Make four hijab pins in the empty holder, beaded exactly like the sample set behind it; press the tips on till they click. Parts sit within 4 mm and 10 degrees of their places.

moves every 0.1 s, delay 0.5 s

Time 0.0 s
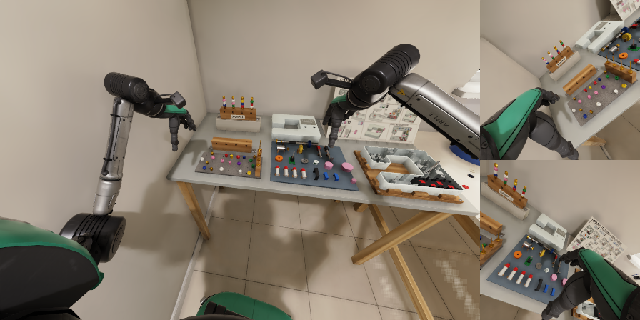C544 R566571350500600499527501596096t515488623i521606624m504606625r487607622l472604602e605551261 L451578359500600500474500403096t515512623i521394624m504394625r487393622l472396602e418589282

hold
B502497500
B508490500
B516481500
B524472500
B530465500
R504502502 B534460500
B535459500
B533460500
B530464500
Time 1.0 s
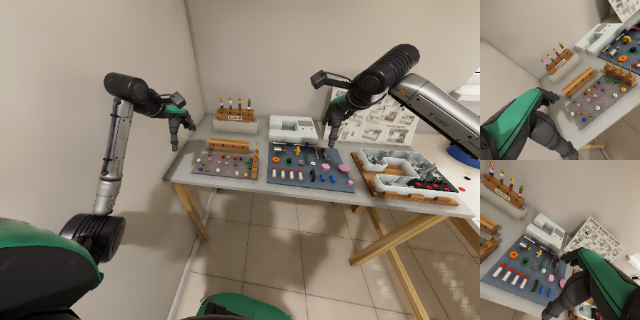C544 R571571354500600499527501596096t515488623i521606624m504606625r487607622l472604602e612552265 L456579363501600501475501403096t515512623i521394624m504394625r487393622l472396602e425590286

B526470500
B520477500
B512486500
hold
hold
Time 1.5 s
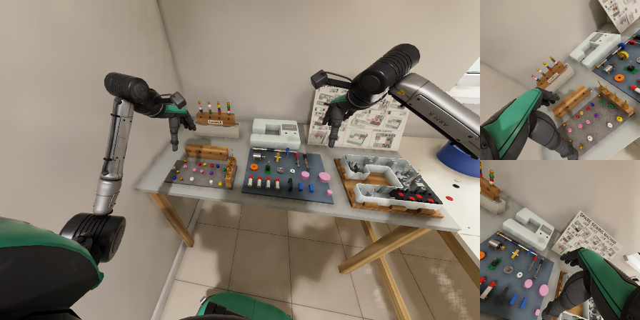C544 R569568349499600499527501596096t515488623i521606624m504606625r487607622l472604602e606548259 L454576359500600500475500403096t515512623i521394624m504394625r487393622l472396602e420586280

B500500500
hold
Li501500500r500513502l500503502
Li502500500m501500500r501546492l502524507
Li502500500m502500500r502561468l506556494
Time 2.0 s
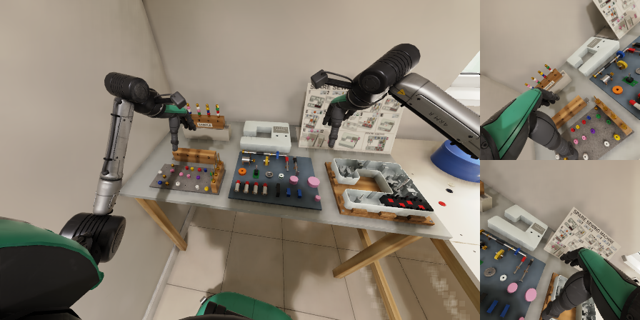C544 R565572353499600499527501596096t515488623i521606624m504606625r487607622l472604602e603552263 L450579363500600500474500403096t515512623i521394624m504394625r487393622l472396602e417590285

Lr502548450l507560465
Lr502520459l504536454
Ll501507468
Ll500499486
Lt500499500i500503501m500501500r500499495l501499495
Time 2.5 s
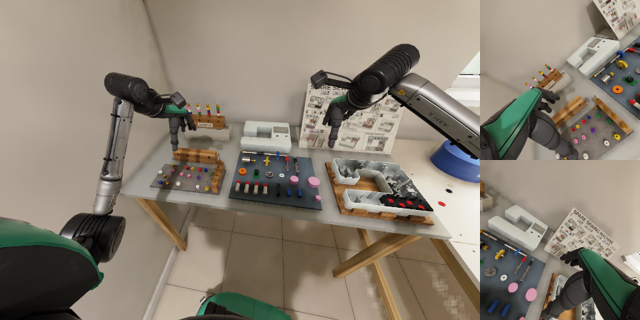C544 R565572353500600499527501596096t515488623i521606624m504606625r487607622l472604602e604552263 L450579363500600500474500403096t515512623i523395624m505394625r488441611l474426609e418590285

L503499501500498500500t500494501i500510501m500507500
L506499502500495500500t500489501i500514501m500512500l500500499
L509499503500493500500t500485501i501512500m500512500
L510500503500492500500t500487500i501511500m500512500r500500499
L509501503500492500500t500488500i500511500m500512500
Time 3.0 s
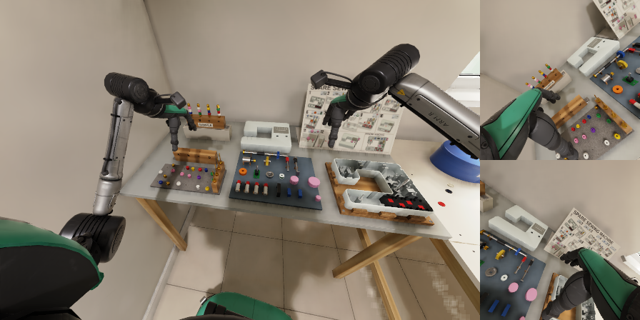C544 R566571352500600499526501596096t515488623i521606624m504606625r487607622l472604602e606551263 L451579361500600500475500403096t515512623i523395624m506394625r490461570l478461562e419589283

L509502503500492500500t500487500i500511500m500512500
L509502502500492500500t500487500i500511500m500512500
L509502502500493500500t500489500i500512500m500512500
L509502503500493500500t500491500i500513500m500512500
L509503503501492500500t500491500i500511500m500512500
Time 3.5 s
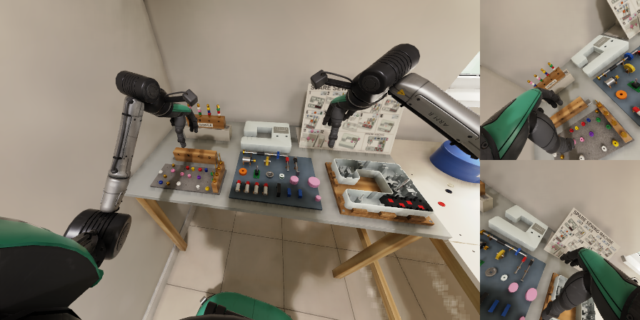C544 R566571352500600499526501596096t515488623i521606624m504606625r487607622l472604602e606551263 L455579362500600500486500401068t515495624i524414626m506410625r490460566l478461560e421589285

L509503503501492500500t500490500m501505500
L508503503500493500500t500497500m500505500
L508503503500493500500t500496500m500503500
L509504502500492500500t500496499i499503499m500503499
L509504502500492500500t500499500i500500499m500501500
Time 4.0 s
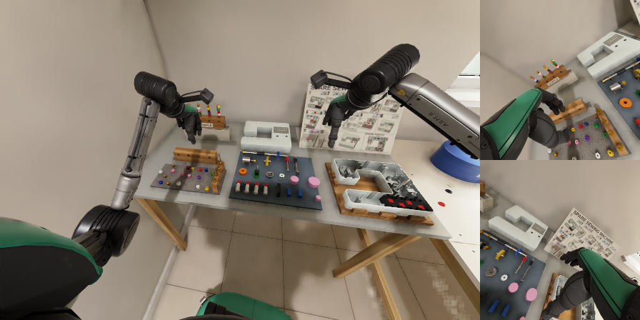C544 R566571352500600499526501596096t515488623i521606624m504606625r487607622l472604602e606551263 L459580364500600500500500400031t515478624i524433626m506430625r490460566l478461560e425589287

L509504502500493500500t500499500i500499500
L508504503500493500500
L508504503500492500500m500501500
L508504503500492500500
L508505502500493500500i500501500
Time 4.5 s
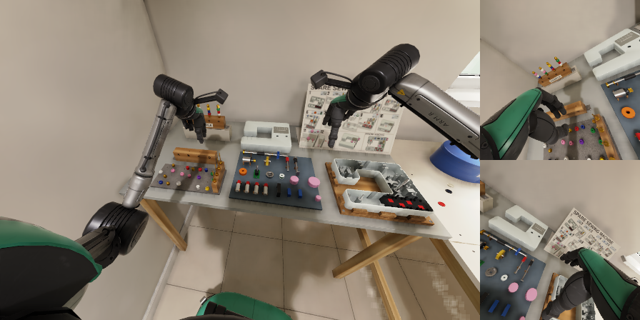C544 R566571352500600499526501596096t515488623i521606624m504606625r487607622l472604602e606551263 L464582365500600501515501401016t515469624i523439625m506437625r490460566l478461560e430589289

L508505502500493500500
L508505502500492500500
L508505502500492500500
L507506503500493500500
L507506502500493500500
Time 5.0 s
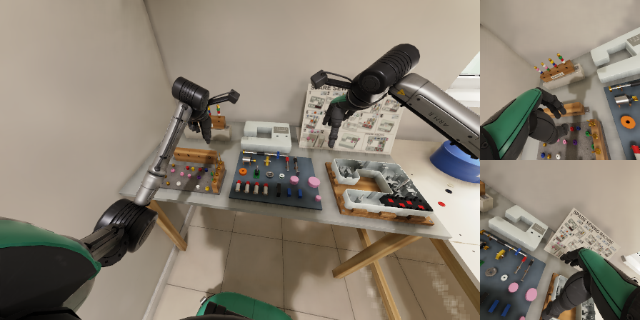C544 R566571352500600499526501596096t515488623i521606624m504606625r487607622l472604602e606551263 L469585367500600500528500404017t515469624i524437625m506438625r490460566l478461560e434589290

L506506502500492500500
L505507502500492501500
L505508501500493500500
L503509501500494500500
L501510500500496500500
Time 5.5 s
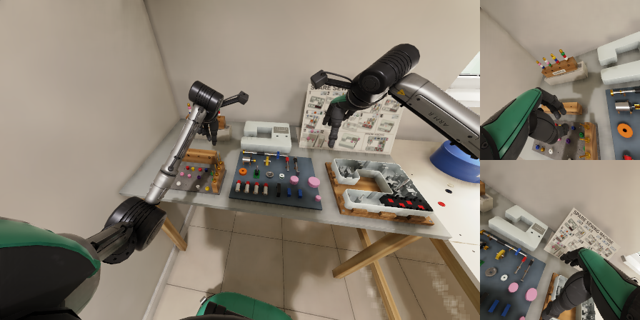C544 R566571352500600499526501596096t515488623i521606624m504606625r487607622l472604602e606551263 L473588369500600500542500409016t515469624i524438625m506438625r490460566l478461560e439589291

L500507500500498500500
hold
hold
L501505497
L502513495
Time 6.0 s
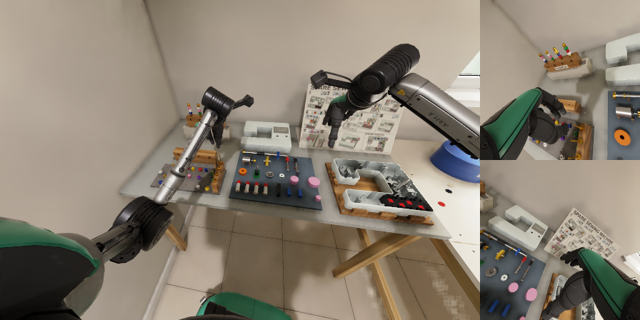C544 R566571352500600499526501596096t515488623i521606624m504606625r487607622l472604602e606551263 L475592369500600500553500415016t515469624i524438625m506438625r490460566l478461560e443589292

L501525496
L500533498
L500532499
L500525500
L500518500
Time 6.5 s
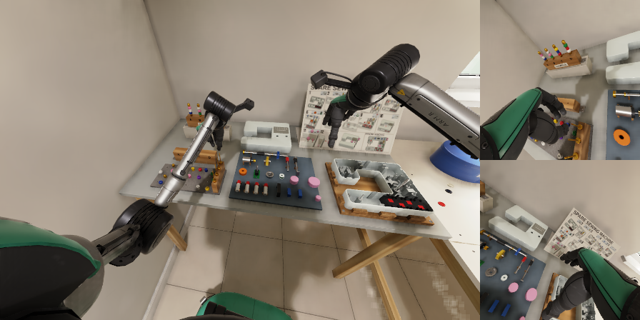C544 R566571352500600499526501596096t515488623i521606624m504606625r487607622l472604602e606551263 L475596368500600500554500416016t515469624i524438625m506438625r490460566l478461560e443591289

L500512500
hold
hold
hold
hold
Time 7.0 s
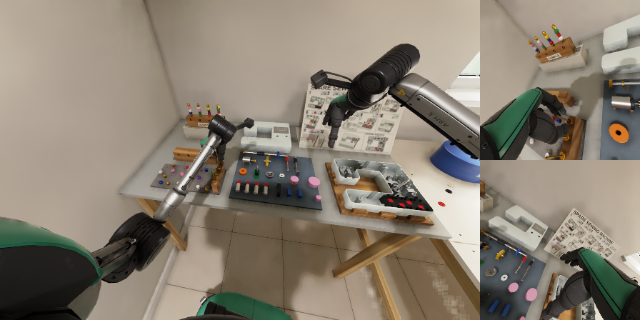C544 R566571352500600499526501596096t515488623i521606624m504606625r487607622l472604602e606551263 L475611368500600500554500416016t515469624i524438625m506438625r490460566l478461560e442596283

L500500500
L500502500
L501503499
L501504499
L500504500
L500504500
L500504500
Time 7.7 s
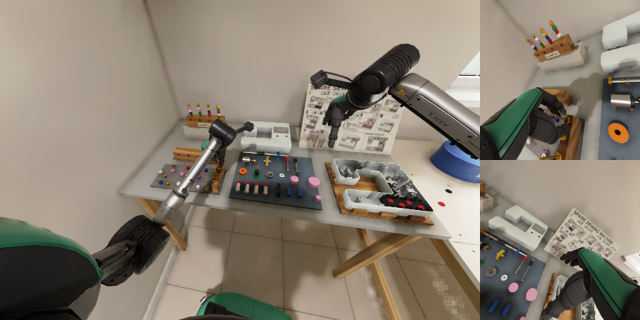C544 R566571352500600499526501596096t515488623i521606624m504606625r487607622l472604602e606551263 L475613368500600500554500416016t515469624i524438625m506438625r490460566l478461560e442596283

L500504500
L500500500
Li500499500
hold
hold
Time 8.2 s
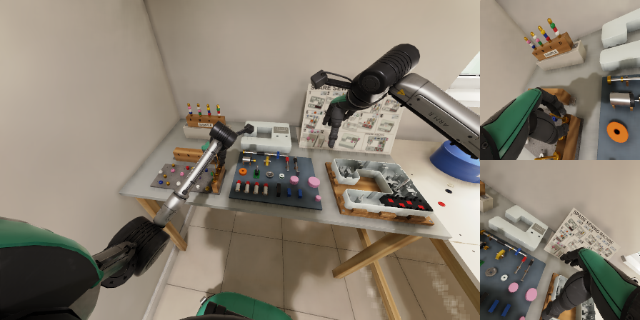C544 R566571352500600499526501596096t515488623i521606624m504606625r487607622l472604602e606551263 L476615368500600500554500416016t515469624i524438625m506438625r490460566l478461560e442597282

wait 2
L501499500t500499500i500501500m500501500
L502499500t500495500i500504500m500505500
L502499500i500505500
Lt500495500i500505500m500505500
Lt500495500i500505500m500505500
Lt500501500i500500499m500505500
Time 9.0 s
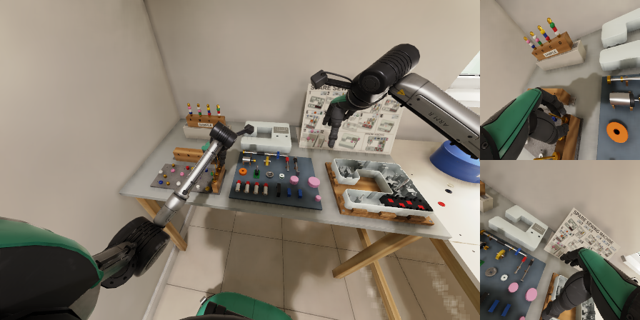C544 R566571352500600499526501596096t515488623i521606624m504606625r487607622l472604602e606551263 L476615368500600500554500416016t515469624i524438625m506438625r490460566l478461560e442597282

Lt500498499i500502499m500501499
Lt501492497i499504498m500502498r500500499l500500499
L500499500t501488497i499505499m500502498r500500497l501500497
L500496499t501490497
L500488499m500503499r500500497l501499497
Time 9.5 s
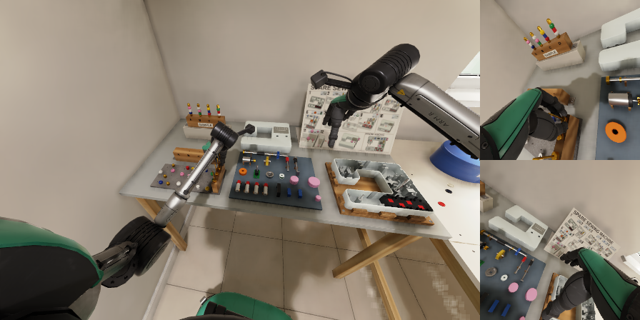C544 R566571352500600499526501596096t515488623i521606624m504606625r487607622l472604602e606551263 L476615368500600500554500416007t515465625i524442626m506444626r490460566l478461560e442597282

L500480500i499506498m500504498r500500497l501499497
L500470500r500500497
L498463502r500500497l500500498
L491467511t501491497r500500497l500500498
L483477521i498506498l500500498
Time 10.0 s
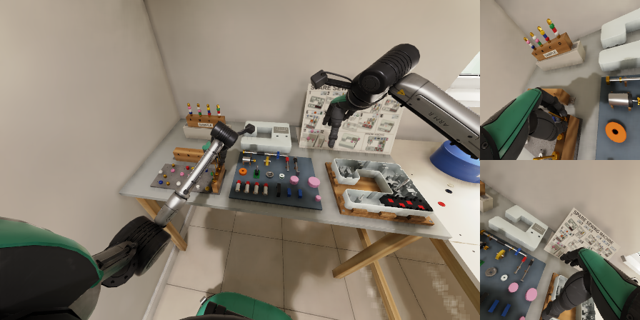C544 R566571352500600499526501596096t515488623i521606624m504606625r487607622l472604602e606551263 L476614368500600500554500416005t515463624i524442626m506445625r490460564l479461557e442596283

L476488529r500499498l500499498
L474496532r500499498
L476503529t502490497i499507498l500499499
L480508524t502489497m499505498r500499499l500499499
L488510514
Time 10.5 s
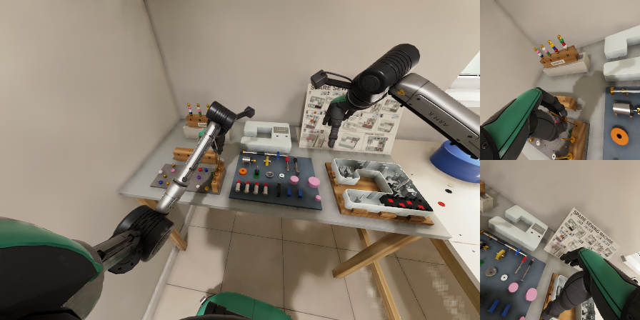C544 R566571352500600499526501596096t515488623i521606624m504606625r487607622l472604602e606551263 L475599370500600501554500416004t515463624i524443626m507445625r490460559l479460554e444592289

L496510505i498507497m500504498r499499499
L500506501i497508497r499499499
hold
hold
L500501499m500501500r500499500
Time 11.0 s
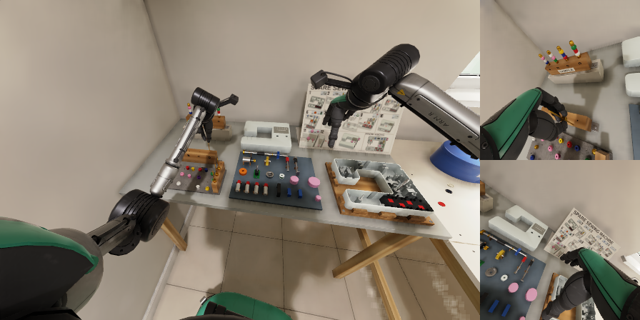C544 R566571352500600499526501596096t515488623i521606624m504606625r487607622l472604602e606551263 L462598385500600500554500416004t515463624i525443626m506446625r490459557l478459551e441586295

L500502500
L501503502
L502503502
L501503502
L501503502
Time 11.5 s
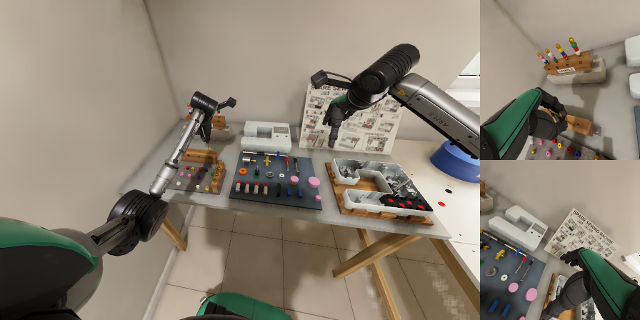C544 R566571352500600499526501596096t515488623i521606624m504606625r487607622l472604602e606551263 L461601386500600500554500416003t515462624i524442626m506447624r490458556l478458551e441586295

L501503502
L501504501
L500504500
L500504500
L500503500
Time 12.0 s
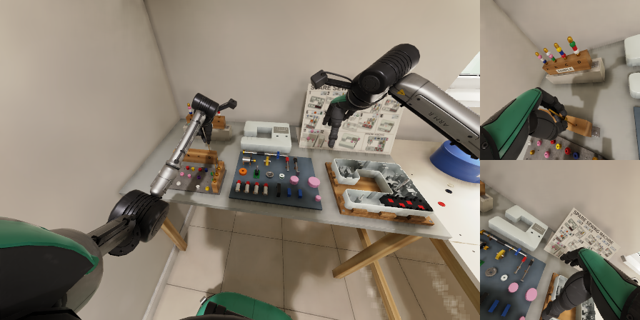C544 R566571352500600499526501596096t515488623i521606624m504606625r487607622l472604602e606551263 L462603387500600500554500416003t515462624i524442626m506447625r490457556l478458551e441586295

hold
hold
hold
hold
L500508499
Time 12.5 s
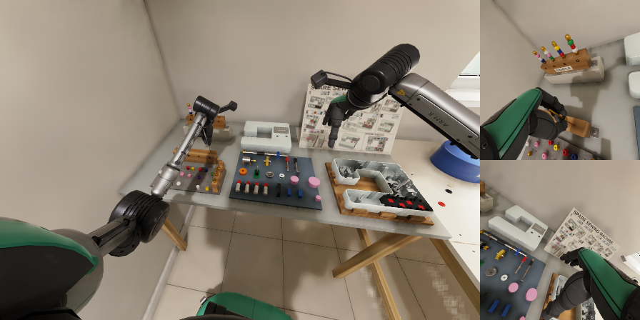C544 R566571352500600499526501596096t515488623i521606624m504606625r487607622l472604602e606551263 L462605388500600500554500416003t515462624i524442626m506447625r490457556l478458551e441587294

L500516498
L500521497
L500522497e495506493
L500521499
L499512500
L500505500t500489496i499509497m500499500
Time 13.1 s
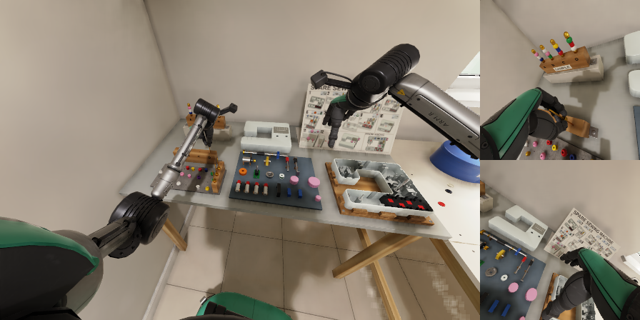C544 R566571352500600499526501596096t515488623i521606624m504606625r487607622l472604602e606551263 L462608387500600500554500416003t515462624i524442626m506447624r490457556l478458551e441588293

hold
hold
Lt501495499i498504499m500501500
L500499501t501500500i499499500
L500498500t501501500i499498500m500499500
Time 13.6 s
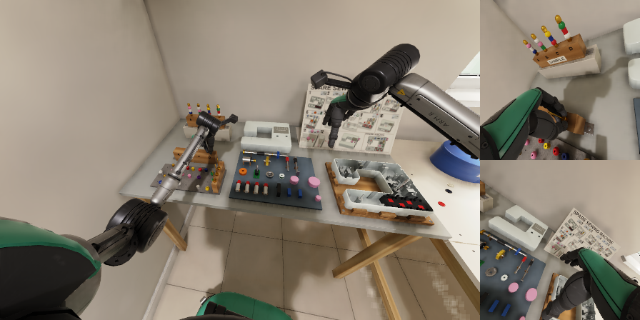C544 R566571352500600499526501596096t515488623i521606624m504606625r487607622l472604602e606551263 L462616387500600500554500416003t515463624i524443626m506447624r490457556l478458551e440590291

L500496500t501501500i500498500
L500488500t501502500i500498500m500497500
L500478500t501502500i500498500m500497500
L500467500500502500500t500505500i500495500m500492501r500501502l500501503
L498461497500504500500r500502506
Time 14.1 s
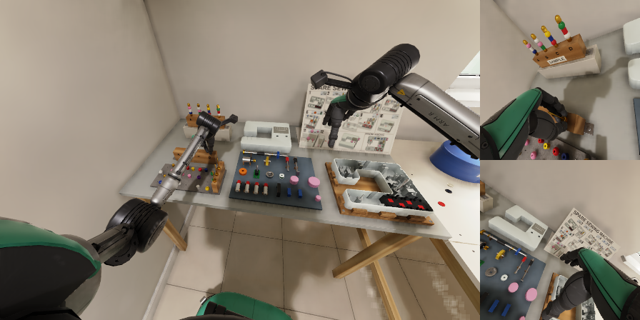C544 R566571352500600499526501596096t515488623i521606624m504606625r487607622l472604602e606551263 L462616387500600500554500416006t514464625i524441626m506446625r490457556l478458551e440590291

L487472484500508500500i500498500r500501505l501502506
L475490471500512500500m500498500l500501503
L469506463500514500500r500500502l500500503
L468515461500514500500r500500502l500500502
L469522462499514500500r500500502
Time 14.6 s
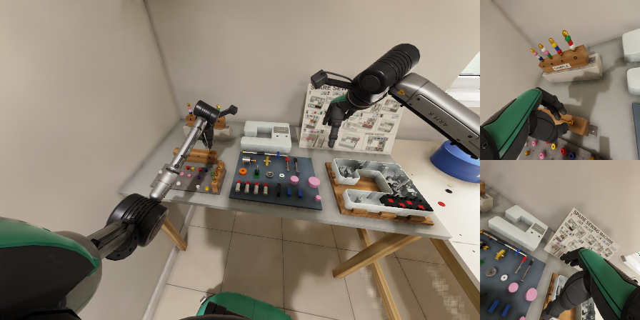C544 R566571352500600499526501596096t515488623i521606624m504606625r487607622l472604602e606551263 L462603386500600501551500414016t515469625i524436626m506438625r490459559l478459553e440587294

L470524463499514500500r500500502
L471526464499514500500l501500501
L472527466500514500500r500500501
L477526472500512500500r500501501
L483523479499510499500l500501501
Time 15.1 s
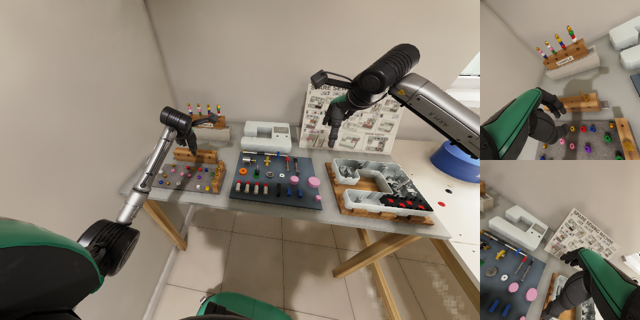C544 R566571352500600499526501596096t515488623i521606624m504606625r487607622l472604602e606551263 L449604370500600501532501405019t515470624i524436626m506436625r490459563l478460558e426594280

L491518489499506500500r500501501
L497512497
L500506500500500500500
hold
hold
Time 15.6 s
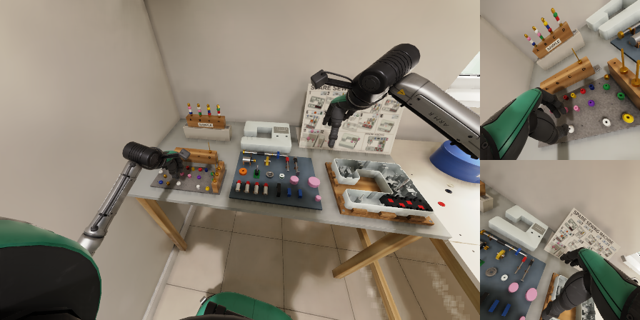C544 R566571352500600499526501596096t515488623i521606624m504606625r487607622l472604602e606551263 L434619352500600501506500400019t515470625i524436626m506436625r490460565l479461559e409597251

L500500500
L500502500
L499509500
L498516500
L498514500
L499509500
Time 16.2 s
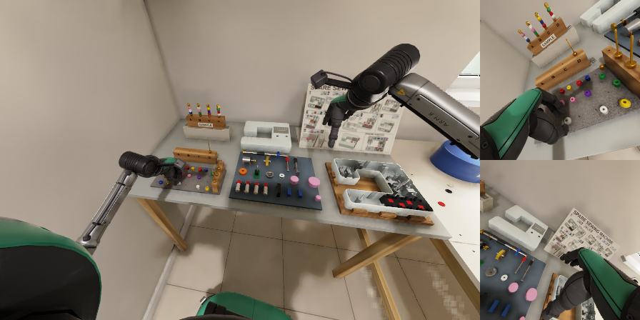C544 R566571352500600499526501596096t515488623i521606624m504606625r487607622l472604602e606551263 L433623351500600500504500400019t515470625i524436626m506436625r490460566l478461560e408597249

hold
hold
hold
L501502500t500497500i500504500m500503500
L502501500t500495500i500506500m500505500
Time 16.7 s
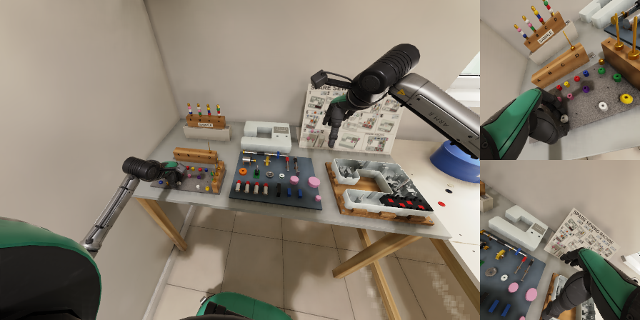C544 R566571352500600499526501596096t515488623i521606624m504606625r487607622l472604602e606551263 L432628351500600500504500400019t515470625i524436626m506436625r490460566l478461560e409598247

Lt500494500i500507500m500505500
L502501500t501494500i500508499m500505500
Lt501500500i500503499m500505500
Lm500505500
Lt502493498i499505498m500501499
Lt502488497i498508498m500502498r500499498l501499498
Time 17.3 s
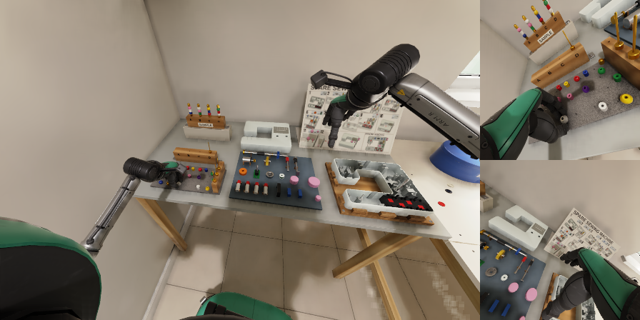C544 R566571352500600499526501596096t515488623i521606624m504606625r487607622l472604602e606551263 L433628351500600501504501400013t514467625i524439626m506440625r490460566l478461560e409598247

L500500499t502484495i498509497m500504497r500500497
L500497499i498508498r500500497l501500497
L500490500t503487496i498509497m500505497r500500497l501500497e495497503
L502482502500499500500r500500497
L509475511500498500500t503490497m499504498r500500497l500500498
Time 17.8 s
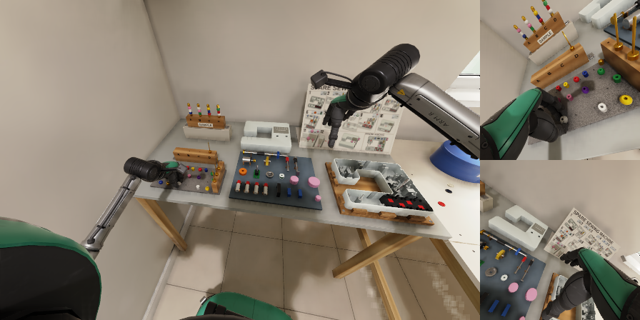C544 R566571352500600499526501596096t515488623i521606624m504606625r487607622l472604602e606551263 L433628351500600500504500400009t514466625i525442626m506443625r490460566l479461559e409598247

L517471521500497500500t503491498i498507498m499503499r500500497l500500498
L523469529500496500500l500500498
L527468534500495500500r500499498l500499498
L529468536500495500500r500499498
L530469536500495500500
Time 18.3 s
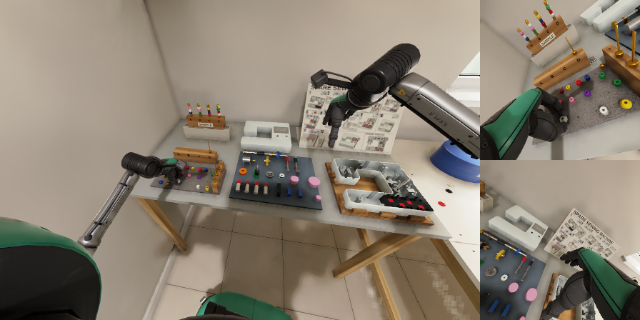C544 R566571352500600499526501596096t515488623i521606624m504606625r487607622l472604602e606551263 L435621353500600500505500400007t514465624i525442626m506443624r490460561l479461555e409597252

L531470537500495500500t503489497i498508497r500499499l500499499
L530472537501495500500
L527479532501496500500t503488496i498509497m500503499r499499499l500499499
L522487525501497500500t503487496m500504499r499499499
L512497515501498500500
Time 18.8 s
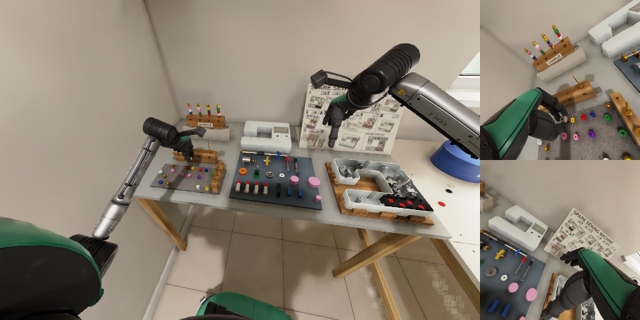C544 R566571352500600499526501596096t515488623i521606624m504606625r487607622l472604602e606551263 L449605371500600500514500401008t514465625i524442626m506444625r490459558l479460552e419593278

L504504506m500504498r500499499
L500505501i498510497
hold
hold
hold
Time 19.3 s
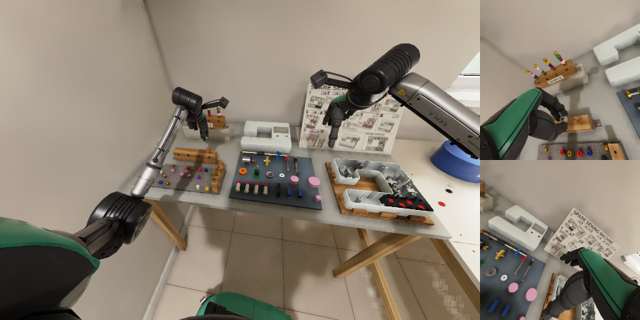C544 R566571352500600499526501596096t515488623i521606624m504606625r487607622l472604602e606551263 L461595386500600500521500402007t514465625i525442626m506444625r490458556l478458551e431586293

L500501500
L500503500
L501505500
L501505500
L500505500
L500505501
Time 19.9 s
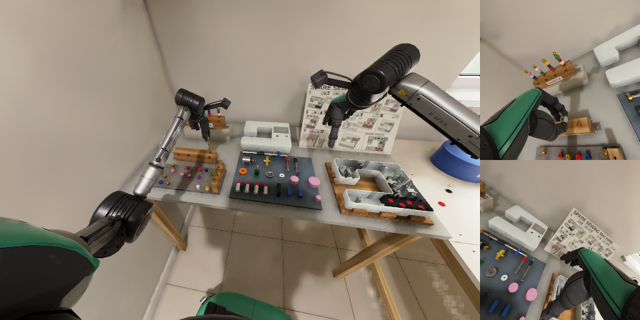C544 R566571352500600499526501596096t515488623i521606624m504606625r487607622l472604602e606551263 L462597387500600500521500402007t514465625i525442626m506444625r490457556l478458551e432586294

L500504501
L501504500
L500504499
L500504499
hold
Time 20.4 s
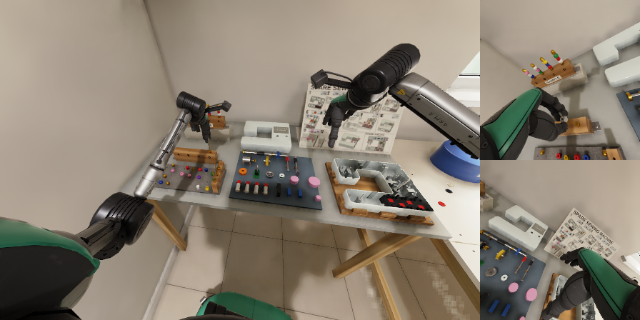C544 R566571352500600499526501596096t515488623i521606624m504606625r487607622l472604602e606551263 L462600387500600500521500402007t514465625i525442626m506444625r490457556l478458551e432586293

L500501500
hold
hold
hold
L500507500
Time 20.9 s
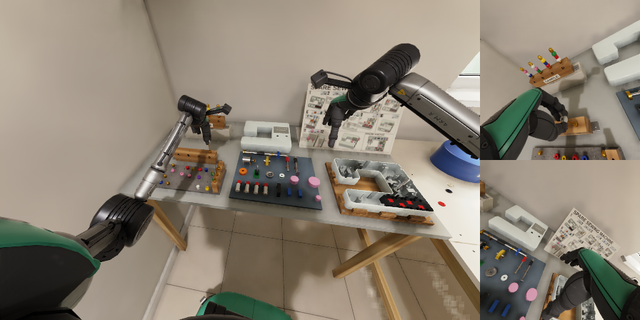C544 R566571352500600499526501596096t515488623i521606624m504606625r487607622l472604602e606551263 L462602387500600501521501402007t514465625i525442626m506444625r490457556l478458551e432587292

L500516500
L500521500
L500521500
L500518499
L500511500
L500505500
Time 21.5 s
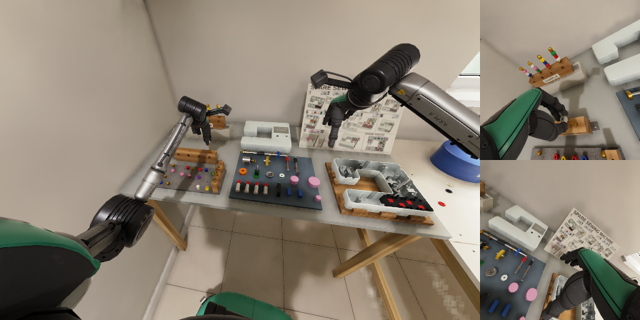C544 R566571352500600499526501596096t515488623i521606624m504606625r487607622l472604602e606551263 L462605387500600500521500402007t514465625i525442626m506444625r490457556l478458551e432588291

hold
hold
hold
Lt501493498i498505498m500502499
L500499500t500499500i500500501m500501500
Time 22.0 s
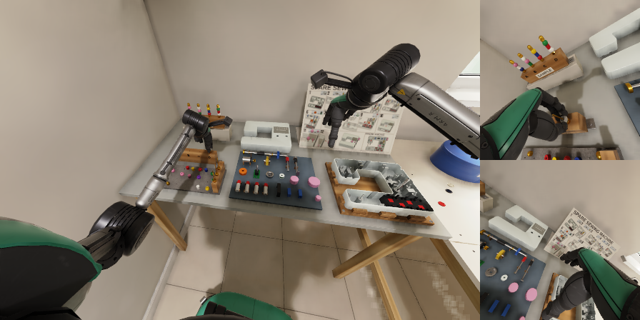C544 R566571352500600499526501596096t515488623i521606624m504606625r487607622l472604602e606551263 L462613387500600500521500402007t514465625i525442626m506444625r490457556l478458551e432590289

L501498500t500501500i500499500m500499500
L501496500t500501500i500499500m500498500
L501488500t500502500i500498499m500497500
L500479499t501502500i500497500m500497500
L497470498t501504499i499494499m500495500r500500503l501502502
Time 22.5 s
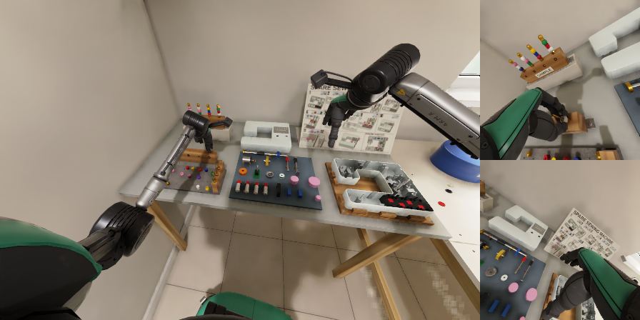C544 R566571352500600499526501596096t515488623i521606624m504606625r487607622l472604602e606551263 L462613387500600500521500402008t514465625i525442626m506444625r490457556l478458551e432590289

L492468496t501502499i499496499r500501504l501503503
L481484490i499498499r500502507l500502505
L470504484i500501499
L465517481i500501500r500499503l500500503
L466521482r500500502
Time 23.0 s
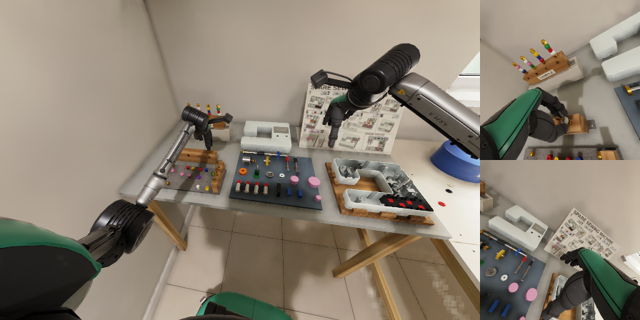C544 R566571352500600499526501596096t515488623i521606624m504606625r487607622l472604602e606551263 L462609387500600501521501402013t514468625i525439627m506441625r490457556l478458551e433589290

L469525483r500500502l501500502
L472528484
L478529488l501500502
L484528492r500501501l500500501
L492522495
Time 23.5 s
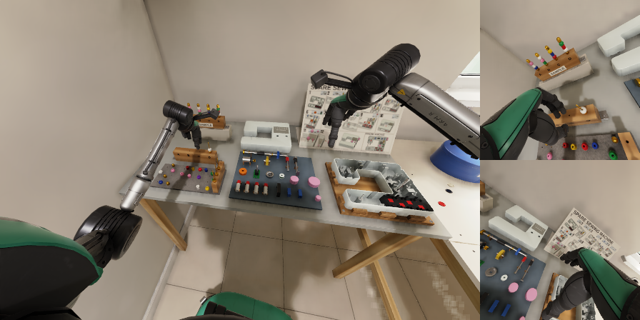C544 R566571352500600499526501596096t515488623i521606624m504606625r487607622l472604602e606551263 L451604381500600501521501402018t514470624i524436625m506437625r490459563l478461557e425591285

L497513498500499500500
L500506500
hold
hold
hold
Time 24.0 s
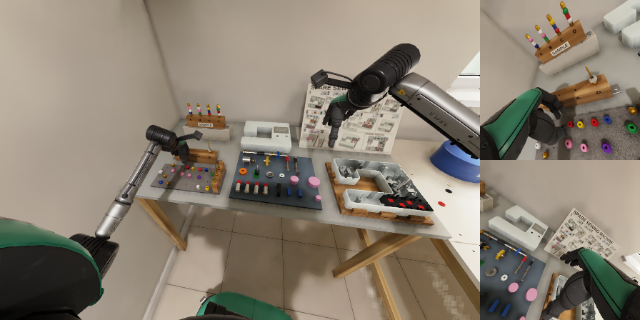C544 R566571352500600499526501596096t515488623i521606624m504606625r487607622l472604602e606551263 L438619373500600501521501402018t514470624i524436626m506437625r490459565l479461559e416595272

hold
L500508499
L499516499
L499515499
L500509500
hold
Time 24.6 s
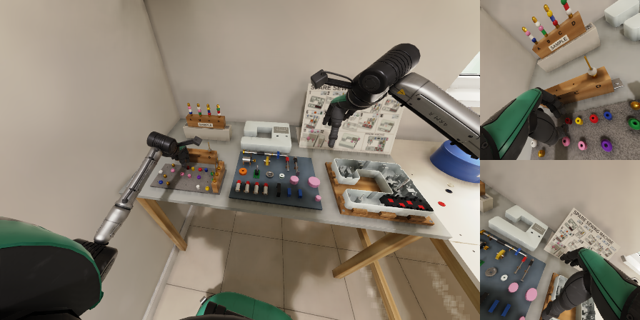C544 R566571352500600499526501596096t515488623i521606624m504606625r487607622l472604602e606551263 L437622373500600501522501402018t514470624i524436626m506437625r490460566l479461559e416596270

L500501500
hold
hold
L501500500t501496500i500506500m500505500
L502500500
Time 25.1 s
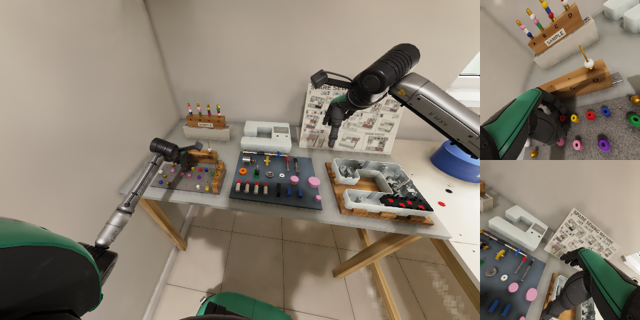C544 R566571352500600499526501596096t515488623i521606624m504606625r487607622l472604602e606551263 L437628373500600501522501402018t514470624i524437626m506437625r490460566l479461559e417597269

Li500507499m500505500
Lt500497500i500507499m500505500
Lt500497500m500505500
L500500500t500497500i499505500m500505500
Lt500501500i499500500m500503500
Lt500496499i499502499m500501499
L500499500t501491497i499504498m500502498r500500498l500499498
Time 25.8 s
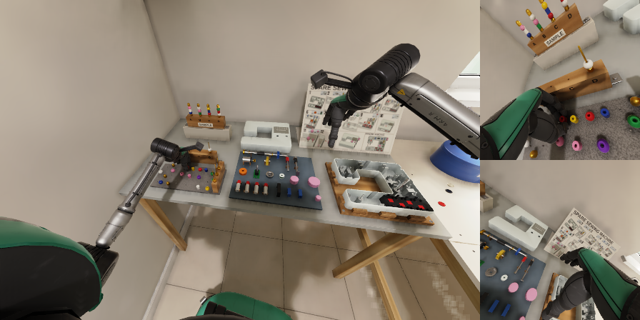C544 R566571352500600499526501596096t515488623i521606624m504606625r487607622l472604602e606551263 L437628373500600501522501402009t515466624i524443625m506442625r490460566l479461559e417597269

L500496500t501487496i499505498m500504497r500500497l501500497
L500489500r500500497l501499497
L502481501i498506498m500505498r500500497l501499497
L509472505t501490497r500500497e501493515
L518466510r500500497l500500498
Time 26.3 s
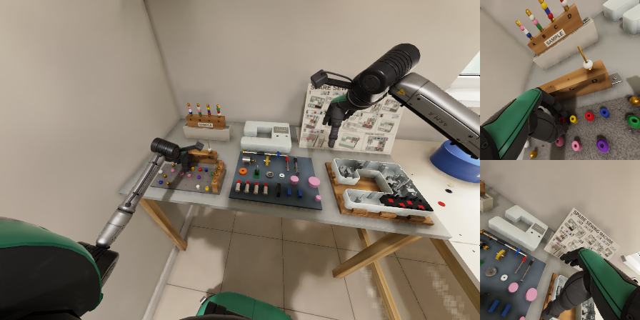C544 R566571352500600499526501596096t515488623i521606624m504606625r487607622l472604602e606551263 L437628373500600500522500402005t515466624i524446625m506446625r490460565l478461559e417597269

L525463514
L530462516i499506498r500499497l500500498
L532461517
L533464517
L530471516r500499498l500499499
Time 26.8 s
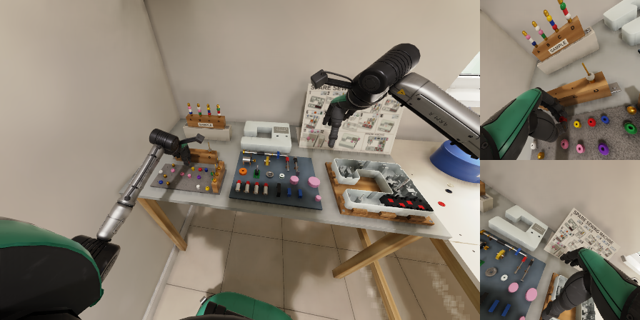C544 R566571352500600499526501596096t515488623i521606624m504606625r487607622l472604602e606551263 L441617375500600501522501402004t515464624i523445626m507446625r490460560l479460554e418594275

L525480514
L515492508
L506503503r499499499l500499499
hold
hold
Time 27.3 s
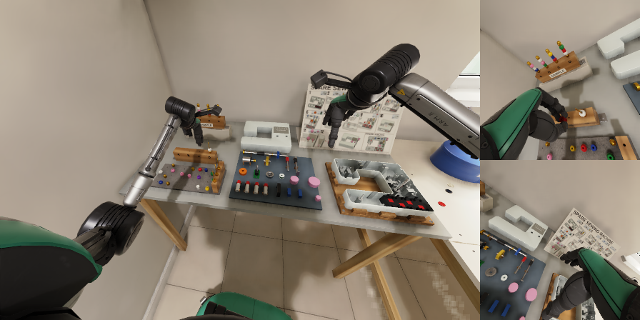C544 R566571352500600499526501596096t515488623i521606624m504606625r487607622l472604602e606551263 L458598384500600500522500402004t515464624i524446626m507446625r490459557l479460552e430587291

L499500500
hold
hold
L501502500
L501504500
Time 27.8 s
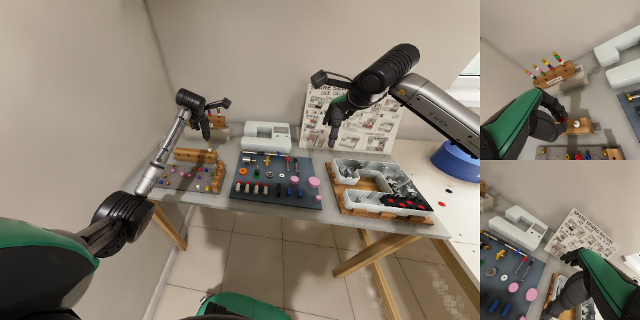C544 R566571352500600499526501596096t515488623i521606624m504606625r487607622l472604602e606551263 L462597387500600501522501402004t515464624i524446626m507446625r490458556l478458551e433586294

L501505500
L501505500
L501505501
L501505501
L500504500
L500504500
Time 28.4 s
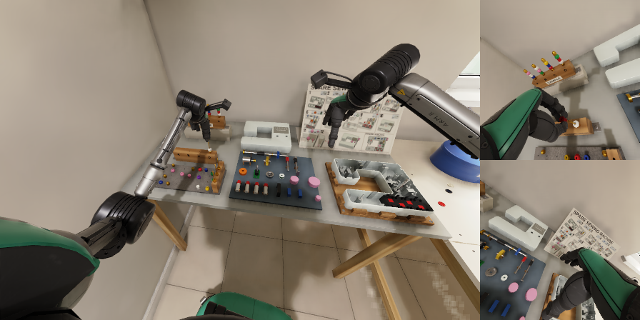C544 R566571352500600499526501596096t515488623i521606624m504606625r487607622l472604602e606551263 L462598387500600501522501402004t515464624i524446626m507446625r490458556l478458551e433586293

L500503500
L500503500
hold
L500501499
hold
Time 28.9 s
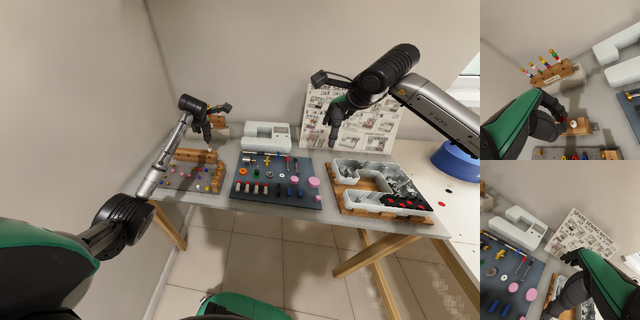C544 R566571352500600499526501596096t515488623i521606624m504606625r487607622l472604602e606551263 L462601387500600501522501402004t515464624i524446626m507446625r490458556l478458551e433587293

hold
L500511500
L500521500
L500519500
L500511500
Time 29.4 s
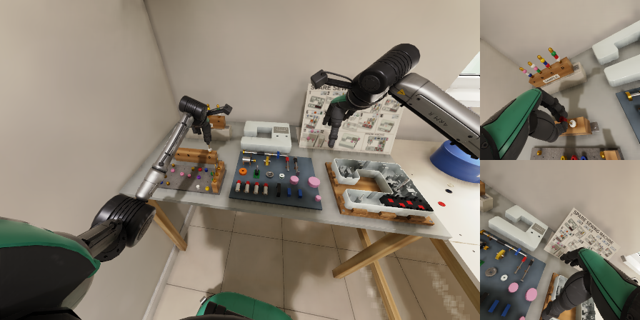C544 R566571352500600499526501596096t515488623i521606624m504606625r487607622l472604602e606551263 L462602387500600501522501402004t515464624i524446626m507446625r490458556l478458551e433587292

hold
L500501500
L500500500
hold
Lt501492498i499504498m499504498
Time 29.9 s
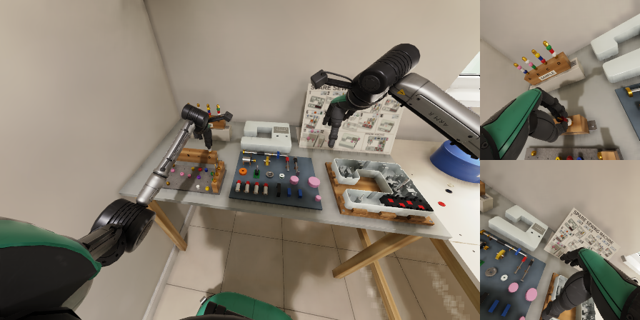C544 R566571352500600499526501596096t515488623i521606624m504606625r487607622l472604602e606551263 L462610387500600501522500402004t515464624i524446626m507446625r490458556l478458551e433589290

L500499500t500497499i500501499m500501499
L500498500t500501500i500499500m500499500
L500497500t500501500i500499500m500499500
L501496500t500502500i500498500m500498500
L501489499t500502500i500498500m500497500
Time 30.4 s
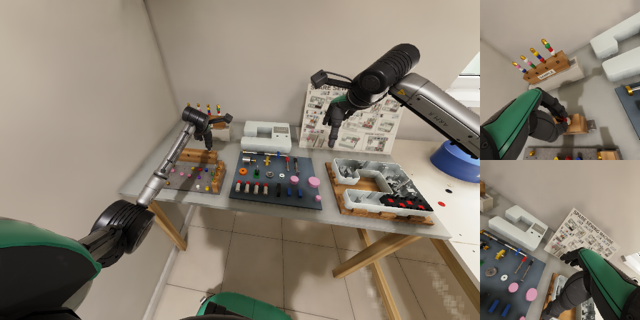C544 R566571352500600499526501596096t515488623i521606624m504606625r487607622l472604602e606551263 L462610387500600501522501402004t515465624i524446625m506446625r490458556l478458551e433589290

L500480499t500505500i500494500m500493500r500501501l500501501
L500470497t500503500i500494500r501503503l500500503
L501468492499500499500t500501500r500502506l500501504
L502485481l501503504
L503507471500500499500r500500503l501502505
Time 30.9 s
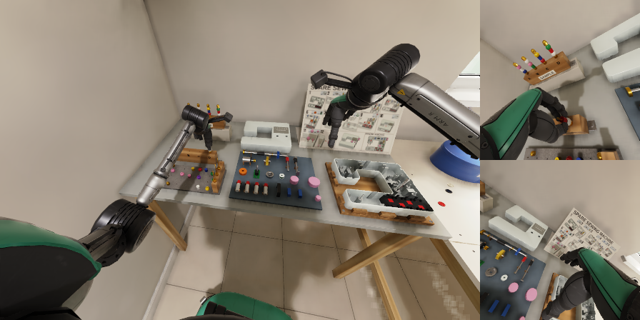C544 R566571352500600499526501596096t515488623i521606624m504606625r487607622l472604602e606551263 L463609387500600501522501402008t515467624i524443625m506444625r490458556l478458551e433589290

L504522469500500498500r500500502
L503528472r500500502
L503531475499500499500r500500502l501500502e489514474
L503532477499500499500r500500502
L503532481499500498500r500500502l500500501
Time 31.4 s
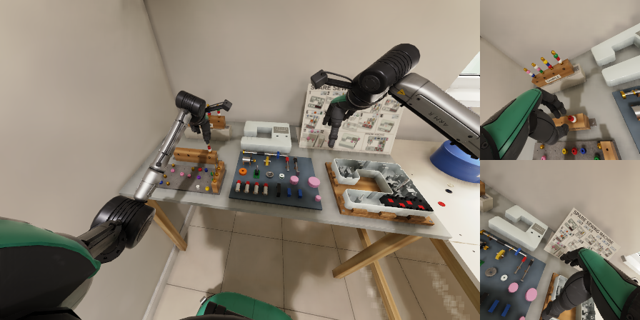C544 R566571352500600499526501596096t515488623i521606624m504606625r487607622l472604602e606551263 L463598381501600500522500402018t515470624i524437625m506437625r490460562l478461556e433588292

L502530484
L501522491
L500514497
L500506500
hold
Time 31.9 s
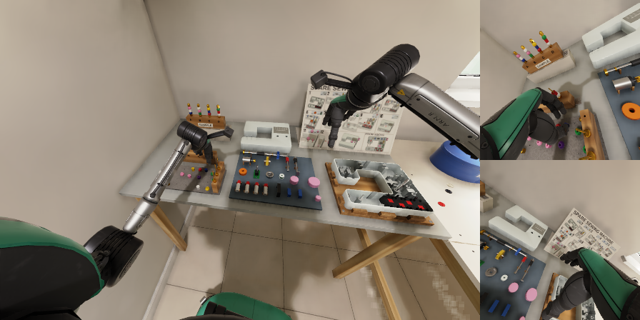C544 R566571352500600499526501596096t515488623i521606624m504606625r487607622l472604602e606551263 L466616367505600500522499402017t515470624i524437625m506437625r490460565l479461560e427598275

hold
hold
hold
L500508499
L499516499
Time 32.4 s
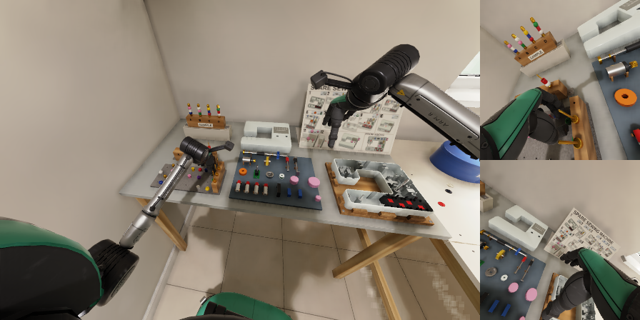C544 R566571352500600499526501596096t515488623i521606624m504606625r487607622l472604602e606551263 L466623364505600500522499402017t515470624i524437625m506437625r490460566l478461560e426600271

L499515499
L500509499
L500505499
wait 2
L501500501t500496500i499505500m500504500
hold
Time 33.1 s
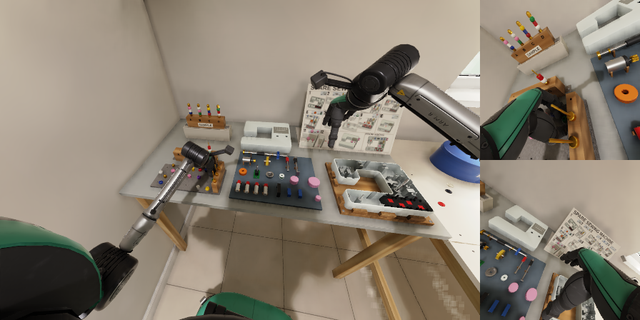C544 R566571352500600499526501596096t515488623i521606624m504606625r487607622l472604602e606551263 L466628364505600500522498402017t515470624i524437625m506437625r490460566l478461560e426601269

Lt500496500i500505500m500504500
Lt500501500i500501500m500504500
Lm500504500
L501501500m500505500
Lm500505500
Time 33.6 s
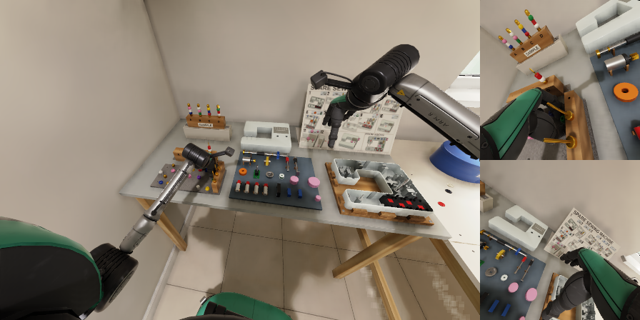C544 R566571352500600499526501596096t515488623i521606624m504606625r487607622l472604602e606551263 L466628364505600500522499402012t515467624i524440626m506440625r490460566l478461560e427601269

Lt501495499i500503499m500500499
L500499499t501490497i499505498m500501498r500499498l501500498
L500497499t501486496i499507498m500503498r500500497l501500497
L500489500t501488497i499506498r500500497
L499480502t501490497r500500497l501500497
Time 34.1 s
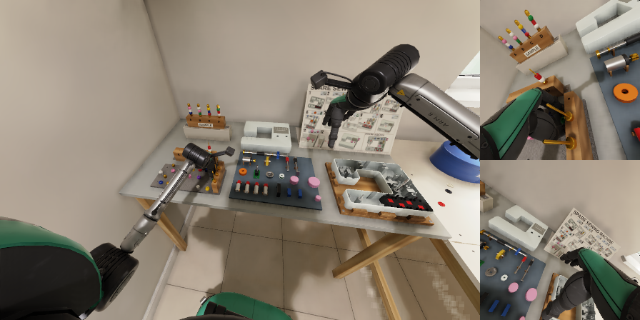C544 R566571352500600499526501596096t515488623i521606624m504606625r487607622l472604602e606551263 L466628364505600500522499402011t515469625i524441626m506445625r490460566l478461560e427601269

L498471510i498508497r500500497
L497465518t502491497r500500497l500500498
L496463523r500500497l500500498
L495464526
L495464527i499507498r500499498l500499498
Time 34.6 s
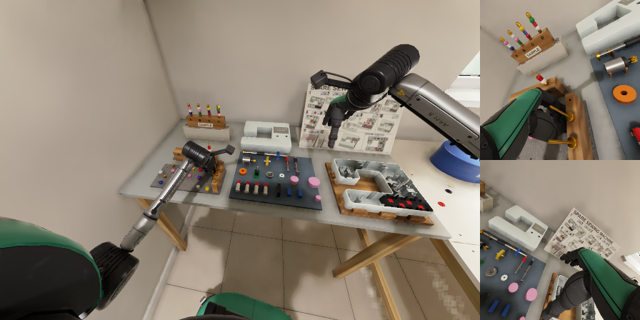C544 R566571352500600499526501596096t515488623i521606624m504606625r487607622l472604602e606551263 L466624364505600500522499402007t514465624i524441626m507445624r490460562l479461557e427600270

L495465527
L495471527
L495478524r500499499l500499498
L497491515
L499502506
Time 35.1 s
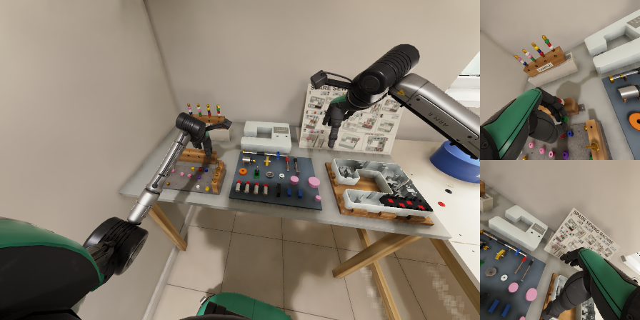C544 R566571352500600499526501596096t515488623i521606624m504606625r487607622l472604602e606551263 L464605377505600499522498402007t514466624i524442625m506446624r490460558l479460553e430593285

L500505501r499499499l500499499
hold
hold
hold
L500501500
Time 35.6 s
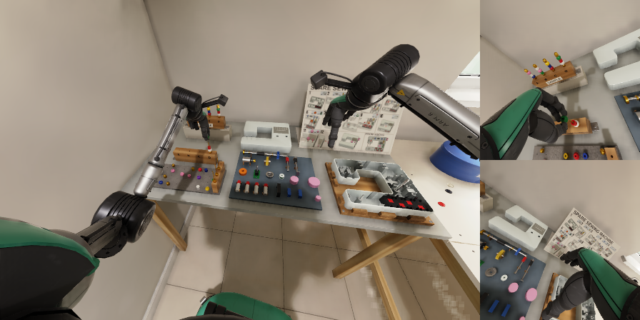C544 R566571352500600499526501596096t515488623i521606624m504606625r487607622l472604602e606551263 L462596387505600499522498402007t514465624i524442626m507446624r490459557l478459551e433586294

L500503500
L500505500
L500505500
L500505500t503490497i498508497r500499500
L500505500
L499505500
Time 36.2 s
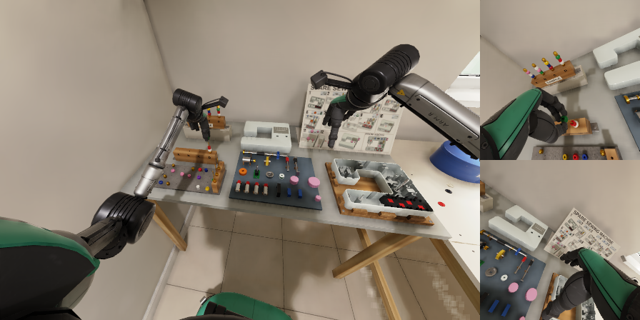C544 R566571352500600499526501596096t515488623i521606624m504606625r487607622l472604602e606551263 L462598387505600500522498402007t514465624i524442626m507446624r490458556l478458550e433586293

L499505500
L500505500
L500505500
L500505500
L500505500
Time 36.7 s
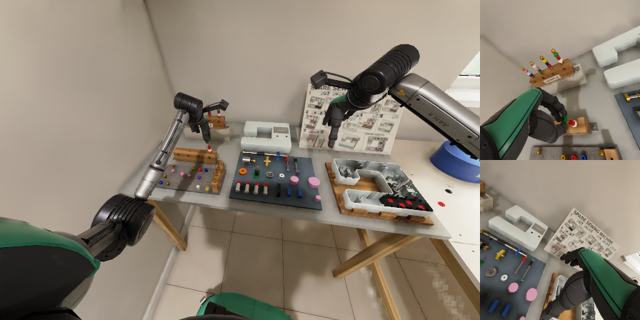C544 R566571352500600499526501596096t515488623i521606624m504606625r487607622l472604602e606551263 L462600387505600500522498402007t515466624i524442625m507446624r490457556l478458550e433587292

L500505500
L500505500
L500505499
L500505499
L500503500
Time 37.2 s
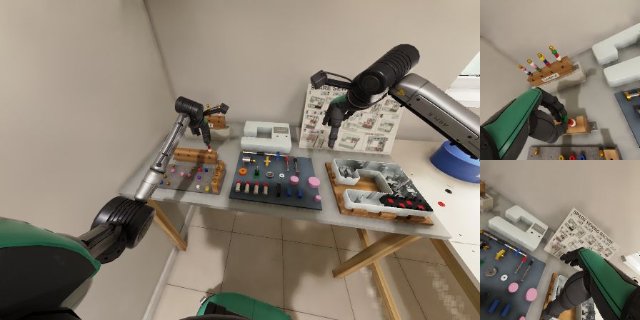C544 R566571352500600499526501596096t515488623i521606624m504606625r487607622l472604602e606551263 L462604387505600499522498402007t515466624i524442625m506446624r490457556l478458550e433588291

hold
hold
hold
hold
Lt502493498i499506498m500501499
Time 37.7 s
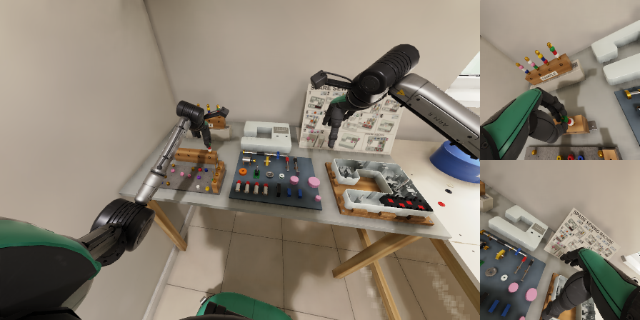C544 R566571352500600499526501596096t515488623i521606624m504606625r487607622l472604602e606551263 L462606387505600499522498402007t515466624i524442625m506446624r490457556l478458550e433589290

L500499500t501498500i499502500m500501500
L501498500t500501500i500499500m500499500
L502496500t500501500i500499500m500499500
L502488500t500501500i500498500m500498500
L501480498500502499500t500502500i500498500m500497500
L504476490501507499500t500503500i500497500m500496500
L508480481501512500500t500502500m500494501r500501502l500501502e489501496
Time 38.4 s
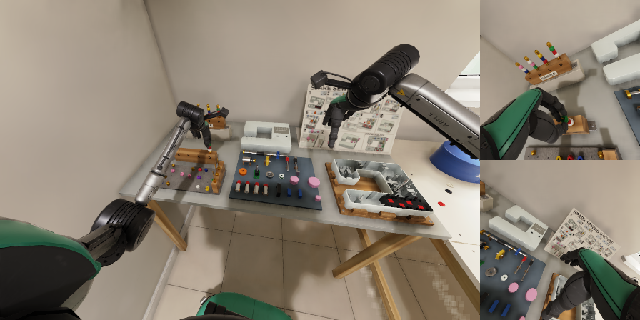C544 R566571352500600499526501596096t515488623i521606624m504606625r487607622l472604602e606551263 L462606387505600499522498402009t515467624i524441626m507446625r490457556l478458550e433589291

L512502474500515500500t501500500r500503504l500501503
L513525471500515500500r500502506l501502506
L512539474501515500500m500498500r500500504l501501503
L509542480501515500500r500500503
L506540487500513499500r500500502l500500502
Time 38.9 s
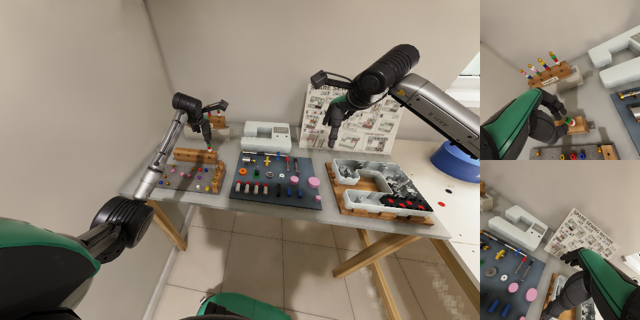C544 R566571352500600499526501596096t515488623i521606624m504606625r487607622l472604602e606551263 L464597383506600500512500401016t515470624i524437626m507440625r490457557l478458551e431588291

L503535493500511499500r500500502
L501525497500507500500r500500502
L500514499500503500500r500500502l500500502
L500506500
Lt500501500
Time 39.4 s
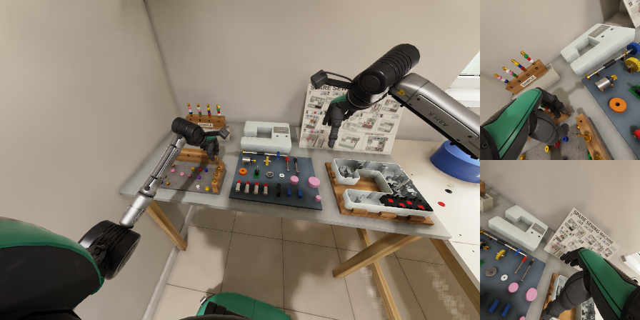C544 R566571352500600499526501596096t515488623i521606624m504606625r487607622l472604602e606551263 L470613372505600500487501401018t515469624i524437626m507437625r490459563l478460556e426595280

hold
Ll501501501
hold
hold
L502502500501500503500
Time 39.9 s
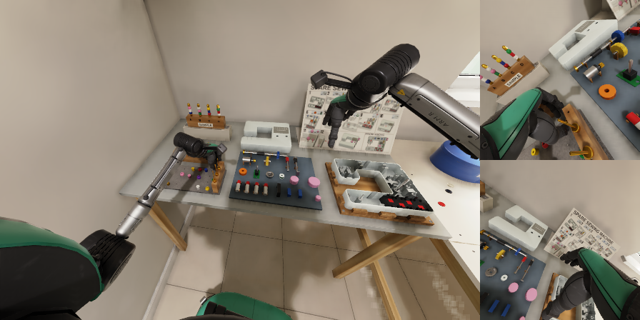C544 R566571352500600499526501596096t515488623i521606624m504606625r487607622l472604602e606551263 L470623371505600499479501402018t515470624i524437626m507437625r490459566l478460559e424597275

L503504500501499505500
L502509500500499504500
L501513499
L500512499
L500508500
L500504500
hold
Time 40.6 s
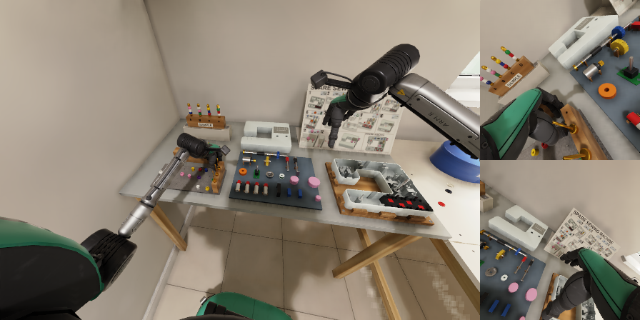C544 R566571352500600499526501596096t515488623i521606624m504606625r487607622l472604602e606551263 L471625371501600500479500402019t515470624i524437626m507437625r490459566l479461560e425597275

Lt500499500
hold
Lt500498500i499505499m500503500
Lt500496500i499507499m500505500
L500500500m500505500
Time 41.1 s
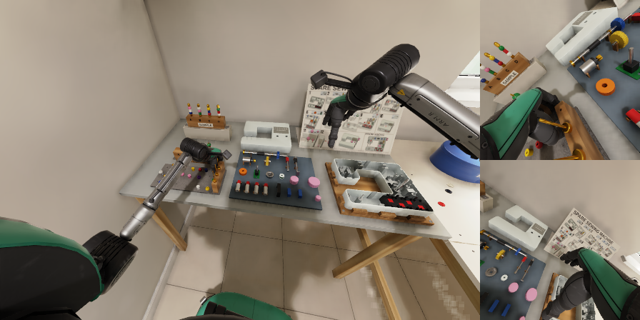C544 R566571352500600499526501596096t515488623i521606624m504606625r487607622l472604602e606551263 L471628371500600500479500402019t515470624i524437626m507437625r490459566l479461560e425597275

Lt500495500i500500499m500505500
Lt500495500m500505500
Lt500495500i500499500m500505500
Lt500494500i500499501m500505500
Lt500497499m500501499
Lt500493497i499503499m499502498r500500499l500500499
Lt501488496i499504498m499504497r500500497l501500497
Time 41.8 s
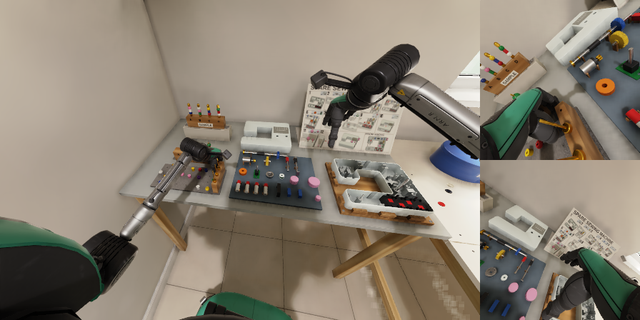C544 R566571352500600499526501596096t515488623i521606624m504606625r487607622l472604602e606551263 L471628371500600500479500402011t515468625i524440625m507443625r490459566l479461560e425597275

Lt501487496i499505498m499506497
Lt500490497i500503499r500500497l501499497
L500500500i500504498r500500497l501500497
Li499505498m500502499l500500498
Lt499494498m501500500r500500497l500500498
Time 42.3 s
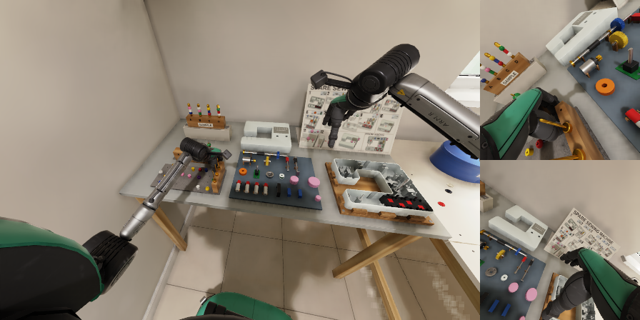C544 R566571352500600499526501596096t515488623i521606624m504606625r487607622l472604602e606551263 L471628371500600500479500402007t516465624i523440625m506445625r490459565l479461559e425597275

Lt499496499i499504499m501499501l500500498
Lr500499497l500499498
L500498500
L500496500i499505499l500499499
L500489500
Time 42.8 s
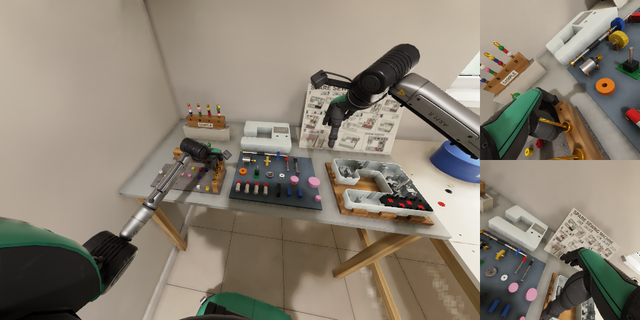C544 R566571352500600499526501596096t515488623i521606624m504606625r487607622l472604602e606551263 L471629371500600500479500402002t516461623i524439625m506450623r490460561l479461555e425597274

L500481500t499495498i499506498r500499499l500499499
L499470501500497500500t499494498m500501500
L497462504500492500500l500499499
L495460511500488500500r499499499
L492463518500485500500t499493498
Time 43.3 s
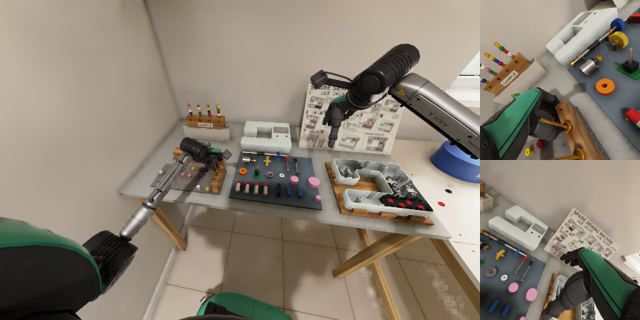C544 R566571352500600499526501596096t515488623i521606624m504606625r487607622l472604602e606551263 L471628371500600500479500402003t516461624i524439625m506449624r490459558l479460552e425597275

L489465523500484500500
L488467525500484501500
L488473525500485501500t499493498i499506499
L490480523500487500500
L493492514500492500500t500492497i498507498m500501500
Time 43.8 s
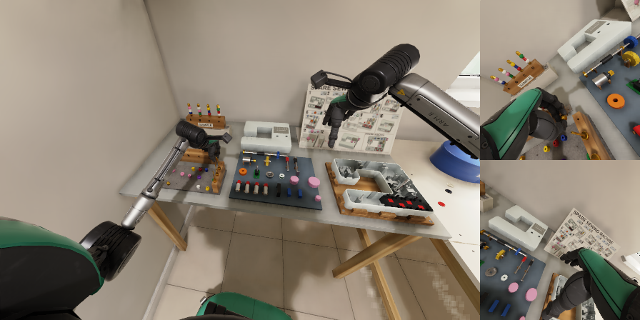C544 R566571352500600499526501596096t515488623i521606624m504606625r487607622l472604602e606551263 L470612373501600500490501401002t515462624i524440625m506450624r490458556l478458551e427595280

L497503505500496500500t500492497i498508497
Lt500491497
L500502500m500501500
L500500500501500501500
hold
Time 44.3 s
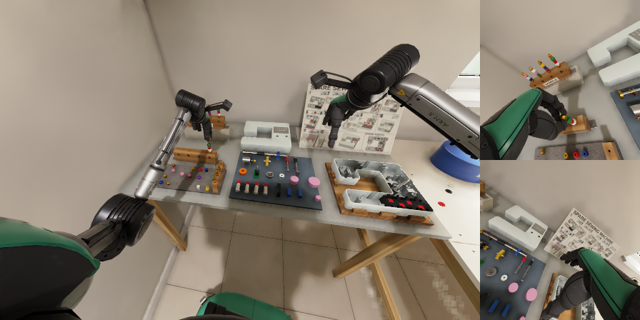C544 R566571352500600499526501596096t515488623i521606624m504606625r487607622l472604602e606551263 L463596386501600500518500402001t515461624i524439625m506450624r490457556l478458551e434586293

L500500499
hold
L500502499
L499504499
L499505498
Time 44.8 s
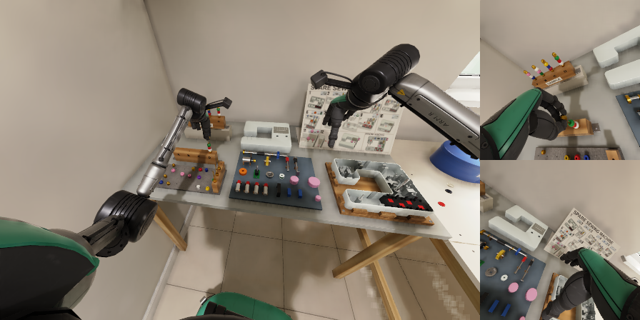C544 R566571352500600499526501596096t515488623i521606624m504606625r487607622l472604602e606551263 L463597387500600501522501402001t515461624i524440625m506451624r490457556l478458551e434586294

L499505498
L500505498
L500505498
L500504499
L500504500
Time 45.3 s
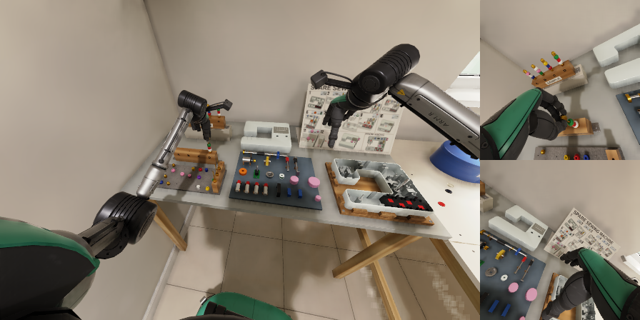C544 R566571352500600499526501596096t515488623i521606624m504606625r487607622l472604602e606551263 L462599387500600501522501402001t515461624i524440625m506451624r490457556l478458551e434586293

L500503500
L500503499
L500503499
L500503500
hold
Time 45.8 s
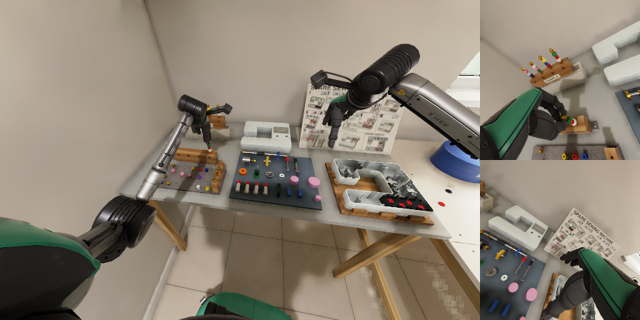C544 R566571352500600499526501596096t515488623i521606624m504606625r487607622l472604602e606551263 L462601386500600501522501402001t515461624i524440625m506451624r490457556l478458551e433588292

L500500500
Li498509497m500499500
hold
hold
hold
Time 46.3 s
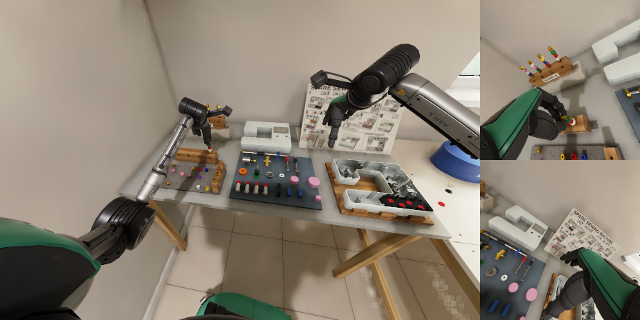C544 R566571352500600499526501596096t515488623i521606624m504606625r487607622l472604602e606551263 L462603386500600501522501402000t515461624i524440625m506451624r490457556l478458551e433588291

hold
Li499508497m500499501
Lt500496499i499504499
L500499500t500501500i499500500m500500499
Li500499500m500499500
Lt500502500i500498500m500498500
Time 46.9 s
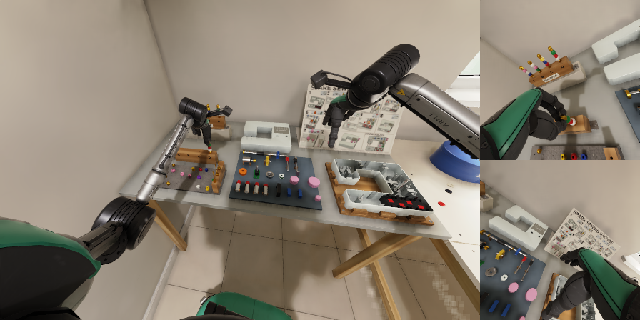C544 R566571352500600499526501596096t515488623i521606624m504606625r487607622l472604602e606551263 L462603386500600501522501402001t515461624i524440625m506451624r490457556l478458551e433588291

Lt500502500i500498500m500496501
Lt500503500i500497500m500495501
Lt500506500i500495500m500488501r500502503l500500502
Lt500506500i500497500r500502506l500501504
Li500501500r500502506
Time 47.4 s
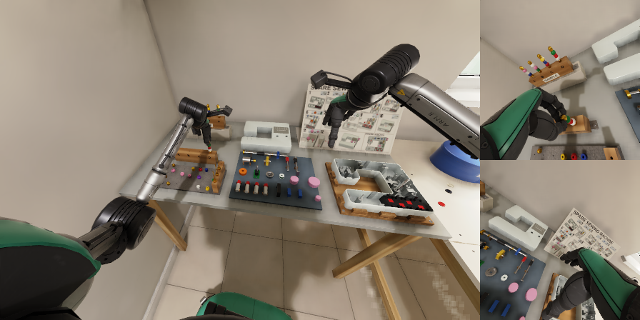C544 R566571352500600499526501596096t515488623i521606624m504606625r487607622l472604602e606551263 L462603386500600501522501402004t515462624i524437625m506450623r490457556l478458551e433588291

Li500503500m501497501r500500502l501502505
Lr500500502
L500499499t501501501r500500502l500500502
L500498500r500501503l500500502
L500497500r500500502
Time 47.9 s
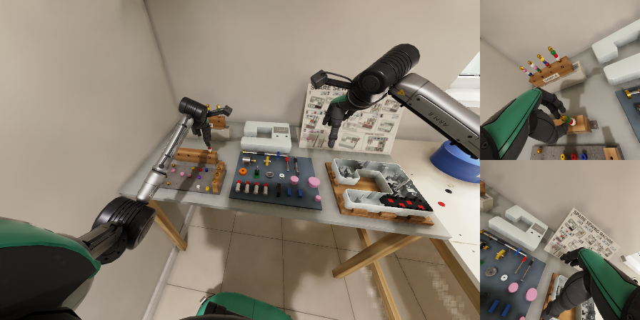C544 R566571352500600499526501596096t515488623i521606624m504606625r487607622l472604602e606551263 L462603386500600501522501402019t514469624i524433626m506437625r490460561l478459554e433588291

L501491500500499500500r500500502
L501483499500498500500
L504478493500496500500
L509479482500492500500
L514484473500490500500
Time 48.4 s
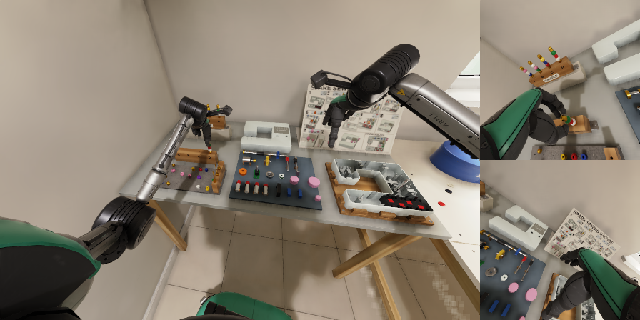C544 R566571352500600499526501596096t515488623i521606624m504606625r487607622l472604602e606551263 L462602386500600501522501402020t515471625i524436625m507436625r490460564l478460559e433588291

L516492469499489500500
L517499468499489500500
L517503467499489500500
L516508469499489500500
L515514472499490501500
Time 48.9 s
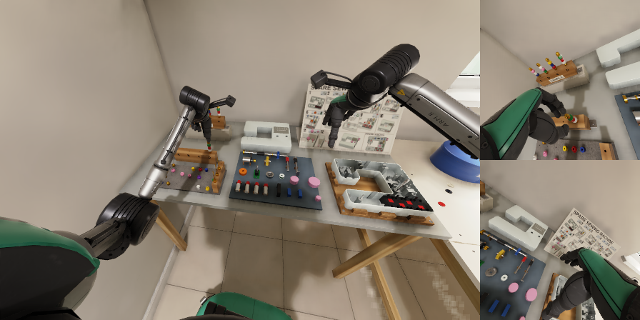C544 R566571352500600499526501596096t515488623i521606624m504606625r487607622l472604602e606551263 L466593379500600501532501405020t515471625i524436625m507436625r490460566l478460559e436588292

L511515480500493501500
L504512491500496500500
L501508498
hold
L500501500
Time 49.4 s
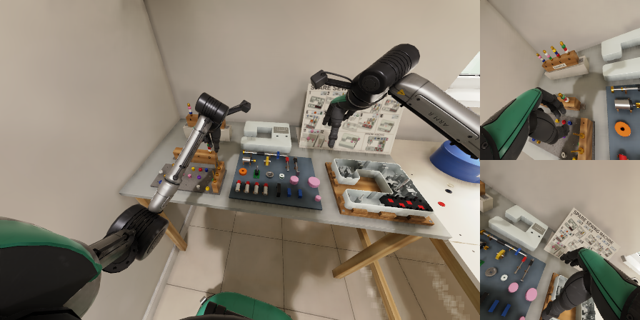C544 R566571352500600499526501596096t515488623i521606624m504606625r487607622l472604602e606551263 L475595363500600501550500414020t515471625i524436625m507436625r490460566l478460559e441594286

hold
hold
L499505500
L498514499
L498523499
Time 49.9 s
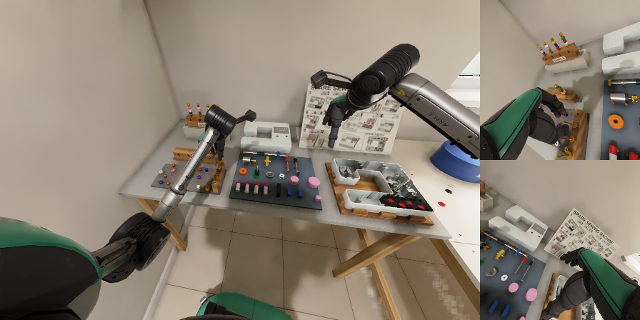C544 R566571352500600499526501596096t515488623i521606624m504606625r487607622l472604602e606551263 L476599361500600501553500415020t515471625i524436625m507436625r490460566l478460559e442595284

L499528499
L499527499
L500521500
L500513500
L500508500
L500504500e497500500
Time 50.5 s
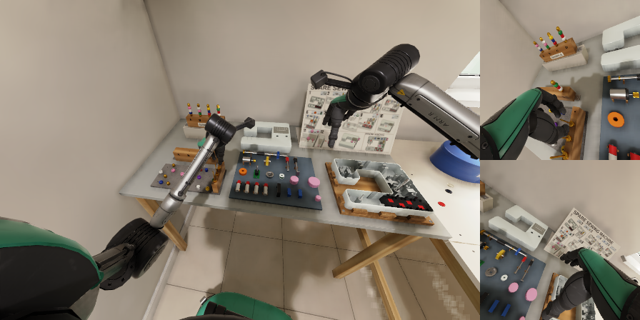C544 R566571352500600499526501596096t515488623i521606624m504606625r487607622l472604602e606551263 L476606361500600500553500415020t515471625i524436625m507436625r490460566l478460559e441597281

L500502500e497499501
hold
hold
Lt500498500i500501500m500501500
L500500499t500494500i500505500m500505500
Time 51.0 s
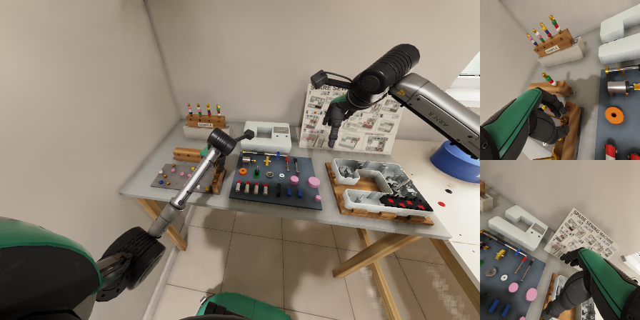C544 R566571352500600499526501596096t515488623i521606624m504606625r487607622l472604602e606551263 L476615361500600501553500415020t515471625i524436625m507436625r490460566l478460559e439599277

L501499499
Lt500494500i500506500m500506500
Lt500494500i500506500m500506500
Lt500498500i500506500m500501500
Lt500499499i500506500
Lt500493498i499502499m499504498
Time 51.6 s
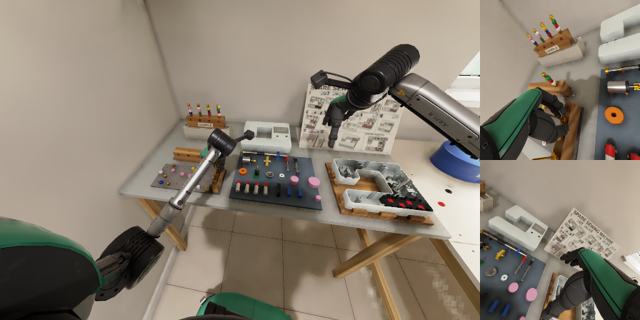C544 R566571352500600499526501596096t515488623i521606624m504606625r487607622l472604602e606551263 L476615360500600501553500415012t515466625i524440626m507440626r490460566l478460559e439599277

Lt501488496i499503498m499507497r500499498l501500499
L500499499t501487497r500500497l501500497
L500496499t501489497
L499488500i499504498r500500497l501500498
L499480500r500500497l501499498
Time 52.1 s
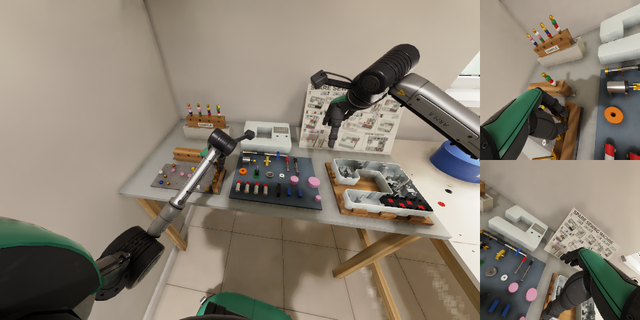C544 R566571352500600499526501596096t515488623i521606624m504606625r487607622l472604602e606551263 L476615360500600501553500415006t515465625i524446626m507442626r490460566l478460559e439599277

L500469500
L498463502r500500497l500500498
L488468514t500489497l500500498
L477478527r500499497l500500498
L470488535t500489496m500507497l500499498
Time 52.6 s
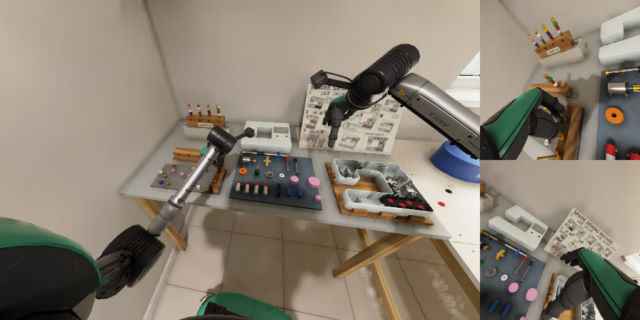C544 R566571352500600499526501596096t515488623i521606624m504606625r487607622l472604602e606551263 L476610360500600501553500415004t515463625i524445625m506443626r490460562l479460556e440598279

L467494537i498505499r500499498
L467498537t501488495i498505498r500499499l500499499
L468501536t501487496i498506498r500499499l500499499e489486514
L472505531r500499499e490488511
L477508525t500487496r500499499
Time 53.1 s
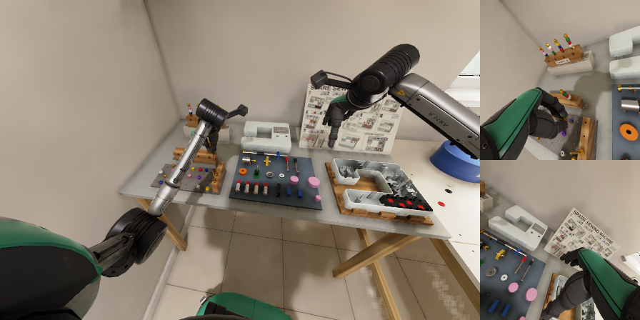C544 R566571352500600499526501596096t515488623i521606624m504606625r487607622l472604602e606551263 L469597368500600500553500415004t515463625i524445625m506443626r490459558l479460553e440593287

L487510515
L495510505
L500506500
hold
hold
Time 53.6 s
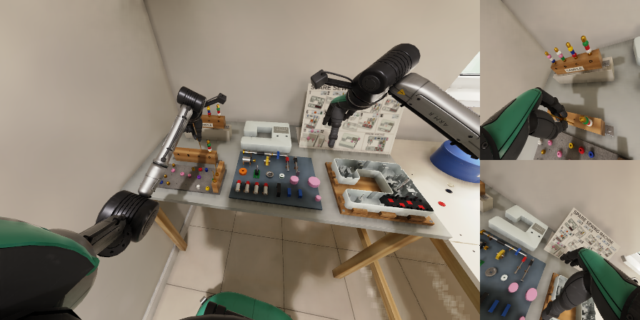C544 R566571352500600499526501596096t515488623i521606624m504606625r487607622l472604602e606551263 L451598387500600500553500415004t515462625i523445625m506443626r490458556l478458551e435585295

L500500500
hold
L500502500
L500503499
L500504499
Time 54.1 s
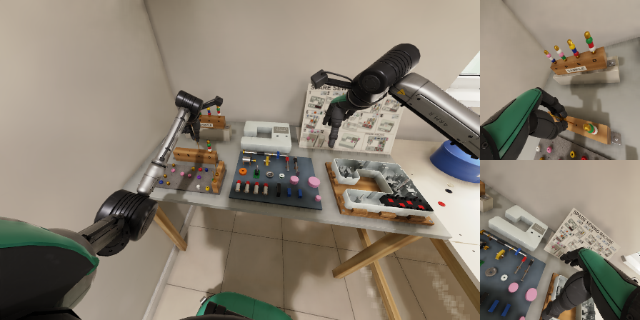C544 R566571352500600499526501596096t515488623i521606624m504606625r487607622l472604602e606551263 L450600389500600501553500415004t515462625i523445625m506443626r490458556l478458551e434585294

L500503500
L500504500
L500504500
L500503500
L500503500
L500503499
L500503499
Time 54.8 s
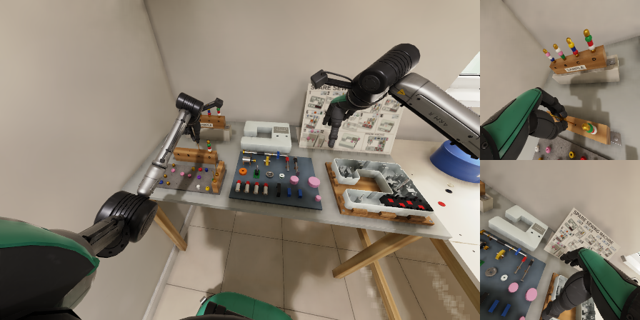C544 R566571352500600499526501596096t515488623i521606624m504606625r487607622l472604602e606551263 L450602389500600501553500415004t515462625i523445625m506443626r490458556l478458551e434586294

hold
hold
hold
L500508500
L500517500
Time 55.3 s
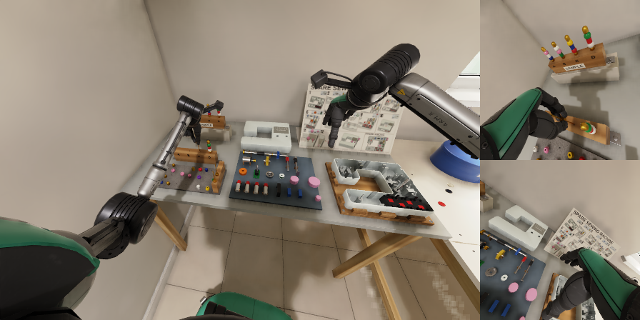C544 R566571352500600499526501596096t515488623i521606624m504606625r487607622l472604602e606551263 L450604389500600500553500415004t515462625i523445625m506443626r490458556l478458551e434587293

L500522500
L500522500
L500517500
L500511499
L500505500
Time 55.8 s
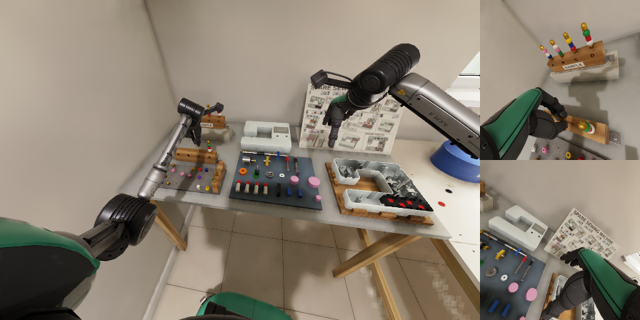C544 R566571352500600499526501596096t515488623i521606624m504606625r487607622l472604602e606551263 L450607389500600500553500415004t515462625i523445625m506443626r490458556l478458551e434587293

L500502500
hold
hold
L500499500t500491497i499504499m500506498
L500498500t500497499i500501499m500502499
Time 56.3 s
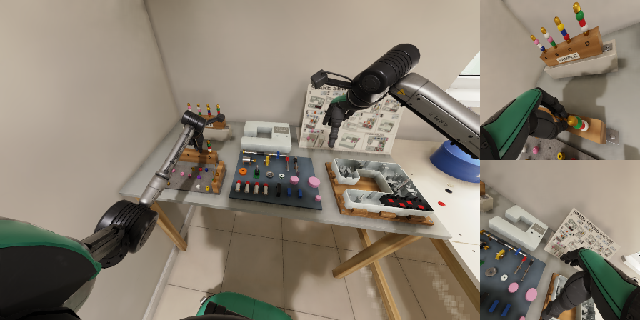C544 R566571352500600499526501596096t515488623i521606624m504606625r487607622l472604602e606551263 L450616389500600500553500415004t515463625i523445625m506443626r490458556l478458551e435590290

Lt500501500i500499500m500499500
L500496500t500501500m500499500
L500488500t500501500i500498500m500498500
L500478500t500502500i500498500m500498500
L499467500t500506500i500494500m500494500r500501501l500501501
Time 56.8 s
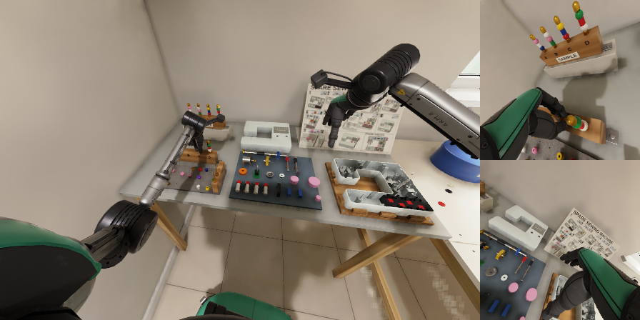C544 R566571352500600499526501596096t515488623i521606624m504606625r487607622l472604602e606551263 L450616389500600500553500415004t515463625i524445626m507442626r490458556l478458551e435590290

L500461498i500494500m500494499r500503503l500500503
L501467489t500504499m500497499r500501506l500501504
L502481479r500501505l501503504
L503505473m500501500l501502504
L503525472r500500502l501501504e489518476
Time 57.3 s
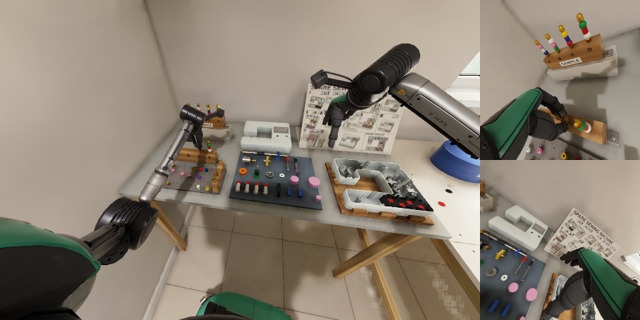C544 R566571352500600499526501596096t515488623i521606624m504606625r487607622l472604602e606551263 L450607389500600501553501415012t515467625i524441625m506438626r490458556l478458551e435588292

L503537474r500500502
L502539478r500500502
L502537484r500500502l500500501
L501533490r500500502
L501524495
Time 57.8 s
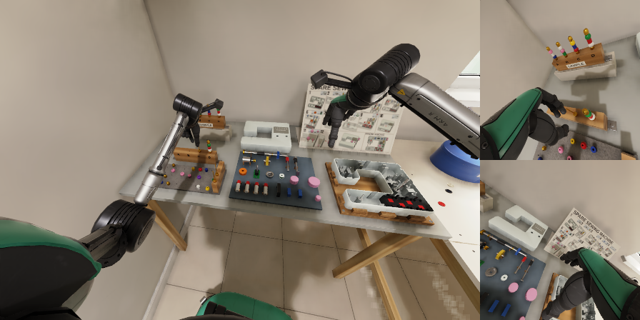C544 R566571352500600499526501596096t515488623i521606624m504606625r487607622l472604602e606551263 L451601380500600501553501415020t515471624i524436625m506436625r490460562l479461557e433589290

L501514498
L500506500
hold
hold
hold
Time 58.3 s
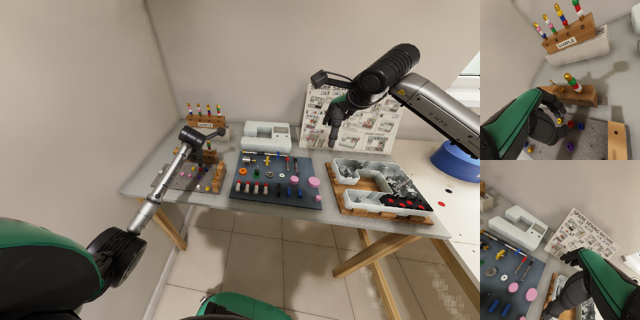C544 R566571352500600499526501596096t515488623i521606624m504606625r487607622l472604602e606551263 L452621371500600501553500415020t515471624i524436625m506436625r490460566l479461560e429598276

hold
L500507499500499500500
L500515499
L500515499
L500509499
L500504499
L500501500
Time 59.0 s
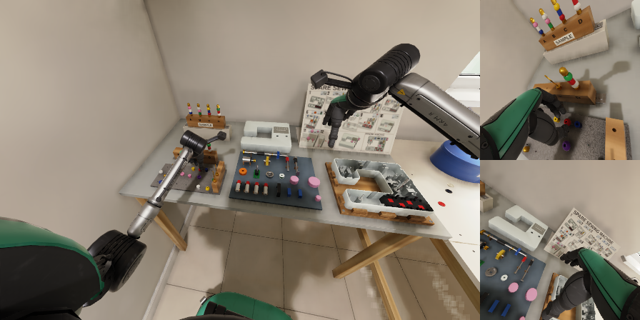C544 R566571352500600499526501596096t515488623i521606624m504606625r487607622l472604602e606551263 L452623371500600501553500415020t515471624i524436625m506436625r490460566l479461560e429598275

Lt500499500
hold
Lt500498500i500503500m500503500
Lt500496500i500505500m500505500
L500500500t500496500m500505500
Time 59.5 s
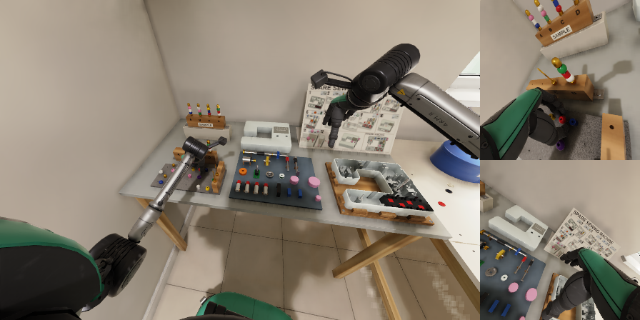C544 R566571352500600499526501596096t515488623i521606624m504606625r487607622l472604602e606551263 L452628370500600501554501416020t515471624i524436625m506436625r490460566l479461560e430599274

Lt500496500i500506499m500505500
Lt500496500i500507499m500505500
Lt500501500m500501500
Lt500498499i499501500m500502499
Lt501492498i499501499m499504498r500499498l500500498
Lt502488496i499503498m499506497r500500497
Li499504498l501500497
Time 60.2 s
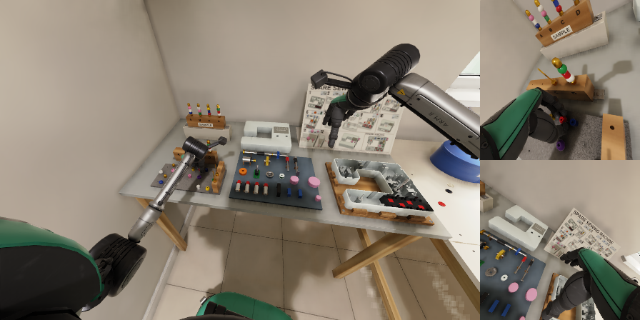C544 R566571352500600499526501596096t515488623i521606624m504606625r487607622l472604602e606551263 L452628370500600501554501416011t515467624i524441625m507441626r490460566l479461560e430599274

Lt501489497i499505499m500506498r500500497
Lt501490497r500500497l501499497
Li499505498r500500497
Lm500506497r500500497l500500498
Lr500500497l500500498
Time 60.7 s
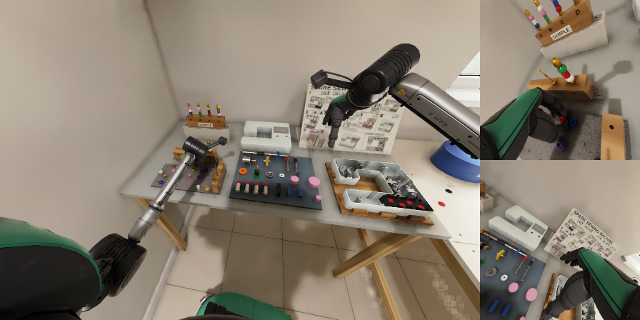C544 R566571352500600499526501596096t515488623i521606624m504606625r487607622l472604602e606551263 L452628370500600500554500416008t515465624i524443625m506442625r490460563l479461557e430599274

hold
hold
L500499500r499499499l500499498
L500496500
L500489500
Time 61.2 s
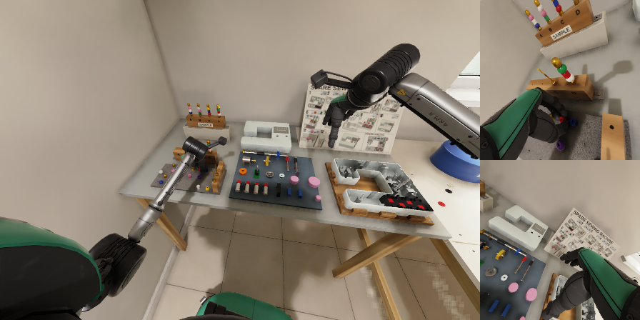C544 R566571352500600499526501596096t515488623i521606624m504606625r487607622l472604602e606551263 L452628370500600501554500416008t515465624i524443625m506443625r491460559l479460554e430599274

L500481502t500490497r500499499l500499499
L499471507
L498463513
L498460518r500498499e503484526
L498461520
L498461522
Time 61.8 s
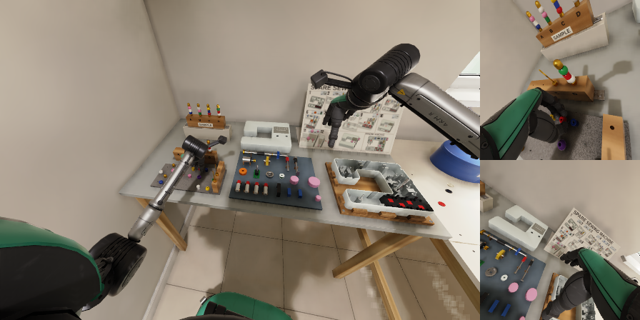C544 R566571352500600499526501596096t515488623i521606624m504606625r487607622l472604602e606551263 L452625370500600501554500416008t515465624i524443625m506443625r490459557l479459551e430599275

L498464523
L498472523
L498483521
L498495513
L499505504
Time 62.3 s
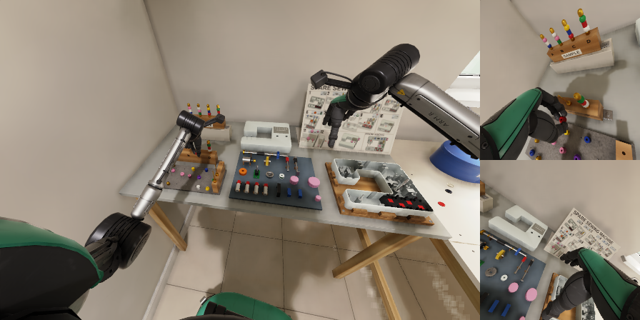C544 R566571352500600499526501596096t515488623i521606624m504606625r487607622l472604602e606551263 L451606379500600500554500416008t515465624i524443625m506443625r490457556l478458551e432590288

hold
hold
L500500500
hold
hold
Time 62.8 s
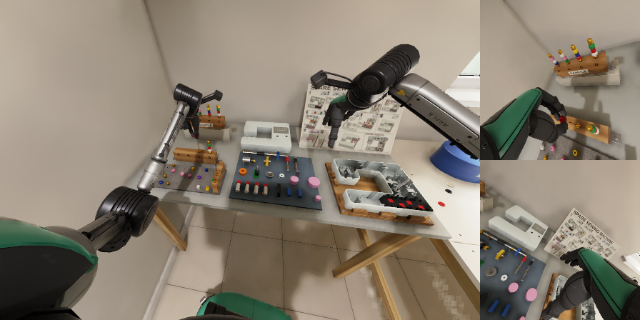C544 R566571352500600499526501596096t515488623i521606624m504606625r487607622l472604602e606551263 L450596389500600500554500416008t515465624i524443625m506443625r490457556l478458551e435584296

L500502499
L500504499
L500505500
L500505500
L500505500
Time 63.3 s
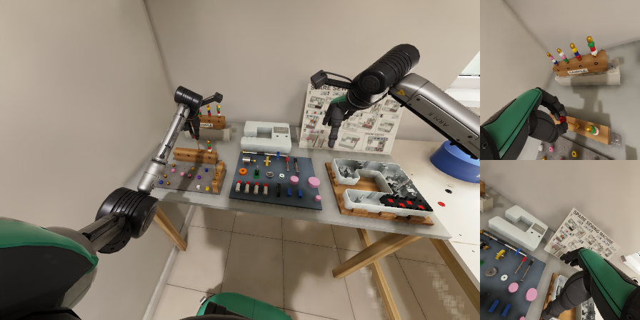C544 R566571352500600499526501596096t515488623i521606624m504606625r487607622l472604602e606551263 L450597389500600500554500416008t515465624i524443625m506443625r490457556l478458551e435584295

L500505500
L500504499
L500504499
L500503500
L500503500
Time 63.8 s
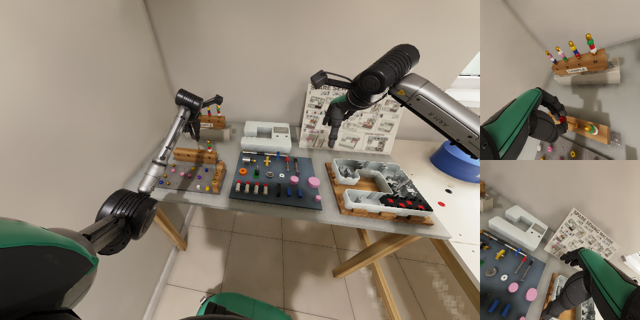C544 R566571352500600499526501596096t515488623i521606624m504606625r487607622l472604602e606551263 L450600389500600500554500416008t515465624i524443625m506443625r490457556l478458551e435585294

L500502500
hold
hold
hold
L500507500
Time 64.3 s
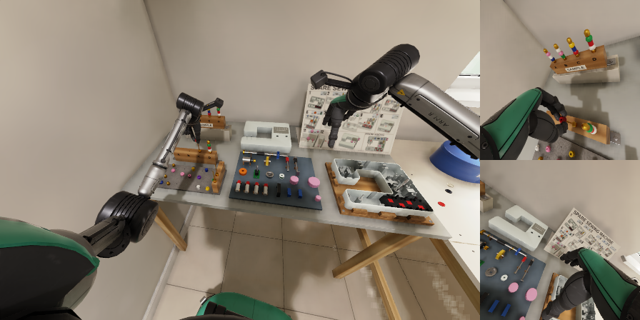C544 R566571352500600499526501596096t515488623i521606624m504606625r487607622l472604602e606551263 L450602389500600501554500416008t515465624i524443625m506443625r490457556l478458551e435586294

L500516500
L500522499
L499522499
L500517500
L500510500
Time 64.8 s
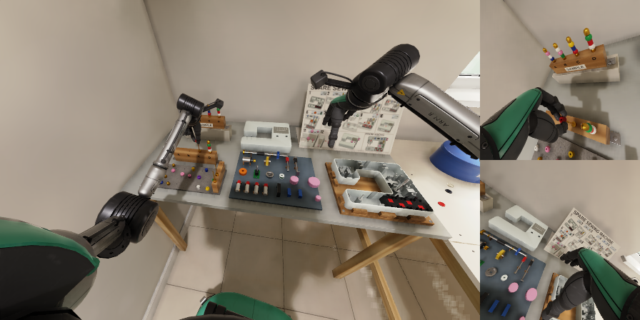C544 R566571352500600499526501596096t515488623i521606624m504606625r487607622l472604602e606551263 L450603389500600501554500416008t515465624i524443625m506443625r490457556l478458551e435586294

L500505500
hold
hold
hold
Lt500495499i499502500m500503499
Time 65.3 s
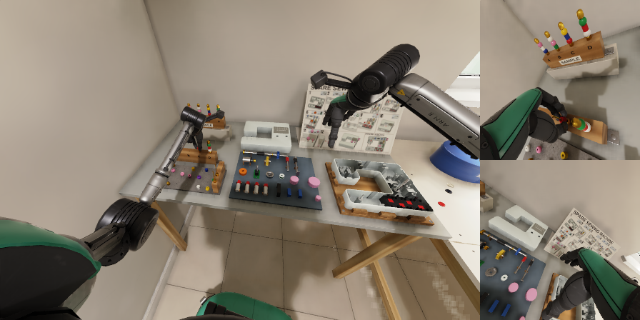C544 R566571352500600499526501596096t515488623i521606624m504606625r487607622l472604602e606551263 L450613389500600500554500416008t515465624i524443625m506443625r490457556l478458551e435589291

L500498499t500499500i500501500m500501500
Lt500501500i500499500m500499500
L500496500t500501500i500498500m500498500
L500488500t500502500i500497500m500498500
L500479500i500497500m500497500
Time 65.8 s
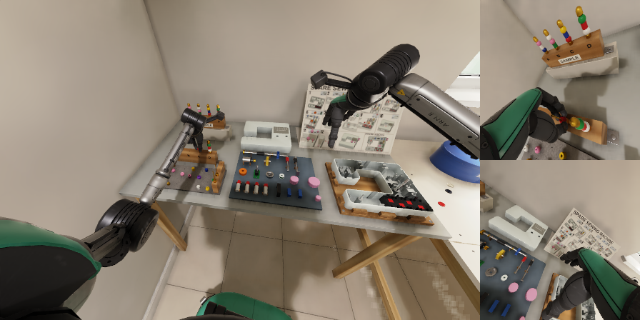C544 R566571352500600499526501596096t515488623i521606624m504606625r487607622l472604602e606551263 L450614389500600500554500416008t515465624i524443625m506443625r490457556l478458551e435589290

L500469500500502500500
L501464497500504500500i500498500m500497500r500501502l500501501
L506475487500505500500r500502506l500502505e493498500
L510493478500507500500t500501500i500499500r500502504l500502504
L512513474500508500500i500499500r500503504l501501506
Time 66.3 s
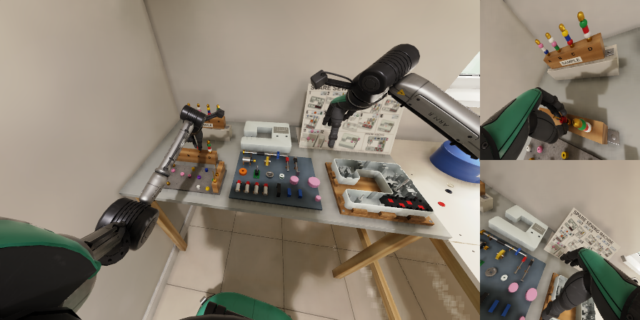C544 R566571352500600499526501596096t515488623i521606624m504606625r487607622l472604602e606551263 L450610389500600500554500416013t515468624i524440625m506440626r490457556l478458551e435589291

L512526474499508500500r500502504
L511533476499508500500l501500504
L510535479500508500500l500500502
L508534483500508500500r500499501
L506531487500507500500r500499501
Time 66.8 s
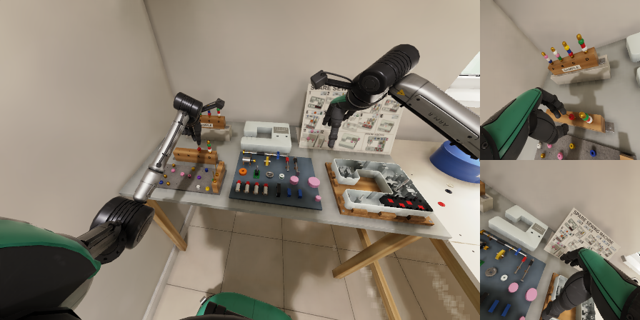C544 R566571352500600499526501596096t515488623i521606624m504606625r487607622l472604602e606551263 L453600382500600501546501411017t515469624i524438625m506437626r490459560l478460555e433588291

L503522493r500499501
L501514497500501499500r500500501
hold
hold
hold
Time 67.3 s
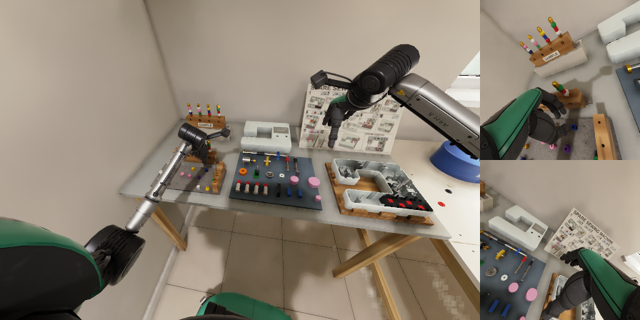C544 R566571352500600499526501596096t515488623i521606624m504606625r487607622l472604602e606551263 L459619371500600501531501405018t515470624i524437625m506437626r490460565l479461559e428598276

hold
hold
hold
hold
L499508500
L499515499
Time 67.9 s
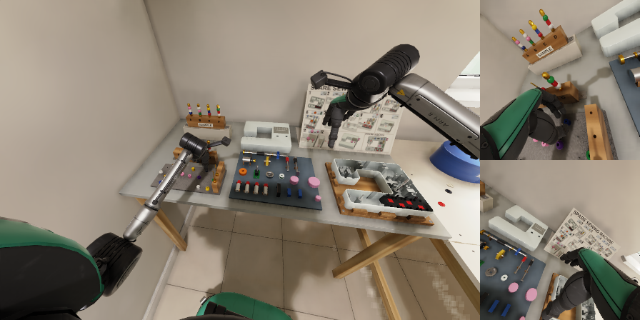C544 R566571352500600499526501596096t515488623i521606624m504606625r487607622l472604602e606551263 L459623370501600501530501405018t515470624i524437625m506437626r490460566l479461559e427599274

L500515499
L500510499
hold
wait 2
Lt500495500i500504500m500506500
hold
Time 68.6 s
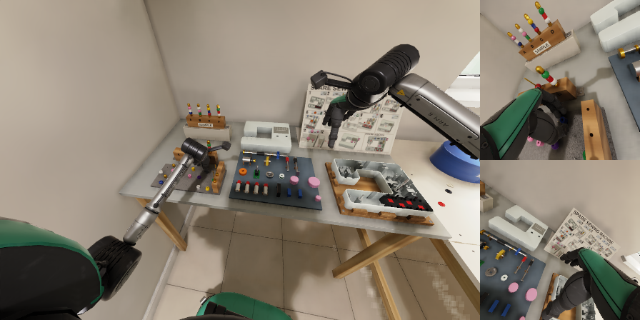C544 R566571352500600499526501596096t515488623i521606624m504606625r487607622l472604602e606551263 L459628370501600501530500405018t515470624i524437625m506437626r490460566l479461559e427599272

Lt500495500i500505500m500506500
L499500499t500495500i500505500m500506499
Lt500499500i500505500m500504499
Lt500501500i500505500m500501499
L500500500t500495498i499501499m500503498
Lt501490497i499502499m500504498r500499498l500500498
Lt501489497r500500497l501500497
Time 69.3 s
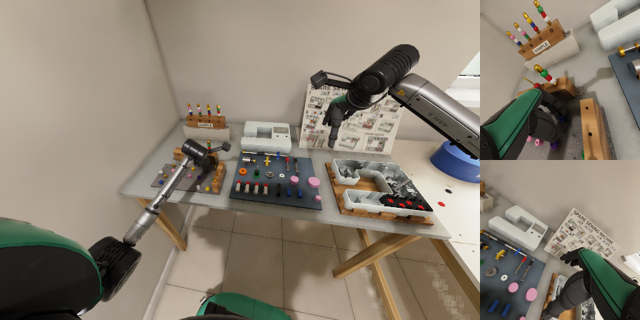C544 R566571352500600499526501596096t515488623i521606624m504606625r487607622l472604602e606551263 L459628370500600501530501405008t515465625i524442625m506442626r490460566l479461559e427599272

Li499503499m499504499
Lt501492498r500500497l501499498
L500500500m500505498r500500497l500500498
Lm500505498l500500498
Lr500500497l500500498
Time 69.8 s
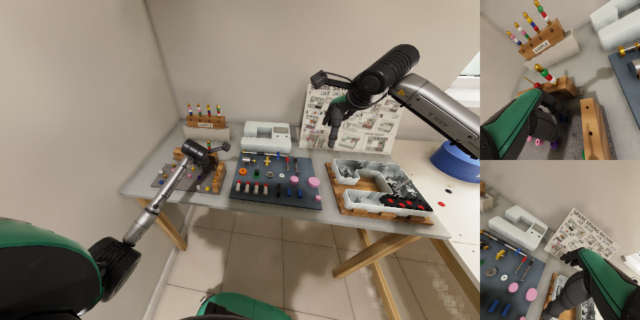C544 R566571352500600499526501596096t515488623i521606624m504606625r487607622l472604602e606551263 L459628370500600501530500405005t515464624i524444625m507443625r490460564l478461558e427599272

hold
Ll500499498
Lm500504498r499499498l500499498
L500498500
L500493500
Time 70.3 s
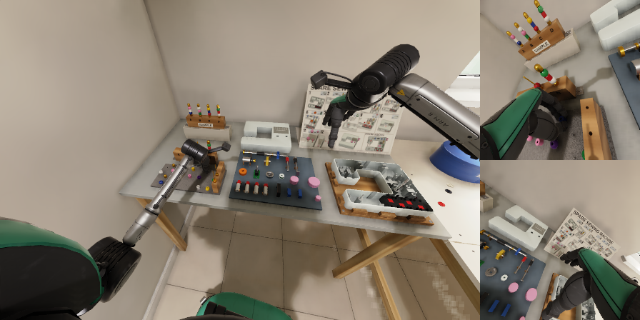C544 R566571352500600499526501596096t515488623i521606624m504606625r487607622l472604602e606551263 L459628370500600501530501405005t515463624i524444625m506444626r491460560l479460555e427599272

L500485501r500498499l500499499
L498476505
L495467510
L492461516
L491459520
L490460523
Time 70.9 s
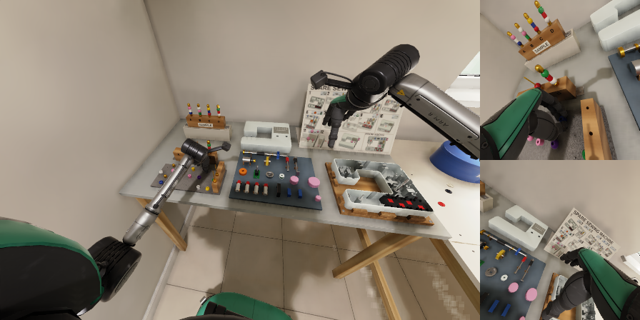C544 R566571352500600499526501596096t515488623i521606624m504606625r487607622l472604602e606551263 L459627370500600501530501405005t515463624i524444625m506444625r490459557l478459552e427599272

L489461525
L489467524
L489477523
L492490517
L496502508
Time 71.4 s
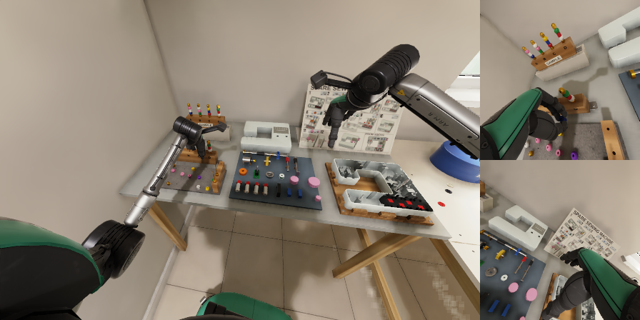C544 R566571352500600499526501596096t515488623i521606624m504606625r487607622l472604602e606551263 L456607377501600501530501405005t515463624i524444625m506444625r490458556l478458551e429592285

L499506502
L500504500
Le497499500
hold
hold
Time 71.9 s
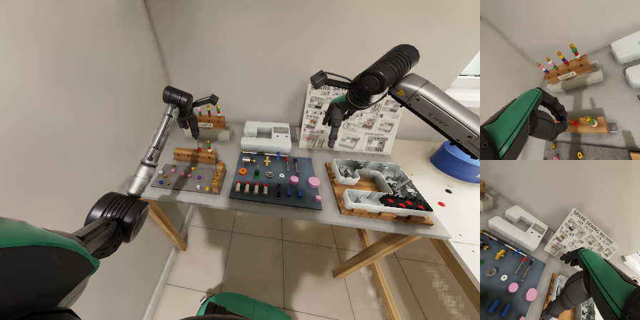C544 R566571352500600499526501596096t515488623i521606624m504606625r487607622l472604602e606551263 L450596388501600500530500405005t515463624i524444625m506444625r490458556l478458551e430585293

L500501500
L500503499
L500505499
L500505500
L500506500
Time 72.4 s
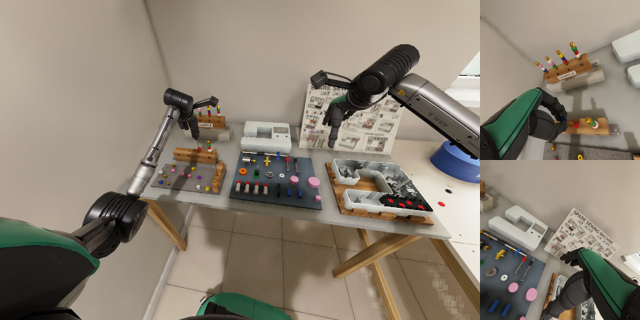C544 R566571352500600499526501596096t515488623i521606624m504606625r487607622l472604602e606551263 L450597389500600501530500405005t515463624i524444625m506444625r490458556l478458551e429585293

L500506499
L500505499
L500503500
L500503500
L500503500
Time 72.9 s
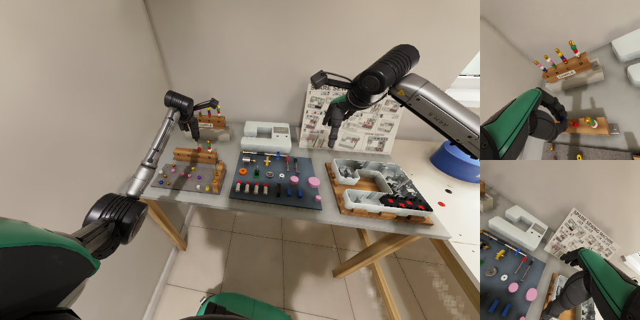C544 R566571352500600499526501596096t515488623i521606624m504606625r487607622l472604602e606551263 L450599389501600501530500405005t515463624i524444625m506444625r490458556l478458551e429586292

L500502500
L500501500
Li499504498r500499499
hold
hold
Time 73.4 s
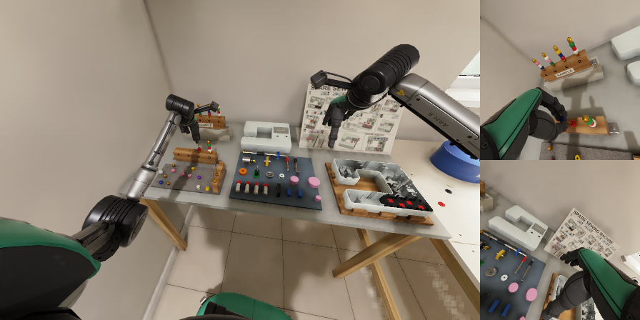C544 R566571352500600499526501596096t515488623i521606624m504606625r487607622l472604602e606551263 L450602389501600501530500405005t515463624i524444625m506444625r490458556l478458551e429587292

L500511499
L500521499
L500520499
L499511500
L499505500
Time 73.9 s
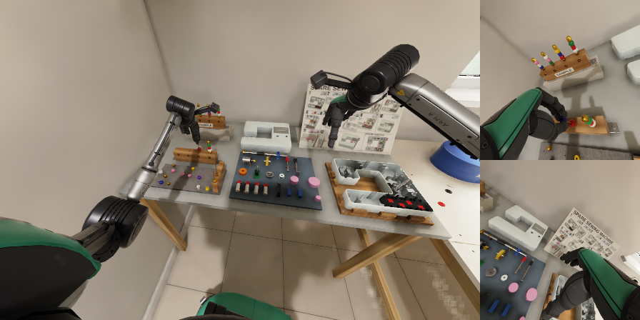C544 R566571352500600499526501596096t515488623i521606624m504606625r487607622l472604602e606551263 L450603389501600501530500405005t515463624i524444625m506444625r490457556l478458551e429587291

L500501500
hold
hold
Lt501494498i499503499m500503499
L500499500t500498500i500501500m500501500
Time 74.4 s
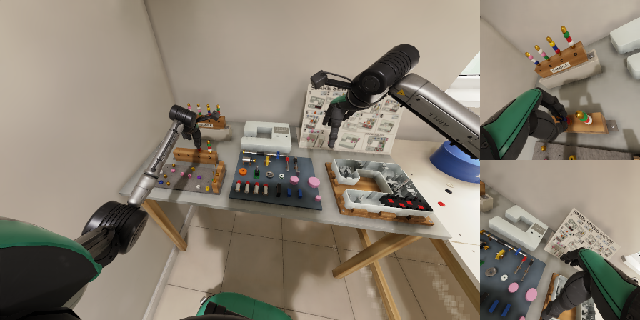C544 R566571352500600499526501596096t515488623i521606624m504606625r487607622l472604602e606551263 L450610388500600501530500405005t515463624i524444625m506444625r490457556l478458551e429589289

L500498500t500501500i500499500m500499500
L500496500t500501500i500499500m500499500
L500488500t500502500i500498500m500498500
L500479499t500502500i500497500m500498500
L502470494500503500500t500505500i500494500m500494500r500501501l500501501
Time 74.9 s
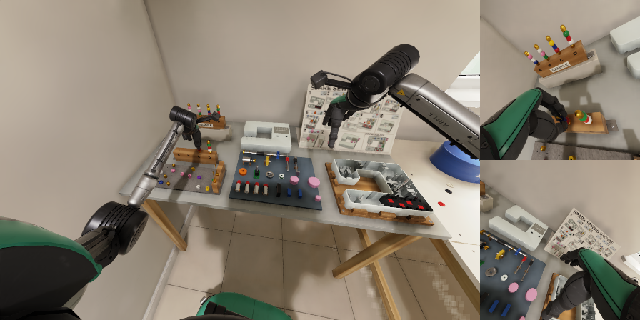C544 R566571352500600499526501596096t515488623i521606624m504606625r487607622l472604602e606551263 L450610388500600501530500405005t515464624i524444625m506443626r490457556l478458551e429589289

L505468486500507500500m500495499r500501502l500500503
L509482472500509500500r500502506l501502505
L512501460499510500500t501501500r500501504l500501503
L513513456499511500500r500501507l501502504
L513520457499511500500l501501504
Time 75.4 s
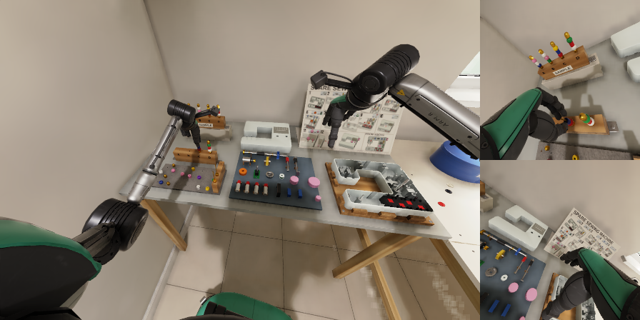C544 R566571352500600499526501596096t515488623i521606624m504606625r487607622l472604602e606551263 L450604388501600501530501405011t514467625i524441625m506441626r490457556l478458551e429588290

L513524459499511500500r500501503l501501503
L513526460499511500500r500500502l500500502
L513528461500511500500e484510463
L512529463500510500500
L510528468499509500500
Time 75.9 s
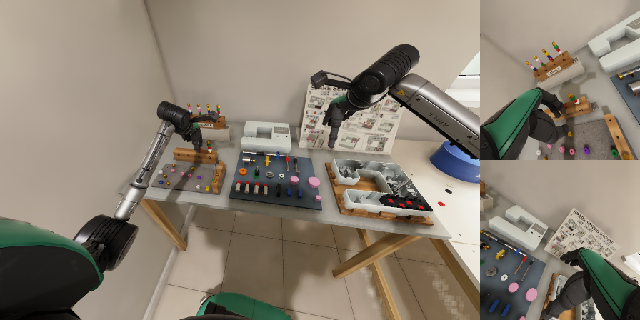C544 R566571352500600499526501596096t515488623i521606624m504606625r487607622l472604602e606551263 L457602368500600501510501401019t515470625i524436625m506436625r490459564l479461558e423594278

L507525476499508499500
L504519487500505499500
L501512496500502500500
L501506500
hold
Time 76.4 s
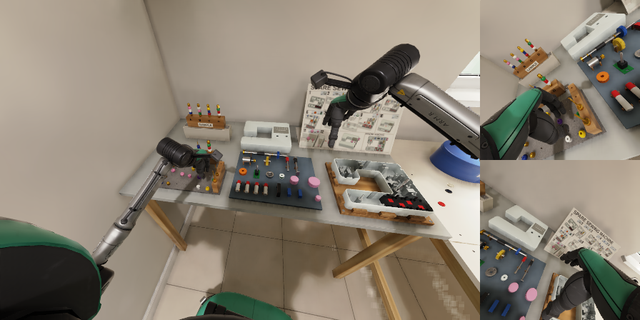C544 R566571352500600499526501596096t515488623i521606624m504606625r487607622l472604602e606551263 L463615350500600501493501400019t515470625i524436625m506436625r490459566l479461560e417599262

L500500500
hold
L500501500
L499508500
L498515500
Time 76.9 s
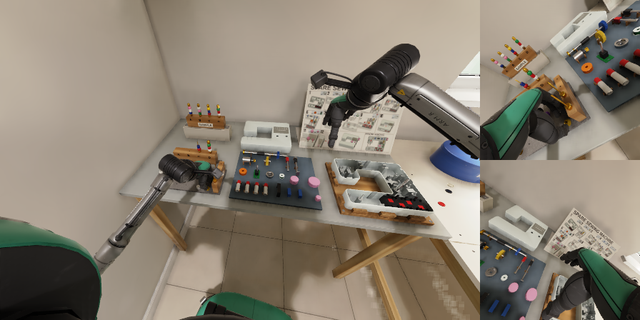C544 R566571352500600499526501596096t515488623i521606624m504606625r487607622l472604602e606551263 L465623345500600500486500401019t515470625i524436625m506436625r490459566l479461560e414600254

L499514500
L500509500
L500504499
L500501500
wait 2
Lt500496499i500502500m500502500
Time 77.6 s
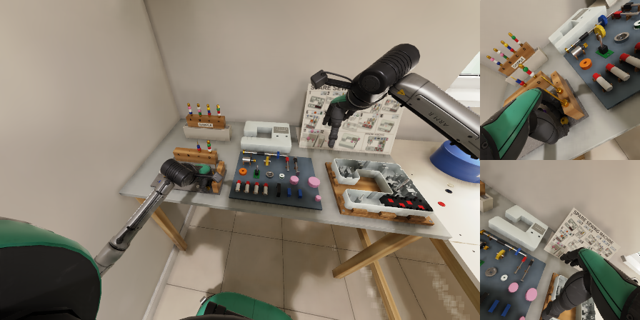C544 R566571352500600499526501596096t515488623i521606624m504606625r487607622l472604602e606551263 L464628345500600500486500401019t515470625i524436625m506436625r490459566l479461560e414600252

L500500499t500494499i500504500m500504500
Lt500495500m500504500
Lt500497500i500505500m500504500
Lt500502500i500505500m500499500
Li500506500m500499500
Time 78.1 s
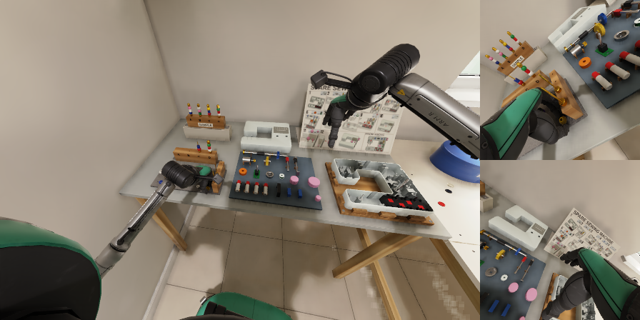C544 R566571352500600499526501596096t515488623i521606624m504606625r487607622l472604602e606551263 L464628345500600501486501401019t515470625i524437625m506436625r490459566l479461560e414600252

Li499507499
L500501499i499508499
Lt500497500i499504499m500501500
Lt501492498i499504498m500503499r500500498l500500499
Lt501488497i498506497m500506498r500500497l501500497
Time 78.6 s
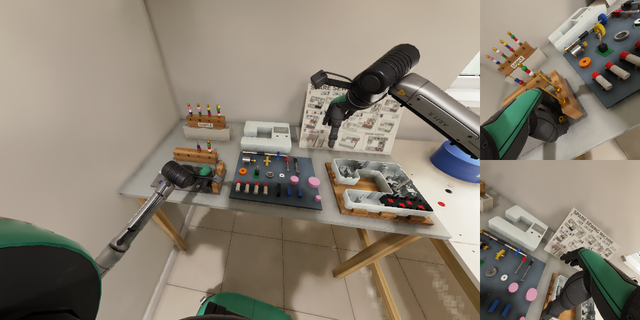C544 R566571352500600499526501596096t515488623i521606624m504606625r487607622l472604602e606551263 L464628345500600501487501401013t515467624i524440626m506439625r490459566l479461560e414600252

hold
Lm499506497r500500497l501499497
Lr500500497
Lt500495498i500502499m500505498l500500498
Lm500504499r500500497l500500498
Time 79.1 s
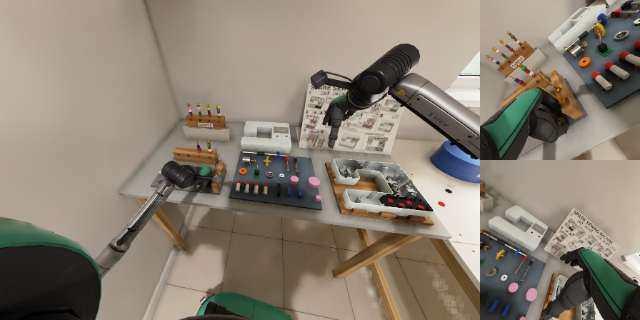C544 R566571352500600499526501596096t515488623i521606624m504606625r487607622l472604602e606551263 L464628345500600501486501401007t515465624i524446625m507439625r490459565l479461558e414600252

Lt499494498i500502500l500500498
L500500500r500500497l500499498
hold
L500499500
L500496500i500501499r499499499l500499499
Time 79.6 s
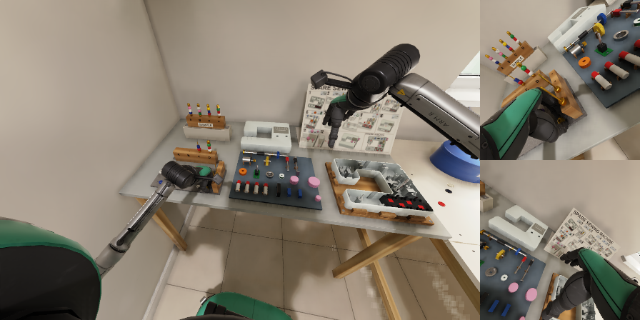C544 R566571352500600499526501596096t515488623i521606624m504606625r487607622l472604602e606551263 L464628345500600500486500401007t516465624i523447625m506440625r491460561l479460555e414600252

L500489501
L499482503500499500500
L495476513500496500500m500505498r500499499
L492471525500493500500
L489469536499491500500
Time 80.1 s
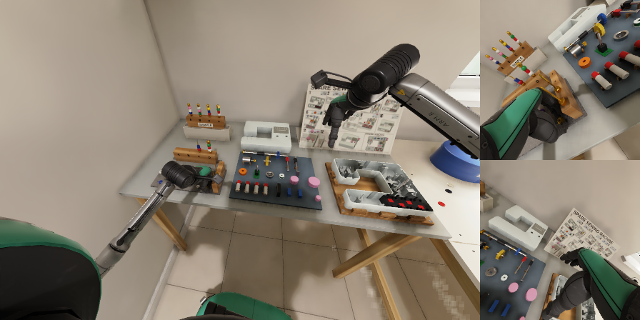C544 R566571352500600499526501596096t515488623i521606624m504606625r487607622l472604602e606551263 L464628345500600500486500401007t515465624i524447625m506440625r491460558l479459553e414600252

L487468542500490500500t499493498r500499499l500500499
L486468545500490500500
L486469545500490500500t499492498m500506498
L486471546500490500500i499502500m500506497
L486473545501490501500t500491498m500507497
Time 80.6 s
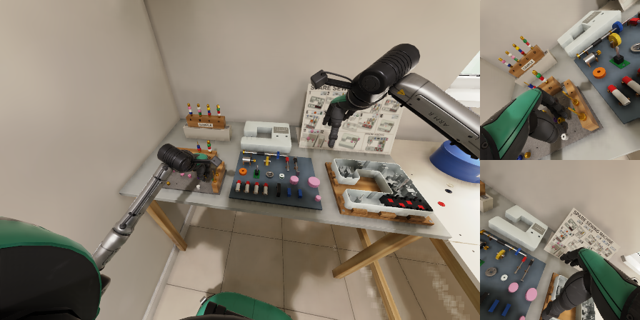C544 R566571352500600499526501596096t515488623i521606624m504606625r487607622l472604602e606551263 L461615355500600500496500400007t515465624i524447625m506440625r490458557l478459552e417599264

L488479540501492501500t500491497i499503499
L490487532501494500500t500490497m499508497
L494497519501496500500
L498505507
L500505501
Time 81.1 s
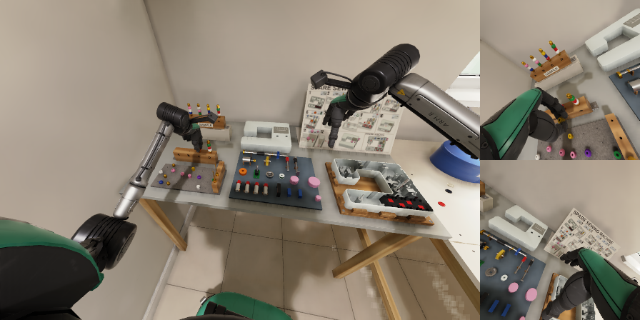C544 R566571352500600499526501596096t515488623i521606624m504606625r487607622l472604602e606551263 L454600377501600499513499401006t515465624i524447625m507440625r490457556l478458551e424592283

hold
hold
hold
hold
L500501499
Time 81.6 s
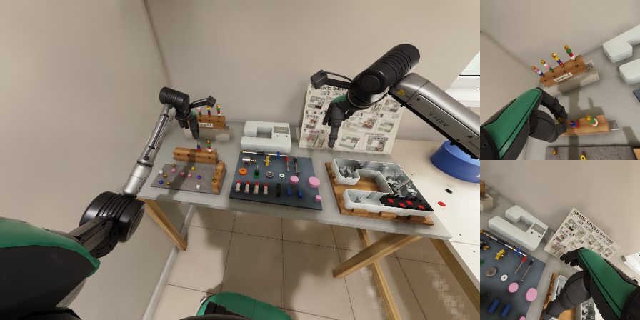C544 R566571352500600499526501596096t515488623i521606624m504606625r487607622l472604602e606551263 L450597389500600500521500402006t515465624i523448625m506440625r490457556l478459551e428585293

hold
Lt499490497i500501500
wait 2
L500501500
L500503500
L501505500
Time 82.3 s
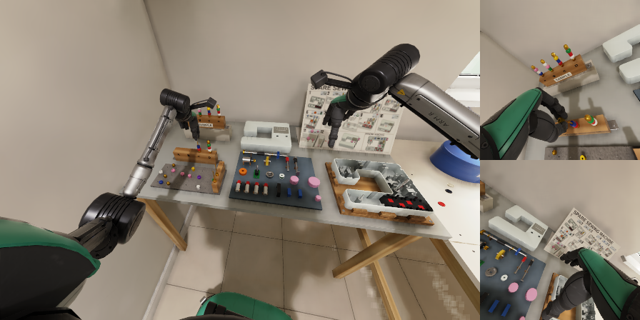C544 R566571352500600499526501596096t515488623i521606624m504606625r487607622l472604602e606551263 L450597388500600500520500402006t515465624i523448625m506440625r490457556l478458551e428585292

L501505500
L501505501
L502505501
L502505500
L500505500
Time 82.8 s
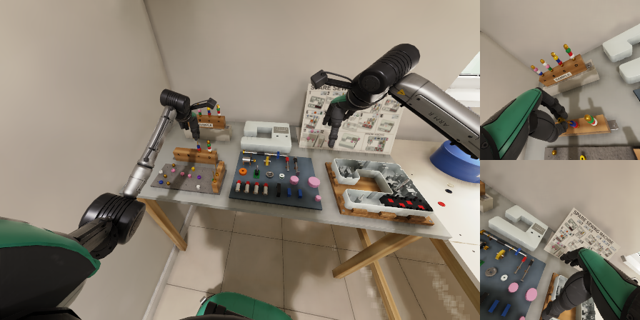C544 R566571352500600499526501596096t515488623i521606624m504606625r487607622l472604602e606551263 L450598389500600500521500402006t515464624i524447625m506440625r490457556l478459551e428586292

L500505500
L500505500
L500505499
L500505499
L500505500500499500500
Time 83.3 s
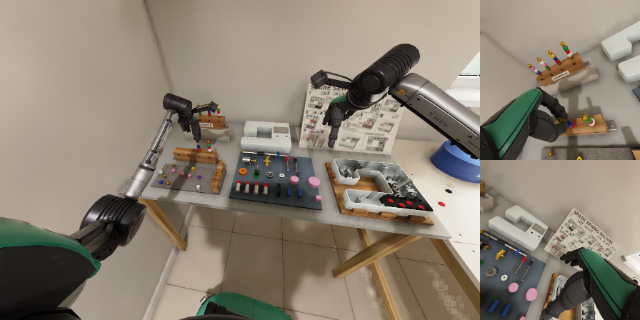C544 R566571352500600499526501596096t515488623i521606624m504606625r487607622l472604602e606551263 L451601389500600500520500402006t515464624i524447625m506440625r490457556l478458551e428586291

L500505500
L500505500t498491497m500509496
L500505500
L500503500
hold
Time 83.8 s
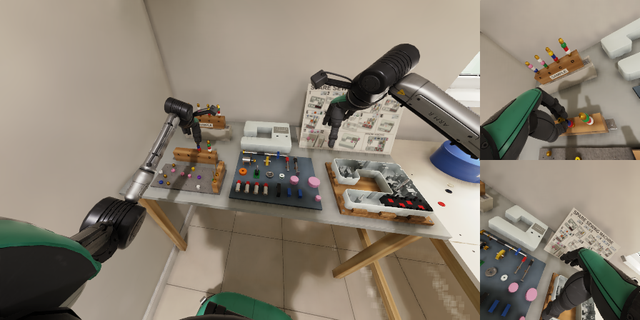C544 R566571352500600499526501596096t515488623i521606624m504606625r487607622l472604602e606551263 L451604389500600500520500402006t515464624i524447625m506440625r490457556l478459551e428587291

hold
Lt499493498i500501500m500507497
Lt500498499i500501500m500502499
L499498499t500501500i500499500m500499500
L498495499t500501500i500498500m500499500
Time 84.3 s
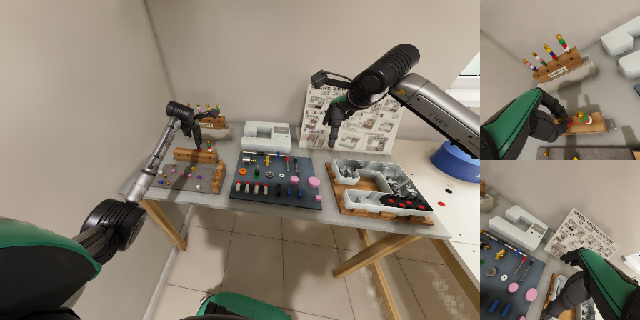C544 R566571352500600499526501596096t515488623i521606624m504606625r487607622l472604602e606551263 L451607389500600500521500402006t514464624i524448625m506440625r490457556l478458551e428588290

L498488499500501500500t500501500i500497500m500498500
L498481498500503500500t500502500i500497500m500498500
L491482488500508500500t500504500i500496500m500496500
L482488476500512500500t500502500i500495500m500498500r500501502l500501501
L476498469500515500500i500493500m500501500r500501504l500501504
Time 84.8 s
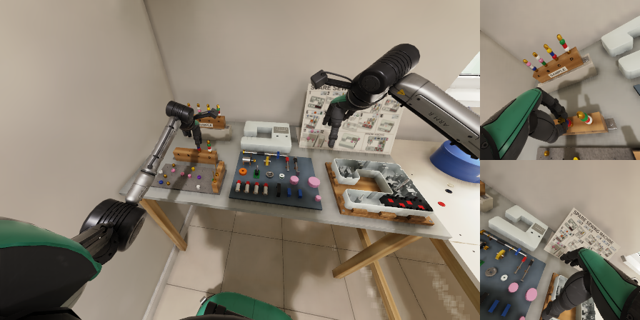C544 R566571352500600499526501596096t515488623i521606624m504606625r487607622l472604602e606551263 L451606389500600500521500402009t514466624i524447625m506438626r490457556l478459551e428588290

L474507467500516500500l500501503
L474513466500516500500t501500500r500501506l501501505
L475516467499515500500
L476518468499515499500r500501505l500499503
L477520469499516499500r500500502l500500502
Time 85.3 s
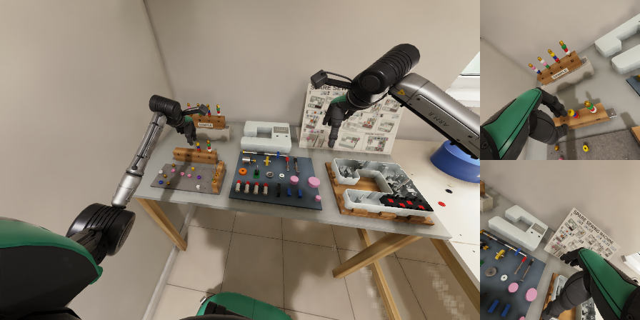C544 R566571352500600499526501596096t515488623i521606624m504606625r487607622l472604602e605551263 L444599380500600501505501400016t514469624i524440625m506435626r490458558l478459552e419589284

L477522470500516500500r500500502
L479524472500515500500
L483526478500514500500l501500501
L487526484499512500500
L493520491499507500500l500501501
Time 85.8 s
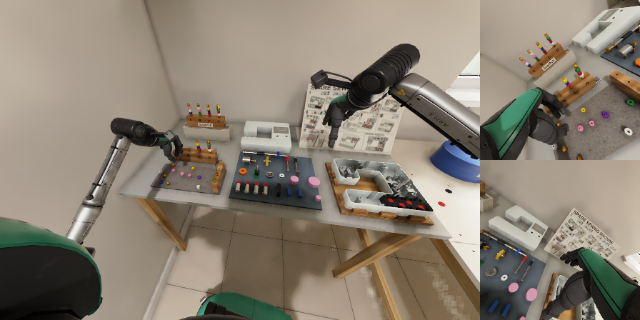C544 R566571352500600499526501596096t515488623i521606624m504606625r487607622l472604602e606551263 L431608362501600500476501403017t515469624i524437625m506437626r490460565l478460558e406592264

L498514497500503500500
L500506500500501500500
hold
hold
hold
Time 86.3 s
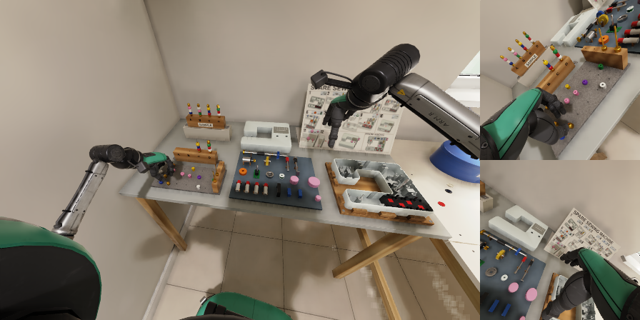C544 R566571352500600499526501596096t515488623i521606624m504606625r487607622l472604602e606551263 L423621352500600500454500411017t515469624i524437625m506437626r490460566l479461559e402593251

L500508500
L499516499
L499515499
L499509500
L500504500
hold
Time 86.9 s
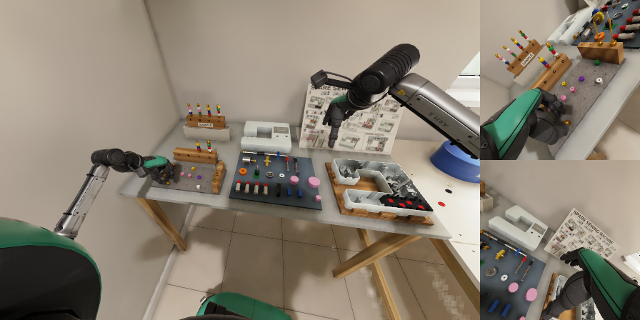C544 R566571352500600499526501596096t515488623i521606624m504606625r487607622l472604602e606551263 L423623352500600500453500412017t515469624i524437625m506437626r490460566l478461560e403593250

Lm500499500
hold
Lt500498500i500502500m500503500
Lt500496500i500504500m500504500
L499500499m500505500
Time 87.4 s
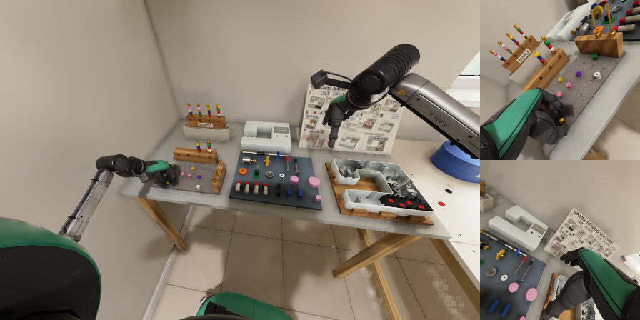C544 R566571352500600499526501596096t515488623i521606624m504606625r487607622l472604602e606551263 L423628352500600500453500411017t515469624i524437625m506437625r490460566l478461560e404594249

Lt500496500i500504500m500505500
Li500504500m500505500
Lt500496500i500504500m500505500
Lt500502500i500504500m500501499
Li500505500m500500499
Li500505500
L500499499t500494499i499500499m500503499
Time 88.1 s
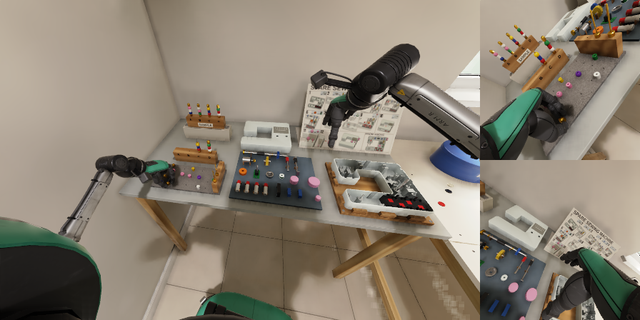C544 R566571352500600499526501596096t515488623i521606624m504606625r487607622l472604602e606551263 L422628351500600500453500412009t515465624i524442625m506441626r490460566l478461560e404594249

L500497499t500490497i499502498m500505498r500500498l501499498
L500489501500499500500t501486496i498504497m499507497r500500497
L502481503500497500500t501489497l501499497
L509475511500492500500t500490497r500500497
L516472521500488500500r500500497l500500498
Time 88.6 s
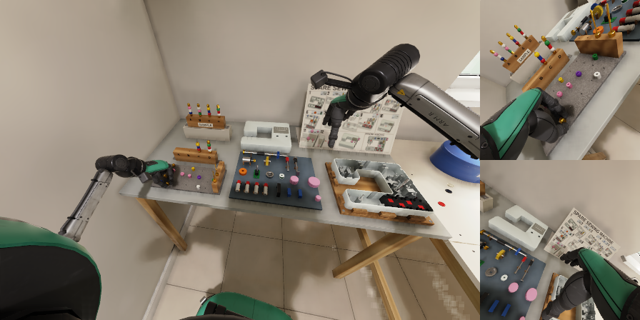C544 R566571352500600499526501596096t515488623i521606624m504606625r487607622l472604602e606551263 L422628351500600500453500411008t515467624i524447626m506442625r490460566l478461560e404594249

L520473526500485500500r500500497l500500498
L521474527500485500500
L521475528500485500500r500500497l500499498
L522476529500485501500
L522478529500485500500i500504499r500499497l500499498
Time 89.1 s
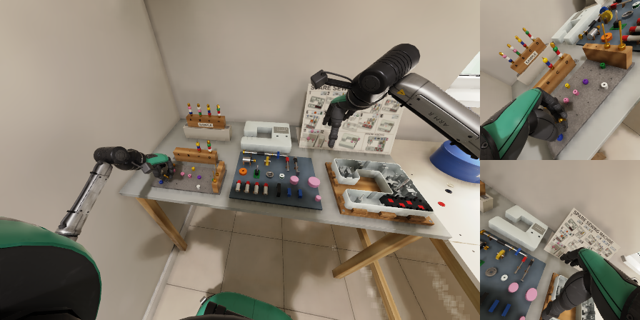C544 R566571352500600499526501596096t515488623i521606624m504606625r487607622l472604602e606551263 L426618356501600500463500407004t516464624i523446624m506443625r490459562l479460556e404593255

L523478529501485500500
L523479529501485500500t499490497l500499498
L523479529500485500500m500507497r499499499
L522483528500486500500
L519488525501488501500t499491497i499502499m500506497r499499499
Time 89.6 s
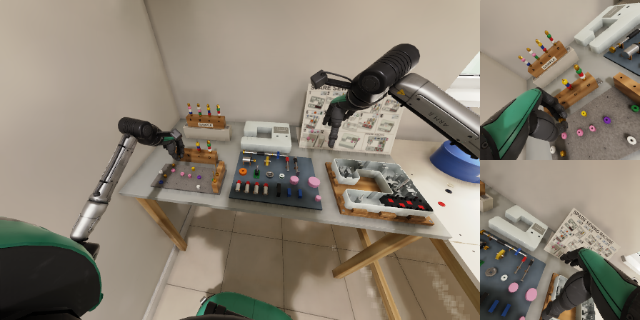C544 R566571352500600499526501596096t515488623i521606624m504606625r487607622l472604602e606551263 L436606370500600500488500401004t516464624i523446624m506443625r490460558l478459553e409592270

L512497515501492501500t500490497m500507497r500499499
L505505506501496500500t499492497m500506497
Lt499494498i500501500m500505498r500499500
hold
hold
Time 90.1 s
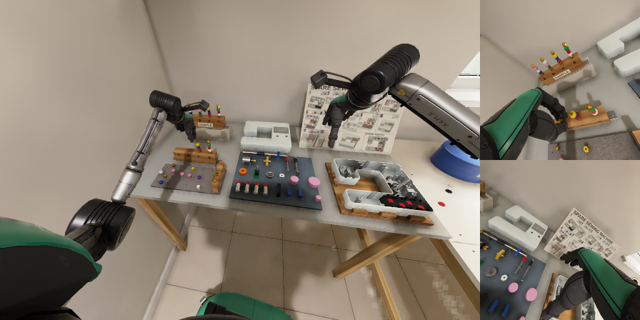C544 R566571352500600499526501596096t515488623i521606624m504606625r487607622l472604602e606551263 L448596386501600500516500401004t515464624i524447625m506443625r490458556l478458551e423586289

hold
L500501500
L500502500
L500504500
L501505500
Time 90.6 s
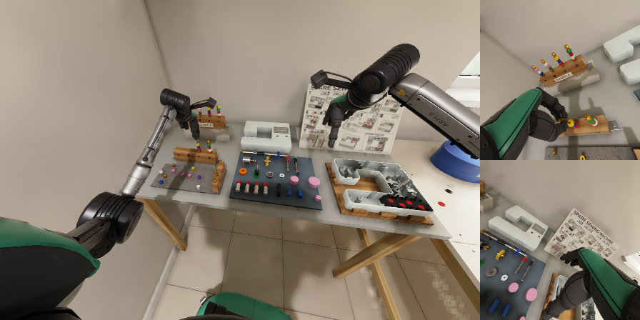C544 R566571352500600499526501596096t515488623i521606624m504606625r487607622l472604602e606551263 L450597389500600501521501402004t515464624i524447625m506443625r490457556l478458551e427585293

L501505500
L501505500
L500505500
L500504500
L500503500
L500503500
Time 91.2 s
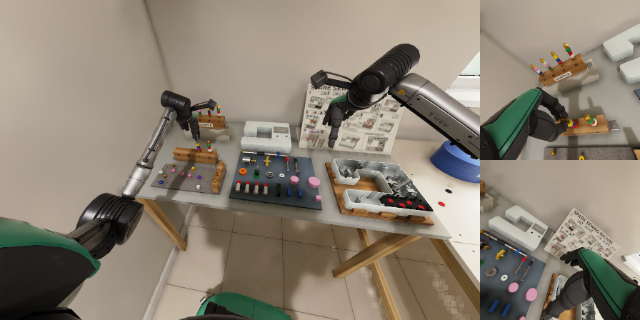C544 R566571352500600499526501596096t515488623i521606624m504606625r487607622l472604602e606551263 L451599389500600501521501402004t515464624i524447625m506443625r490457556l478458551e427585292

L500503500
L500503500
L500502499m500506497
L500501499
hold
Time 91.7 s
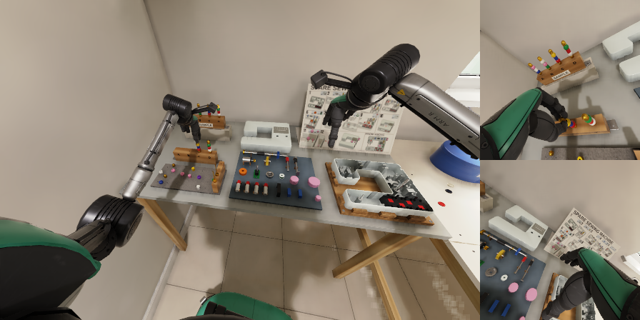C544 R566571352500600499526501596096t515488623i521606624m504606625r487607622l472604602e606551263 L451601389500600501521501402004t515464624i524447625m506443625r490457556l478458551e427586291

hold
L500500500t499496499i500501500m500503499
Lt500499500i500499500m500500501
Lt500501500m500499500
Lt500502500i500498500m500498500
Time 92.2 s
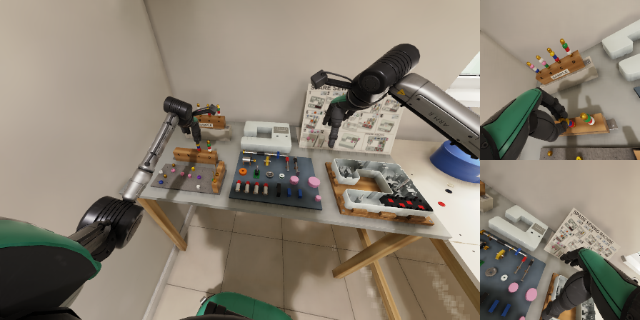C544 R566571352500600499526501596096t515488623i521606624m504606625r487607622l472604602e606551263 L451603389500600501521501402004t515464624i524447625m506443625r490457556l478458551e427587291

Lt500502500i500497500m500498499
Lt500503500i500497500m500497500
Li500496500r500500501l500500501
Lt500501500i500495500r500503503l501502503
Lm500499500r500503504l500501503
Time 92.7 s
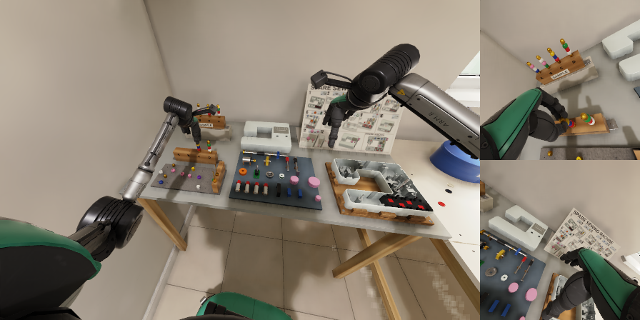C544 R566571352500600499526501596096t515488623i521606624m504606625r487607622l472604602e606551263 L451603389500600501521501402007t515465624i524446625m506441626r490457556l478458551e427586291

Li500497500r500501506l501502505
L500499500r500500505l500501503
Lr500501503l500500503
L500498500r500500502l500500502
L500497499r500500502
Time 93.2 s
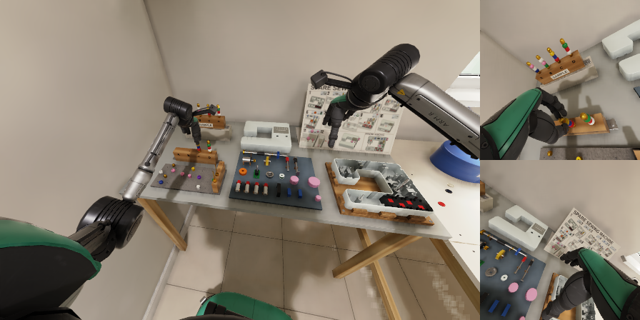C544 R566571352500600499526501596096t515488623i521606624m504606625r487607622l472604602e606551263 L451603389500600501521501402014t515468624i524440625m506438625r490459558l478459553e427587291

L500492499
L500484498500499500500l501500501
L506481490500496500500r500500501
L515485478500493500500
L521490468499492500500
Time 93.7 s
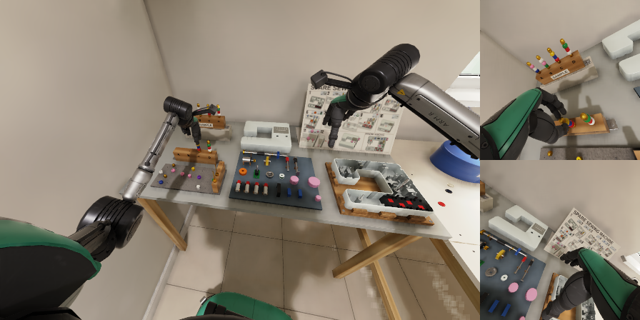C544 R566571352500600499526501596096t515488623i521606624m504606625r487607622l472604602e606551263 L451603389500600501521501402015t515468624i524438625m506438625r490460564l478460558e427586291

L523493465499491500500
L523496465499491500500
L523498465500491500500
L523500464499491501500
L523502464499491501500
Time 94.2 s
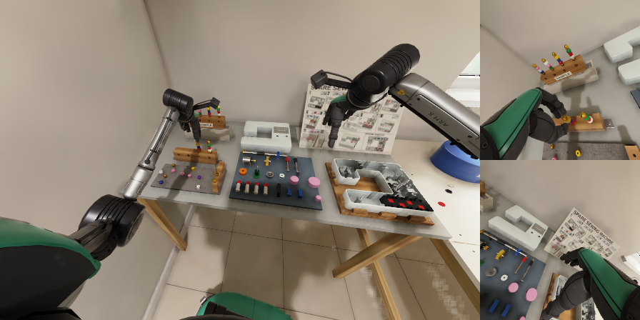C544 R566571352500600499526501596096t515488623i521606624m504606625r487607622l472604602e606551263 L455595382500600501528501404015t515468624i524438625m506438625r490460566l479460559e429588290

L523505467499491500500
L521508470499492500500e521514485
L515510478499494500500e529516480
L507511489e520512483
L501508498500499500500
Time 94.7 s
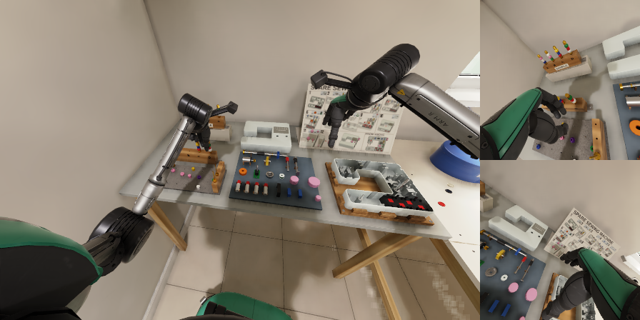C544 R566571352500600499526501596096t515488623i521606624m504606625r487607622l472604602e606551263 L466594365500600501542501409015t515468624i524438625m506438625r490460566l479460559e433593286

L499504500
hold
L500500500
hold
L500504500
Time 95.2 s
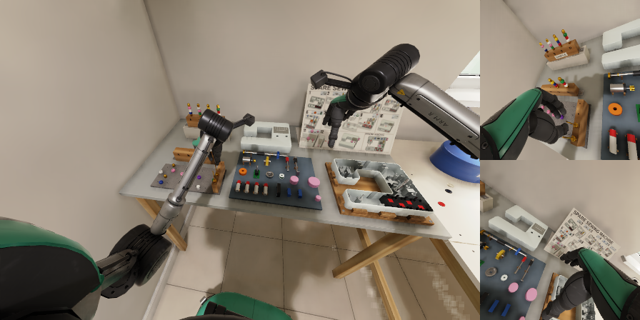C544 R566571352500600499526501596096t515488623i521606624m504606625r487607622l472604602e606551263 L475598352500600501553500415015t515468624i524438625m506438625r490460566l479460559e443599278

L499513500
L498522500
L498528500
L499527500
L500521500
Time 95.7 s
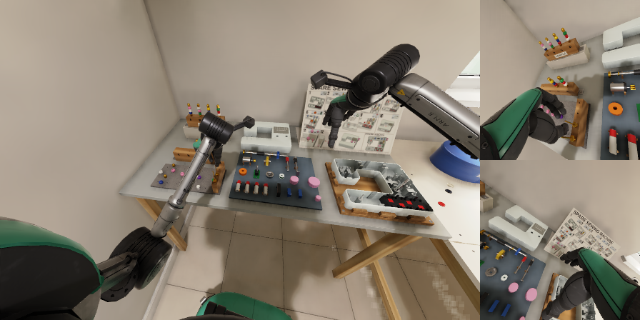C544 R566571352500600499526501596096t515488623i521606624m504606625r487607622l472604602e606551263 L475599353500600501553500415015t515468624i524438625m506438625r490460566l479460559e443600277

L501514500
L500509500
L500505499
hold
L500500500
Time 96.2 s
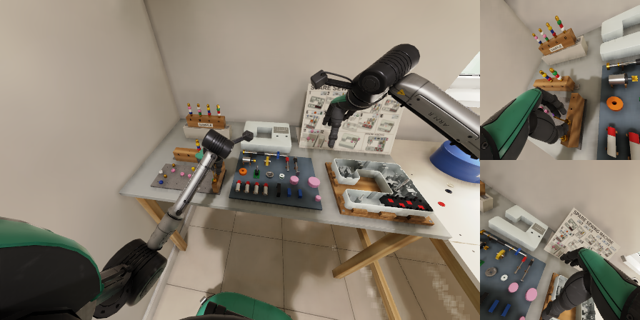C544 R566571352500600499526501596096t515488623i521606624m504606625r487607622l472604602e606551263 L474612353500600501553500415015t515468624i524438625m506438625r490460566l479460559e441603270

Lt500501500
hold
Lt500495500i500504500m500505500
L501499499
Li500504500m500505500
Lt500495500i500504500m500501499
Lt501500500i500504500
Lt500499500i500501500m500503499
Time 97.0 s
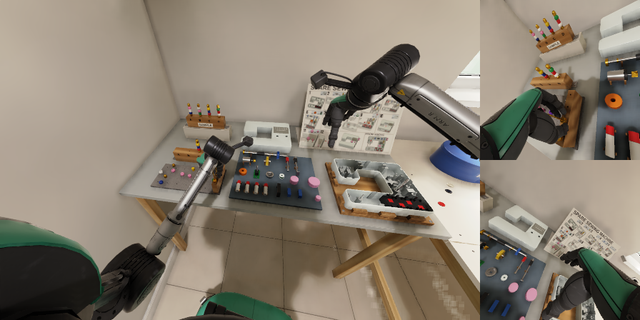C544 R566571352500600499526501596096t515488623i521606624m504606625r487607622l472604602e606551263 L474615353500600501553500415015t515468624i524438625m506438625r490460566l479460559e441603269

Lt501495498i499501499m500504499r500500499
L500499500t501492498i499501499m500504499r500500497l500500498
Lt501491497i499502499m500504498
L500497500i499503499r500500497l501500497
L500492500r500500497
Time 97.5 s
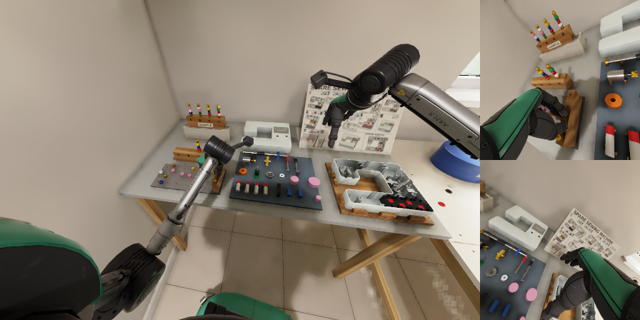C544 R566571352500600499526501596096t515488623i521606624m504606625r487607622l472604602e606551263 L475615352500600501553500415007t515464625i524443626m506441625r490460566l479460559e441603269

L500485500t500493498r500500497l501500498
L500475500r500500497l500500498
L500464500
L492464508r500499497l500500498e502489523
L479474522e494487523
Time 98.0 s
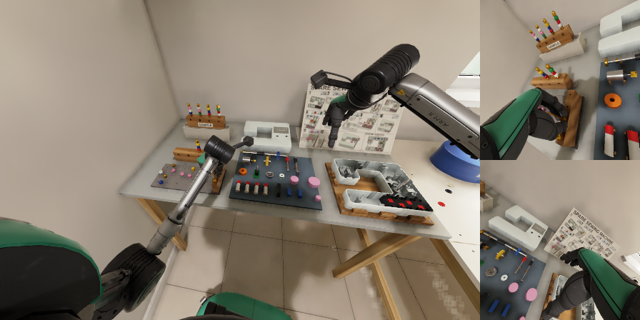C544 R566571352500600499526501596096t515488623i521606624m504606625r487607622l472604602e606551263 L475615352500600501553500415005t515463624i524443625m506442625r490460563l479460557e441603269

L468485533l500499498
L464492538r499499499
L463496539m500505498
L463498539t500491497i499504499r500499499l500499499
L463499539t500490497m499506498r500499499
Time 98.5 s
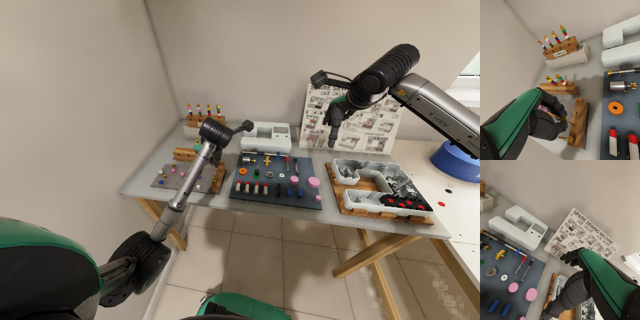C544 R566571352500600499526501596096t515488623i521606624m504606625r487607622l472604602e606551263 L472599355500600501553501415005t515463624i523443625m506442625r490460558l479460553e442599279

L463501539i499505498
L466504535r500499499
L471507529m500506497r500499499
L480509520
L491510510
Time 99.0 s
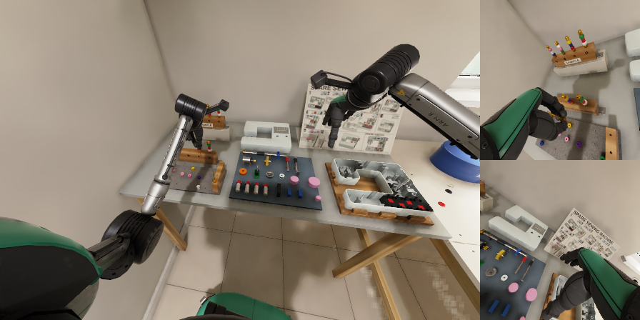C544 R566571352500600499526501596096t515488623i521606624m504606625r487607622l472604602e606551263 L455596373500600500553500415005t515463624i523443625m507442625r490459557l478459552e438593287

L498508503
Lt500493498i500502500m500504499
hold
Lm500504498
hold
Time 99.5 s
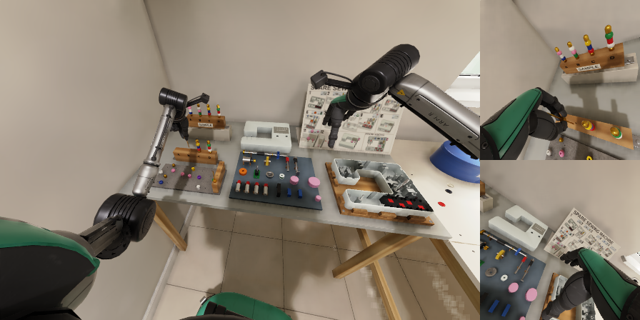C544 R566571352500600499526501596096t515488623i521606624m504606625r487607622l472604602e606551263 L439599390501600500553499415005t515463624i523444625m506443625r490457556l478458551e434586293

L500500499
L500502500
L499503500
L500504500
L500504500
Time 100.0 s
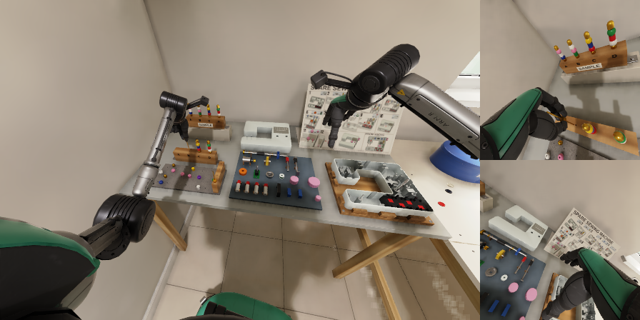C544 R566571352500600499526501596096t515488623i521606624m504606625r487607622l472604602e606551263 L438601391500600500553500415005t515463624i524443625m506442626r490457556l478458551e434586293

L500504500
L499503499
L500503499
L500503500
L500503500
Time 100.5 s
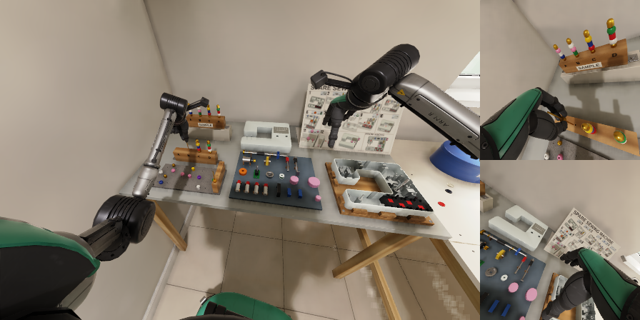C544 R566571352500600499526501596096t515488623i521606624m504606625r487607622l472604602e606551263 L438602391500600501553500415005t515463624i524443625m506442625r490457556l478458551e434587293

L500499500
L500498500
hold
hold
hold
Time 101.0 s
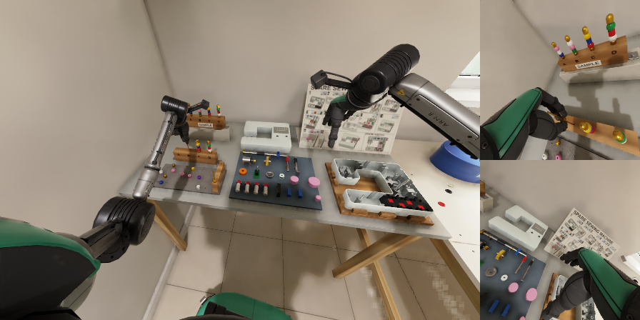C544 R566571352500600499526501596096t515488623i521606624m504606625r487607622l472604602e606551263 L438604391500600501553500415005t515463624i524443625m506442625r490457556l478458551e434588292

hold
L500494500
L500489500
hold
L500497499
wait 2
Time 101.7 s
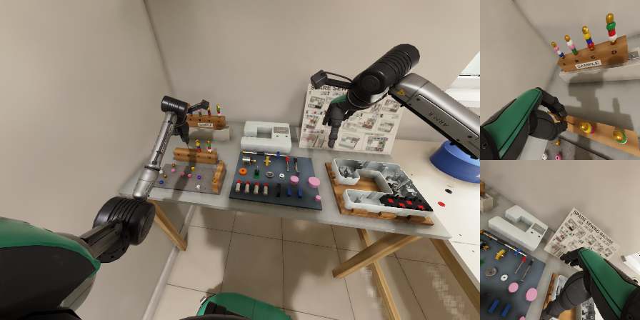C544 R566571352500600499526501596096t515488623i521606624m504606625r487607622l472604602e606551263 L438604391500600501553500415005t515463624i524443625m506442625r490457556l478458551e434587292

L500500500
L500502500
L501503500
L501504500
L501504501
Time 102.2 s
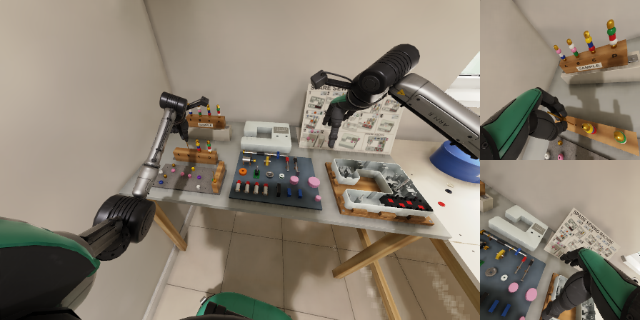C544 R566571352500600499526501596096t515488623i521606624m504606625r487607622l472604602e606551263 L438601391500600501553500415005t515463624i524443625m506442625r490457556l478458551e434587293

L500504500
L500503500
L500503500
L500503500
hold
hold
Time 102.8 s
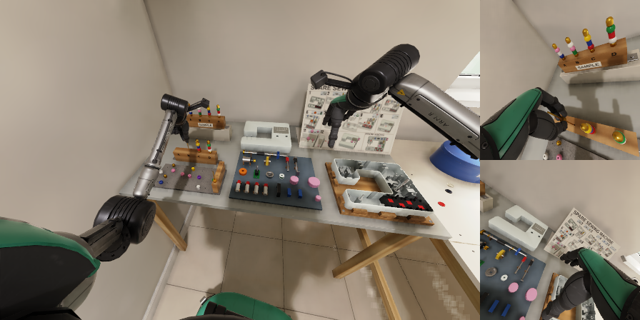C544 R566571352500600499526501596096t515488623i521606624m504606625r487607622l472604602e606551263 L438603391500600500553500415005t515463624i524443625m506442625r490457556l478458551e434587292

hold
L500508499
L501517499
L501522499
L500522499
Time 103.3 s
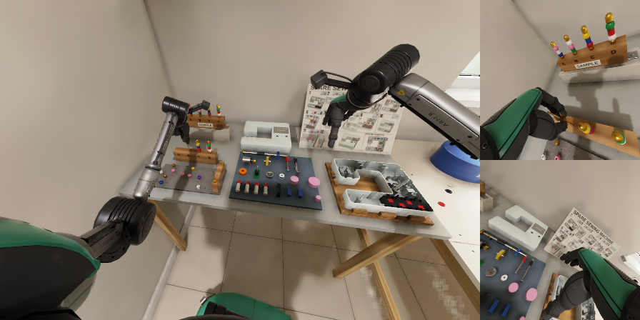C544 R566571352500600499526501596096t515488623i521606624m504606625r487607622l472604602e606551263 L438605391500600501553500415005t515463624i524443625m506442625r490457556l478458551e434587292

L500518499
L500511500
L500505500
hold
hold
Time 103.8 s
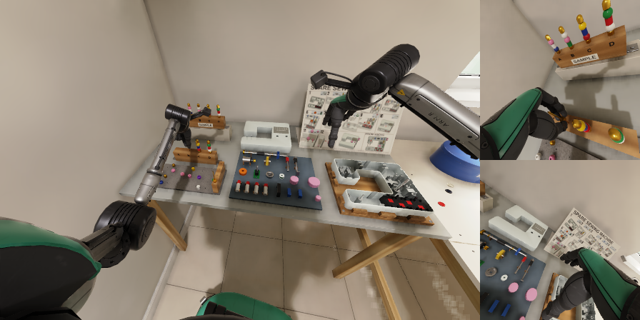C544 R566571352500600499526501596096t515488623i521606624m504606625r487607622l472604602e606551263 L438612391500600500553500415005t515463624i524443625m506442625r490457556l478458551e434589290

hold
Lt500497499i500501499m500502499
L500499500t501500500i500501500m500501500
L500498500t500501500i500499500m500499500
L500495500t500501500i500498500m500498500
L500488500t500502500i500497500m500497500
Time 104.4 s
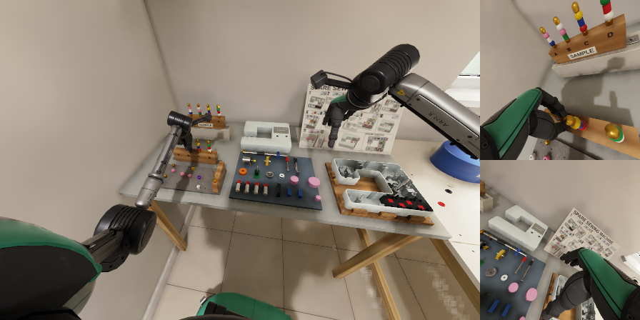C544 R566571352500600499526501596096t515488623i521606624m504606625r487607622l472604602e606551263 L438616391500600501553500415005t514463624i524444625m506442625r490457556l478458551e434591289

L500479500t500503500i500497500m500497500
L500467499500501499500t500503500i500497500r500502502l500501502
L501460498500503499500r500502506l500501503
L509466489500505497500r500500505l501503504
L517477479500508496500r500501503l501501505
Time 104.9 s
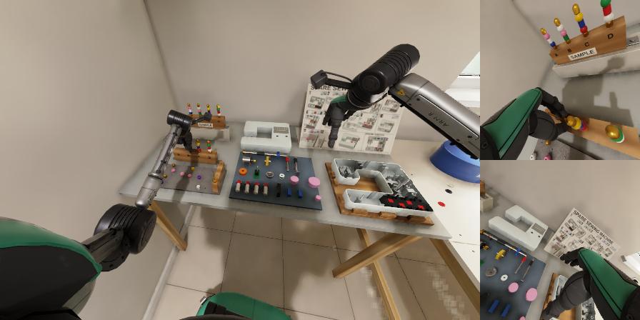C544 R566571352500600499526501596096t515488623i521606624m504606625r487607622l472604602e606551263 L438614391500600501553500415010t515465625i524442625m506440625r490457556l478458551e434590289

L523494472500509495500r500500502
L526507469500509495500r500500502l500500503
L527517468500510495500r500500502
L526520469500510495500r500500502l500500502
L525523470500509495500r500500502
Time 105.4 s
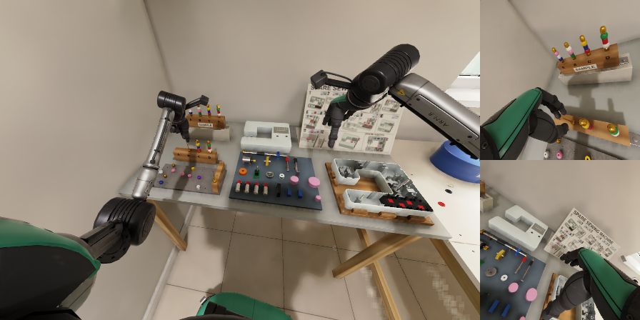C544 R566571352500600499526501596096t515488623i521606624m504606625r487607622l472604602e606551263 L442598386504600501547499412015t515468625i524439625m506438625r490459561l479461556e434589291

L524524471500509495500r500500502
L524525472500510494500e497513469
L523526473500510495500
L519526476500508495500
L515525482499507496500
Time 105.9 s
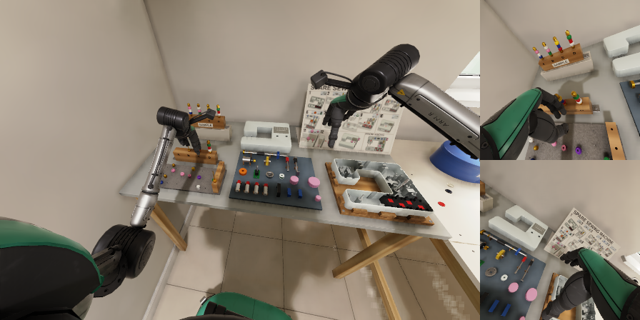C544 R566571352500600499526501596096t515488623i521606624m504606625r487607622l472604602e606551263 L457606370513599501530497405015t515468625i524439625m506438625r490459564l478461559e434599276

L509519490500505497500
L503513497
L500506500
hold
hold
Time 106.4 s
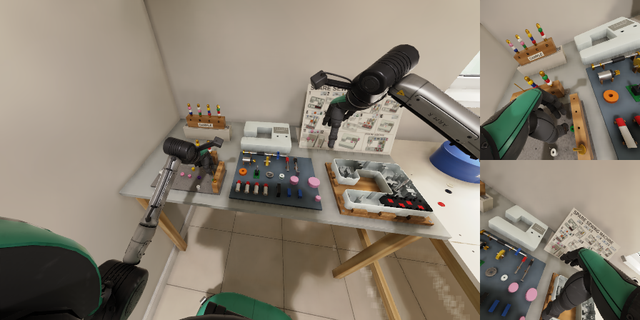C544 R566571352500600499526501596096t515488623i521606624m504606625r487607622l472604602e606551263 L468619357521598498514495401015t515468625i524439625m506438625r490459566l478461560e433605261

L499501498
L498504497i500499500
L499508497
L499511499
L500511500
L500508500
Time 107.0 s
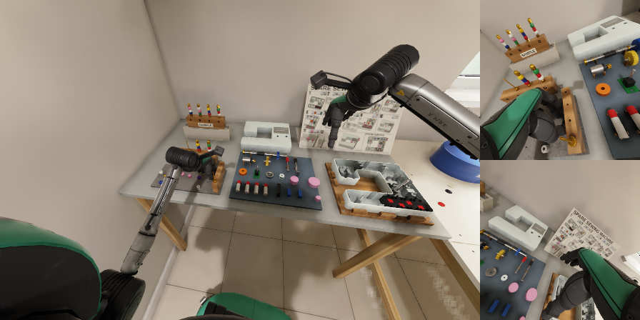C544 R566571352500600499526501596096t515488623i521606624m504606625r487607622l472604602e606551263 L469623356523597498512495401015t515468625i524439625m506438625r490459566l478461560e433606258

Li500501500
hold
hold
L500501500499500500500t500494500i500505500m500505500
hold
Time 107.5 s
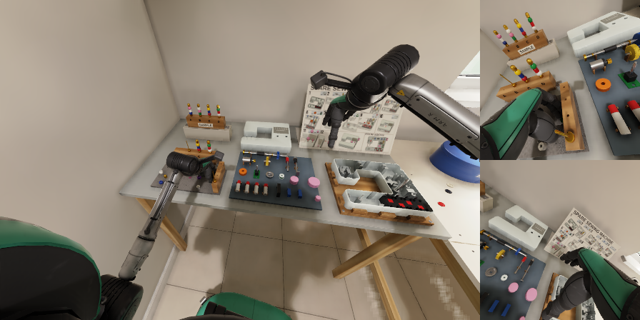C544 R566571352500600499526501596096t515488623i521606624m504606625r487607622l472604602e606551263 L469628355523597498512495401015t515468625i524438625m506438625r490459566l478461560e433606256

Lt500494500i500505500m500505500
Lt500499500i500505500m500505500
L500501498t501496498i499502499m500502499
Lt501491497i499503498m500503498r500500499l501500498
L500501499t502486495i499504498m499505497r500500497
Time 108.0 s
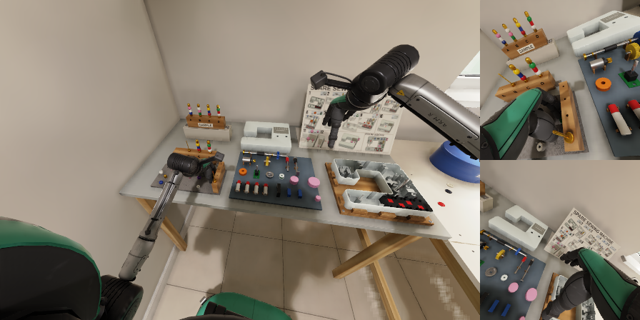C544 R566571352500600499526501596096t515488623i521606624m504606625r487607622l472604602e606551263 L469628355523597498512495401008t515464625i524442625m506440625r490459566l478461560e433606256

Li499505498l501500497
Lt501490497r500500497
Lt500491497m500506498r500500497l501500498
Lr500500497l500500498
Lr500500497l500500498
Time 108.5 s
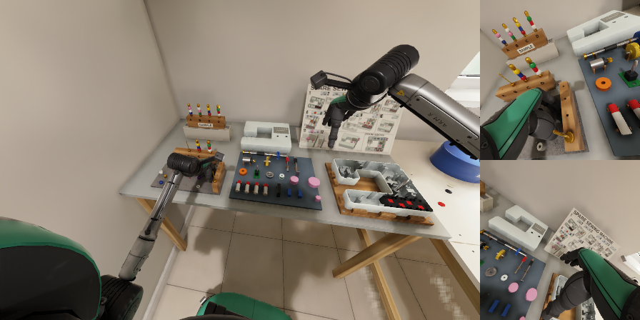C544 R566571352500600499526501596096t515488623i521606624m504606625r487607622l472604602e606551263 L469628355523597498512495401006t515463624i524443625m507441625r490459565l479461559e433606256

hold
Lt499491497r500499497l500499498
hold
L500498499
L500493499r499499499l500499498
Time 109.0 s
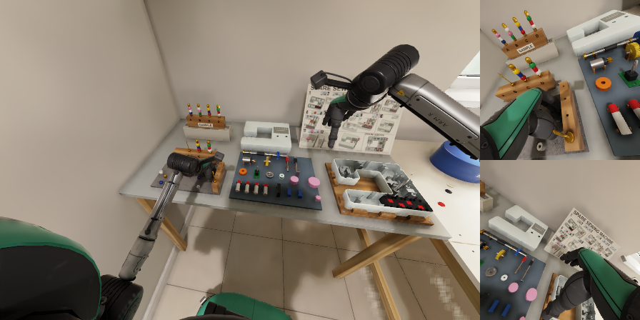C544 R566571352500600499526501596096t515488623i521606624m504606625r487607622l472604602e606551263 L468628355523597497512494401004t516461624i524443625m506442625r490460559l479461554e433606256

L500485500t499493498i499504499m500505498r499499499
L496478506t499494498i499503499m500504498
L488473515500499500500r500499499
L481471522500498500500
L477472526500498500500
L476475528500498500500
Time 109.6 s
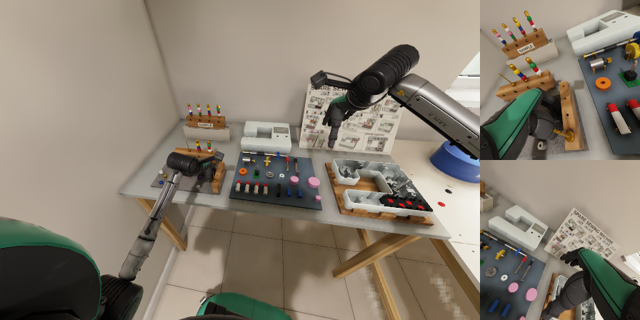C544 R566571352500600499526501596096t515488623i521606624m504606625r487607622l472604602e606551263 L469626355523597497512494401004t515461624i524443625m506442625r490458557l478459552e433606257

L475476529500498500500
L475476529500498500500
L475477529501498500500
L475478529501498501500
L475479529500498500500
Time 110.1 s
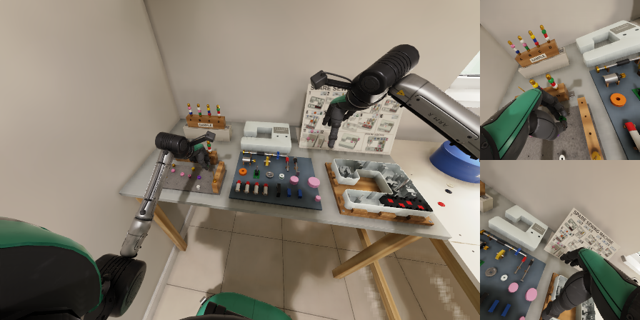C544 R566571352500600499526501596096t515488623i521606624m504606625r487607622l472604602e606551263 L460612365523597498515494401005t515462624i524443625m506442625r490457556l478459551e431601270

L475482528500498500500
L477487527501498500500
L483494520501498500500t499492497i499504499
L491502510t499491497m500505498
L498505502t499492498
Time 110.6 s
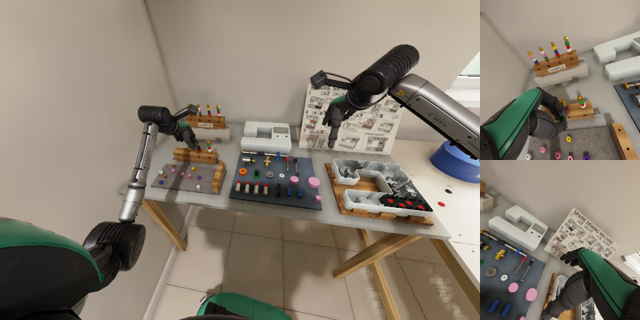C544 R566571352500600499526501596096t515488623i521606624m504606625r487607622l472604602e606551263 L446600381523597498518494402004t515462624i524443625m506442625r490457556l478459551e428591286

Lt499494498i499503499m500504498
hold
L500500500
hold
L501501499500500504500
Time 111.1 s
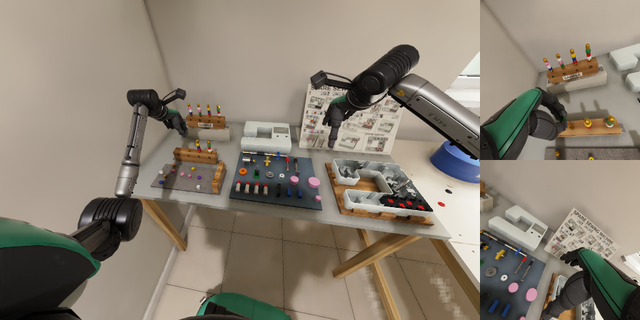C544 R566571352500600499526501596096t515488623i521606624m504606625r487607622l472604602e606551263 L437597391523597499521494402004t514462624i524443625m506442625r490457556l478459551e427586291

L503502498501500512500
L503502498501500513500
L502502499500500507500
L501501500500500502500
L500500500
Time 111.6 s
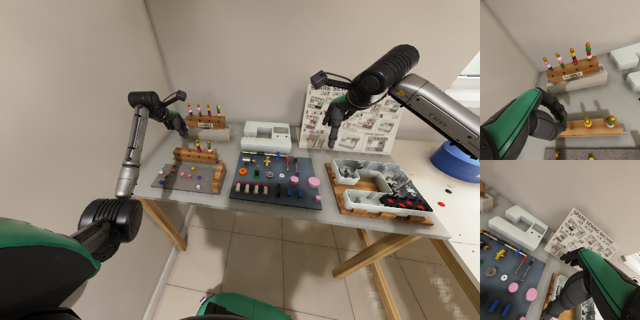C544 R566571352500600499526501596096t515488623i521606624m504606625r487607622l472604602e606551263 L437597391522597499521495402005t514462624i523444625m506442625r490457556l478459551e427586291

hold
hold
L500502499
L500504499
L499504500
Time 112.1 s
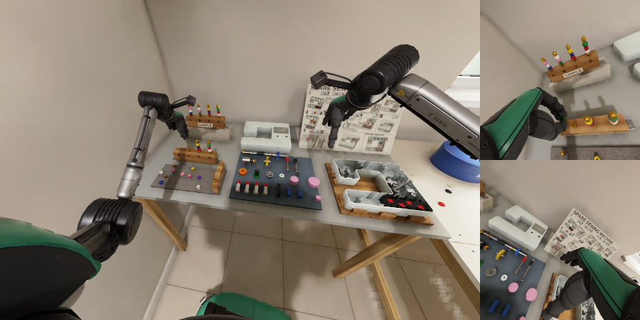C544 R566571352500600499526501596096t515488623i521606624m504606625r487607622l472604602e606551263 L438598390509600500521498402005t514462624i523444625m506442625r490457556l478459551e427586291

L499503500
L500503500
L500504499
L500504499
L500499500
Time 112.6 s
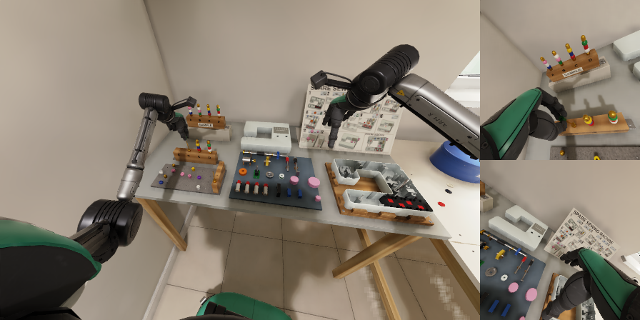C544 R566571352500600499526501596096t515488623i521606624m504606625r487607622l472604602e606551263 L438599390509600500521498402005t514462624i523444625m506442625r490457556l478459551e427587291

hold
hold
hold
hold
hold
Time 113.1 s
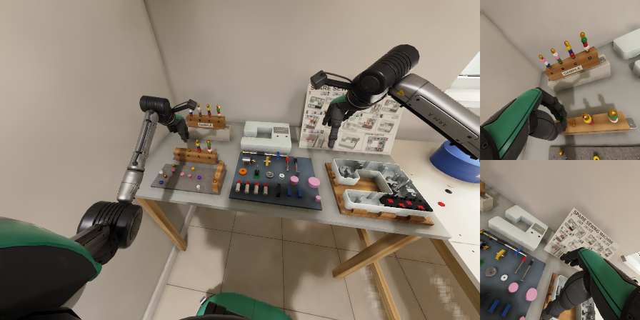C544 R566571352500600499526501596096t515488623i521606624m504606625r487607622l472604602e606551263 L438601390509600500521498402005t514462624i523444625m506442625r490457556l478459551e427587290

L500496500
L500493500
L500491499
L500492499
L500494500
L500498500
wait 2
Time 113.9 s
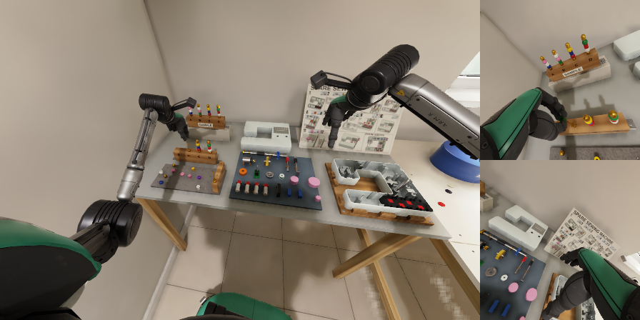C544 R566571352500600499526501596096t515488623i521606624m504606625r487607622l472604602e606551263 L438599390509600500521498402005t514462624i523444625m506442625r490457556l478459551e427587290

hold
L500502500
L501504500
L501505499
L500505499
L500505499
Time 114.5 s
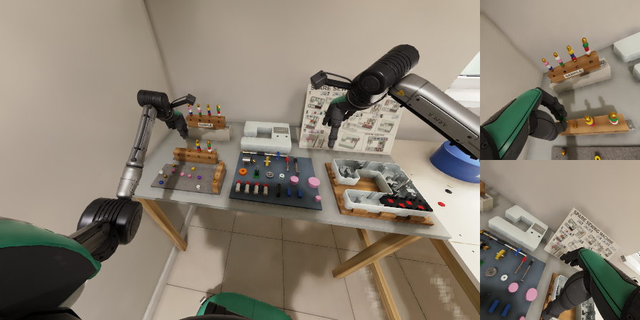C544 R566571352500600499526501596096t515488623i521606624m504606625r487607622l472604602e606551263 L438597390509600500521498402005t514462624i523444625m506442625r490457556l478459551e427586291

L501505500
L501504500
L500504500
L500503500
L500503499
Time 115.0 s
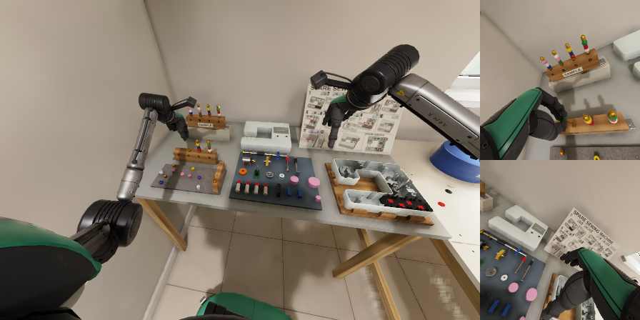C544 R566571352500600499526501596096t515488623i521606624m504606625r487607622l472604602e606551263 L438600390509600500521498402005t514462624i523444625m506442625r490457556l478459551e427587290

L500502499
hold
hold
hold
L500508500
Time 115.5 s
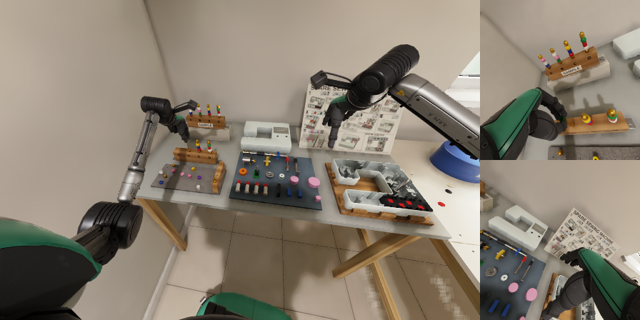C544 R566571352500600499526501596096t515488623i521606624m504606625r487607622l472604602e606551263 L438602390509600500521498402005t514462624i523444625m506442625r490457556l478459551e427588289

L500516500
L500521500
L500521500
L500518499
L500511500
L500505500
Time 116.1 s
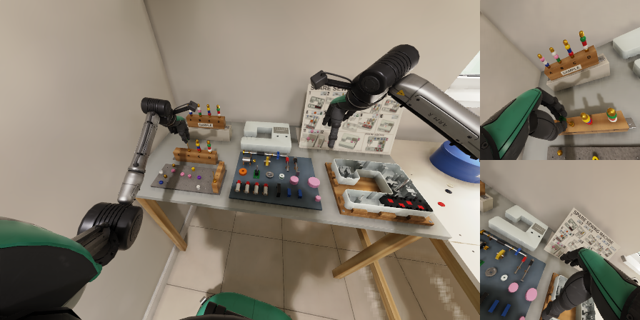C544 R566571352500600499526501596096t515488623i521606624m504606625r487607622l472604602e606551263 L438605390509600500521498402005t514462624i523444625m506442625r490457556l478459551e427589288

hold
hold
L500499500t500495499i500502499m500503499
L500498500t500498500i500501500m500501500
L499497500t500501500i500499500m500499500
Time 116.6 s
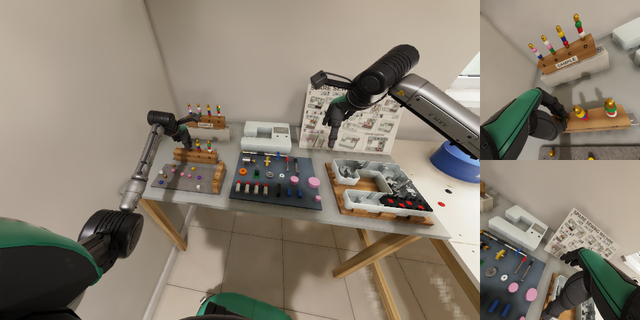C544 R566571352500600499526501596096t515488623i521606624m504606625r487607622l472604602e606551263 L438613390509600500521498402005t514462624i523444625m506442625r490457556l478459551e428591286

L499496501i500498500m500499500
L499489501t500502500i500498500m500498500
L500479500t500502500i500497500m500498500
L500468498500500501500t500505500i500495500m500495500r500501501l500501501
L499465493t500505500m500497500r500503503l501502503
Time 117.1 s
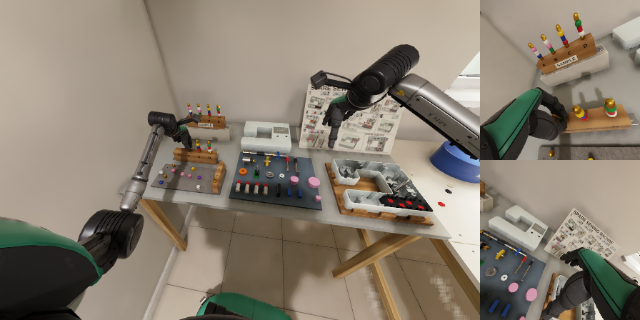C544 R566571352500600499526501596096t515488623i521606624m504606625r487607622l472604602e606551263 L438613390509600500521498402006t514463625i524443625m506441625r490457556l478459551e428591286

L497481480500500502500t501504500i500497500r500502506l501502505
L495501468500500502500r500501504
L495517464500500502500r500500503
L495524465500500503500r500500502l500500502
L495530468499500503500r500500502
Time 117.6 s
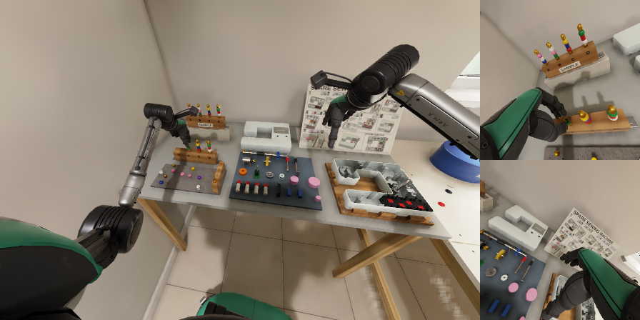C544 R566571352500600499526501596096t515488623i521606624m504606625r487607622l472604602e606551263 L438605390508600500521498402013t514466624i524439625m506438625r490458556l478459551e427589288

L496532472499500502500r500500502l500500502
L498532478499500502500r500500502
L498530485500500502500r500500502l500500502
L499523492r500500502
L500514497
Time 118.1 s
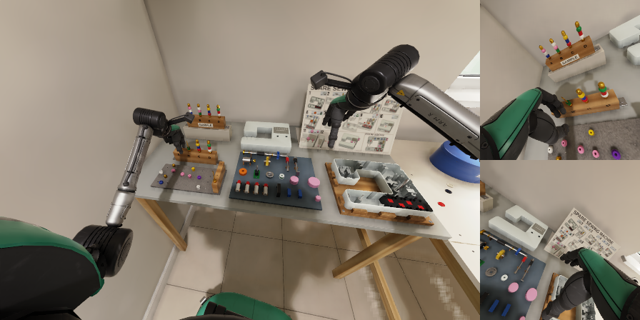C544 R566571352500600499526501596096t515488623i521606624m504606625r487607622l472604602e606551263 L436606375504600501522500402019t515470624i524437625m506436625r490460562l479461556e422595277

L500506500
hold
L500500500
hold
L500501500
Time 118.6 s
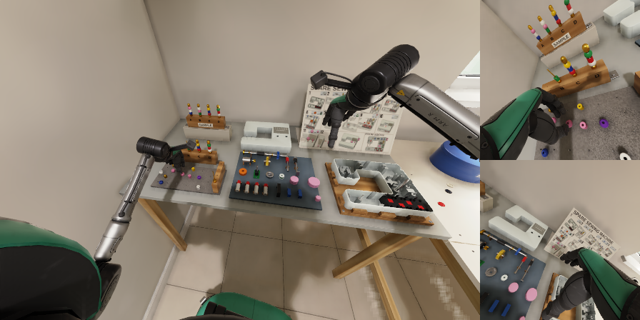C544 R566571352500600499526501596096t515488623i521606624m504606625r487607622l472604602e606551263 L434622365501600501522501402019t515470624i524437625m506436625r490460566l478461559e421601262

L499508499
L499515498
L499514499
L500509500
hold
hold
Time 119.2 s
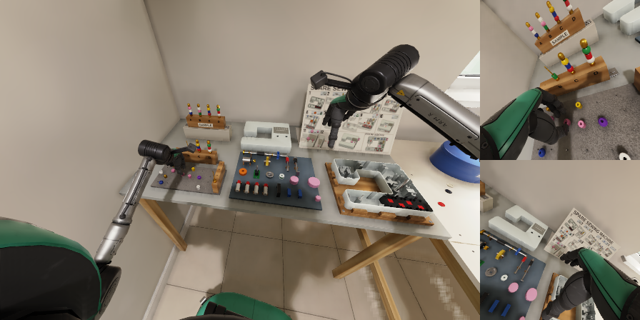C544 R566571352500600499526501596096t515488623i521606624m504606625r487607622l472604602e606551263 L434624364501600500522500402019t515470624i524437625m506436625r490460566l478461560e421601261

Lt500497500i500502500m500503500
Lt500495500i500505500m500505500
Lm500505500
Lt500494500i500505500m500505500
Lt500493500i500505500m500505500
L499501500t500498499i500505500m500500499
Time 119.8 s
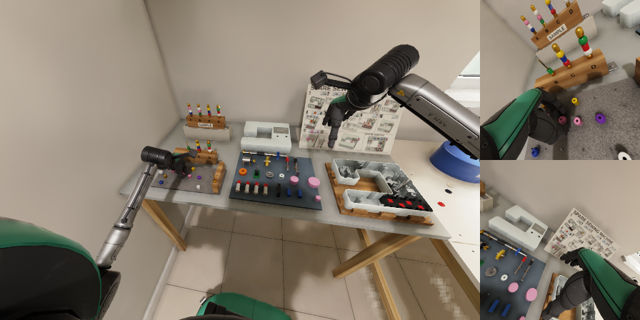C544 R566571352500600499526501596096t515488623i521606624m504606625r487607622l472604602e606551263 L434628364501600501522500402018t515470624i524437625m506436625r490460566l478461560e421602260

Lt500495499i500502500m500502499
Lt501490497i499502499m500504498r500500499
Lt501485496i499503498m499507498r500500497l501499498
Lt501483495i499505498
L500501500m499507497r500500497l501499497
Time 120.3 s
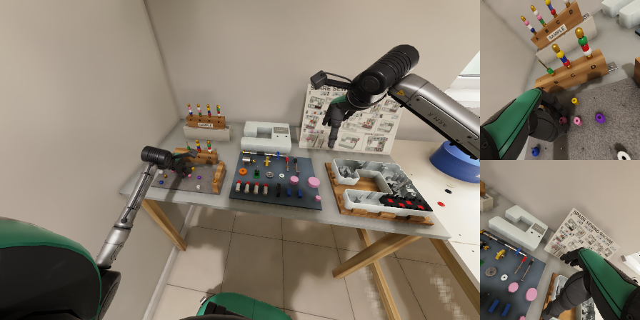C544 R566571352500600499526501596096t515488623i521606624m504606625r487607622l472604602e606551263 L434628364501600501522500402011t515468626i524443626m507442626r490460566l478461560e421602260

Lr500500497
Lt501486496i498506498r500500497l500500498
Lr500500497l500500498
hold
Li499507497r500499497l500499498
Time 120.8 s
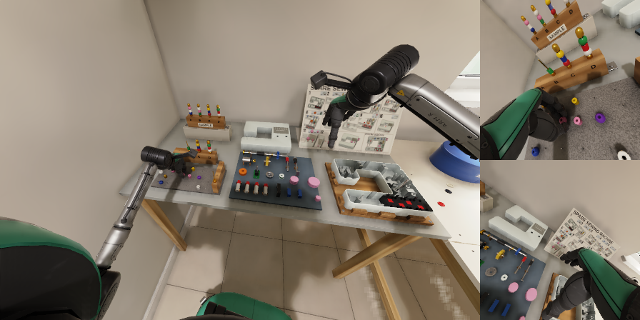C544 R566571352500600499526501596096t515488623i521606624m504606625r487607622l472604602e606551263 L434628364501600501522500402008t515466625i524443625m506442626r490460563l479460558e421602260

hold
L499500500l500499498
L499497500i498506498r499499498l500499498
L500490501
L500481503
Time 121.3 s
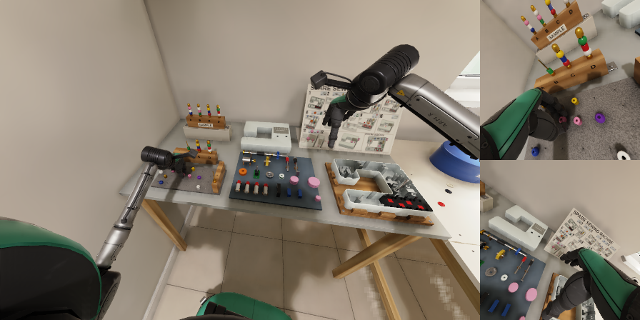C544 R566571352500600499526501596096t515488623i521606624m504606625r487607622l472604602e606551263 L434628364501600501522500402008t514466625i524444625m506442626r490460559l479460554e421602260

L502472510t502486496r500498499l500500499
L503465519
L504463527
L505462532
L505462534
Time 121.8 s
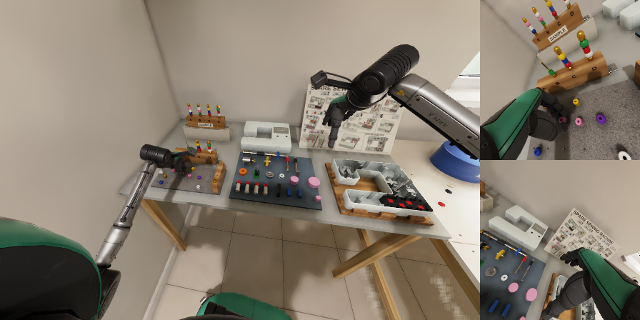C544 R566571352500600499526501596096t515488623i521606624m504606625r487607622l472604602e606551263 L434624364501600501522500402007t514465625i524444625m506442626r490458556l478458551e421601261

L505464534
L505470531
L504479527
L503493516
L501503506
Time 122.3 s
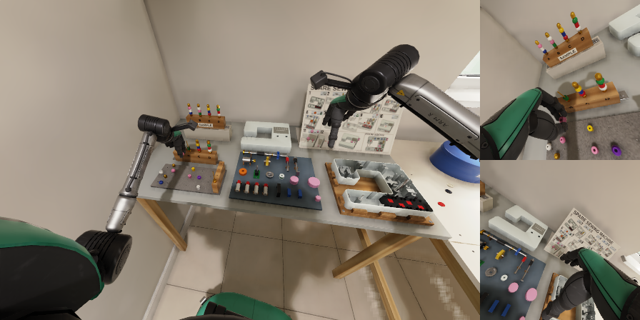C544 R566571352500600499526501596096t515488623i521606624m504606625r487607622l472604602e606551263 L436605379501600500522500402007t514465625i524444625m506442626r490457555l478458551e424593281

L500505501
hold
hold
hold
L500501500
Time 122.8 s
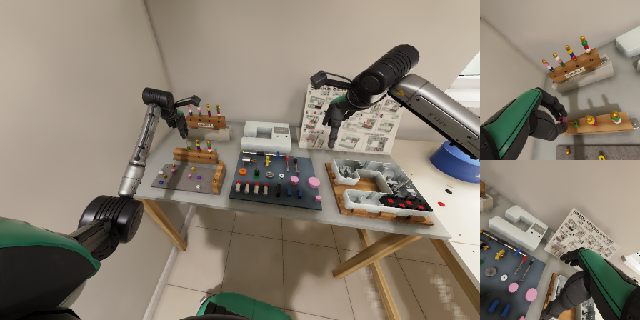C544 R566571352500600499526501596096t515488623i521606624m504606625r487607622l472604602e606551263 L438597390501600500522500402007t514465625i524444625m506442626r490457555l478458551e427585292

L500503500
L500504500
L500505500
L500505500
L500505499
L500498500
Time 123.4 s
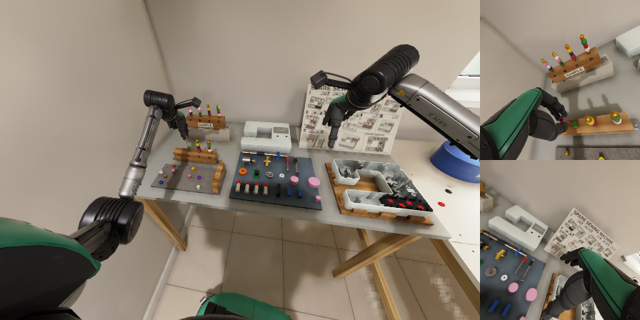C544 R566571352500600499526501596096t515488623i521606624m504606625r487607622l472604602e606551263 L438598391501600501522500402007t514465625i524444625m506442626r490457555l478458551e427586291

L500496500
hold
hold
hold
hold
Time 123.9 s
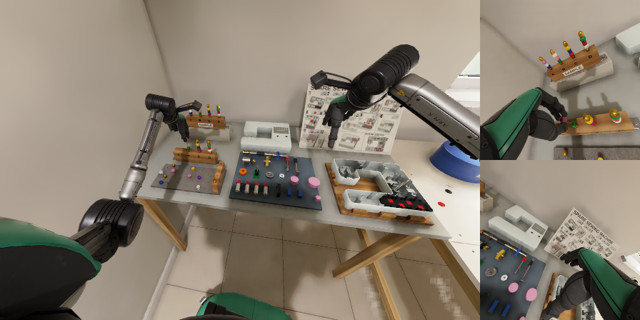C544 R566571352500600499526501596096t515488623i521606624m504606625r487607622l472604602e606551263 L438600391501600501522500402007t514465625i524444625m506442626r490457555l478458551e428587291

L500499500
L500498499
L500495499
L500493500
L500494500
Lt503487496i498508497
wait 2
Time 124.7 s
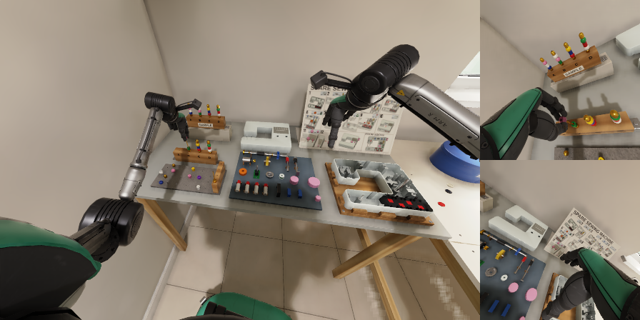C544 R566571352500600499526501596096t515488623i521606624m504606625r487607622l472604602e606551263 L438599390501600500522500402007t514465625i524444625m506442626r490457555l478458551e427586291

L500501500
L499503500
L499505500
L499505500
L500506500
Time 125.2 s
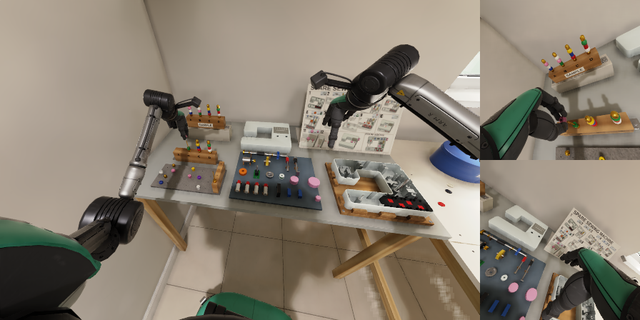C544 R566571352500600499526501596096t515488623i521606624m504606625r487607622l472604602e606551263 L438597391501600501522500402007t514465625i523444625m506442626r490457555l478458551e427586292

L500506500
L499505500
L499504500
L500503500
L500500500
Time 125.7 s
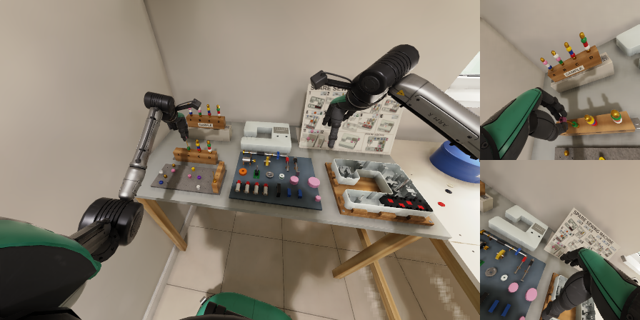C544 R566571352500600499526501596096t515488623i521606624m504606625r487607622l472604602e606551263 L437599391501600501522500402007t514466625i523444625m506442626r490457555l478458551e427586291

L500499500
hold
hold
hold
hold
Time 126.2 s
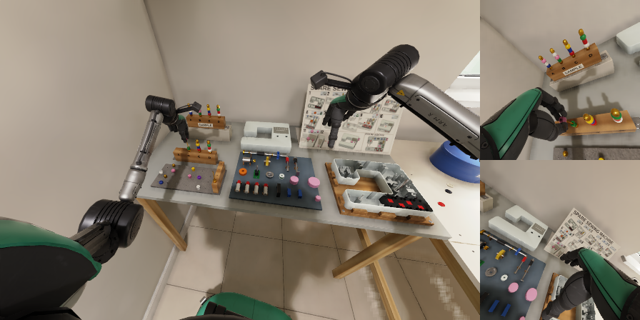C544 R566571352500600499526501596096t515488623i521606624m504606625r487607622l472604602e606551263 L437602391501600501522500402008t514466625i523444625m506443625r490457555l478458551e427587290

L500498500t501486496
L500496500
hold
hold
hold
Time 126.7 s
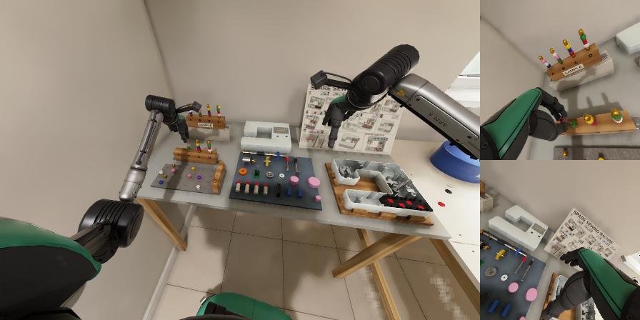C544 R566571352500600499526501596096t515488623i521606624m504606625r487607622l472604602e606551263 L437601391501600501522500402007t514466625i523444625m506443625r490457555l478458551e427587290

L501500499
L502501498
L502502498
L501502499
L501502500
L500502500
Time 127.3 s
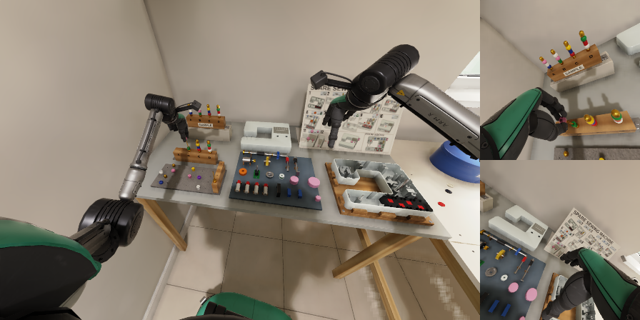C544 R566571352500600499526501596096t515488623i521606624m504606625r487607622l472604602e606551263 L437600391501600501522500402007t513466625i523444625m506442625r490457555l478458551e427587291

L500503500
L500503500
hold
hold
hold
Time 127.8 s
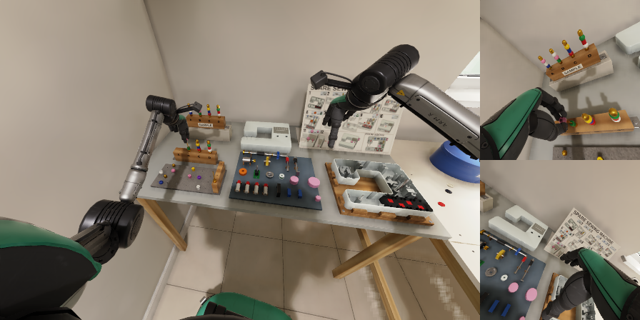C544 R566571352500600499526501596096t515488623i521606624m504606625r487607622l472604602e606551263 L438602390501600501522500402007t513466625i523444625m506442625r490457555l478458551e428587290

L500511499
L500521499
L500520500
L500512500
hold
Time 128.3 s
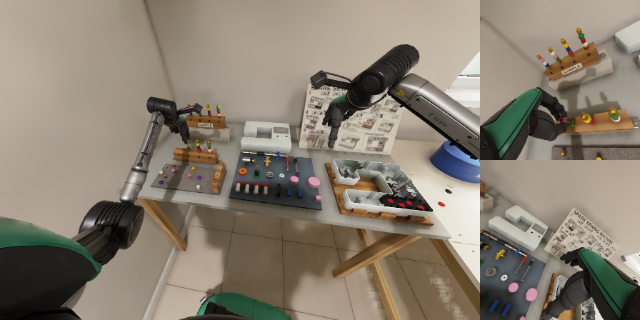C544 R566571352500600499526501596096t515488623i521606624m504606625r487607622l472604602e606551263 L438603390501600501522500402007t513466625i523444625m506442625r490457555l478458551e428588290

L500501500
hold
Lt503486496m501506498
Lt503489497i499505498m500504498
Lt501496499i500502499m500502499
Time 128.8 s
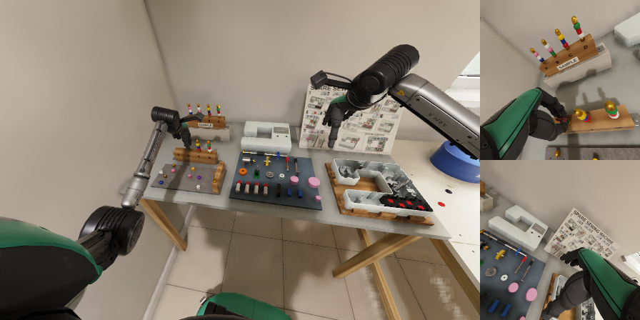C544 R566571352500600499526501596096t515488623i521606624m504606625r487607622l472604602e606551263 L438610390501600501522500402007t513466625i523444625m506442625r490457555l478458551e428590287

L500499499t500501500i500499500m499500500
L500498500t500501500i500499500m500499500
L500496500t500502500i499498500m500498500
L500488500t500502500i500498500m500497500
L499479499t500505500i500494500m500494500r500501501l500501501
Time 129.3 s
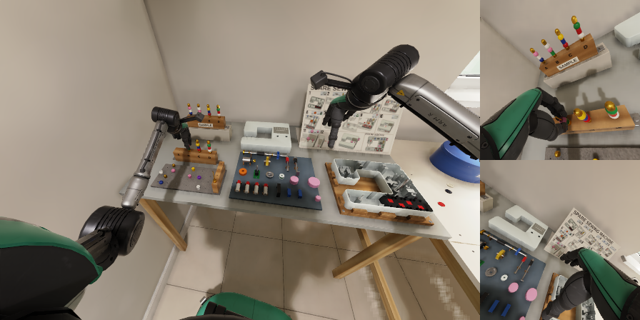C544 R566571352500600499526501596096t515488623i521606624m504606625r487607622l472604602e606551263 L438610390501600501522500402008t514466625i523444625m506442626r490457555l478458551e428590288

L495470496t501503499m500496499r500501502
L489468491500501501500t501501499r500502506l501502505
L477485481500503501500r500501504l501501504
L467507473500503500500t501499500r500501506l501501506
L463522471499503499500r500501505
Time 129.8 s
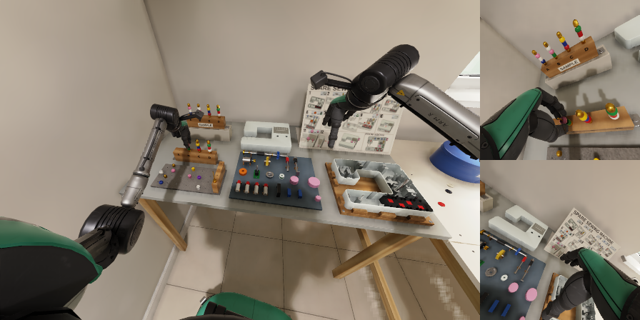C544 R566571352500600499526501596096t515488623i521606624m504606625r487607622l472604602e606551263 L438607390501600501522500402014t513469625i523441625m506439626r490457555l478458551e428589288

L464528472l501501503
L468533474500502500500m501500500r500500502
L471534476500503500500r500500501l500500501
L476532481500503500500
L482528486
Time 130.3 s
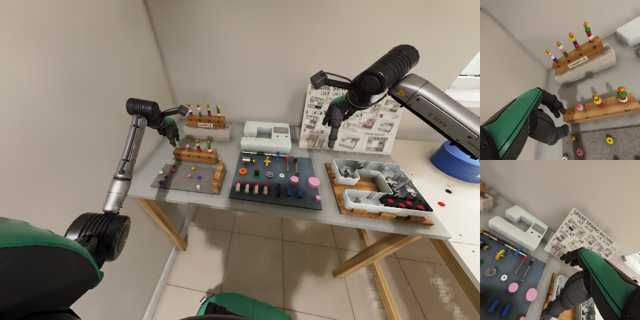C544 R566571352500600499526501596096t515488623i521606624m504606625r487607622l472604602e606551263 L427601381500600501518501402020t515471624i523436625m506436625r490459563l478461557e421590284

L490521492
L497513497
hold
L501501500
hold
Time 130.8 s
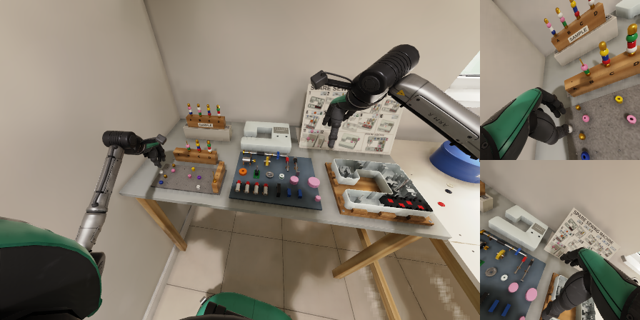C544 R566571352500600499526501596096t515488623i521606624m504606625r487607622l472604602e606551263 L411619368501600501514501401019t515470625i523436625m507436625r490460566l478461560e413597263

L500500500
L500501500500501500500
L499508500
L499515499
L499514499
L499509499
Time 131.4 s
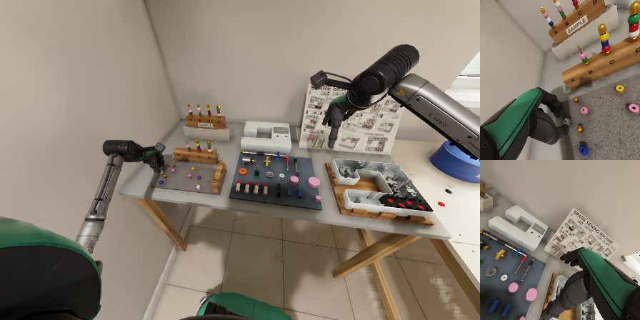C544 R566571352500600499526501596096t515488623i521606624m504606625r487607622l472604602e606551263 L410623367500600501514500401019t515470625i523436625m507436625r490460566l478461560e413597262

L500504500
hold
L500501500
hold
Lt500497500i500502500m500502500
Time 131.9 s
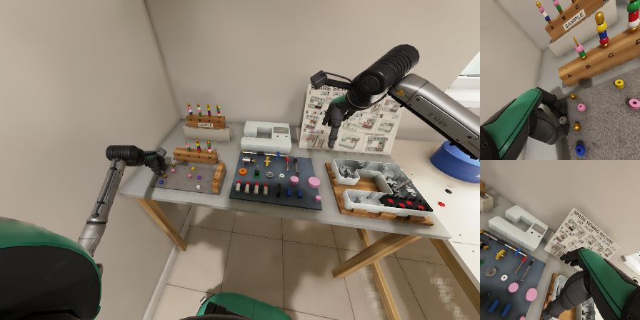C544 R566571352500600499526501596096t515488623i521606624m504606625r487607622l472604602e606551263 L410628367501600501513500401019t515470625i523436625m507436625r490460566l478461560e414598261

Lt500495500i500505500m500504500
L499500500t500495500
Lt500494500i500505500m500504501
Lt500494499i500505500m500504500
Lt500497499i500501500m499500500
Lt501493498i500502499m499502499r500500499l500500499
Lt501489497i499504498m500504498r500500497l501500497
Lt501488496i499505498m500505497
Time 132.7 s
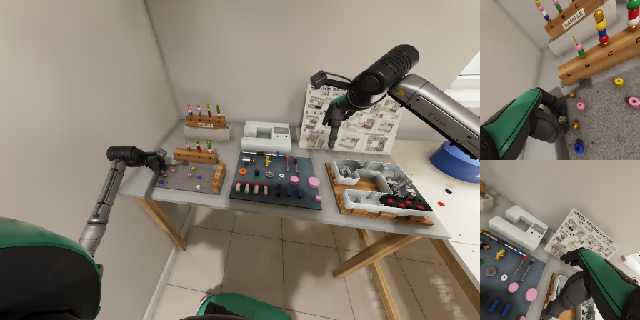C544 R566571352500600499526501596096t515488623i521606624m504606625r487607622l472604602e606551263 L409628367500600500513500401012t515467625i523440625m507439625r490460566l478461560e414598261

Lm500505497r500500497l501499497
Lt501488496i499506498m500506497r500500497l501499497
Lm500506498
Lr500500497l500500498
hold
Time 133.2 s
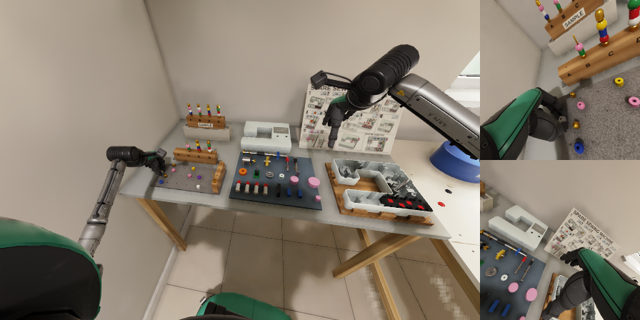C544 R566571352500600499526501596096t515488623i521606624m504606625r487607622l472604602e606551263 L409628367500600500513500401009t515465625i524442625m506440625r490460564l479461558e414598261

Lt500489497r500499497l500500498
L500499500
L500496500
L501489500r499499499l500499499
L503481501
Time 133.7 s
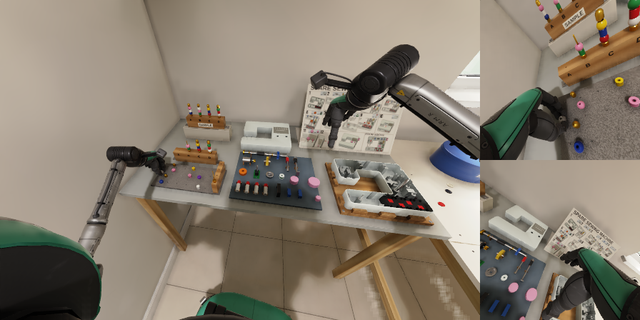C544 R566571352500600499526501596096t515488623i521606624m504606625r487607622l472604602e606551263 L409628367500600500513500401008t515464624i524442625m506440625r490460560l479460554e414598261

L510474508500499500500
L518470515500498500500r500499499l500499499
L524469519500498500500
L526470521499498500500
L526471522500498500500
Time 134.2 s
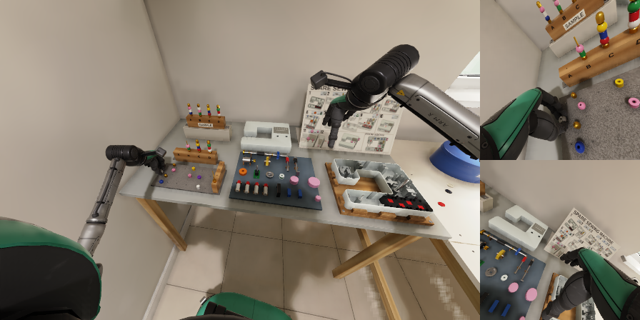C544 R566571352500600499526501596096t515488623i521606624m504606625r487607622l472604602e606551263 L410626367500600500513500401008t515464625i524442625m506441625r490459557l479460552e414598261

L527471522500497500500
L528473522
L529474522500498500500
L527479521501498500500
L523485519501498500500
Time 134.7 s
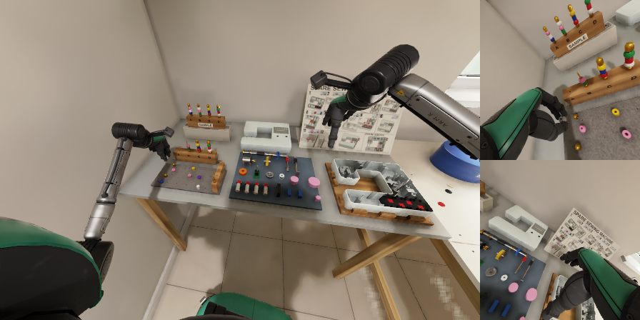C544 R566571352500600499526501596096t515488623i521606624m504606625r487607622l472604602e606551263 L419611375500600500516500401008t515464625i524442625m506441625r490458556l478458551e416594273

L515495511
L506504504
hold
hold
hold
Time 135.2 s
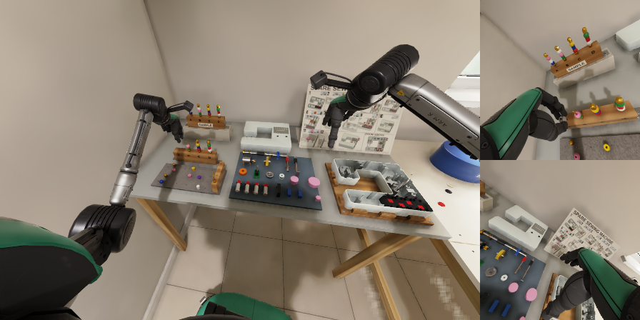C544 R566571352500600499526501596096t515488623i521606624m504606625r487607622l472604602e606551263 L435597388500600500520500402008t515464625i524442625m506441625r490458556l478458551e426586291

L500500500
hold
L500502500
L500504500
L500505500
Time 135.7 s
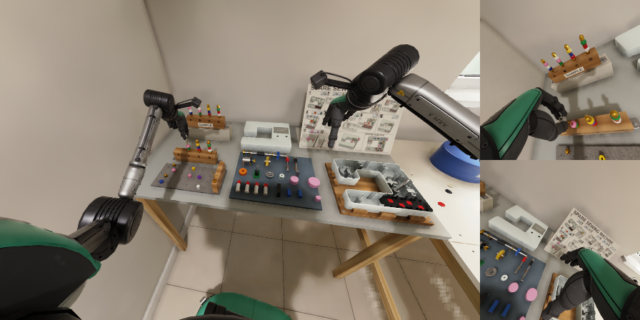C544 R566571352500600499526501596096t515488623i521606624m504606625r487607622l472604602e606551263 L438597390500600501521501402008t515464625i524442625m506441625r490458556l478458551e427586292

L500505500
L500505500
L500505500
L500505500
L500505500
L500505500
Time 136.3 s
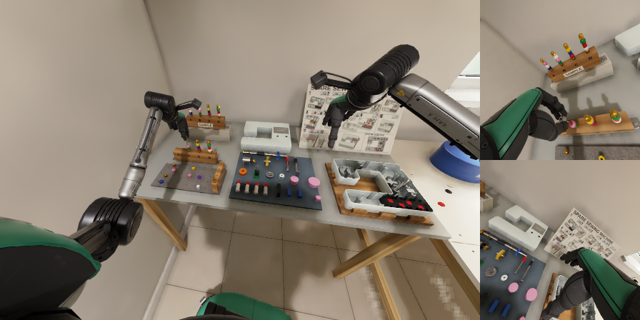C544 R566571352500600499526501596096t515488623i521606624m504606625r487607622l472604602e606551263 L438599391500600501521501402008t515464625i524442625m506441625r490458556l478458551e427586291

L500499500
hold
L500500500
hold
hold
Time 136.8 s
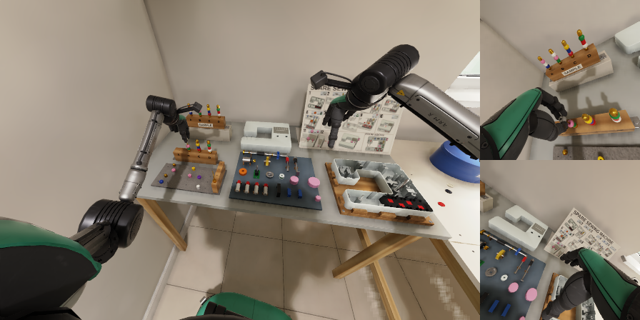C544 R566571352500600499526501596096t515488623i521606624m504606625r487607622l472604602e606551263 L438602391500600501521501402008t515464625i524442625m506441625r490458556l478458551e427587290

hold
hold
L500501500
L500502500
L500504500
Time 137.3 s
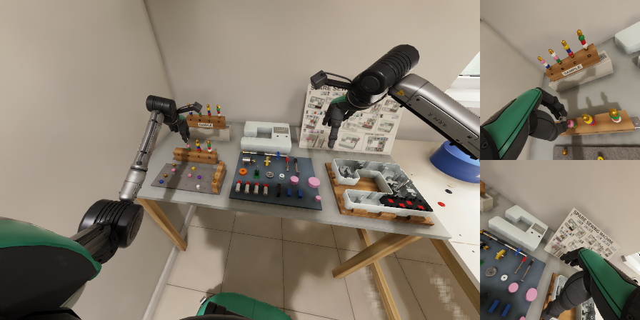C544 R566571352500600499526501596096t515488623i521606624m504606625r487607622l472604602e606551263 L438602391500600501521501402008t515464625i524442625m506441625r490458556l478458551e427587290

L500500500
hold
L500500500
hold
hold
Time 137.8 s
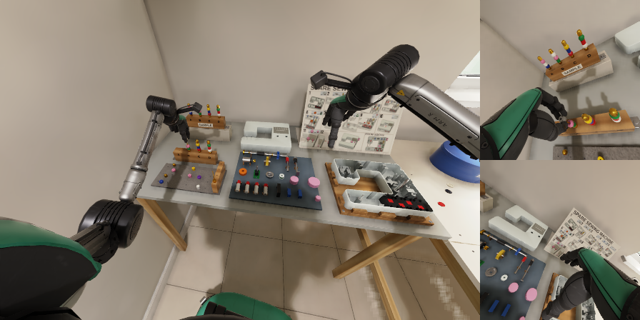C544 R566571352500600499526501596096t515488623i521606624m504606625r487607622l472604602e606551263 L438602391500600501521501402008t515464625i524442625m506441625r490458556l478458551e427587290

hold
L500495500
L500491500
L500489500
L500491500
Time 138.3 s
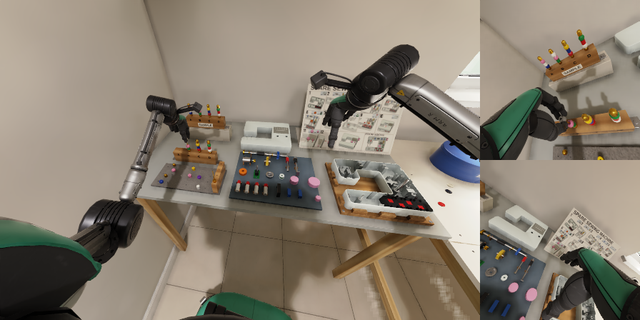C544 R566571352500600499526501596096t515488623i521606624m504606625r487607622l472604602e606551263 L438602391500600501521501402008t515464625i524442625m506441625r490458556l478458551e427587290

L500494500
hold
hold
Lt502489496i498506498r500499500
hold
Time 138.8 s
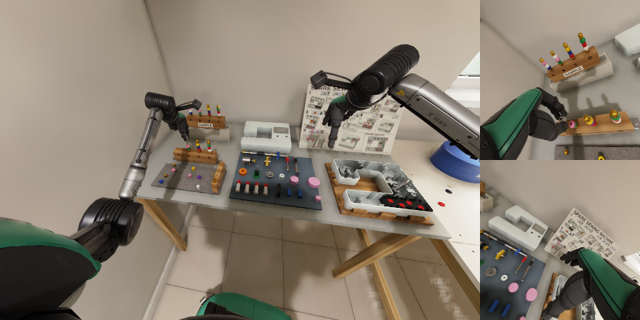C544 R566571352500600499526501596096t515488623i521606624m504606625r487607622l472604602e606551263 L438598391500600501521500402008t515464625i524442625m506441625r490458556l478458551e427586291

L499502500
L499504500
L499506499
L500506499
L500505500
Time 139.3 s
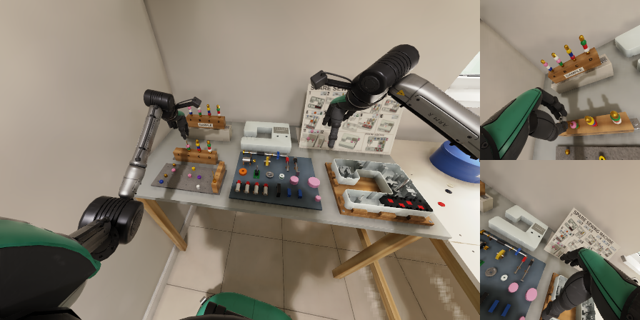C544 R566571352500600499526501596096t515488623i521606624m504606625r487607622l472604602e606551263 L438597391500600501521500402008t515464625i524442625m506441625r490457556l478458551e427586292

L499505500
L499506499
L500506499
L500500500
L500499500
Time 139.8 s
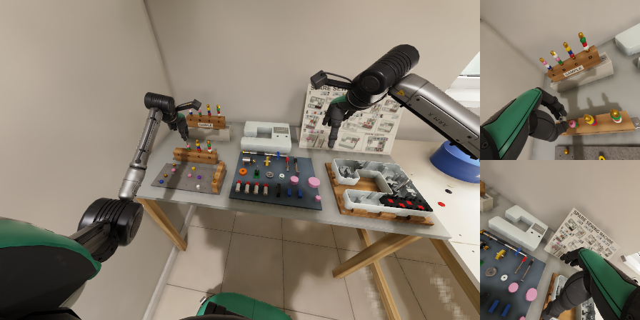C544 R566571352500600499526501596096t515488623i521606624m504606625r487607622l472604602e606551263 L438600391500600501521501402008t516464624i523442625m506441625r490457556l478458551e427587291

Lt500489497
hold
hold
hold
L500499500
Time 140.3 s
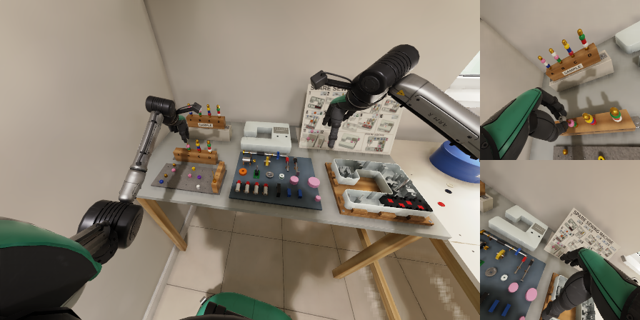C544 R566571352500600499526501596096t515488623i521606624m504606625r487607622l472604602e606551263 L437602391500600501521501402008t516464624i523442625m506441625r490457556l478458551e427587290

L500497500
L500496500
L500496500
hold
hold
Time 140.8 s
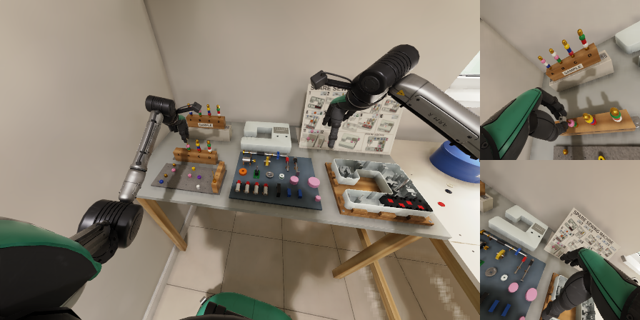C544 R566571352500600499526501596096t515488623i521606624m504606625r487607622l472604602e606551263 L437602391500600501521501402008t515465625i523442625m506441625r490457556l478458551e427587290

hold
L501501499
L502501498
L502502498
L501504499
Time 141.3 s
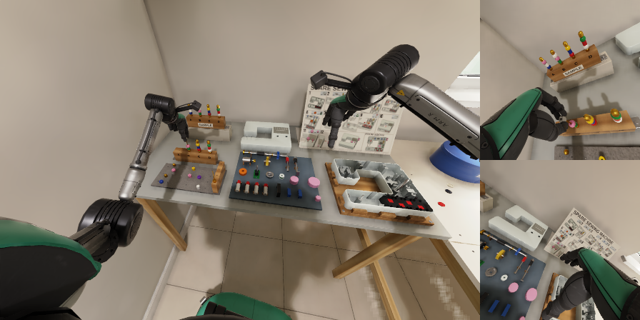C544 R566571352500600499526501596096t515488623i521606624m504606625r487607622l472604602e606551263 L437600391500600501521501402008t515465625i523442625m506441625r490457556l478458551e427587291

L500505500
L500505500
L500505500
L500505500
L500505500
L500506500
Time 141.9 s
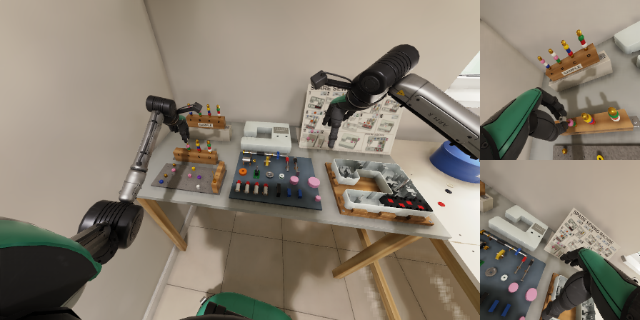C544 R566571352500600499526501596096t515488623i521606624m504606625r487607622l472604602e606551263 L438602390500600501521500402008t515465625i523442625m506441625r490457556l478458551e427587290

L500506499
L500505499
L500503500
hold
hold
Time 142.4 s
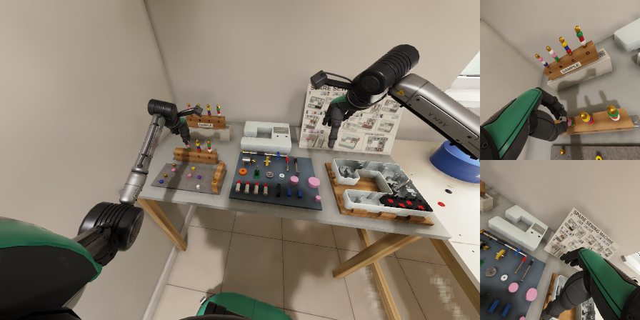C544 R566571352500600499526501596096t515488623i521606624m504606625r487607622l472604602e606551263 L438605390500600501521500402008t515465625i523442625m506441625r490457556l478458551e427588289

hold
Lt500494498i500503499m500503499
L500499500t500499500i500501500m500501500
L500498500t500501500i500499500m500499500
L500496500t500501500i499498500m500498500
L500488499t500502500i500497500m500497500
L499480498t500502500i500497500
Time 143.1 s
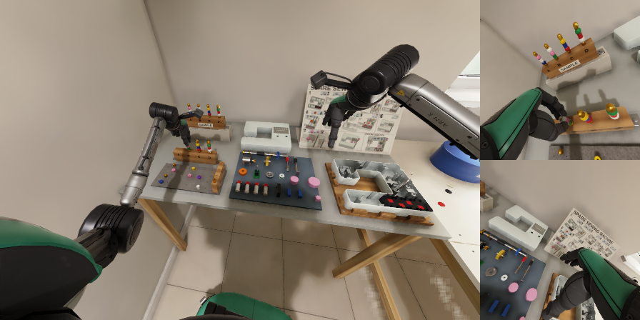C544 R566571352500600499526501596096t515488623i521606624m504606625r487607622l472604602e606551263 L438607390500600501521501402008t515465625i523442625m506441625r490457556l478458551e427589288

L492478490500501500500m500498500
L484483480500502500500t500501500m500500499r500502503l500501503
L478498472500503500500m500501500r500501503
L476513470499503500500r500502507l501502506
L476523470499502500500r500501505
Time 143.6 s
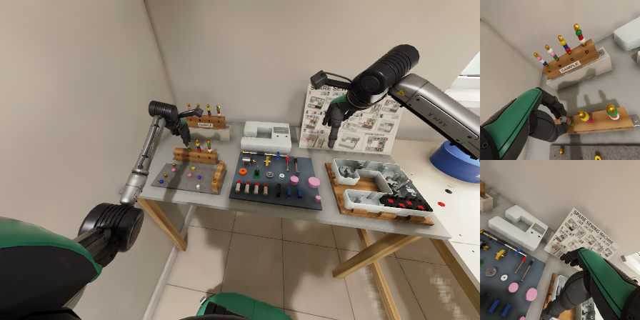C544 R566571352500600499526501596096t515488623i521606624m504606625r487607622l472604602e606551263 L438605390500600501521501402013t515467625i523440625m506439625r490457556l478458551e427588289

L477527471500502500500r500500504l500500503
L479530473500503500500r500500502l500500502
L480531475499503500500r500500502
L483530478499502500500
L487527483500502500500r500501501l501500501
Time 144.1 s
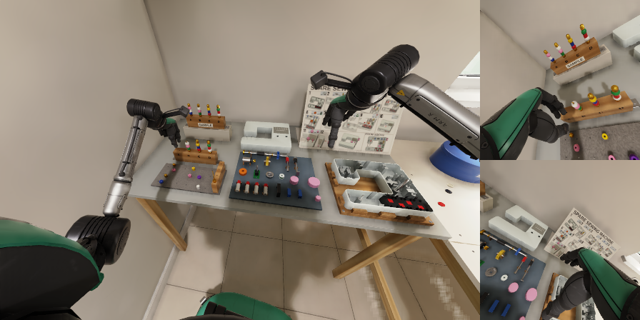C544 R566571352500600499526501596096t515488623i521606624m504606625r487607622l472604602e606551263 L428602378500600501517501401015t515468625i523438625m506438625r490459562l478460556e419593277

L492520491r500501501
L498513497
L500506500m500499500
hold
hold
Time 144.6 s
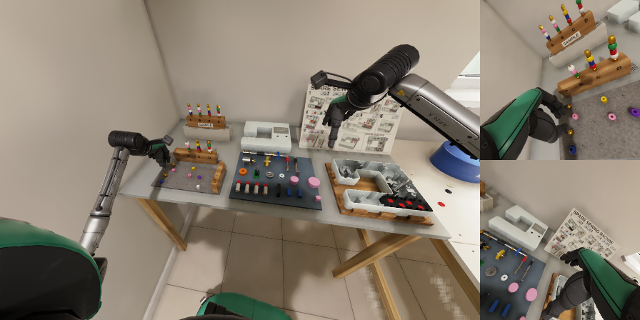C544 R566571352500600499526501596096t515488623i521606624m504606625r487607622l472604602e606551263 L419616365500600500513500401015t515468625i523438625m506438625r490459565l478461559e414598262

hold
L500500500
Lt500499500i500501500m500502500
L500502499
L499504498500501500500
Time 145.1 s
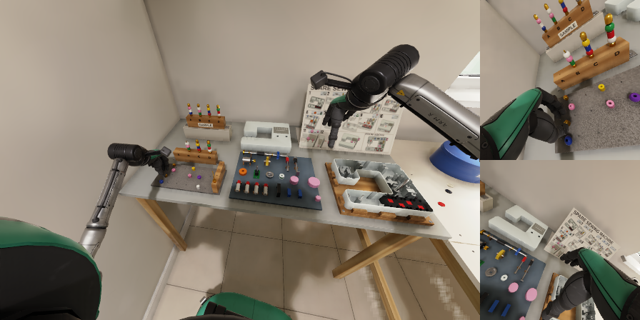C544 R566571352500600499526501596096t515488623i521606624m504606625r487607622l472604602e606551263 L417623363500600501512500401016t515469625i523438625m506437625r490460566l479461559e414599258

L499509499
L499512499
L500512499
L500509500
hold
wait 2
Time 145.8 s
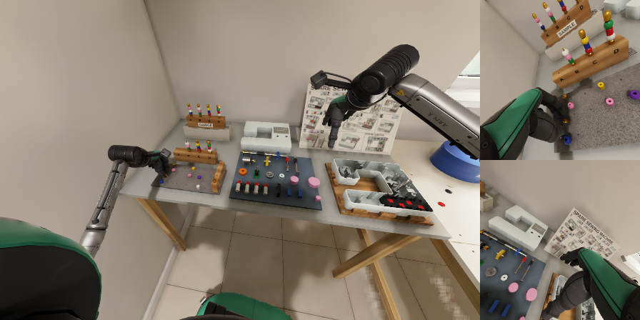C544 R566571352500600499526501596096t515488623i521606624m504606625r487607622l472604602e606551263 L416626363500600500511500401014t515468625i523439625m506439625r490460566l479461559e415600257

Lt500496499i500503500m500503500
Lt500494500i500505500m500505500
Li500505500m500505500
L499500500t500496500i500505500m500503500
L499501500t500499499i500506500m500500499
Lt500495499i500503500m500502499
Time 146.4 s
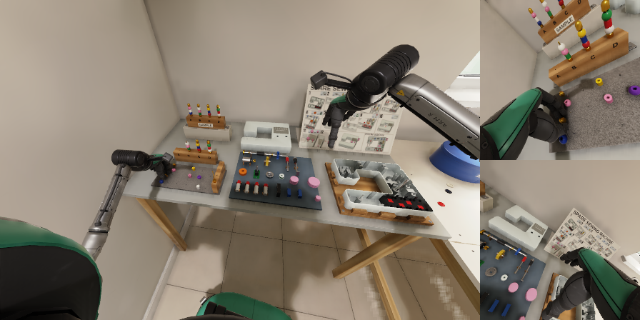C544 R566571352500600499526501596096t515488623i521606624m504606625r487607622l472604602e606551263 L416628363500600500511500401013t515467625i523439625m506439625r490460566l479461559e415600256

Lt500490497i500502498m500504498r500500499
Lt501486496i499503498m499506498r500500497l500500498
Lt501484495i499504498m499507497
Lr500500497l501500497
Lt501487496i498505498r500500497
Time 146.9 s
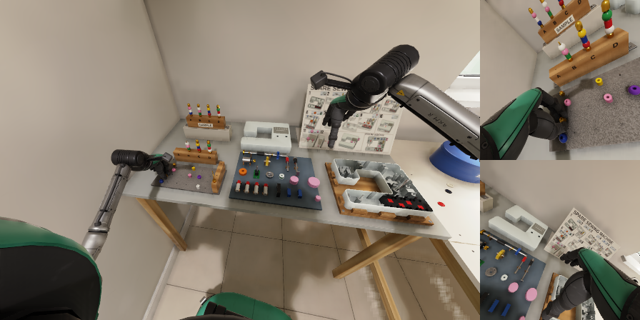C544 R566571352500600499526501596096t515488623i521606624m504606625r487607622l472604602e606551263 L416628363500600500511500401007t515465625i524445626m506442626r490460566l479461559e415600256

Lm500508497r500500497l501500498
Lt500488496r500500497l500500498
hold
Li499506498r500499497l500500498
L500499500
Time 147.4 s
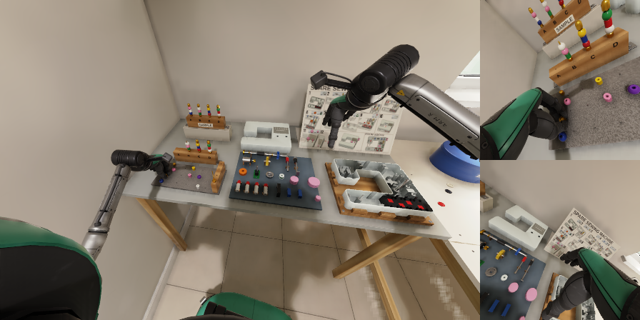C544 R566571352500600499526501596096t515488623i521606624m504606625r487607622l472604602e606551263 L416628362500600500511500401003t516462625i524445625m506443626r490460563l479461557e415600256

L500497500l500499498
L500489500
L502481502i499505498r499499499
L508474510500499500500
L514469518500498500500r500499499l500499499
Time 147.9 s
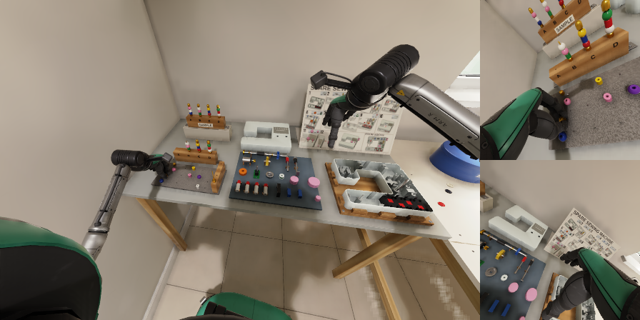C544 R566571352500600499526501596096t515488623i521606624m504606625r487607622l472604602e606551263 L416628362500600500511500401004t515463625i524446625m506443626r491460558l479460553e415600256

L518468523500497500500
L520470525
L520472526500498500500r499498499
L520472526500498500500
L521473526500498500500
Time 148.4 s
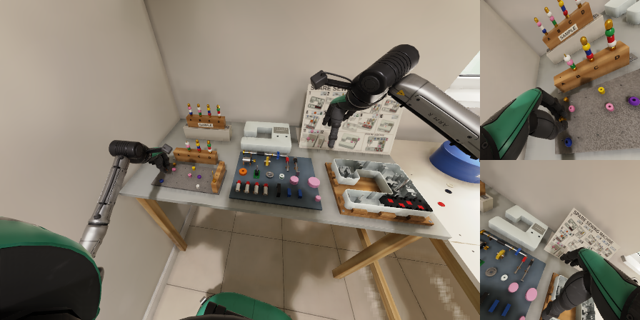C544 R566571352500600499526501596096t515488623i521606624m504606625r487607622l472604602e606551263 L419619365500600501512501401003t515463625i524446625m506443626r490459557l479459552e415599260

L522474527500498500500
L521479526500498500500
L519484523500498500500
L512495514
L504504505501499500500
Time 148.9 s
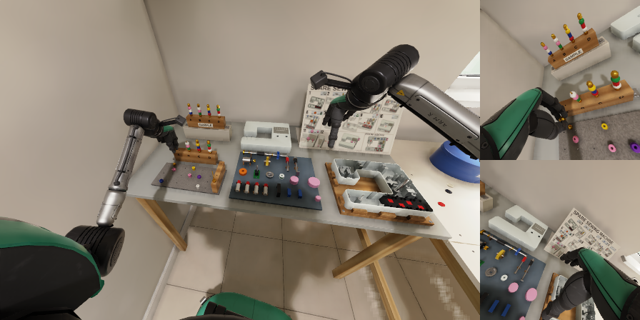C544 R566571352500600499526501596096t515488623i521606624m504606625r487607622l472604602e606551263 L429604379500600500516500401003t515463625i524446625m506443626r490457556l478458551e419593278

L500505501
hold
hold
hold
L500501500
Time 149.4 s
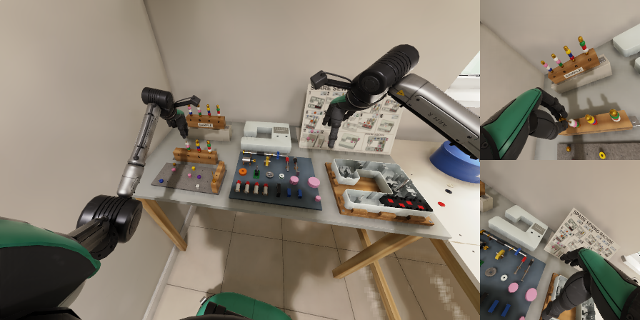C544 R566572352500600499526501596096t515488623i521606624m504606625r487607622l472604602e606551263 L438597390500600500519500402003t515463625i524446625m506443626r490457556l478458551e427585292

L500503499
L500505499
L500505500
L501505500
L501505500t499488496m500508496
L500505499
L500504499
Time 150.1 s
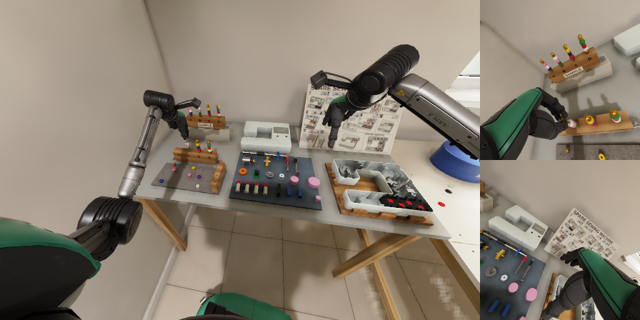C544 R566571352500600499526501596096t515488623i521606624m504606625r487607622l472604602e606551263 L438598390500600500520500402003t515463625i524446625m506443626r490457556l478458551e427586291

L500503500
L500503500
L500503500
L500503500
hold
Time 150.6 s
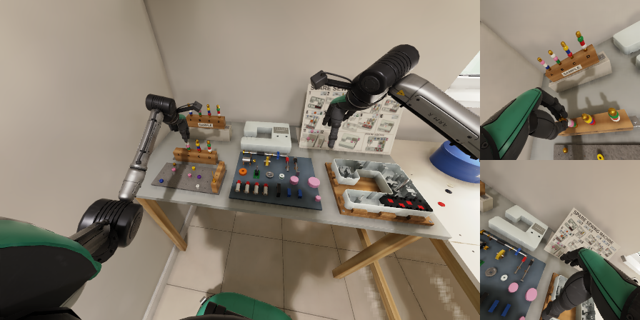C544 R566571352500600499526501596096t515488623i521606624m504606625r487607622l472604602e606551263 L438601390500600500520500402004t515463625i524446625m507443626r490457556l478458551e427587290

hold
hold
hold
hold
hold
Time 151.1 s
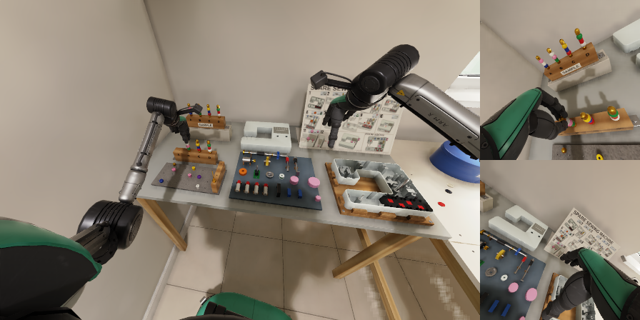C544 R566571352500600499526501596096t515488623i521606624m504606625r487607622l472604602e606551263 L438603390500600500520500402004t515463625i524446625m507443626r490457556l478458551e427588290

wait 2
L500499500t499493498i499503499m500505498
Lt500499500i500501500m500501500
Lt500501500i500499500m500499500
Lt500501500i500498500m500498500
Lt500501500i500498500m500498500
Lt500502500i500497500m500498500
Lt500505499i500494499m500495499r500502502l500501501
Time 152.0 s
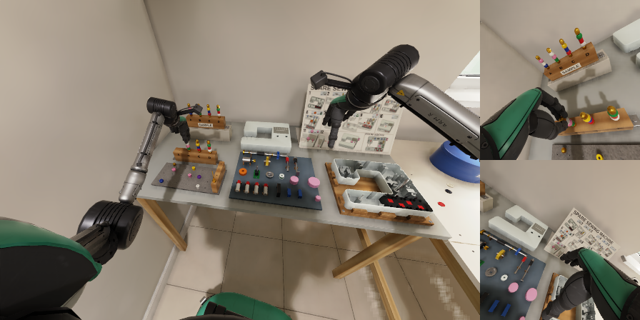C544 R566571352500600499526501596096t515488623i521606624m504606625r487607622l472604602e606551263 L438603390500600500520500402004t515463625i524446625m507442626r490457556l478458551e427587290

Lt500504499i500495500m500496499r500501504l501503503
Lt500502499m500499499r500502507l501502505
Lm500501500l500501503
Lr500500504l500500502
Lr500500502l500500502
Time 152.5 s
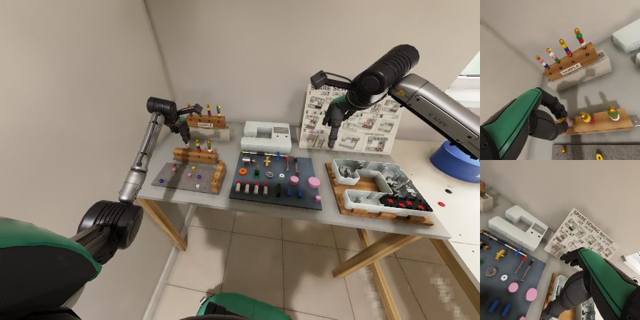C544 R566571352500600499526501596096t515488623i521606624m504606625r487607622l472604602e606551263 L438603390500600500520500402009t515466625i524443625m507440626r490457556l478458551e427587290

L500498500r500500502l501500502
L500497500r500500502l501500502
L500493499l501500502
L500485499500499500500r500501501
L504478495500498500500l500500501
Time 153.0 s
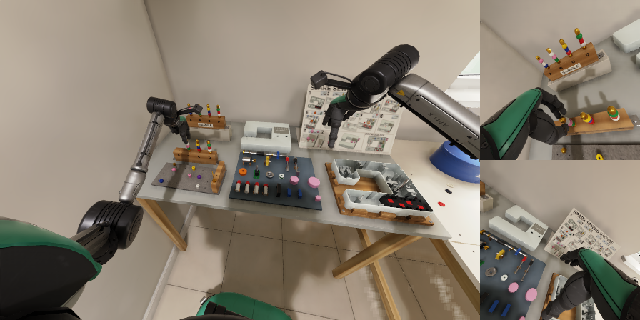C544 R566571352500600499526501596096t515488623i521606624m504606625r487607622l472604602e606551263 L438603390500600500520500402016t515469624i524438625m507437625r490459564l478461556e427587290

L512474485500496500500
L520477474500493500500
L526484465500492500500
L529492461499492500500
L530498460499493500500
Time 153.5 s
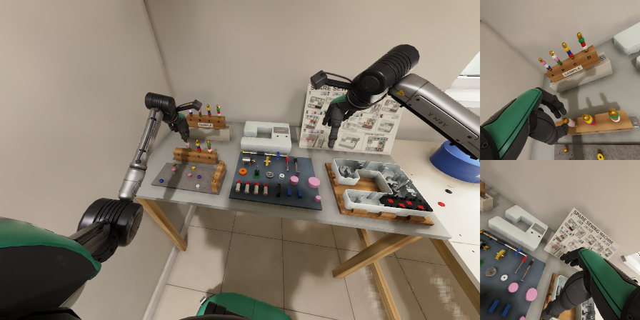C544 R566571352500600499526501596096t515488623i521606624m504606625r487607622l472604602e606551263 L439597390500600500521500402016t515469624i524438625m507438625r490460566l479461559e427586291

L531502460499493500500
L531505460499492500500
L531507460499492500500
L531509460499493500500
L529512463499493500500e525515479
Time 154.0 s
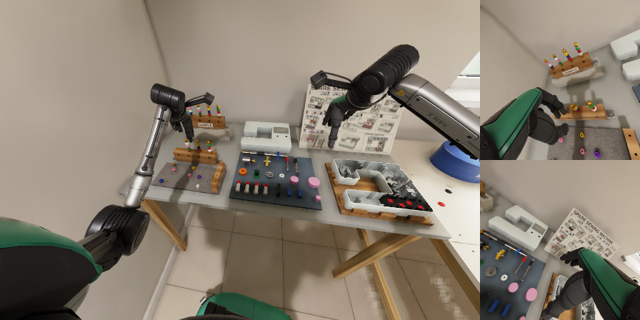C544 R566571352500600499526501596096t515488623i521606624m504606625r487607622l472604602e606551263 L451589374500600501533501406016t515469624i524438625m507438625r490460566l478461559e430590288

L524514469499493500500e532516475
L518514477499495500500e526513477
L509513488499497500500e512507485
L502510497
hold
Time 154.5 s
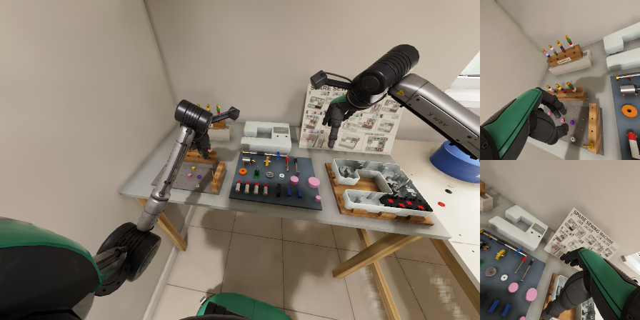C544 R566571352500600499526501596096t515488623i521606624m504606625r487607622l472604602e606551263 L469593351500600501547501412016t515469624i524438625m507438625r490460566l478461559e440599277

hold
hold
L499508499
L497518498
L497526498
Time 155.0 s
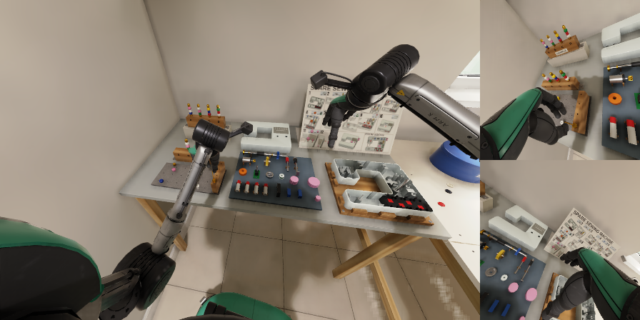C544 R566571352500600499526501596096t515488623i521606624m504606625r487607622l472604602e606551263 L473599345500600500551500414016t515469624i524438625m507438625r490460566l478461559e447603270

L499529499
L500525500
L500517500e489501494
L500511500e486499500
L500507500e489499502
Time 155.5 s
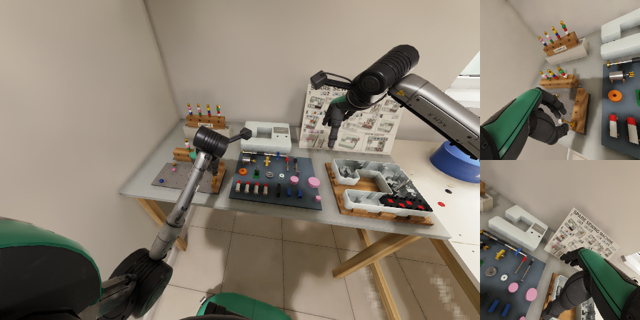C544 R566571352500600499526501596096t515488623i521606624m504606625r487607622l472604602e606551263 L472606345500600500551500414016t515469624i524438625m507438625r490460566l478461559e445605265

hold
L500501500
hold
hold
L500499499t500498500i500503500m500503500
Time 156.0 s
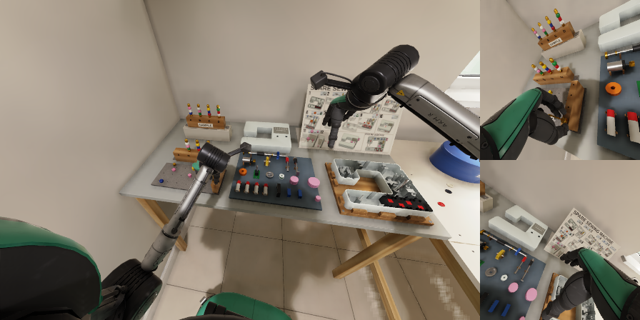C544 R566572352500600499526501596096t515488623i521606624m504606625r487607622l472604602e606551263 L472615345500600500551500414016t515469624i524438625m507438625r490460566l478461559e440606262

Lt500496500i500505500m500505500
Li500505500
Lt500497500i500505500m500505500
Lt500497500i500505500m500505500
Lt500501500i499506500m499500500
Lt500497499i499502499m499501499
Lt501492498i499502498m499503498r500500498l501500499
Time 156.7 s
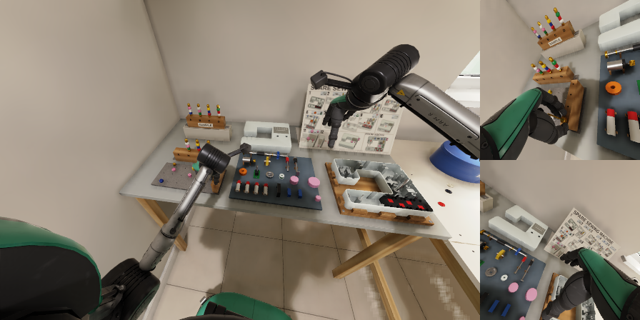C544 R566571352500600499526501596096t515488623i521606624m504606625r487607622l472604602e606551263 L473615345500600500551500414010t515466624i524442625m507441625r490460566l478461559e440606262

L501498499t501490497i499502498m500504498r500500497l501500497
L500495499t501492498
L500489500i499504499r500500497l501500497
L500481500m500504498r500500497
L500469500l501499498
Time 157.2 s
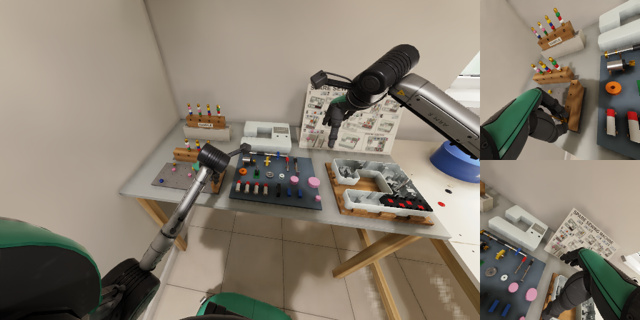C544 R566571352500600499526501596096t515488623i521606624m504606625r487607622l472604602e606551263 L473615345500600500551500414007t515466624i524446626m506443625r490460566l478461559e440605262

L497462503t501492498r500500497l500500498
L485469516l500500498
L471481530i499504498r500499497l500499498
L463489538i499505498
L461494540t501491497m500505498l500499499e485488519
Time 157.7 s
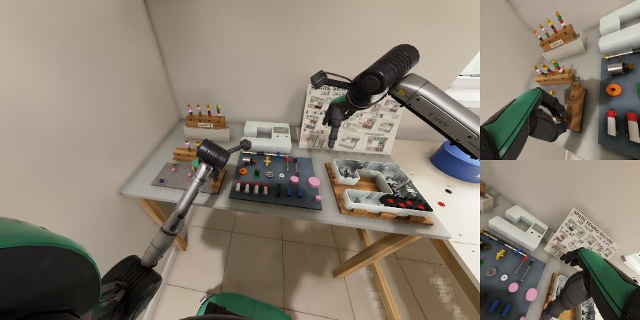C544 R566571352500600499526501596096t515488623i521606624m504606625r487607622l472604602e606551263 L473609345500600500551500414005t515465624i524445626m506444625r490460561l479461555e441604266

L461496540t501490496r500499499l500499499e484487518
L461497540t501489496r500499499
L461499540m499506498l500499499
L461501540r500499499
L461502540
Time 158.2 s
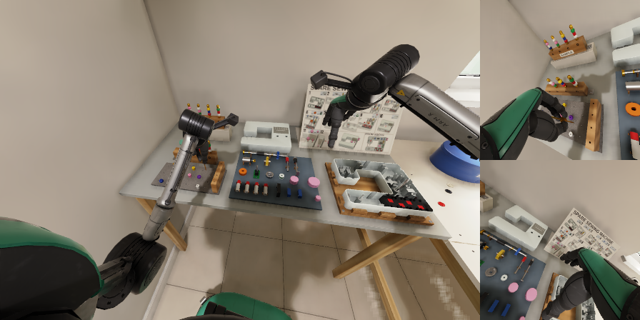C544 R566571352500600499526501596096t515488623i521606624m504606625r487607622l472604602e606551263 L462597356500600500551500414005t515464624i524445625m506444625r490460558l479460552e440600276

L462503539
L467505533
L475507525
L486509514
L494509506
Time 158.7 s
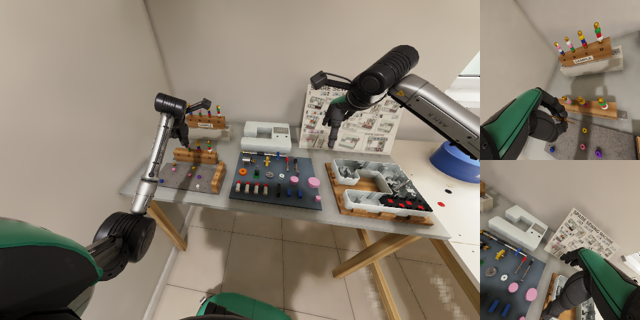C544 R566572352500600499526501596096t515488623i521606624m504606625r487607622l472604602e606551263 L439596379500600499551499414004t515464624i524445625m506444625r490458556l478458551e433590289

L499506501
hold
hold
L500500500
hold
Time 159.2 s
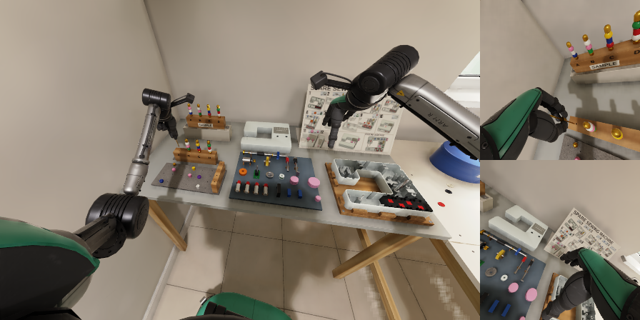C544 R566572352500600499526501596096t515488623i521606624m504606625r487607622l472604602e606551263 L426600392501600500551499414004t515464624i524445625m506444625r490458556l478458551e430585293

L500501500t500490497r499499499
L500503499
L500504499
L499503500
L499503500
L500504499
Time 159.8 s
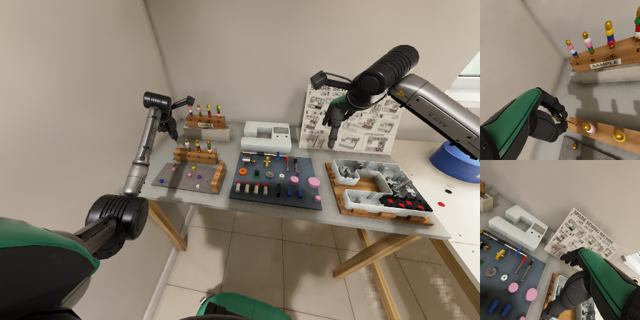C544 R566572352500600499526501596096t515488623i521606624m504606625r487607622l472604602e606551263 L426601393500600500551500414004t515464624i524445625m506444625r490458556l478458551e430585293

L500504499
L500503500
L500503500
L500503500
hold
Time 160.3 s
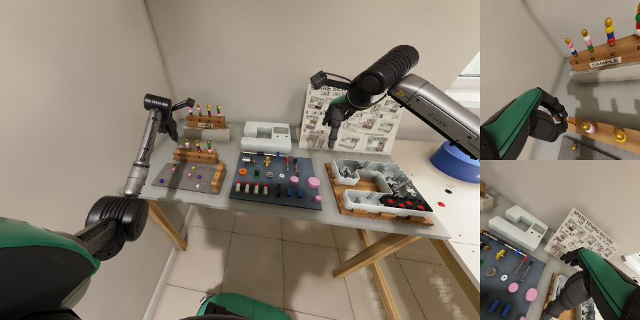C544 R566572352500600499526501596096t515488623i521606624m504606625r487607622l472604602e606551263 L425603393500600500551500414004t515464624i524445625m506444625r490457556l478458551e430586293

hold
hold
L500508500
L500517500
L500522500
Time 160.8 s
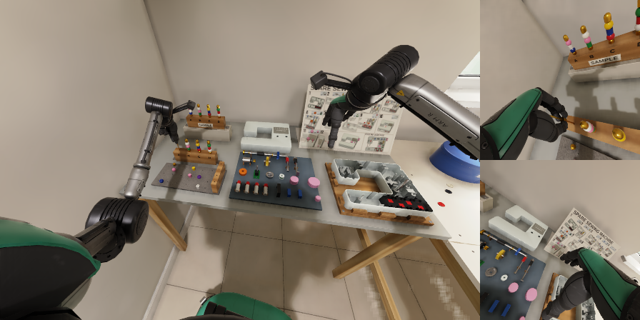C544 R566572352500600499526501596096t515488623i521606624m504606625r487607622l472604602e606551263 L425605392500600500551500414004t515464624i524445625m506444625r490457556l478458551e430587292

L500522500
L501518500
L501511500
L500505500
hold
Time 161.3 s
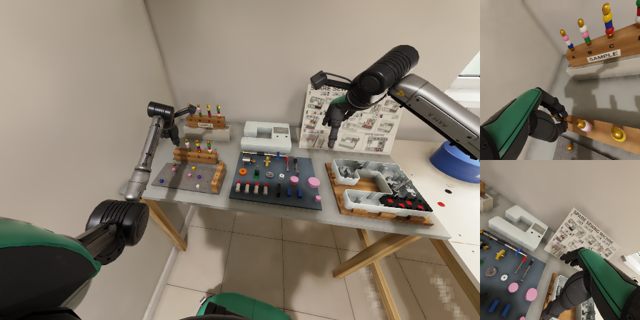C544 R566572352500600499526501596096t515488623i521606624m504606625r487607622l472604602e606551263 L425611393500600500551500414004t515464624i524445625m506444625r490457556l478458551e430588290

hold
L500499500t500493498i499503499m500505498
Lt500498499i500501499m500502499
L500498500t500501500i500499500m500499500
L500495499t500501500i500499500
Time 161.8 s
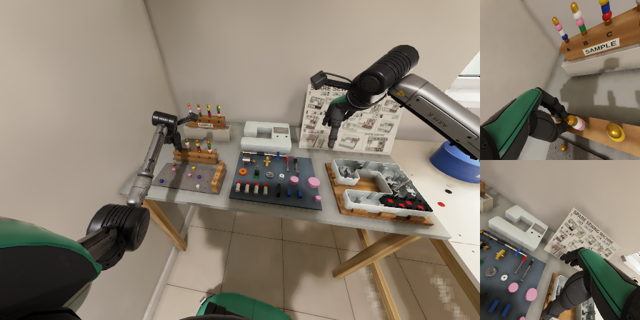C544 R566572352500600499526501596096t515488623i521606624m504606625r487607622l472604602e606551263 L425617393500600500551500414004t515464624i524446625m506444625r490457556l478458551e431589289

L500488499t500501500i500498500m500498500
L500479500t500502500i500497500m500497500
L500467500500502500500t500505500i500493500m500493500r500501501l500501501
L499460497500504500500i500493500r500501502
L495466485500507500500t500502500r500502506l501502505
L492479472500510500500r500501504l501501504
L489499462500511500500l501502504e478517470
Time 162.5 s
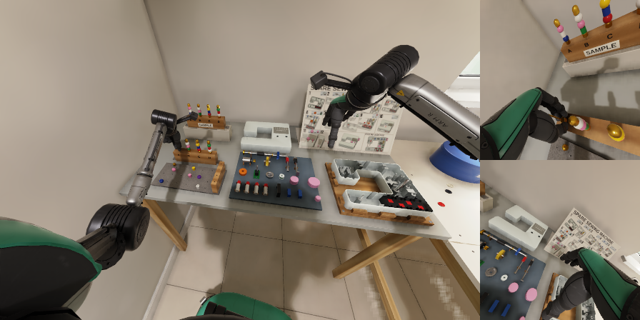C544 R566572352500600499526501596096t515488623i521606624m504606625r487607622l472604602e606551263 L425613393500600500551500414008t515466624i524443625m506442626r490457556l478458551e431588290

L487515459500511500500r500500502l501501503
L487524459499511500500
L488528460499512499500r500500502l500500502
L489530462499512499500r500500502
L490531465500511500500r500500502l500500502
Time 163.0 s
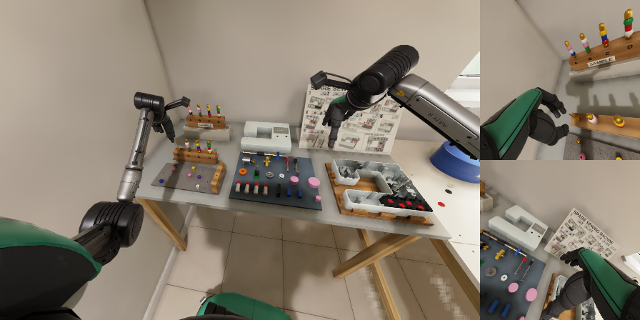C544 R566572352500600499526501596096t515488623i521606624m504606625r487607622l472604602e606551263 L423598385500600501541501409019t515470624i524436625m506436626r490459561l478460555e424590285

L491530471500510500500r500500502
L493527478500508500500
L496520488499505500500
L499513496
L500507500
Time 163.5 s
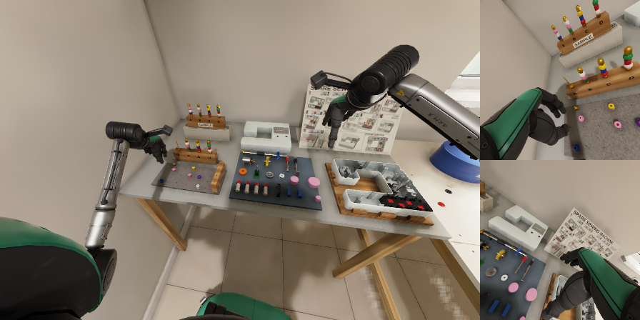C544 R566571352500600499526501596096t515488623i521606624m504606625r487607622l472604602e606551263 L417612363500600501520500402019t515470624i524436625m506436626r490459564l478461558e417600260

L500503500500500500500
hold
hold
L499507499
L498515499
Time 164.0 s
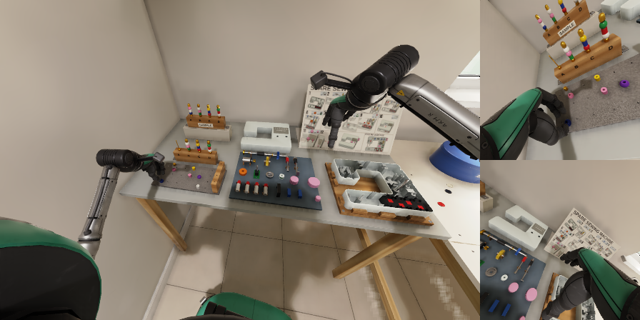C544 R566571352500600499526501596096t515488623i521606624m504606625r487607622l472604602e606551263 L415623355500600500510500401019t515470624i524436625m506436626r490459565l479461560e416601251

L499515499
L500509499
L500504499
L500501500
hold
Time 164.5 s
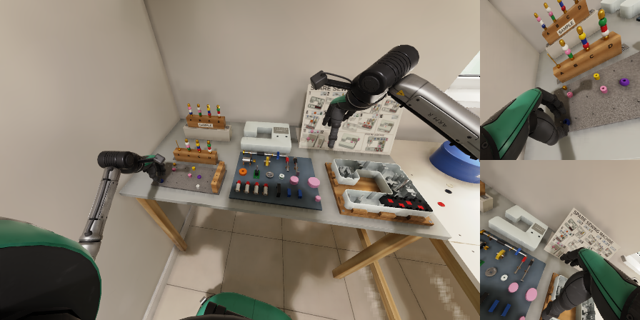C544 R566571352500600499526501596096t515488623i521606624m504606625r487607622l472604602e606551263 L414624355500600500510500401019t515470624i524436625m506436626r490459565l479461560e416601251

Lm501500500
Lt500498500i499502500m501503500
L500500500t500496500i499504500m500505500
Li500504500
L500500500t500501500i500504500m500505500
Li500504500m500505500
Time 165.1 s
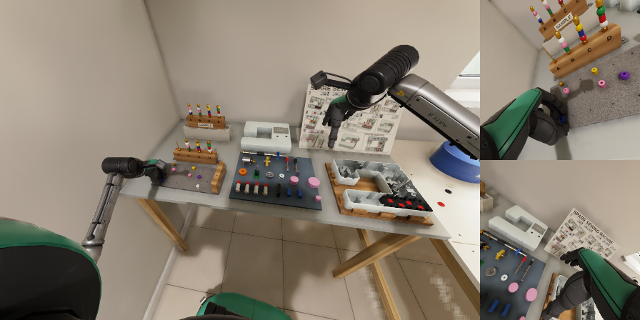C544 R566571352500600499526501596096t515488623i521606624m504606625r487607622l472604602e606551263 L414629355500600500510500401019t515470624i524436625m506436625r490459565l479461560e417602249

Li500504500m500505500
Li500505500m500506500
Li500505500m500506499
Li500505500m500502499
Lt500495499i500501499m500502499
Lt501490498i499501499m500503499r500500499l500499498
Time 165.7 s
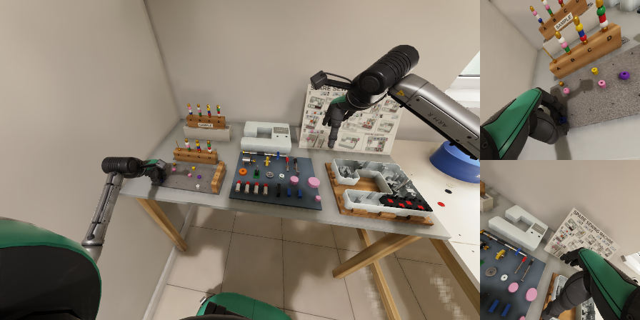C544 R566571352500600499526501596096t515488623i521606624m504606625r487607622l472604602e606551263 L414628355500600500510500401013t515470624i524442625m506442626r490459565l479461560e417602250

Lt501486496i499503498m499505497r500500497l501500497
Lm499506497l501499497
Lt501488497i498506498m499507497r500500497l501499497
Li498506498r500500497
Ll500500498
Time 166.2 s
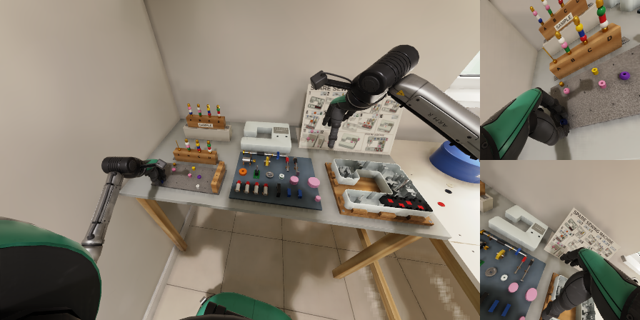C544 R566571352500600499526501596096t515488623i521606624m504606625r487607622l472604602e606551263 L414629355500600500510500401010t515471624i524447625m507446626r490459565l479461560e417602250

Lr500499497l500500498
hold
Lt500488497r500499497l500499498
L500499500
L500496500
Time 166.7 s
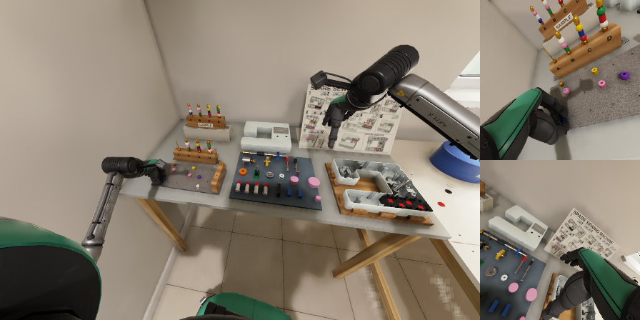C544 R566571352500600499526501596096t515488623i521606624m504606625r487607622l472604602e606551263 L414629355500600500510500401008t515469624i523446625m506446626r490459561l479460555e417602250

L500489500r500499498l500499499
L500482502
L504475512500499500500
L508470524
L510468532500498500500
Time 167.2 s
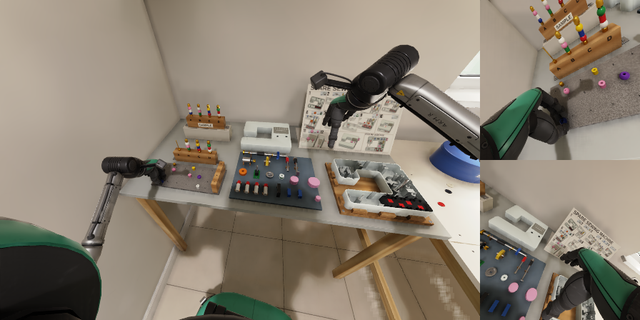C544 R566571352500600499526501596096t515488623i521606624m504606625r487607622l472604602e606551263 L414628355500600500510500401008t515469624i523446625m506446626r490458557l478459552e417602250

L510469535500497500500
L511470536
L512471536500498500500
L512472536500497500500
L511474537
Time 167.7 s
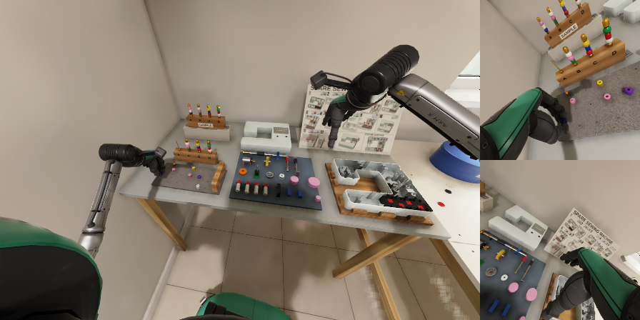C544 R566571352500600499526501596096t515488623i521606624m504606625r487607622l472604602e606551263 L416616362500600500512500401008t515469624i523446625m506446626r490457556l478458551e416599262

L511479535501498500500
L509485529
L506496518501499500500
L503504507
L501505501
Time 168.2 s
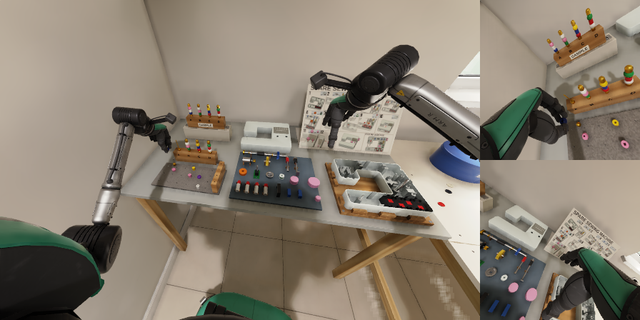C544 R566571352500600499526501596096t515488623i521606624m504606625r487607622l472604602e606551263 L422602380500600499516499401008t515469624i523446625m506446626r490457556l478458551e419591281

hold
hold
hold
L500501500
L500503500
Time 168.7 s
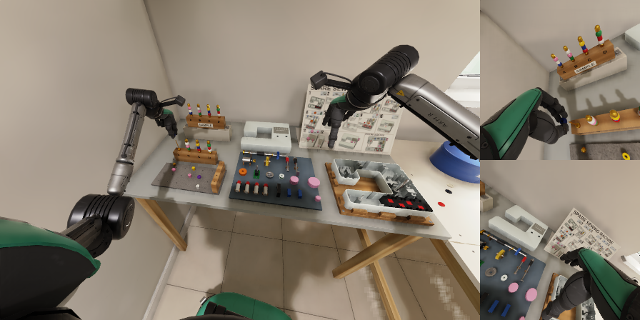C544 R566572352500600499526501596096t515488623i521606624m504606625r487607622l472604602e606551263 L426597392500600500518500402008t515469624i523446625m506446626r490457556l478458551e423584292

L500505501t499488497m500505498
L499505501
L499505501
L500505501
L500505501
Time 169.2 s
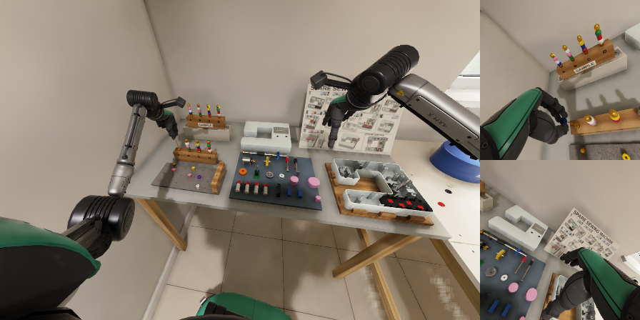C544 R566571352500600499526501596096t515488623i521606624m504606625r487607622l472604602e606551263 L426598393500600500518500402008t515469624i523446625m506446626r490457556l478458551e423584292

L500504501
L500503500
L500503499
L500502500
L500501500
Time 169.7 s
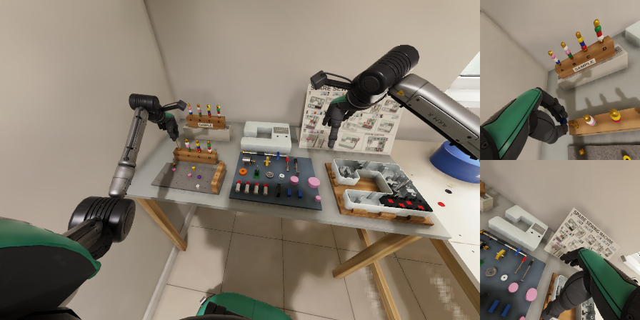C544 R566571352500600499526501596096t515488623i521606624m504606625r487607622l472604602e606551263 L425601393500600500518500402008t513469625i523446625m506445626r490457556l478458551e423585291

Lt502488496m500507497
hold
hold
L499508500
L499516500
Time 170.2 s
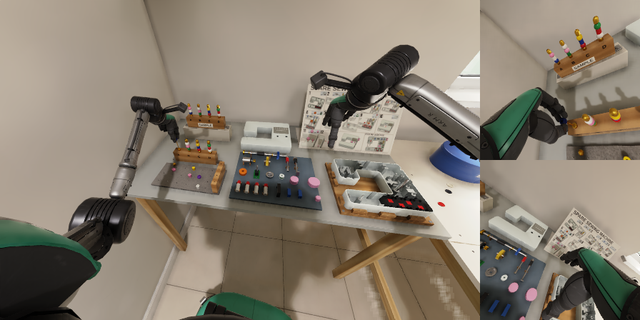C544 R566571352500600499526501596096t515488623i521606624m504606625r487607622l472604602e606551263 L425603394500600500518500402008t513469625i523446625m506445626r490457556l478458551e424585291

L500521499
L500521500
L500517500
L500511500
hold
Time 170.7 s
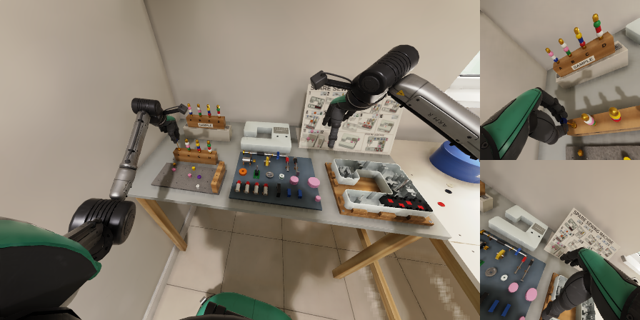C544 R566571352500600499526501596096t515488623i521606624m504606625r487607622l472604602e606551263 L425605394500600500518500402008t514469624i523446625m507446626r490457556l478458551e424585291

hold
L501500500
hold
L500500499
hold
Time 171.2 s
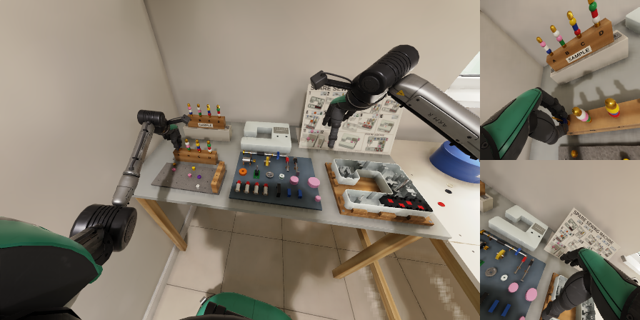C544 R566571352500600499526501596096t515488623i521606624m504606625r487607622l472604602e606551263 L425614393500600500518500402008t514469624i523446625m507446626r490457556l478458551e424588288

hold
L500499500t501490498i499504499m499505498
Lt500496499i500501499m500502499
L500498499t500501500i500499500m500499500
L500496498t500501500
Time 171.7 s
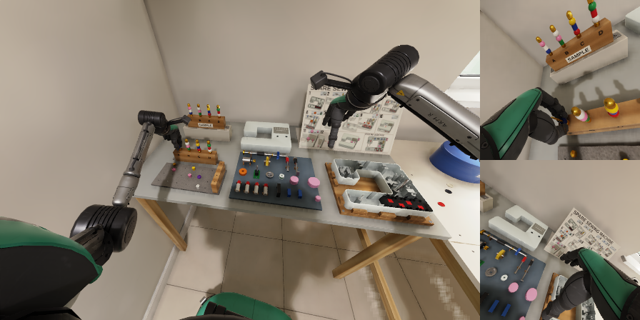C544 R566571352500600499526501596096t515488623i521606624m504606625r487607622l472604602e606551263 L425614393500600500518500402008t514469624i523446625m507446626r490457556l478458551e424588288

L500488499t500502500i500498500m500498500
L501479499t500502500i500498500m500498500
L502468497500502500500t500504500i500494500m500494500r500500501l500500501
L505463492500505500500t501502500i500493500m500493499r500500503l501502503
L512475480500508500500t501499500r500501504l500501503
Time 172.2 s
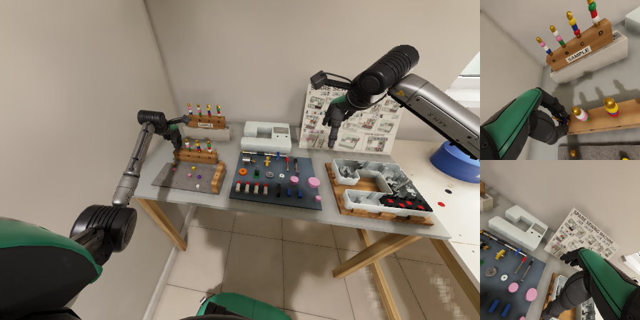C544 R566572352500600499526501596096t515488623i521606624m504606625r487607622l472604602e606551263 L425613393500600500518500402011t514470625i524445625m506444626r490457556l478458551e424588288

L520493467500510500500t501497500r500502506l501502505
L525506461500511500500t500497500r500500504
L525511460499511500500t500498500r500500504l500500503
L524514461499511500500l500500502
L524516462499511499500t500499500l500500502
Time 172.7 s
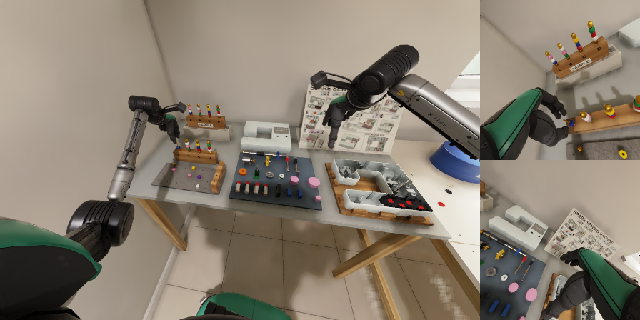C544 R566571352500600499526501596096t515488623i521606624m504606625r487607622l472604602e606551263 L427599390500600501513501401021t514474625i524438625m506438626r490458558l478460553e423586290

L524518463499511499500r500501502
L524520463499511500500
L523523464499511500500
L522525467500511499500
L517526473500510499500
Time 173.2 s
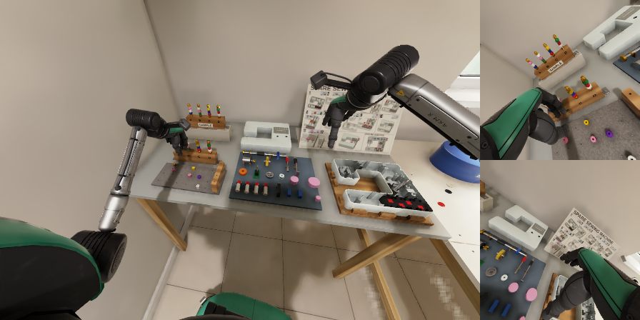C544 R566572352500600499526501596096t515488623i521606624m504606625r487607622l472604602e606551263 L441604368500600501492501400019t515470625i524437625m507436625r490459564l478461559e420597273

L512525480499508500500
L507520490499505500500
L502513497500503500500
L500506500
hold
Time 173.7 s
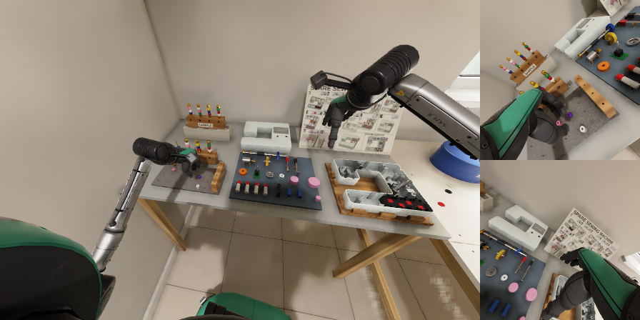C544 R566571352500600499526501596096t515488623i521606624m504606625r487607622l472604602e606551263 L452615352500600501474501404018t515470625i524437625m507436625r490460566l478461559e419601258

L500500500
hold
Lt500499500m500501500
L499501499500505500500t500495499i500502500m500503499
L499504498500509499500t500499500i500501500m500502500
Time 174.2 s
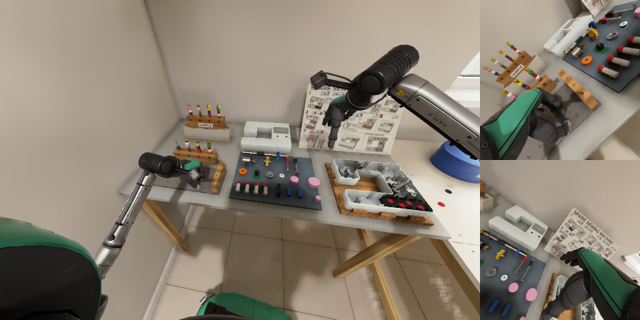C544 R566571352500600499526501596096t515488623i521606624m504606625r487607622l472604602e606551263 L455623348500600500467500406018t515470625i524437625m507436625r490460566l478461559e419602251

L499509498500506499500i500501500
L499513499500502500500
L500512500
L500508500
L500504500
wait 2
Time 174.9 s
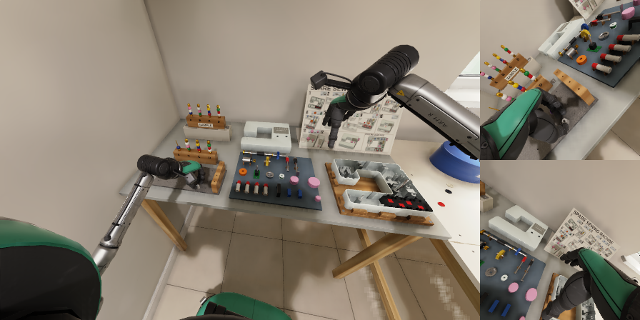C544 R566571352500600499526501596096t515488623i521606624m504606625r487607622l472604602e606551263 L454626347501600500459501409015t515468624i524438625m507438625r490460566l478461559e417602250

Lt500495500i500505500m500505500
Le503502500
L499500499t500494500i500505500m500506500
Lt500493500i500505500m500506500
Lt500499499i500505500m500501499
Li500506500
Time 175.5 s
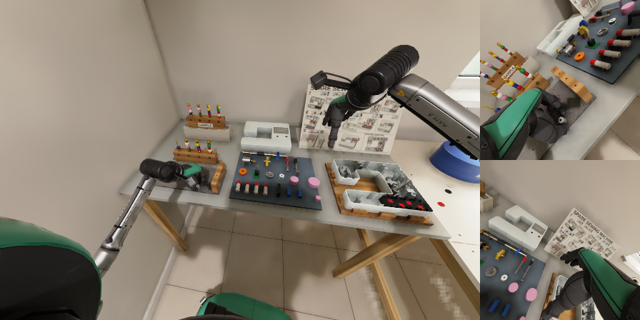C544 R566571352500600499526501596096t515488623i521606624m504606625r487607622l472604602e606551263 L454629348500600501459501409015t515468625i524438625m507438625r490460566l478461559e417602249

Lt500491497i499501499m499504498
L500501500t501486497i499502498m499507498r500500498l501500498
Lt502484495i499503497m499508497r500500497
Lt501486496i499504498l501500497
Lr500500497
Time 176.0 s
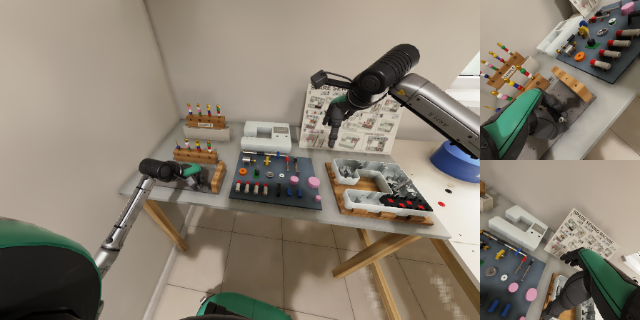C544 R566571352500600499526501596096t515488623i521606624m504606625r487607622l472604602e606551263 L454628347500600501459501409006t515465625i524446626m507442626r490460566l478461559e418602249

Lr500500497l501500498
Li499505498r500500497l500500498
hold
Lt500488496r500500497l500500498
hold
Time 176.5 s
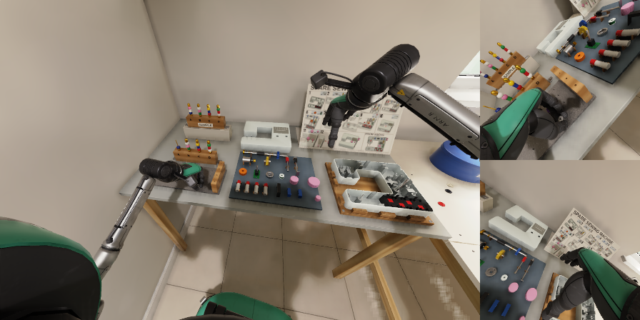C544 R566571352500600499526501596096t515488623i521606624m504606625r487607622l472604602e606551263 L454628347500600500459501409003t516462625i524446625m506443626r490460563l479461556e418602249

L500500500m500509497l500499498
L500499500t499488496r499499498
L499493500
L499486501500499500500
L496479508500496500500i498504499m500509495r500498499l500499499
L489475519500491500500
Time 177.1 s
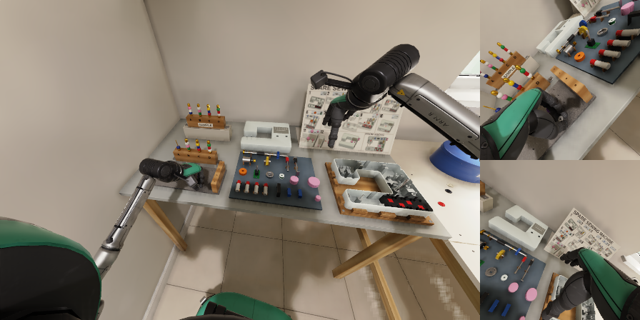C544 R566571352500600499526501596096t515488623i521606624m504606625r487607622l472604602e606551263 L454628347500600500459501409003t516462625i524447625m506443626r491460558l479461553e418602249

L482473528500488500500
L479473533500487500500
L478473536500486500500
L477474537500486500500
L477475537500486501500
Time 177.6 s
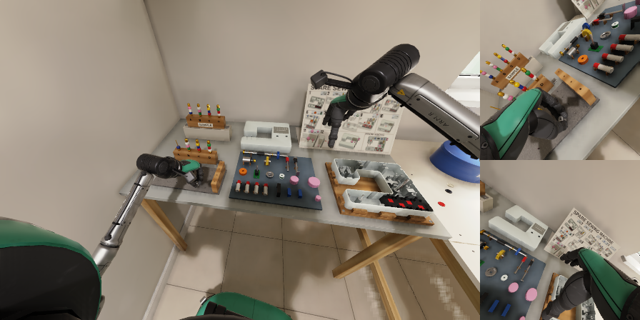C544 R566571352500600499526501596096t515488623i521606624m504606625r487607622l472604602e606551263 L453623349500600500461501408003t515462625i524447625m506443627r490459557l478459552e418602251

L477477537500486501500
L477478537500486500500
L477478537501486500500
L478481535501487501500
L480487532501489501500
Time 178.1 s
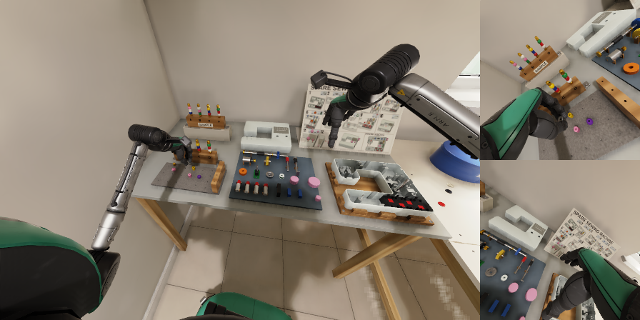C544 R566571352500600499526501596096t515488623i521606624m504606625r487607622l472604602e606551263 L442609366501600500485500401003t515462625i523446625m507442626r490458556l478459551e419597269

L486495523501492500500
L493502511501496500500
L498506503
hold
L501501500500499500500
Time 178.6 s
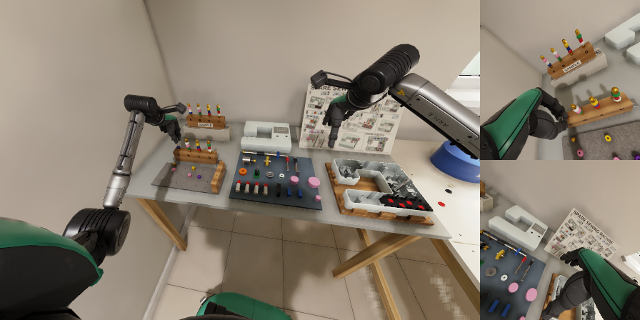C544 R566571352500600499526501596096t515488623i521606624m504606625r487607622l472604602e606551263 L428597388500600500513500401003t515462625i523447625m507442626r490458556l478459551e422585290

hold
hold
L500501499
L500503499
L501504500
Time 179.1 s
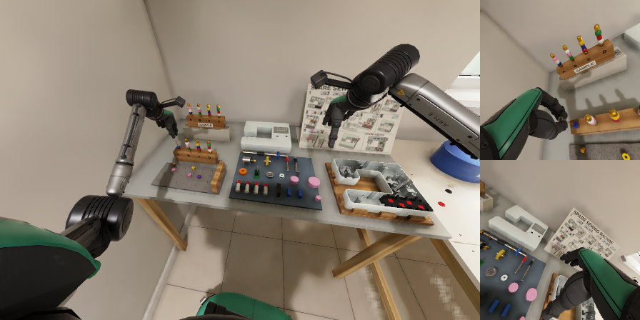C544 R566571352500600499526501596096t515488623i521606624m504606625r487607622l472604602e606551263 L425597392500600500518500402003t515462625i523447625m507442626r490458556l478459551e422584292

L501505500
L501506499
L500506499
L500505500
L500504500
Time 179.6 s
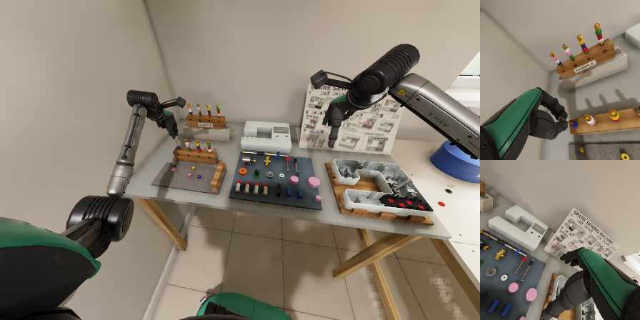C544 R566571352500600499526501596096t515488623i521606624m504606625r487607622l472604602e606551263 L426598392501600500519500402003t515462625i523447625m507442626r490458556l478459551e423584291

L500503499
L500503499
L500502500
L500501500
hold
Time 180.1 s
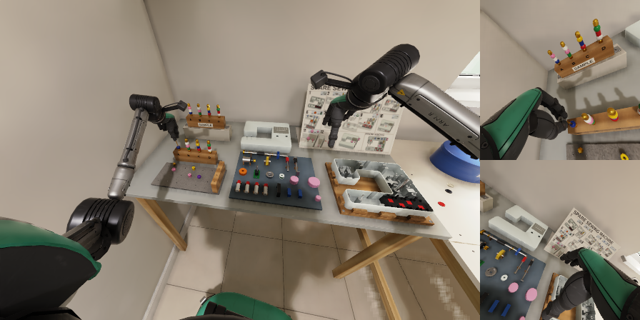C544 R566571352500600499526501596096t515488623i521606624m504606625r487607622l472604602e606551263 L426601392501600500519500402003t515462625i523447625m507442626r490458556l478459551e423585291

hold
L500511500
L500521500t499488496i500503498
L500520500
L500511500
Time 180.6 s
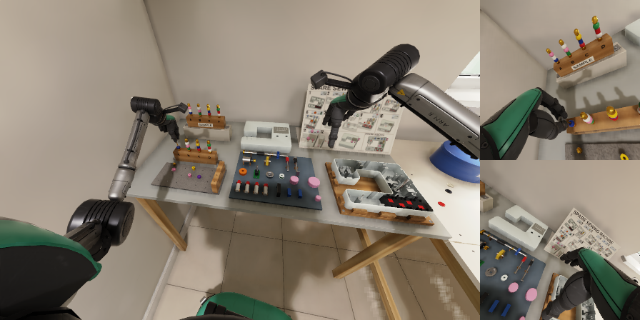C544 R566571352500600499526501596096t515488623i521606624m504606625r487607622l472604602e606551263 L426603392501600500519500402003t515462625i523447625m507442626r490458556l478459551e423585290

L500505500
hold
hold
hold
hold
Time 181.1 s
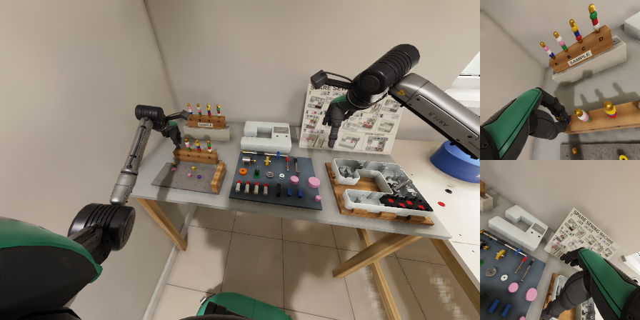C544 R566571352500600499526501596096t515488623i521606624m504606625r487607622l472604602e606551263 L426610392501600500519500402003t515462625i524447624m507442626r490458556l478459551e423587288

L500499499t500494498i499501500m500505498
L500498499t501500500i500500501m500501500
L499498500t500501500i500499500m500499500
L499496501t500501500i500499500m500499500
L499488500t499501499i500498499m500498499
L500480500t500502500i500497500m500497500
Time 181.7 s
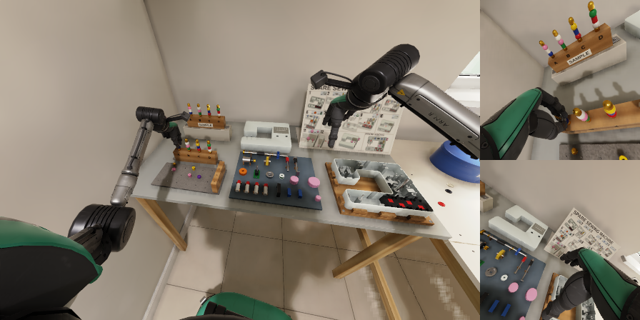C544 R566571352500600499526501596096t515488623i521606624m504606625r487607622l472604602e606551263 L426610392500600500519500402003t514462625i524447624m507442626r490458556l478459551e423588288

L500473499500495500500t500506500i500492500m500495499r500500503l500501501
L500472496500489500500t500504500m500497500r500501504l501502505
L498482488500485500500i500496501r500503504
L497496479500483500500m500501500r500501505l500501503
L497510476500482500500r500501505l500500502
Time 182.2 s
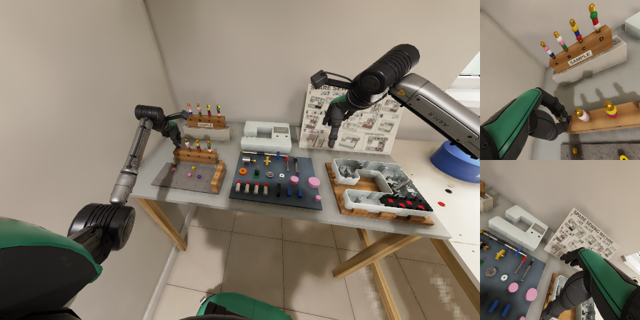C544 R566571352500600499526501596096t515488623i521606624m504606625r487607622l472604602e606551263 L426607392500600500519500402008t515465625i524444625m507440626r490458556l478459551e423586289

L497519478499482500500r500500504l500500502
L497524480499482500500
L497525481499482501500r500500501l500500502
L498526482500483501500r500500501
L498526483500483500500
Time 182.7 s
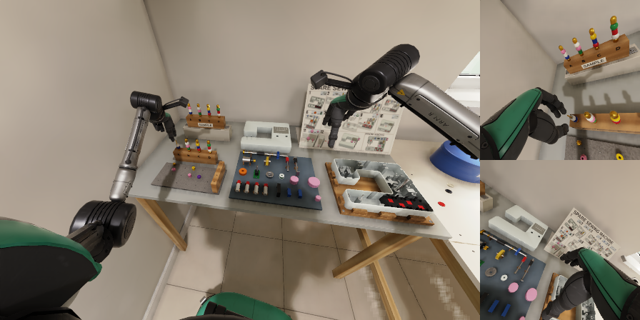C544 R566571352500600499526501596096t515488623i521606624m504606625r487607622l472604602e606551263 L425599386501600501542501409017t515469624i524437626m507436626r490460562l478461556e424589287

L498527485499482500500l501500501
L498527487499483500500
L499521493500489500500
L500514497500495500500
hold
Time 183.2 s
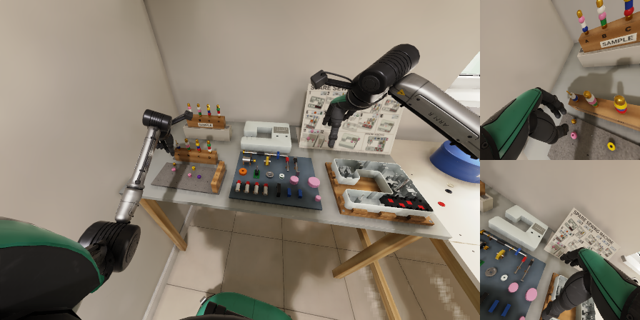C544 R566571352500600499526501596096t515488623i521606624m504606625r487607622l472604602e606551263 L424612376500600501569501428017t515469624i524438626m507437626r490460566l478461559e428596278

L500501500
hold
hold
L499508500
L498516499500499500500
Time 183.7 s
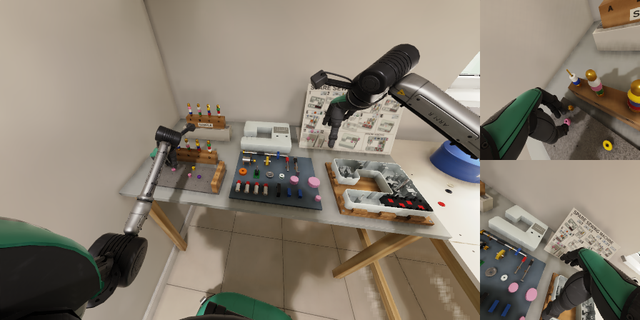C544 R566571352500600499526501596096t515488623i521606624m504606625r487607622l472604602e606551263 L423623371500600501583500444017t515469624i524438626m507437626r490460566l479461560e431599275

L498515499
L499509500
L500504500
hold
hold
L501501499t500495500i500506500m500506500
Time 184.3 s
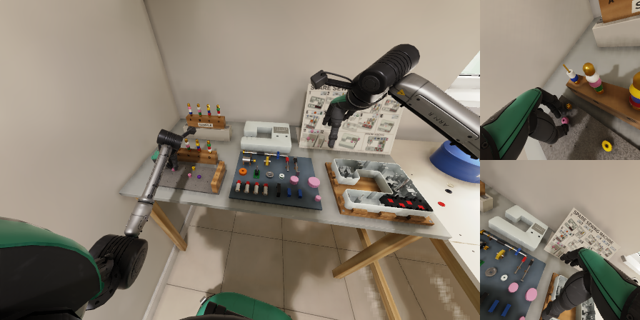C544 R566571352500600499526501596096t515488623i521606624m504606625r487607622l472604602e606551263 L422627371500600500583500444017t515469624i524438626m507437626r490460566l479461560e431599274

hold
Lt500495500i499507500m500506500
Lt500499500i499509499m500501499
Lt500498500m500503499
Lt501493498i499506498m499504498r500500499
Lt501488496i498505497m499506498r500500497l500500498
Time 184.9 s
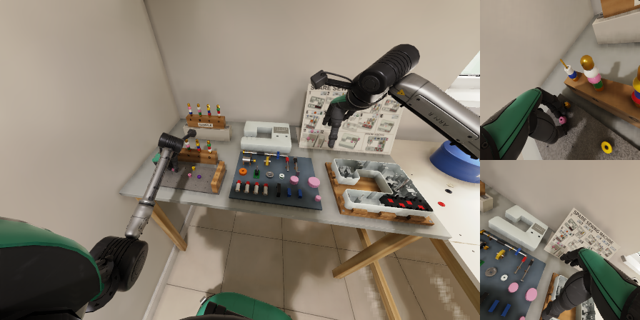C544 R566571352500600499526501596096t515488623i521606624m504606625r487607622l472604602e606551263 L422628371500600501583500444015t515468625i524438626m507438626r490460566l479461560e431600274

Lt502485495i498506497m499506497
L501500500i498507497r500500497l501500497
L501497500t501488496i498508497r500500497
L500490500500501500500r500500497l501499498
L500481502500502500500r500500497l500500498
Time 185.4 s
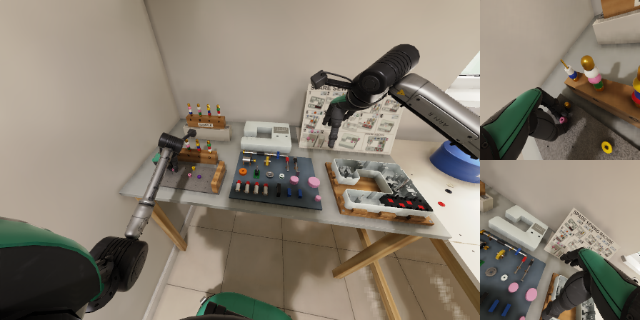C544 R566571352500600499526501596096t515488623i521606624m504606625r487607622l472604602e606551263 L422628371500600501583501444009t515467625i525443627m507442626r490460566l479461560e431600274

L501471508500506500500t500490497i499506498m500505498r500500497l500500498
L502464516500510500500t500491498m500504499l500500498
L503463521500511500500t500491497i499505498r500499498l500499498
L504464524500511500500l500499498
L504465525500511500500
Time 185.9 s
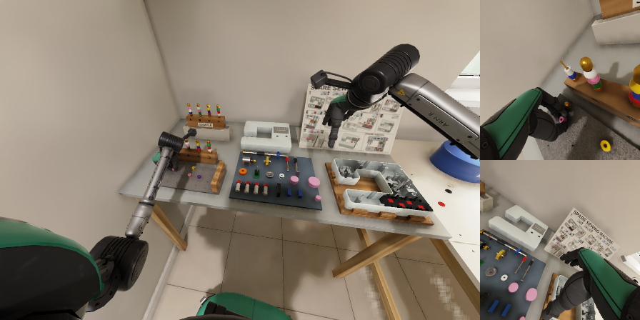C544 R566571352500600499526501596096t515488623i521606624m504606625r487607622l472604602e606551263 L423626371500600501582500443007t515465624i524443626m506443625r490460561l479460555e431599275

L503466525500511500500r499499499l500499499
L504471525500511500500
L503477523501509500500
L502490515501506500500t501490497r500498499
L501502506t501489497m500505498
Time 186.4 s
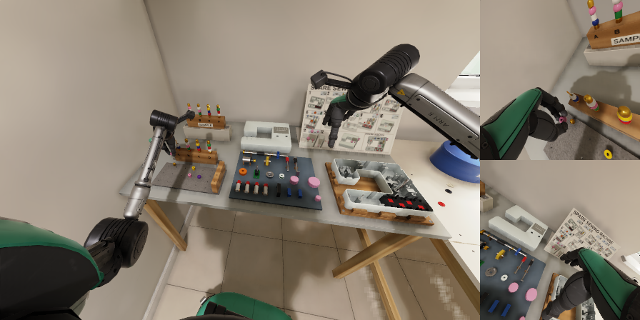C544 R566571352500600499526501596096t515488623i521606624m504606625r487607622l472604602e606551263 L424609380500600500573500431007t514465624i524443626m506443626r491459558l479460553e430593284

L501505501500501500500
Li498506499
hold
hold
Li499507497m500506497
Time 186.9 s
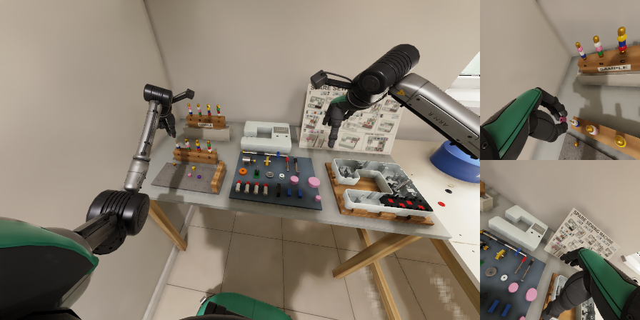C544 R566571352500600499526501596096t515488623i521606624m504606625r487607622l472604602e606551263 L425596392500600500559500419007t514465624i524443626m506443626r490458556l478459552e431584295

L500502500
L500504500i499506498l500500499
L499505500t501488496m500505498
L499505500
L500506500
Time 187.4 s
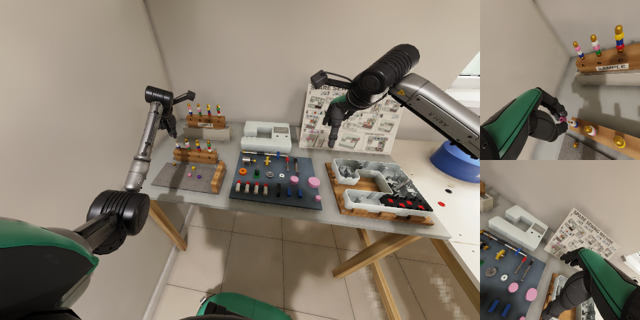C544 R566571352500600499526501596096t515488623i521606624m504606625r487607622l472604602e606551263 L426597392500600500559500419007t514465624i524443626m506443626r490457556l478459551e431584295

L500506500
L500505499
L500504499
L500505500t501487496i498507497
L500505500m500506497
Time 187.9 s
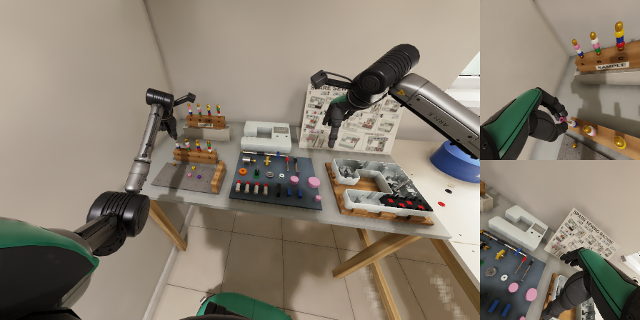C544 R566571352500600499526501596096t515488623i521606624m504606625r487607622l472604602e606551263 L426600392500600500559500419007t514465624i525443626m506443626r490457556l478459551e431585294

L500505500
L500504500
L500504500
L500505500
L500505500
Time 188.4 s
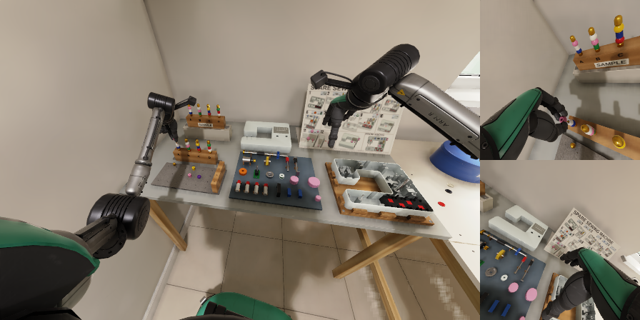C544 R566571352500600499526501596096t515488623i521606624m504606625r487607622l472604602e606551263 L426602392500600500559500419007t514465624i524443626m506443626r490457556l478459551e431585293

L500504499
L500503499
hold
hold
hold
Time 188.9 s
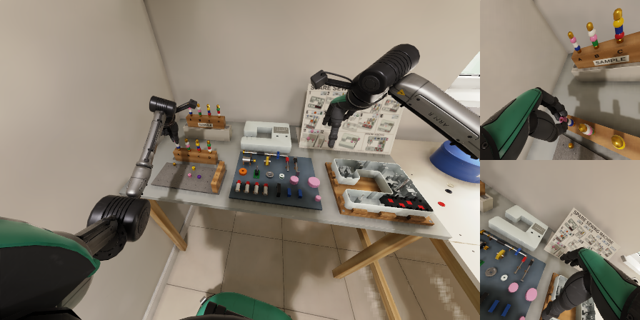C544 R566571352500600499526501596096t515488623i521606624m504606625r487607622l472604602e606551263 L426605392500600500559500419007t514465624i524443626m506443625r490457556l478459551e431586293

L500499500t500494498i499503499m500503499
L499498500t500499500i500501500m500501500
L500497500t500501500i500499500m500499500
L500496500t500501500i500498500m500498500
L500489500500499500500t500502500i500498500m500498500
L499481499500497500500t500502500i500497500m500497500
L498478495500491500500t500504500i499495500m500496500r500502503l500501503
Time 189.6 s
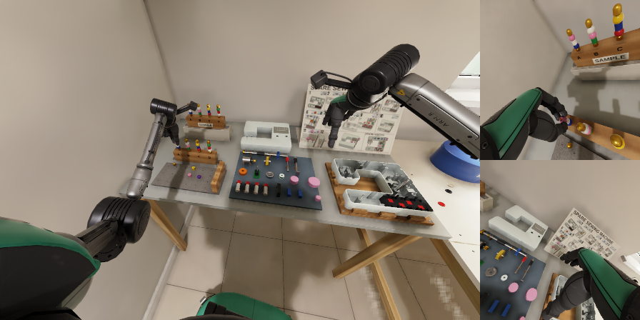C544 R566571352500600499526501596096t515488623i521606624m504606625r487607622l472604602e606551263 L426607392500600500559500419008t514466624i524443626m507442626r490457556l478459551e431586292

L497482490500485500500t501502500r500501503
L495499487500483500500i500498500r500502507l501502506
L494516486500483500500r500501505l501501503
L494526486500482500500r500500504
L495527487500482500500m500500499r500500502l500500502e503508492
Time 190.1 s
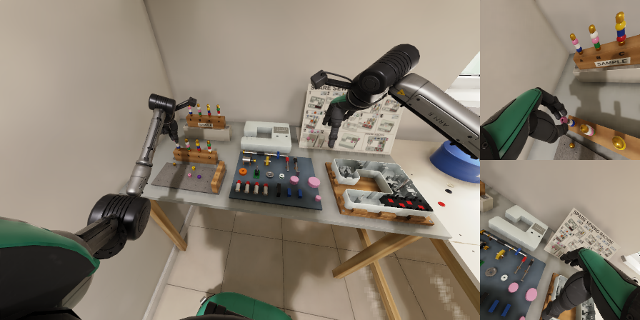C544 R566571352500600499526501596096t515488623i521606624m504606625r487607622l472604602e606551263 L425601392500600500562500421014t514469625i524439626m507439626r490457556l478459551e432585294

L495527488499483500500r500500502
L496527489499483500500t500499500
L497529490500482500500r500501501l501500502
L497527493500483501500r500501501
L498521496500489501500
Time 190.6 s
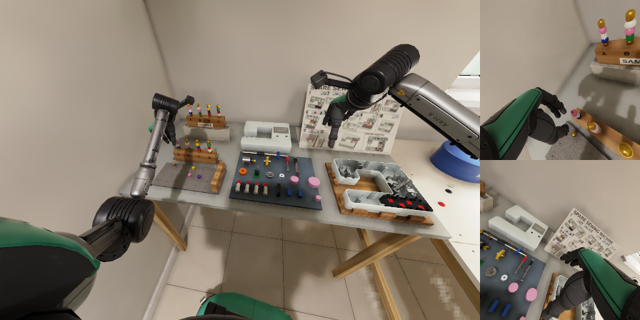C544 R566571352500600499526501596096t515488623i521606624m504606625r487607622l472604602e606551263 L423604386500600501582500442019t515470625i524436626m507436626r490459563l479461556e434587292

L499512499500495500500
L500506499
hold
hold
hold
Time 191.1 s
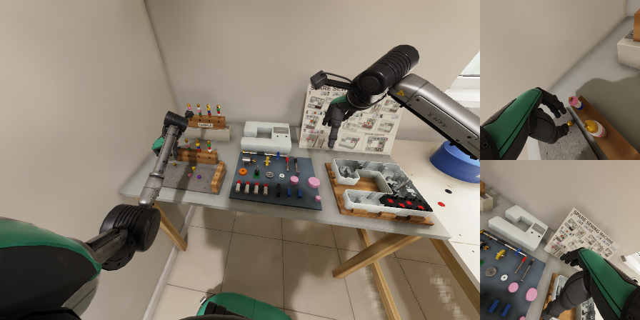C544 R566571352500600499526501596096t515488623i521606624m504606625r487607622l472604602e606551263 L421620380500600500596500473018t515469625i524436626m507436625r490460566l479461559e438591290

L500508500
L501515499
L501515499
L500509500
L499504499
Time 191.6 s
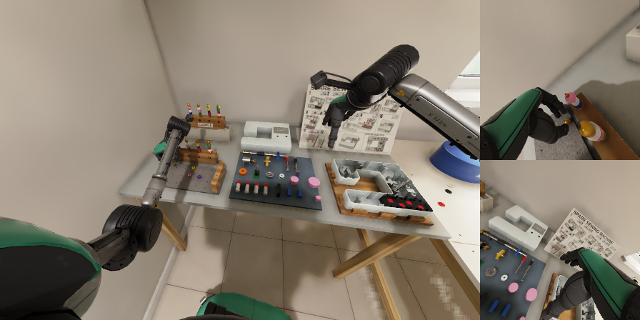C544 R566571352500600499526501596096t515488623i521606624m504606625r487607622l472604602e606551263 L421623380500600501597500476018t515469625i524436626m507436625r490460566l479461559e438591289

L500501499
Li499500499
hold
Lt500496500i500505500m500502501
Lt500494499i500504500m500504500
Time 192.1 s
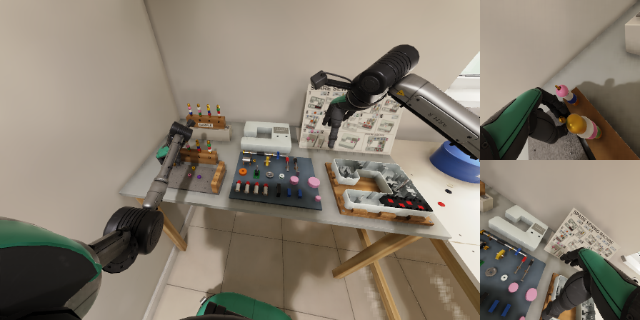C544 R566571352500600499526501596096t515488623i521606624m504606625r487607622l472604602e606551263 L421628380500600501597500476018t515469625i524436626m507436625r490460566l479461559e439592288

L499500500t500494500i500505500m500505500
Lt500494500i500506500m500506500
Lt500495500m500505500
Lt500497499i500506500m500501500
Lt500495498i500502499m500502499
Lt500490497i499503498m499504498r500500499l500500499
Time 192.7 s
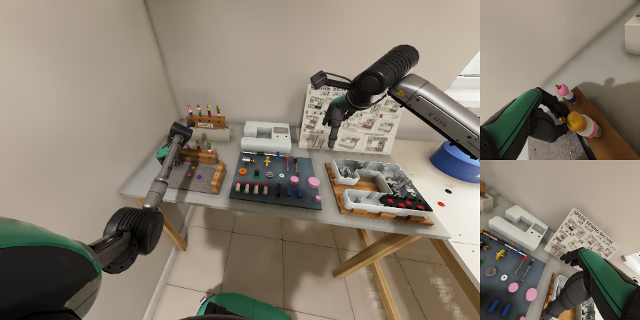C544 R566571352500600499526501596096t515488623i521606624m504606625r487607622l472604602e606551263 L421629380500600501597500476011t515466625i524441625m507440625r490460566l479461559e438592288

Lt501486496i499504498m499506497r500500497l500500497
Lt501489497i499503499m500505498
Li499504499r500500497l501500497
Lt501490497r500500497
Lm499506498r500500497l501499498
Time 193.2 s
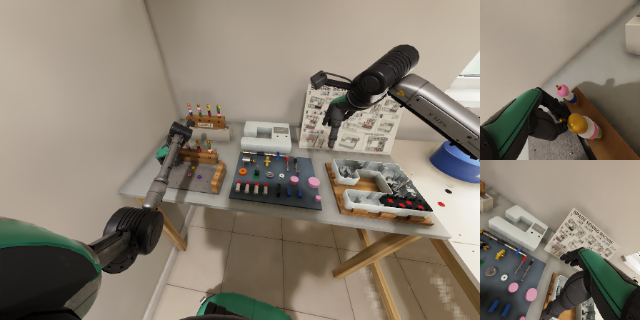C544 R566571352500600499526501596096t515488623i521606624m504606625r487607622l472604602e606551263 L421628380500600501597500476006t515465625i524446626m507442626r490460566l479461559e438592288

Lm499506497r500500497l500500498
Lr500500497l500500498
hold
Lt500489497r500499498l500499498
L500499500
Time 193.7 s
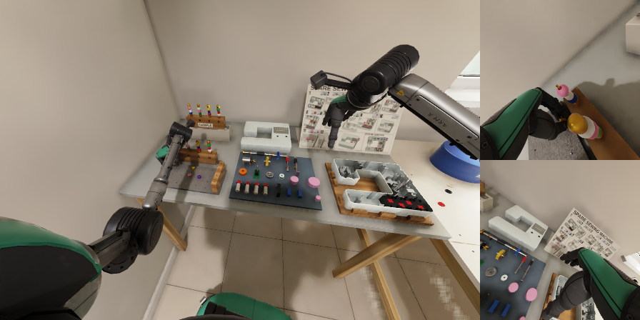C544 R566571352500600499526501596096t515488623i521606624m504606625r487607622l472604602e606551263 L421628380500600501597500476004t515463625i524445626m506443626r490460561l479461555e438592288

L500497500
L500489500500502500500t500489496i498505498r499499499l500499499
L500481500500505500500
L500475501500510500500r500499499l500499499
L501472503500515500500
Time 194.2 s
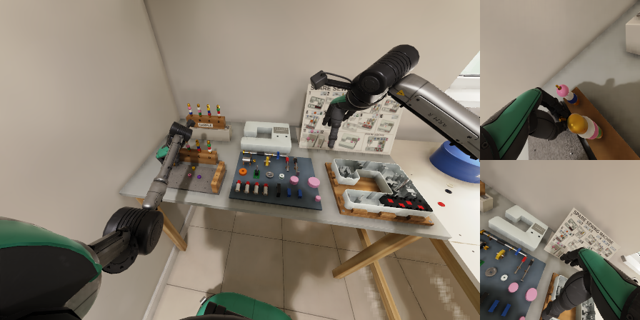C544 R566571352500600499526501596096t515488623i521606624m504606625r487607622l472604602e606551263 L421628380500600501597500476004t515463625i524446626m506443625r491460558l479460552e438592288

L502470505500517500500t500490497i499504498r500498499
L503471507500517500500t500491498m500505498
L504472509500517500500
L504472511500517500500t500491497
L505473513500517500500l500500501
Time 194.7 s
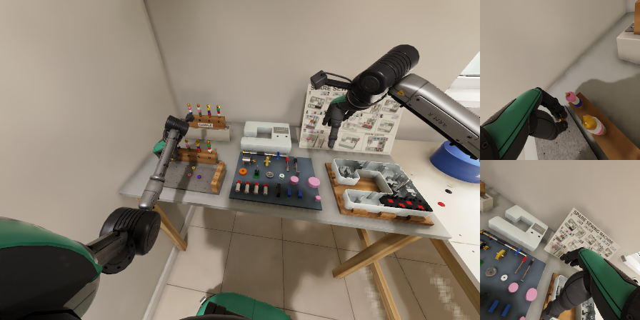C544 R566571352500600499526501596096t515488623i521606624m504606625r487607622l472604602e606551263 L421618380500600500593500462004t515463625i523446625m506443625r490459556l478458551e436592288

L506474514500517500500e492488510
L507477516500517500500
L507482517501516499500
L504493512501511499500
L501503505500505500500
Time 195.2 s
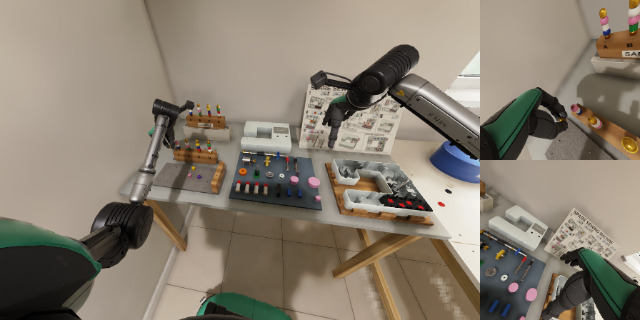C544 R566571352500600499526501596096t515488623i521606624m504606625r487607622l472604602e606551263 L423605385500600500578500437004t515463625i523445625m506443625r490457556l478458551e433589290

L500505500500502500500t500490497m500506498
Ll501500500
L500500500m500506497
hold
hold
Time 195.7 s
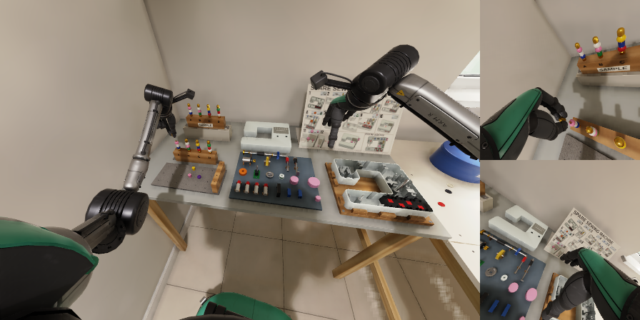C544 R566572352500600499526501596096t515488623i521606624m504606625r487607622l472604602e606551263 L426596392500600500559500419004t515463625i523445625m506443625r490457556l478458551e430583295

L500502500
L500504500
L501506500
L501505500
L501505500
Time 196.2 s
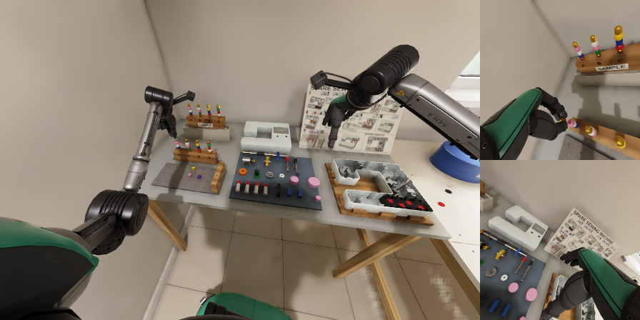C544 R566571352500600499526501596096t515488623i521606624m504606625r487607622l472604602e606551263 L426598393500600500558500419004t515463625i523445625m506443625r490457556l478458551e430584295

L500505500
L500505500
L500504500
L500503500
L500503500
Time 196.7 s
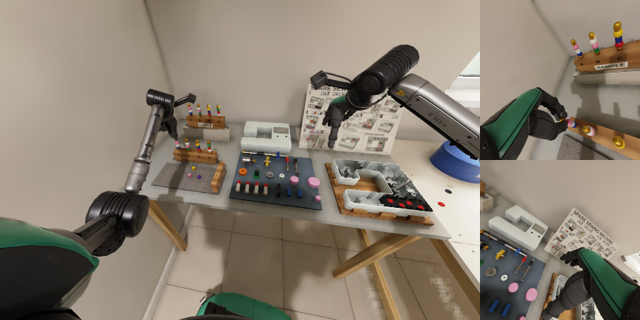C544 R566571352500600499526501596096t515488623i521606624m504606625r487607622l472604602e606551263 L426600393500600500558500419004t515463625i523445625m506443625r490457556l478458551e430584294

L500503499
L500502499
L500501500
hold
L500499500
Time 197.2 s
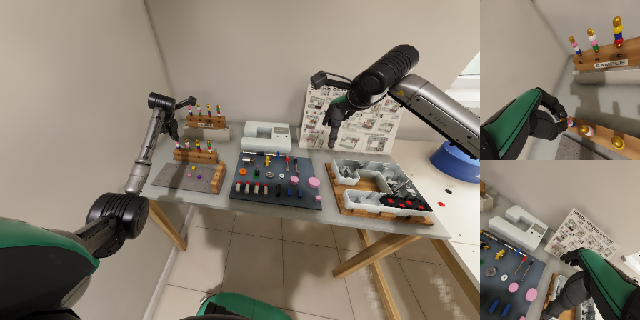C544 R566571352500600499526501596096t515488623i521606624m504606625r487607622l472604602e606551263 L426602393500600500558500419004t515463625i523445625m506443625r490457556l478458551e431585294

hold
hold
hold
hold
hold
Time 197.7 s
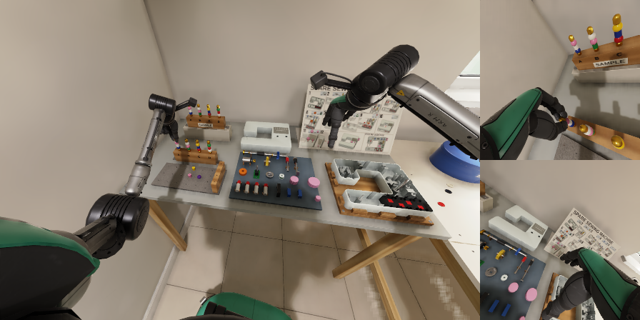C544 R566571352500600499526501596096t515488623i521606624m504606625r487607622l472604602e606551263 L426603393500600500558500419004t515463625i523446625m506443625r490457556l478458551e430585293

L500500500t500492498i500503499m500504498
Lt500498500i500501500m500501500
Lt500501500i500499500m500499500
Lt500501500i499498500m500499500
Lt500502500i500498500m500498500
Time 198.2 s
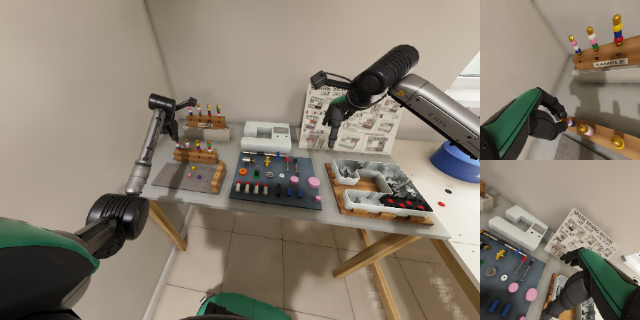C544 R566571352500600499526501596096t515488623i521606624m504606625r487607622l472604602e606551263 L426603393500600500558500419004t515463625i523446625m506443625r490457556l478458551e430585293

Lt500502500i500497500m500497500
Lt500504500i500495500m500495500r500501502l500501501
L500499500t500503499m500497500r500502504
Li500497500m500499500r500501503l500502505
Lr500501506l500501504
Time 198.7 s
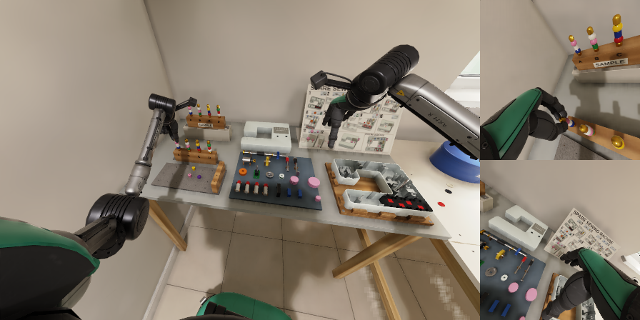C544 R566571352500600499526501596096t515488623i521606624m504606625r487607622l472604602e606551263 L426603393500600500558500419008t515465625i523444625m506441625r490457556l478458551e430585293

hold
Lr500500504l501500502
Lr500500502
L500497499r500500502l500500502
L500494499l500500502
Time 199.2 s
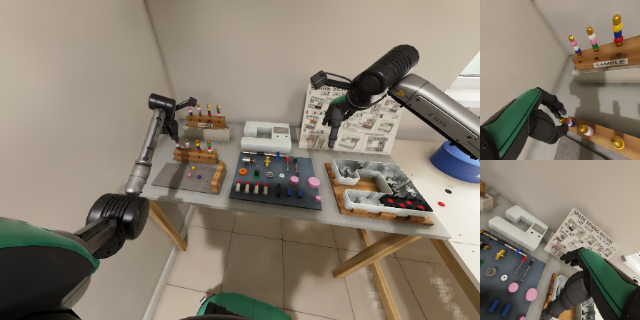C544 R566571352500600499526501596096t515488623i521606624m504606625r487607622l472604602e606551263 L426603393500600500558500419016t515469624i523438625m506437625r490459560l478460555e431585293

L500489500r500501501
L500485499501500501500
L500485496504500503500
L500489493507500505500l500501501
L500494495
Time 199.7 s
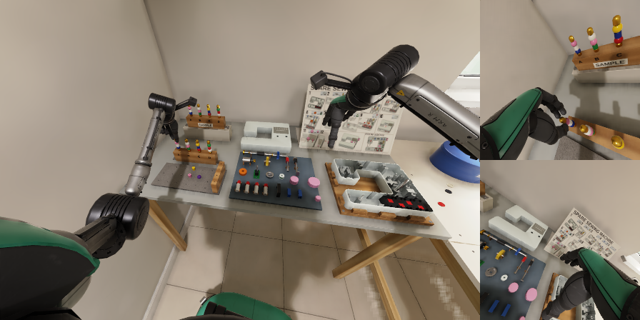C544 R566571352500600499526501596096t515488623i521606624m504606625r487607622l472604602e606551263 L426602393500600500558500419016t515469624i524438625m506437625r490459565l478460558e430585294

hold
hold
L500500500500500500500
hold
Lt501500500i500498501
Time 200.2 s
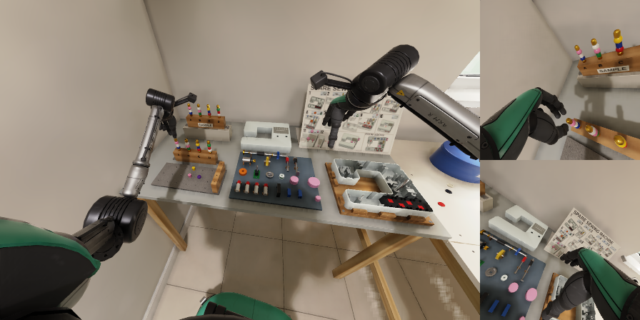C544 R566571352500600499526501596096t515488623i521606624m504606625r487607622l472604602e606551263 L426596391495600507558509419016t515469624i524438625m506437625r490460566l478461560e429586292

Lt517492500i501489502m500493502r500500502
Lt540476491i503456497m501467505r499499520l501500507
L500500500t548459476i503435483m500437496r495470550l496489532
Lt532448461i501443477m498428480r493417543l486451542
Lt504450458i500463476m497445472r493400507l478423519
Lt493469473i500483485m498472479r497428480l485431492
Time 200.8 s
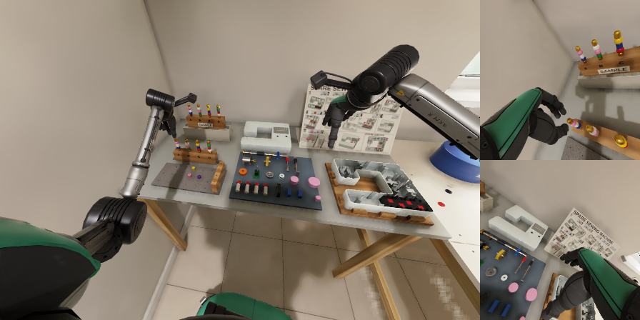C544 R566571352500600499526501596096t515488623i521606624m504606625r487607622l472604602e606551263 L426596391495600507558509419016t515469624i524438625m506437625r490460566l478461560e429586292

Lt493488490i500495494m499491491l493469486
Lt497501503i499525516m500509508r500496496l500493495
Lt497511513i496573513m500559524r502532519l502510507
Lt490522520i495593476m501602498r505585512l509547514
Lt478529520i496565449m501593453r507599469l517576487
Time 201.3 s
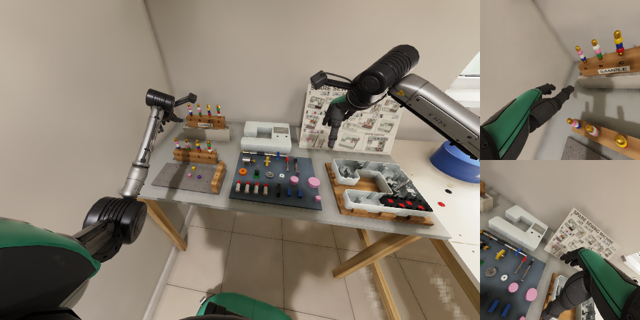C544 R566571352500600499526501596096t515488623i521606624m504606625r487607622l472604602e606551263 L426596391495600507558509419034t567405580i526361602m504352608r483371611l461399601e429586292

Lt477521513i498523452m499548439r505565441l516564458
Lt486513505r502520453l513528454
Lt493505502i500500493l504504478
Lt499504501m500500497r500500496l501500495
L500502500t499503501r500500498l500500498
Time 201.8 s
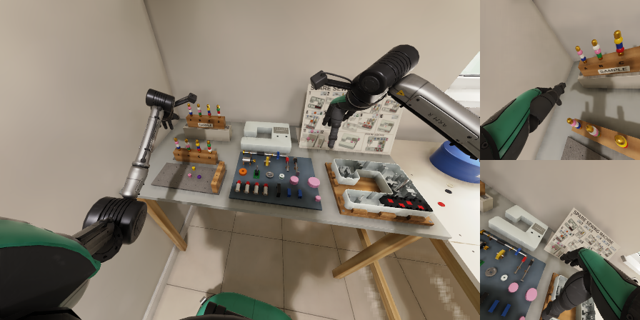C544 R566571352500600499526501596096t515488623i521606624m504606625r487607622l472604602e606551263 L426596391495600507558509419000t555415593i521450598m506435617r486422619l464416604e429586292

L500511500t499502500r500500498
L500521500t500501499r500500498l500500498
L499525500t500500499r500500498l500500498
L500525500r500499499
L500520500r500499499l500499499
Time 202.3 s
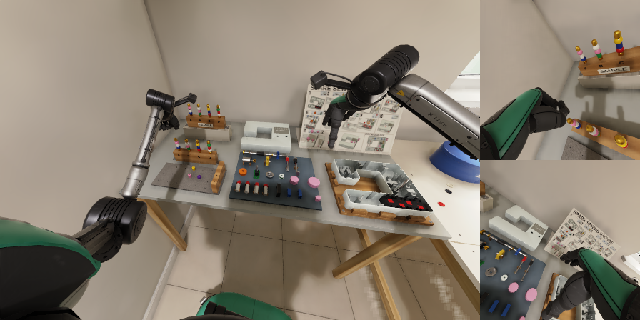C544 R566571352500600499526501596096t515488623i521606624m504606625r487607622l472604602e606551263 L426596391495600507558509419000t535433602i521458564m505460565r490463562l478464558e429586292

L500515499
L500511499
L500510500
L500511500
L500515499
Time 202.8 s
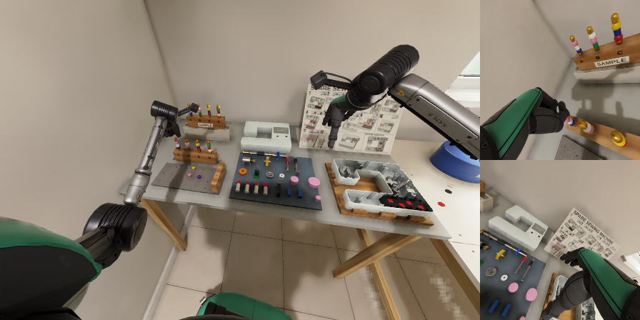C544 R566571352500600499526501596096t515488623i521606624m504606625r487607622l472604602e606551263 L426606391495600507558509419000t535435602i521458564m505460564r490463559l478463555e429589289

L499518499
L499521499
Lm501500500
Li500500503
L500520499i500501504
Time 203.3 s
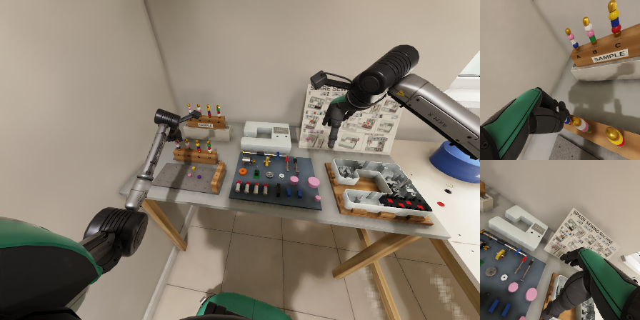C544 R566571352500600499526501596096t515488623i521606624m504606625r487607622l472604602e606551263 L426611392495599509558510419000t535435602i521458562m505460564r490462559l478463555e430591287

Lm500500501
hold
L500517498i499500505m500500502
L500507498
L499495499i499501506
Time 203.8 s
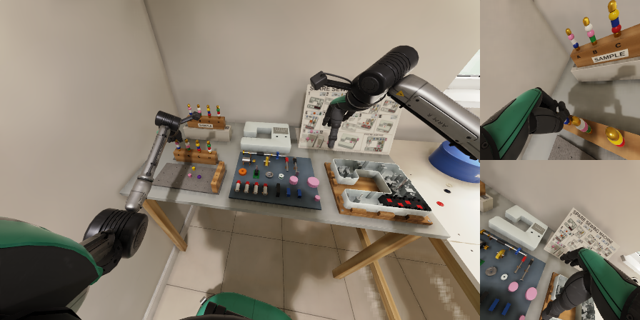C544 R566571352500600499526501596096t515488623i521606624m504606625r487607622l472604602e605552264 L425611393495599510558511419000t535435602i521457561m506460563r490462559l478463555e429591288

L499483500
L501475500i500500501
L510478497i501499498m500500499
L520486496
L527496495i501500498
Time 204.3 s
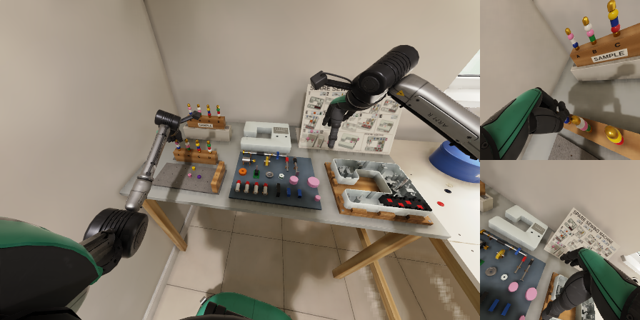C544 R566572353500600499526501596096t515488623i521606624m504606625r487607622l472604602e605551264 L426610392495600508558509419000t535435602i520458565m506460565r490462559l478463555e429591288

L527505496
L518517497
L508525498
L502522499
L500514500
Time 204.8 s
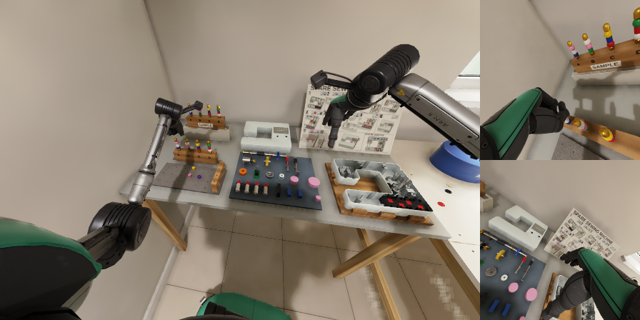C544 R566571352500600499526501596096t515488623i521606624m504606625r487607622l472604602e606551263 L431602390495600507558509419000t535435602i521458565m506460564r490462559l478463555e432589290

L500511500
L500514499
L500518499i499500501
L499521499
Le496503496
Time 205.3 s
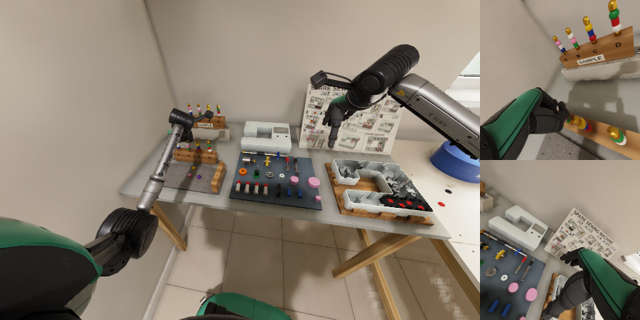C544 R566571352500600499526501596096t515488623i521606624m504606625r487607622l472604602e606551263 L438610390495600508558510419000t535435602i521458563m506460564r490462559l478463555e435592287

Lm500501502
Li500501503
Lm500501503
L499517499i500501504
L499507499
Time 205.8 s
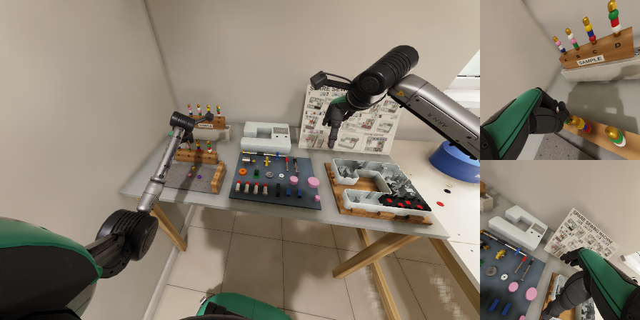C544 R566571352500600499526501596096t515488623i521606624m504606625r487607622l472604602e605551264 L438611391495599510558511419000t535435602i520457561m506459562r490462559l478463555e435593288

L499495499i500501505m500500503
L499483500
L501475499i500500501m500499500
L511478497i500500499m500499499
L520487496m500500498
L526496496i500500499
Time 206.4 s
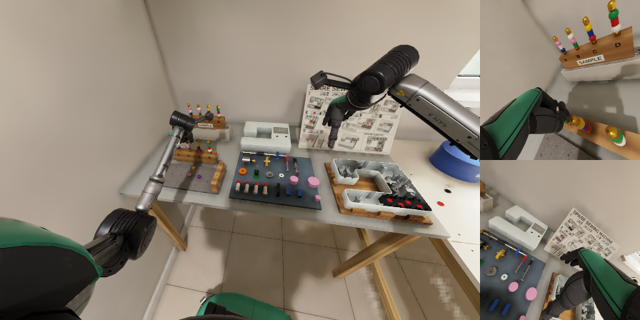C544 R566571353500600499526501596096t515488623i521606624m504606625r487607622l472604602e605551264 L438611390495599509558510419000t535435602i520458562m505460564r490462559l478463555e434592288

L526504496
L518516498
L508525499i500500499
L502522499
L500514499
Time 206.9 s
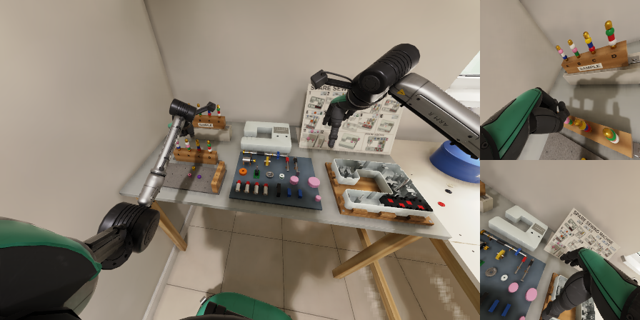C544 R566571352500600499526501596096t515488623i521606624m504606625r487607622l472604602e606551263 L444602388495600507558509419000t535435602i520459565m506460564r490462559l478463555e438590290

L500510500
L500514499
L500518499
L500521499m500500502
Li500500502
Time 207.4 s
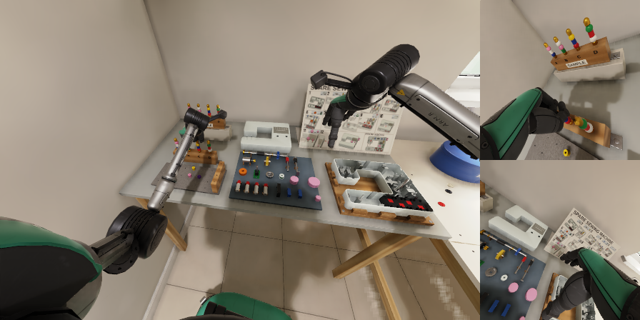C544 R566571352500600499526501596096t515488623i521606624m504606625r487607622l472604602e606551263 L450610388495600508558509419000t535435602i520458563m506460563r490462559l478463555e440593287

hold
Li500500503m500500504
hold
hold
L499508499i500501503m500500505
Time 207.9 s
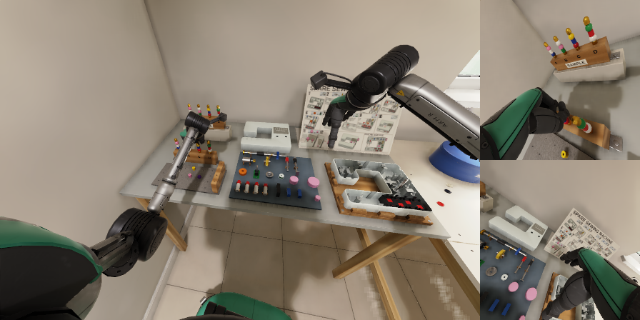C544 R566571352500600499526501596096t515488623i521606624m504606625r487607622l472604602e606551264 L450611389495599510558511419000t535435602i520458562m505460562r490462559l478463555e440593288

L499496499
L499485500i501501502
L501475500
L510477497i500500499m500500498
L520486496
L527495496m500500498e510497503
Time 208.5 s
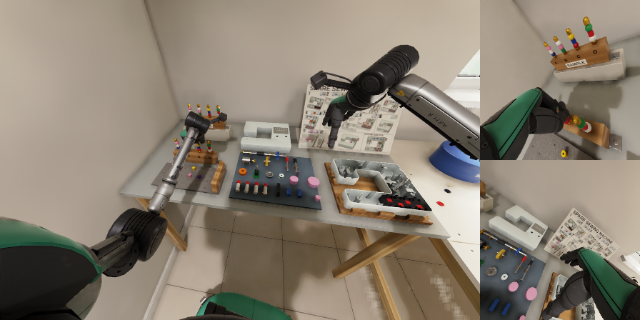C544 R566571353500600499526501596096t515488623i521606624m504606625r487607622l472604602e606552264 L450611389495600508558510419000t535435602i520458564m505460564r490462559l478463555e440593289

L527504496m500500499
L519516497
L509525498e498505495
L502522499e494504496
L500515500
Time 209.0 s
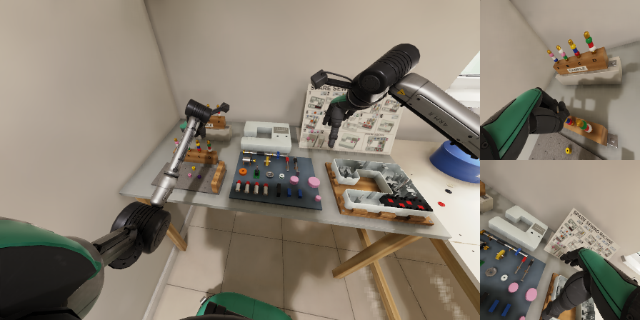C544 R566571352500600499526501596096t515488623i521606624m504606625r487607622l472604602e606551263 L455602387495600508558509419000t535435602i521458564m505460565r490462559l478463555e443591290

L500511500
L500513499
L500517499
L500520499i500500501
L500521499
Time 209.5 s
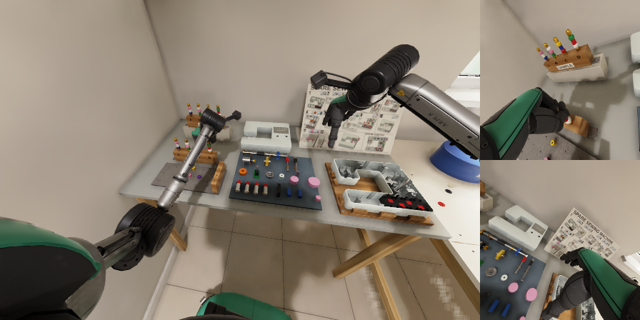C544 R566571352500600499526501596096t515488623i521606624m504606625r487607622l472604602e606551263 L463610386495600508558509419000t535435602i521458564m505460564r490462559l478463555e444592289

hold
Li500500503
Lm501500503
hold
L499519498i500501504
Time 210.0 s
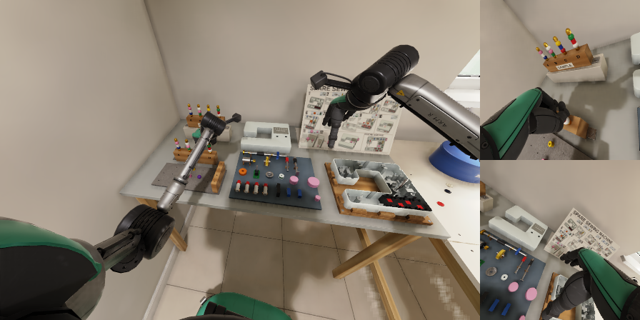C544 R566571352500600499526501596096t515488623i521606624m504606625r487607622l472604602e606551264 L463611387495599510558511419000t535435602i521458561m505460562r490462559l478463555e444592289

L499510499m500500504
L499497499
L499484500i499501503
L499472500
L496468497i500500499m500500499
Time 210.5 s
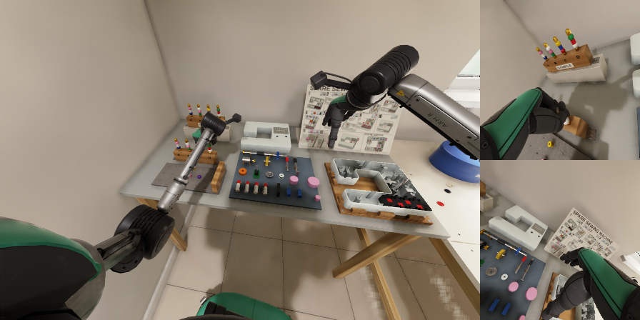C544 R566571352500600499526501596096t515488623i521606624m504606625r487607622l472604602e605551264 L463611387495599510558511419000t535435602i521457562m506460562r490462559l478463555e444593289

L491469494m500500498
L483475491498500499500
L475481488
L469485486498500499500
L468487484498500499500
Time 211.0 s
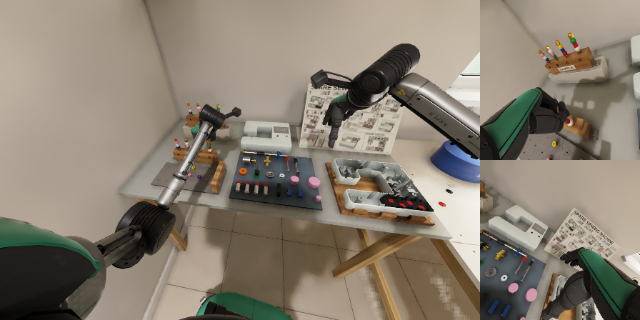C544 R565572353500600499527501596096t515488623i521606624m504606625r487607622l472604602e605552263 L463604387495600507557509418000t535435602i520459565m506460566r490462559l478463555e444591293

L468488484498500499500
L468489484498500499500e479501494
L468490484498500498500
L468491484497500498500
L472493486
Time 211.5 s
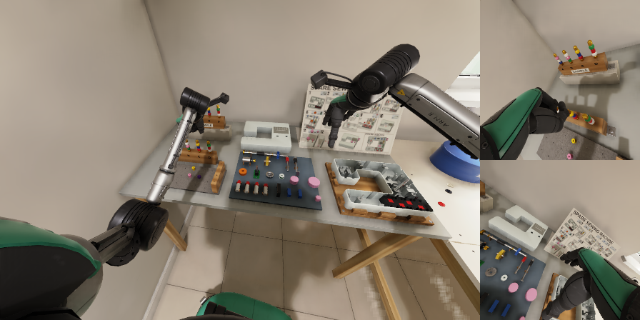C544 R566571352500600499526501596096t515488623i521606624m504606625r487607622l472604602e606551263 L451592380497600505558506419000t535435602i521458564m506460564r490462559l478463555e438590290

L478496489498500500500
L487498493
L495499497
hold
hold
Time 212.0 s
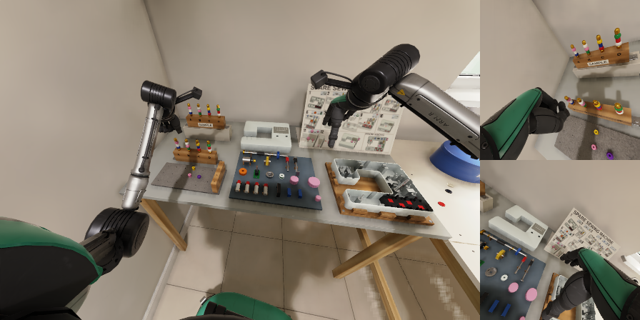C544 R566571352500600499526501596096t515488623i521606624m504606625r487607622l472604602e606551263 L434586371500600502558501419000t535435602i521458564m506460564r490462559l478463555e428591286

hold
Lt499503504i500504507m500501502
Lt496521517i500503533m500502517r500503509l501502503
Lt491545524i501477557m499481549r500498535l502505519
Lt488562516i502441552m498451556r498461560l499486546
Lt483554504i501438527m499440539r497434551l493448548
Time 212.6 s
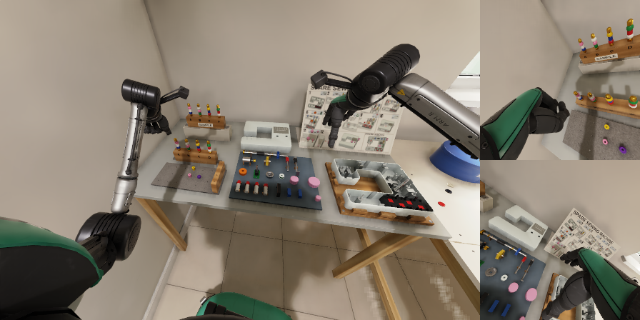C544 R566571352500600499526501596096t515488623i521606624m504606625r487607622l472604602e606551263 L429585368500600500558500419000t535435602i521458564m506460564r490462559l478463555e426591285

Lt488534497i500459501m499458512r498442524l493433526
Li499483496m500476500r500470502l497454502
Lm500488499r500486498l499479494
Ll500491496
hold
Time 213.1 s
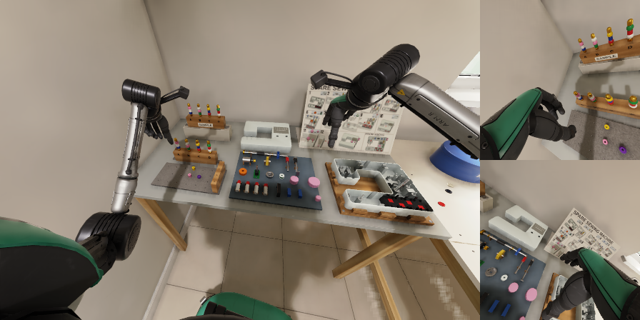C544 R566571352500600499526501596096t515488623i521606624m504606625r487607622l472604602e606551263 L429585368500600500558500419048t525489627i522422627m504430621r488445612l477461592e426591285

Li500497499l500497498
hold
hold
hold
hold
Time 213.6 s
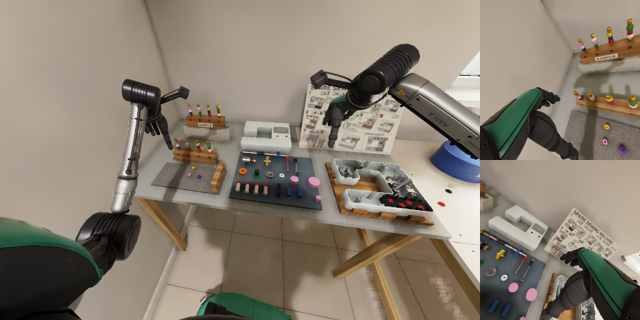C544 R566571352500600499526501596096t515488623i521606624m504606625r487607622l472604602e606551263 L429585368500600500558500419096t515512623i521397625m504394625r487394622l472397603e426591285

hold
hold
hold
hold
hold
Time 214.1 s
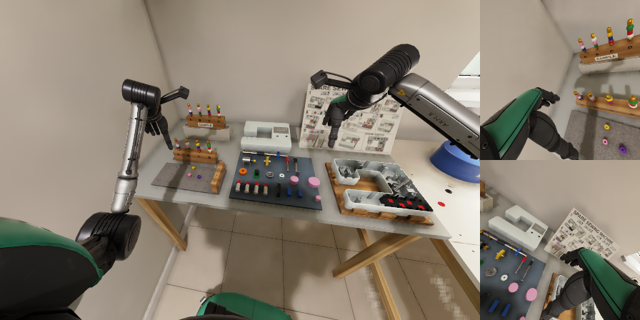C544 R566571352500600499526501596096t515488623i521606624m504606625r487607622l472604602e606551263 L429585368500600500558500419096t516512623i521396625m504394625r487394622l473398604e426591285

hold
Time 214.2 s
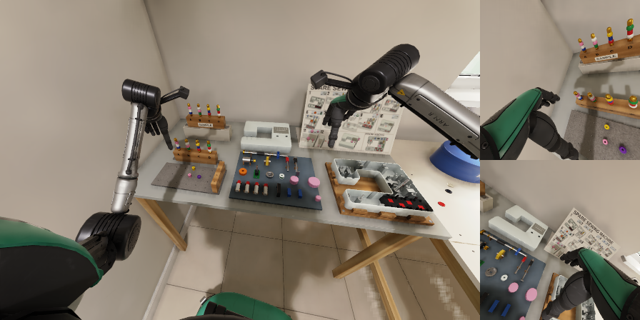C544 R566571352500600499526501596096t515488623i521606624m504606625r487607622l472604602e606551263 L429585368500600500558500419096t516512623i521396625m504394625r487394622l473398604e426591285

hold
hold
hold
hold
hold
hold
hold
hold
hold
hold
Ll499498499
done
